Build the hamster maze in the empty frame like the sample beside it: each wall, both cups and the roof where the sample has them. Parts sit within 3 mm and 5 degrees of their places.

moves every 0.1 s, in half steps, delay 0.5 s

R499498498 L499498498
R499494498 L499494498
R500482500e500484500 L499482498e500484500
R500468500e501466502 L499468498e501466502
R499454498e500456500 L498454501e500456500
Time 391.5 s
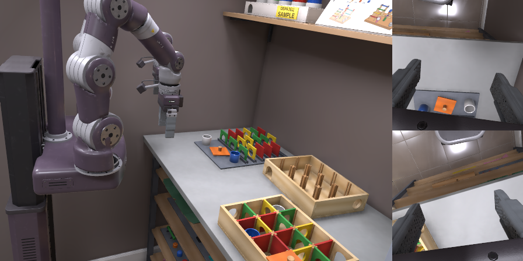C522 R487604504500600500469500595094e448508460 L470599583499600501469499595094e421508548

R498446499e496456495 L498446501e498452499
R498448499e497456497 L499448498e498454499
R499454498e500456500 L499454498e500456500
R499456498e501456502 L499454498e500456500
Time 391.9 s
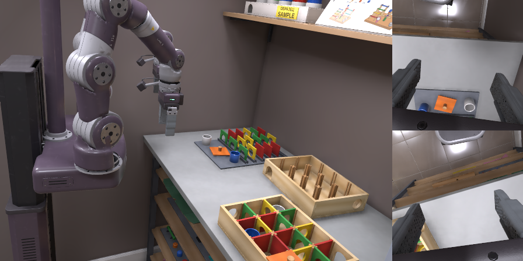C522 R487603504500600499469501595094e448507460 L470597583499600501469499595094e421507548

R500456500e501454502 L499456498e500456500
R500458500e502456501 L500458500e500458500
R499466498e503458503 L500466500e503460503
R499480498e504470505 L499480498e505470503
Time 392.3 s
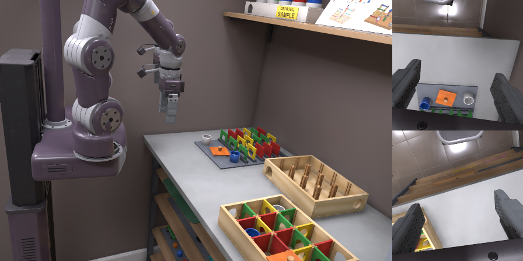C522 R487592504500600500469500595094e448498459 L470586583499600501469499595094e420497548

hold
hold
hold
hold
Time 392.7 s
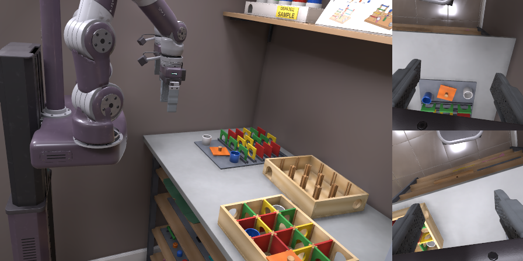C522 R487582504500600500469500595094e448488459 L470576583499600501469499595094e420487548

hold
R499498498500500500460
R499498498500500500460
R499498498500500500460
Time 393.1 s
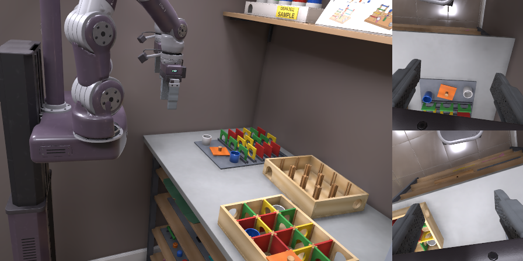C522 R487580504500600499469501595094e449484460 L470575583499600501469499595094e421484549

R498500499500500500461
hold
R500498500
hold
hold
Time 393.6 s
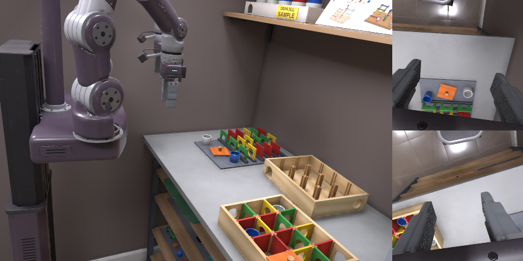C522 R487580504500600499469501595052e449484460 L470575583499600501469499595094e421484549

hold
hold
hold
R497498497
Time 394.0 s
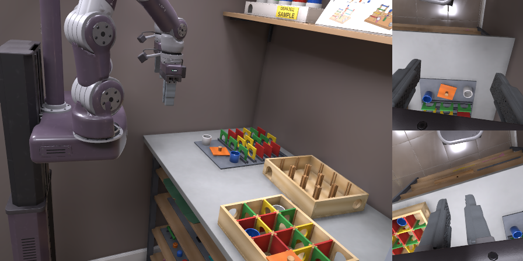C522 R487580504500600499469501595022e449484460 L470575583499600501469499595094e421484549

hold
R499498498
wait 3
B500499503
B500497509
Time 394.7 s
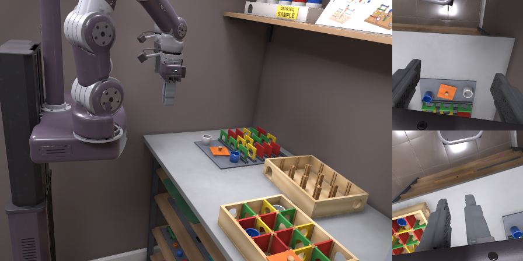C522 R487580504500600499469501595022e448484460 L470575583499600501469499595094e421484549

B500495516
B501493522
B501490529
B501488535
B501487541
B501485546
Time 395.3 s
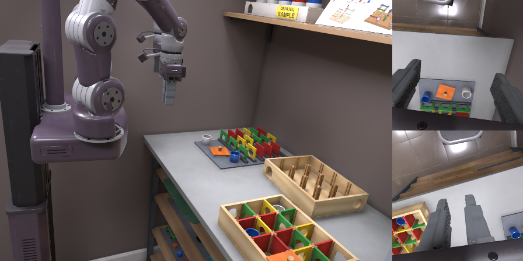C522 R487580504500600499467501594022e449484460 L469575583499600501468499595094e420484548

B502483552
B502481557
B502480562
B502479566
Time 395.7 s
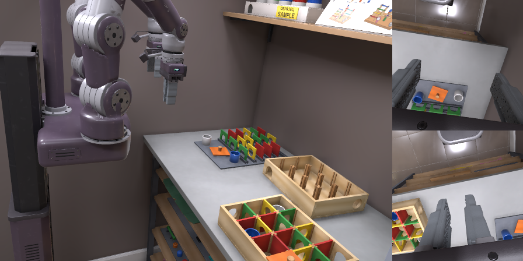C522 R488580507500600499458501591022e453484459 L462575584499600501459499591094e418484545

B503477571
B503476574
B503475577
B503474580
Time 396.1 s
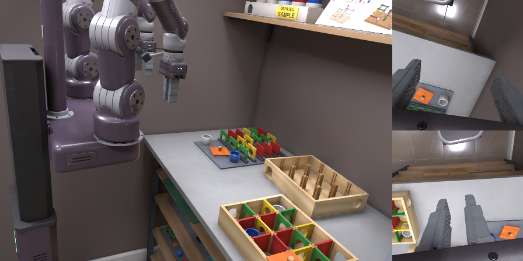C522 R488580511500600499446501584022e461484459 L452575583499600500447499585094e413484538

B503473582
B503473583
B504473585
B504472586
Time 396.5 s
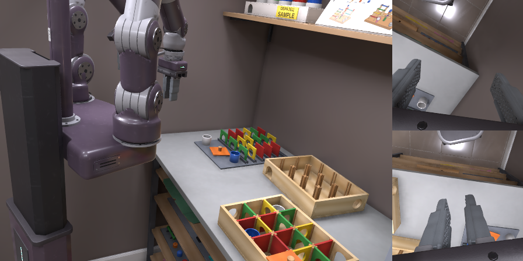C522 R487580517500600499430501571022e472484461 L438575580499600500430499572094e409484528

B504472585
B503472586
B503473585
B503474582
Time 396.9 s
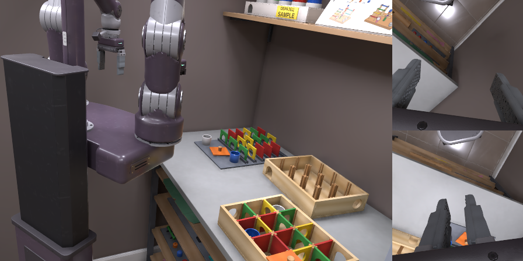C522 R485580524500600499413501549022e484484465 L419575572499600500413499550094e406484515

B504474580
B504474578
B503475575
B502476573
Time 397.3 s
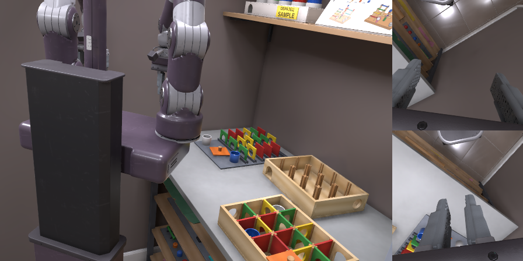C522 R481580530501600499404501528022e495484473 L407575561499600500404499529094e407484501

B502478569
L499498498 B503480564
B503481560
B502482555
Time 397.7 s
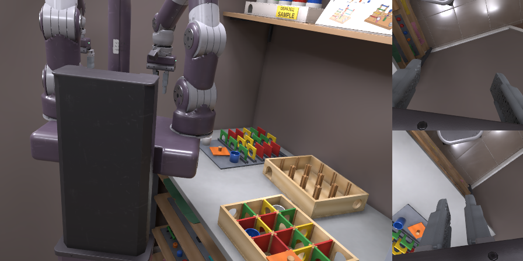C522 R476580535501600500400501505022e504484483 L397575547499600500400499505094e411484489

B501484549
B501486544
B501487538
B501489532
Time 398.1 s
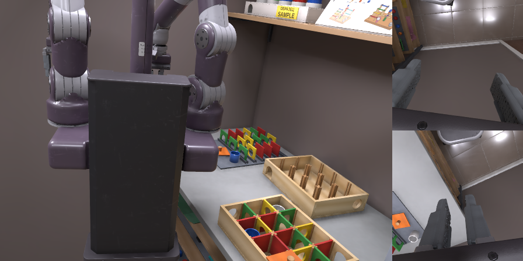C522 R472580538501600500401501484022e508484493 L391574533499600500401499484094e417484480

B501492526
B500494520
B500496512
B500498506
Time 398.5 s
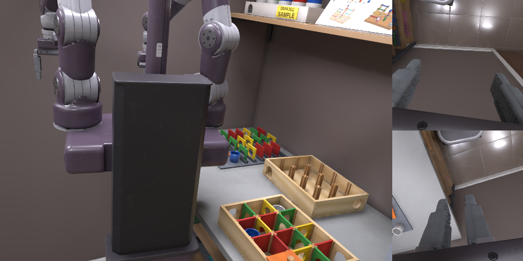C522 R467580539501600500405501469022e511484501 L388575523499600499405499469094e422484473

hold
hold
hold
hold
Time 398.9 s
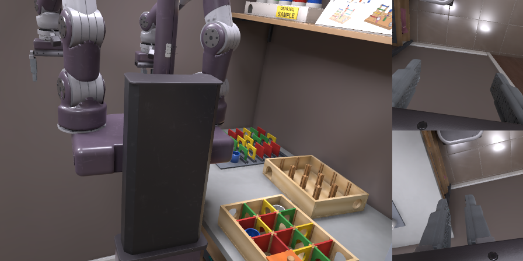C522 R465580540501600500408501461022e511484505 L387575517499600499408499461094e425484471

R511510516500502500500
R523522535500506500500
R535536554500508500500
R544546570500510500500
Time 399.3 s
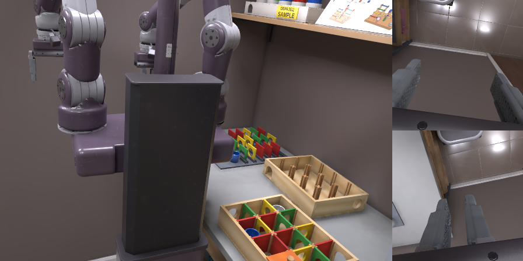C522 R464580540501600500408501460022e511484506 L387575516499600499408499461094e426484470

R546550578502512499500
R549552579502512499500
R548552577502510499500
R550552577502510499500
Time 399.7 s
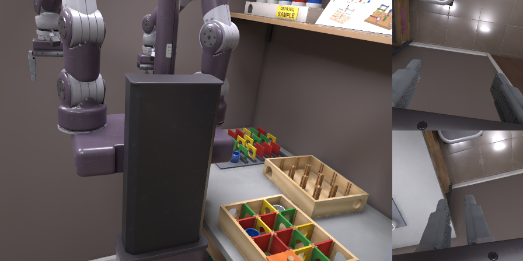C522 R467583545500600500407500463022e510484507 L387575516499600499408499461094e426484470

R551550579504512499500
R551550579504512499500
R549552579504510499500
R549552579502510499500
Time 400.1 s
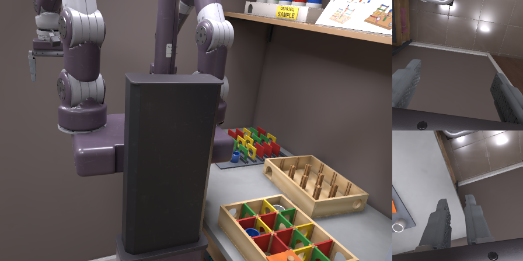C522 R477595561500600499404500471022e505487518 L387575516499600499408499461094e426484470

R548550577502512499500
R549550579504512499500
R548550577504512499500
R550550577502512499500
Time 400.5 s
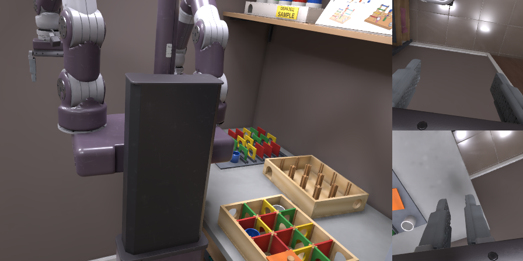C522 R487604576500600499403500478022e504493534 L387575516499600499408499461094e426484470

R550550577502510499500
R548552577502510499500
R548552577504512499500
R548550577504512499500
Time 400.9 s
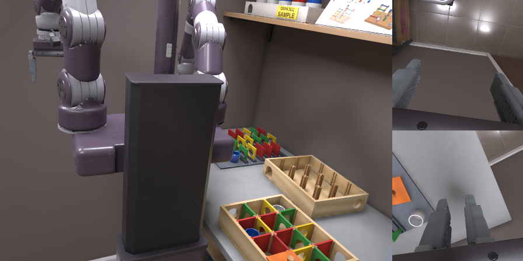C522 R498617595500600499401500487022e506503550 L387575517499600499408499461094e426484470

R548550577502510499500
R545556572502510499500
R536556558504510499500
R525552541504508499500
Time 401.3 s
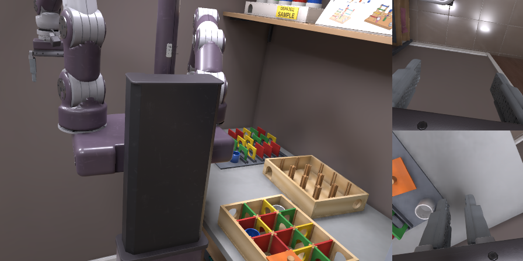C522 R508629611499600499400499495022e511516564 L387575517499600499408499461094e426484470

R512538519
R504524505502502499500
R499512498
R499506498
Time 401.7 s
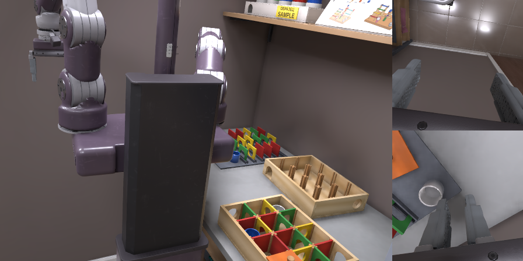C522 R517639625499600499400499502022e517533575 L387575517499600499408499461094e426484470

hold
hold
hold
hold
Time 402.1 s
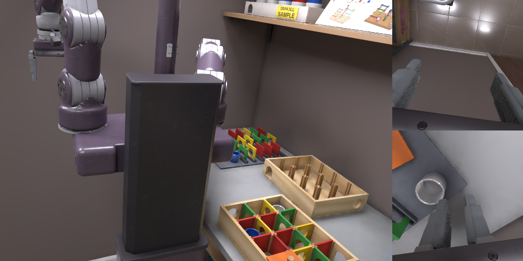C522 R521648631500600499400500506022e519544578 L387575517499600499408499461094e426484470

hold
R499498496
R497498497
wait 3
R514500492500502500500
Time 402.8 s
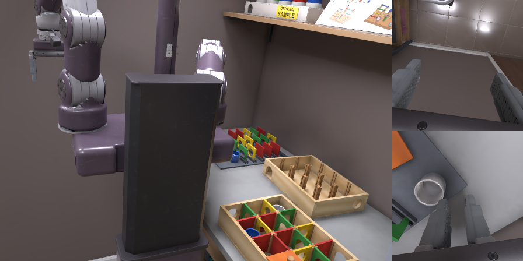C522 R521649631500600500400500506022e519545578 L387575517499600499408499461094e426484470

R525502486
R527502486500502500500
R524502489499502498500
R516502491
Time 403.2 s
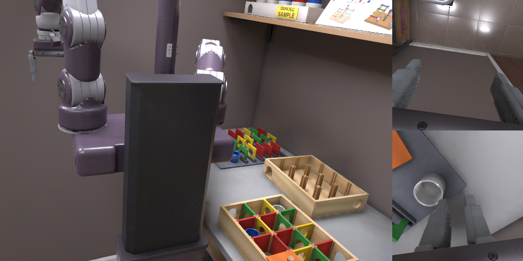C522 R520649631500600500400500506022e519545578 L387575517499600499408499461094e426484470

R508502493500502500500
R505498496
hold
hold
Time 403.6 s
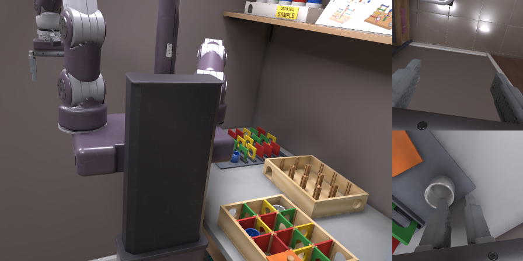C522 R525650629500600500400500508022e521544578 L387575516499600499408499461094e426484470

hold
R497514497
R497530497
R499540498
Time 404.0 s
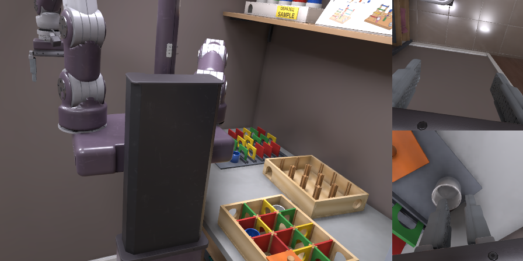C522 R527650628500600500400500509022e523544578 L387575517499600499408499461094e426484470

R499542498
R499536498
R499524498
R499514498
R499506498
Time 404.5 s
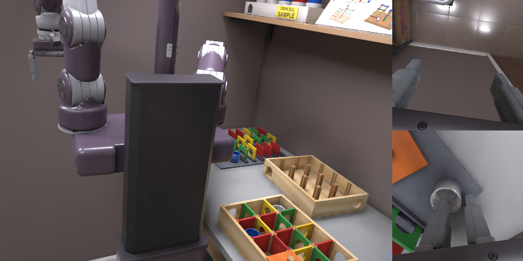C522 R527654628500600499400500509022e522547578 L387575516499600499408499461094e426484470

R499502498
hold
R499498498500500500496
hold
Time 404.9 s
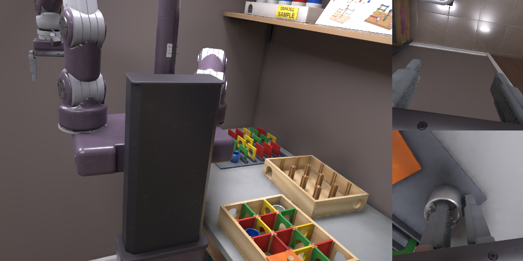C522 R527661628500600499400500509022e522553579 L387575517499600499408499461094e426484470

R499498498500500500496
R501498498500500500496
R501498498500500500496
R499496498502500499496
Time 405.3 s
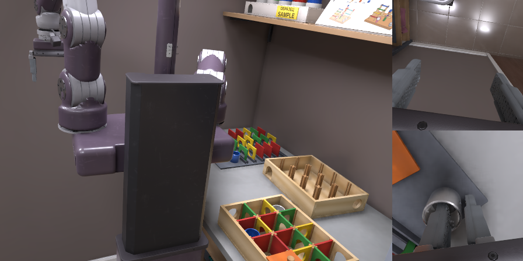C522 R527663628500600500400500509022e522555580 L387575517499600499408499461094e426484470

R499496498502500499497
R499498498500500500497
hold
hold
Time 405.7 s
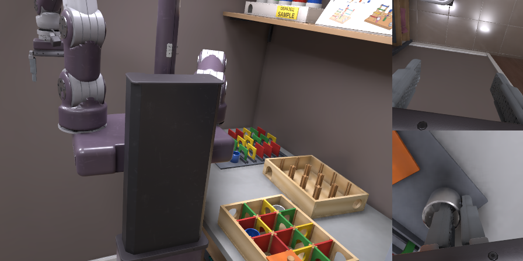C522 R527663628500600499400500509014e523555580 L387575517499600499408499461094e426484470

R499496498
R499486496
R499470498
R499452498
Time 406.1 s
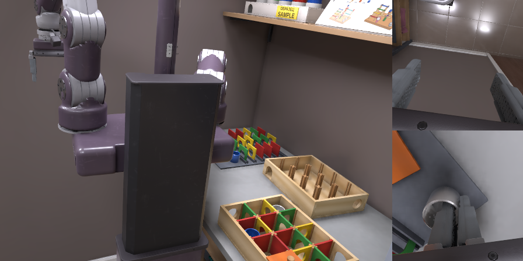C522 R527663628500600500400500509009e522554580 L387575517499600499408499461094e426484470

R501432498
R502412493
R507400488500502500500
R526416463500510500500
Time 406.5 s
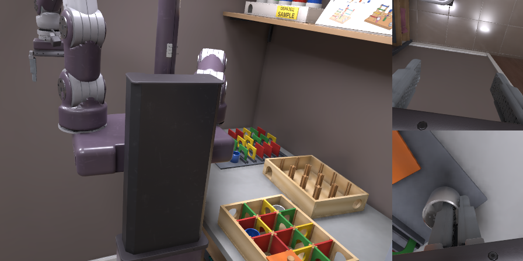C522 R527661628500600500400500509009e522554579 L387575517499600499408499461094e426484470

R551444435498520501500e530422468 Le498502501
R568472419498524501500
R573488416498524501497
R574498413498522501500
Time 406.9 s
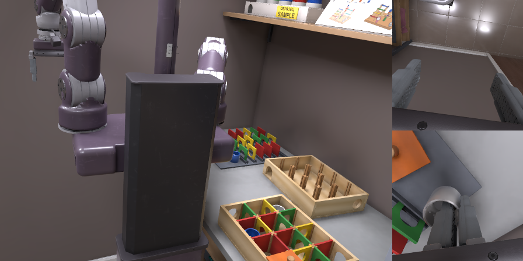C522 R527646628500600500400500509010e522542577 L387575517499600499408499461094e426484470

R574500411499522498500
R574500411499524498500
R574498411498524499500
R574498411498524499500
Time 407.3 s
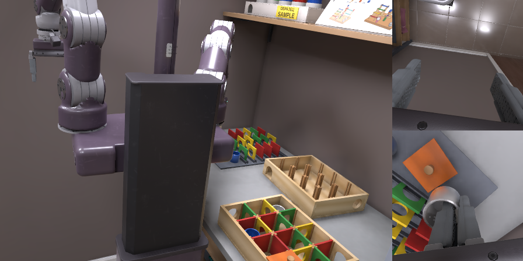C522 R538636614500600500403500522008e528526570 L387575516499600499408499461094e426484470

R574500411499522498500
R574500411500522500500
R574498411498524501500
R572498414498524499500
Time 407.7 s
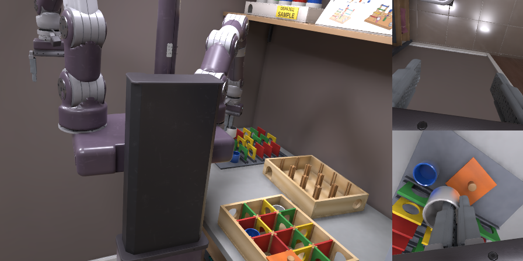C522 R554636596500600500408499539008e538519562 L387575517499600499408499461094e426484470

R574500411499524498500
R574500411499524498500
R574498411498524499500
R572498412498522499500
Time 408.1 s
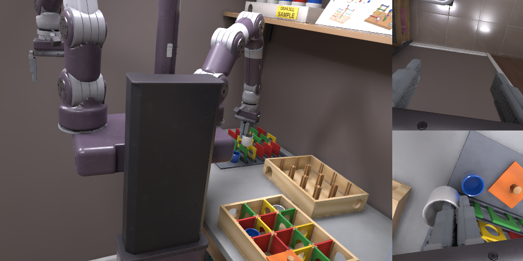C522 R567636580499600501414499552008e550515553 L387575517499600499408499461094e426484470

R572498414499522498500
R574498413499524498500
R574498411498524499500
R572498412498524499500
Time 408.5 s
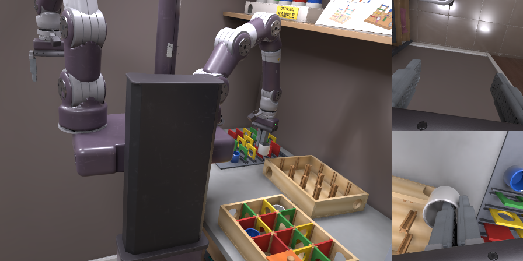C522 R585636560499600501426499568008e561514542 L387575516499600499408499461094e426484470

R574498411499524498500
R572500414499524498500
R569504417498522499500
R558514428498520499500
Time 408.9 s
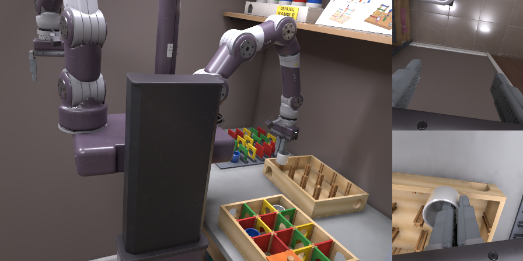C522 R600635541499600501439499579008e570515529 L388574516499600499408499461094e426484470

R546524445498516499500
R526526467499510498500
R507520488
R498512499
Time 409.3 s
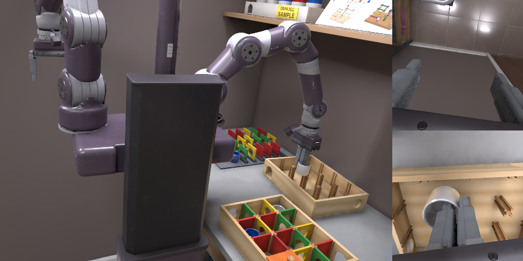C522 R615636523499600501454499589008e578518517 L388574516499600499408499461094e426484470

R498506501
hold
R500500500
hold
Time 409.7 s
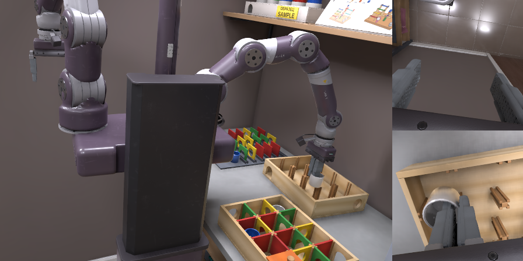C522 R623641513499600501462499593008e584524509 L388574516499600499408499461094e426484470

hold
hold
hold
R496498501
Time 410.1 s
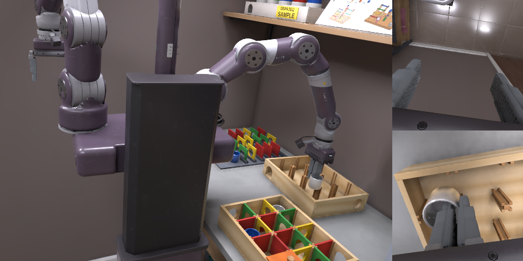C522 R623642513500600500462500593008e585526509 L388574516499600499408499461094e426484470

R495498504
hold
hold
hold
R502498487
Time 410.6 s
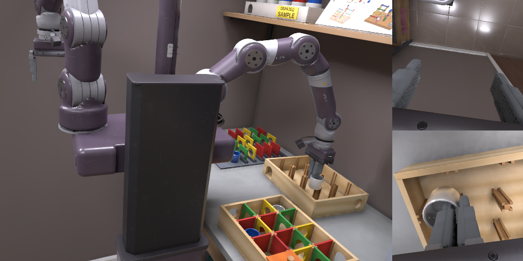C522 R623642514500600500462500593008e585526510 L388574516499600499408499461094e426484470

R505500475498502501500
R507502475
R506500477500504500500
R502498485
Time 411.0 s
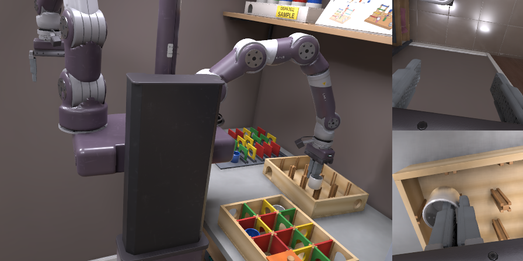C522 R623642514500600500462500593008e585526510 L388574516499600499408499461094e426484470

R499498490
hold
hold
hold
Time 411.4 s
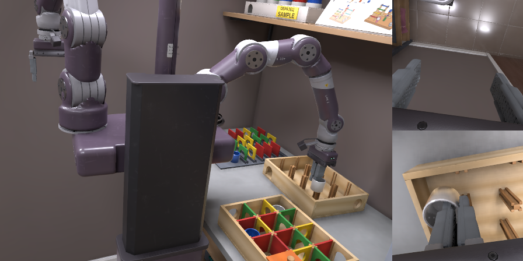C522 R625643510499600500463500593008e585527508 L388574516499600499408499461094e426484470

R498502501
R498504501
R498512501
R498520501
R498532499
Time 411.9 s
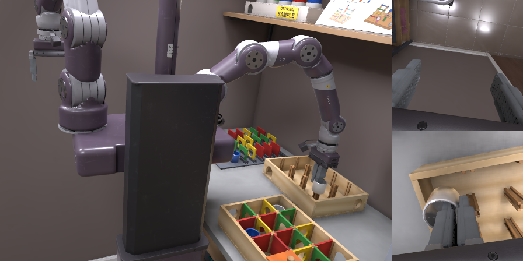C522 R625643508499600500464500593008e586527506 L388574516499600499408499461094e426484470

R498540499
R498544501
R500544500499500498500
R498540501
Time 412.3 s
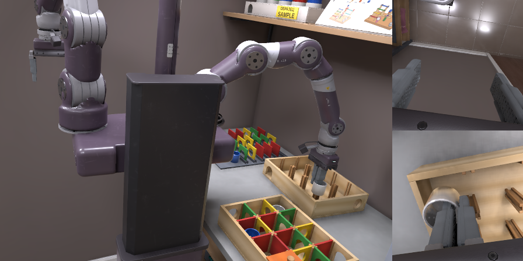C522 R625645508499600500464500593008e586528506 L388574516499600499408499461094e426484470

R498532499
R498520501
R498512499
R498506501
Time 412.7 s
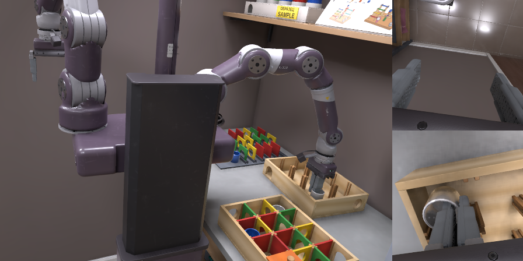C522 R625655508499600500464500593008e589535506 L388574516499600499408499461094e426484470

R498502501500500500514
R498500501
hold
hold
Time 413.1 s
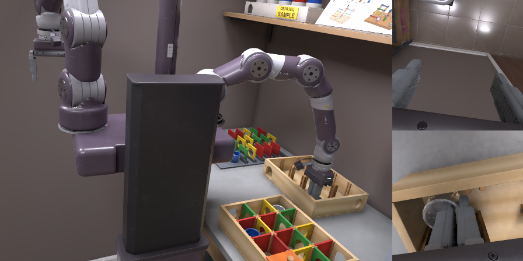C522 R625661508500600500464500593008e591541506 L388574516499600499408499461094e426484470

R498496501
R496482499
R496464499
R498438501
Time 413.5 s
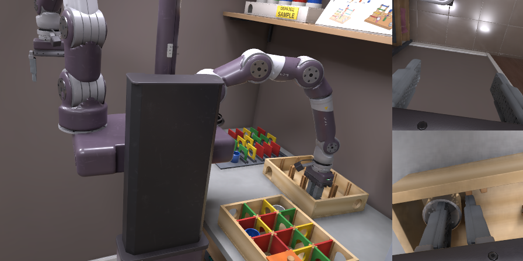C522 R625662508500600500464500593022e591543506 L388574516499600499408499461094e426484470

R493424506
R475428528
R455444553501498498500
R441466574
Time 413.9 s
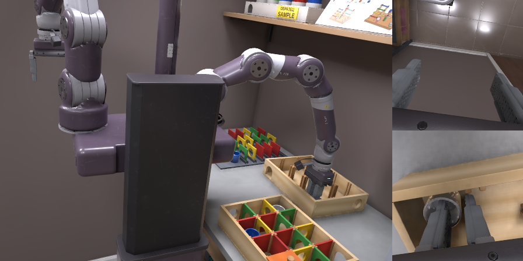C522 R625660508500600500464500593022e591541506 L388574516499600499408499461094e426484470

R435486582501498498500
R433496585501498498500
R433498585501496498500
R433498585503496497500
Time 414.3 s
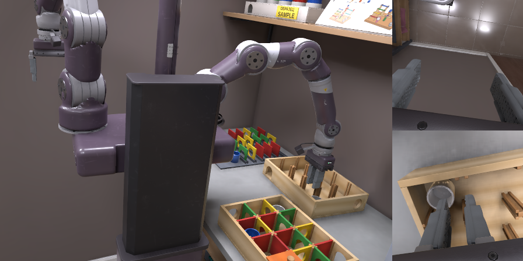C522 R622646512500600500464500593022e586529508 L388574516499600499408499461094e426484470

R433500583e471488563 Le500502500
R433500583502498499500
R433500585501498498500
R431500585503498497500
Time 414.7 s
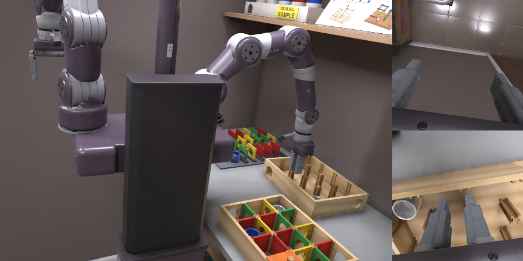C522 R611643526503600500463501593022e579522519 L388574516499600499408499461094e426484470

R431498583503498497500
R433498583503498497500
R433500583503498497500
R433500583504496499500
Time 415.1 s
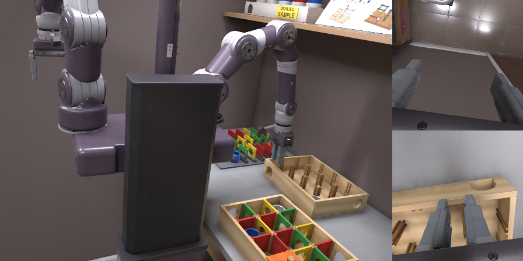C522 R597643544505600501461501592022e572519532 L388574516499600499408499461094e426484470

R431500583504496499500
R433502583503498497500
R435506582503498497500
R447518566
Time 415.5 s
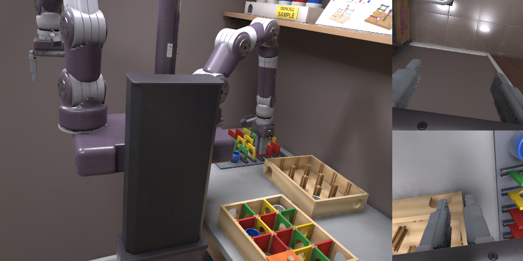C522 R582642565508600502460501592022e561519545 L387574516499600499408499461094e426484470

R460528549502498499500
R478528525
R492520507
R499512498
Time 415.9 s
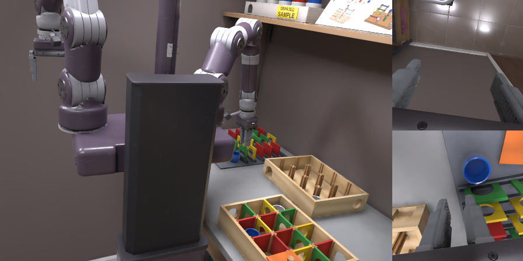C522 R568643582511599504458501591022e549521555 L387574516499600499408499461094e426484470

R499506498
R499502498
hold
hold
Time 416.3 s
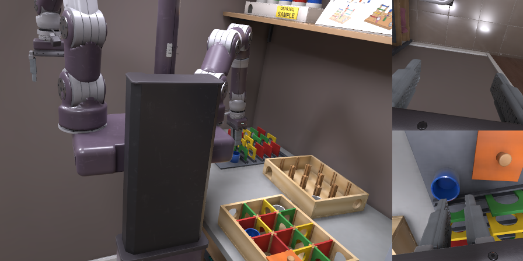C522 R562648591511599504457501591022e543527562 L387575517499600499408499461094e426484470

hold
hold
hold
R501498496
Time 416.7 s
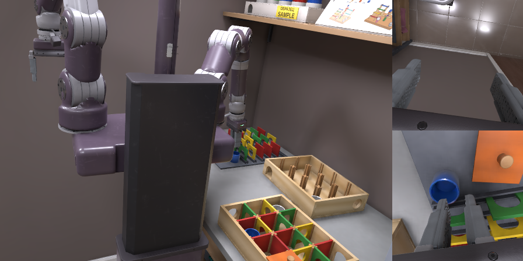C522 R562650591511599504457501590022e543528562 L387575517499600499408499461094e426484470

hold
R501498496
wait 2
R496512499
R493528498
R494540495
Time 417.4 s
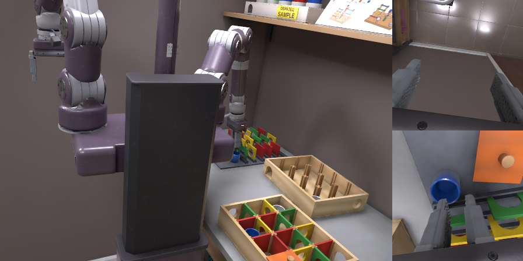C522 R562650591511599504457501590022e543528562 L387575517499600499408499461094e426484470

R495542497
R497534497
R499522498502500501500
R499512498
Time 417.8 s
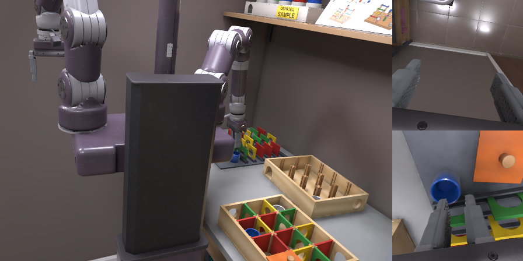C522 R562651591511599504457501591022e543529563 L387575516499600499408499461094e426484470

R499506498
hold
R499500498
hold
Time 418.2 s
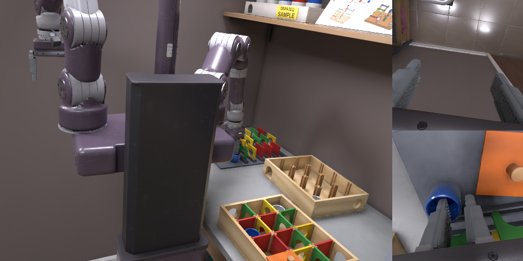C522 R561660591511599504457501590022e544537565 L387575517499600499408499461094e426484470

R499498498500500500496
hold
hold
R499498498500500500496
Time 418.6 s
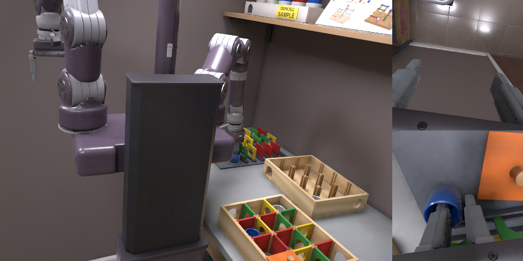C522 R561662591510599505457500590022e544539565 L387575517499600499408499461094e426484470

hold
R499498498500500500496
hold
R499498498500500500497
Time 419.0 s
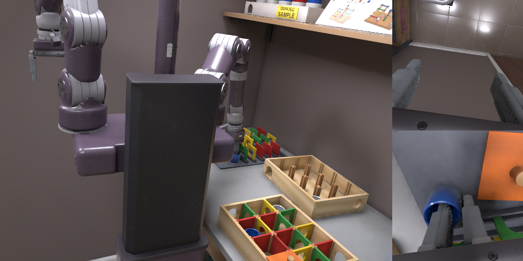C522 R561662591510599505457500590018e544539565 L387575517499600499408499461094e426484470

hold
hold
R499490498
R499480498
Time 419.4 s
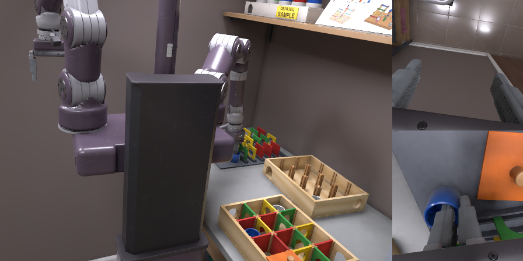C522 R561662591510599505457500590010e544539565 L387575517499600499408499461094e426484470

R499464496
R499450496
R499432496
R501412496
R519412486
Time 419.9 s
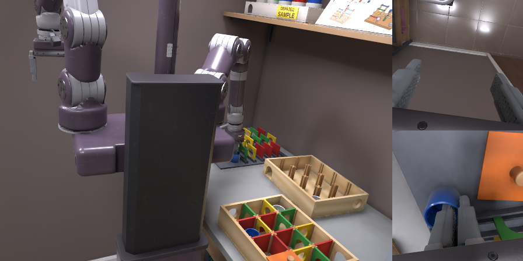C522 R561662591510599505457500590008e544538565 L387575517499600499408499461094e426484470

R550430471
R575458457500502500500
R590480452
R593494449
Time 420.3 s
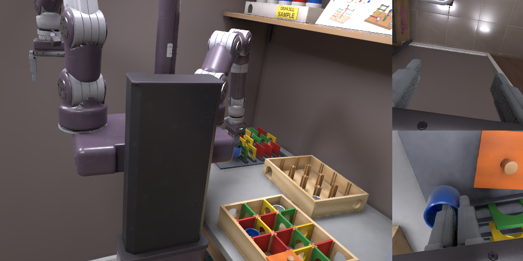C522 R561654591510599505457500590008e543529563 L387575517499600499408499461094e426484470

R593498449498502499500
R593498449499504498500
R593498449
R593498449499502498500
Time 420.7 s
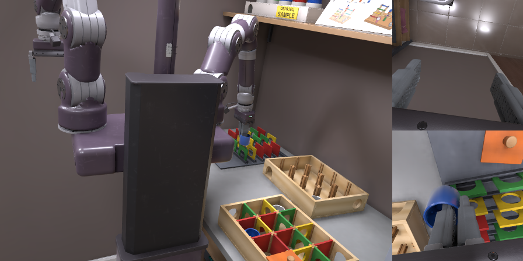C522 R570637586510599505458499591008e547518554 L387575516499600499408499461094e426484470

R593498449
R595498449499502498500
R595498449499504498500
R593498449
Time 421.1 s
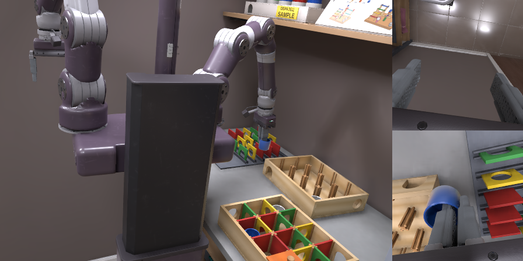C522 R590636575510599505459499591008e559518547 L388574517499600499408499461094e426484470

R591498450499502498500
R593496449499502498500
R595496449
R593500449499502498500
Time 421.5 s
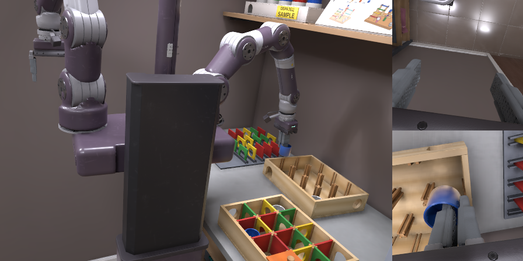C522 R608636566510599505460499592008e570522539 L388574516499600499408499461094e426484470

R593502449
R584508454499502498500
R566520464499502498500
R543526477499502498500
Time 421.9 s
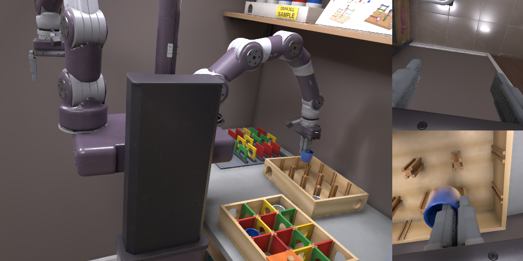C522 R630636554510599505462499593008e580528531 L388574516499600499408499461094e426484470

R518522490
R504516499
R498508501
R498504501
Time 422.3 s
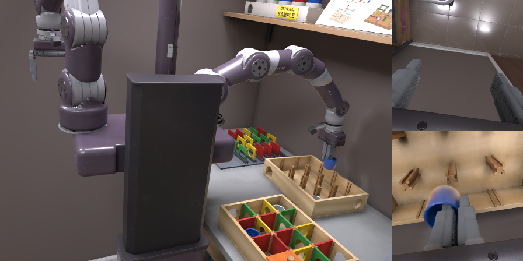C522 R649637543510599505463499593008e589539524 L388574516499600499408499461094e426484470

hold
hold
hold
hold
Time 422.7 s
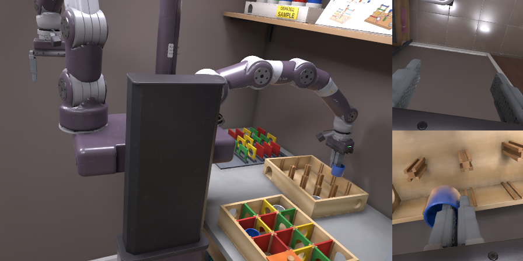C522 R655642540510599504464500593008e592547523 L388574516499600499408499461094e426484470

hold
hold
R496498501
hold
hold
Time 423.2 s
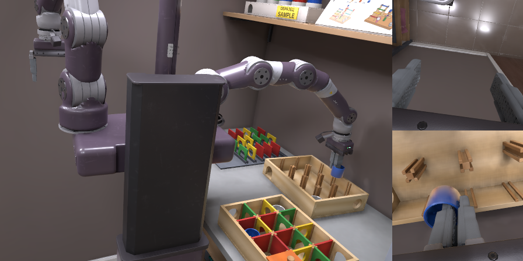C522 R655643540511599504464500593008e592548523 L388574516499600499408499461094e426484470

hold
R499500498
R501504496498500499500
R501512496
R499520498
R498532499
R498540499
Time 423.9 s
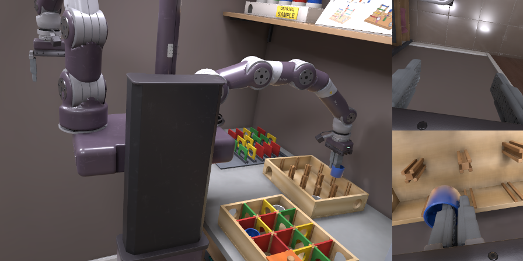C522 R655643541511599504464500593008e592548523 L388574516499600499408499461094e426484470

R500544500
R500546500
R498540501
R498532499
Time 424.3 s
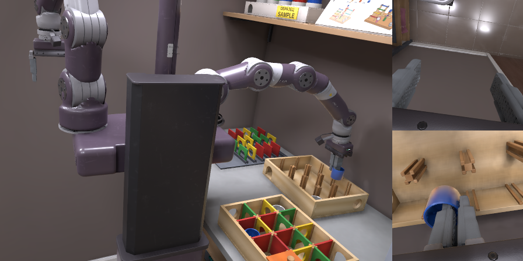C522 R655646540511599503464501593008e592550523 L388574516499600499408499461094e426484470

R498520499
R498512499
R498506501
R498502501500500500513
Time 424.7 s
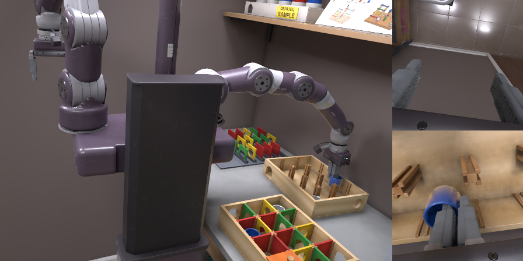C522 R656656540511599503464501593008e593559523 L388574516499600499408499461094e426484470

hold
hold
hold
R498494499
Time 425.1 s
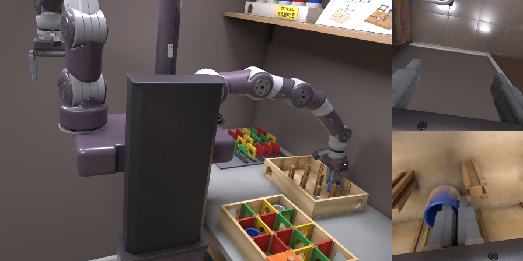C522 R655662540511599503464501593008e593564523 L388574516499600499408499461094e426484470

R498480499
R498462499
R496438501
R492424502500498500503
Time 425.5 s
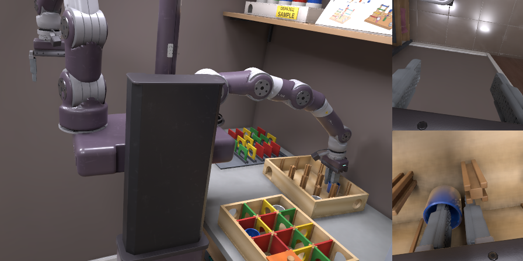C522 R655662540511599503464501593021e593565523 L388574516499600499408499461094e426484470

R484430515502486499500
R474446533502472499500
R463468544500464500500
R457482552501462498500
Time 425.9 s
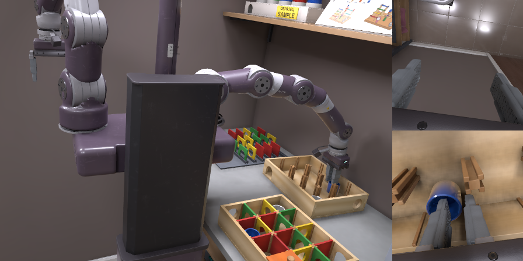C522 R656657540511599503464501593021e593561523 L388574516499600499408499461094e426484470

R456492555501462498500
R456494557502462499500
R456496555502462499500
R454498555502462499500
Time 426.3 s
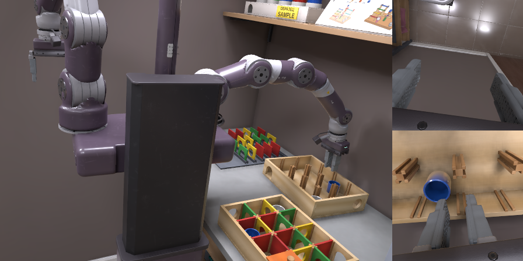C522 R652644545512599506452501587024e591547524 L388574516499600499408499461094e426484470

R454498555504464499500
R456498555504462499500
R456496555502462499500
R453498554502464501500
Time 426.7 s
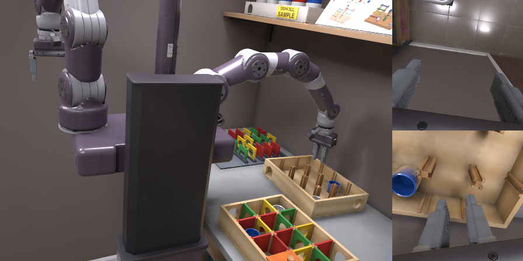C522 R644643555511599509431501573024e587541530 L388574516499600499408499461094e426484470

R455498553504464501500
R456496555504462499500
R454496555502462499500
R453498554502462501500
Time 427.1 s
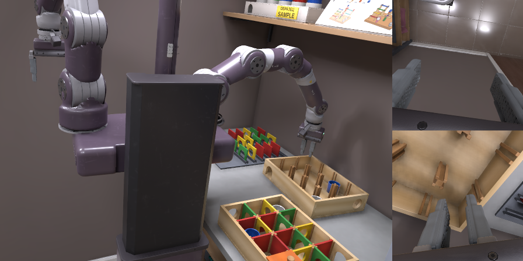C522 R634643569508599514412501547024e583538536 L388574516499600499408499461094e426484470

R455498553504462501500
R454498555504462501500
R453498554502464501500
R455498553502464501500
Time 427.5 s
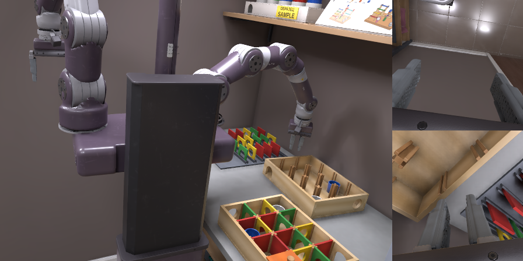C522 R624642581504598518402500521024e579538542 L388574516499600499408499461094e426484470

R455502551504462501500
R457504550504462501500
R464512540502468501500
R473516529502476501500
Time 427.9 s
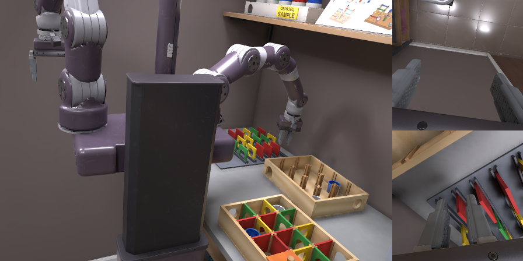C522 R615642593498598520400500493024e575539548 L388574516499600499408499461094e426484470

R486512515502486499500
hold
hold
hold
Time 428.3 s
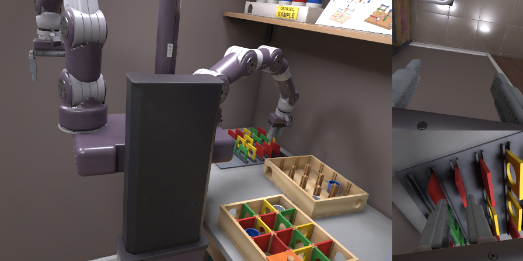C522 R606644605492598520406499465024e571542554 L387575516499600499408499461094e426484470

hold
hold
R501498498
R501498496
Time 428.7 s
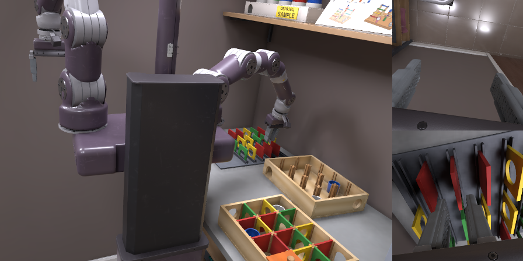C522 R603646608490598520410500457024e570546557 L388575517499600499408499461094e426484470

hold
hold
hold
R499518496
R500538494
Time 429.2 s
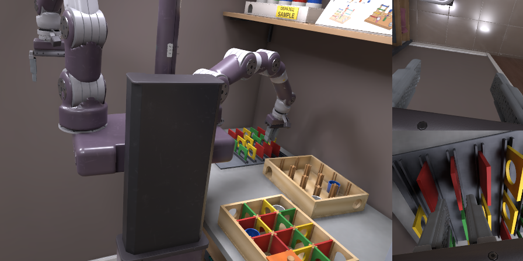C522 R604646607490597520409500457024e570546557 L387575517499600499408499461094e426484470

R503542495499500498500
R501534498
R499524498
R498514499
R499504498
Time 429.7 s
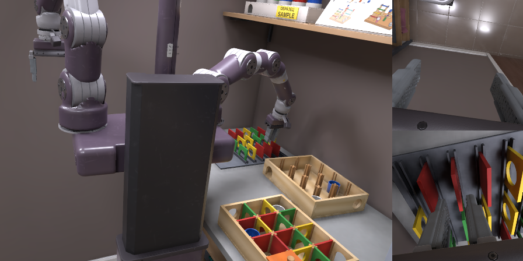C522 R604648607490597520409500458024e571547557 L387575516499600499408499461094e426484470

hold
hold
R498498499500500500475
hold
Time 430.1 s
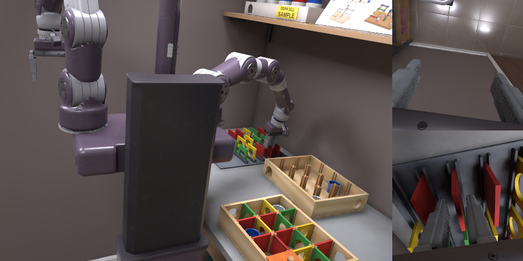C522 R604656607491598519409500457024e571554557 L388574517499600499408499461094e426484470

hold
hold
R499494498
R499484498
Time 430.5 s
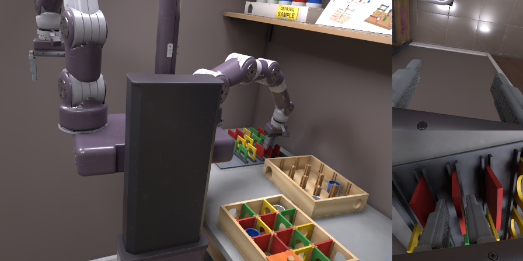C522 R604657607491598520409500457024e571555557 L387575516499600499408499461094e426484470

R499472498
R499454496
R499440496
R499422496
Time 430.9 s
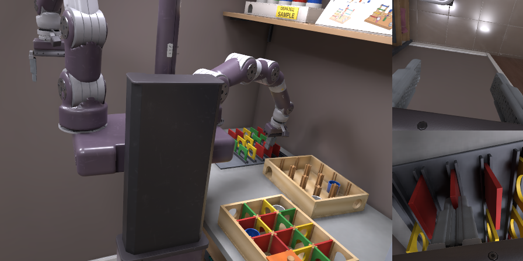C522 R604657607491598519409500458005e571555558 L387575516499600499408499461094e426484470

R502410493500504500500
R513422475501516502500
R527446457499530502500
R539470442498536501500
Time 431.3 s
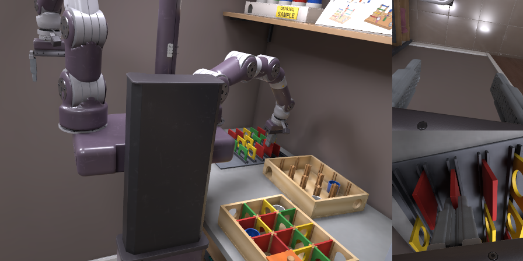C522 R604651607491598520409500458005e571550557 L388575517499600499408499461094e426484470

R546484436500536500500
R545492434500536500500
R543496435500538500500
R543498435500538500500
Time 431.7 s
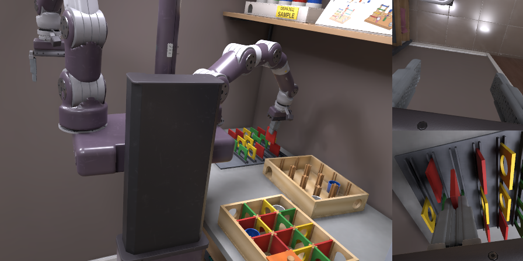C522 R605636606492598521408501460005e569536553 L387575517499600499408499461094e426484470

R543498435498536501500
R543498435498536499500
R545498434499536498500
R545498434500536500500
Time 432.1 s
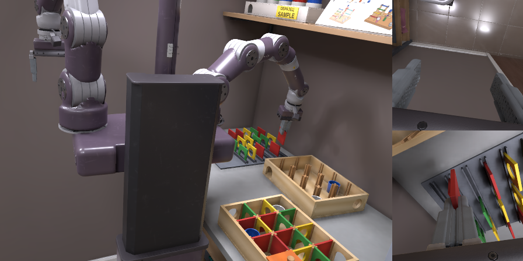C522 R615631592497597522401500488005e573530546 L388574516499600499408499461094e426484470

R545498434500538500500
R545498434499538498500
R543496435499536498500
R543496435498536501500
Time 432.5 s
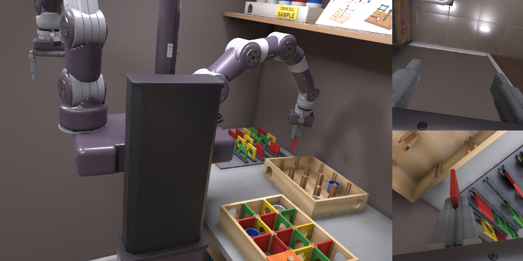C522 R624631578503598522401500516005e576528538 L388574516499600499408499461094e426484470

R545498434498538501500
R543500435500538500500
R543498435499536498500
R543496435499536498500
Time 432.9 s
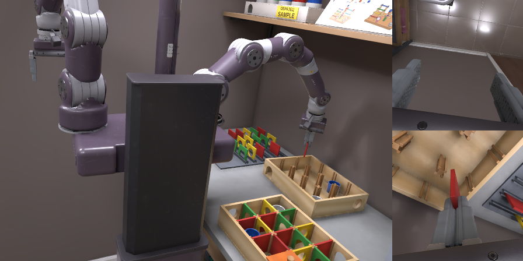C522 R634631564510597520410500543005e580528531 L388574516499600499408499461094e426484470

R543498433499536498500
R543500433500536500500
R543502435500538500500
R537514443498536499500
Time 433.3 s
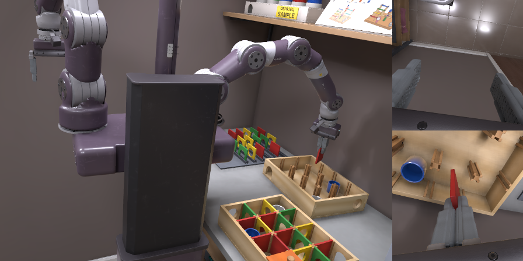C522 R644631550514598517425499566005e584530524 L388574516499600499408499461094e426484470

R528524454498530499500
R515524475499518498500
R504518493
R498512501
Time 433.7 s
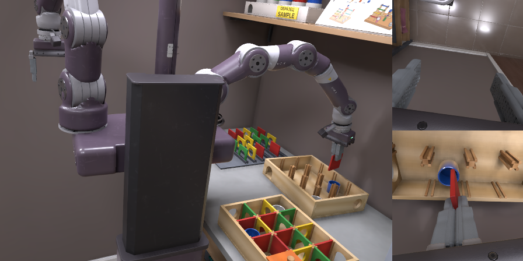C522 R654631536518598512445500584005e588533517 L388574516499600499408499461094e426484470

R496506501
hold
hold
R498498501
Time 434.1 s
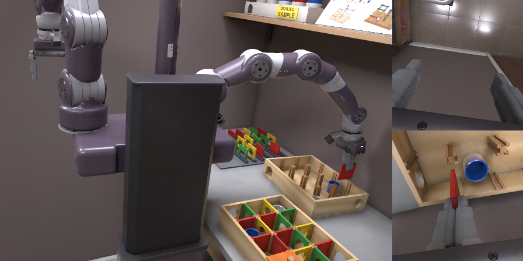C522 R660635526520598508465500594005e591539513 L388574516499600499408499461094e426484470

hold
R497498503
R497498503
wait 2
R496500499
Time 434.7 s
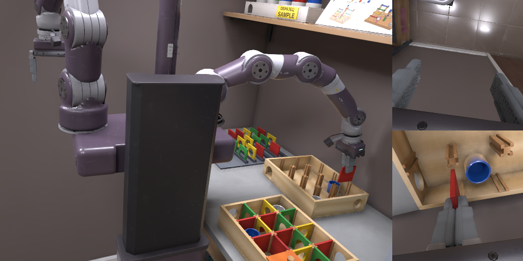C522 R660637526521598507465500594005e591540513 L388574516499600499408499461094e426484470

R496502499
R498504499
R498506499
R498506499
R498508501
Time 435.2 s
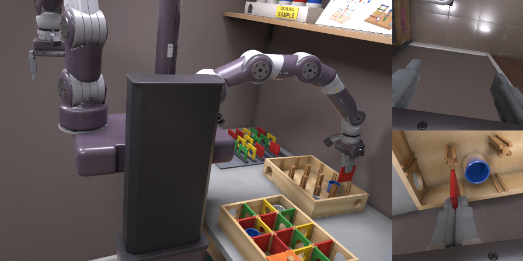C522 R660638526521597507465500594005e591540514 L388574516499600499408499461094e426484470

R498510501
R498512501
hold
hold
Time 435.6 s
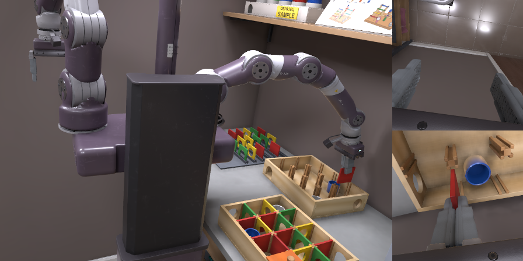C522 R660639526521598507465500594005e591541514 L388574516499600499408499461094e426484470

hold
hold
hold
R498506499
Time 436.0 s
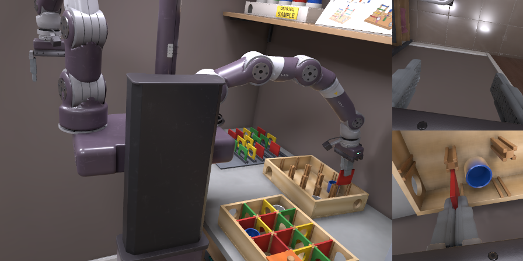C522 R660641526521598507465500594005e592543514 L388574516499600499408499461094e426484470

R498516499
R498520501
R498522501
R498522501
R498524499
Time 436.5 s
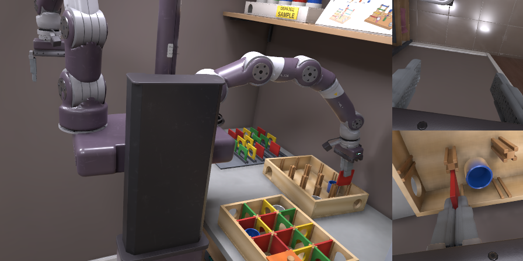C522 R660642526521597507465500594005e592543514 L388574516499600499408499461094e426484470

R498526499
R498526499
R498524501
R498522501
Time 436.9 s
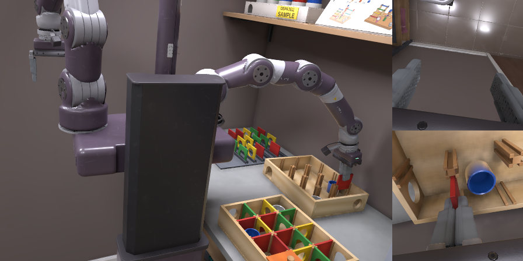C522 R660647526521598507465500594005e593547514 L388574516499600499408499461094e426484470

R498516501
R498510499500500500519
hold
hold
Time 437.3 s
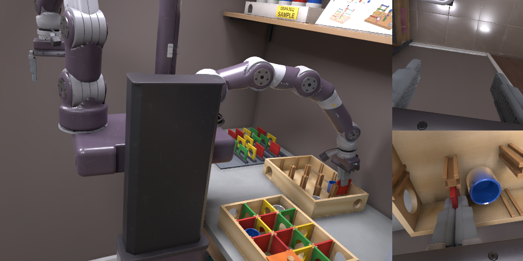C522 R660653526521598507465500594005e594552514 L388574516499600499408499461094e426484470

hold
R498494501
R498480501
R496464501500498500500
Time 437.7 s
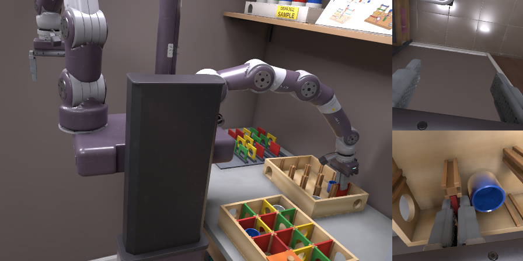C522 R660656526521598507465500594009e594555514 L388574516499600499408499461094e426484470

R484448509499492502500
R472440519497482505500
R451450533496472507500e487440519 Le500502500
R435470547497466509500e483450528
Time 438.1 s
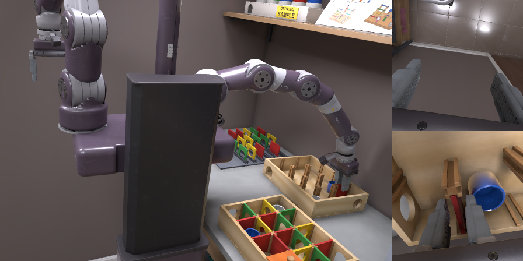C522 R660656526521598507465500594024e594555514 L388574516499600499408499461094e426484470

R429486555495464510500e479462533
R427496555494464508500e479472535
R424498554494464508500e480474537 Le498498501
R424500552492464509500
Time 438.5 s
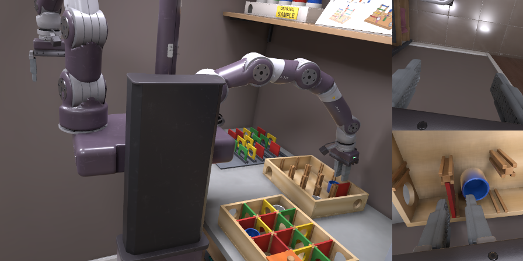C522 R657646528519598508459501591024e592546515 L388574516499600499408499461094e426484470

R426498551492462509500
R428498551492462509500
R430498552493464506500
R428500553492464507500
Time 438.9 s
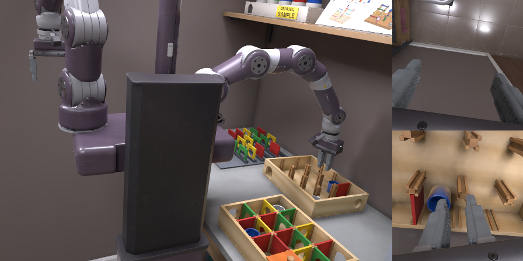C522 R641643540510599508435501576024e588536521 L388574516499600499408499461094e426484470

R428498551491464505500
R427498549491464505500
R428498551491464505500
R429500550491464505500
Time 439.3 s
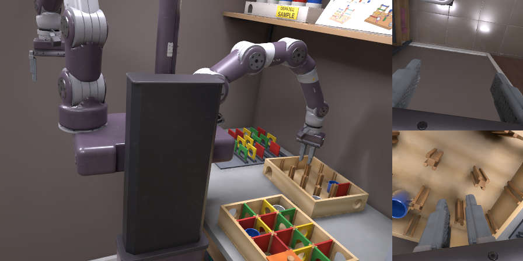C522 R626643551503600503416501555024e583532530 L388574516499600499408499461094e426484470

R431498550492464502500
R431498550492464500500
R431498548490466501500
R431498548490466501500
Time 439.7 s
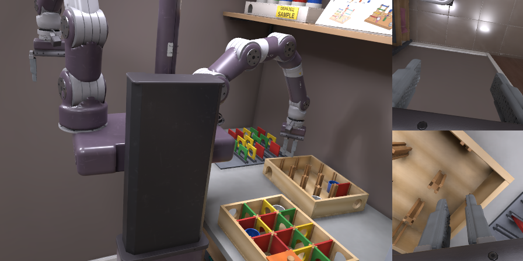C522 R611643563500600497405501530024e576529540 L388574516499600499408499461094e426484470

R431498550490464501500
R433498549492464500500
R433500549491464498500
R437504546491464498500
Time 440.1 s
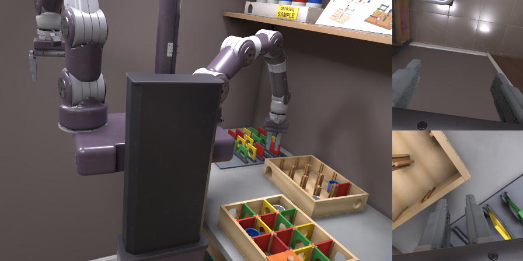C522 R596643574501599490400501503024e567528550 L388574516499600499408499461094e426484470

R450514536493472498500
R465520523495480497500
R483514511498488499500
hold
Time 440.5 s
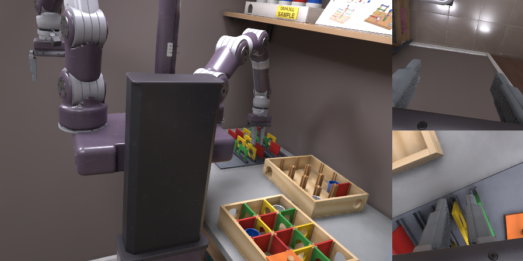C522 R582643585504598483403500477024e557529559 L388574517499600499408499461094e426484470

hold
hold
hold
hold
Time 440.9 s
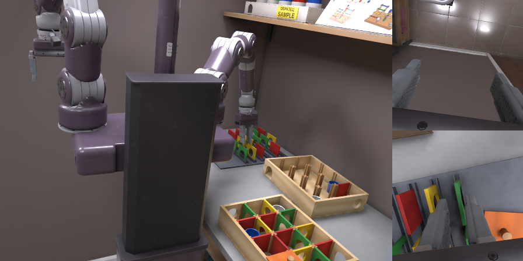C522 R572646592510597478409500458024e548533566 L387575517499600499408499461094e426484470

R499496496
R501496496
hold
hold
hold
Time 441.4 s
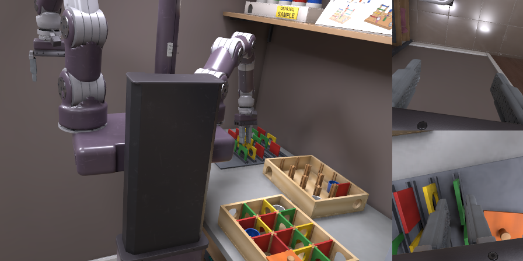C522 R572646592510597478409500458024e548534567 L387575517499600499408499461094e426484470

R498518499
R498538499501500502500
R498540499
R499532498
R499522498
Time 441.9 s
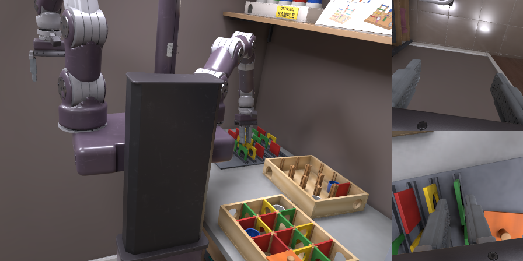C522 R573646592510597479409500458024e548534567 L387575517499600499408499461094e426484470

R499514498
hold
hold
R498496499502500499476
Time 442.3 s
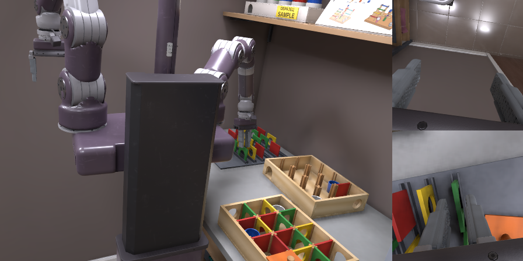C522 R572653592509597478409499458024e549539568 L387575517499600499408499461094e426484470

hold
hold
R499498496
R499496496
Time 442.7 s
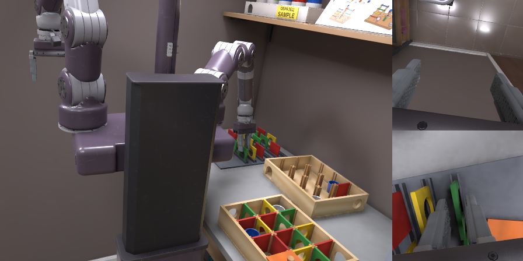C522 R572657592509597478409499458024e549542569 L387575517499600499408499461094e426484470

R499484498
R499470498
R499452496
R498434494
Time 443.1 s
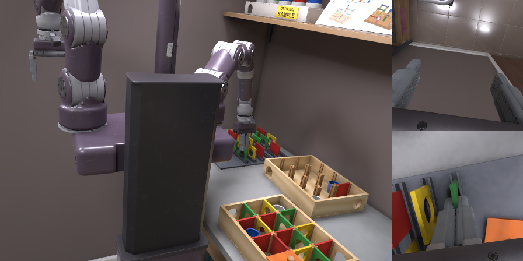C522 R572656592509597479409500458005e549542569 L387575517499600499408499461094e426484470

R502414493
R512404484
R536424460
R563452437498502501500
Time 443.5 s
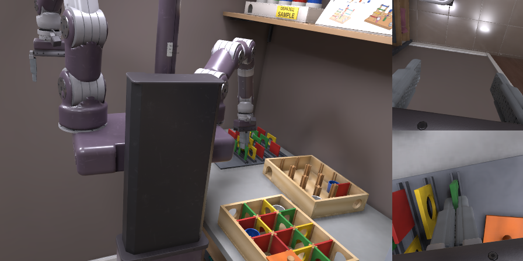C522 R572652592509597479409500458005e549539568 L388575517499600499408499461094e426484470

R578478425
R581492422
R580498420499502498500
R581498422
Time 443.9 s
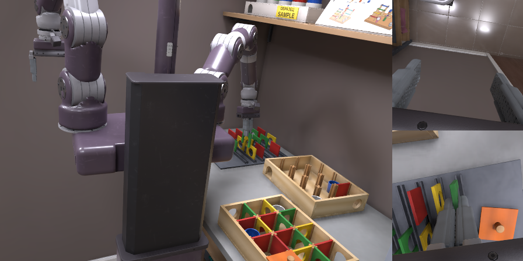C522 R574635590510598480409500458005e547526563 L387575517499600499408499461094e426484470

R580498420499502498500
R578498420498502499500
R580498420498502499500
R581498422499502498500
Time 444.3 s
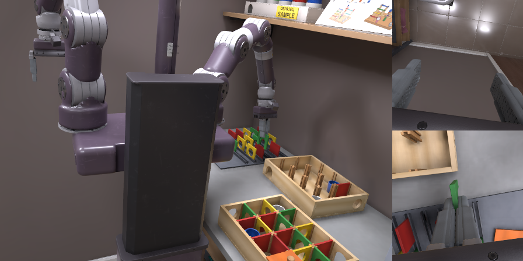C522 R590631575508598479409499459005e556520554 L388574516499600499408499461094e426484470

R581498422499502498500
R578498420499502498500
R578498420499502498500
R581498422499502498500
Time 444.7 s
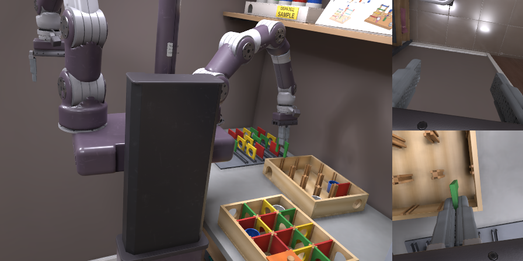C522 R607631558508597479408499460005e566520544 L387574516499600499408499461094e426484470

R583498421499502498500
R581498422499502498500
R579500422498502499500
R578504425498502499500
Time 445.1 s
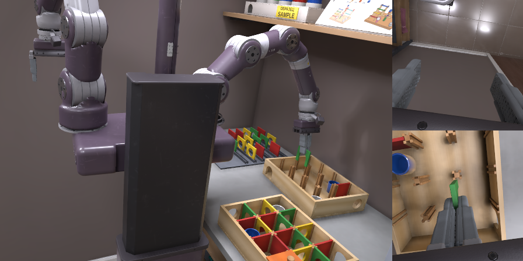C522 R625630542508598479408499462005e576522534 L388574516499600499408499461094e426484470

R567514436499502498500
R550524450
R527526473
R508520491
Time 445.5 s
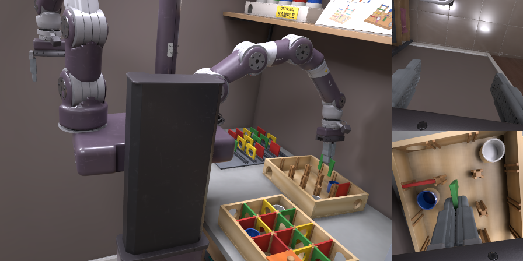C522 R642630525507598479407499463005e584528524 L388574516499600499408499461094e426484470

R498512501
R498508501
hold
hold
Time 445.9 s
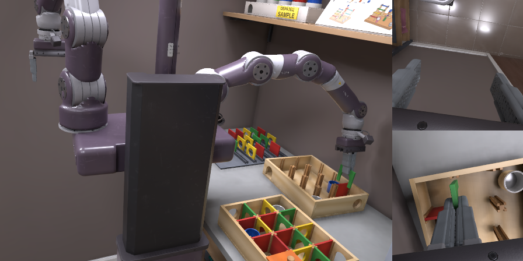C522 R654634514507597479407499464005e592539516 L388574516499600499408499461094e426484470

hold
hold
hold
hold
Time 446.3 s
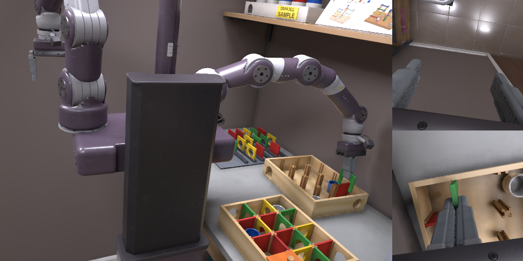C522 R655637512508597478407499464005e593543515 L387574516499600499408499461094e426484470

R496498501
R495498504
hold
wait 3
R496500499
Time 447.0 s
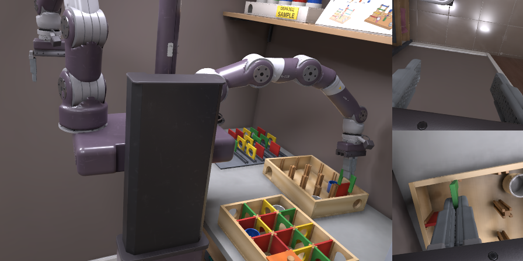C522 R655637513508597478407499464005e593543515 L388574516499600499408499461094e426484470

R496504499
R498506501
R498508501
R498510501
R498512501
R498512499
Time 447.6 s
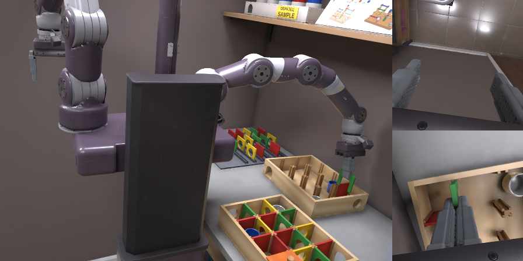C522 R655638513508597478407499464005e593543516 L388574516499600499408499461094e426484470

R498514499
R498518501
R498520501
R498520501
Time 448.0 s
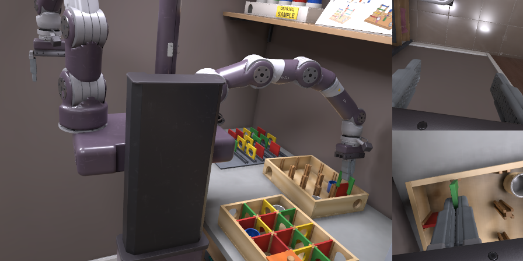C522 R655640513508597478407499464005e593544516 L388574516499600499408499461094e426484470

R498522501
R496524499
R498526499
R498526501
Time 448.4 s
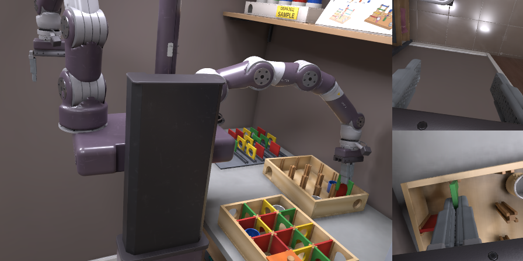C522 R655643513508597478407499464005e594547516 L388574516499600499408499461094e426484470

R498526501
R498522501
R498514501
R498508501499500498519
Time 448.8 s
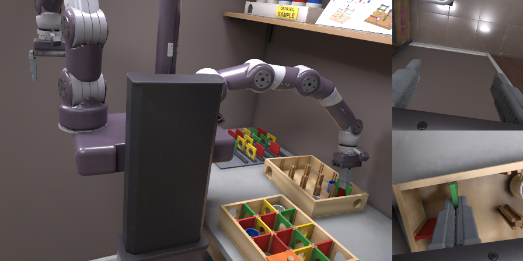C522 R655649513508597478407499464005e594551516 L388574516499600499408499461094e426484470

hold
hold
R498498499
R498496499
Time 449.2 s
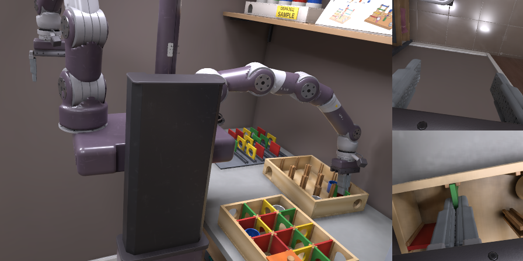C522 R655655513507597478407499464005e595557516 L388574516499600499408499461094e426484470

R498482499
R497464503
R487446512502500501500
R474436526
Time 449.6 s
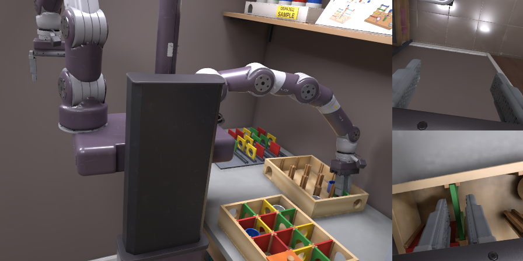C522 R655656513508597478407500464024e595558516 L388574516499600499408499461094e426484470

R457448550502500501500
R440470572503498503500
R431486583505498503500
R430496586505498503500
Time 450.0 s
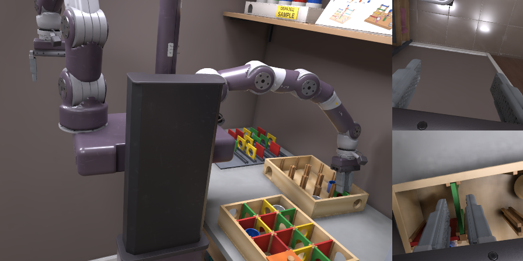C522 R655653513508597478407500464024e594554516 L388574516499600499408499461094e426484470

R431500583506498505500
R431500583506498505500
R431500585505500503500
R431498585505500503500
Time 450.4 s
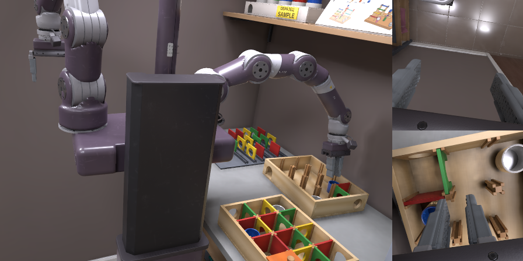C522 R645642525508598481407500463024e590541521 L388574516499600499408499461094e426484470

R429500584507498504500
R431500583
R431498585505498503500
R431498585506498505500
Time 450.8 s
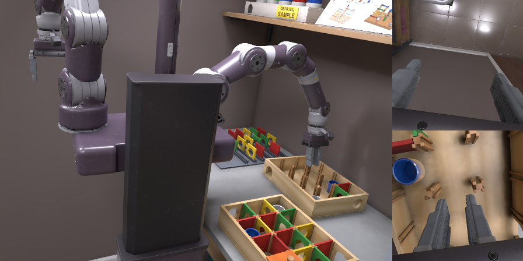C522 R631642543506599484407500462024e584535531 L388574516499600499408499461094e426484470

R431500583507498504500
R431500583507498502500
R431498583505498503500
R431498583506498505500
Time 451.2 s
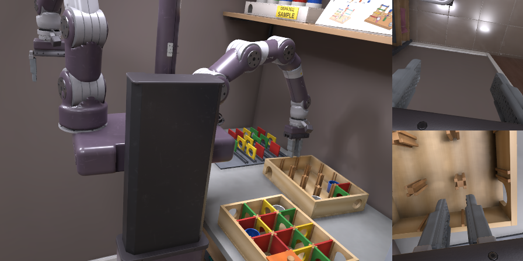C522 R618642559505599487408500462024e576532542 L388574516499600499408499461094e426484470

R433498583507498504500
R433498585507498502500
R431498583505498503500
R431500583506498505500
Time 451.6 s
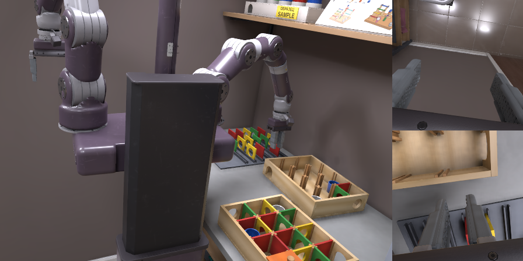C522 R602642580504600491408500460024e568532551 L388574516499600499408499461094e426484470

R433502583507498504500
R437508577507498502500
R454516555
R472520533504498501500
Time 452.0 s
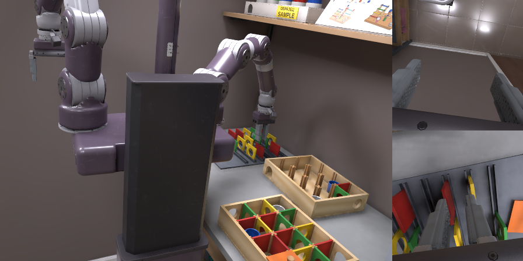C522 R588642598502600494409500459024e560534560 L388574516499600499408499461094e426484470

R488514514
R496504501502500501500
hold
hold
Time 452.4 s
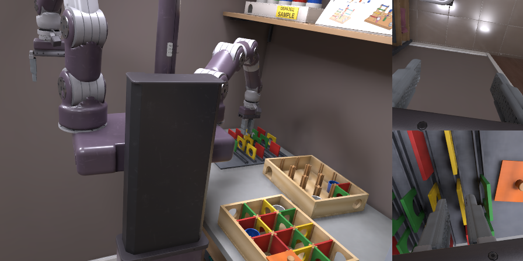C522 R575644615500600498409499458024e551539568 L387575517499600499408499461094e426484470

hold
hold
hold
R501498496
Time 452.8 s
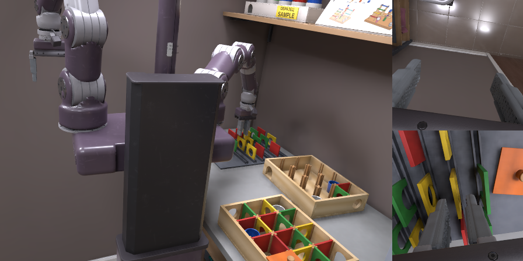C522 R573647618500600499410499457024e549543571 L388574517499600499408499461094e426484470

hold
hold
hold
R499516498
R502536499
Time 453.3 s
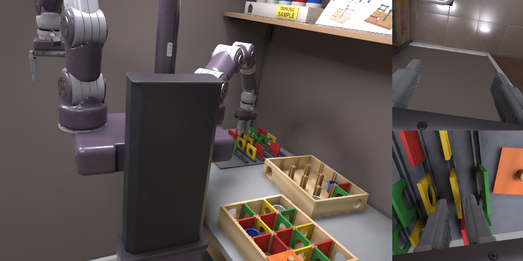C522 R573647618500600499410499457024e549543571 L387575517499600499408499461094e426484470

R502542499
R501534498
R499524498
R499512496
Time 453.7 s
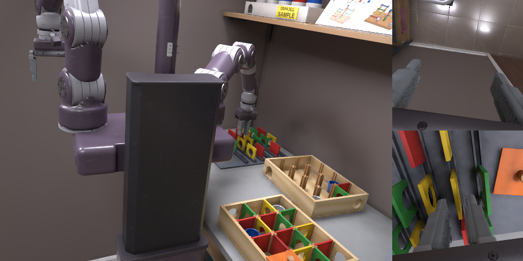C522 R573647618500600499410499457024e550543571 L387575517499600499408499461094e426484470

R499504496
hold
hold
R499496498500500500476
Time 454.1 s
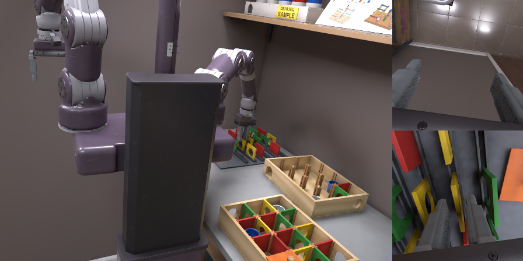C522 R573654618500600499410499457024e550550572 L387575517499600499408499461094e426484470

hold
hold
hold
hold
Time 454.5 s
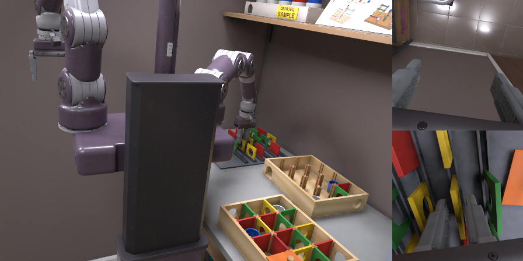C522 R573657618500600499410499457024e551552572 L387575517499600499408499461094e426484470

R497484497
R497470497
R499450496
R499434496
R502414493
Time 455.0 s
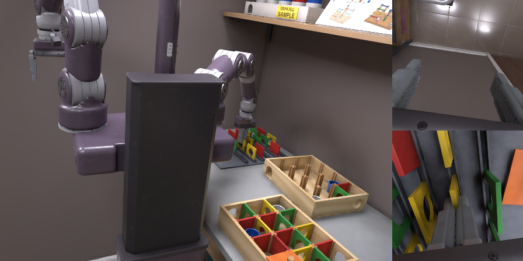C522 R573657618500600499410499457005e551552572 L387575517499600499408499461094e426484470

R508404485
R532420459500502500500
R555450433
R570476419
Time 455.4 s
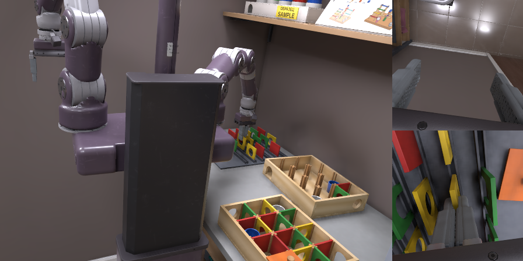C522 R573652618500600499410500457005e550547571 L387575517499600499408499461094e426484470

R572492414498502501500
R572498414
R572500412498502499500
R572498414499502498500
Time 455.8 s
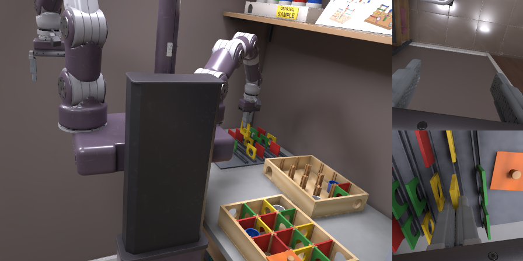C522 R576634614500600500409500458005e550532566 L387575517499600499408499461094e426484470

R573498416499502498500
R572498414
R572498414500502500500
R572498414500504500500
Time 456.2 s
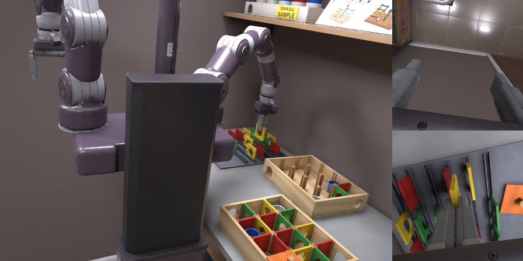C522 R591631597499600500409499459005e559526556 L388574517499600499408499461094e426484470

R571498416
R570498414498502499500
R571498416
R573498416499502498500
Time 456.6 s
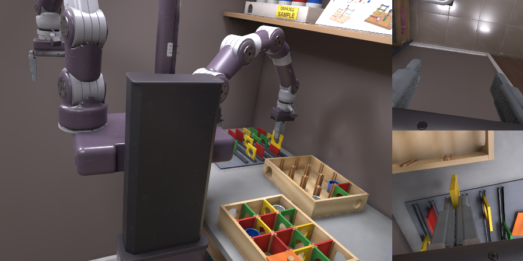C522 R607631579499600500408499460005e568525546 L387575516499600499408499461094e426484470

R573498416
R572502414499502498500
R570504419499502498500
R559514430
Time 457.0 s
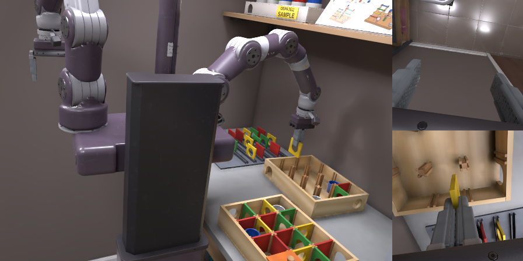C522 R622631561499600500408499462005e577526536 L388574516499600499408499461094e426484470

R545524449499502498500
R525524472
R506520492
R498512501
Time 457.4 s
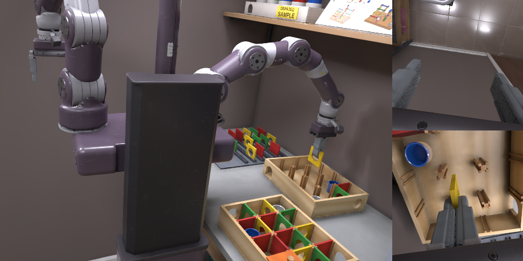C522 R638631543499600500407499463005e585531525 L388574516499600499408499461094e426484470

R498508501
hold
hold
hold
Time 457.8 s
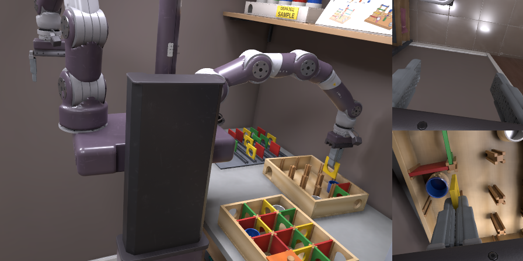C522 R647635531499600500407499464005e591540519 L388574516499600499408499461094e426484470

hold
hold
R496498501
R497498503
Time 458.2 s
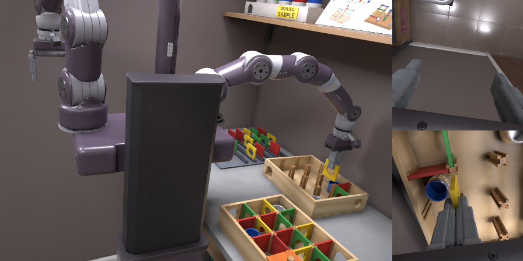C522 R648638531499600500407499464005e591542519 L388574516499600499408499461094e426484470

hold
hold
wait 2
R498500501
R498504501
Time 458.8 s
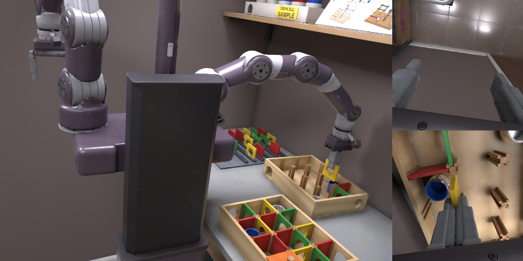C522 R648638531499600500407499464005e591541519 L388574516499600499408499461094e426484470

R498506501
R498508501
R498508501
R498510499
R498512499
R498516499
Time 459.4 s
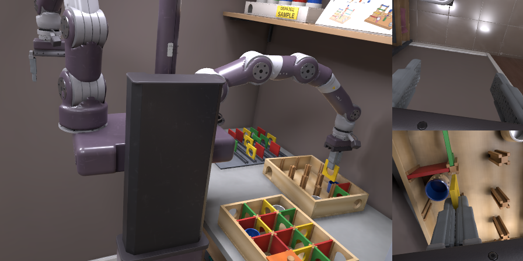C522 R648639532499600500407499464005e591542519 L388574516499600499408499461094e426484470

R498518501
R498520501
R498520501
R498522499
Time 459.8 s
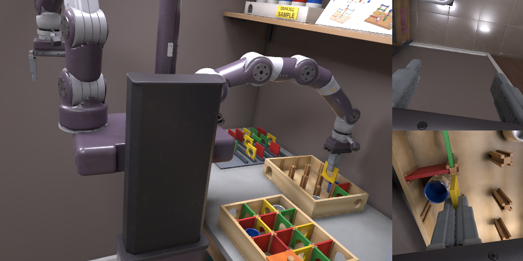C522 R648642532500600500407500464005e592544519 L388574516499600499408499461094e426484470

R498524499
R498526501
R498526501
R498524501
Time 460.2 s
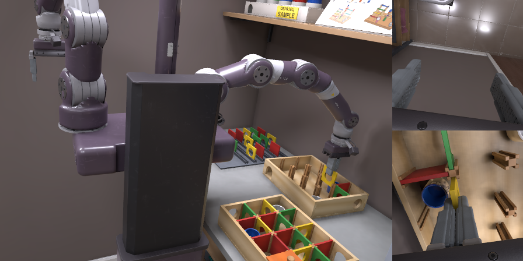C522 R648646532499600500407499464005e592547519 L388574516499600499408499461094e426484470

R498520499
R498516499
R500508500500500500519
R500502500
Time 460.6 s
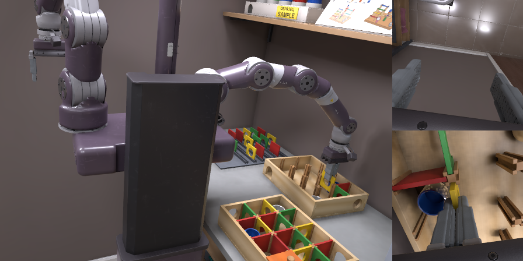C522 R648652532499600500407499464005e593552520 L388574516499600499408499461094e426484470

hold
hold
R496496499
R496482499
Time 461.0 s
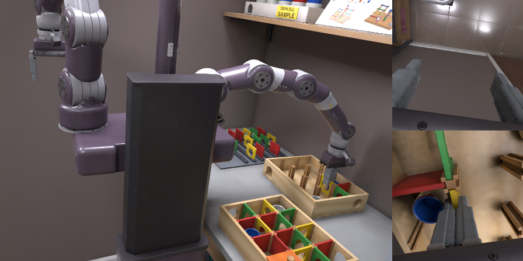C522 R648656532499600500407499464007e593556520 L388574516499600499408499461094e426484470

R496464501500500500506
R492444515
R483436532499500498500
R472450559501498498500
R460470583501498498500
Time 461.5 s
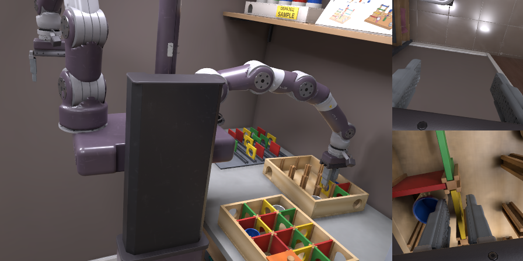C522 R648657532499600500407499464024e594557520 L388574516499600499408499461094e426484470

R455486595501498498500
R454494597501498496500
R456498597503496495500
R456498597e477494555 Le500502500
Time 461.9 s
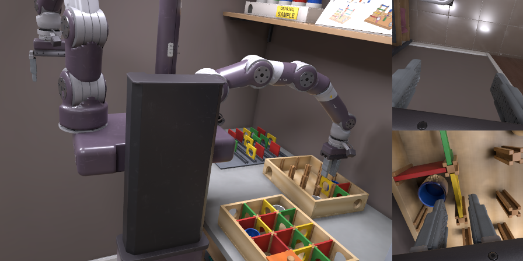C522 R646647535500600500407500464030e592547522 L388574516499600499408499461094e426484470

R455498595503498497500
R454498597503498497500
R456498597503496495500
R455498595
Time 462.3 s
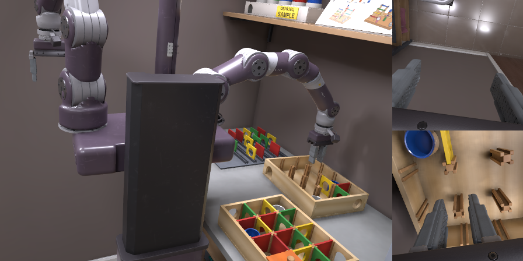C522 R639643551503600501407503463030e586541532 L388574516499600499408499461094e426484470

R455498595503498497500
R455498595503498497500
R455500595503496495500
R460506589
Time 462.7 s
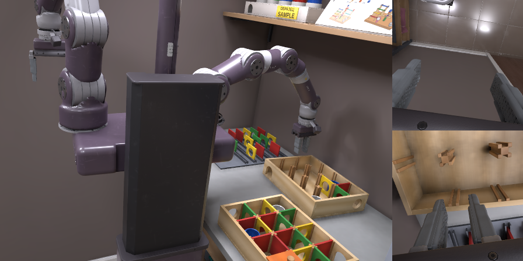C522 R629643575506600502408506461030e580541544 L388574516499600499408499461094e426484470

R471514565503498497500
R482520539
R492512515
R497502503
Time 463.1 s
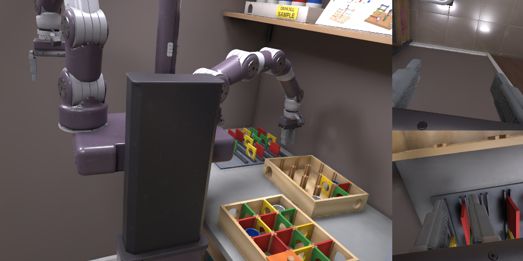C522 R620643596509600503409509459030e573545555 L387574516499600499408499461094e426484470

hold
hold
hold
hold
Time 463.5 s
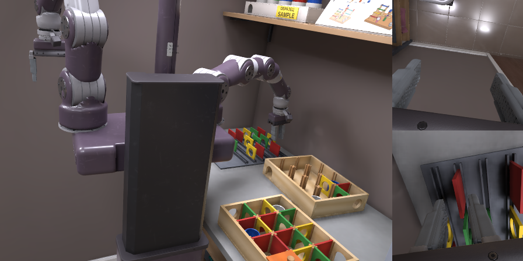C522 R614645610511599504410512458030e568554563 L387575517499600499408499461094e426484470

R501498496
R502498493
hold
hold
hold
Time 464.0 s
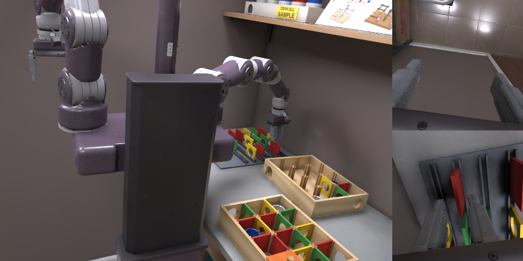C522 R613647612511599504410512458030e567554563 L387575517499600499408499461094e426484470

R497518497
R496538495
R498542494
R501534496
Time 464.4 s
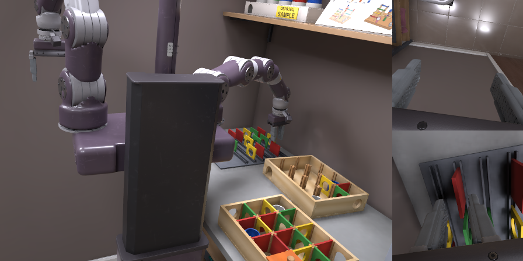C522 R613647611511599505410512458030e568554563 L387575517499600499408499461094e426484470

R499524498
R499512498
R499504498
hold
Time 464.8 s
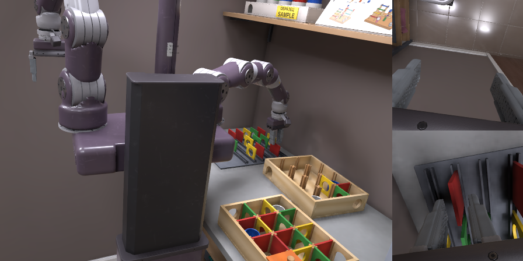C522 R613652611511599504410512458030e568558563 L387575517499600499408499461094e426484470

R498498499
R498496499500500500470
hold
hold
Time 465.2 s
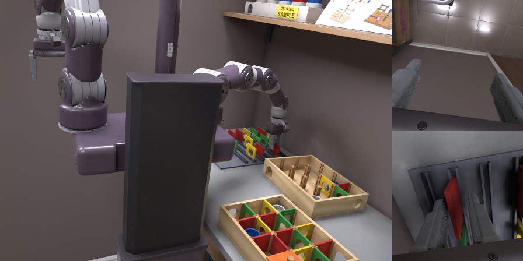C522 R613657611511599504410512458030e568563563 L388574517499600499408499461094e426484470

hold
R499496498
R499486498
R499470498
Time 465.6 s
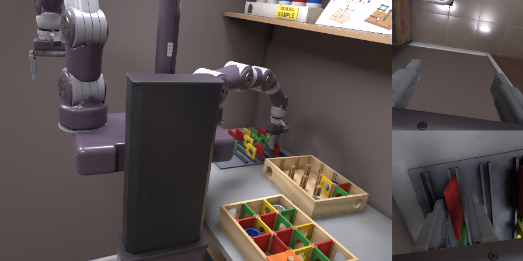C522 R613657611511599504410512458013e568563563 L387575517499600499408499461094e426484470

R499450496
R499434496
R500412492
R503402482
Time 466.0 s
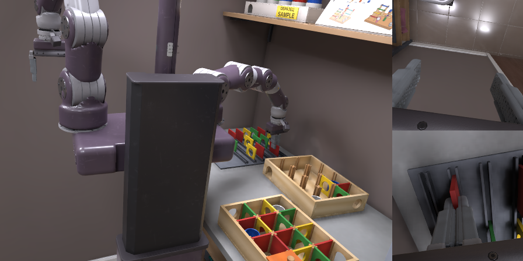C522 R613657611511599504410512458005e568563563 L387575517499600499408499461094e426484470

R519420451499502504500
R534450419498504507500
R544476401496504507500
R547490398495504506500
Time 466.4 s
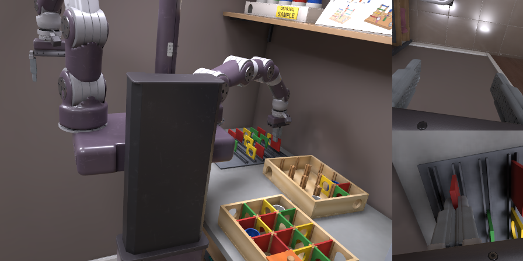C522 R613646611511599505410512458005e568554563 L387575517499600499408499461094e426484470

R546498396497504505500
R546498396497504505500
R544498397497502505500
R544500397497502505500
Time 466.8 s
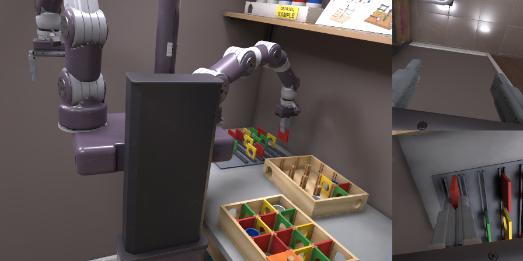C522 R618632599509600504409510459005e570539556 L387575517499600499408499461094e426484470

R545500399497504503500
R546502401495504504500
R537514416497504505500
R527526438
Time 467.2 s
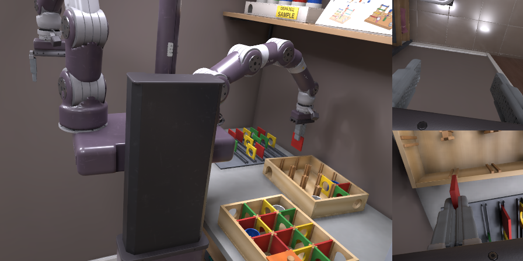C522 R629631577504600502408505462005e577534545 L388574516499600499408499461094e426484470

R515524466498502501500
R503518491
R498512501
R496506501
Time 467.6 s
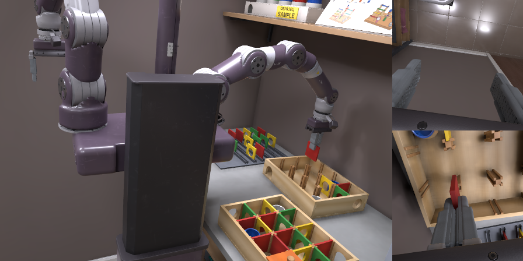C522 R638632556501600500407501464005e584534534 L388574516499600499408499461094e426484470

hold
hold
hold
hold
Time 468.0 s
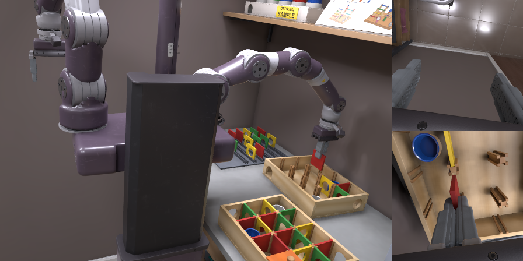C522 R641637550499600500406499465005e587539530 L388574516499600499408499461094e426484470

hold
R496498501
hold
hold
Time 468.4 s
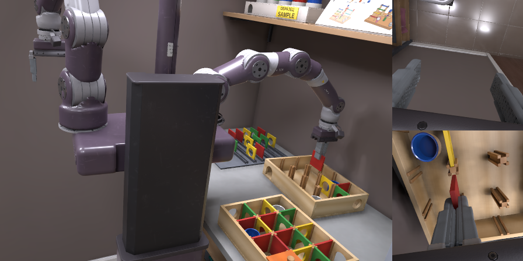C522 R641638550500600500406499465005e588540530 L388574516499600499408499461094e426484470

hold
R500500500
R500502500
R500504500
R500506500
R498508501
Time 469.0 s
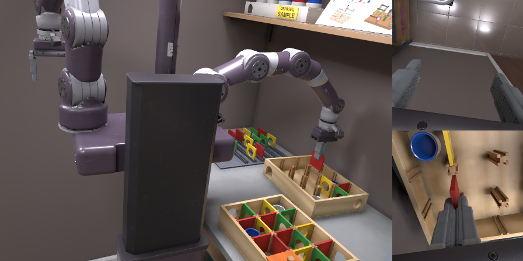C522 R641638550500600500406499465005e587540530 L388574516499600499408499461094e426484470

R498508499
R498510499
R498512499
R498516501
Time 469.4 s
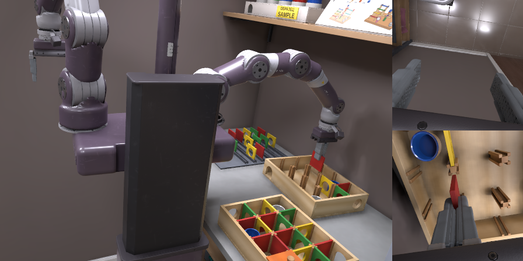C522 R641639550499600500406499465005e588541530 L388574516499600499408499461094e426484470

R498518501
R498520499
R499520498
R499522498
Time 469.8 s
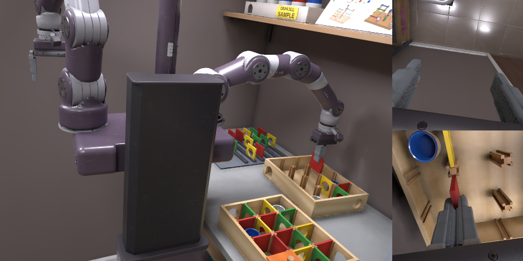C522 R641642550499600500406499465005e588543530 L388574516499600499408499461094e426484470

R498524501
R498526501
R498528501
R498526499
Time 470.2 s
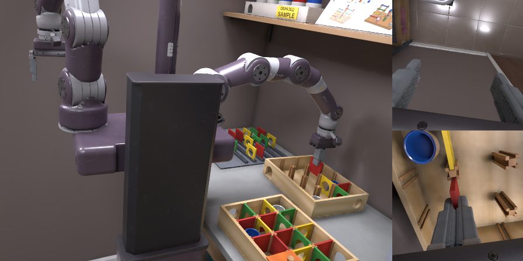C522 R641645550499600500406499465005e589546530 L388574516499600499408499461094e426484470

R499520498
R498514499
R498508501500500500519
R498504501
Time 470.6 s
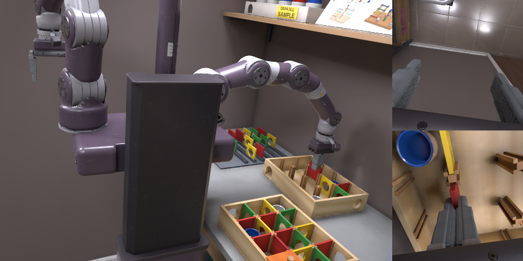C522 R641652550499600500406499465005e590551531 L388574516499600499408499461094e426484470

hold
hold
R498494499
R498480499
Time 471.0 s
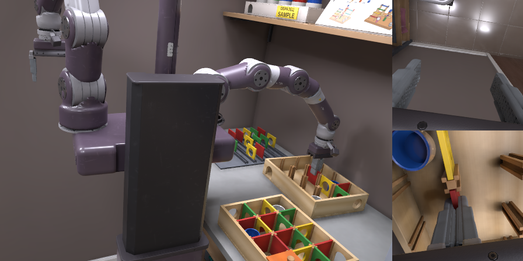C522 R641656550499600500406499465005e590555531 L388574516499600499408499461094e426484470

R496462501
R487442512502498499500
R473432527502498501500
R453446552505498503500
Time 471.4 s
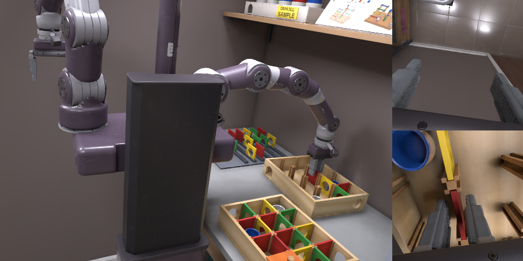C522 R641657550499600500406499465024e590556531 L388574516499600499408499461094e426484470

R437470575507498504500
R430488586507498504500
R428496588507498504500
R426500589507496504500
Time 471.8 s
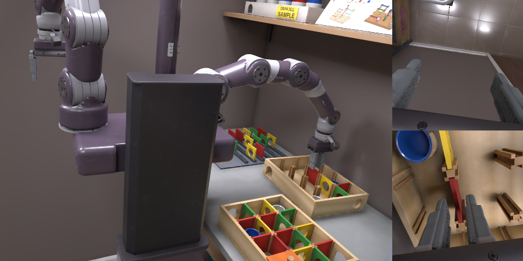C522 R640648552500600501407500464024e589549531 L388574516499600499408499461094e426484470

R426498587507496504500
R426496587507498504500
R426498587507498504500
R426498587507498504500
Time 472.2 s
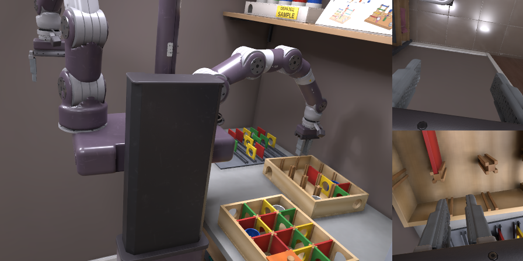C522 R627642568498600505407500463024e583539538 L388574516499600499408499461094e426484470

R426498587509496503500
R426498589509496503500
R428498586507498504500
R429502584507498504500
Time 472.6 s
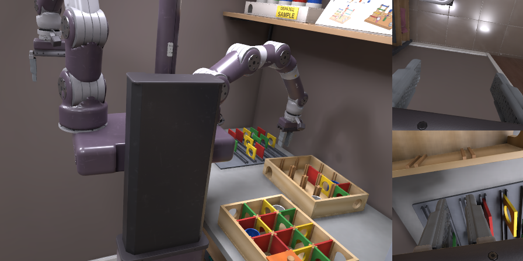C522 R612642587495599510408499461024e575537548 L388574516499600499408499461094e426484470

R432506581509498503500
R449514561507498502500
R470518538505498503500
R484512517
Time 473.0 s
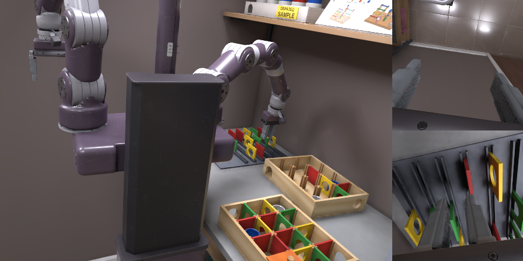C522 R597642606493599515409500459024e567538557 L387575517499600499408499461094e426484470

hold
R497498497502500499500
R499498496
hold
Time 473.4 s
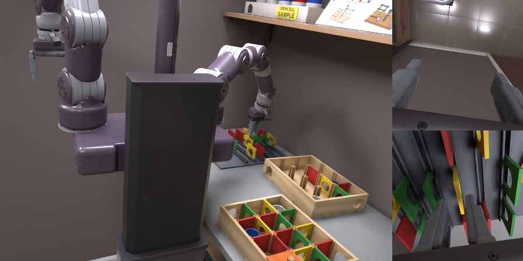C522 R585645621491598518409500458024e560543565 L387575517499600499408499461094e426484470

hold
hold
hold
R501496496
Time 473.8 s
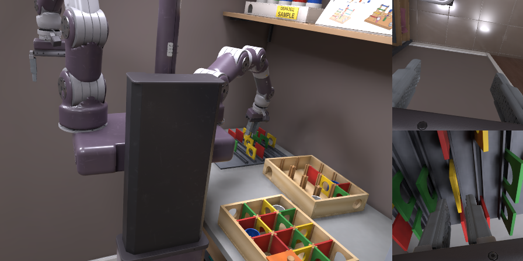C522 R583646622490598519409499458024e559545566 L388574517499600499408499461094e426484470

hold
hold
hold
R499518498
R500538500
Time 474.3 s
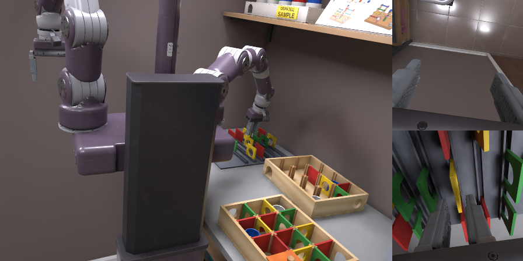C522 R584646623490598520409500458024e559545566 L388575517499600499408499461094e426484470

R500544500
R500534500
R498522499
R497512497
hold
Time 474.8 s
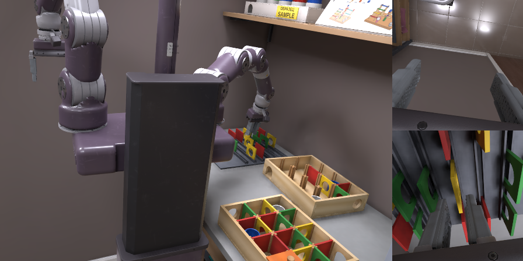C522 R584646622490598520409500458024e559547566 L387575517499600499408499461094e426484470

R499498498
hold
R499498498499500498476
hold
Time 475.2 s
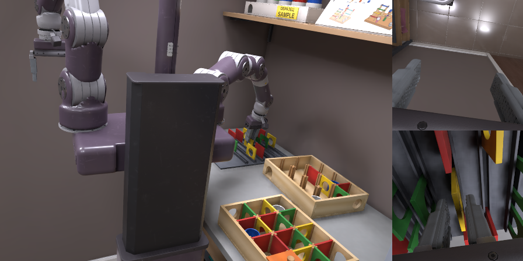C522 R584656623490598519409499458024e560554567 L388575517499600499408499461094e426484470

hold
R499496498
R499490498
R499478498
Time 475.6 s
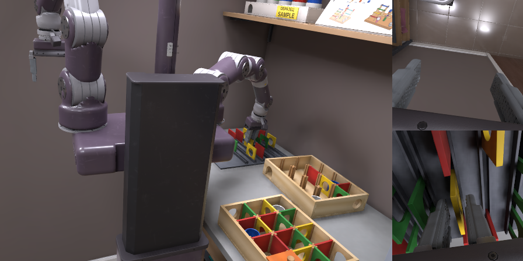C522 R584657623490598519409500458024e560554567 L387575517499600499408499461094e426484470

R499464496
R499450496
R499430496
R500410494
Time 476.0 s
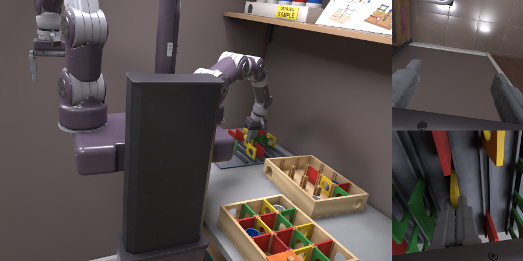C522 R584657623491598519409500458005e559554567 L387575517499600499408499461094e426484470

R515410479501500502500
R538432453
R559456432500502500500
R569480423500504500500
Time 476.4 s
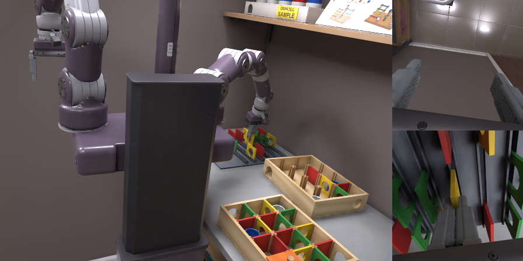C522 R584648623491598520409500458005e559548567 L387575517499600499408499461094e426484470

R572492420
R574496419498504501500
R572498420
R571498423
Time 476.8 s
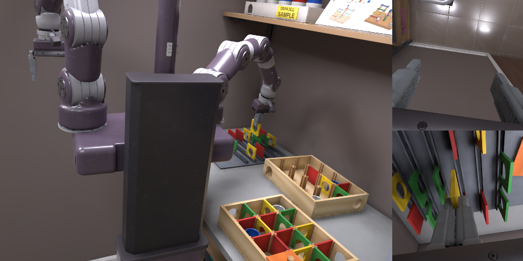C522 R588633618491598520409500458005e560535561 L387575517499600499408499461094e426484470

R571498423499504498500
R572498420
R572500420500504500500
R571502423
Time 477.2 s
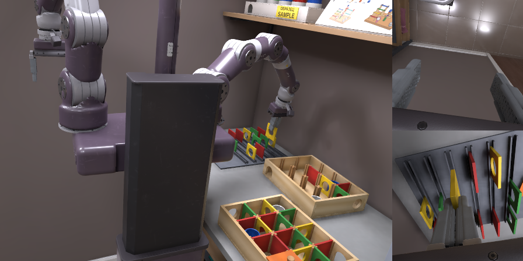C522 R603631602491597520408500460005e568531552 L388574517499600499408499461094e426484470

R563508431499502498500
R552520445499502498500
R533524463
R512522486
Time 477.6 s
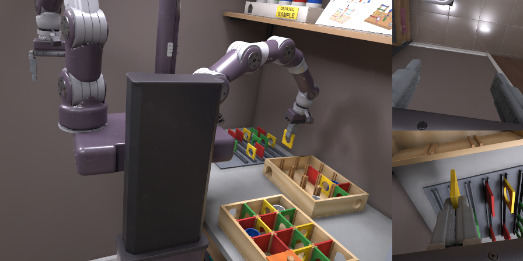C522 R621631583491597520407500462005e577532542 L387575516499600499408499461094e426484470

R501514498
R496510501
hold
hold
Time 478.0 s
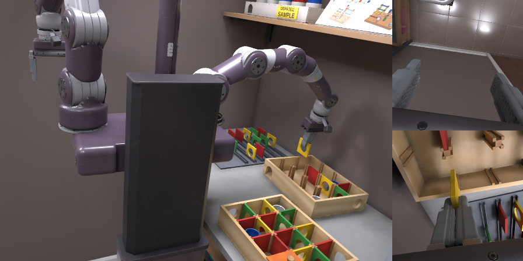C522 R632633571491597521407499464005e584538534 L388574516499600499408499461094e426484470

R498498499
hold
hold
hold
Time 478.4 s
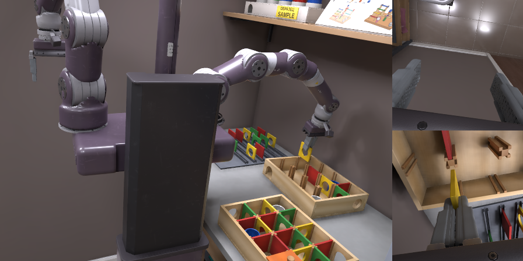C522 R634637569492598520407499464005e586542533 L387574516499600499408499461094e426484470

hold
R496498501
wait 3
R499498498
R501500498
R501504498
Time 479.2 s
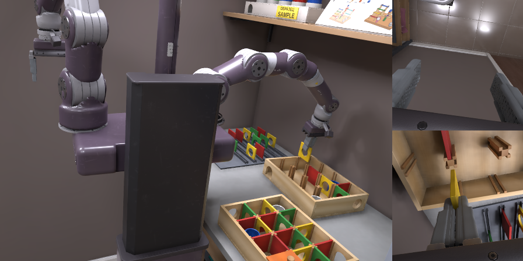C522 R634638569492598520407500464005e586542533 L388574516499600499408499461094e426484470

R500506500
R500506500
R498508501
R498510499
R498512499
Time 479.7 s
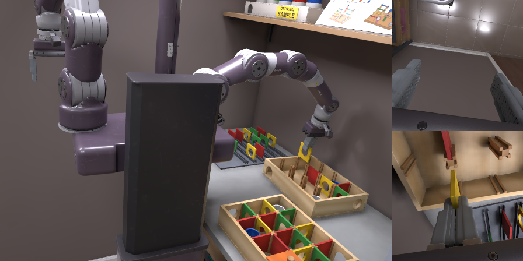C522 R634638569492598520407499464005e586542533 L388574516499600499408499461094e426484470

R498516499
R499518498
R498520499
R498520499
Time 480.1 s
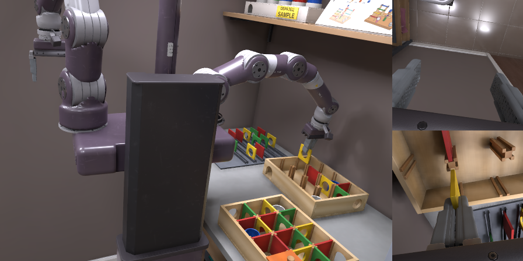C522 R634640569492598520407499464005e586544534 L388574516499600499408499461094e426484470

R498522501
R499524498
R499526498
R498528499
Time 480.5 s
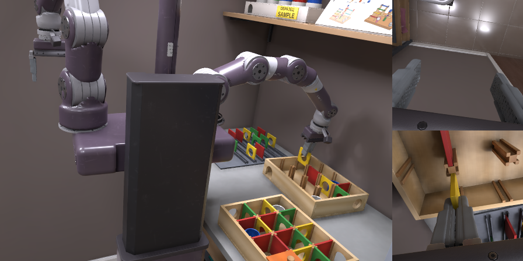C522 R634644569492598520407499464005e587547534 L388574516499600499408499461094e426484470

R498524499
R499520498
R500514500
R499510498500502500519
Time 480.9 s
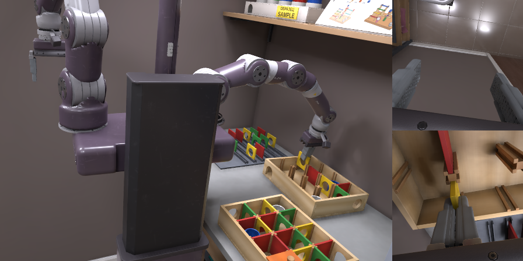C522 R634650569491597521407499464005e588551534 L388574516499600499408499461094e426484470

R499504498
R498500499
hold
R498494499
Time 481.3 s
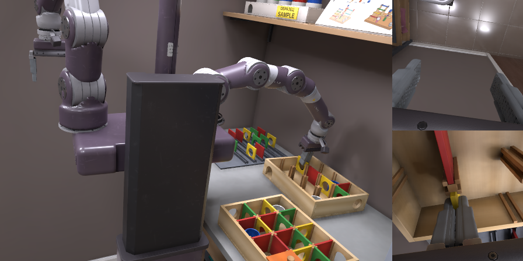C522 R634655569492598520407499464005e588556534 L388574516499600499408499461094e426484470

R498480499
R496464501
R484444509498498499500
R469436522495498497500
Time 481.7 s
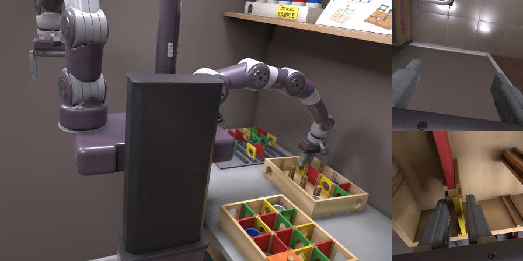C522 R634656569492598520406499465024e588557534 L388574516499600499408499461094e426484470

R445450539491496497500
R425472556489496497500
R415488565488496495500
R415496565488496495500
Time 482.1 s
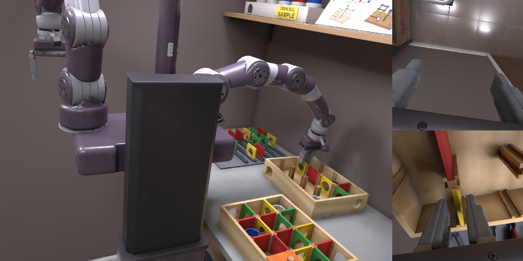C522 R634653569492598521406499465024e588554534 L388574516499600499408499461094e426484470

R415500565488496495500
R417498564489496497500
R416502563489496497500
R423508556491496497500
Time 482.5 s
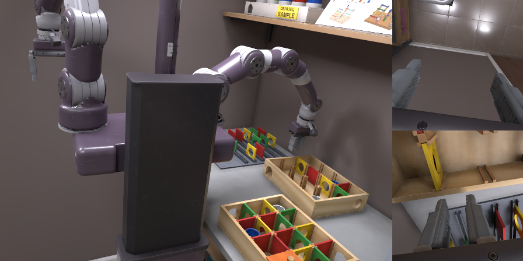C522 R622642579494599514407500463024e581541541 L387574516499600499408499461094e426484470

R442516542493496496500
R466520525495498497500
R484514511
hold
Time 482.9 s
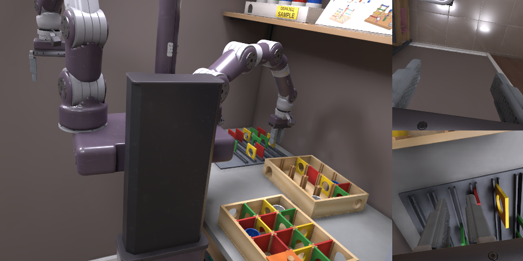C522 R606643592498600506408500460024e570537553 L388574517499600499408499461094e426484470

hold
hold
R498496499
hold
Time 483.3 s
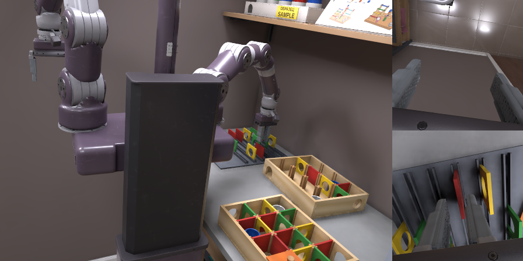C522 R593646602500600499409500458024e562540561 L387575517499600499408499461094e426484470

R498508499
R497528497500498500500
R497540497e509528510 Le500502500
R499540498
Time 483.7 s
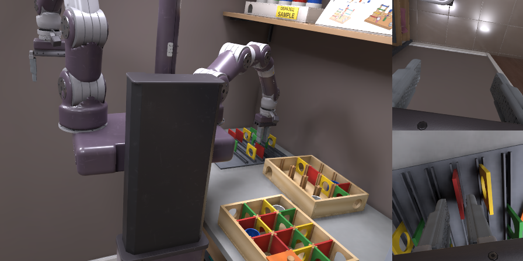C522 R593647602500600499409500458024e562541562 L387575516499600499408499461094e426484470

R499530498
R499518498
R497508497
hold
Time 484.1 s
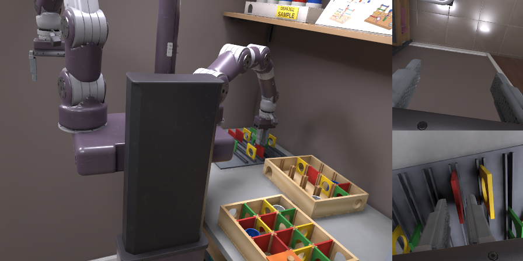C522 R593650602500600499409500457024e562543562 L387575517499600499408499461094e426484470

hold
hold
R499498498501500502476
hold
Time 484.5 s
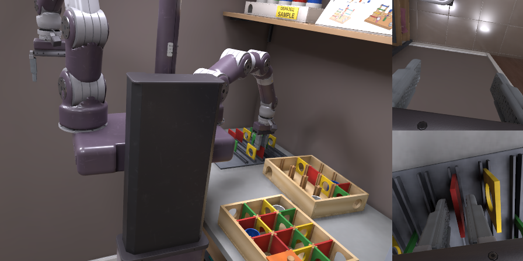C522 R593657602500600499410500457024e563548564 L388575517499600499408499461094e426484470

hold
R499496498
R499490498
R499478498
R499464496
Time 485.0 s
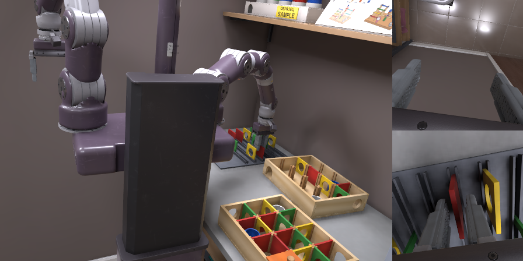C522 R593657602500600499410500457024e563549564 L387575517499600499408499461094e426484470

R499448496
R497430497
R497412497
R506414484500510500500
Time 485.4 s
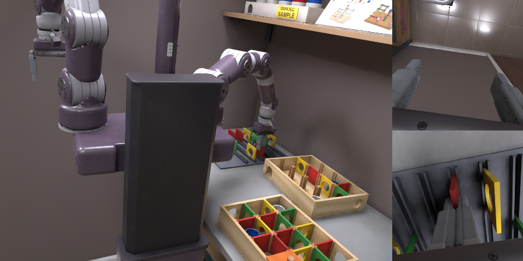C522 R593657602499600499410499457005e563548563 L387575517499600499408499461094e426484470

R518434463500524500500
R530458445500534500500
R537478437498536501500
R538488432498536501500
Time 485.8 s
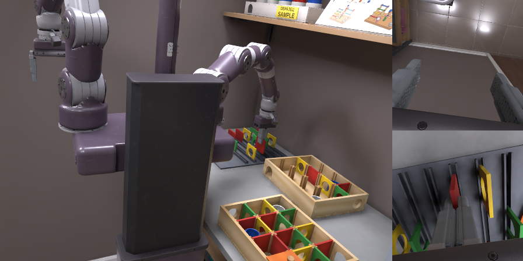C522 R593646602500600500410500457005e562540562 L387575517499600499408499461094e426484470

R540494432500538500500
R538498432500538500500
R536498431498536499500
R538498432498536499500
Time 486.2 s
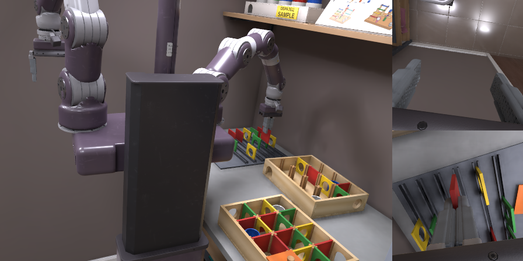C522 R597632595500600500404500472005e562528556 L387575517499600499408499461094e426484470

R538498432500538500500
R536498433500538500500
R538498432499536498500
R538498432499536498500
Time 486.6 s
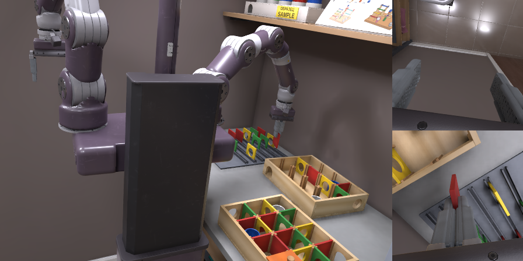C522 R605631581499600500400499499005e568524548 L388574516499600499408499461094e426484470

R538496432500536500500
R538496432500536500500
R538498432498536499500
R538498432498538499500
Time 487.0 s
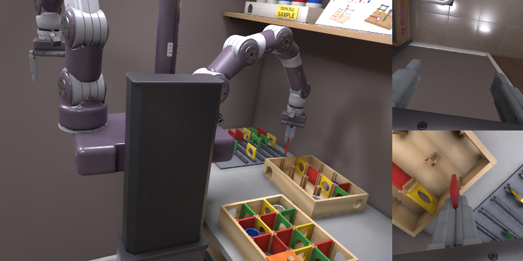C522 R612631569499600500403499524005e573523540 L387575516499600499408499461094e426484470

R539498434500538500500
R537498435500536500500
R536498433499536498500
R538500432499536498500
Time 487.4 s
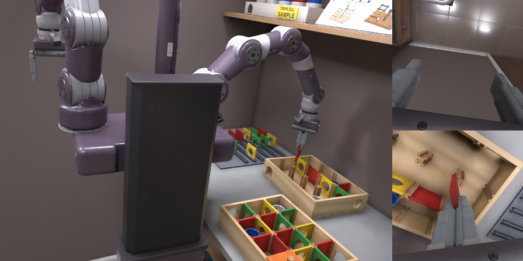C522 R622631552499600500414499552005e578523531 L388574516499600499408499461094e426484470

R537502435500536500500
R536508437498536501500
R530520447498534499500
R520524463499524498500
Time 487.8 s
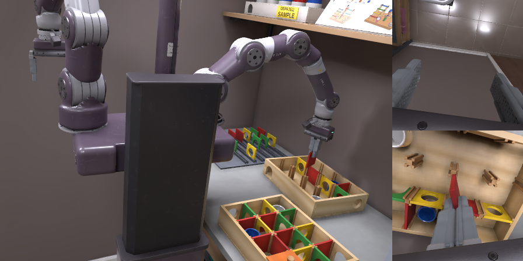C522 R631631538499600500432499573005e582525523 L388574516499600499408499461094e426484470

R507520483499512498500
R499514498
R497510503
hold
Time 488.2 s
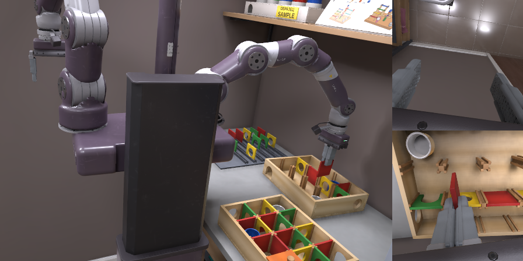C522 R639632524499600500454499589005e587529515 L388574516499600499408499461094e426484470

hold
hold
R498500501
R499502502500498500500
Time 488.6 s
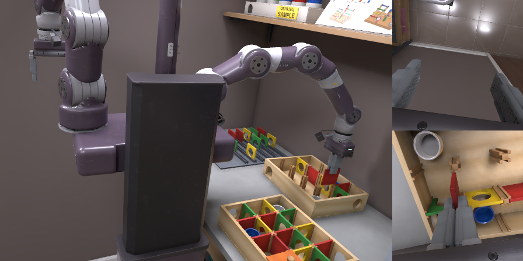C522 R642637519500600500465500594005e589533512 L388574516499600499408499461094e426484470

R499504502
R498504501
R498506501
R498510499
R498516499
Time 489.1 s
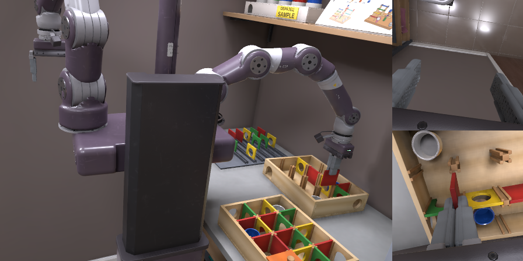C522 R642638519500600499465500594005e589534512 L388574516499600499408499461094e426484470

R498524501
R498530501
R500538500
R500548500
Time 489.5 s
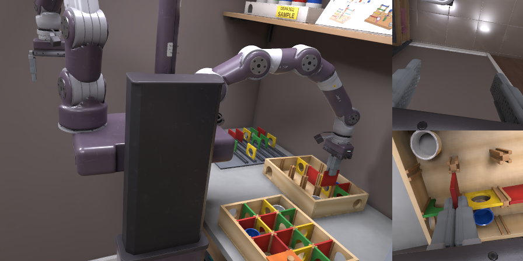C522 R642639519500600500464500593005e590535513 L387574516499600499408499461094e426484470

R500556500
R504550501
R502528499
R500522500
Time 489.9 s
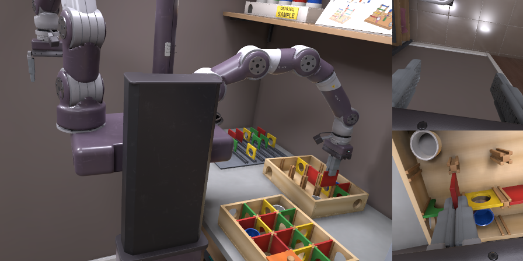C522 R641639519501600500464501593005e590536513 L386575516500600499408499461094e426484470

R500526500
R500526500
R500522500
R500514500
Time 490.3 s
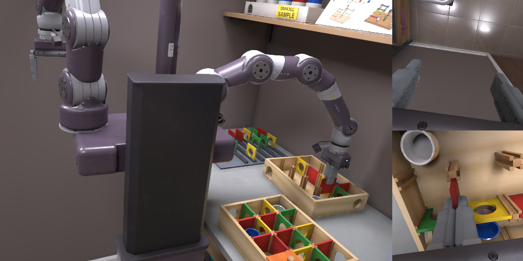C522 R642649519499600499464500593005e592542513 L388574516499600499408499461094e426485470

R500510500499500498519
hold
hold
hold
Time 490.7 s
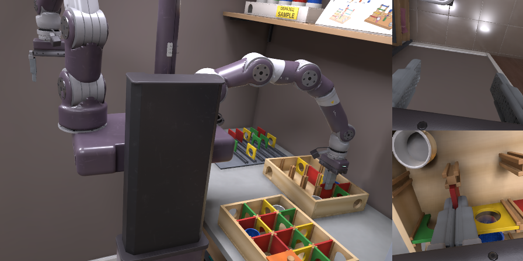C522 R641655519500600499464500593005e593547513 L388574516499600499408499461094e426484470

R498494499
R498480499
R496462501500498500500
R487448512500490500500
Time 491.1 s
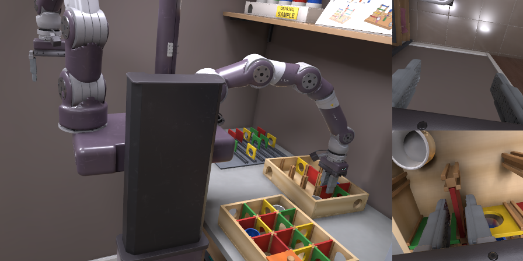C522 R642657519500600499464501593024e593549513 L388574516499600499408499461094e426484470

R476442526500478500500
R463454544501470502500
R453472558501464502500
R449488565500462500500
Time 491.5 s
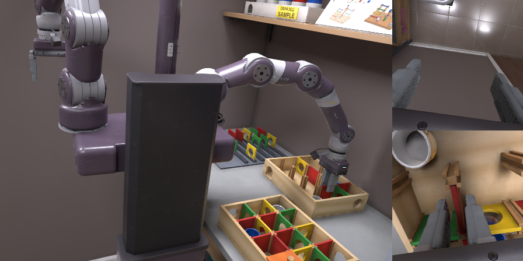C522 R642654519500600499464501593024e593547513 L388574516499600499408499461094e426484470

R449496565500460500500
R447498566501460502500
R447498566501462502500
R447498566501462502500
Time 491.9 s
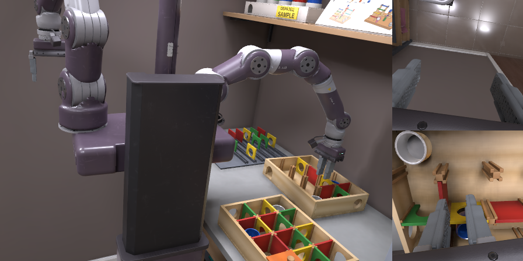C522 R638645525500600500451501587024e589537516 L388574516499600499408499461094e426484470

R446498564500460500500
R448498564502460499500
R447500566502462501500
R449498565501462502500
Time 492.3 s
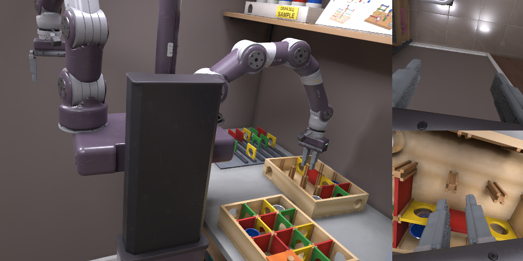C522 R627643539500600499428501570024e584531525 L388574516499600499408499461094e426484470

R449498565500462500500
R448498564500462500500
R448498564501462502500
R448498564501460502500
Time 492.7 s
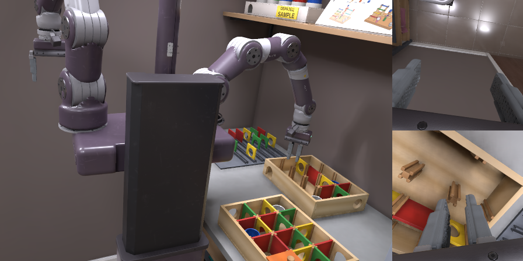C522 R615643555500600500410501543024e578529534 L388574516499600499408499461094e426484470

R448498564502460501500
R448498564502462499500
R448498564500462500500
R448500564501462502500
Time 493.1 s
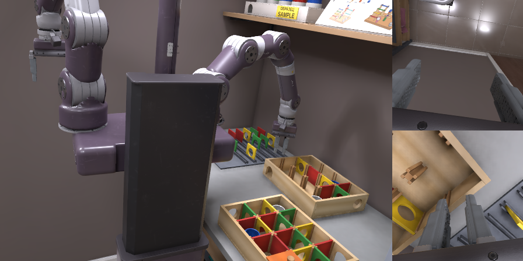C522 R605643567500600499402501519024e572528543 L388574516499600499408499461094e426484470

R452504562502462501500
R460512547502468499500
R470516534500476500500
R484512517501486502500
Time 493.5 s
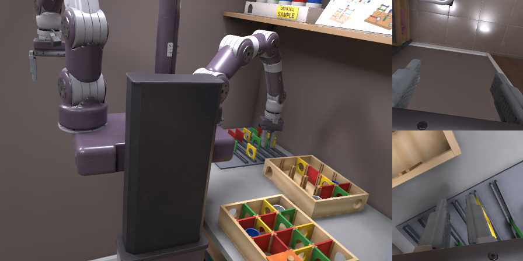C522 R593643583500600499401500486024e565529552 L388574516499600499408499461094e426484470

hold
R499498498502500499500
hold
R499496496
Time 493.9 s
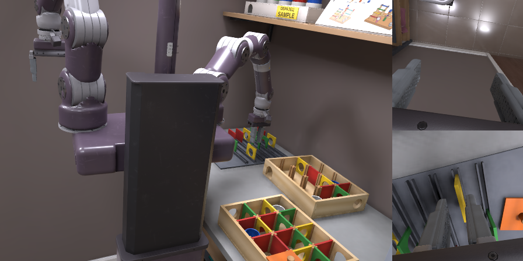C522 R584646595500600499408500461024e558532559 L387575517499600499408499461094e426484470

R499500496
R499518498
R500536500
R500540500
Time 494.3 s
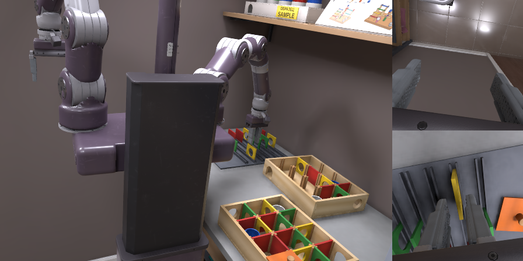C522 R583647597500600499410499457024e557534561 L388574517499600499408499461094e426484470

R498536499
R498524499
R499514498
hold
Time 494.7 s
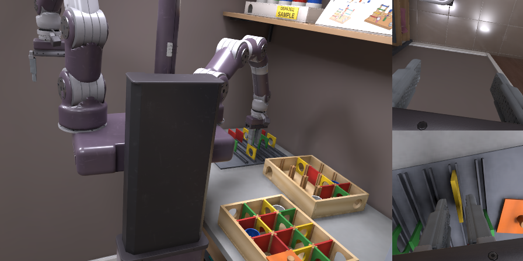C522 R583648597500600499410500457024e558536562 L387575516499600499408499461094e426484470

hold
R499498496500500500476
hold
hold
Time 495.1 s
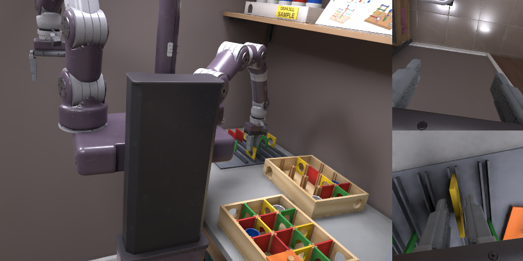C522 R583657597500600499410499457024e559542563 L388575517499600499408499461094e426484470

hold
R498494499
R498484499
R499472498
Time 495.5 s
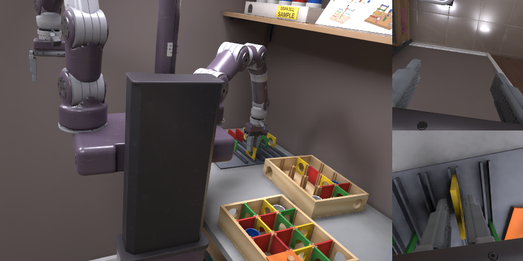C522 R583657597500600499410499457022e559543563 L387575517499600499408499461094e426484470

R499458496
R499442496
R499420496
R501408489500500500500
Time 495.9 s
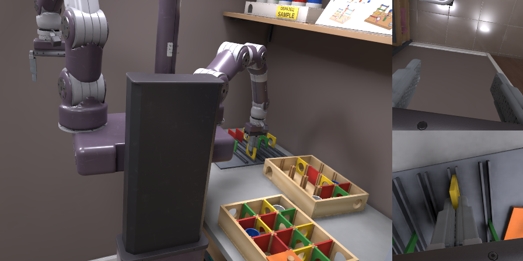C522 R583657597500600499410499457005e559543563 L388575517499600499408499461094e426484470

R516420464
R536442437500502500500
R548468417
R552486409498502501500
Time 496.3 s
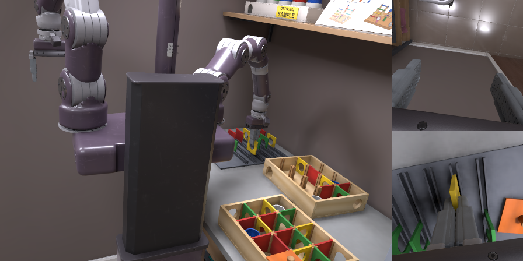C522 R583647597500600499410500457005e558536562 L387575517499600499408499461094e426484470

R554496407498502501500
R552498409
R554500407498502499500
R554500407498504499500
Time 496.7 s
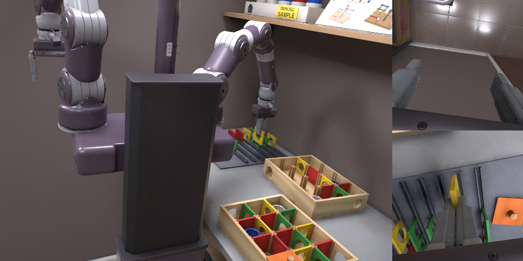C522 R586633590500600500409500458005e557522554 L387575517499600499408499461094e426484470

R554498407
R554498407500502500500
R552498407500502500500
R554498407
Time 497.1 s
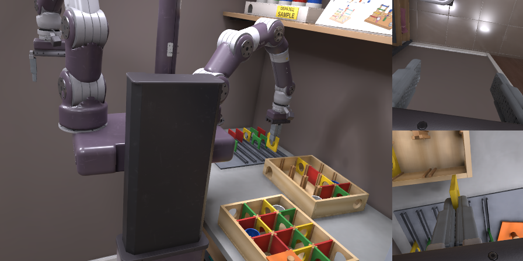C522 R599631569500600500409500459005e564518543 L388574516499600499408499461094e426484470

R554498407498502499500
R554498407
R552500409499502498500
R552500407499504498500
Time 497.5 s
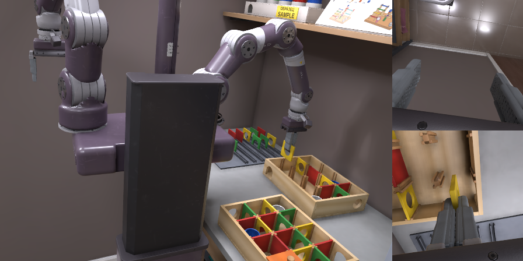C522 R611631550499600500408499461005e571518532 L388574516499600499408499461094e426484470

R554500407
R553502411498502499500
R542516425
R532526445
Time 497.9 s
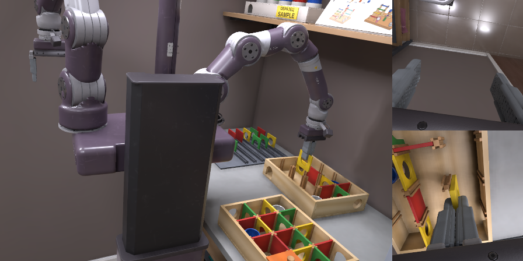C522 R622631530499600500408499462005e578519520 L388574516499600499408499461094e426484470

R516526470
R503518491
R498512499
R498506501
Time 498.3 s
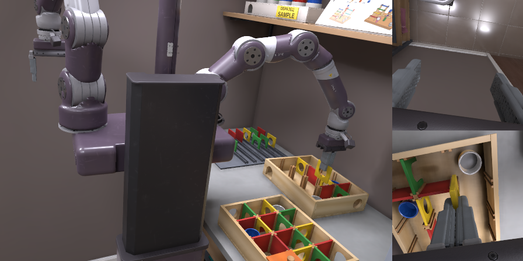C522 R633632511499600500407499464005e583523509 L388574516499600499408499461094e426484470

R498502501
hold
hold
hold
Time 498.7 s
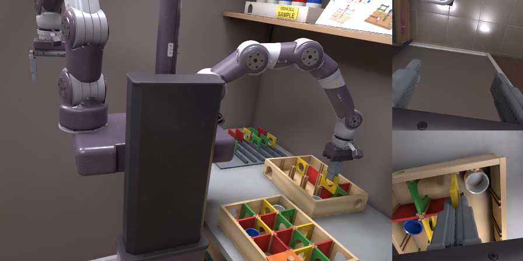C522 R636637506499600500407499464005e587529505 L388574516499600499408499461094e426484470

R498500501
R497502503
R497504503
R499508502
R498510501
R498508501
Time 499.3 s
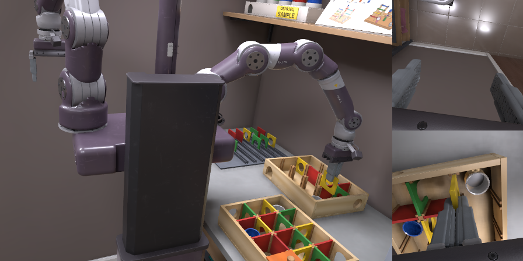C522 R636638506500600500407499464005e587530505 L388574516499600499408499461094e426484470

R498510501
R498512501
R498514499
R498518499
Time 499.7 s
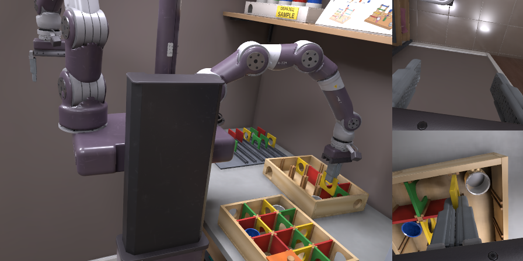C522 R636639506499600499407499464005e588531505 L388574516499600499408499461094e426484470

R498520501
R498520501
R498522501
R498524501
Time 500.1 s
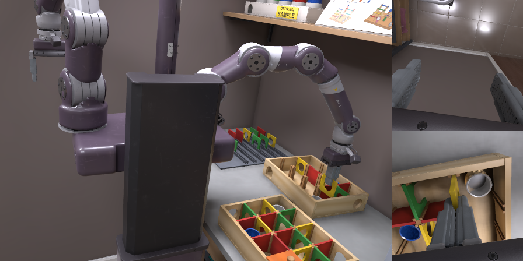C522 R636642506499600500407499464005e588533505 L388574516499600499408499461094e426484470

R498526501
R498526501
R498524501
R498522499
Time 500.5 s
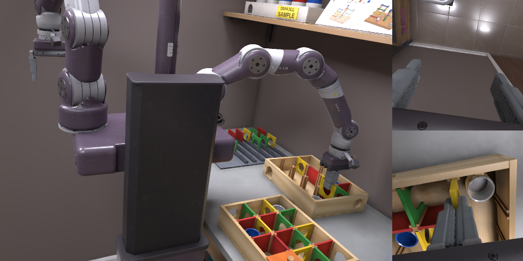C522 R636647506499600500407499464005e590536505 L388574516499600499408499461094e426484470

R498516499
R498510501500502500519
hold
hold
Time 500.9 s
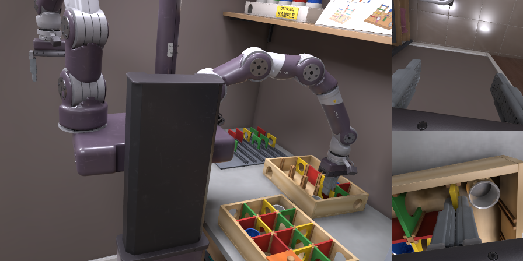C522 R636652506499600500407499464005e591541505 L388574516499600499408499461094e426484470

hold
R498494501
R498480501
R495462504
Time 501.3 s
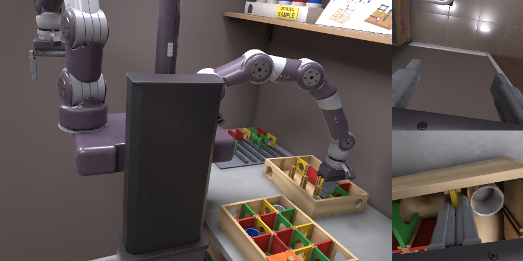C522 R636656506499600500407499464005e592544505 L388574516499600499408499461094e426484470

R484444517
R471436536500498500500
R454452562
R439476583500498500500e478454552 Le500502500
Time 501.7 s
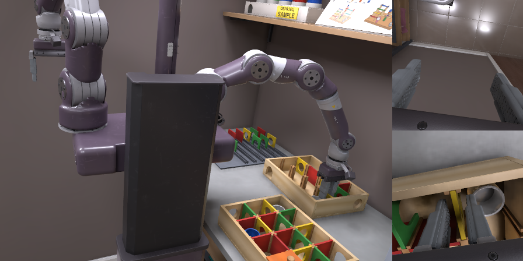C522 R636657506499600500406499465024e592544505 L388574516499600499408499461094e426484470

R434490593
R434498593501498502500
R433500591
R432500593501498502500
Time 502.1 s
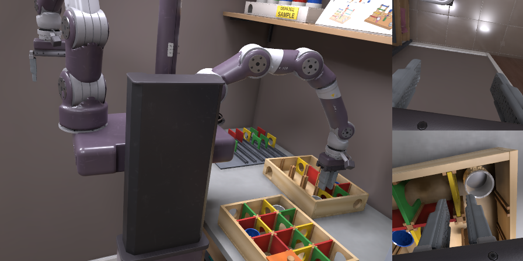C522 R634646510500600500407500464024e588534507 L388574516499600499408499461094e426484470

R432498593
R432498593502498499500
R433498591502496499500
R433500591
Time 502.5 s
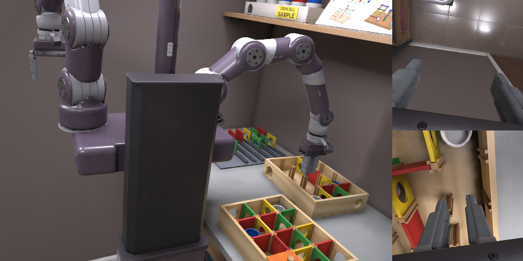C522 R621643528500600499407500463024e583527519 L388574516499600499408499461094e426485470

R434500593
R432498593502498501500
R432498593
R434498593501498502500
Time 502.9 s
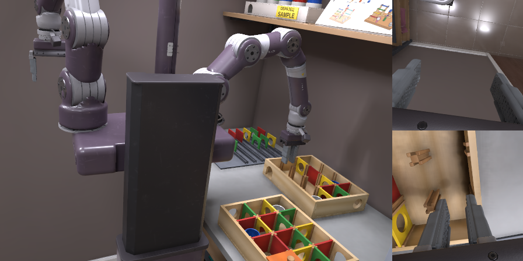C522 R607643548500600499407500462024e576524533 L388574516499600499408499461094e426485470

R434498593
R433498591502498501500
R433498591
R434498593502498499500
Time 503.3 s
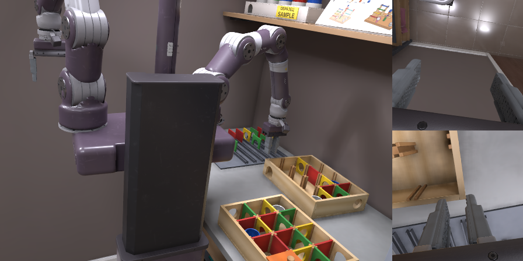C522 R593643568500600499408500460024e567524546 L388574516499600499408499461094e426485470

R433502591
R438504585502498501500
R450512565
R468518541501498502500
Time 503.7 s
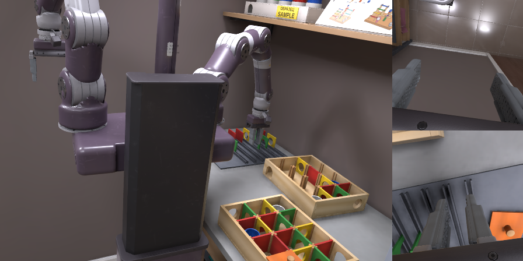C522 R580643588500600499409499459024e557527557 L388575517499600499408499461094e426485470

R487514519
R495504506
hold
R499498496502500499500
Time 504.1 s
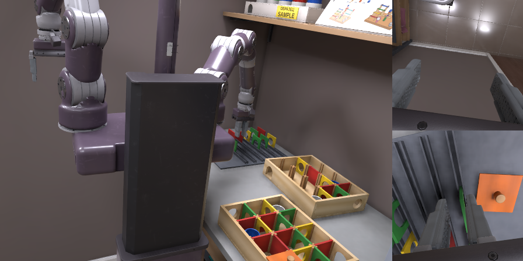C522 R566644607500600499409500458024e547532567 L387575517499600499408499461094e426485470

hold
hold
hold
hold
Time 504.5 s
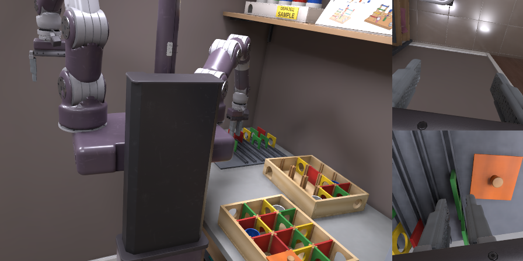C522 R562647613500600499409499458024e544537570 L387575517499600499408499461094e426485470

hold
R501496496
hold
hold
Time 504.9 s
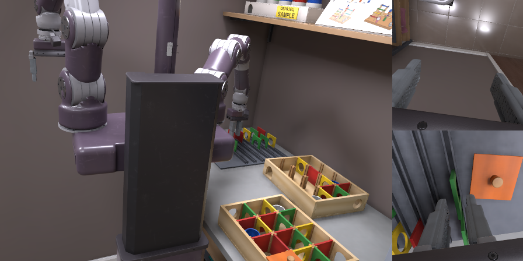C522 R562647613500600499409500457024e544537570 L387575517499600499408499461094e426485470

R499498498
hold
R499508498
R502528499
R502540499
R502538499
R499528498
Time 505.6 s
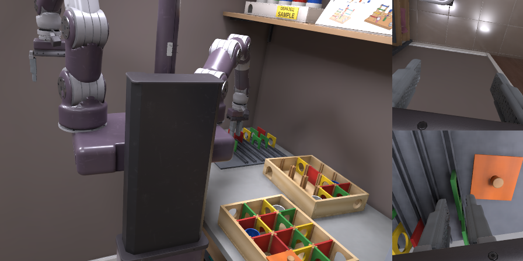C522 R563647613500600499409500457024e544536570 L387575517499600499408499461094e426485470

R499518498
R499508498
hold
hold
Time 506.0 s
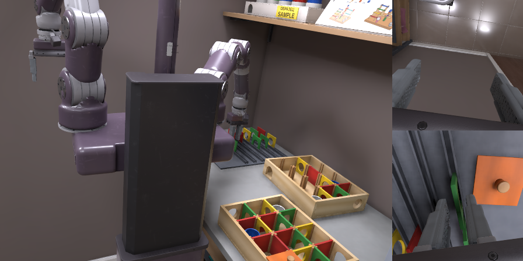C522 R563653613500600499409499457024e545541571 L387575517499600499408499461094e426485470

R499496496500500500476
hold
hold
R499498498
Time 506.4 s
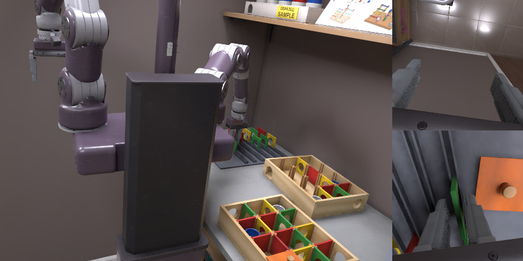C522 R563657613500600499409499457024e546545572 L387575517499600499408499461094e426485470

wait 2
R499496498
R499486498
R499470498
R499452496
R499438496
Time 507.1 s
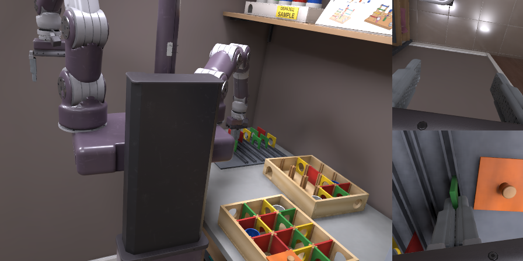C522 R563657613500600499410499457005e546545572 L387575517499600499408499461094e426485470

R500418494
R504404486
R524420462
R547448434498502501500
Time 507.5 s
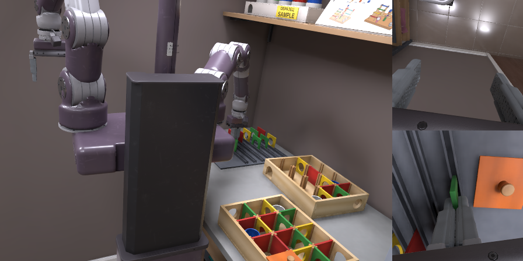C522 R563655613500600499410500457005e545543572 L387575517499600499408499461094e426485470

R561474417
R565490412500502500500
R567498409
R565500410498502499500
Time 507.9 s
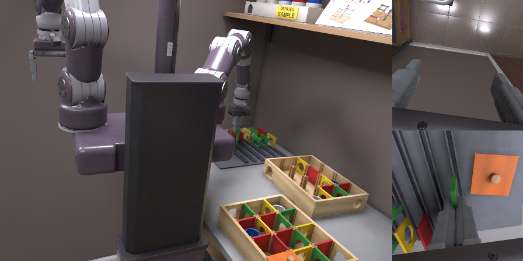C522 R564638612500600500410500457005e544530567 L387575517499600499408499461094e426485470

R565498410498504499500
R565500410
R567500409
R565500412
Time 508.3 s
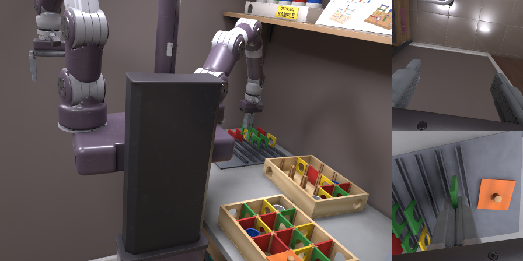C522 R575631597499600500409500459005e551520557 L387575516499600499408499461094e426485470

R565498412499502498500
R565498410498504499500
R563498410
R563500410500502500500
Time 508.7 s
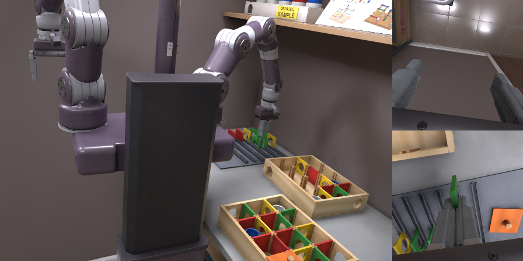C522 R589631578499600500408500460005e560517547 L387575517499600499408499461094e426485470

R565500412
R565500412499502498500
R565500412498502499500
R562504413498502499500
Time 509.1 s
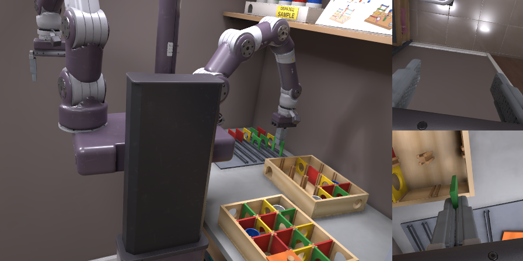C522 R603631560499600500408500462005e568517536 L388574516499600499408499461094e426485470

R553516426
R540524444499502498500
R522524468
R505520488
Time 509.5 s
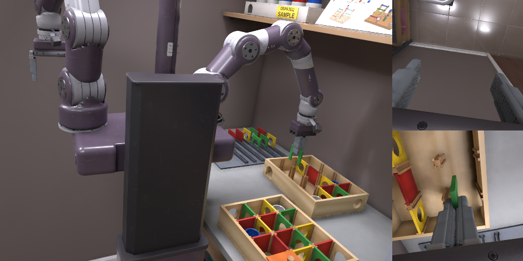C522 R617631541499600501407499463005e576519525 L388574516499600499408499461094e426485470

R498514499
R496508501
hold
hold
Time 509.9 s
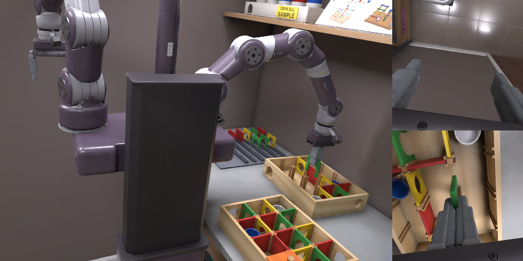C522 R628634526499600500407499464005e583524516 L388574516499600499408499461094e426485470

hold
hold
R498498501
R497500503
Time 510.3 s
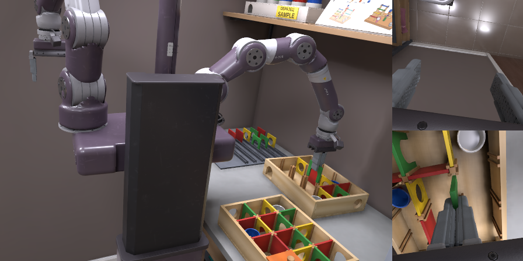C522 R629638524500600500407500464005e584527516 L388574516499600499408499461094e426485470

hold
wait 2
R499498498
R501500498
R500502500
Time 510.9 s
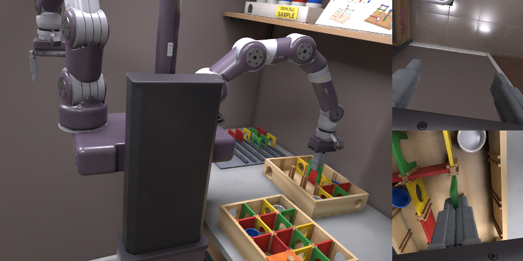C522 R629638524500600500407500464005e584527516 L388574516499600499408499461094e426485470

R500504500
R498506501
R498508499
R498512499
R498514499
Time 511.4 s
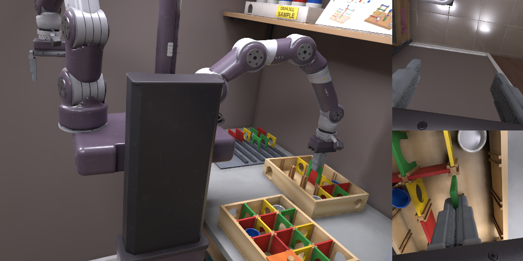C522 R629638524499600500407499464005e584527516 L388574516499600499408499461094e426485470

R498516501
R498516501
R498518501
R498520501
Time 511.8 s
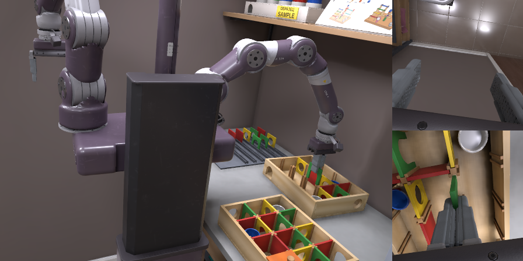C522 R629640524500600500407500464005e585528516 L388574516499600499408499461094e426485470

R500522500
R498526499
R498526499
R498526501
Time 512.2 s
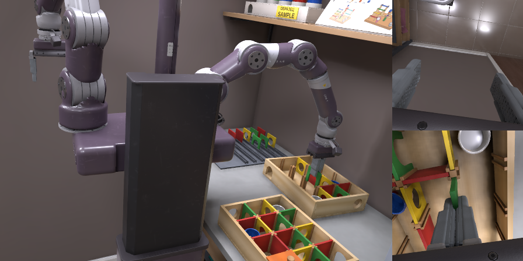C522 R629644524499600500407499464005e586531516 L388574516499600499408499461094e426485470

R498524501
R498522499
R498516499
R498510501500500500519
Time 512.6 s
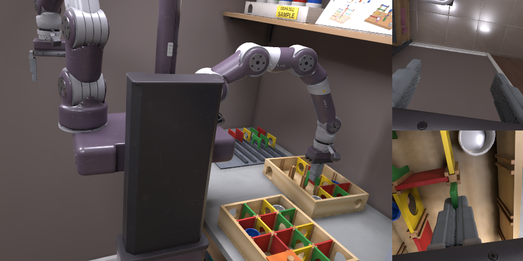C522 R629650524499600500407499464005e588536516 L388574516499600499408499461094e426485470

hold
hold
hold
R498496499
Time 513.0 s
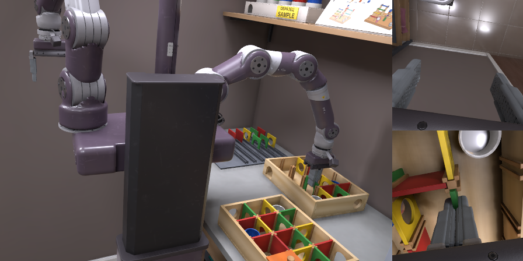C522 R629655524499600500407499464005e589540517 L388574516499600499408499461094e426485470

R498482499
R496464501
R489446514
R476436530
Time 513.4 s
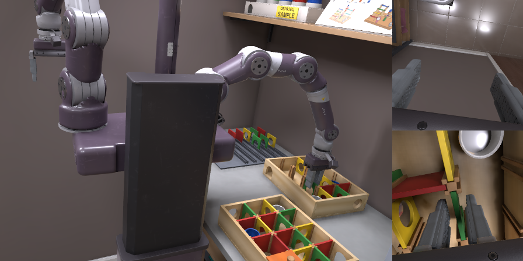C522 R629656524499600500407499464024e590541517 L388574516499600499408499461094e426485470

R458450554502498501500
R443472575
R438488585502498501500
R436496588
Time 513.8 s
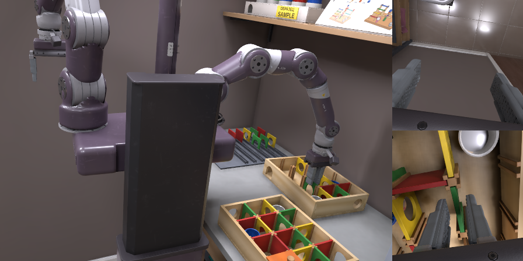C522 R629652525500600500407500464024e589538517 L388574516499600499408499461094e426485470

R436498588503498503500
R435500588
R435500588504498501500
R436498588504498501500
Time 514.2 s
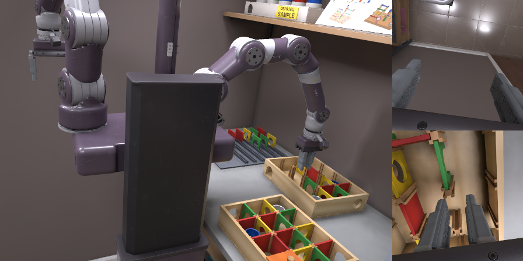C522 R620643538500600501407500463024e582528523 L387574516499600499408499461094e426485470

R436498588505498503500
R436498586
R436500586
R436498588505498503500
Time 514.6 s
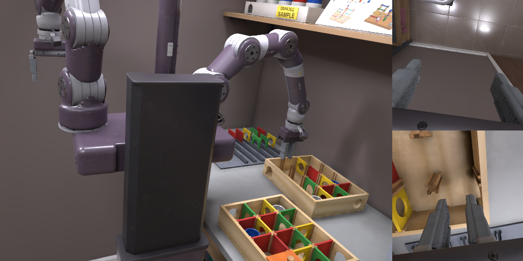C522 R607643557499600502407500462024e575526535 L388574516499600499408499461094e426485470

R436498588
R436498586505498503500
R436498588
R436498588504498501500
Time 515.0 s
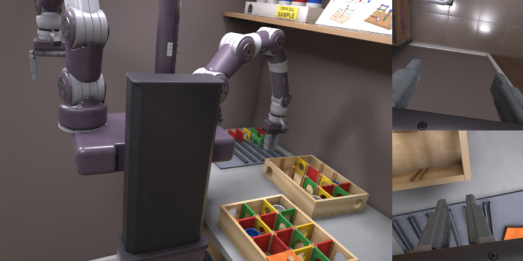C522 R596643573498600504408500461024e567526546 L388574516499600499408499461094e426485470

R436498586
R436496588505498503500
R436498586
R436498586505498503500
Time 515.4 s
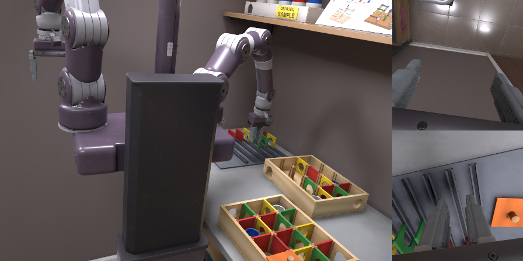C522 R581643594497600506408500460024e559528556 L388574517499600499408499461094e426485470

R438502585
R442506580
R455514559504498501500
R473518535
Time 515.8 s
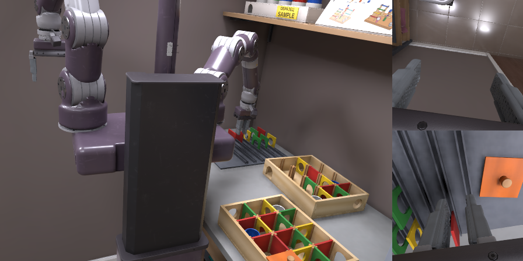C522 R569643611496600507409500459024e550532565 L387575517499600499408499461094e426485470

R488512516
hold
hold
hold
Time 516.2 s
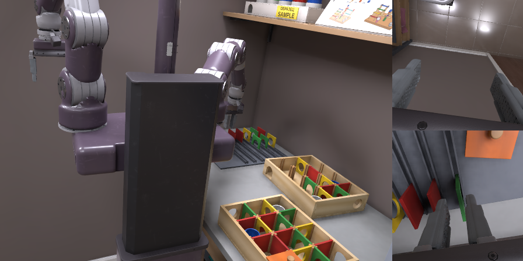C522 R556644629495600509409499458024e541541573 L387575517499600499408499461094e426485470

R499498498
hold
R501498496
hold
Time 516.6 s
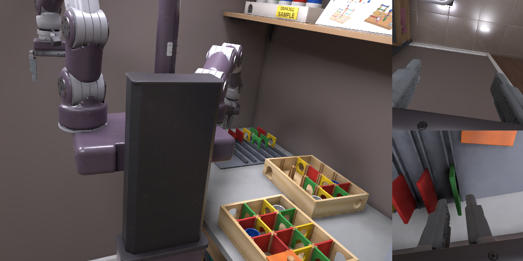C522 R553647634495599510410500457024e539546575 L387575517499600499408499461094e426485470

hold
hold
hold
R501518498
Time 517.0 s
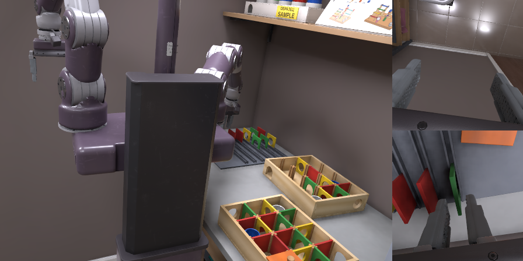C522 R553647634495599510410500457024e539546575 L387575517499600499408499461094e426485470

R502538499
R502542499
R502534499
R499524498
R499512496
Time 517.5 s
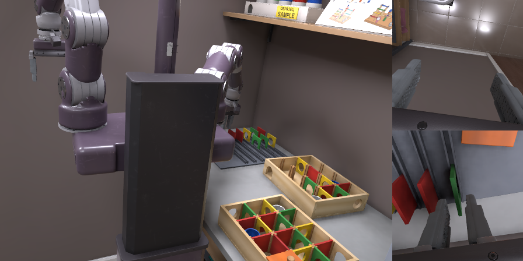C522 R553647634495599510410500457024e539546575 L387575517499600499408499461094e426485470

R499502498
R499500498
hold
R499498498500500500476
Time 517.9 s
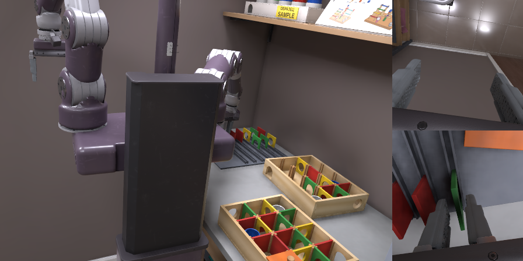C522 R554654634495599510410500457024e540553576 L387575517499600499408499461094e426485470

hold
hold
hold
R499494496
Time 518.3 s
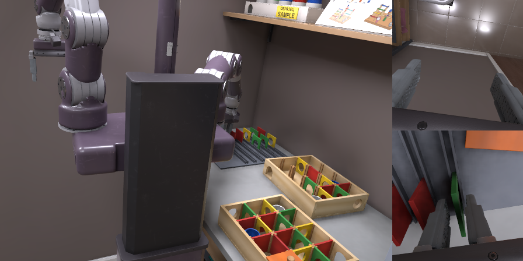C522 R554657634495599510410500457024e540555577 L387575517499600499408499461094e426485470

R499484496
R499470498
R499450496
R499432496
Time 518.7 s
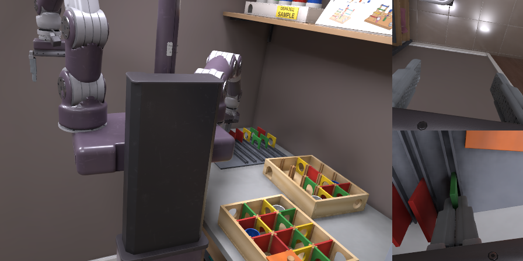C522 R554657634495599510410500457005e540555577 L387575517499600499408499461094e426485470

R500412492500504500500
R505402482498508501500
R524420453498520501500
R542452423498530501500
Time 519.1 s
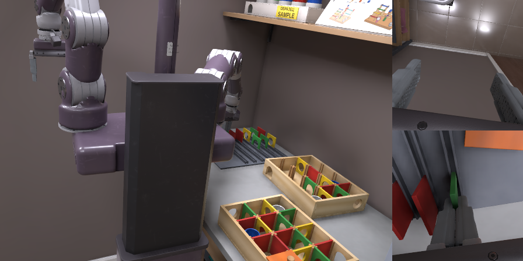C522 R554653634495599510410500457005e540553576 L387575517499600499408499461094e426485470

R554476407500536500500
R558490399498538501500
R558498399498538501500
R556500400498536499500e534462459 Le500502500
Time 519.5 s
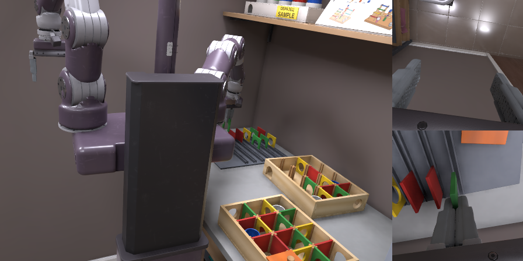C522 R555635632496599511408500462005e539538573 L387575517499600499408499461094e426485470

R556500400498538499500
R555500398498538501500
R557500397498538501500
R557500397498538499500
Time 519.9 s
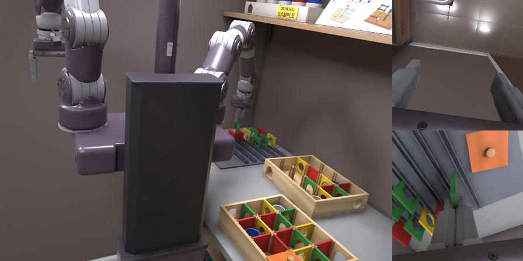C522 R565630615498599512401500484005e545524563 L387575516499600499408499461094e426485470

R556500400499538498500
R556500400499536498500
R555498398498536501500
R555500398498538501500
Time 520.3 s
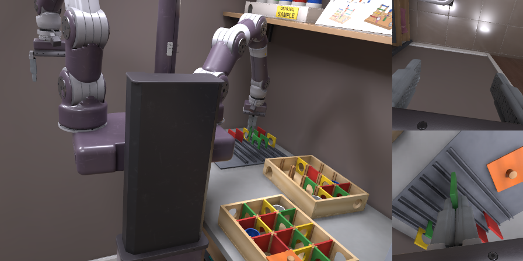C522 R576631594501599512401500511005e552516553 L387575517499600499408499461094e426485470

R557500397498538499500
R558500399498538499500
R556500400498538499500
R555500398499538498500
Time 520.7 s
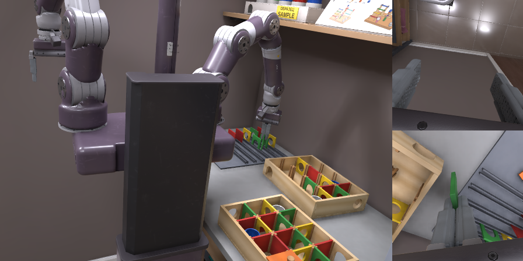C522 R590631571504599511409500541005e559513542 L387575516499600499408499461094e426485470

R555498398499538498500
R555498398498538501500
R555500398498538501500
R552506403498536499500
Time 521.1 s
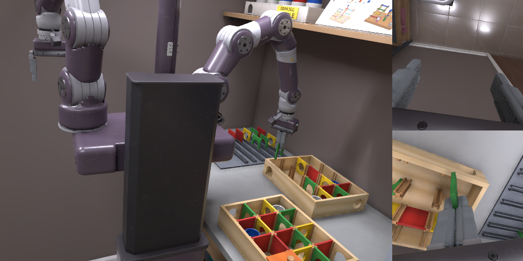C522 R602630549507599509423499564005e566512530 L388574516499600499408499461094e426485470

R546516417498532499500
R533526436498526499500
R518524463498516499500
R505520488
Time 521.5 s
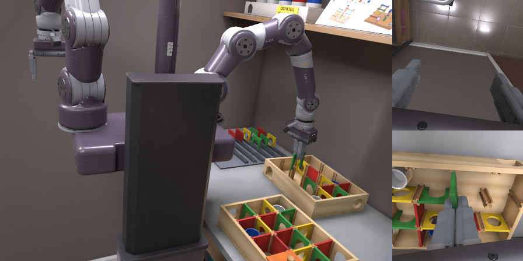C522 R614630528509599507444499583005e572512517 L388574516499600499408499461094e426485470

R500512500
R496508501
hold
hold
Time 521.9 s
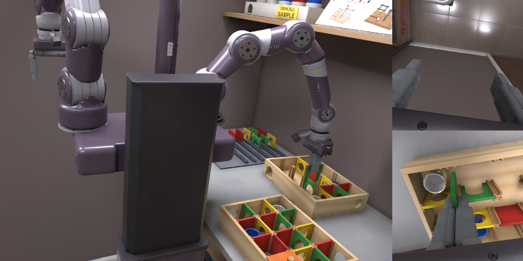C522 R622635512510599504463500593005e578517508 L388574516499600499408499461094e426485470

hold
hold
hold
R496498501
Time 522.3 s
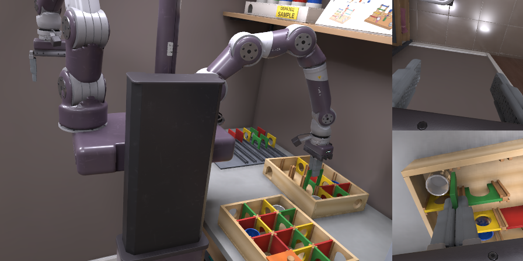C522 R623637512510599504464500593005e580520507 L388574516499600499408499461094e426485470

hold
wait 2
R498500501502500499500
R497502503501500498500
R497504503
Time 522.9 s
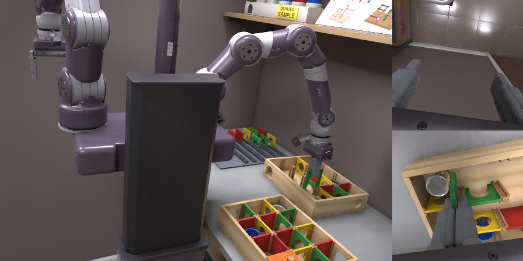C522 R623637512510599504464500593005e580520507 L388574516499600499408499461094e426485470

R496504501
R498506501
R500508500
R500510500
R498512499
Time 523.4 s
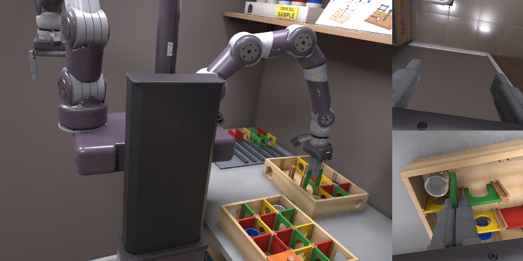C522 R622638512511599504464500593005e580520507 L388574516499600499408499461094e426485470

R496516499
R498518501
R498520501
R498520501
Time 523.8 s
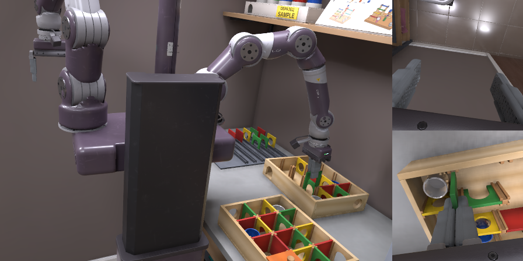C522 R622640513511599504464500593005e581521508 L388574516499600499408499461094e426485470

R498522499
R498524499
R498526501
R498526501
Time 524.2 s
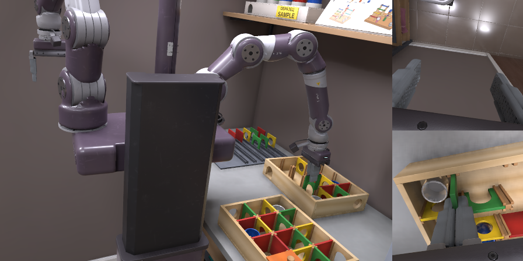C522 R622643512511599504464500593005e582524508 L388574516499600499408499461094e426485470

R498526501
R498520501
R498516499
R498508499500500500519
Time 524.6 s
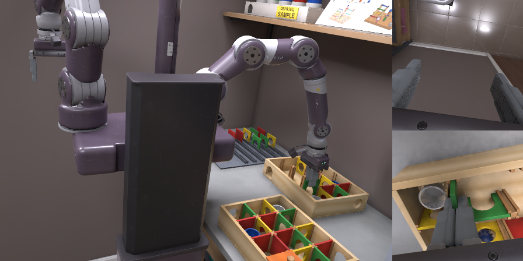C522 R622649512511599504464500593005e584528508 L388574516499600499408499461094e426485470

R498504501
R498500501
hold
R498494499
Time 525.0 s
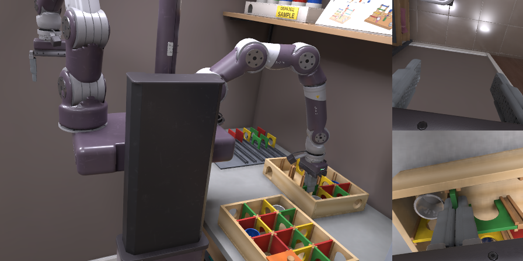C522 R622655513511599504464500593005e586533508 L388574516499600499408499461094e426485470

R498480499
R497462503500500500507
R498444513499492498500
R499438525499482496500
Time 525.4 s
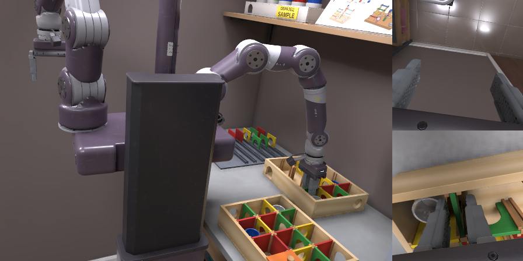C522 R622656512511599504464500593024e587535508 L388574516499600499408499461094e426485470

R502450548501472496500
R505470567501464496500
R506486575501462496500
R507492579501462496500
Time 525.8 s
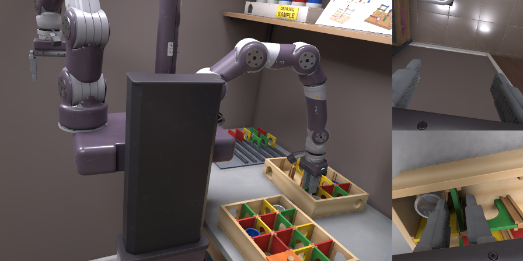C522 R622652513511599504464500593024e586531508 L388574516499600499408499461094e426485470

R505496580503462495500
R504498578502460493500
R503498579503460495500
R505496580503462495500
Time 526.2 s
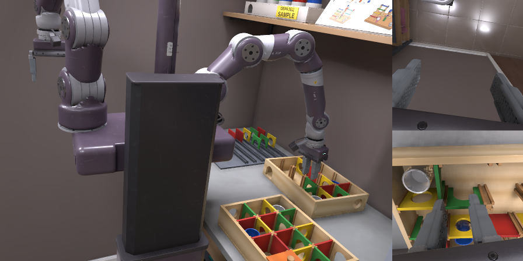C522 R623642522513599506447502585031e581524513 L387574516499600499408499461094e426485470

R505496580505462494500
R505498580505460494500
R505498580505460494500
R504498578505462496500
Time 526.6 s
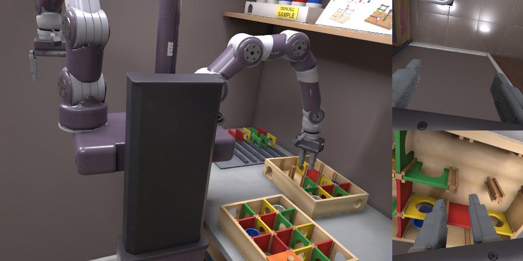C522 R625642539515598511425504566031e580525522 L388574516499600499408499461094e426485470

R504496578505462496500
R505496580507462496500
R503496579507462496500
R504496578507460496500
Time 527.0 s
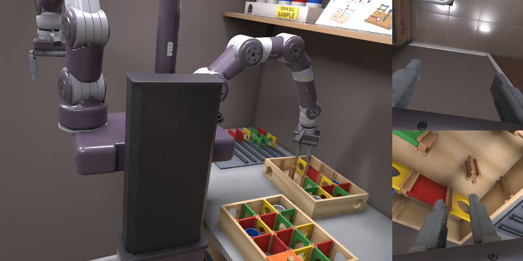C522 R627642556514598517409506541031e579529530 L388574516499600499408499461094e426485470

R504498578505460496500
R504498578505462496500
R503498579508462498500
R502496577508462498500
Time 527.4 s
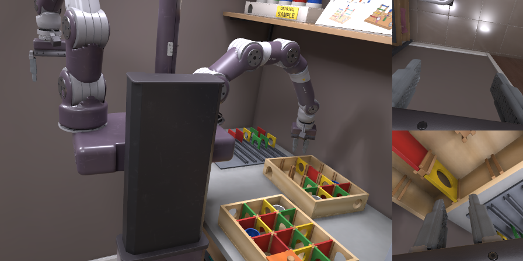C522 R628642573511597523401508514031e579534537 L388574516499600499408499461094e426485470

R505496565506468498500
R503498551506474498500
R500498527504486499500
hold
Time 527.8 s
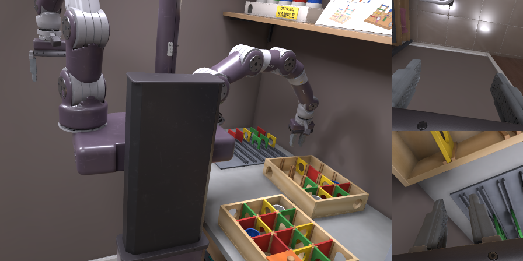C522 R629641588506596528401510488031e580543544 L388574516499600499408499461094e426485470

hold
hold
R499498498
hold
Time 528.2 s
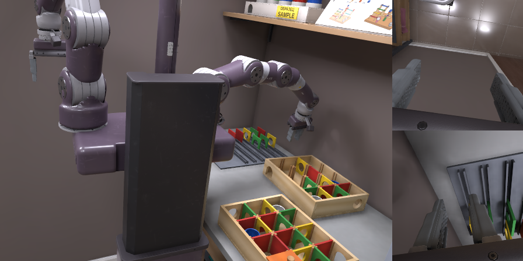C522 R630641605498595533408512462031e580556549 L388574517499600499408499461094e426485470

B503500500
B513500501
B527500502
R495500506500500500500 B540501503
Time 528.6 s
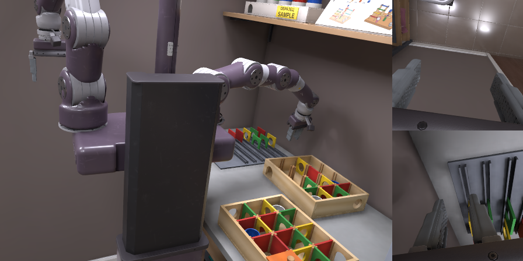C522 R630641606498594533409512460031e580557549 L387575516499600499408499461094e426485470

B551501504
B558501505
R497498503 B561500505
B559501504
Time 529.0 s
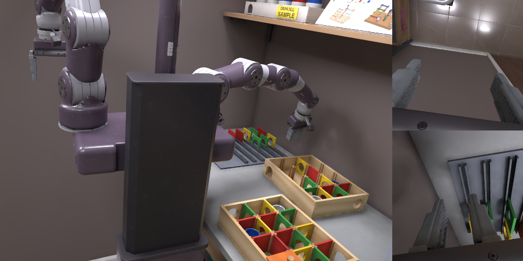C522 R629641607498594534409512460031e579558551 L387574517499600500408499460094e425485472

B554501504
B545501503
B534500503
B521500502
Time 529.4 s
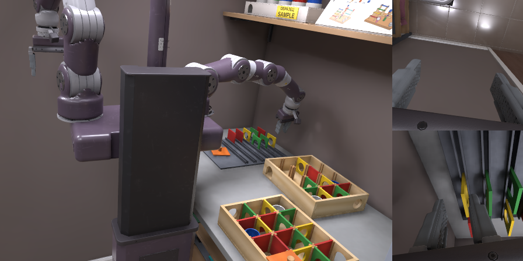C522 R619641629497594534409512459031e570558571 L377575536499600499409499459094e416485490

hold
hold
hold
hold
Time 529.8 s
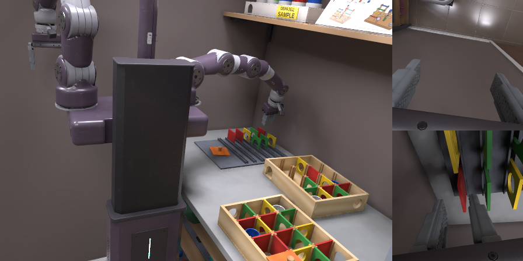C522 R607642653497594533410512458031e559558594 L367575557499600499409499458094e407485510

hold
hold
hold
hold
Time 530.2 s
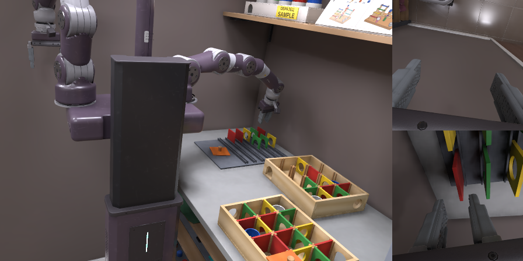C522 R605642657497594533410512458031e557558599 L365574561499600499409499458094e405485514

hold
R499508496
R497520497
R497520497
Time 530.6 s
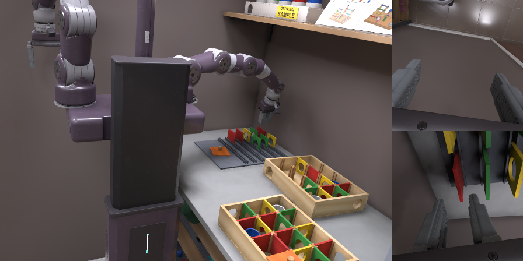C522 R605642657497594534410512458031e557558599 L365575561499600499409499458094e405485515

R499512498
hold
hold
hold
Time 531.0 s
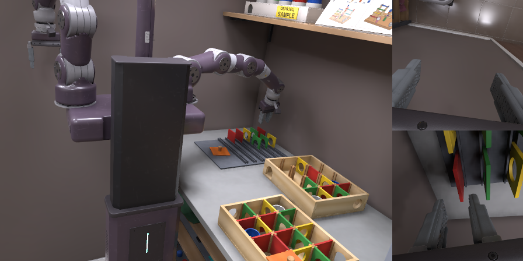C522 R605642657497594534410512458031e557559599 L365574560499600499409499458094e405485515

hold
hold
hold
hold
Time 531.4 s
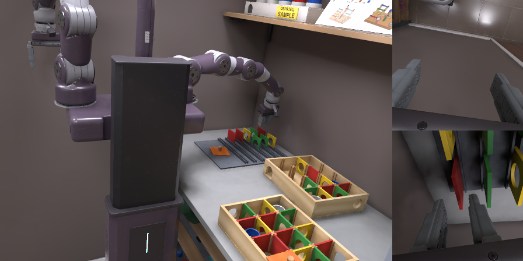C522 R605646657497594534410512458031e557562599 L365575561499600499409499458094e405485515

R499498496
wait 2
R498496499
R498500499
R497518497
R494536495
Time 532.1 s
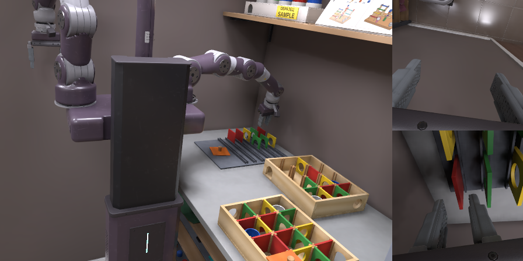C522 R605646657497594534410512458031e557562599 L365574561499600499409499458094e405485515

R496542495
R497536497
R497524497
R499512498
R499506498
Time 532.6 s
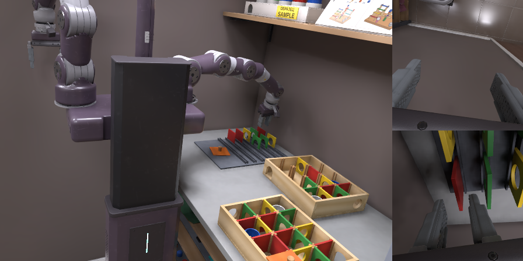C522 R605647657497594534410512458031e557563599 L365575561499600499409499458094e405485515

hold
hold
R498496499500500500469
hold
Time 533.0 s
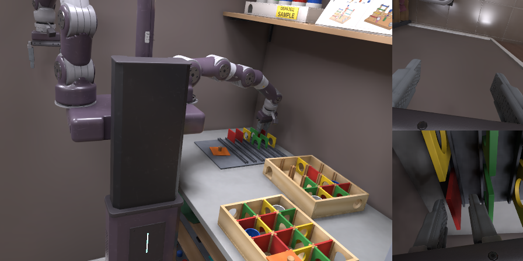C522 R604655656497594534410512458031e557570598 L365574561499600499409499458094e405485515

hold
hold
hold
R499486498
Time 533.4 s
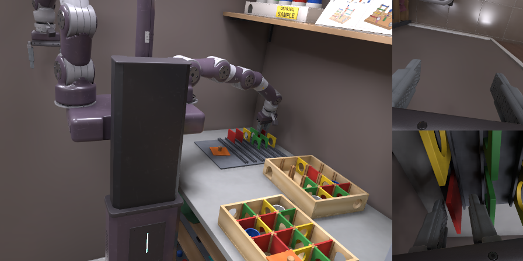C522 R605657656497594534410512458031e557572598 L365575561499600499409499458094e405485515

R497470497
R497452497
R497438497
R499418496500500500500
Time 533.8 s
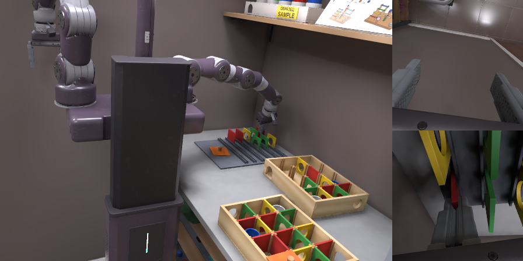C522 R605656656497594533410512458005e557572598 L365575561499600499409499458094e405485515

R501406489500504500500
R512416463499516502500
R524442434499530502500
R534468417499536504500
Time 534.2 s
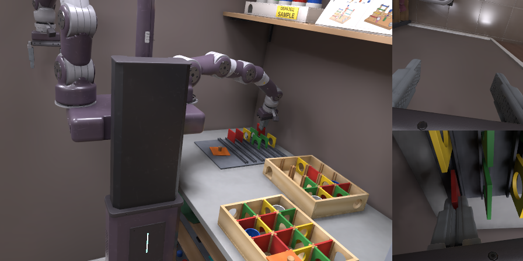C522 R605650656497594534410512458005e557565598 L365575561499600499409499458094e405485515

R536486410499538504500
R537496408499538502500
R538498409499536502500
R537498408499538502500
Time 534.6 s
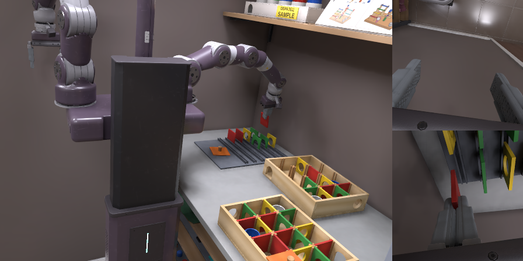C522 R607633651500594534407512466005e557548596 L365575561499600499409499458094e405485515

R537498408499538502500
R537498408499538502500
R536500410499536504500
R538500409501536502500
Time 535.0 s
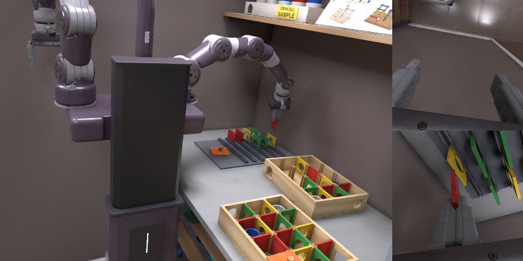C522 R615630633507594533401510493005e559538587 L365574560499600499409499458094e405485515

R538498409501536502500
R535498408501538502500
R537498408501538502500
R538498409501538502500
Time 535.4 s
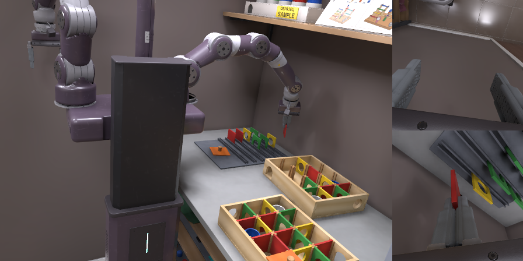C522 R623630613513594530402507521005e562534577 L365574560499600499409499458094e405485515

R536498410501536502500
R536498410501536502500
R536498410501538502500
R536498410501538502500
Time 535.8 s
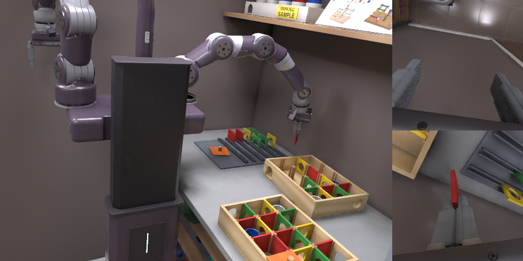C522 R631630593519594527412505547005e564533567 L365574560499600499409499458094e405485515

R536498410501536502500
R536498410502536499500
R534502413502536499500
R528514425500534500500
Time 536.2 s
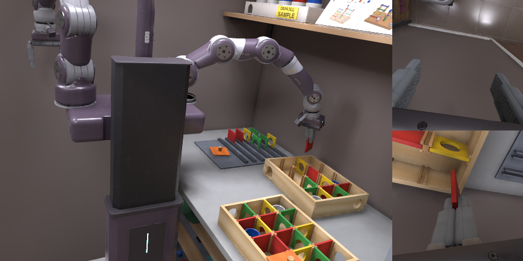C522 R639630573524595522428503569005e567535557 L365574560499600499409499458094e405485515

R520524442500528500500
R512524469500516500500
R504518493
R499510502499500498500
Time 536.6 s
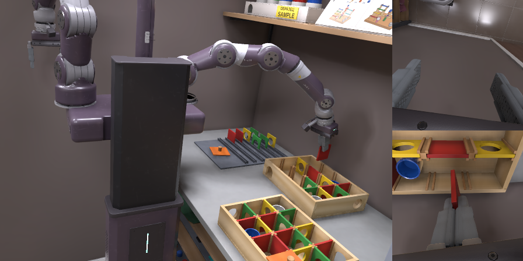C522 R647630554528595516449500586005e570540548 L365574560499600499409499458094e405485515

R495506504
hold
hold
R498498501
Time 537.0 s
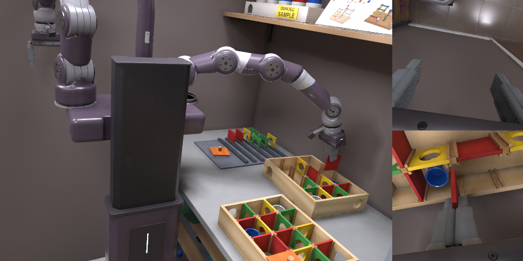C522 R651635543529595512464500593005e572548543 L365574560499600499409499458094e405485515

hold
hold
R499498502
R500500506
R500506506
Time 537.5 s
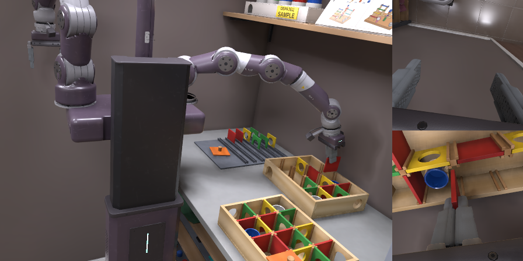C522 R651637544530595512464500593005e572549543 L365574560499600499409499458094e405485515

R499510502498500499500
R498510501
R498510501
R498510501
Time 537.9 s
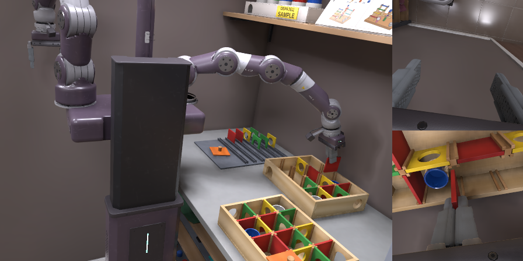C522 R652637544530595512464500593005e573549543 L365574560499600499409499458094e405485515

R496512501
R496520501
R498528501
R498538501
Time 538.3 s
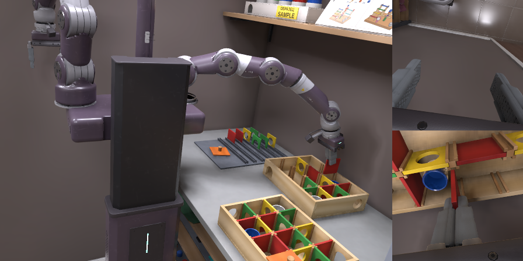C522 R652640544530595511464501593005e573551544 L365574560499600499409499458094e405485515

R498548501
R498560501
R498568501
R509508502500500500500
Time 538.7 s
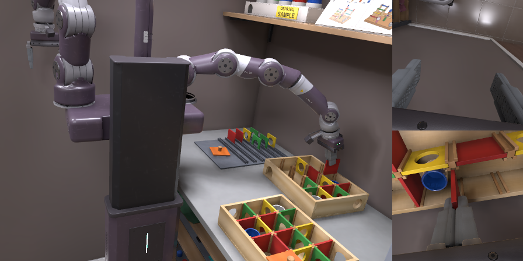C522 R652640544532594511464501593005e573553544 L364575560499600499409499458094e405485515

R511506501 Le499496502
R511506501500500500500
hold
hold
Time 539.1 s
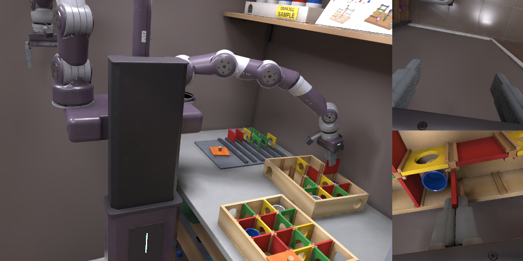C522 R652641544533594511464501593005e573555543 L363575560500600499409500458094e405485515

hold
R504506501
R504504501
R502502501
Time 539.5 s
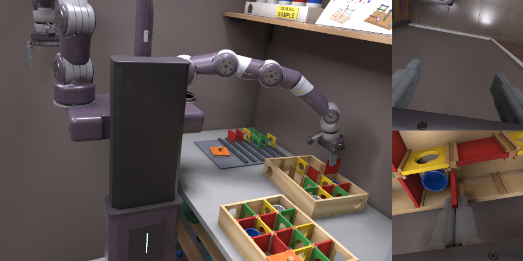C522 R652641544531594512464500593005e573554543 L365575560499600499409499458094e405484515

R500502500
R500500500
R498500501
R498496501
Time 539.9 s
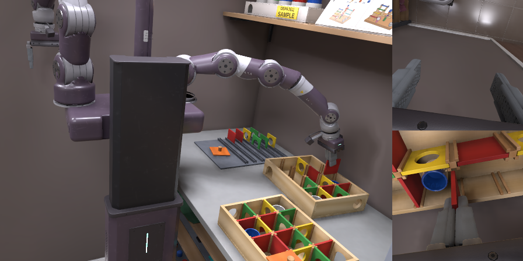C522 R652641544532594511464501593005e573554543 L365575560499600499409499458094e405484515

R498488501
R498482501
R496484501
R496488499
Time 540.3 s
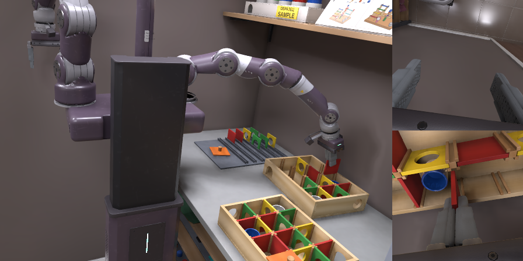C522 R652641544532594511464501593005e573552543 L365574560499600499409499458094e405484515

L496502501
hold
hold
hold
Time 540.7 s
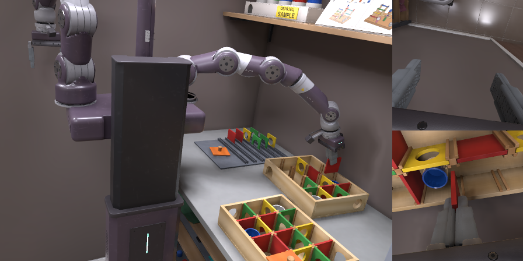C522 R653639544532594511464501593005e573550543 L365574560499600499409499458094e405484515

hold
hold
R495498504
hold
hold
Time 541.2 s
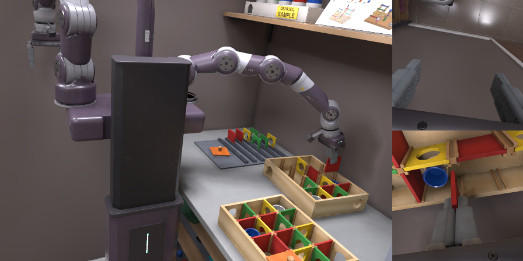C522 R652638544532594511464501593005e573550543 L365574560499600499409499458094e405484515

hold
R496498501499500502500
R496500501500502506500
R496504501
R498508501
R498510501
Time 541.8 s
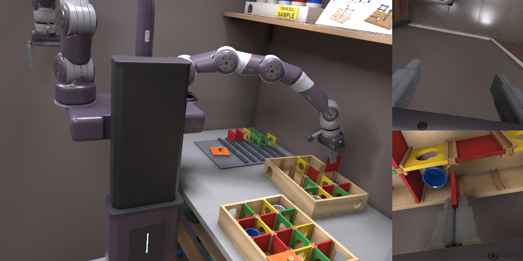C522 R652638544532594511464501593005e573549543 L365574560499600499409499458094e405484515

R498508501
R498510501
R498510501
R498506501
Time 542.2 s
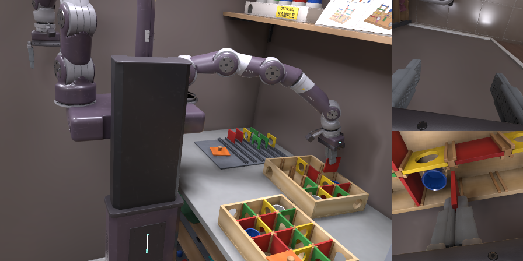C522 R652639545530595511465500594005e573551544 L365574560499600499409499458094e405484515

hold
hold
R496506501
R498516501
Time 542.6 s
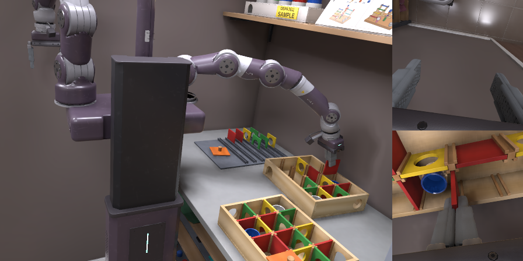C522 R652641544530595511465500594005e573553544 L365574560499600499409499458094e405484515

R498520501
R498520501
R498522501
R498524501
R498526501
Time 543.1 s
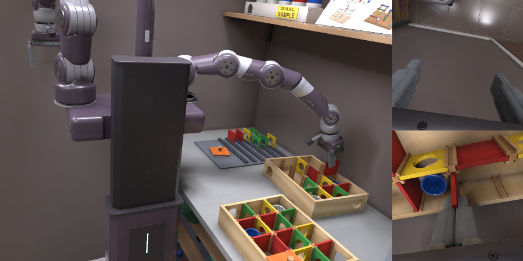C522 R652643544530595511465500594005e573555544 L365575560499600499409499458094e405484515

R498528501
R498526501
R498520501
R498514501
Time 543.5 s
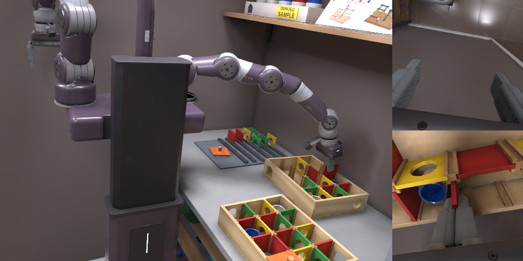C522 R652647544530595511465500594005e574559544 L365575560499600499409499458094e405484515

R498510501500500500519
hold
hold
R498498501
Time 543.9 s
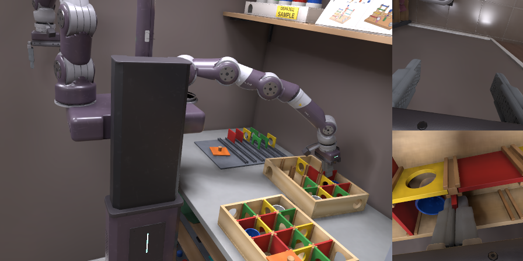C522 R652654544529595511465500594005e574566544 L365575560499600499409499458094e405484515

R498494501
R496482501
R496464501500498500504
R493442511498494501500
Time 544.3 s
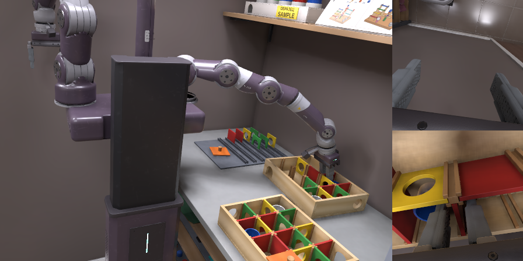C522 R652657544530595511465500594024e574569544 L365574560499600499409499458094e405484515

R484432524498486501500
R469444551500476500500
R457466573500468500500
R452484585498464501500
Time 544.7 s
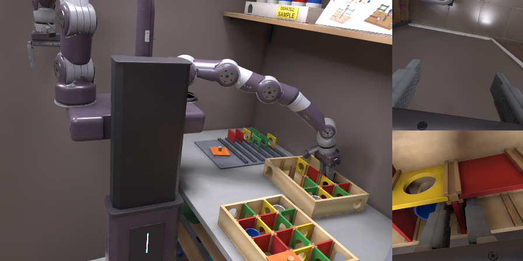C522 R652656544530595511465500594024e574567544 L365575560499600499409499458094e405484515

R452494590498462501500
R452498590500462500500
R450498590500462500500
R451498588499462498500
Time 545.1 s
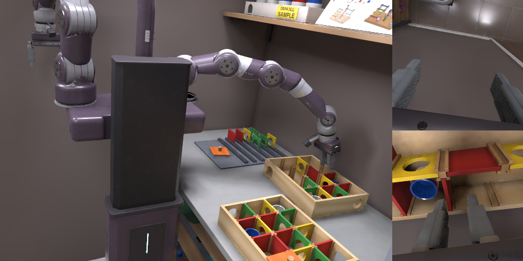C522 R650645548529595512458501591028e573553546 L365574560499600499409499458094e405484515

R450498586499462498500
R451498588500462500500
R451498588500464500500
R450498586500464500500
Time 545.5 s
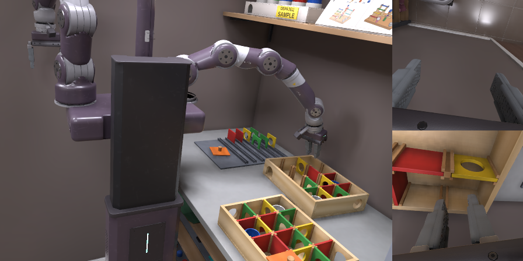C522 R640642568525595519433502574028e570544554 L365575560499600499409499458094e405484515

R450498586500464500500
R450498586502462499500
R452496585501462498500
R452498585501464498500
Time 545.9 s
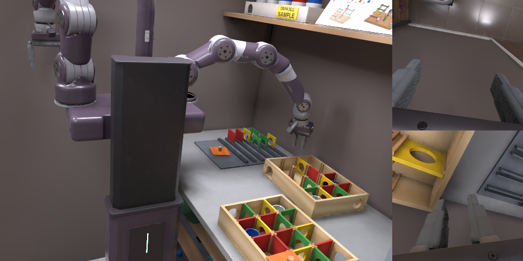C522 R630642587519595525415504553028e567540564 L365575560499600499409499458094e405484515

R452498583500464500500
R450498584500464500500
R452498585502464499500
R452498583502462499500
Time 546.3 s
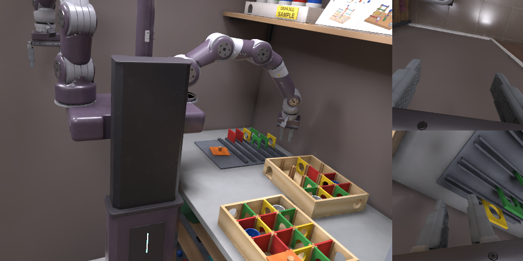C522 R621642604513595528405504531028e564539573 L365575560499600499409499458094e405484515

R452498583501462498500
R451502581501464498500
R454506578502466499500
R465514558502472499500
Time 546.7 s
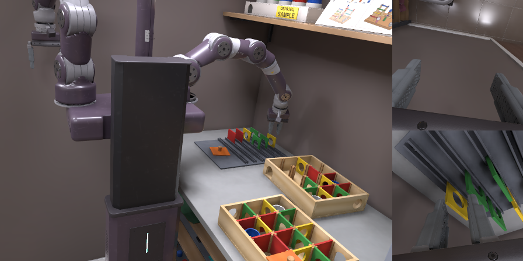C522 R610642625505595531400505500028e560541583 L365575560499600499409499458094e405484515

R479520535502480499500
R490512515502490499500
R497502503
hold
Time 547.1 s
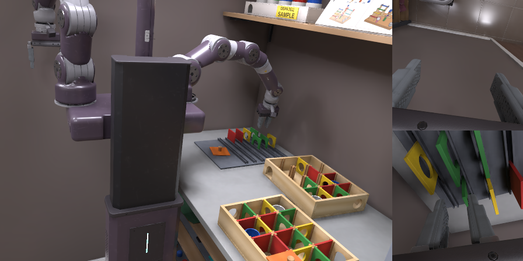C522 R600643643498595531404506473028e556545593 L365575561499600499409499458094e405484515

hold
hold
hold
R501498498
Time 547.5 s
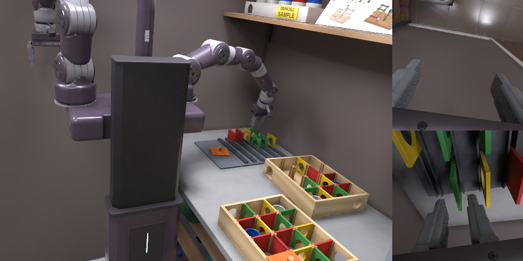C522 R594646652493595531409507458028e554551598 L365575561499600499409499458094e405484515

R501498496
hold
hold
hold
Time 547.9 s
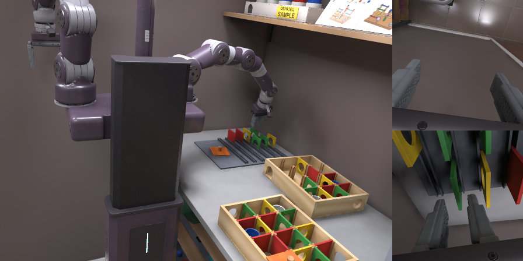C522 R594646652493595531409507458028e554551598 L365575561499600499409499458094e405484515

R498518499
R496538499
R498542501
R500532500
R499520498
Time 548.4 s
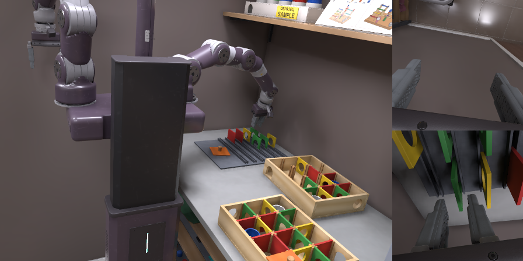C522 R595646652493595531409507458028e554551598 L365575561499600499409499458094e405484515

R498512499
R498504499
hold
R499498498500498500472
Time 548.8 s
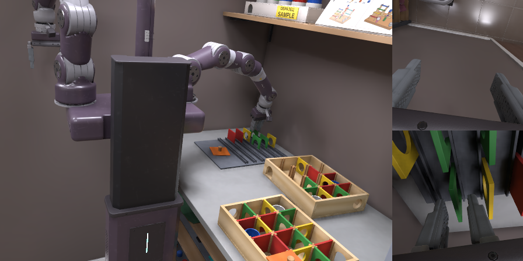C522 R594652652493595531409507458028e555557598 L365575561499600499409499458094e405484515

hold
hold
hold
R498496499
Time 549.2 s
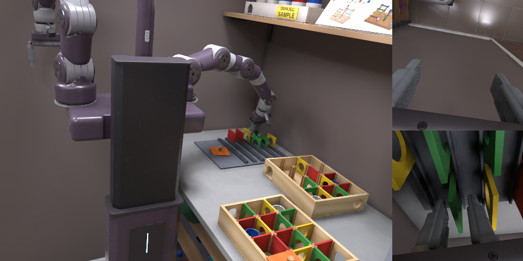C522 R594656652493595531409507458028e555560599 L365575561499600499409499458094e405484515

R498486499
R499472498
R499454498
R499438496
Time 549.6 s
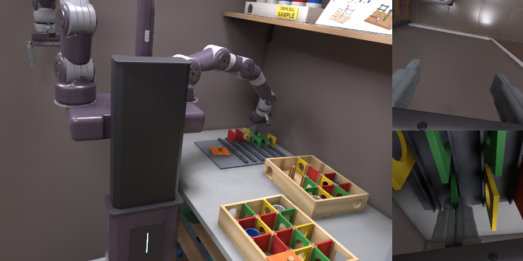C522 R594657652492595531410507457005e555561599 L365575561499600499409499458094e405484515

R496420495500502500500
R500410492500504500500
R513424473501516502500
R527448452499530502500
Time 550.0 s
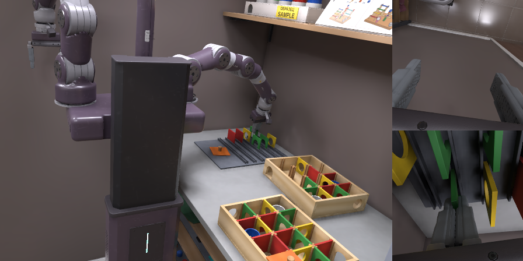C522 R594655652493595531410507458005e555558599 L365575561499600499409499458094e405484515

R536470437499536502500
R540484430499536502500
R539494428501536502500
R541496427501538502500
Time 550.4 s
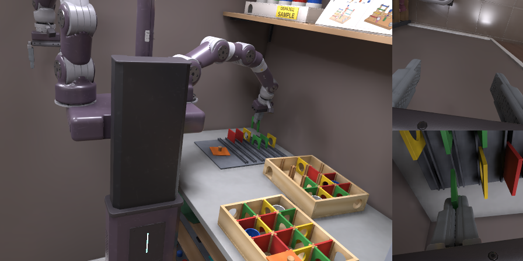C522 R595641652494595532409508459005e553544597 L365575561499600499409499458094e405484515

R539498428498538501500
R540498430498536501500
R540498430500536500500
R541498427501536502500
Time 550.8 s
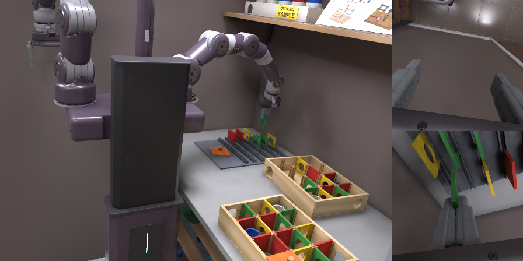C522 R601631642499595532402506479005e554535590 L365575561499600499409499458094e405484515

R539498428499536502500
R540498430498536501500
R540498430500538500500
R539498428500538500500
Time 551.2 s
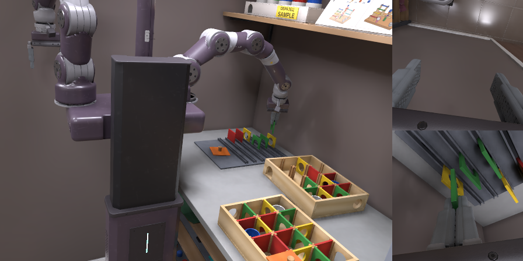C522 R611631624508595531401505510005e557532581 L365575560499600499409499458094e405484515

R539498428501536502500
R539498428500536500500
R541498427500536500500
R539498428500538500500
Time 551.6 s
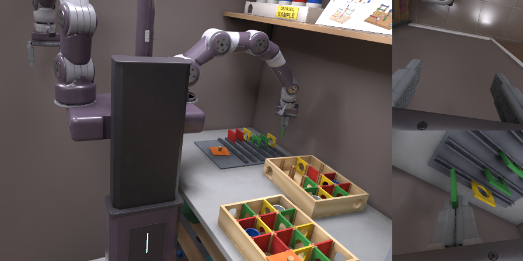C522 R620631609515595528407503536005e560531574 L365575560499600499409499458094e405484515

R539498428500538500500
R539498428500536500500
R539500428500536500500
R536504431500536500500
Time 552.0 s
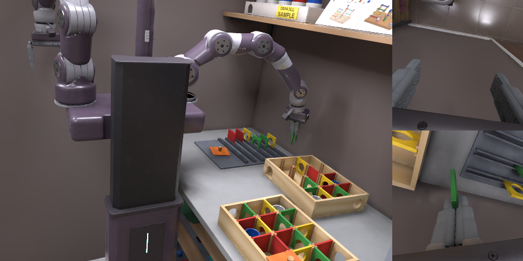C522 R627631595520595525418502558005e563532567 L365575560499600499409499458094e405484515

R532514438500534500500
R525522451500530500500
R515522473499518498500
R502518491
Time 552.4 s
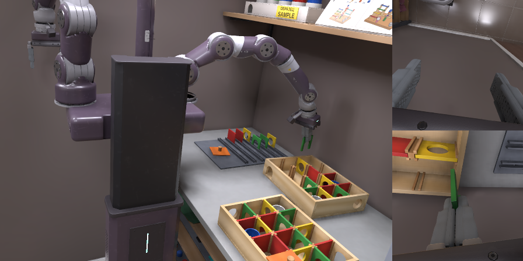C522 R637631578526595518440501580005e566534560 L365575560499600499409499458094e405484515

R498512501
R496506501500500500500
R496502501
hold
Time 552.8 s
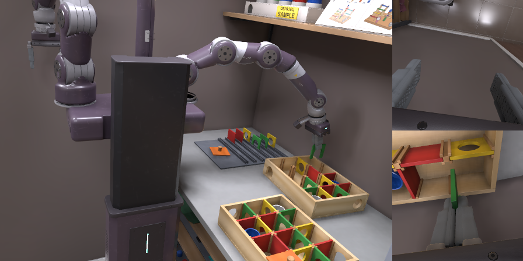C522 R645634564529595512462500592005e569540555 L365575560499600499409499458094e405484515

hold
hold
R498496501
hold
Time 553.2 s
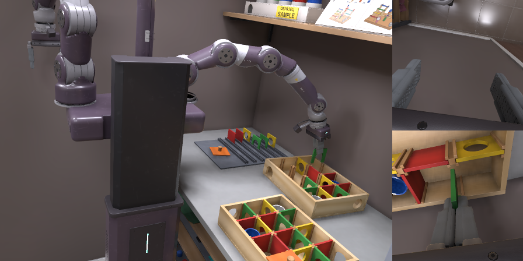C522 R645637563530595510465501594005e570543554 L365575560499600499409499458094e405484515

R498498501
R499502502
R499502502
R498502501
R498504501
R498508501
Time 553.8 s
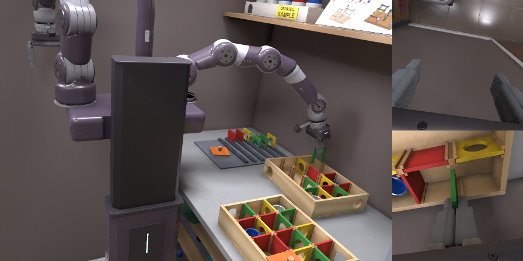C522 R645638563530595511465501594005e570543554 L365575560499600499409499458094e405484515

R498510501
R498512501
R498514501
R498518499
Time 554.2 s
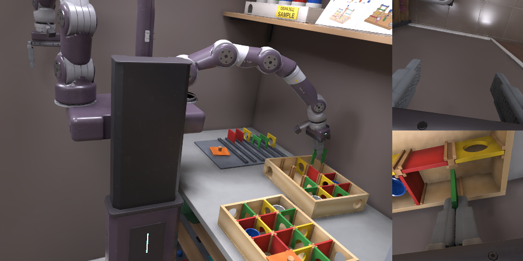C522 R646639563530595511465501593005e570544554 L365575560499600499409499458094e405484515

R498520499
R498520501
R498522501
R498524501
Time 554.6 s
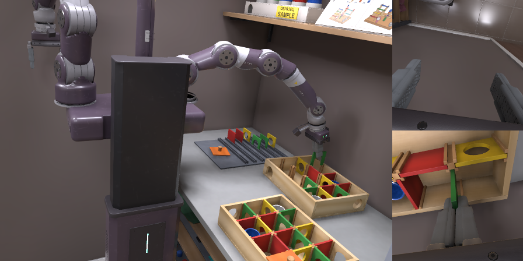C522 R646641564530595511465501593005e571546554 L365575560499600499409499458094e405484515

R498526501
R498526501
R498524501
R498520501
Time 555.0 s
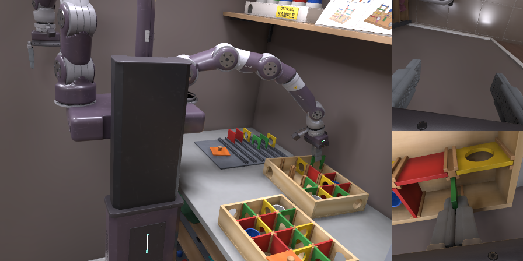C522 R645646563530595511465501594005e572549554 L365575560499600499409499458094e405484515

R498514501
R498510501500500500519
hold
hold
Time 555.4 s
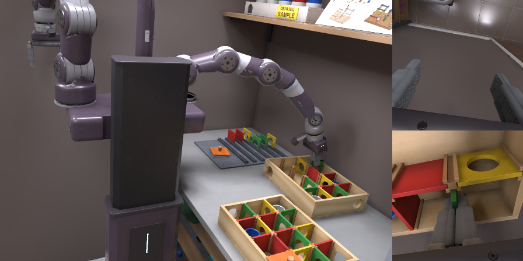C522 R645653563530595511464501593005e572555555 L365575560499600499409499458094e405484515

hold
R498494499
R498480499
R496464501
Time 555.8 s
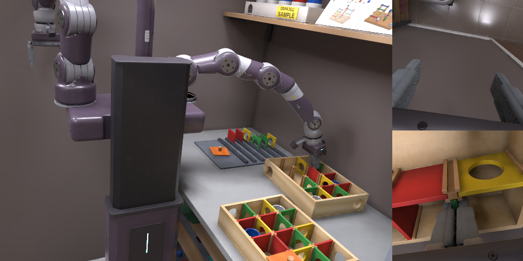C522 R645656563530595511464501593022e573558555 L365575560499600499409499458094e405484515

R488448510500492500500
R479438521501484502500
R463448538499474502500
R448468555497468505500
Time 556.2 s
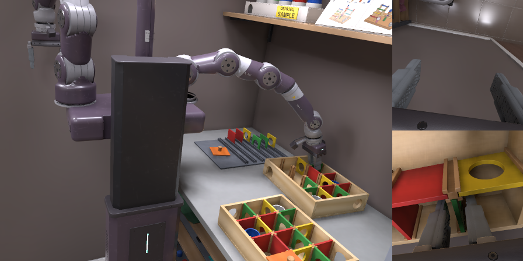C522 R645655563530595511464501593024e573558554 L365575560499600499409499458094e405484515

R442486565497464505500
R439494568497462505500
R438498566497462505500
R438498566497462505500
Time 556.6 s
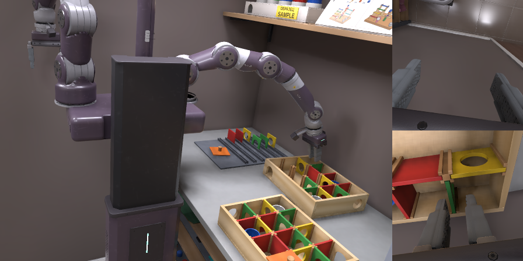C522 R643645566529595513457501590024e571548555 L365575560499600499409499458094e405484515

R438498564497462505500
R438498564497464503500
R440500564497464503500
R442500563497464503500
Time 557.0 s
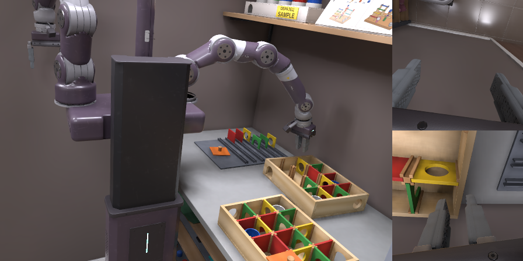C522 R631642580522596517435501576024e567540561 L365575560499600499409499458094e405484515

R440500564497464503500
R440498564497464503500
R441498561495464504500
R441498561496462501500
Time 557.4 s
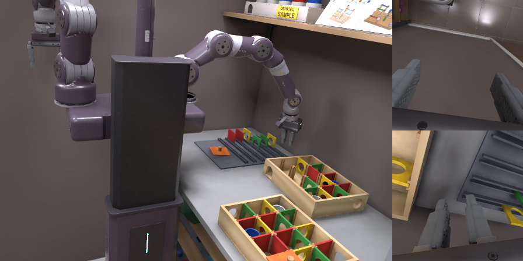C522 R619642594515597520417501555024e563536568 L365575560499600499409499458094e405484515

R441498561496464501500
R439498562496464501500
R441498561496464501500
R443498561496464501500
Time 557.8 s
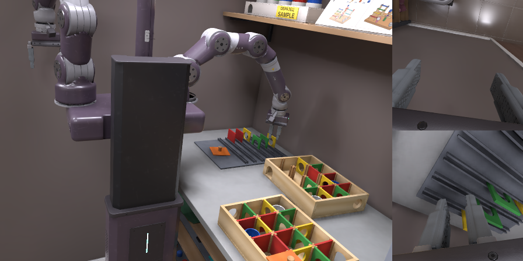C522 R606642608507598520405501531024e559534577 L365575560499600499409499458094e405484515

R443498561496464501500
R441498561496464499500
R442502559496464499500
R446508556496466499500
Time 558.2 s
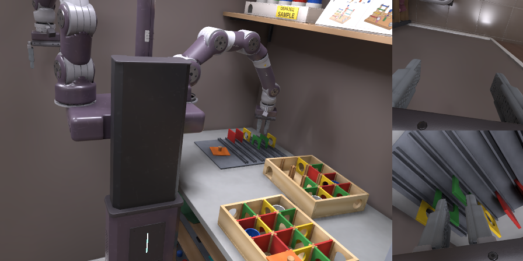C522 R595642620502598517400501507024e554533586 L365575560499600499409499458094e405484515

R459516544498470499500
R473522527500478500500
R486516510500488500500
R496504501
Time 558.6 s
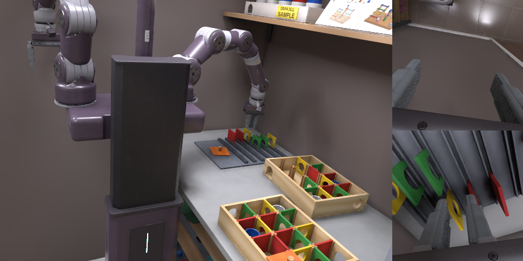C522 R583642633498599514402500480024e548533595 L365575561499600499409499458094e405484515

hold
hold
hold
hold
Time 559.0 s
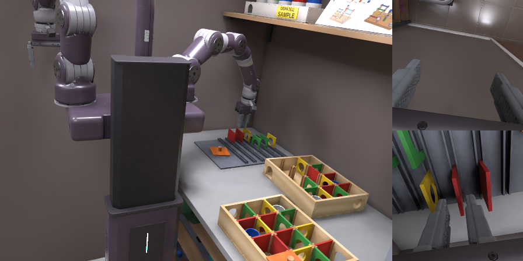C522 R574646643495599510409500458024e544538602 L365575561499600499409499458094e405484515

R498518499
R498536499501500502500
R500540500
R500534500
R499522498
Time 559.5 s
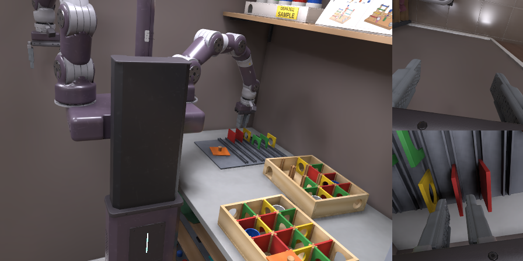C522 R574647643496599510409500458024e543538602 L365575561499600499409499458094e405484515

R498512499
hold
hold
R499498496500500500476
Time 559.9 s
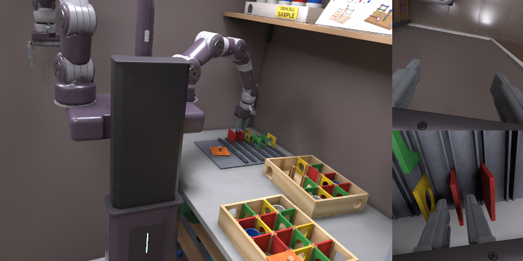C522 R574653644494599510409499457024e545544603 L365575561499600499409499458094e405484515

hold
R499498498
hold
R499496498
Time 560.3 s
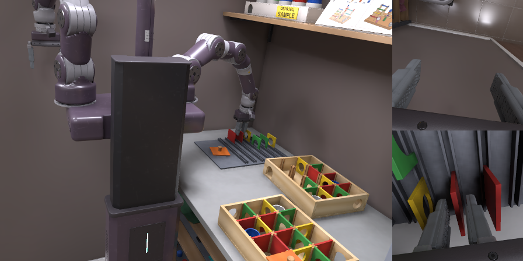C522 R574657644495599510409499458024e545547604 L365575561499600499409499458094e405484515

R499486498
R498472499
R498454499
R497438497
R499418496
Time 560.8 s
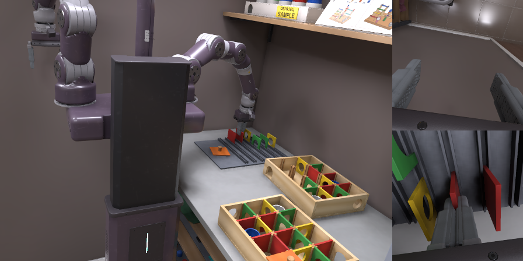C522 R574657644495599510409499458005e545547604 L365575561499600499409499458094e405484515

R503406489500506500500
R518422463500518500500
R534446438500530500500
R545472420499536502500
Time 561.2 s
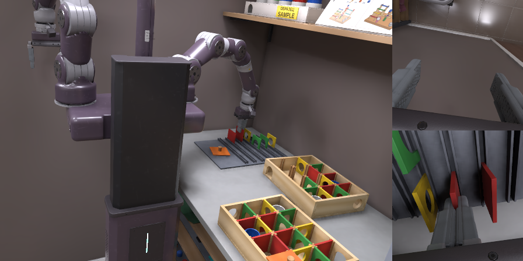C522 R574651644495599510409500458005e544542603 L365575561499600499409499458094e405484515

R550488414498538501500
R550496414500538500500
R549498412500538500500
R549498412499538498500
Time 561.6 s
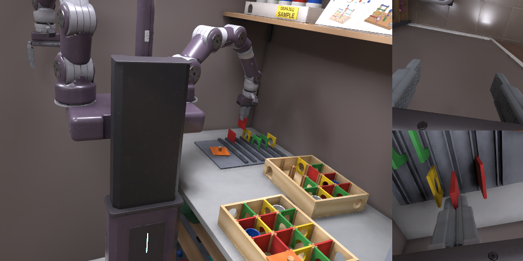C522 R576634641496599511407500463005e542528598 L365575561499600499409499458094e405484515

R550500414498536499500
R549498412498538501500
R550498414500538500500
R550498414499538498500
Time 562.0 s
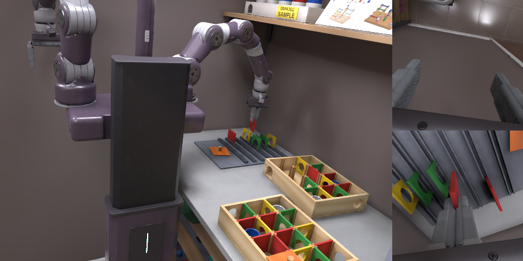C522 R584631626498599512401500486005e547523588 L365575561499600499409499458094e405484515

R549498412498536499500
R547498413498536499500
R550498414499538498500
R550498414499538498500
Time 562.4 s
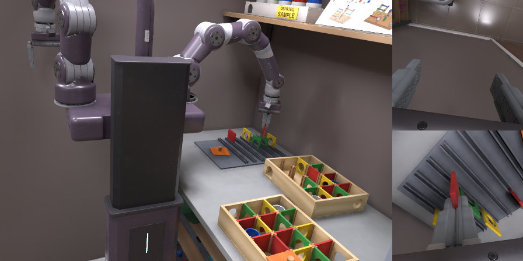C522 R596631605501599512401499517005e552522578 L365575560499600499409499458094e405484515

R548498415498538501500
R548500415498538501500
R550498414499536498500
R550498414499536498500
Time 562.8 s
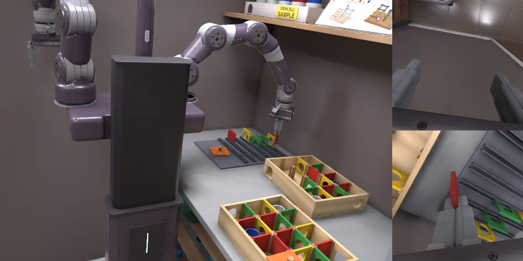C522 R607631587505599511410500543005e557523567 L365575560499600499409499458094e405484515

R549498412499538498500
R548500415499538498500
R546502417498536499500
R540514430498532499500
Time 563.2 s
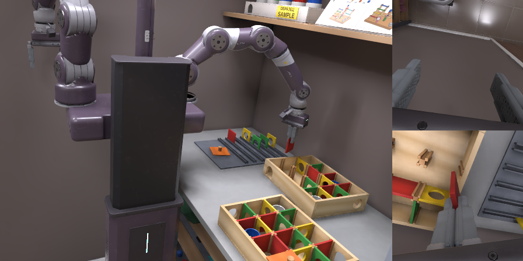C522 R617631568507599509426499567005e561526558 L365575560499600499409499458094e405484515

R530524447499528498500
R516524470499516498500
R505518490
R498512501
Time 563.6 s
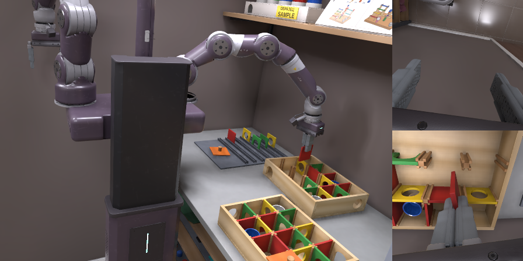C522 R628631550510599507447499585005e566532548 L365575560499600499409499458094e405484515

R497506503
R497502503
hold
R498498501
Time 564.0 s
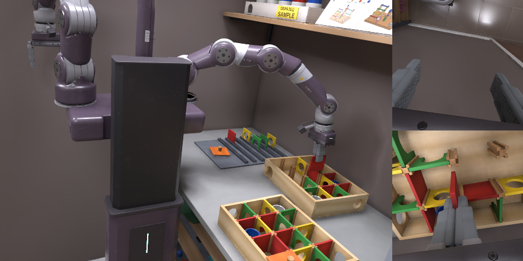C522 R635635538511599504464500593005e569541542 L365574560499600499409499458094e405484515

hold
hold
hold
R497496503
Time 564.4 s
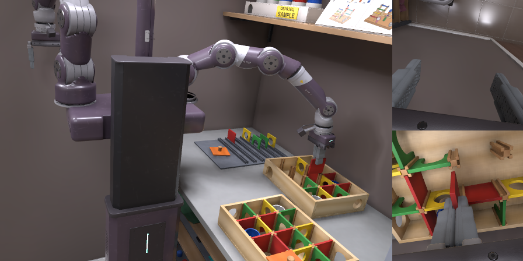C522 R635638538511599504464500593005e570542542 L365575560499600499409499458094e405484515

R495496504
hold
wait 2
R496500501500502500500
R494502502
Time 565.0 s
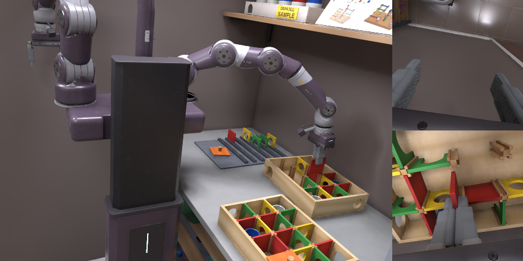C522 R635638538511599504464500593005e570542542 L365575560499600499409499458094e405484515

R494504502
R496506501
R498510501
R498510501
R498510501
R498512501
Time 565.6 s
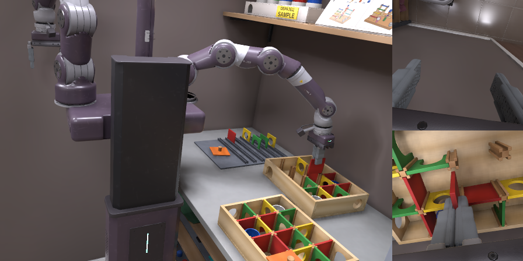C522 R634638538511599504465500594005e570542542 L365575560499600499409499458094e405484515

R498514501
R498516501
R498518501
R496522501
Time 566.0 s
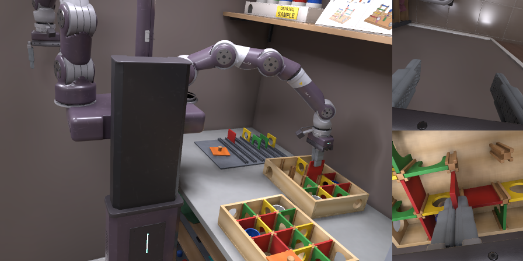C522 R634640538511599504465500594005e570544542 L365575560499600499409499458094e405484515

R498524501
R498524501
R498524501
R498526501
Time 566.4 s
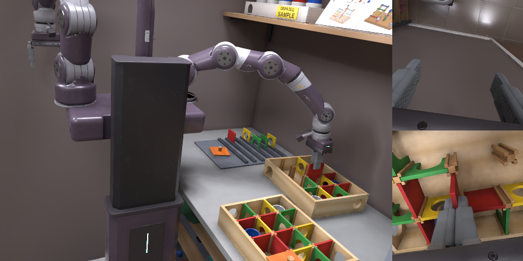C522 R634644538511599504465500594005e571546542 L365575560499600499409499458094e405484515

R498526501
R498520501
R498514501
R498508501500500500519
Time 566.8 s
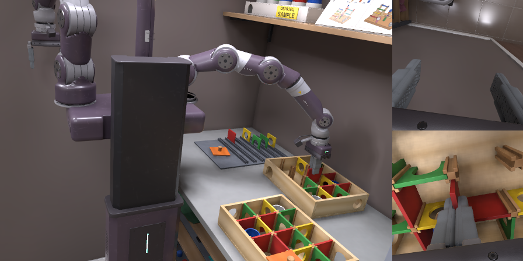C522 R634649538511599504465500594005e571551542 L365575560499600499409499458094e405484515

R498502501
hold
hold
hold
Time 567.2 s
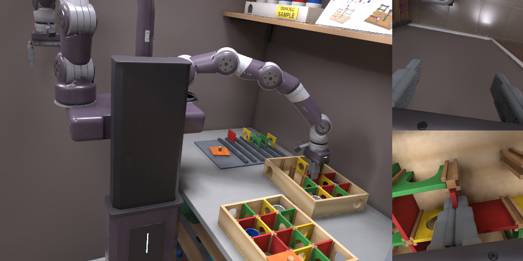C522 R634655538511599504465500594005e572556542 L365574560499600499409499458094e405484515

hold
R498496501
R496482501
R496464501499500498507
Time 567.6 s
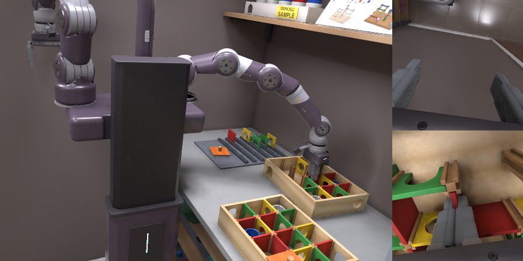C522 R634656538511599504465500594005e572557542 L365575560499600499409499458094e405484515

R495446510499492498500
R490440524498484501500
R487450546498474501500
R485468567498468501500
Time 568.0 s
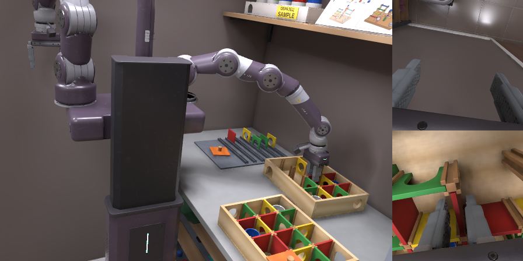C522 R634657538511599504465500594024e572557542 L365574560499600499409499458094e405484515

R481484577498464499500
R480492579498464499500
R482496579498464499500
R480498579499464498500
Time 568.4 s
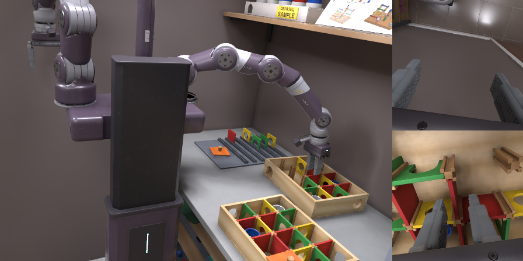C522 R634647540512599504460501591031e571548543 L365575560499600499409499458094e405484515

R482496579499464498500
R480498579499462498500
R480498579499464498500
R481498577499464498500
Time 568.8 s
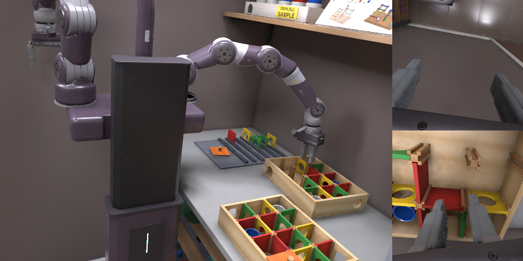C522 R631643556511599505438503578031e569542552 L365575560499600499409499458094e405484515

R482496579499464498500
R482498579499464498500
R482498579499464498500
R481498577501464498500
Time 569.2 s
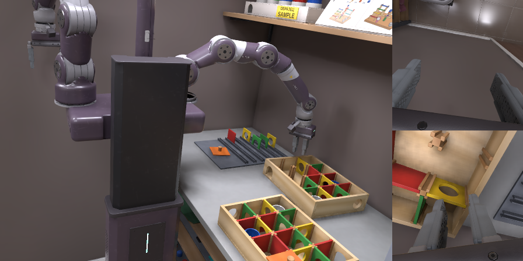C522 R627643573511599507419505558031e568540561 L365575560499600499409499458094e405484515

R481498577501464498500
R482496579501464498500
R482496579501464498500
R479498577501464498500
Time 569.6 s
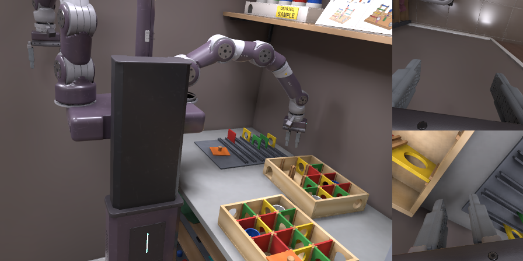C522 R624643590510599508406507534031e566540570 L365575560499600499409499458094e405484515

R482498579501462496500
R481498577501464498500
R481500577501464498500
R482504574501464498500
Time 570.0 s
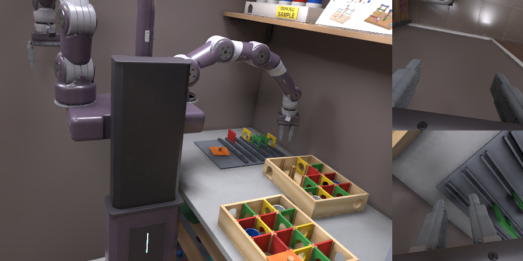C522 R620642607509599511401508508031e563543579 L365575560499600499409499458094e405484515

R486512556501470498500
R489518539501478498500
R493512519
R497502505502496499500
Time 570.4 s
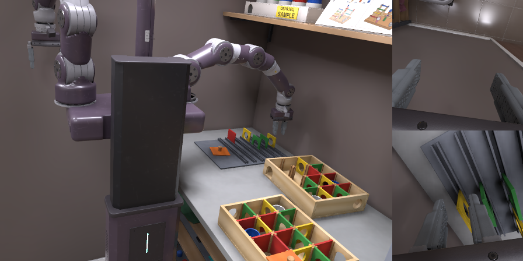C522 R617643624508599513402510480031e561547587 L365575561499600499409499458094e405484515

hold
hold
hold
hold
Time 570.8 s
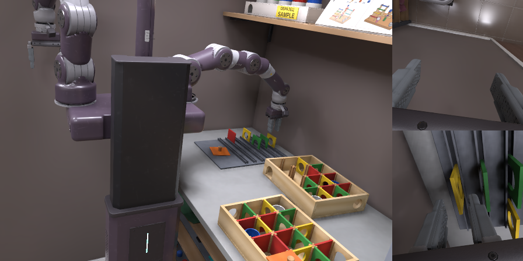C522 R614645636506599515410511459031e559555594 L365575561499600499409499458094e405484515

R499498496
R501498496
hold
hold
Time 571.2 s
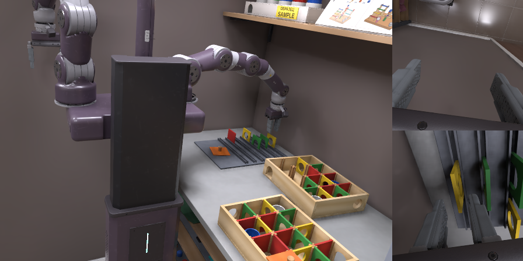C522 R613646637506599515410512457031e559556594 L365575560499600499409499458094e405484515

hold
R497518497
R496538495
R498544494
R499538498
R499526498
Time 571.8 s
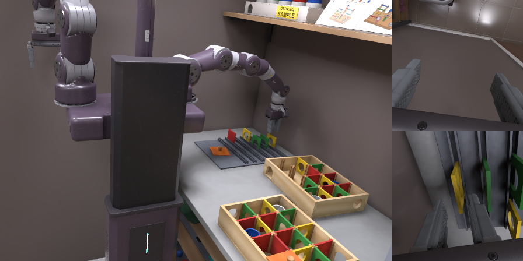C522 R614646637506599515410512457031e559556594 L365575561499600499409499458094e405484515

R498514499
R498504499
hold
hold
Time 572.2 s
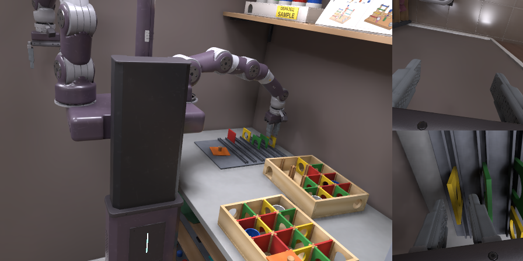C522 R614653636506599515410512457031e560561594 L365575561499600499409499458094e405484515

R499498498500500500469
hold
hold
hold
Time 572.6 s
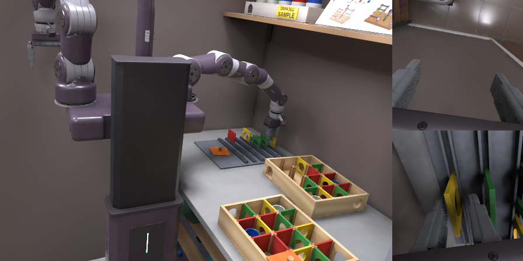C522 R614657636506599515410512457031e560565594 L365575561499600499409499458094e405484515

R498494499
R498484499
R498472499
R498454499
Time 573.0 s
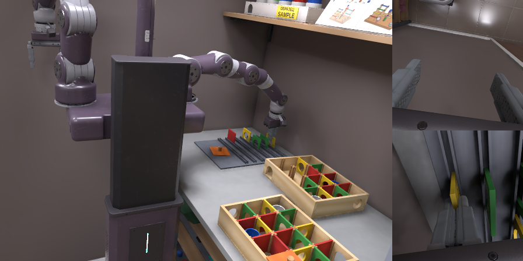C522 R614657636506599515410512457005e560566594 L365575561499600499409499458094e405484515

R498440499
R497422497
R498412492500504500500
R501424477499516502500
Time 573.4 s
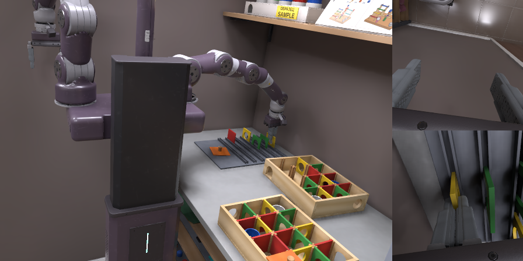C522 R614656636506599515410512457005e560564594 L365575561499600499409499458094e405484515

R504448459499528502500
R507470446499536502500
R509480439499538502500
R510490435499536504500
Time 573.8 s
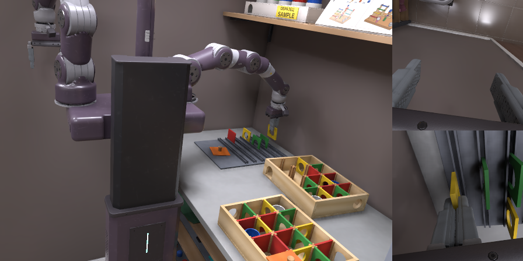C522 R614642636506599516410513458005e559553593 L365575561499600499409499458094e405484515

R509494433499536504500
R510498435499536502500
R510498435499536502500
R510498435501536502500
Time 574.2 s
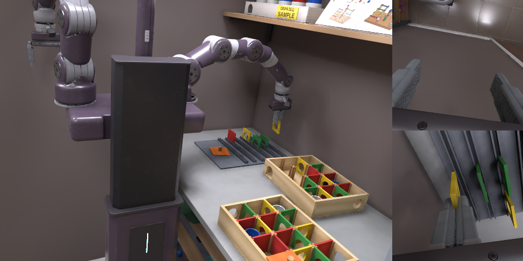C522 R615632627508599514403511478005e558540589 L365575561499600499409499458094e405484515

R510498435501538504500
R510498435499538504500
R510498435499536502500
R510498435501536502500
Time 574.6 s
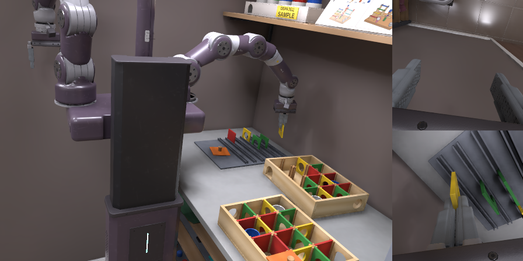C522 R618631613509599511401509505005e560535583 L365575560499600499409499458094e405484515

R510498435501536502500
R508498435501536502500
R508498437501536502500
R510498435501538502500
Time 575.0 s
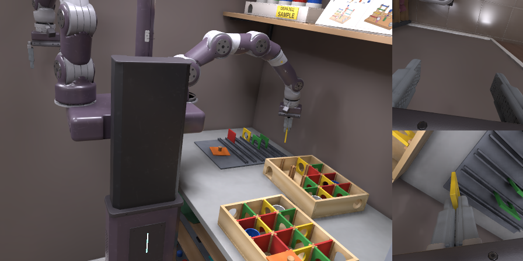C522 R620631599510599509406506533005e561532576 L365575560499600499409499458094e405484515

R510498435501536502500
R510498435501536502500
R508498437502536501500
R508500437502538501500
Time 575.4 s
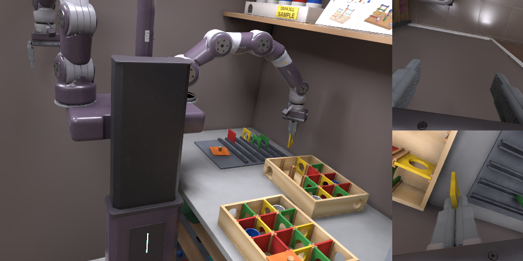C522 R622631585510599507418504557005e562531569 L365575560499600499409499458094e405484515

R508504437501536502500
R508514443501534502500
R508522456502532499500
R503524476502520499500
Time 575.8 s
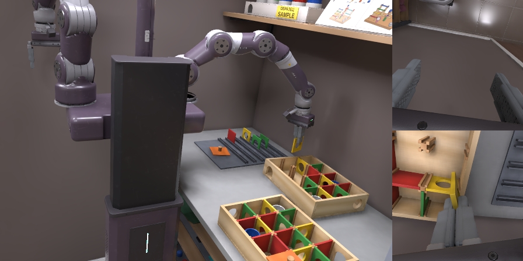C522 R624631573511599506434503575005e564530561 L365575560499600499409499458094e405484515

R500518492
R498512499
R498506501
hold
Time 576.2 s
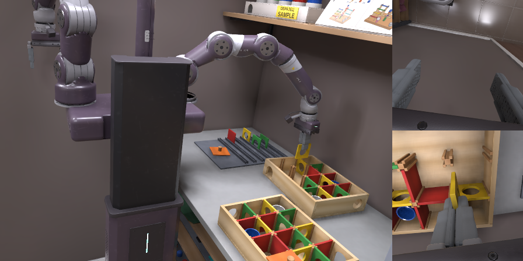C522 R627633560510599504456501590005e565532554 L365575560499600499409499458094e405484515

hold
hold
hold
hold
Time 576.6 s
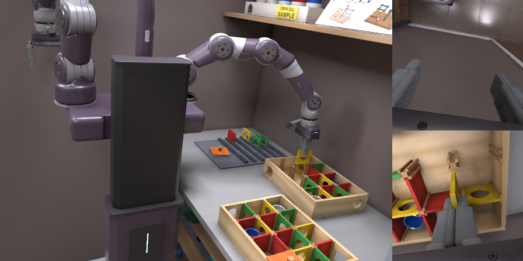C522 R627638556511599504465500594005e567535552 L365575560499600499409499458094e405484515

R497498503
hold
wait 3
R498500501
R498504501
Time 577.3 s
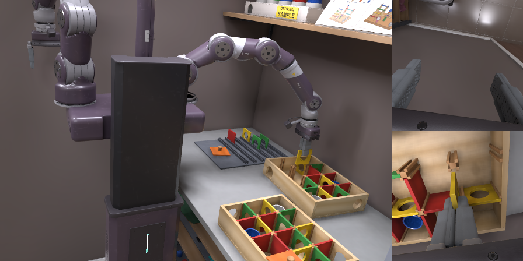C522 R627638557511599504464500593005e567536553 L365575560499600499409499458094e405484515

R498506501
R498506501
R496508501
R496512501
R498514501
R498514501
R498516501
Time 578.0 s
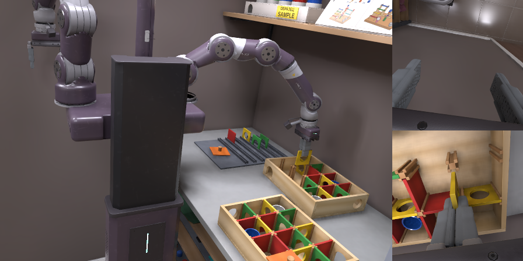C522 R627639557511599504464500593005e567536553 L365575560499600499409499458094e405484515

R498520501
R498520501
R498522499
R498524499
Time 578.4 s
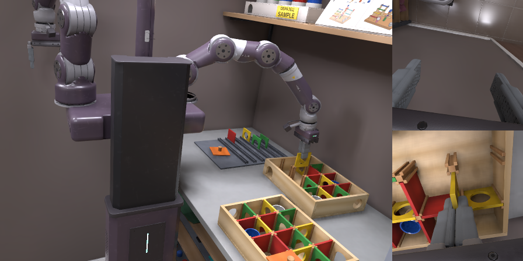C522 R627642557511599504464500593005e568538553 L365575560499600499409499458094e405484515

R498526501
R498526501
R498524501
R498520501
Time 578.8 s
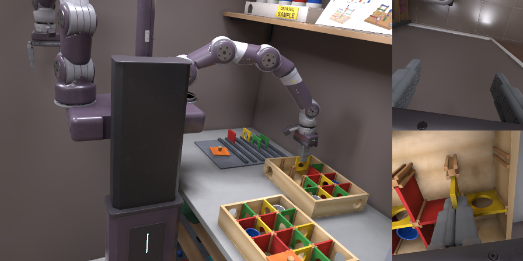C522 R627646557511599504464500593005e569542553 L365575560499600499409499458094e405484515

R498516501
R498510501500500500519
hold
hold
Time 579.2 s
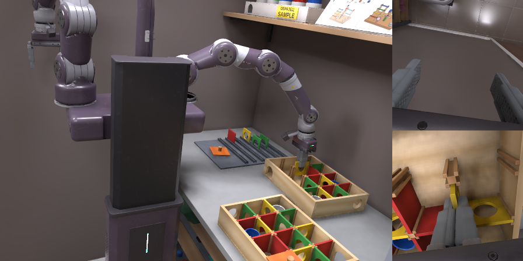C522 R627652557511599504464500593005e570547553 L365575560499600499409499458094e405484515

hold
R496496499
R496480499
R497462503500502500504
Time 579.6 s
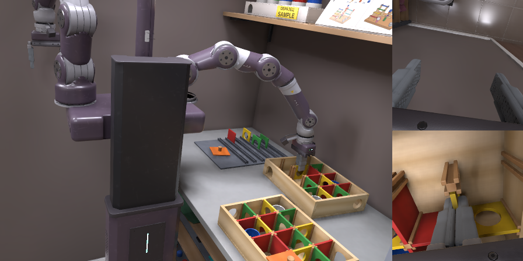C522 R627656557511599504464500593013e571550553 L365575560499600499409499458094e405484515

R493446512500510500500
R489442526500520500500
R482454545501530502500
R477472561501536504500
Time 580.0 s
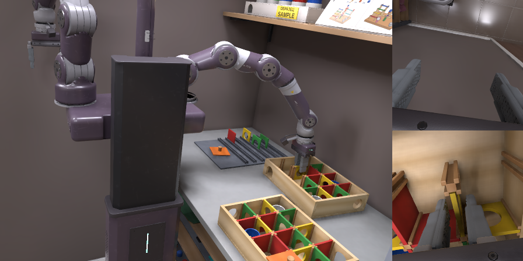C522 R627656557511599504464500593024e570550553 L365575560499600499409499458094e405484515

R475486570502538506500
R476492572501538504500
R473498571501538504500
R473498571503538503500
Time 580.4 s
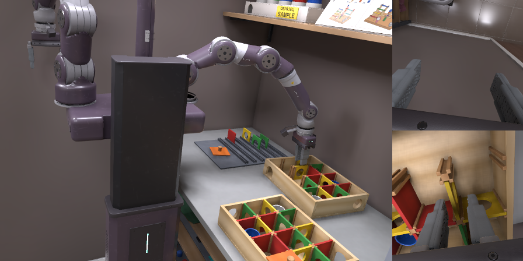C522 R626647560511599504471500596028e568541555 L365575560499600499409499458094e405484515

R473498571505540503500
R474498573505540503500
R476498572503538503500
R476498572502538501500
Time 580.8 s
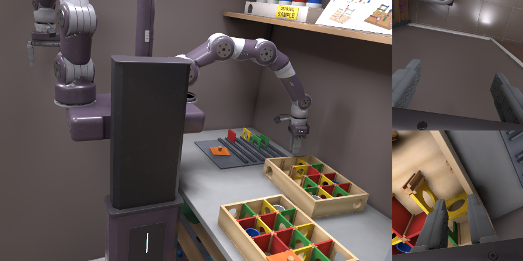C522 R622643574509600501499499600028e566537564 L365575560499600499409499458094e405484515

R475498570504538501500
R476496572504538501500
R476496572504538501500
R474498573504540501500
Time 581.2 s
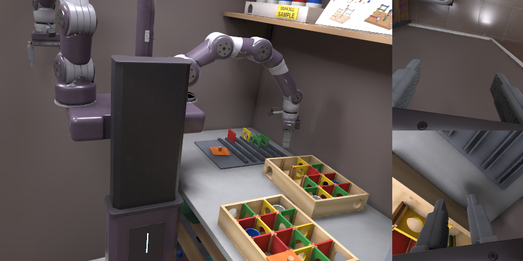C522 R617643587508600501524497597028e563537573 L365575560499600499409499458094e405484515

R475500570504538501500
R475498570504538501500
R475502570504538501500
R476506568504538501500
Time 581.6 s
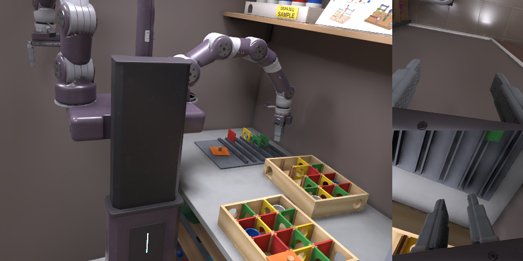C522 R612643605507600500554496584028e560539582 L365575560499600499409499458094e405484515

R481514556504534501500
R486520538504526499500
R493514519504514499500
hold
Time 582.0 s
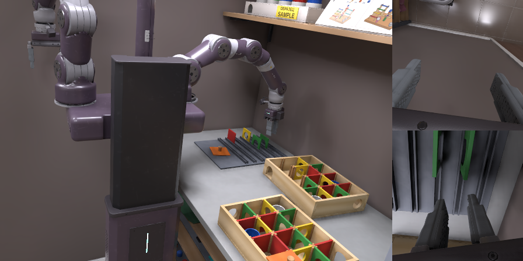C522 R607643621506600501576495565028e557541590 L365575561499600499409499458094e405484515

hold
hold
hold
hold
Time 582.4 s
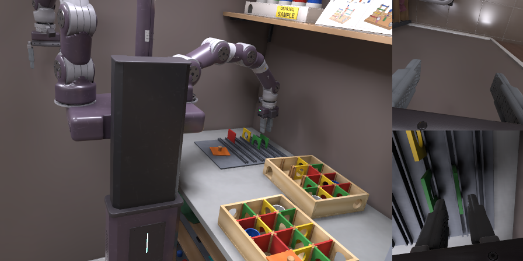C522 R603646632506600501589494546028e555547597 L365575561499600499409499458094e405484515

R499498498
R501498496
hold
hold
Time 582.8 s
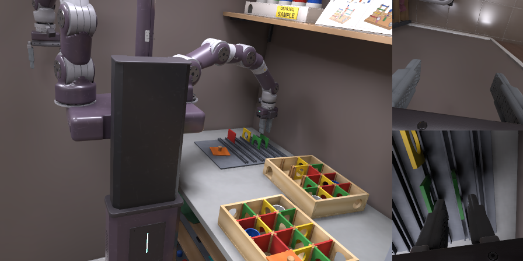C522 R603647633507600502590493542028e554548597 L365575561499600499409499458094e405484515

hold
R498516501
R498536501501502502500
R498542501
R499536498
R498524499
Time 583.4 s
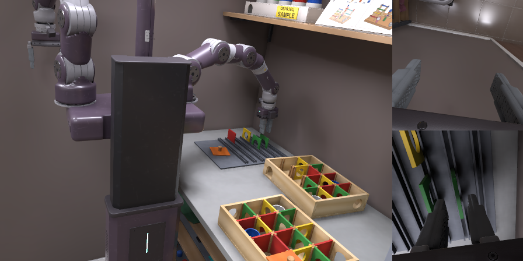C522 R603647633507600502590493543028e555548597 L365575561499600499409499458094e405484515

R498512499
hold
hold
R499498498502500499472
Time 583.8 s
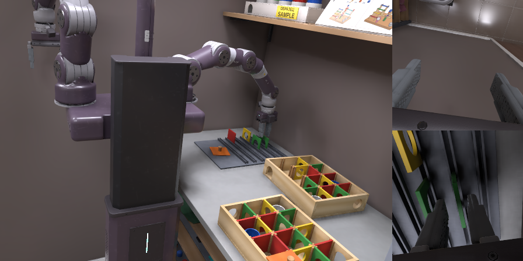C522 R603653633506600502591494542028e555554598 L365575561499600499409499458094e405484515

hold
hold
hold
R499496498
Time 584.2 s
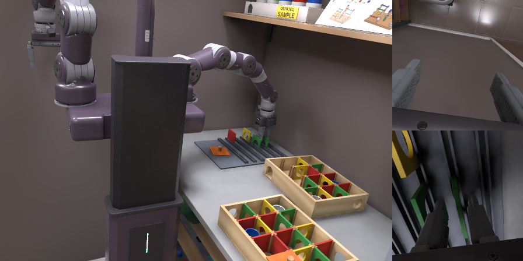C522 R603657633506600502591494542028e556557598 L365575561499600499409499458094e405484515

R499484498
R499470498
R498452499
R498434499
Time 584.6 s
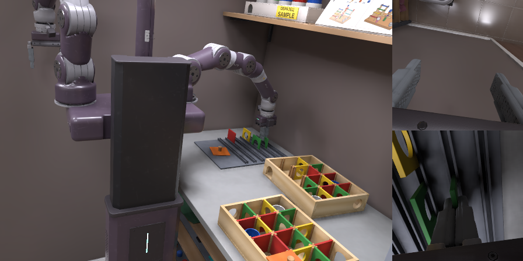C522 R603657633506600503591493542005e556557598 L365575561499600499409499458094e405484515

R498414492
R501404481
R508422450499502502500
R516452414
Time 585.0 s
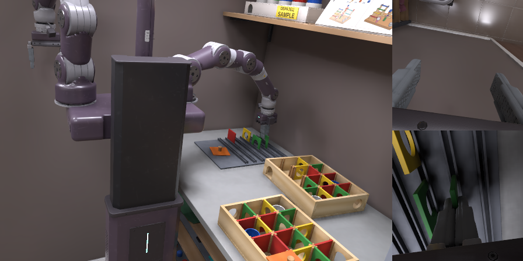C522 R603653633506600503591493542005e556554597 L365575561499600499409499458094e405484515

R523476395497502503500
R524490391497502503500
R523498389497502503500
R523500389499502502500
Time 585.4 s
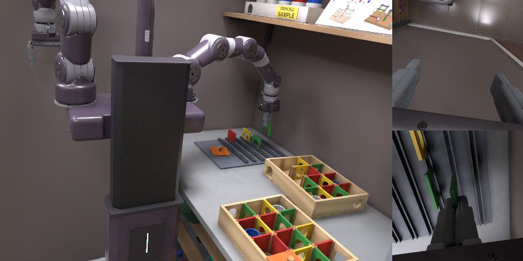C522 R603638632507600504591493542005e554540595 L365575561499600499409499458094e405484515

R521500389499504502500
R522498391
R524498391496502501500
R522500391497502503500
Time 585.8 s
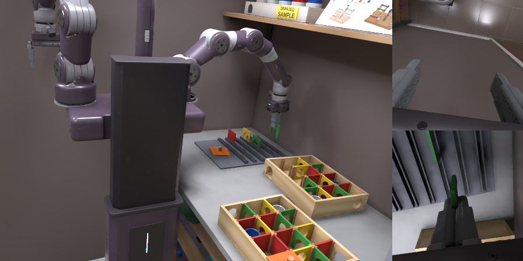C522 R608631609504600502591495540005e556531584 L365575560499600499409499458094e405484515

R523500389497502503500
R523500389
R522500391498502501500
R523502395498504501500
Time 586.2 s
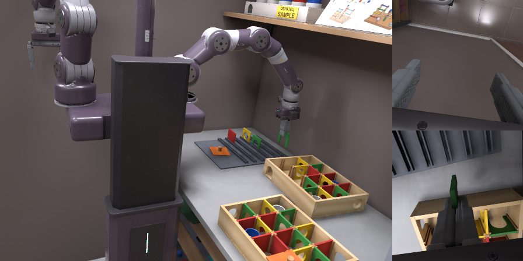C522 R613631586503600502592496539005e560528571 L365575560499600499409499458094e405484515

R519514411
R514526433496502501500
R506526463
R501520489
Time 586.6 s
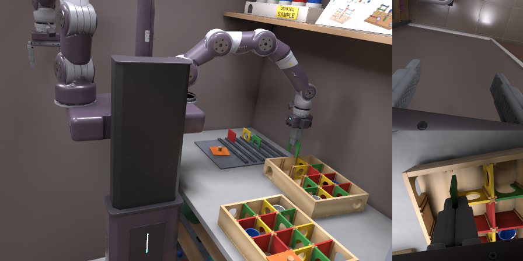C522 R618631562501600501593499537005e563529558 L365575560499600499409499458094e405484515

R498512501500500500500
R497506503
hold
hold
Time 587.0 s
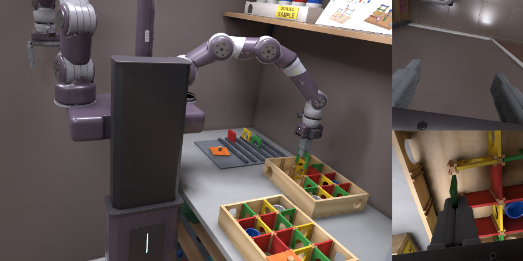C522 R622635545499600500593501536005e567534548 L365574560499600499409499458094e405484515

hold
hold
hold
R496498501
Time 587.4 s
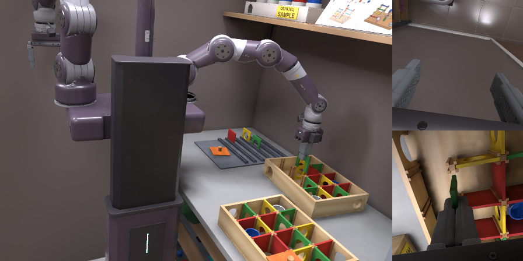C522 R622638545499600500593501536005e568537547 L365575560499600499409499458094e405484515

hold
R496498501
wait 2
R497500503
R495500504
R494504502
R496506501
R498508501
R498508501
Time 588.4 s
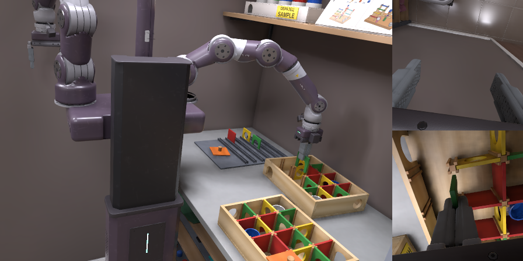C522 R622638545499600500593501536005e568536547 L365575560499600499409499458094e405484515

R498510501
R498512501
R498514501
R498516501
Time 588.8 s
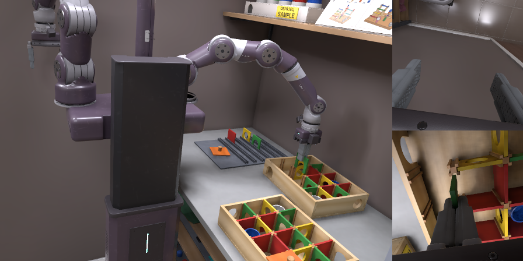C522 R622639545499600500593501536005e568537548 L365575560499600499409499458094e405484515

R498520501
R498522501
R498522501
R498524501
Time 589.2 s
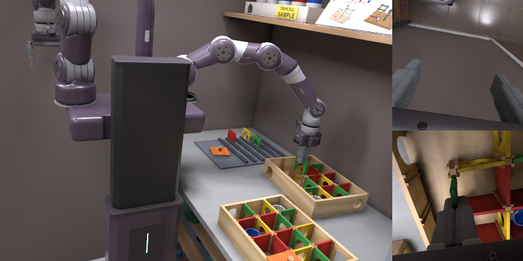C522 R622642545499600500593501536005e568539548 L365575560499600499409499458094e405484515

R498526501
R498528501
R498524501
R498520501
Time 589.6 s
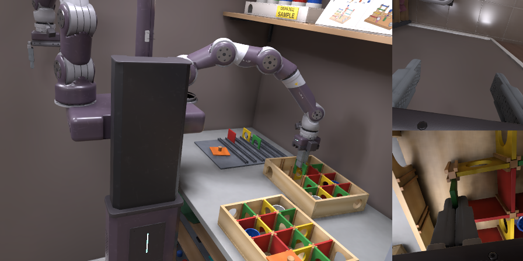C522 R622647545499600500593501536005e569543548 L365575560499600499409499458094e405484515

R498514501
R498510501500500500519
R498504501
hold
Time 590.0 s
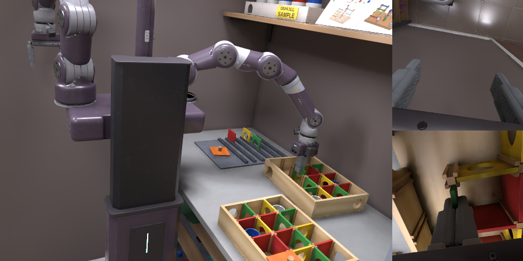C522 R622653545499600500593501536005e570548548 L365575560499600499409499458094e405484515

hold
R496494501
R496480501
R497464503
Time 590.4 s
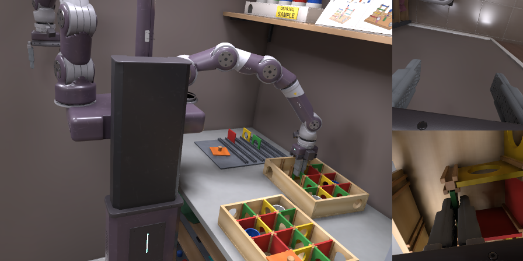C522 R622657545499600500593501536023e571551548 L365575560499600499409499458094e405484515

R493446517
R484438536500498500500
R474450566
R466472589500498500500
R463488601
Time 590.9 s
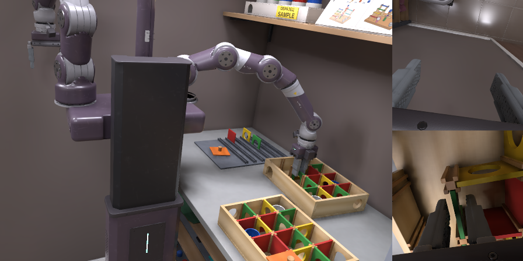C522 R622656545499600500593501536024e571550548 L365575560499600499409499458094e405484515

R463496601500498500500
R461498601
R461498601502496501500
R461498601
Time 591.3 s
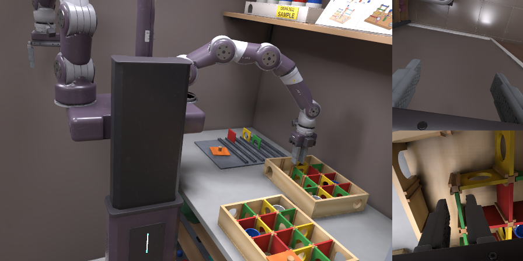C522 R619645553500600500593500536024e568539552 L365575560499600499409499458094e405484515

R461498601
R461498601500498500500
R463498601500496500500
R463498601
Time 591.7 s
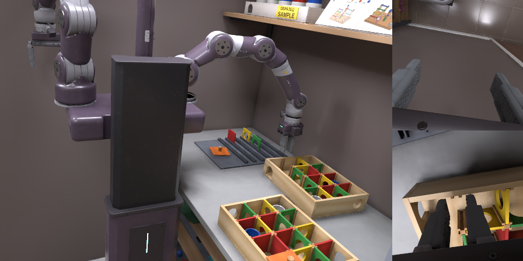C522 R612643575500600499593500538024e564535565 L365575560499600499409499458094e405484515

R463500601502498501500
R465502600502496499500
R467506591
R472512569
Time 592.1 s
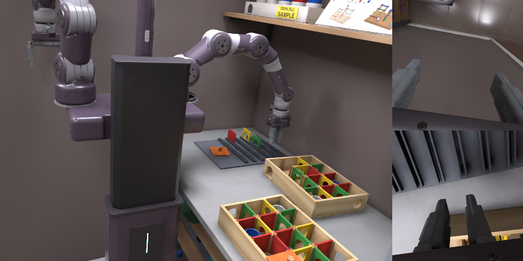C522 R604643596500600499592500539024e560534578 L365575560499600499409499458094e405484515

R484516544
R494512521502498501500
hold
R499498496502500499500
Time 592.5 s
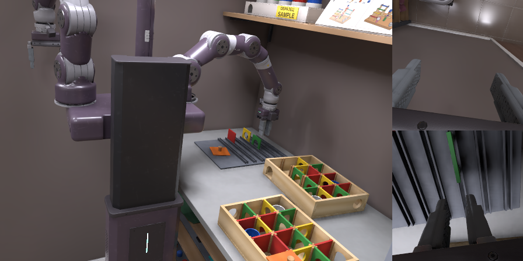C522 R597644618500600499591501542024e555537590 L365575561499600499409499458094e405484515

hold
hold
hold
hold
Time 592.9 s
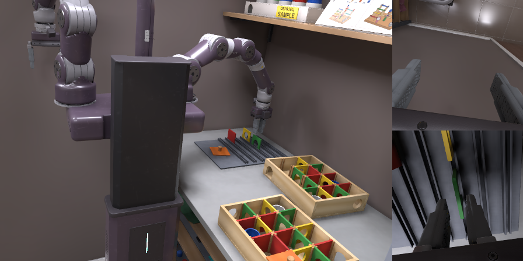C522 R593647629500600499590501543024e552542597 L365575561499600499409499458094e405484515

hold
R501498498
hold
hold
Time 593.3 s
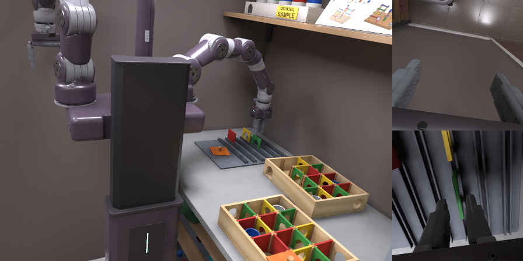C522 R593647629500600500590500543024e552542596 L365575561499600499409499458094e405484515

hold
R498518499
R498536499
R498542499
R500534500
R499524498
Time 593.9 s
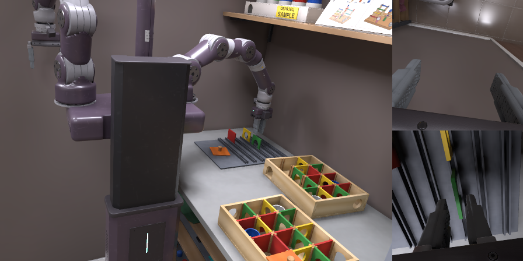C522 R593647629500600500590500543024e553542596 L365575561499600499409499458094e405484515

R499512498
R498506499
hold
hold
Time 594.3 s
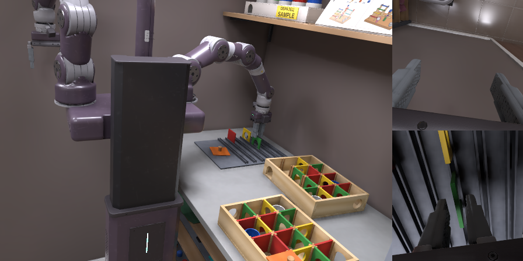C522 R593653629500600500590500543024e553547597 L365575561499600499409499458094e405484515

R499496498500500500476
hold
hold
R498498499
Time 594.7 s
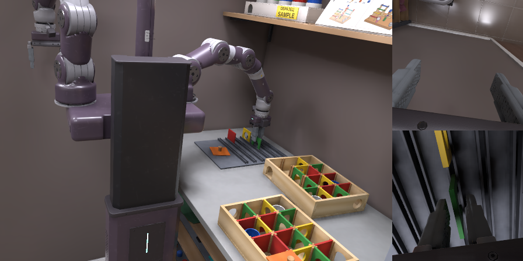C522 R593657629500600500590500543024e554551597 L365575561499600499409499458094e405484515

R498496499
R498486499
R499470498
R499450498
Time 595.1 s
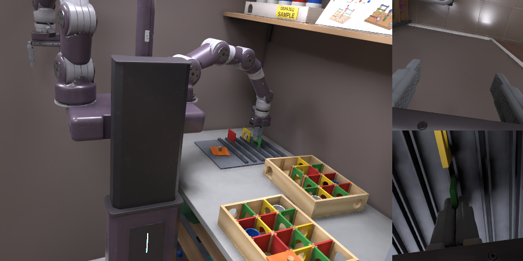C522 R593657629500600500590500543006e554551597 L365575561499600499409499458094e405484515

R499432496
R497412490
R503402480501502502500
R514422448
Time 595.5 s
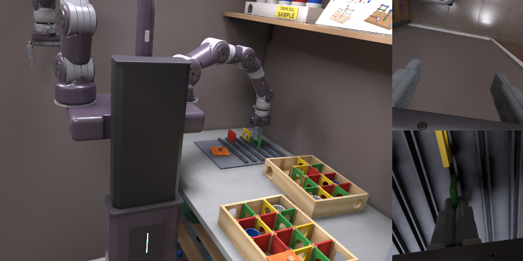C522 R593656629500600500590500543005e554550597 L365575561499600499409499458094e405484515

R526454413498502501500
R533478394498504501500
R536492391
R536498391498504501500
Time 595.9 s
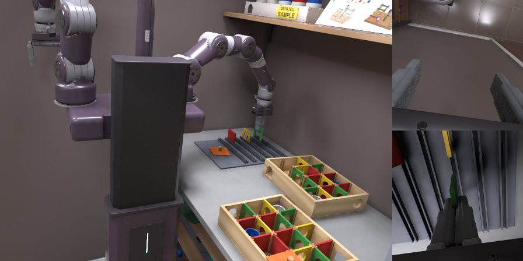C522 R594640628500600500590500543005e552538595 L365575561499600499409499458094e405484515

R534500390
R534498392499504498500
R534498390
R534500390498504501500
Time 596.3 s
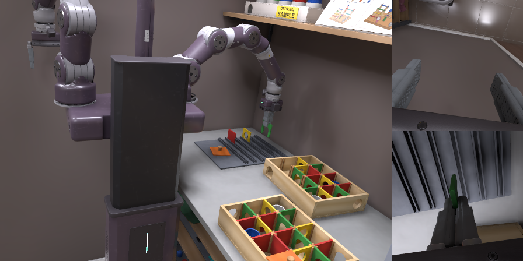C522 R599631610500600501591500540005e553527585 L365575561499600499409499458094e405484515

R533504394498504501500
R528516410
R523526431499502498500
R512526463
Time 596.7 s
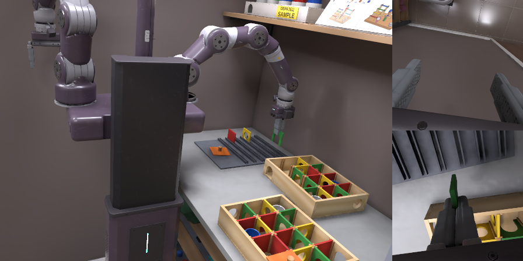C522 R607631587500600501593500538005e558525572 L365575560499600499409499458094e405484515

R503520489
R498512499
R496506501
R498502501
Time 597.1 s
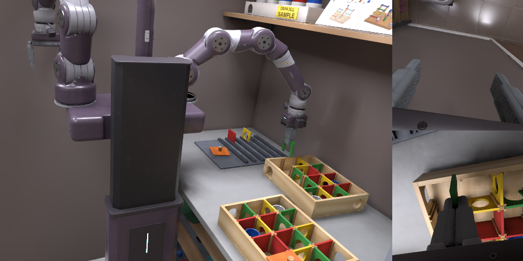C522 R613632568499600501593501536005e562527560 L365575560499600499409499458094e405484515

hold
hold
hold
hold
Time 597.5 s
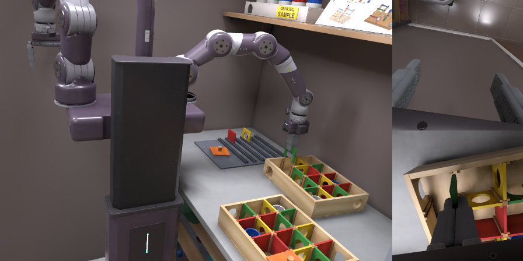C522 R615637564500600501593500536005e564531558 L365575560499600499409499458094e405484515

hold
R494498502
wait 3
R500500500498500501500
R502502499
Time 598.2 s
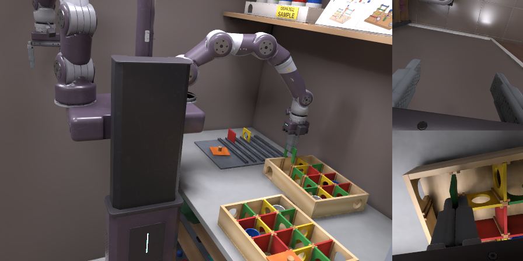C522 R615638564500600501593500536005e564532558 L365575560499600499409499458094e405484515

R500504500
R500506500
R498508501
R498508501
R498510501
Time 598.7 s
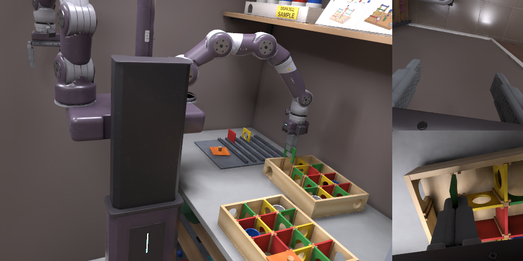C522 R614638564500600500593500536005e564532558 L365575560499600499409499458094e405484515

R498512499499500498500
R498516499
R498518501
R498518501
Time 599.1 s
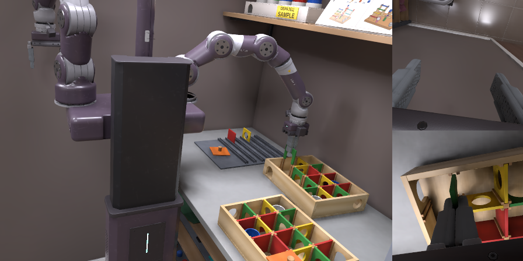C522 R615639564499600500593501536005e565533558 L365575560499600499409499458094e405484515

R498520501
R500522500
R498526501
R498526501
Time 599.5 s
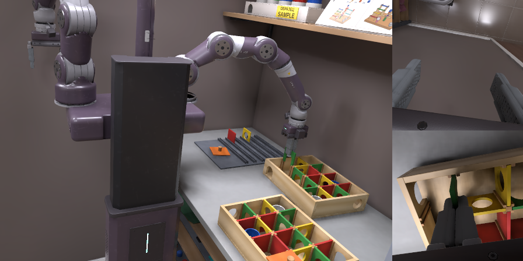C522 R615642564500600500593500536005e566535558 L365575560499600499409499458094e405484515

R498526501
R499524498
R498520499
R498516501
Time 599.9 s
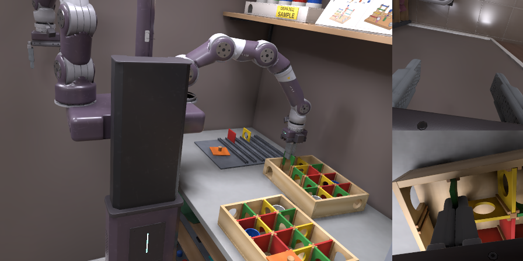C522 R615648564500600499593500536005e567539559 L365575560499600499409499458094e405484515

R498510501500500500519
hold
hold
hold
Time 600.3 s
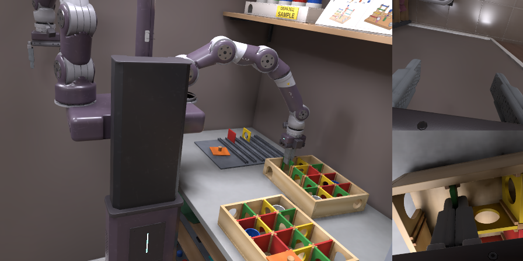C522 R615654564500600499593500536005e568544559 L365575560499600499409499458094e405484515

R498496501
R498482501
R497462503
R489444518
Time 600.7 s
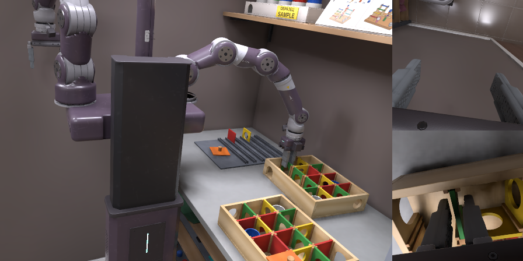C522 R615657564500600500593500536024e569546559 L365575560499600499409499458094e405484515

R480436539
R472452569500498500500
R463474592
R459490602501496502500
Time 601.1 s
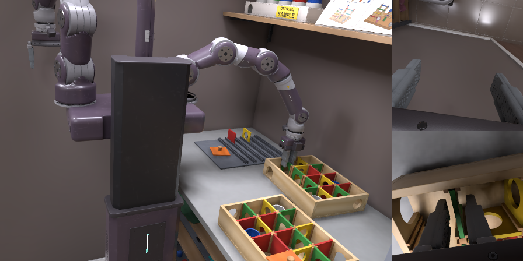C522 R615655564500600500593500536024e568545559 L365575560499600499409499458094e405484515

R460496604
R460498604
R457498602502498499500
R457498602502496499500
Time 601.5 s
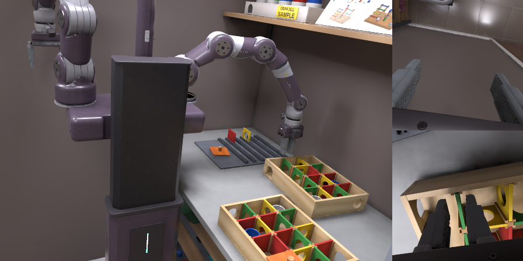C522 R612644572500600500593500536024e565535564 L365575560499600499409499458094e405484515

R458498604
R460498604502498501500
R459500602502498501500
R460498604502496499500
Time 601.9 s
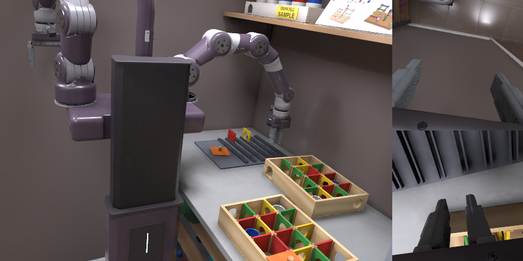C522 R604643594500600499593501538024e560534577 L365575561499600499409499458094e405484515

R460498604
R459500602501498502500
R462506595501498502500
R471514571502498499500
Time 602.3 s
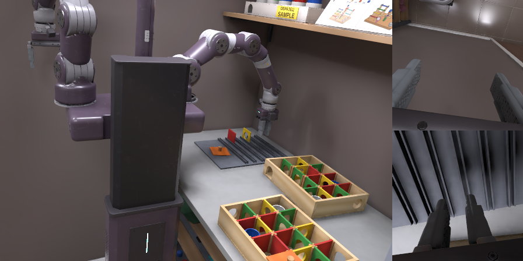C522 R595643616500600499592500540024e554535589 L365575560499600499409499458094e405484515

R482518545
R491512519
hold
R499498498
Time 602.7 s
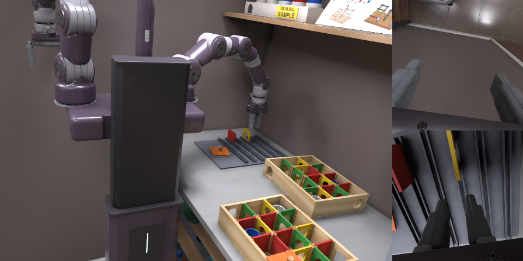C522 R587643639500600499591501541024e548541602 L365575561499600499409499458094e405484515

hold
R499502498
R501520498
R501536498
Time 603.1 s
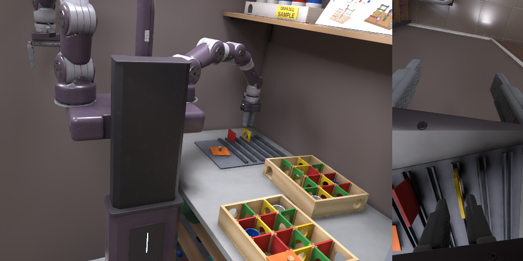C522 R583647650500600499591500542024e545548607 L365575561499600499409499458094e405484515

R501540498
R502536499
R499524498
R499514498
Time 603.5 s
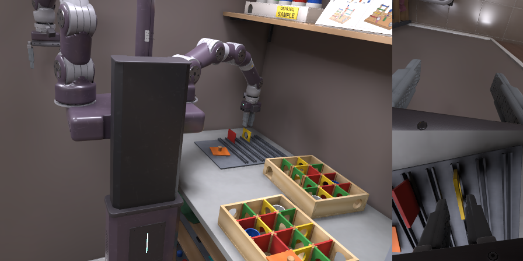C522 R583647650500600500591500542024e545548607 L365575561499600499409499458094e405484515

hold
hold
hold
R498498499500500500476
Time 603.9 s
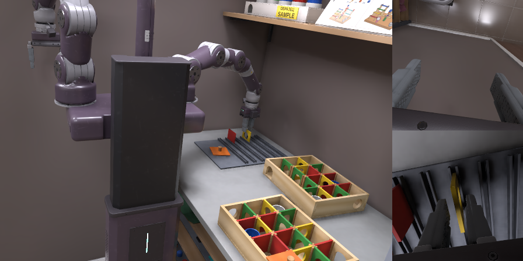C522 R584655650500600500591501542024e546556608 L365575561499600499409499458094e405484515

hold
hold
hold
R499490496
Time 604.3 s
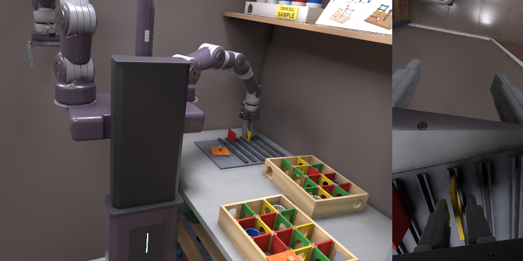C522 R584657650500600500591500542024e546558608 L365575561499600499409499458094e405484515

R499478496
R499462498
R497446497
R499426496500498500500
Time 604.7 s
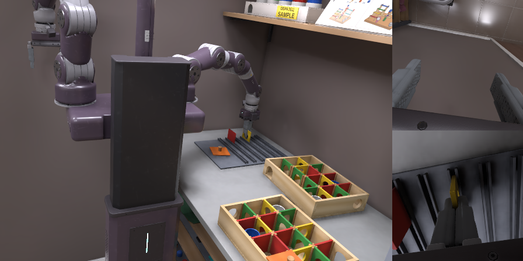C522 R584657650500600500591500542005e546558608 L365575561499600499409499458094e405484515

R498408492498496501500
R504410472498488501500
R514432435498476501500
R524460407500466500500
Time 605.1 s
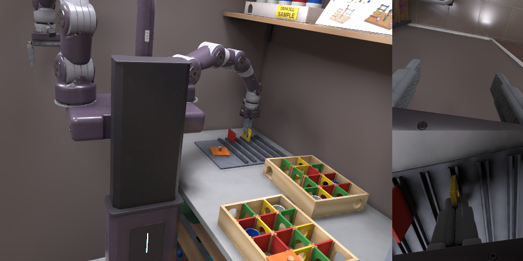C522 R584653650500600500591500542005e546554608 L365575561499600499409499458094e405484515

R529480395500462500500
R530492391498462501500
R528498391498462501500
R529500393498462501500
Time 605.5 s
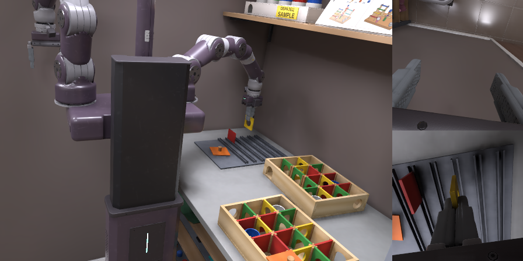C522 R584636648500600500589500546005e545539605 L365575561499600499409499458094e405484515

R528500391498462501500
R528500391498464501500
R528500391498464499500
R527498394499462498500
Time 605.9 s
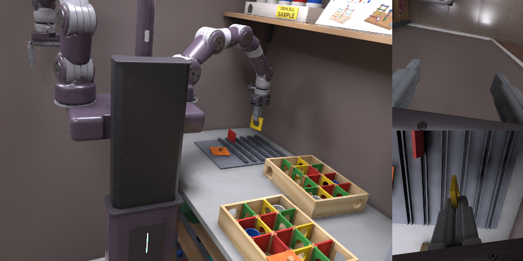C522 R590631627500600500574500567005e548528593 L365575560499600499409499458094e405484515

R529498393500462500500
R528500391498462501500
R529500393498462499500
R529498395498462499500
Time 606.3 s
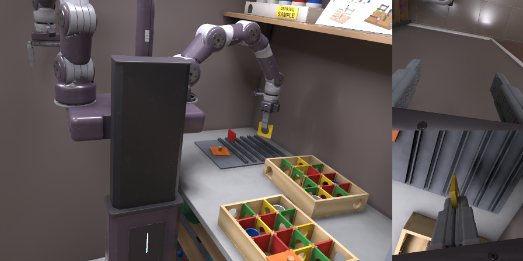C522 R595631608500600500555500583005e552524581 L365575561499600499409499458094e405484515

R529498393498464499500
R528498391498462499500
R527498394498462501500
R527500394498464501500
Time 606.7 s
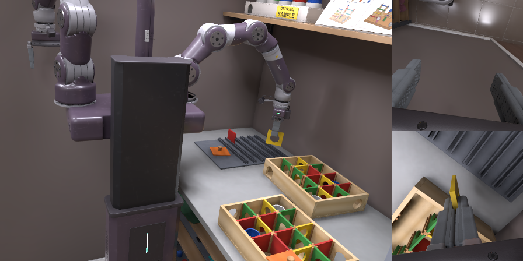C522 R602631582499600501527499596005e556522568 L365575560499600499409499458094e405484515

R529502393499464498500
R526508405499464498500
R519520423498470499500
R512526448498480499500
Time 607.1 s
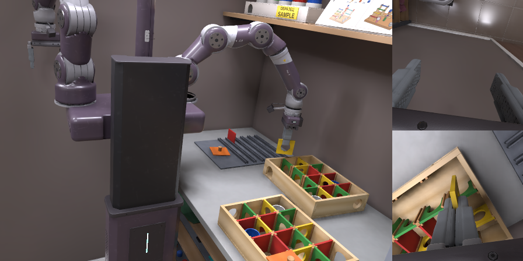C522 R608631562500600500503500600005e559523555 L365575560499600499409499458094e405484515

R504524478498490499500
R501516496
R499508502
R499504502500500500500
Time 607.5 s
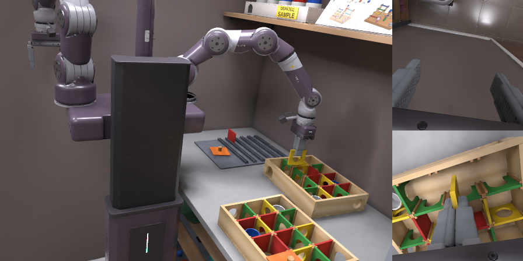C522 R614632538499600501473499596005e563527543 L365574560499600499409499458094e405484515

R496500501
hold
hold
hold
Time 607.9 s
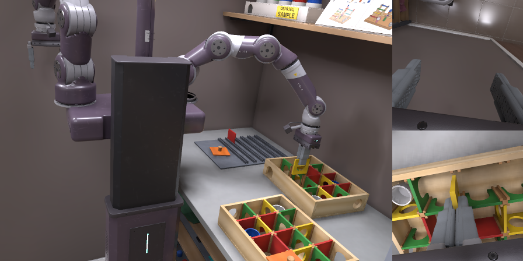C522 R616637531499600500464500593005e565532540 L365574560499600499409499458094e405484515

R496500501
R492502500
R492504500
R496506501
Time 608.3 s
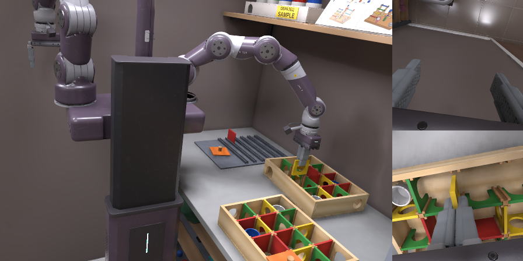C522 R616638531500600500464500593005e565533540 L365575560499600499409499458094e405484515

R496510501
R496510501
R498510501
R498512501
R498514501
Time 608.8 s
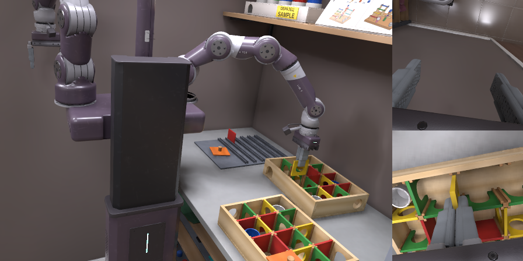C522 R615639531500600500464500593005e565533539 L365575560499600499409499458094e405484515

R496518501
R498518501
R498520501
R498522499
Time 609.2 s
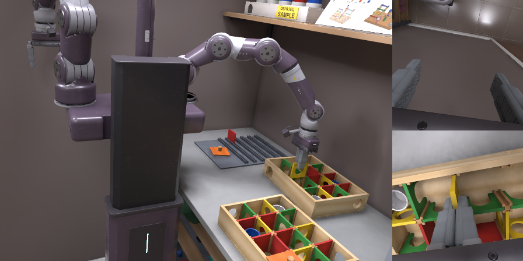C522 R615641531499600500464500593005e566535539 L365574560499600499409499458094e405484515

R498524501
R498526501
R498526501
R498524501
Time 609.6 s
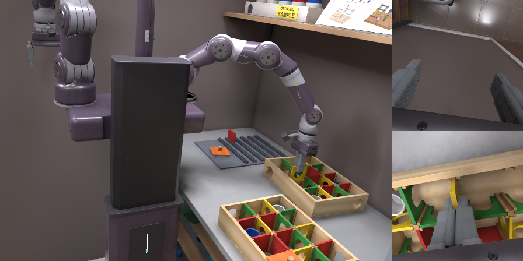C522 R615645531499600500464500593005e567538539 L365575560499600499409499458094e405484515

R498520501
R498516501
R498510501500500500519
hold
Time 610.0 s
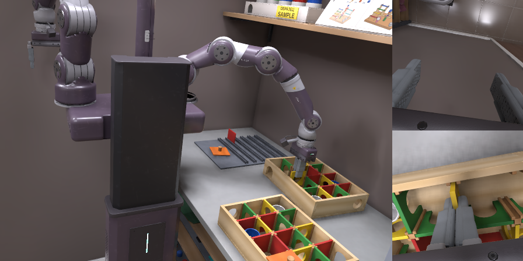C522 R615650531499600500464500593005e568542539 L365575560499600499409499458094e405484515

hold
hold
R496494501
R496482501
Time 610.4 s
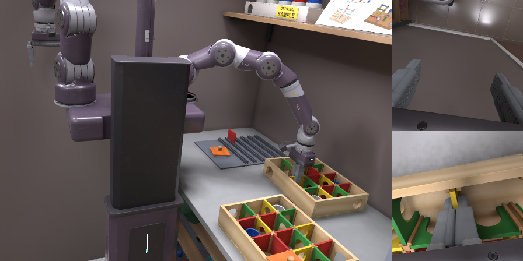C522 R615656531499600500464500593005e569546539 L365575560499600499409499458094e405484515

R497466503500498500500
R491448513500492500500
R481438529500484500500
R470450553500474500500
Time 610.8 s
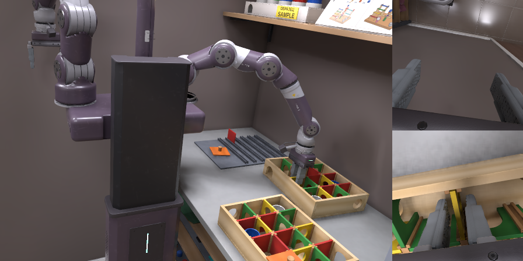C522 R615657531499600500464500593024e569547539 L365575560499600499409499458094e405484515

R462470574500466500500
R458488583500464500500
R457496586501464502500
R455498587501462502500
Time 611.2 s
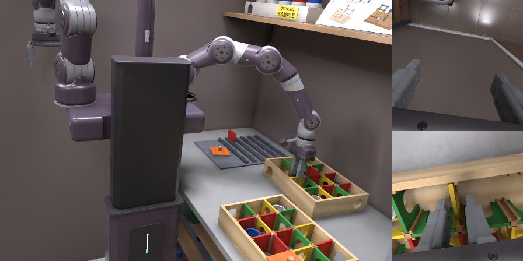C522 R615650532500600500462500592024e568541540 L365574560499600499409499458094e405484515

R455498587500462500500
R454498585500464500500
R454498585502464501500
R455498587502464501500
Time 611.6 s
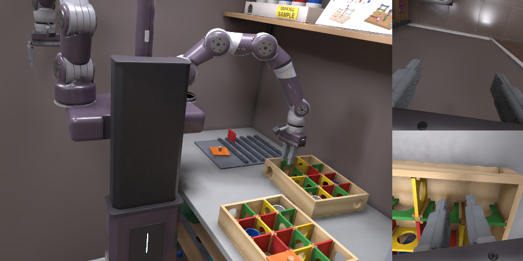C522 R607643549500600499439501580024e563531548 L365575560499600499409499458094e405484515

R457500586500464500500
R457498586500462500500
R457498586502462501500
R455498587502464501500
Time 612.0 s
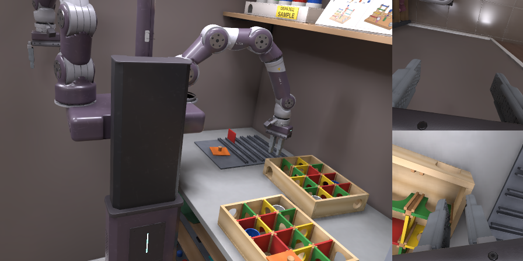C522 R598643567500600499420501560024e560527560 L365575560499600499409499458094e405484515

R456498584502464501500
R456498584500464500500
R456498584500464500500
R457498586502464501500
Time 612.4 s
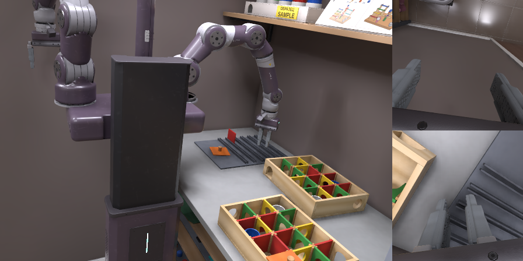C522 R590643583500600499408501539024e555525572 L365575560499600499409499458094e405484515

R457500586502462501500
R457498586502462501500
R456498584502464499500
R458502583500464500500
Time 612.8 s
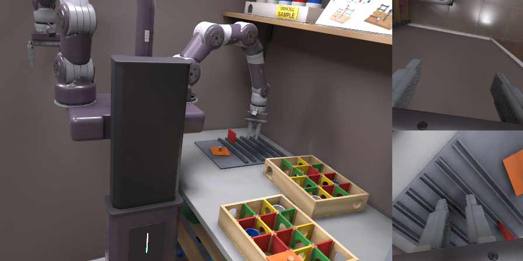C522 R580643604500600499400500510024e549525583 L365575560499600499409499458094e405484515

R461504578501466502500
R468512562502472501500
R480516539502480499500
R491512517502490499500
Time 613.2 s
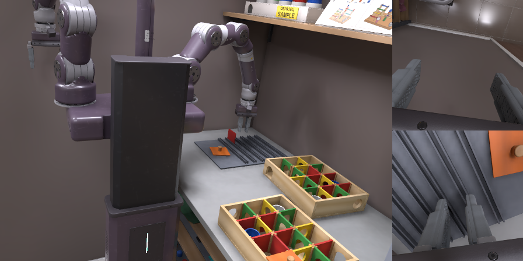C522 R571643622500600499402500482024e543527594 L365575561499600499409499458094e405484515

hold
hold
hold
hold
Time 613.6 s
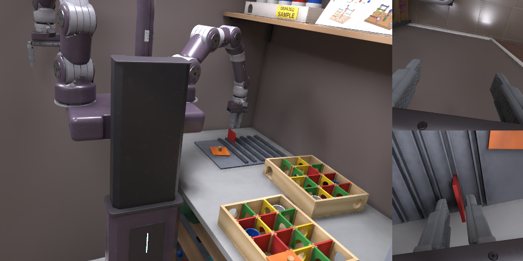C522 R564646637500600499408499460024e537531603 L365575561499600499409499458094e405484515

R498498499
hold
R499498496
hold
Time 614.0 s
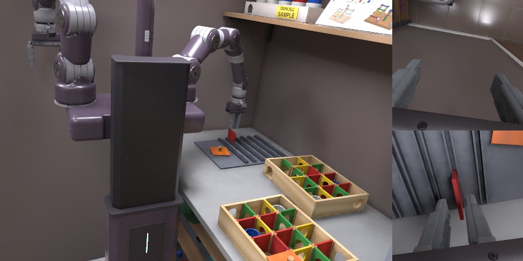C522 R564647639500600499409500458024e537533605 L365575561499600499409499458094e405484515

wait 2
R498518499500498500500
R498536501
R498542501
R500534500
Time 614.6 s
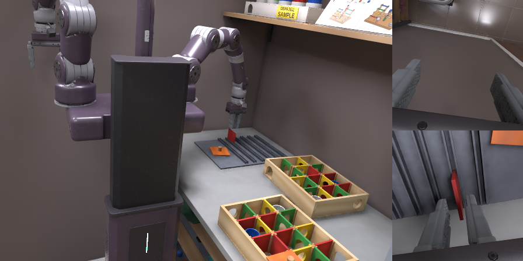C522 R563647638500600500409500458024e537533605 L365575561499600499409499458094e405484515

R499522498
R499512496
hold
hold
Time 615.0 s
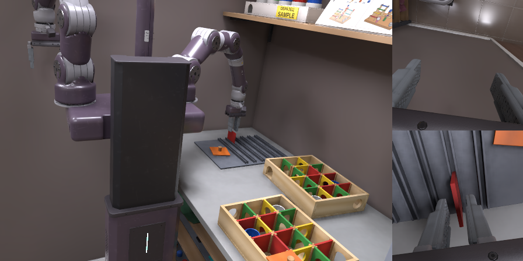C522 R563651639500600499410500457024e538537606 L365575561499600499409499458094e405484515

R499498498500500500476
hold
hold
hold
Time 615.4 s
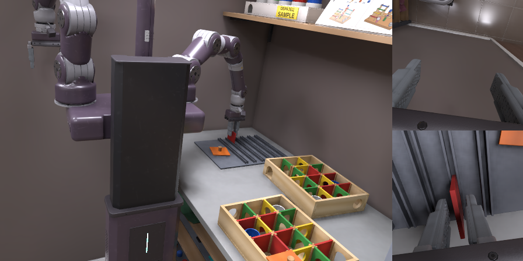C522 R563657639500600499410500457024e538541607 L365575561499600499409499458094e405484515

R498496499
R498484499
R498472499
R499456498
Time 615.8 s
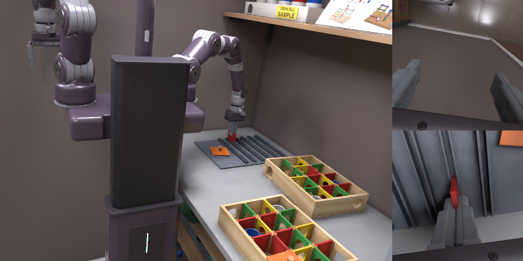C522 R563657639500600499410499457005e539542607 L365575561499600499409499458094e405484515

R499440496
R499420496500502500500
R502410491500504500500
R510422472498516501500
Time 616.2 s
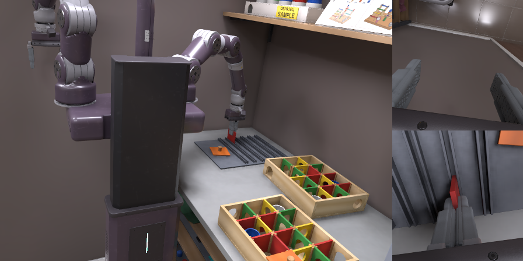C522 R563655639500600499410500457005e538541607 L365575561499600499409499458094e405484515

R522446449498530501500
R531470435500536500500
R537486427500538500500
R537494427498538501500
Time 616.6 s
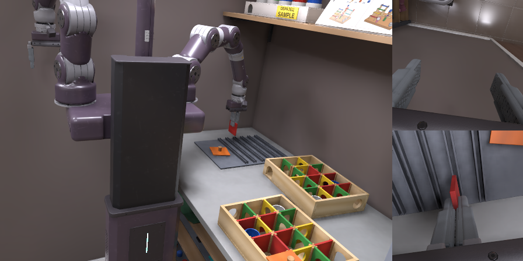C522 R564641639500600500409500458005e536531604 L365575561499600499409499458094e405484515

R537496427498538501500
R535498427500536500500
R535500427500536500500
R536500425498538501500
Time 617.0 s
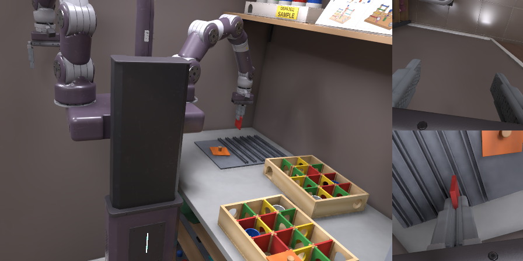C522 R568632630500600500403500475005e537520596 L365575561499600499409499458094e405484515

R537498427498538499500
R535498427499536498500
R535498427499536498500
R535498427500538500500
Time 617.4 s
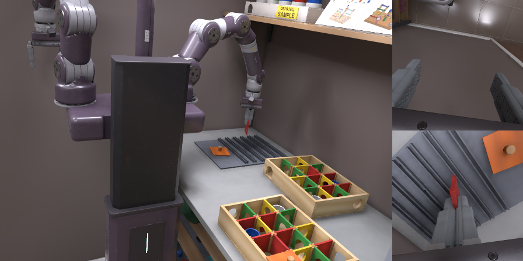C522 R577631613499600500400499506005e542518587 L365575561499600499409499458094e405484515

R535498429498536501500
R535498427498536499500
R535498429499536498500
R535498429499536498500
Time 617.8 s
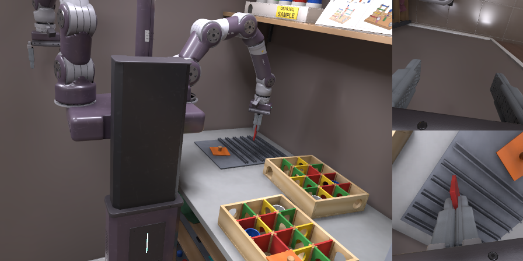C522 R583631599499600500405499530005e547517579 L365575561499600499409499458094e405484515

R537498427499536498500
R535498427498536501500
R535496429498538501500
R533500430499538498500
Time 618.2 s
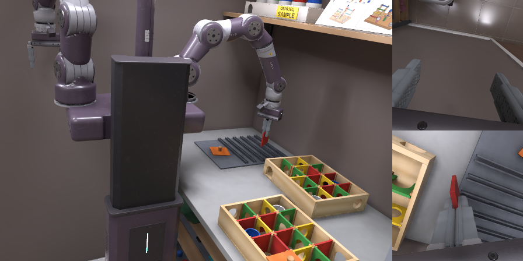C522 R592631581499600500418499558005e551517570 L365575560499600499409499458094e405484515

R534504431499536498500
R530514439499532498500
R523522451498528499500
R513522473498518499500
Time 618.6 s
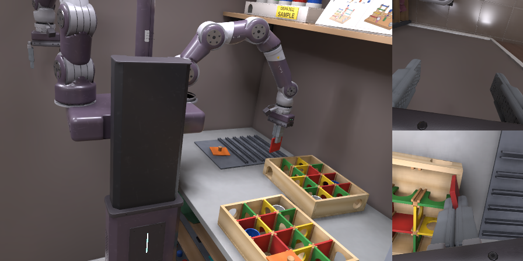C522 R600631566499600500437499578005e556519560 L365575560499600499409499458094e405484515

R502518493
R498512501
R496506501
R498502501
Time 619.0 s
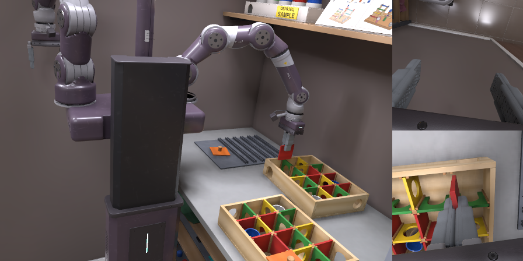C522 R607634552500600500459499591005e560523552 L365575560499600499409499458094e405484515

R498500501
hold
hold
hold
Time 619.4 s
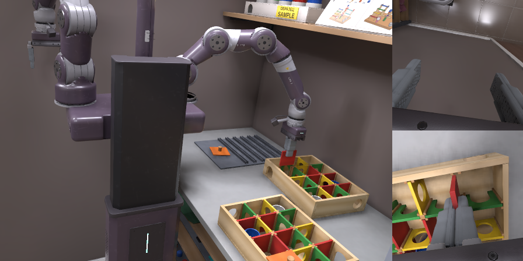C522 R608638550500600499464501593005e562527550 L365575560499600499409499458094e405484515

hold
R496496501
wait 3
R499500502
hold
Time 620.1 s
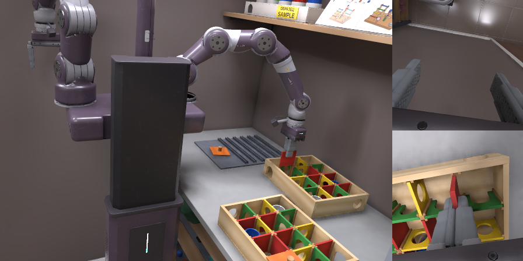C522 R608638550500600499464501593005e562527550 L365575560499600499409499458094e405484515

R499504502
R499508502
R498510501
R498508501
R498510499
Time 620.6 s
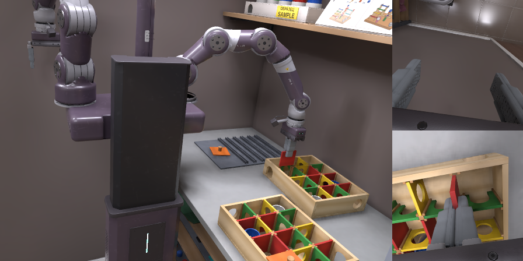C522 R608638550500600499464501593005e562527550 L365575560499600499409499458094e405484515

R498512499
R498518501
R501522502
R500520500
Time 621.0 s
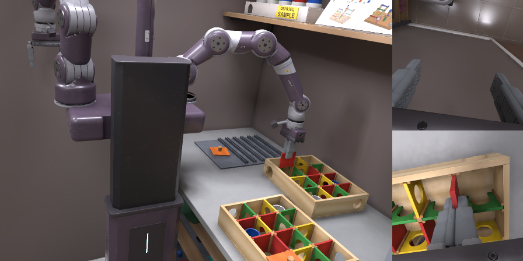C522 R608640550500600499464501593005e563529551 L365575560499600499409499458094e405484515

R498520501
R498522501
R498524501
R498526501
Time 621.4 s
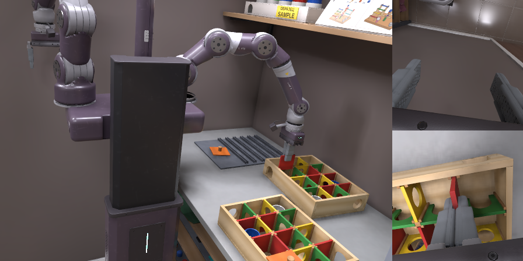C522 R608643550500600499464500593005e564531551 L365575560499600499409499458094e405484515

R498526501
R498526501
R498522501
R498516501
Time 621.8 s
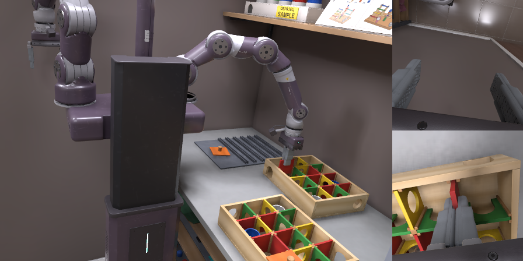C522 R608649550500600499464501593005e565535551 L365575560499600499409499458094e405484515

R500508500500500500519
R500504500
R498500501
hold
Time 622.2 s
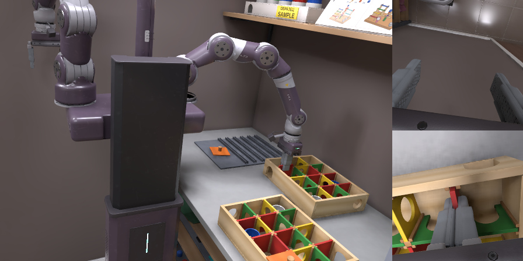C522 R608655550500600499464500593005e567540551 L365575560499600499409499458094e405484515

R498494499
R498480499
R494460502500500500512
R483440513501498502500
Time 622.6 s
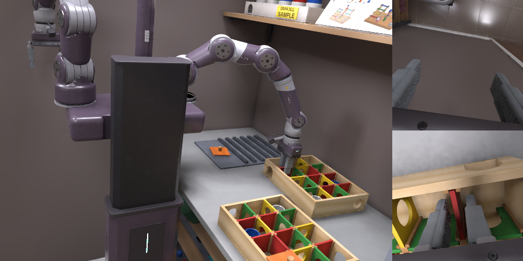C522 R608657550500600499464500593024e567542551 L365575560499600499409499458094e405484515

R466432527499494504500
R443448548497492509500
R423472565495490512500
R413488574493488512500
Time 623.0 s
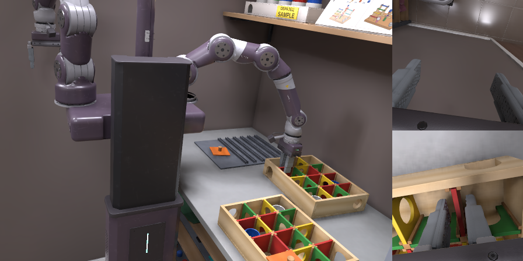C522 R608654550500600499464500593035e567541550 L365575560499600499409499458094e405484515

R412496576493486512500
R410498577495486512500
R410500577496488514500
R410500575494488514500
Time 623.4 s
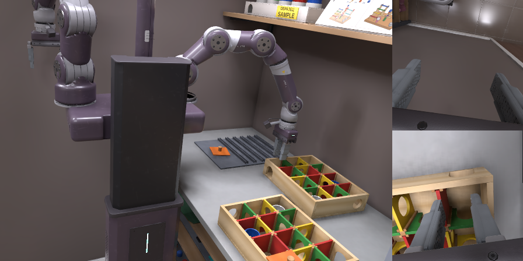C522 R600643558496600498460500592036e562529554 L365575560499600499409499458094e405484515

R410498575493488512500
R412498574495488512500
R412500574495488512500
R412502574493486512500
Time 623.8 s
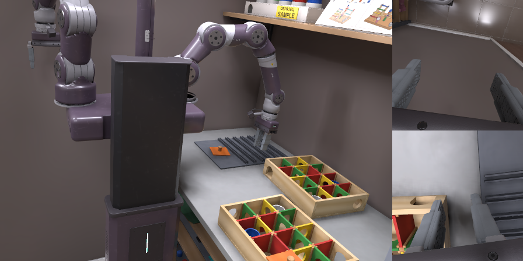C522 R582642574489599492451501587036e556524567 L365575560499600499409499458094e405484515

R413510572493486512500
R432526558495490510500
R453540539496494507500
R476536518499496504500
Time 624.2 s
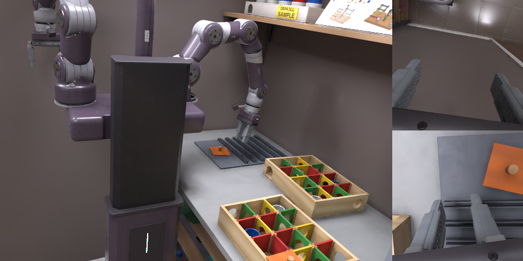C522 R564642590481597486443501582036e549523580 L365575560499600499409499458094e405484515

R491524505
R498514499
R499508498
hold
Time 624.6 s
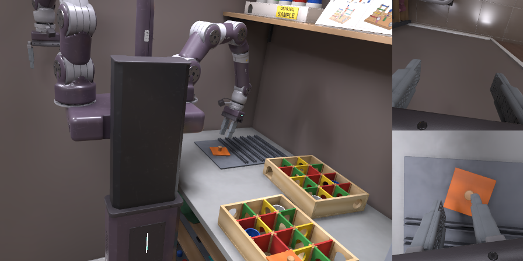C522 R548645604476595479436501577036e541526594 L365575561499600499409499458094e405484515

hold
hold
hold
hold
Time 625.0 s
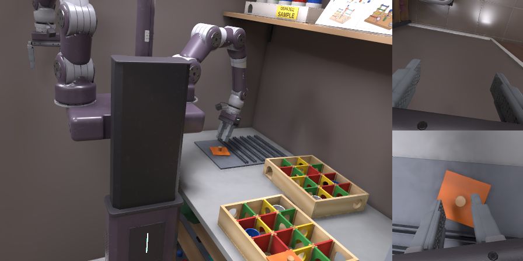C522 R546650605475594478435501576036e541532598 L365575561499600499409499458094e405484515

R499500496
hold
R499498498
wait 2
R498514499500498500500
R496530499
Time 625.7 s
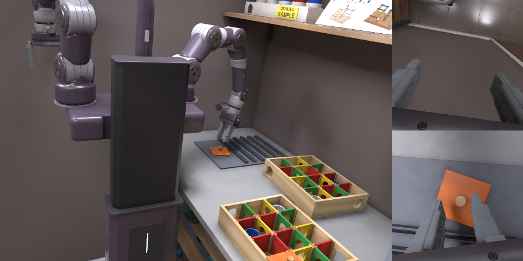C522 R547651605475594478435500576036e541532598 L365575561499600499409499458094e405484515

R496542499502498499500
R496542501
R498534499
R498524499
R498516499
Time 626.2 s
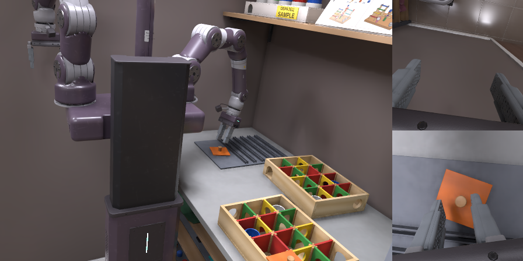C522 R546653605475594478435500576036e542533598 L365575560499600499409499458094e405484515

R499508498
R499502498
hold
R498498499500500500464
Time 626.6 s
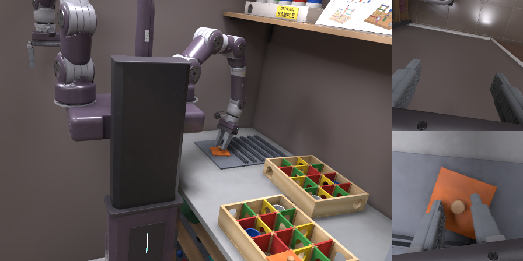C522 R546662605475594478434500575036e543541600 L365575561499600499409499458094e405484515

hold
hold
hold
R499496498
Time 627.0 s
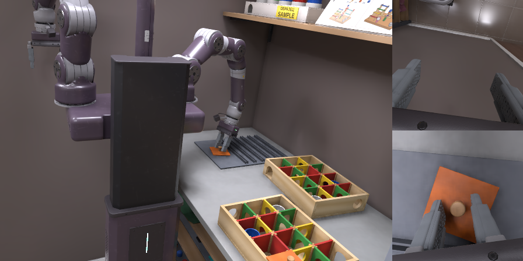C522 R546664605476595479434500575036e543543600 L365575561499600499409499458094e405484515

R499486498
R498472499
R498452499
R499434498
R501418496501496502500
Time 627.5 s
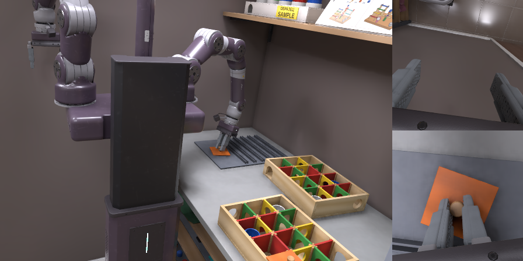C522 R546664605476595479434500575017e543543601 L365575561499600499409499458094e405484515

R507412494499492502500
R531426486498480501500
R556452477498468501500
R569474473498462501500
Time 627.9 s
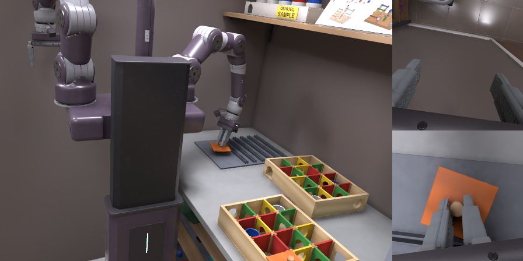C522 R546656605476595479434500575017e542538599 L365575561499600499409499458094e405484515

R576488473499460498500
R577496473499460498500
R579498470499460498500
R579498470499460498500
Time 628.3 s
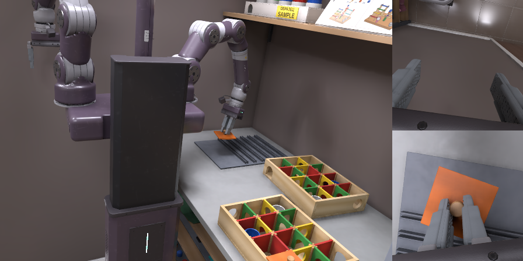C522 R551640603478595477427499568017e539524595 L365575561499600499409499458094e405484515

R579498472499460498500
R579498472499460498500
R577498473499460498500
R577498473499460498500
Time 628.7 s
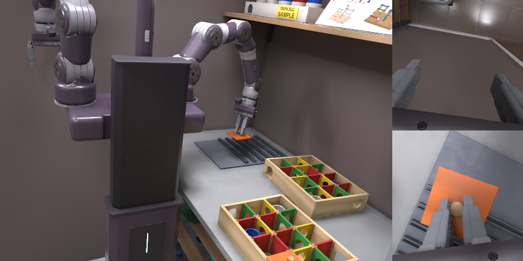C522 R567638598484595471411499545017e544524591 L365575561499600499409499458094e405484515

R579498472499460498500
R578498475499460498500
R578500475499460498500
R578498475499460498500
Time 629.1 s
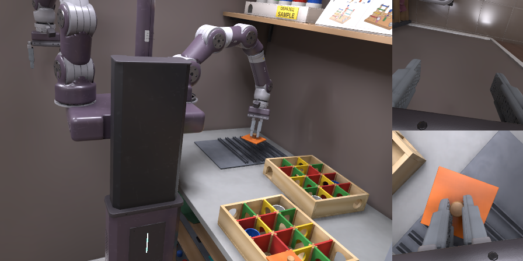C522 R583638592493595468402499517017e550527588 L365575561499600499409499458094e405484515

R578498475499460498500
R578498475499462498500
R578498475499460498500
R578498475499460498500
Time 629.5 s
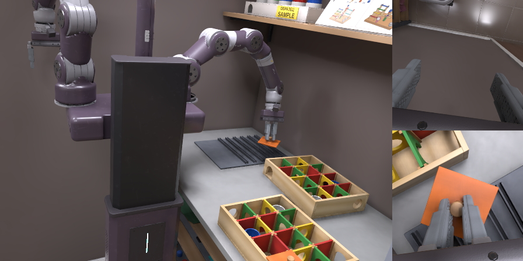C522 R600638587503595468401499488017e556531584 L365575560499600499409499458094e405484515

R576500475501460498500
R577500477501460498500
R577504477499460498500
R569514479499462498500
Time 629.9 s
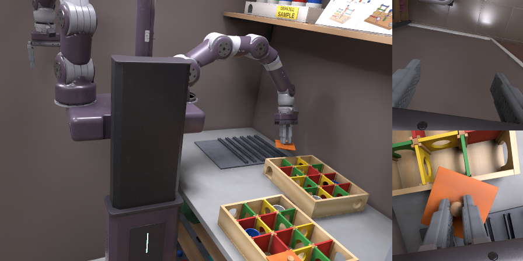C522 R617638581511595470408499461017e561536579 L365575560499600499409499458094e405484515

R556524483501466498500
R533524490501480498500
R511520497
R500512500499498498500
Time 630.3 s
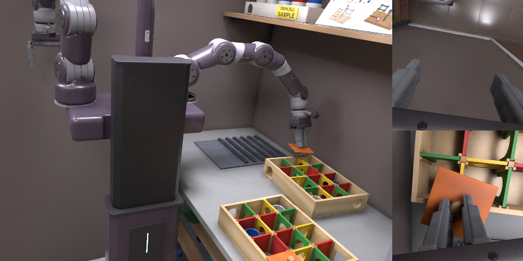C522 R633638576520595475423499436017e566542574 L365575560499600499409499458094e405484515

R496506501
hold
R498500501
hold
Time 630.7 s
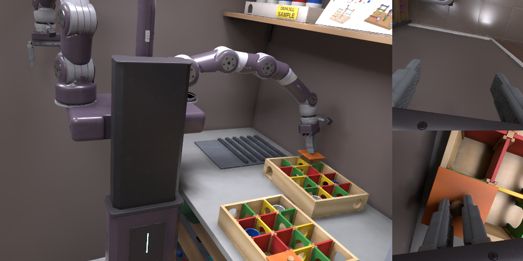C522 R643643573524595480437500423017e571551570 L365574560499600499409499458094e405484515

hold
hold
hold
hold
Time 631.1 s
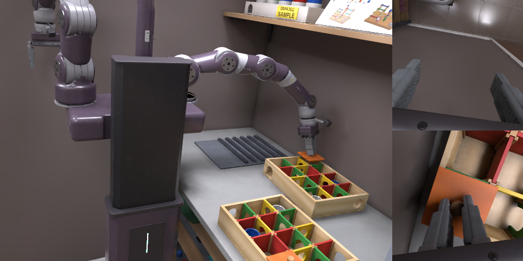C522 R643645573525595479437500422017e571553570 L365575560499600499409499458094e405484515

R496496501
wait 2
R498498499
hold
R499498498
R501496496
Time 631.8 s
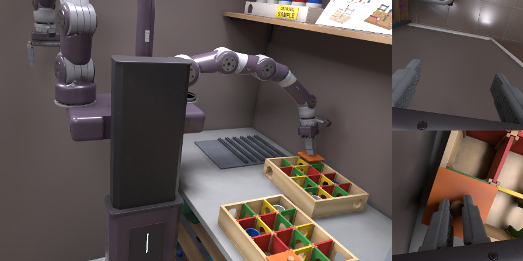C522 R643645574525595479437500422017e571553571 L365575560499600499409499458094e405484515

R503496495501500498500
hold
R498496499
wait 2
R498500499
R498502499
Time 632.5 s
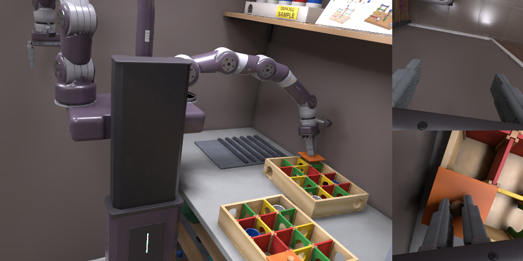C522 R644645573526595480437500422017e571553570 L365575560499600499409499458094e405484515

R496504499
R496506501
R498506501
R498506501
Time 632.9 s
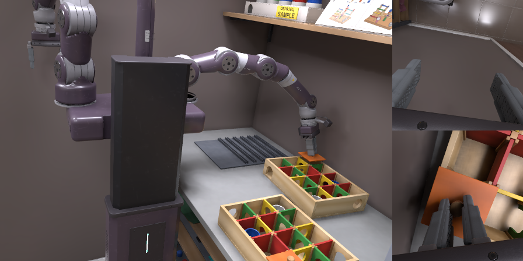C522 R644645573526594480437501422017e571553570 L365575560499600499409499458094e405484515

R498506499
R498506499
R498504501
R498502501
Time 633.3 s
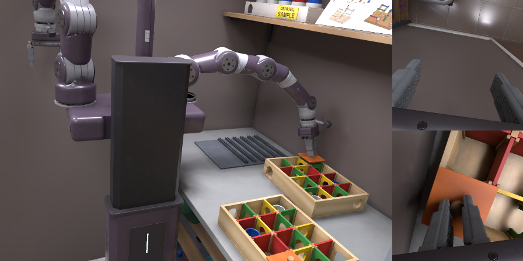C522 R643646573526595480437501422017e571554570 L365575560499600499409499458094e405484515

hold
hold
hold
R498498499500500500519
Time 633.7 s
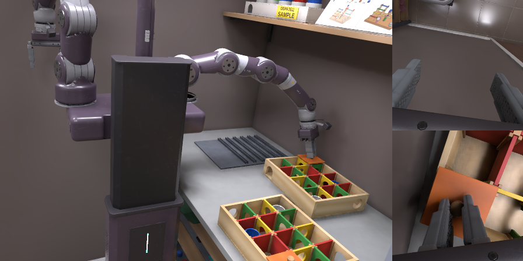C522 R643648573526595480437501422017e571556570 L365575560499600499409499458094e405484515

hold
R498496501
hold
R498490501
R498476499
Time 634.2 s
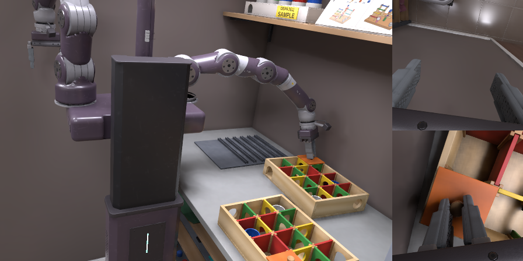C522 R643648573526594480437501422017e571556570 L365575560499600499409499458094e405484515

R496454499
R496434499
R482426497501500504524
R457430494507500508500
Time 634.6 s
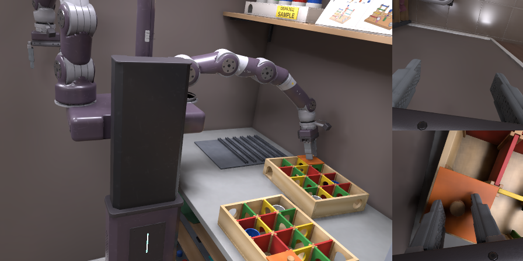C522 R643648573526595480437501422036e571556570 L365575560499600499409499458094e405484515

R431446491510500514500
R409470488511502517500
R397488485514502519500
R394496486514500519500
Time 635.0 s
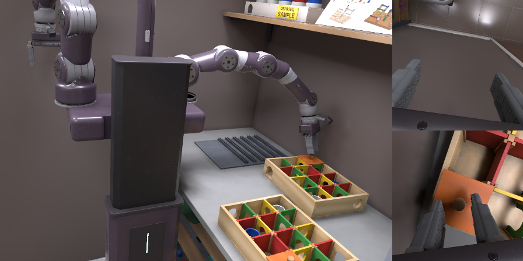C522 R643640573526594480437501422036e570549570 L365575560499600499409499458094e405484515

R395500485512500519500
R397502485512500519500
R411500489511500517500
R433500491508500512500
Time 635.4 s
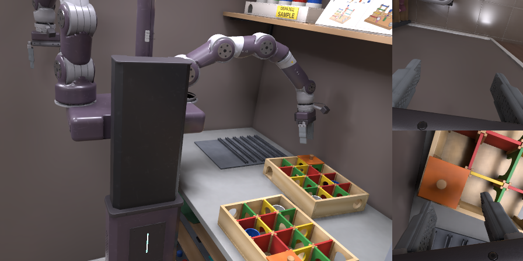C522 R631629571518597486437501422060e565531567 L365575560499600499409499458094e405484515

R458500494505500509500
hold
R494500500501500502500
hold
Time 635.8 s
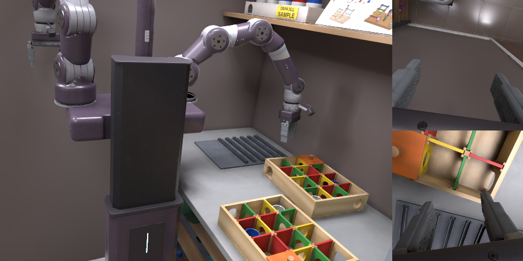C522 R609628568506600496437501423060e558519562 L365575560499600499409499458094e405484515

R498498501
hold
hold
hold
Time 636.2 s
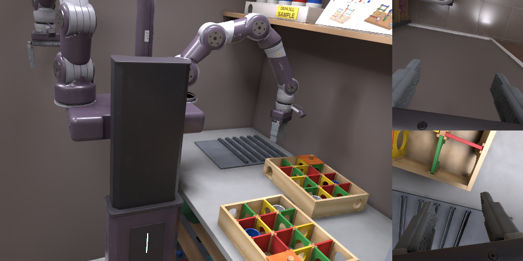C522 R600628567500600500437500422060e556516560 L365575560499600499409499458094e405484515

hold
hold
hold
hold
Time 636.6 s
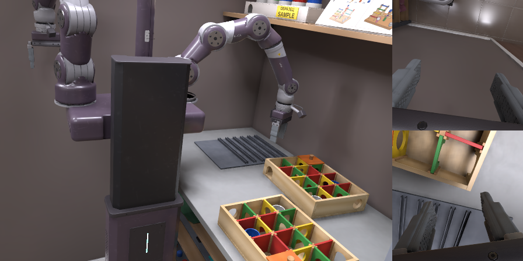C522 R600628567500600500437500423060e556516560 L365575560499600499409499458094e405484515

hold
hold
hold
hold
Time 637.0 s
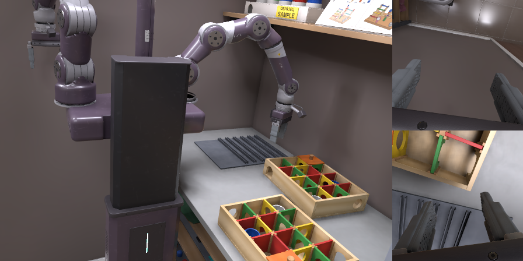C522 R600628567500600500437500423060e556516560 L365575560499600499409499458094e405484515

done
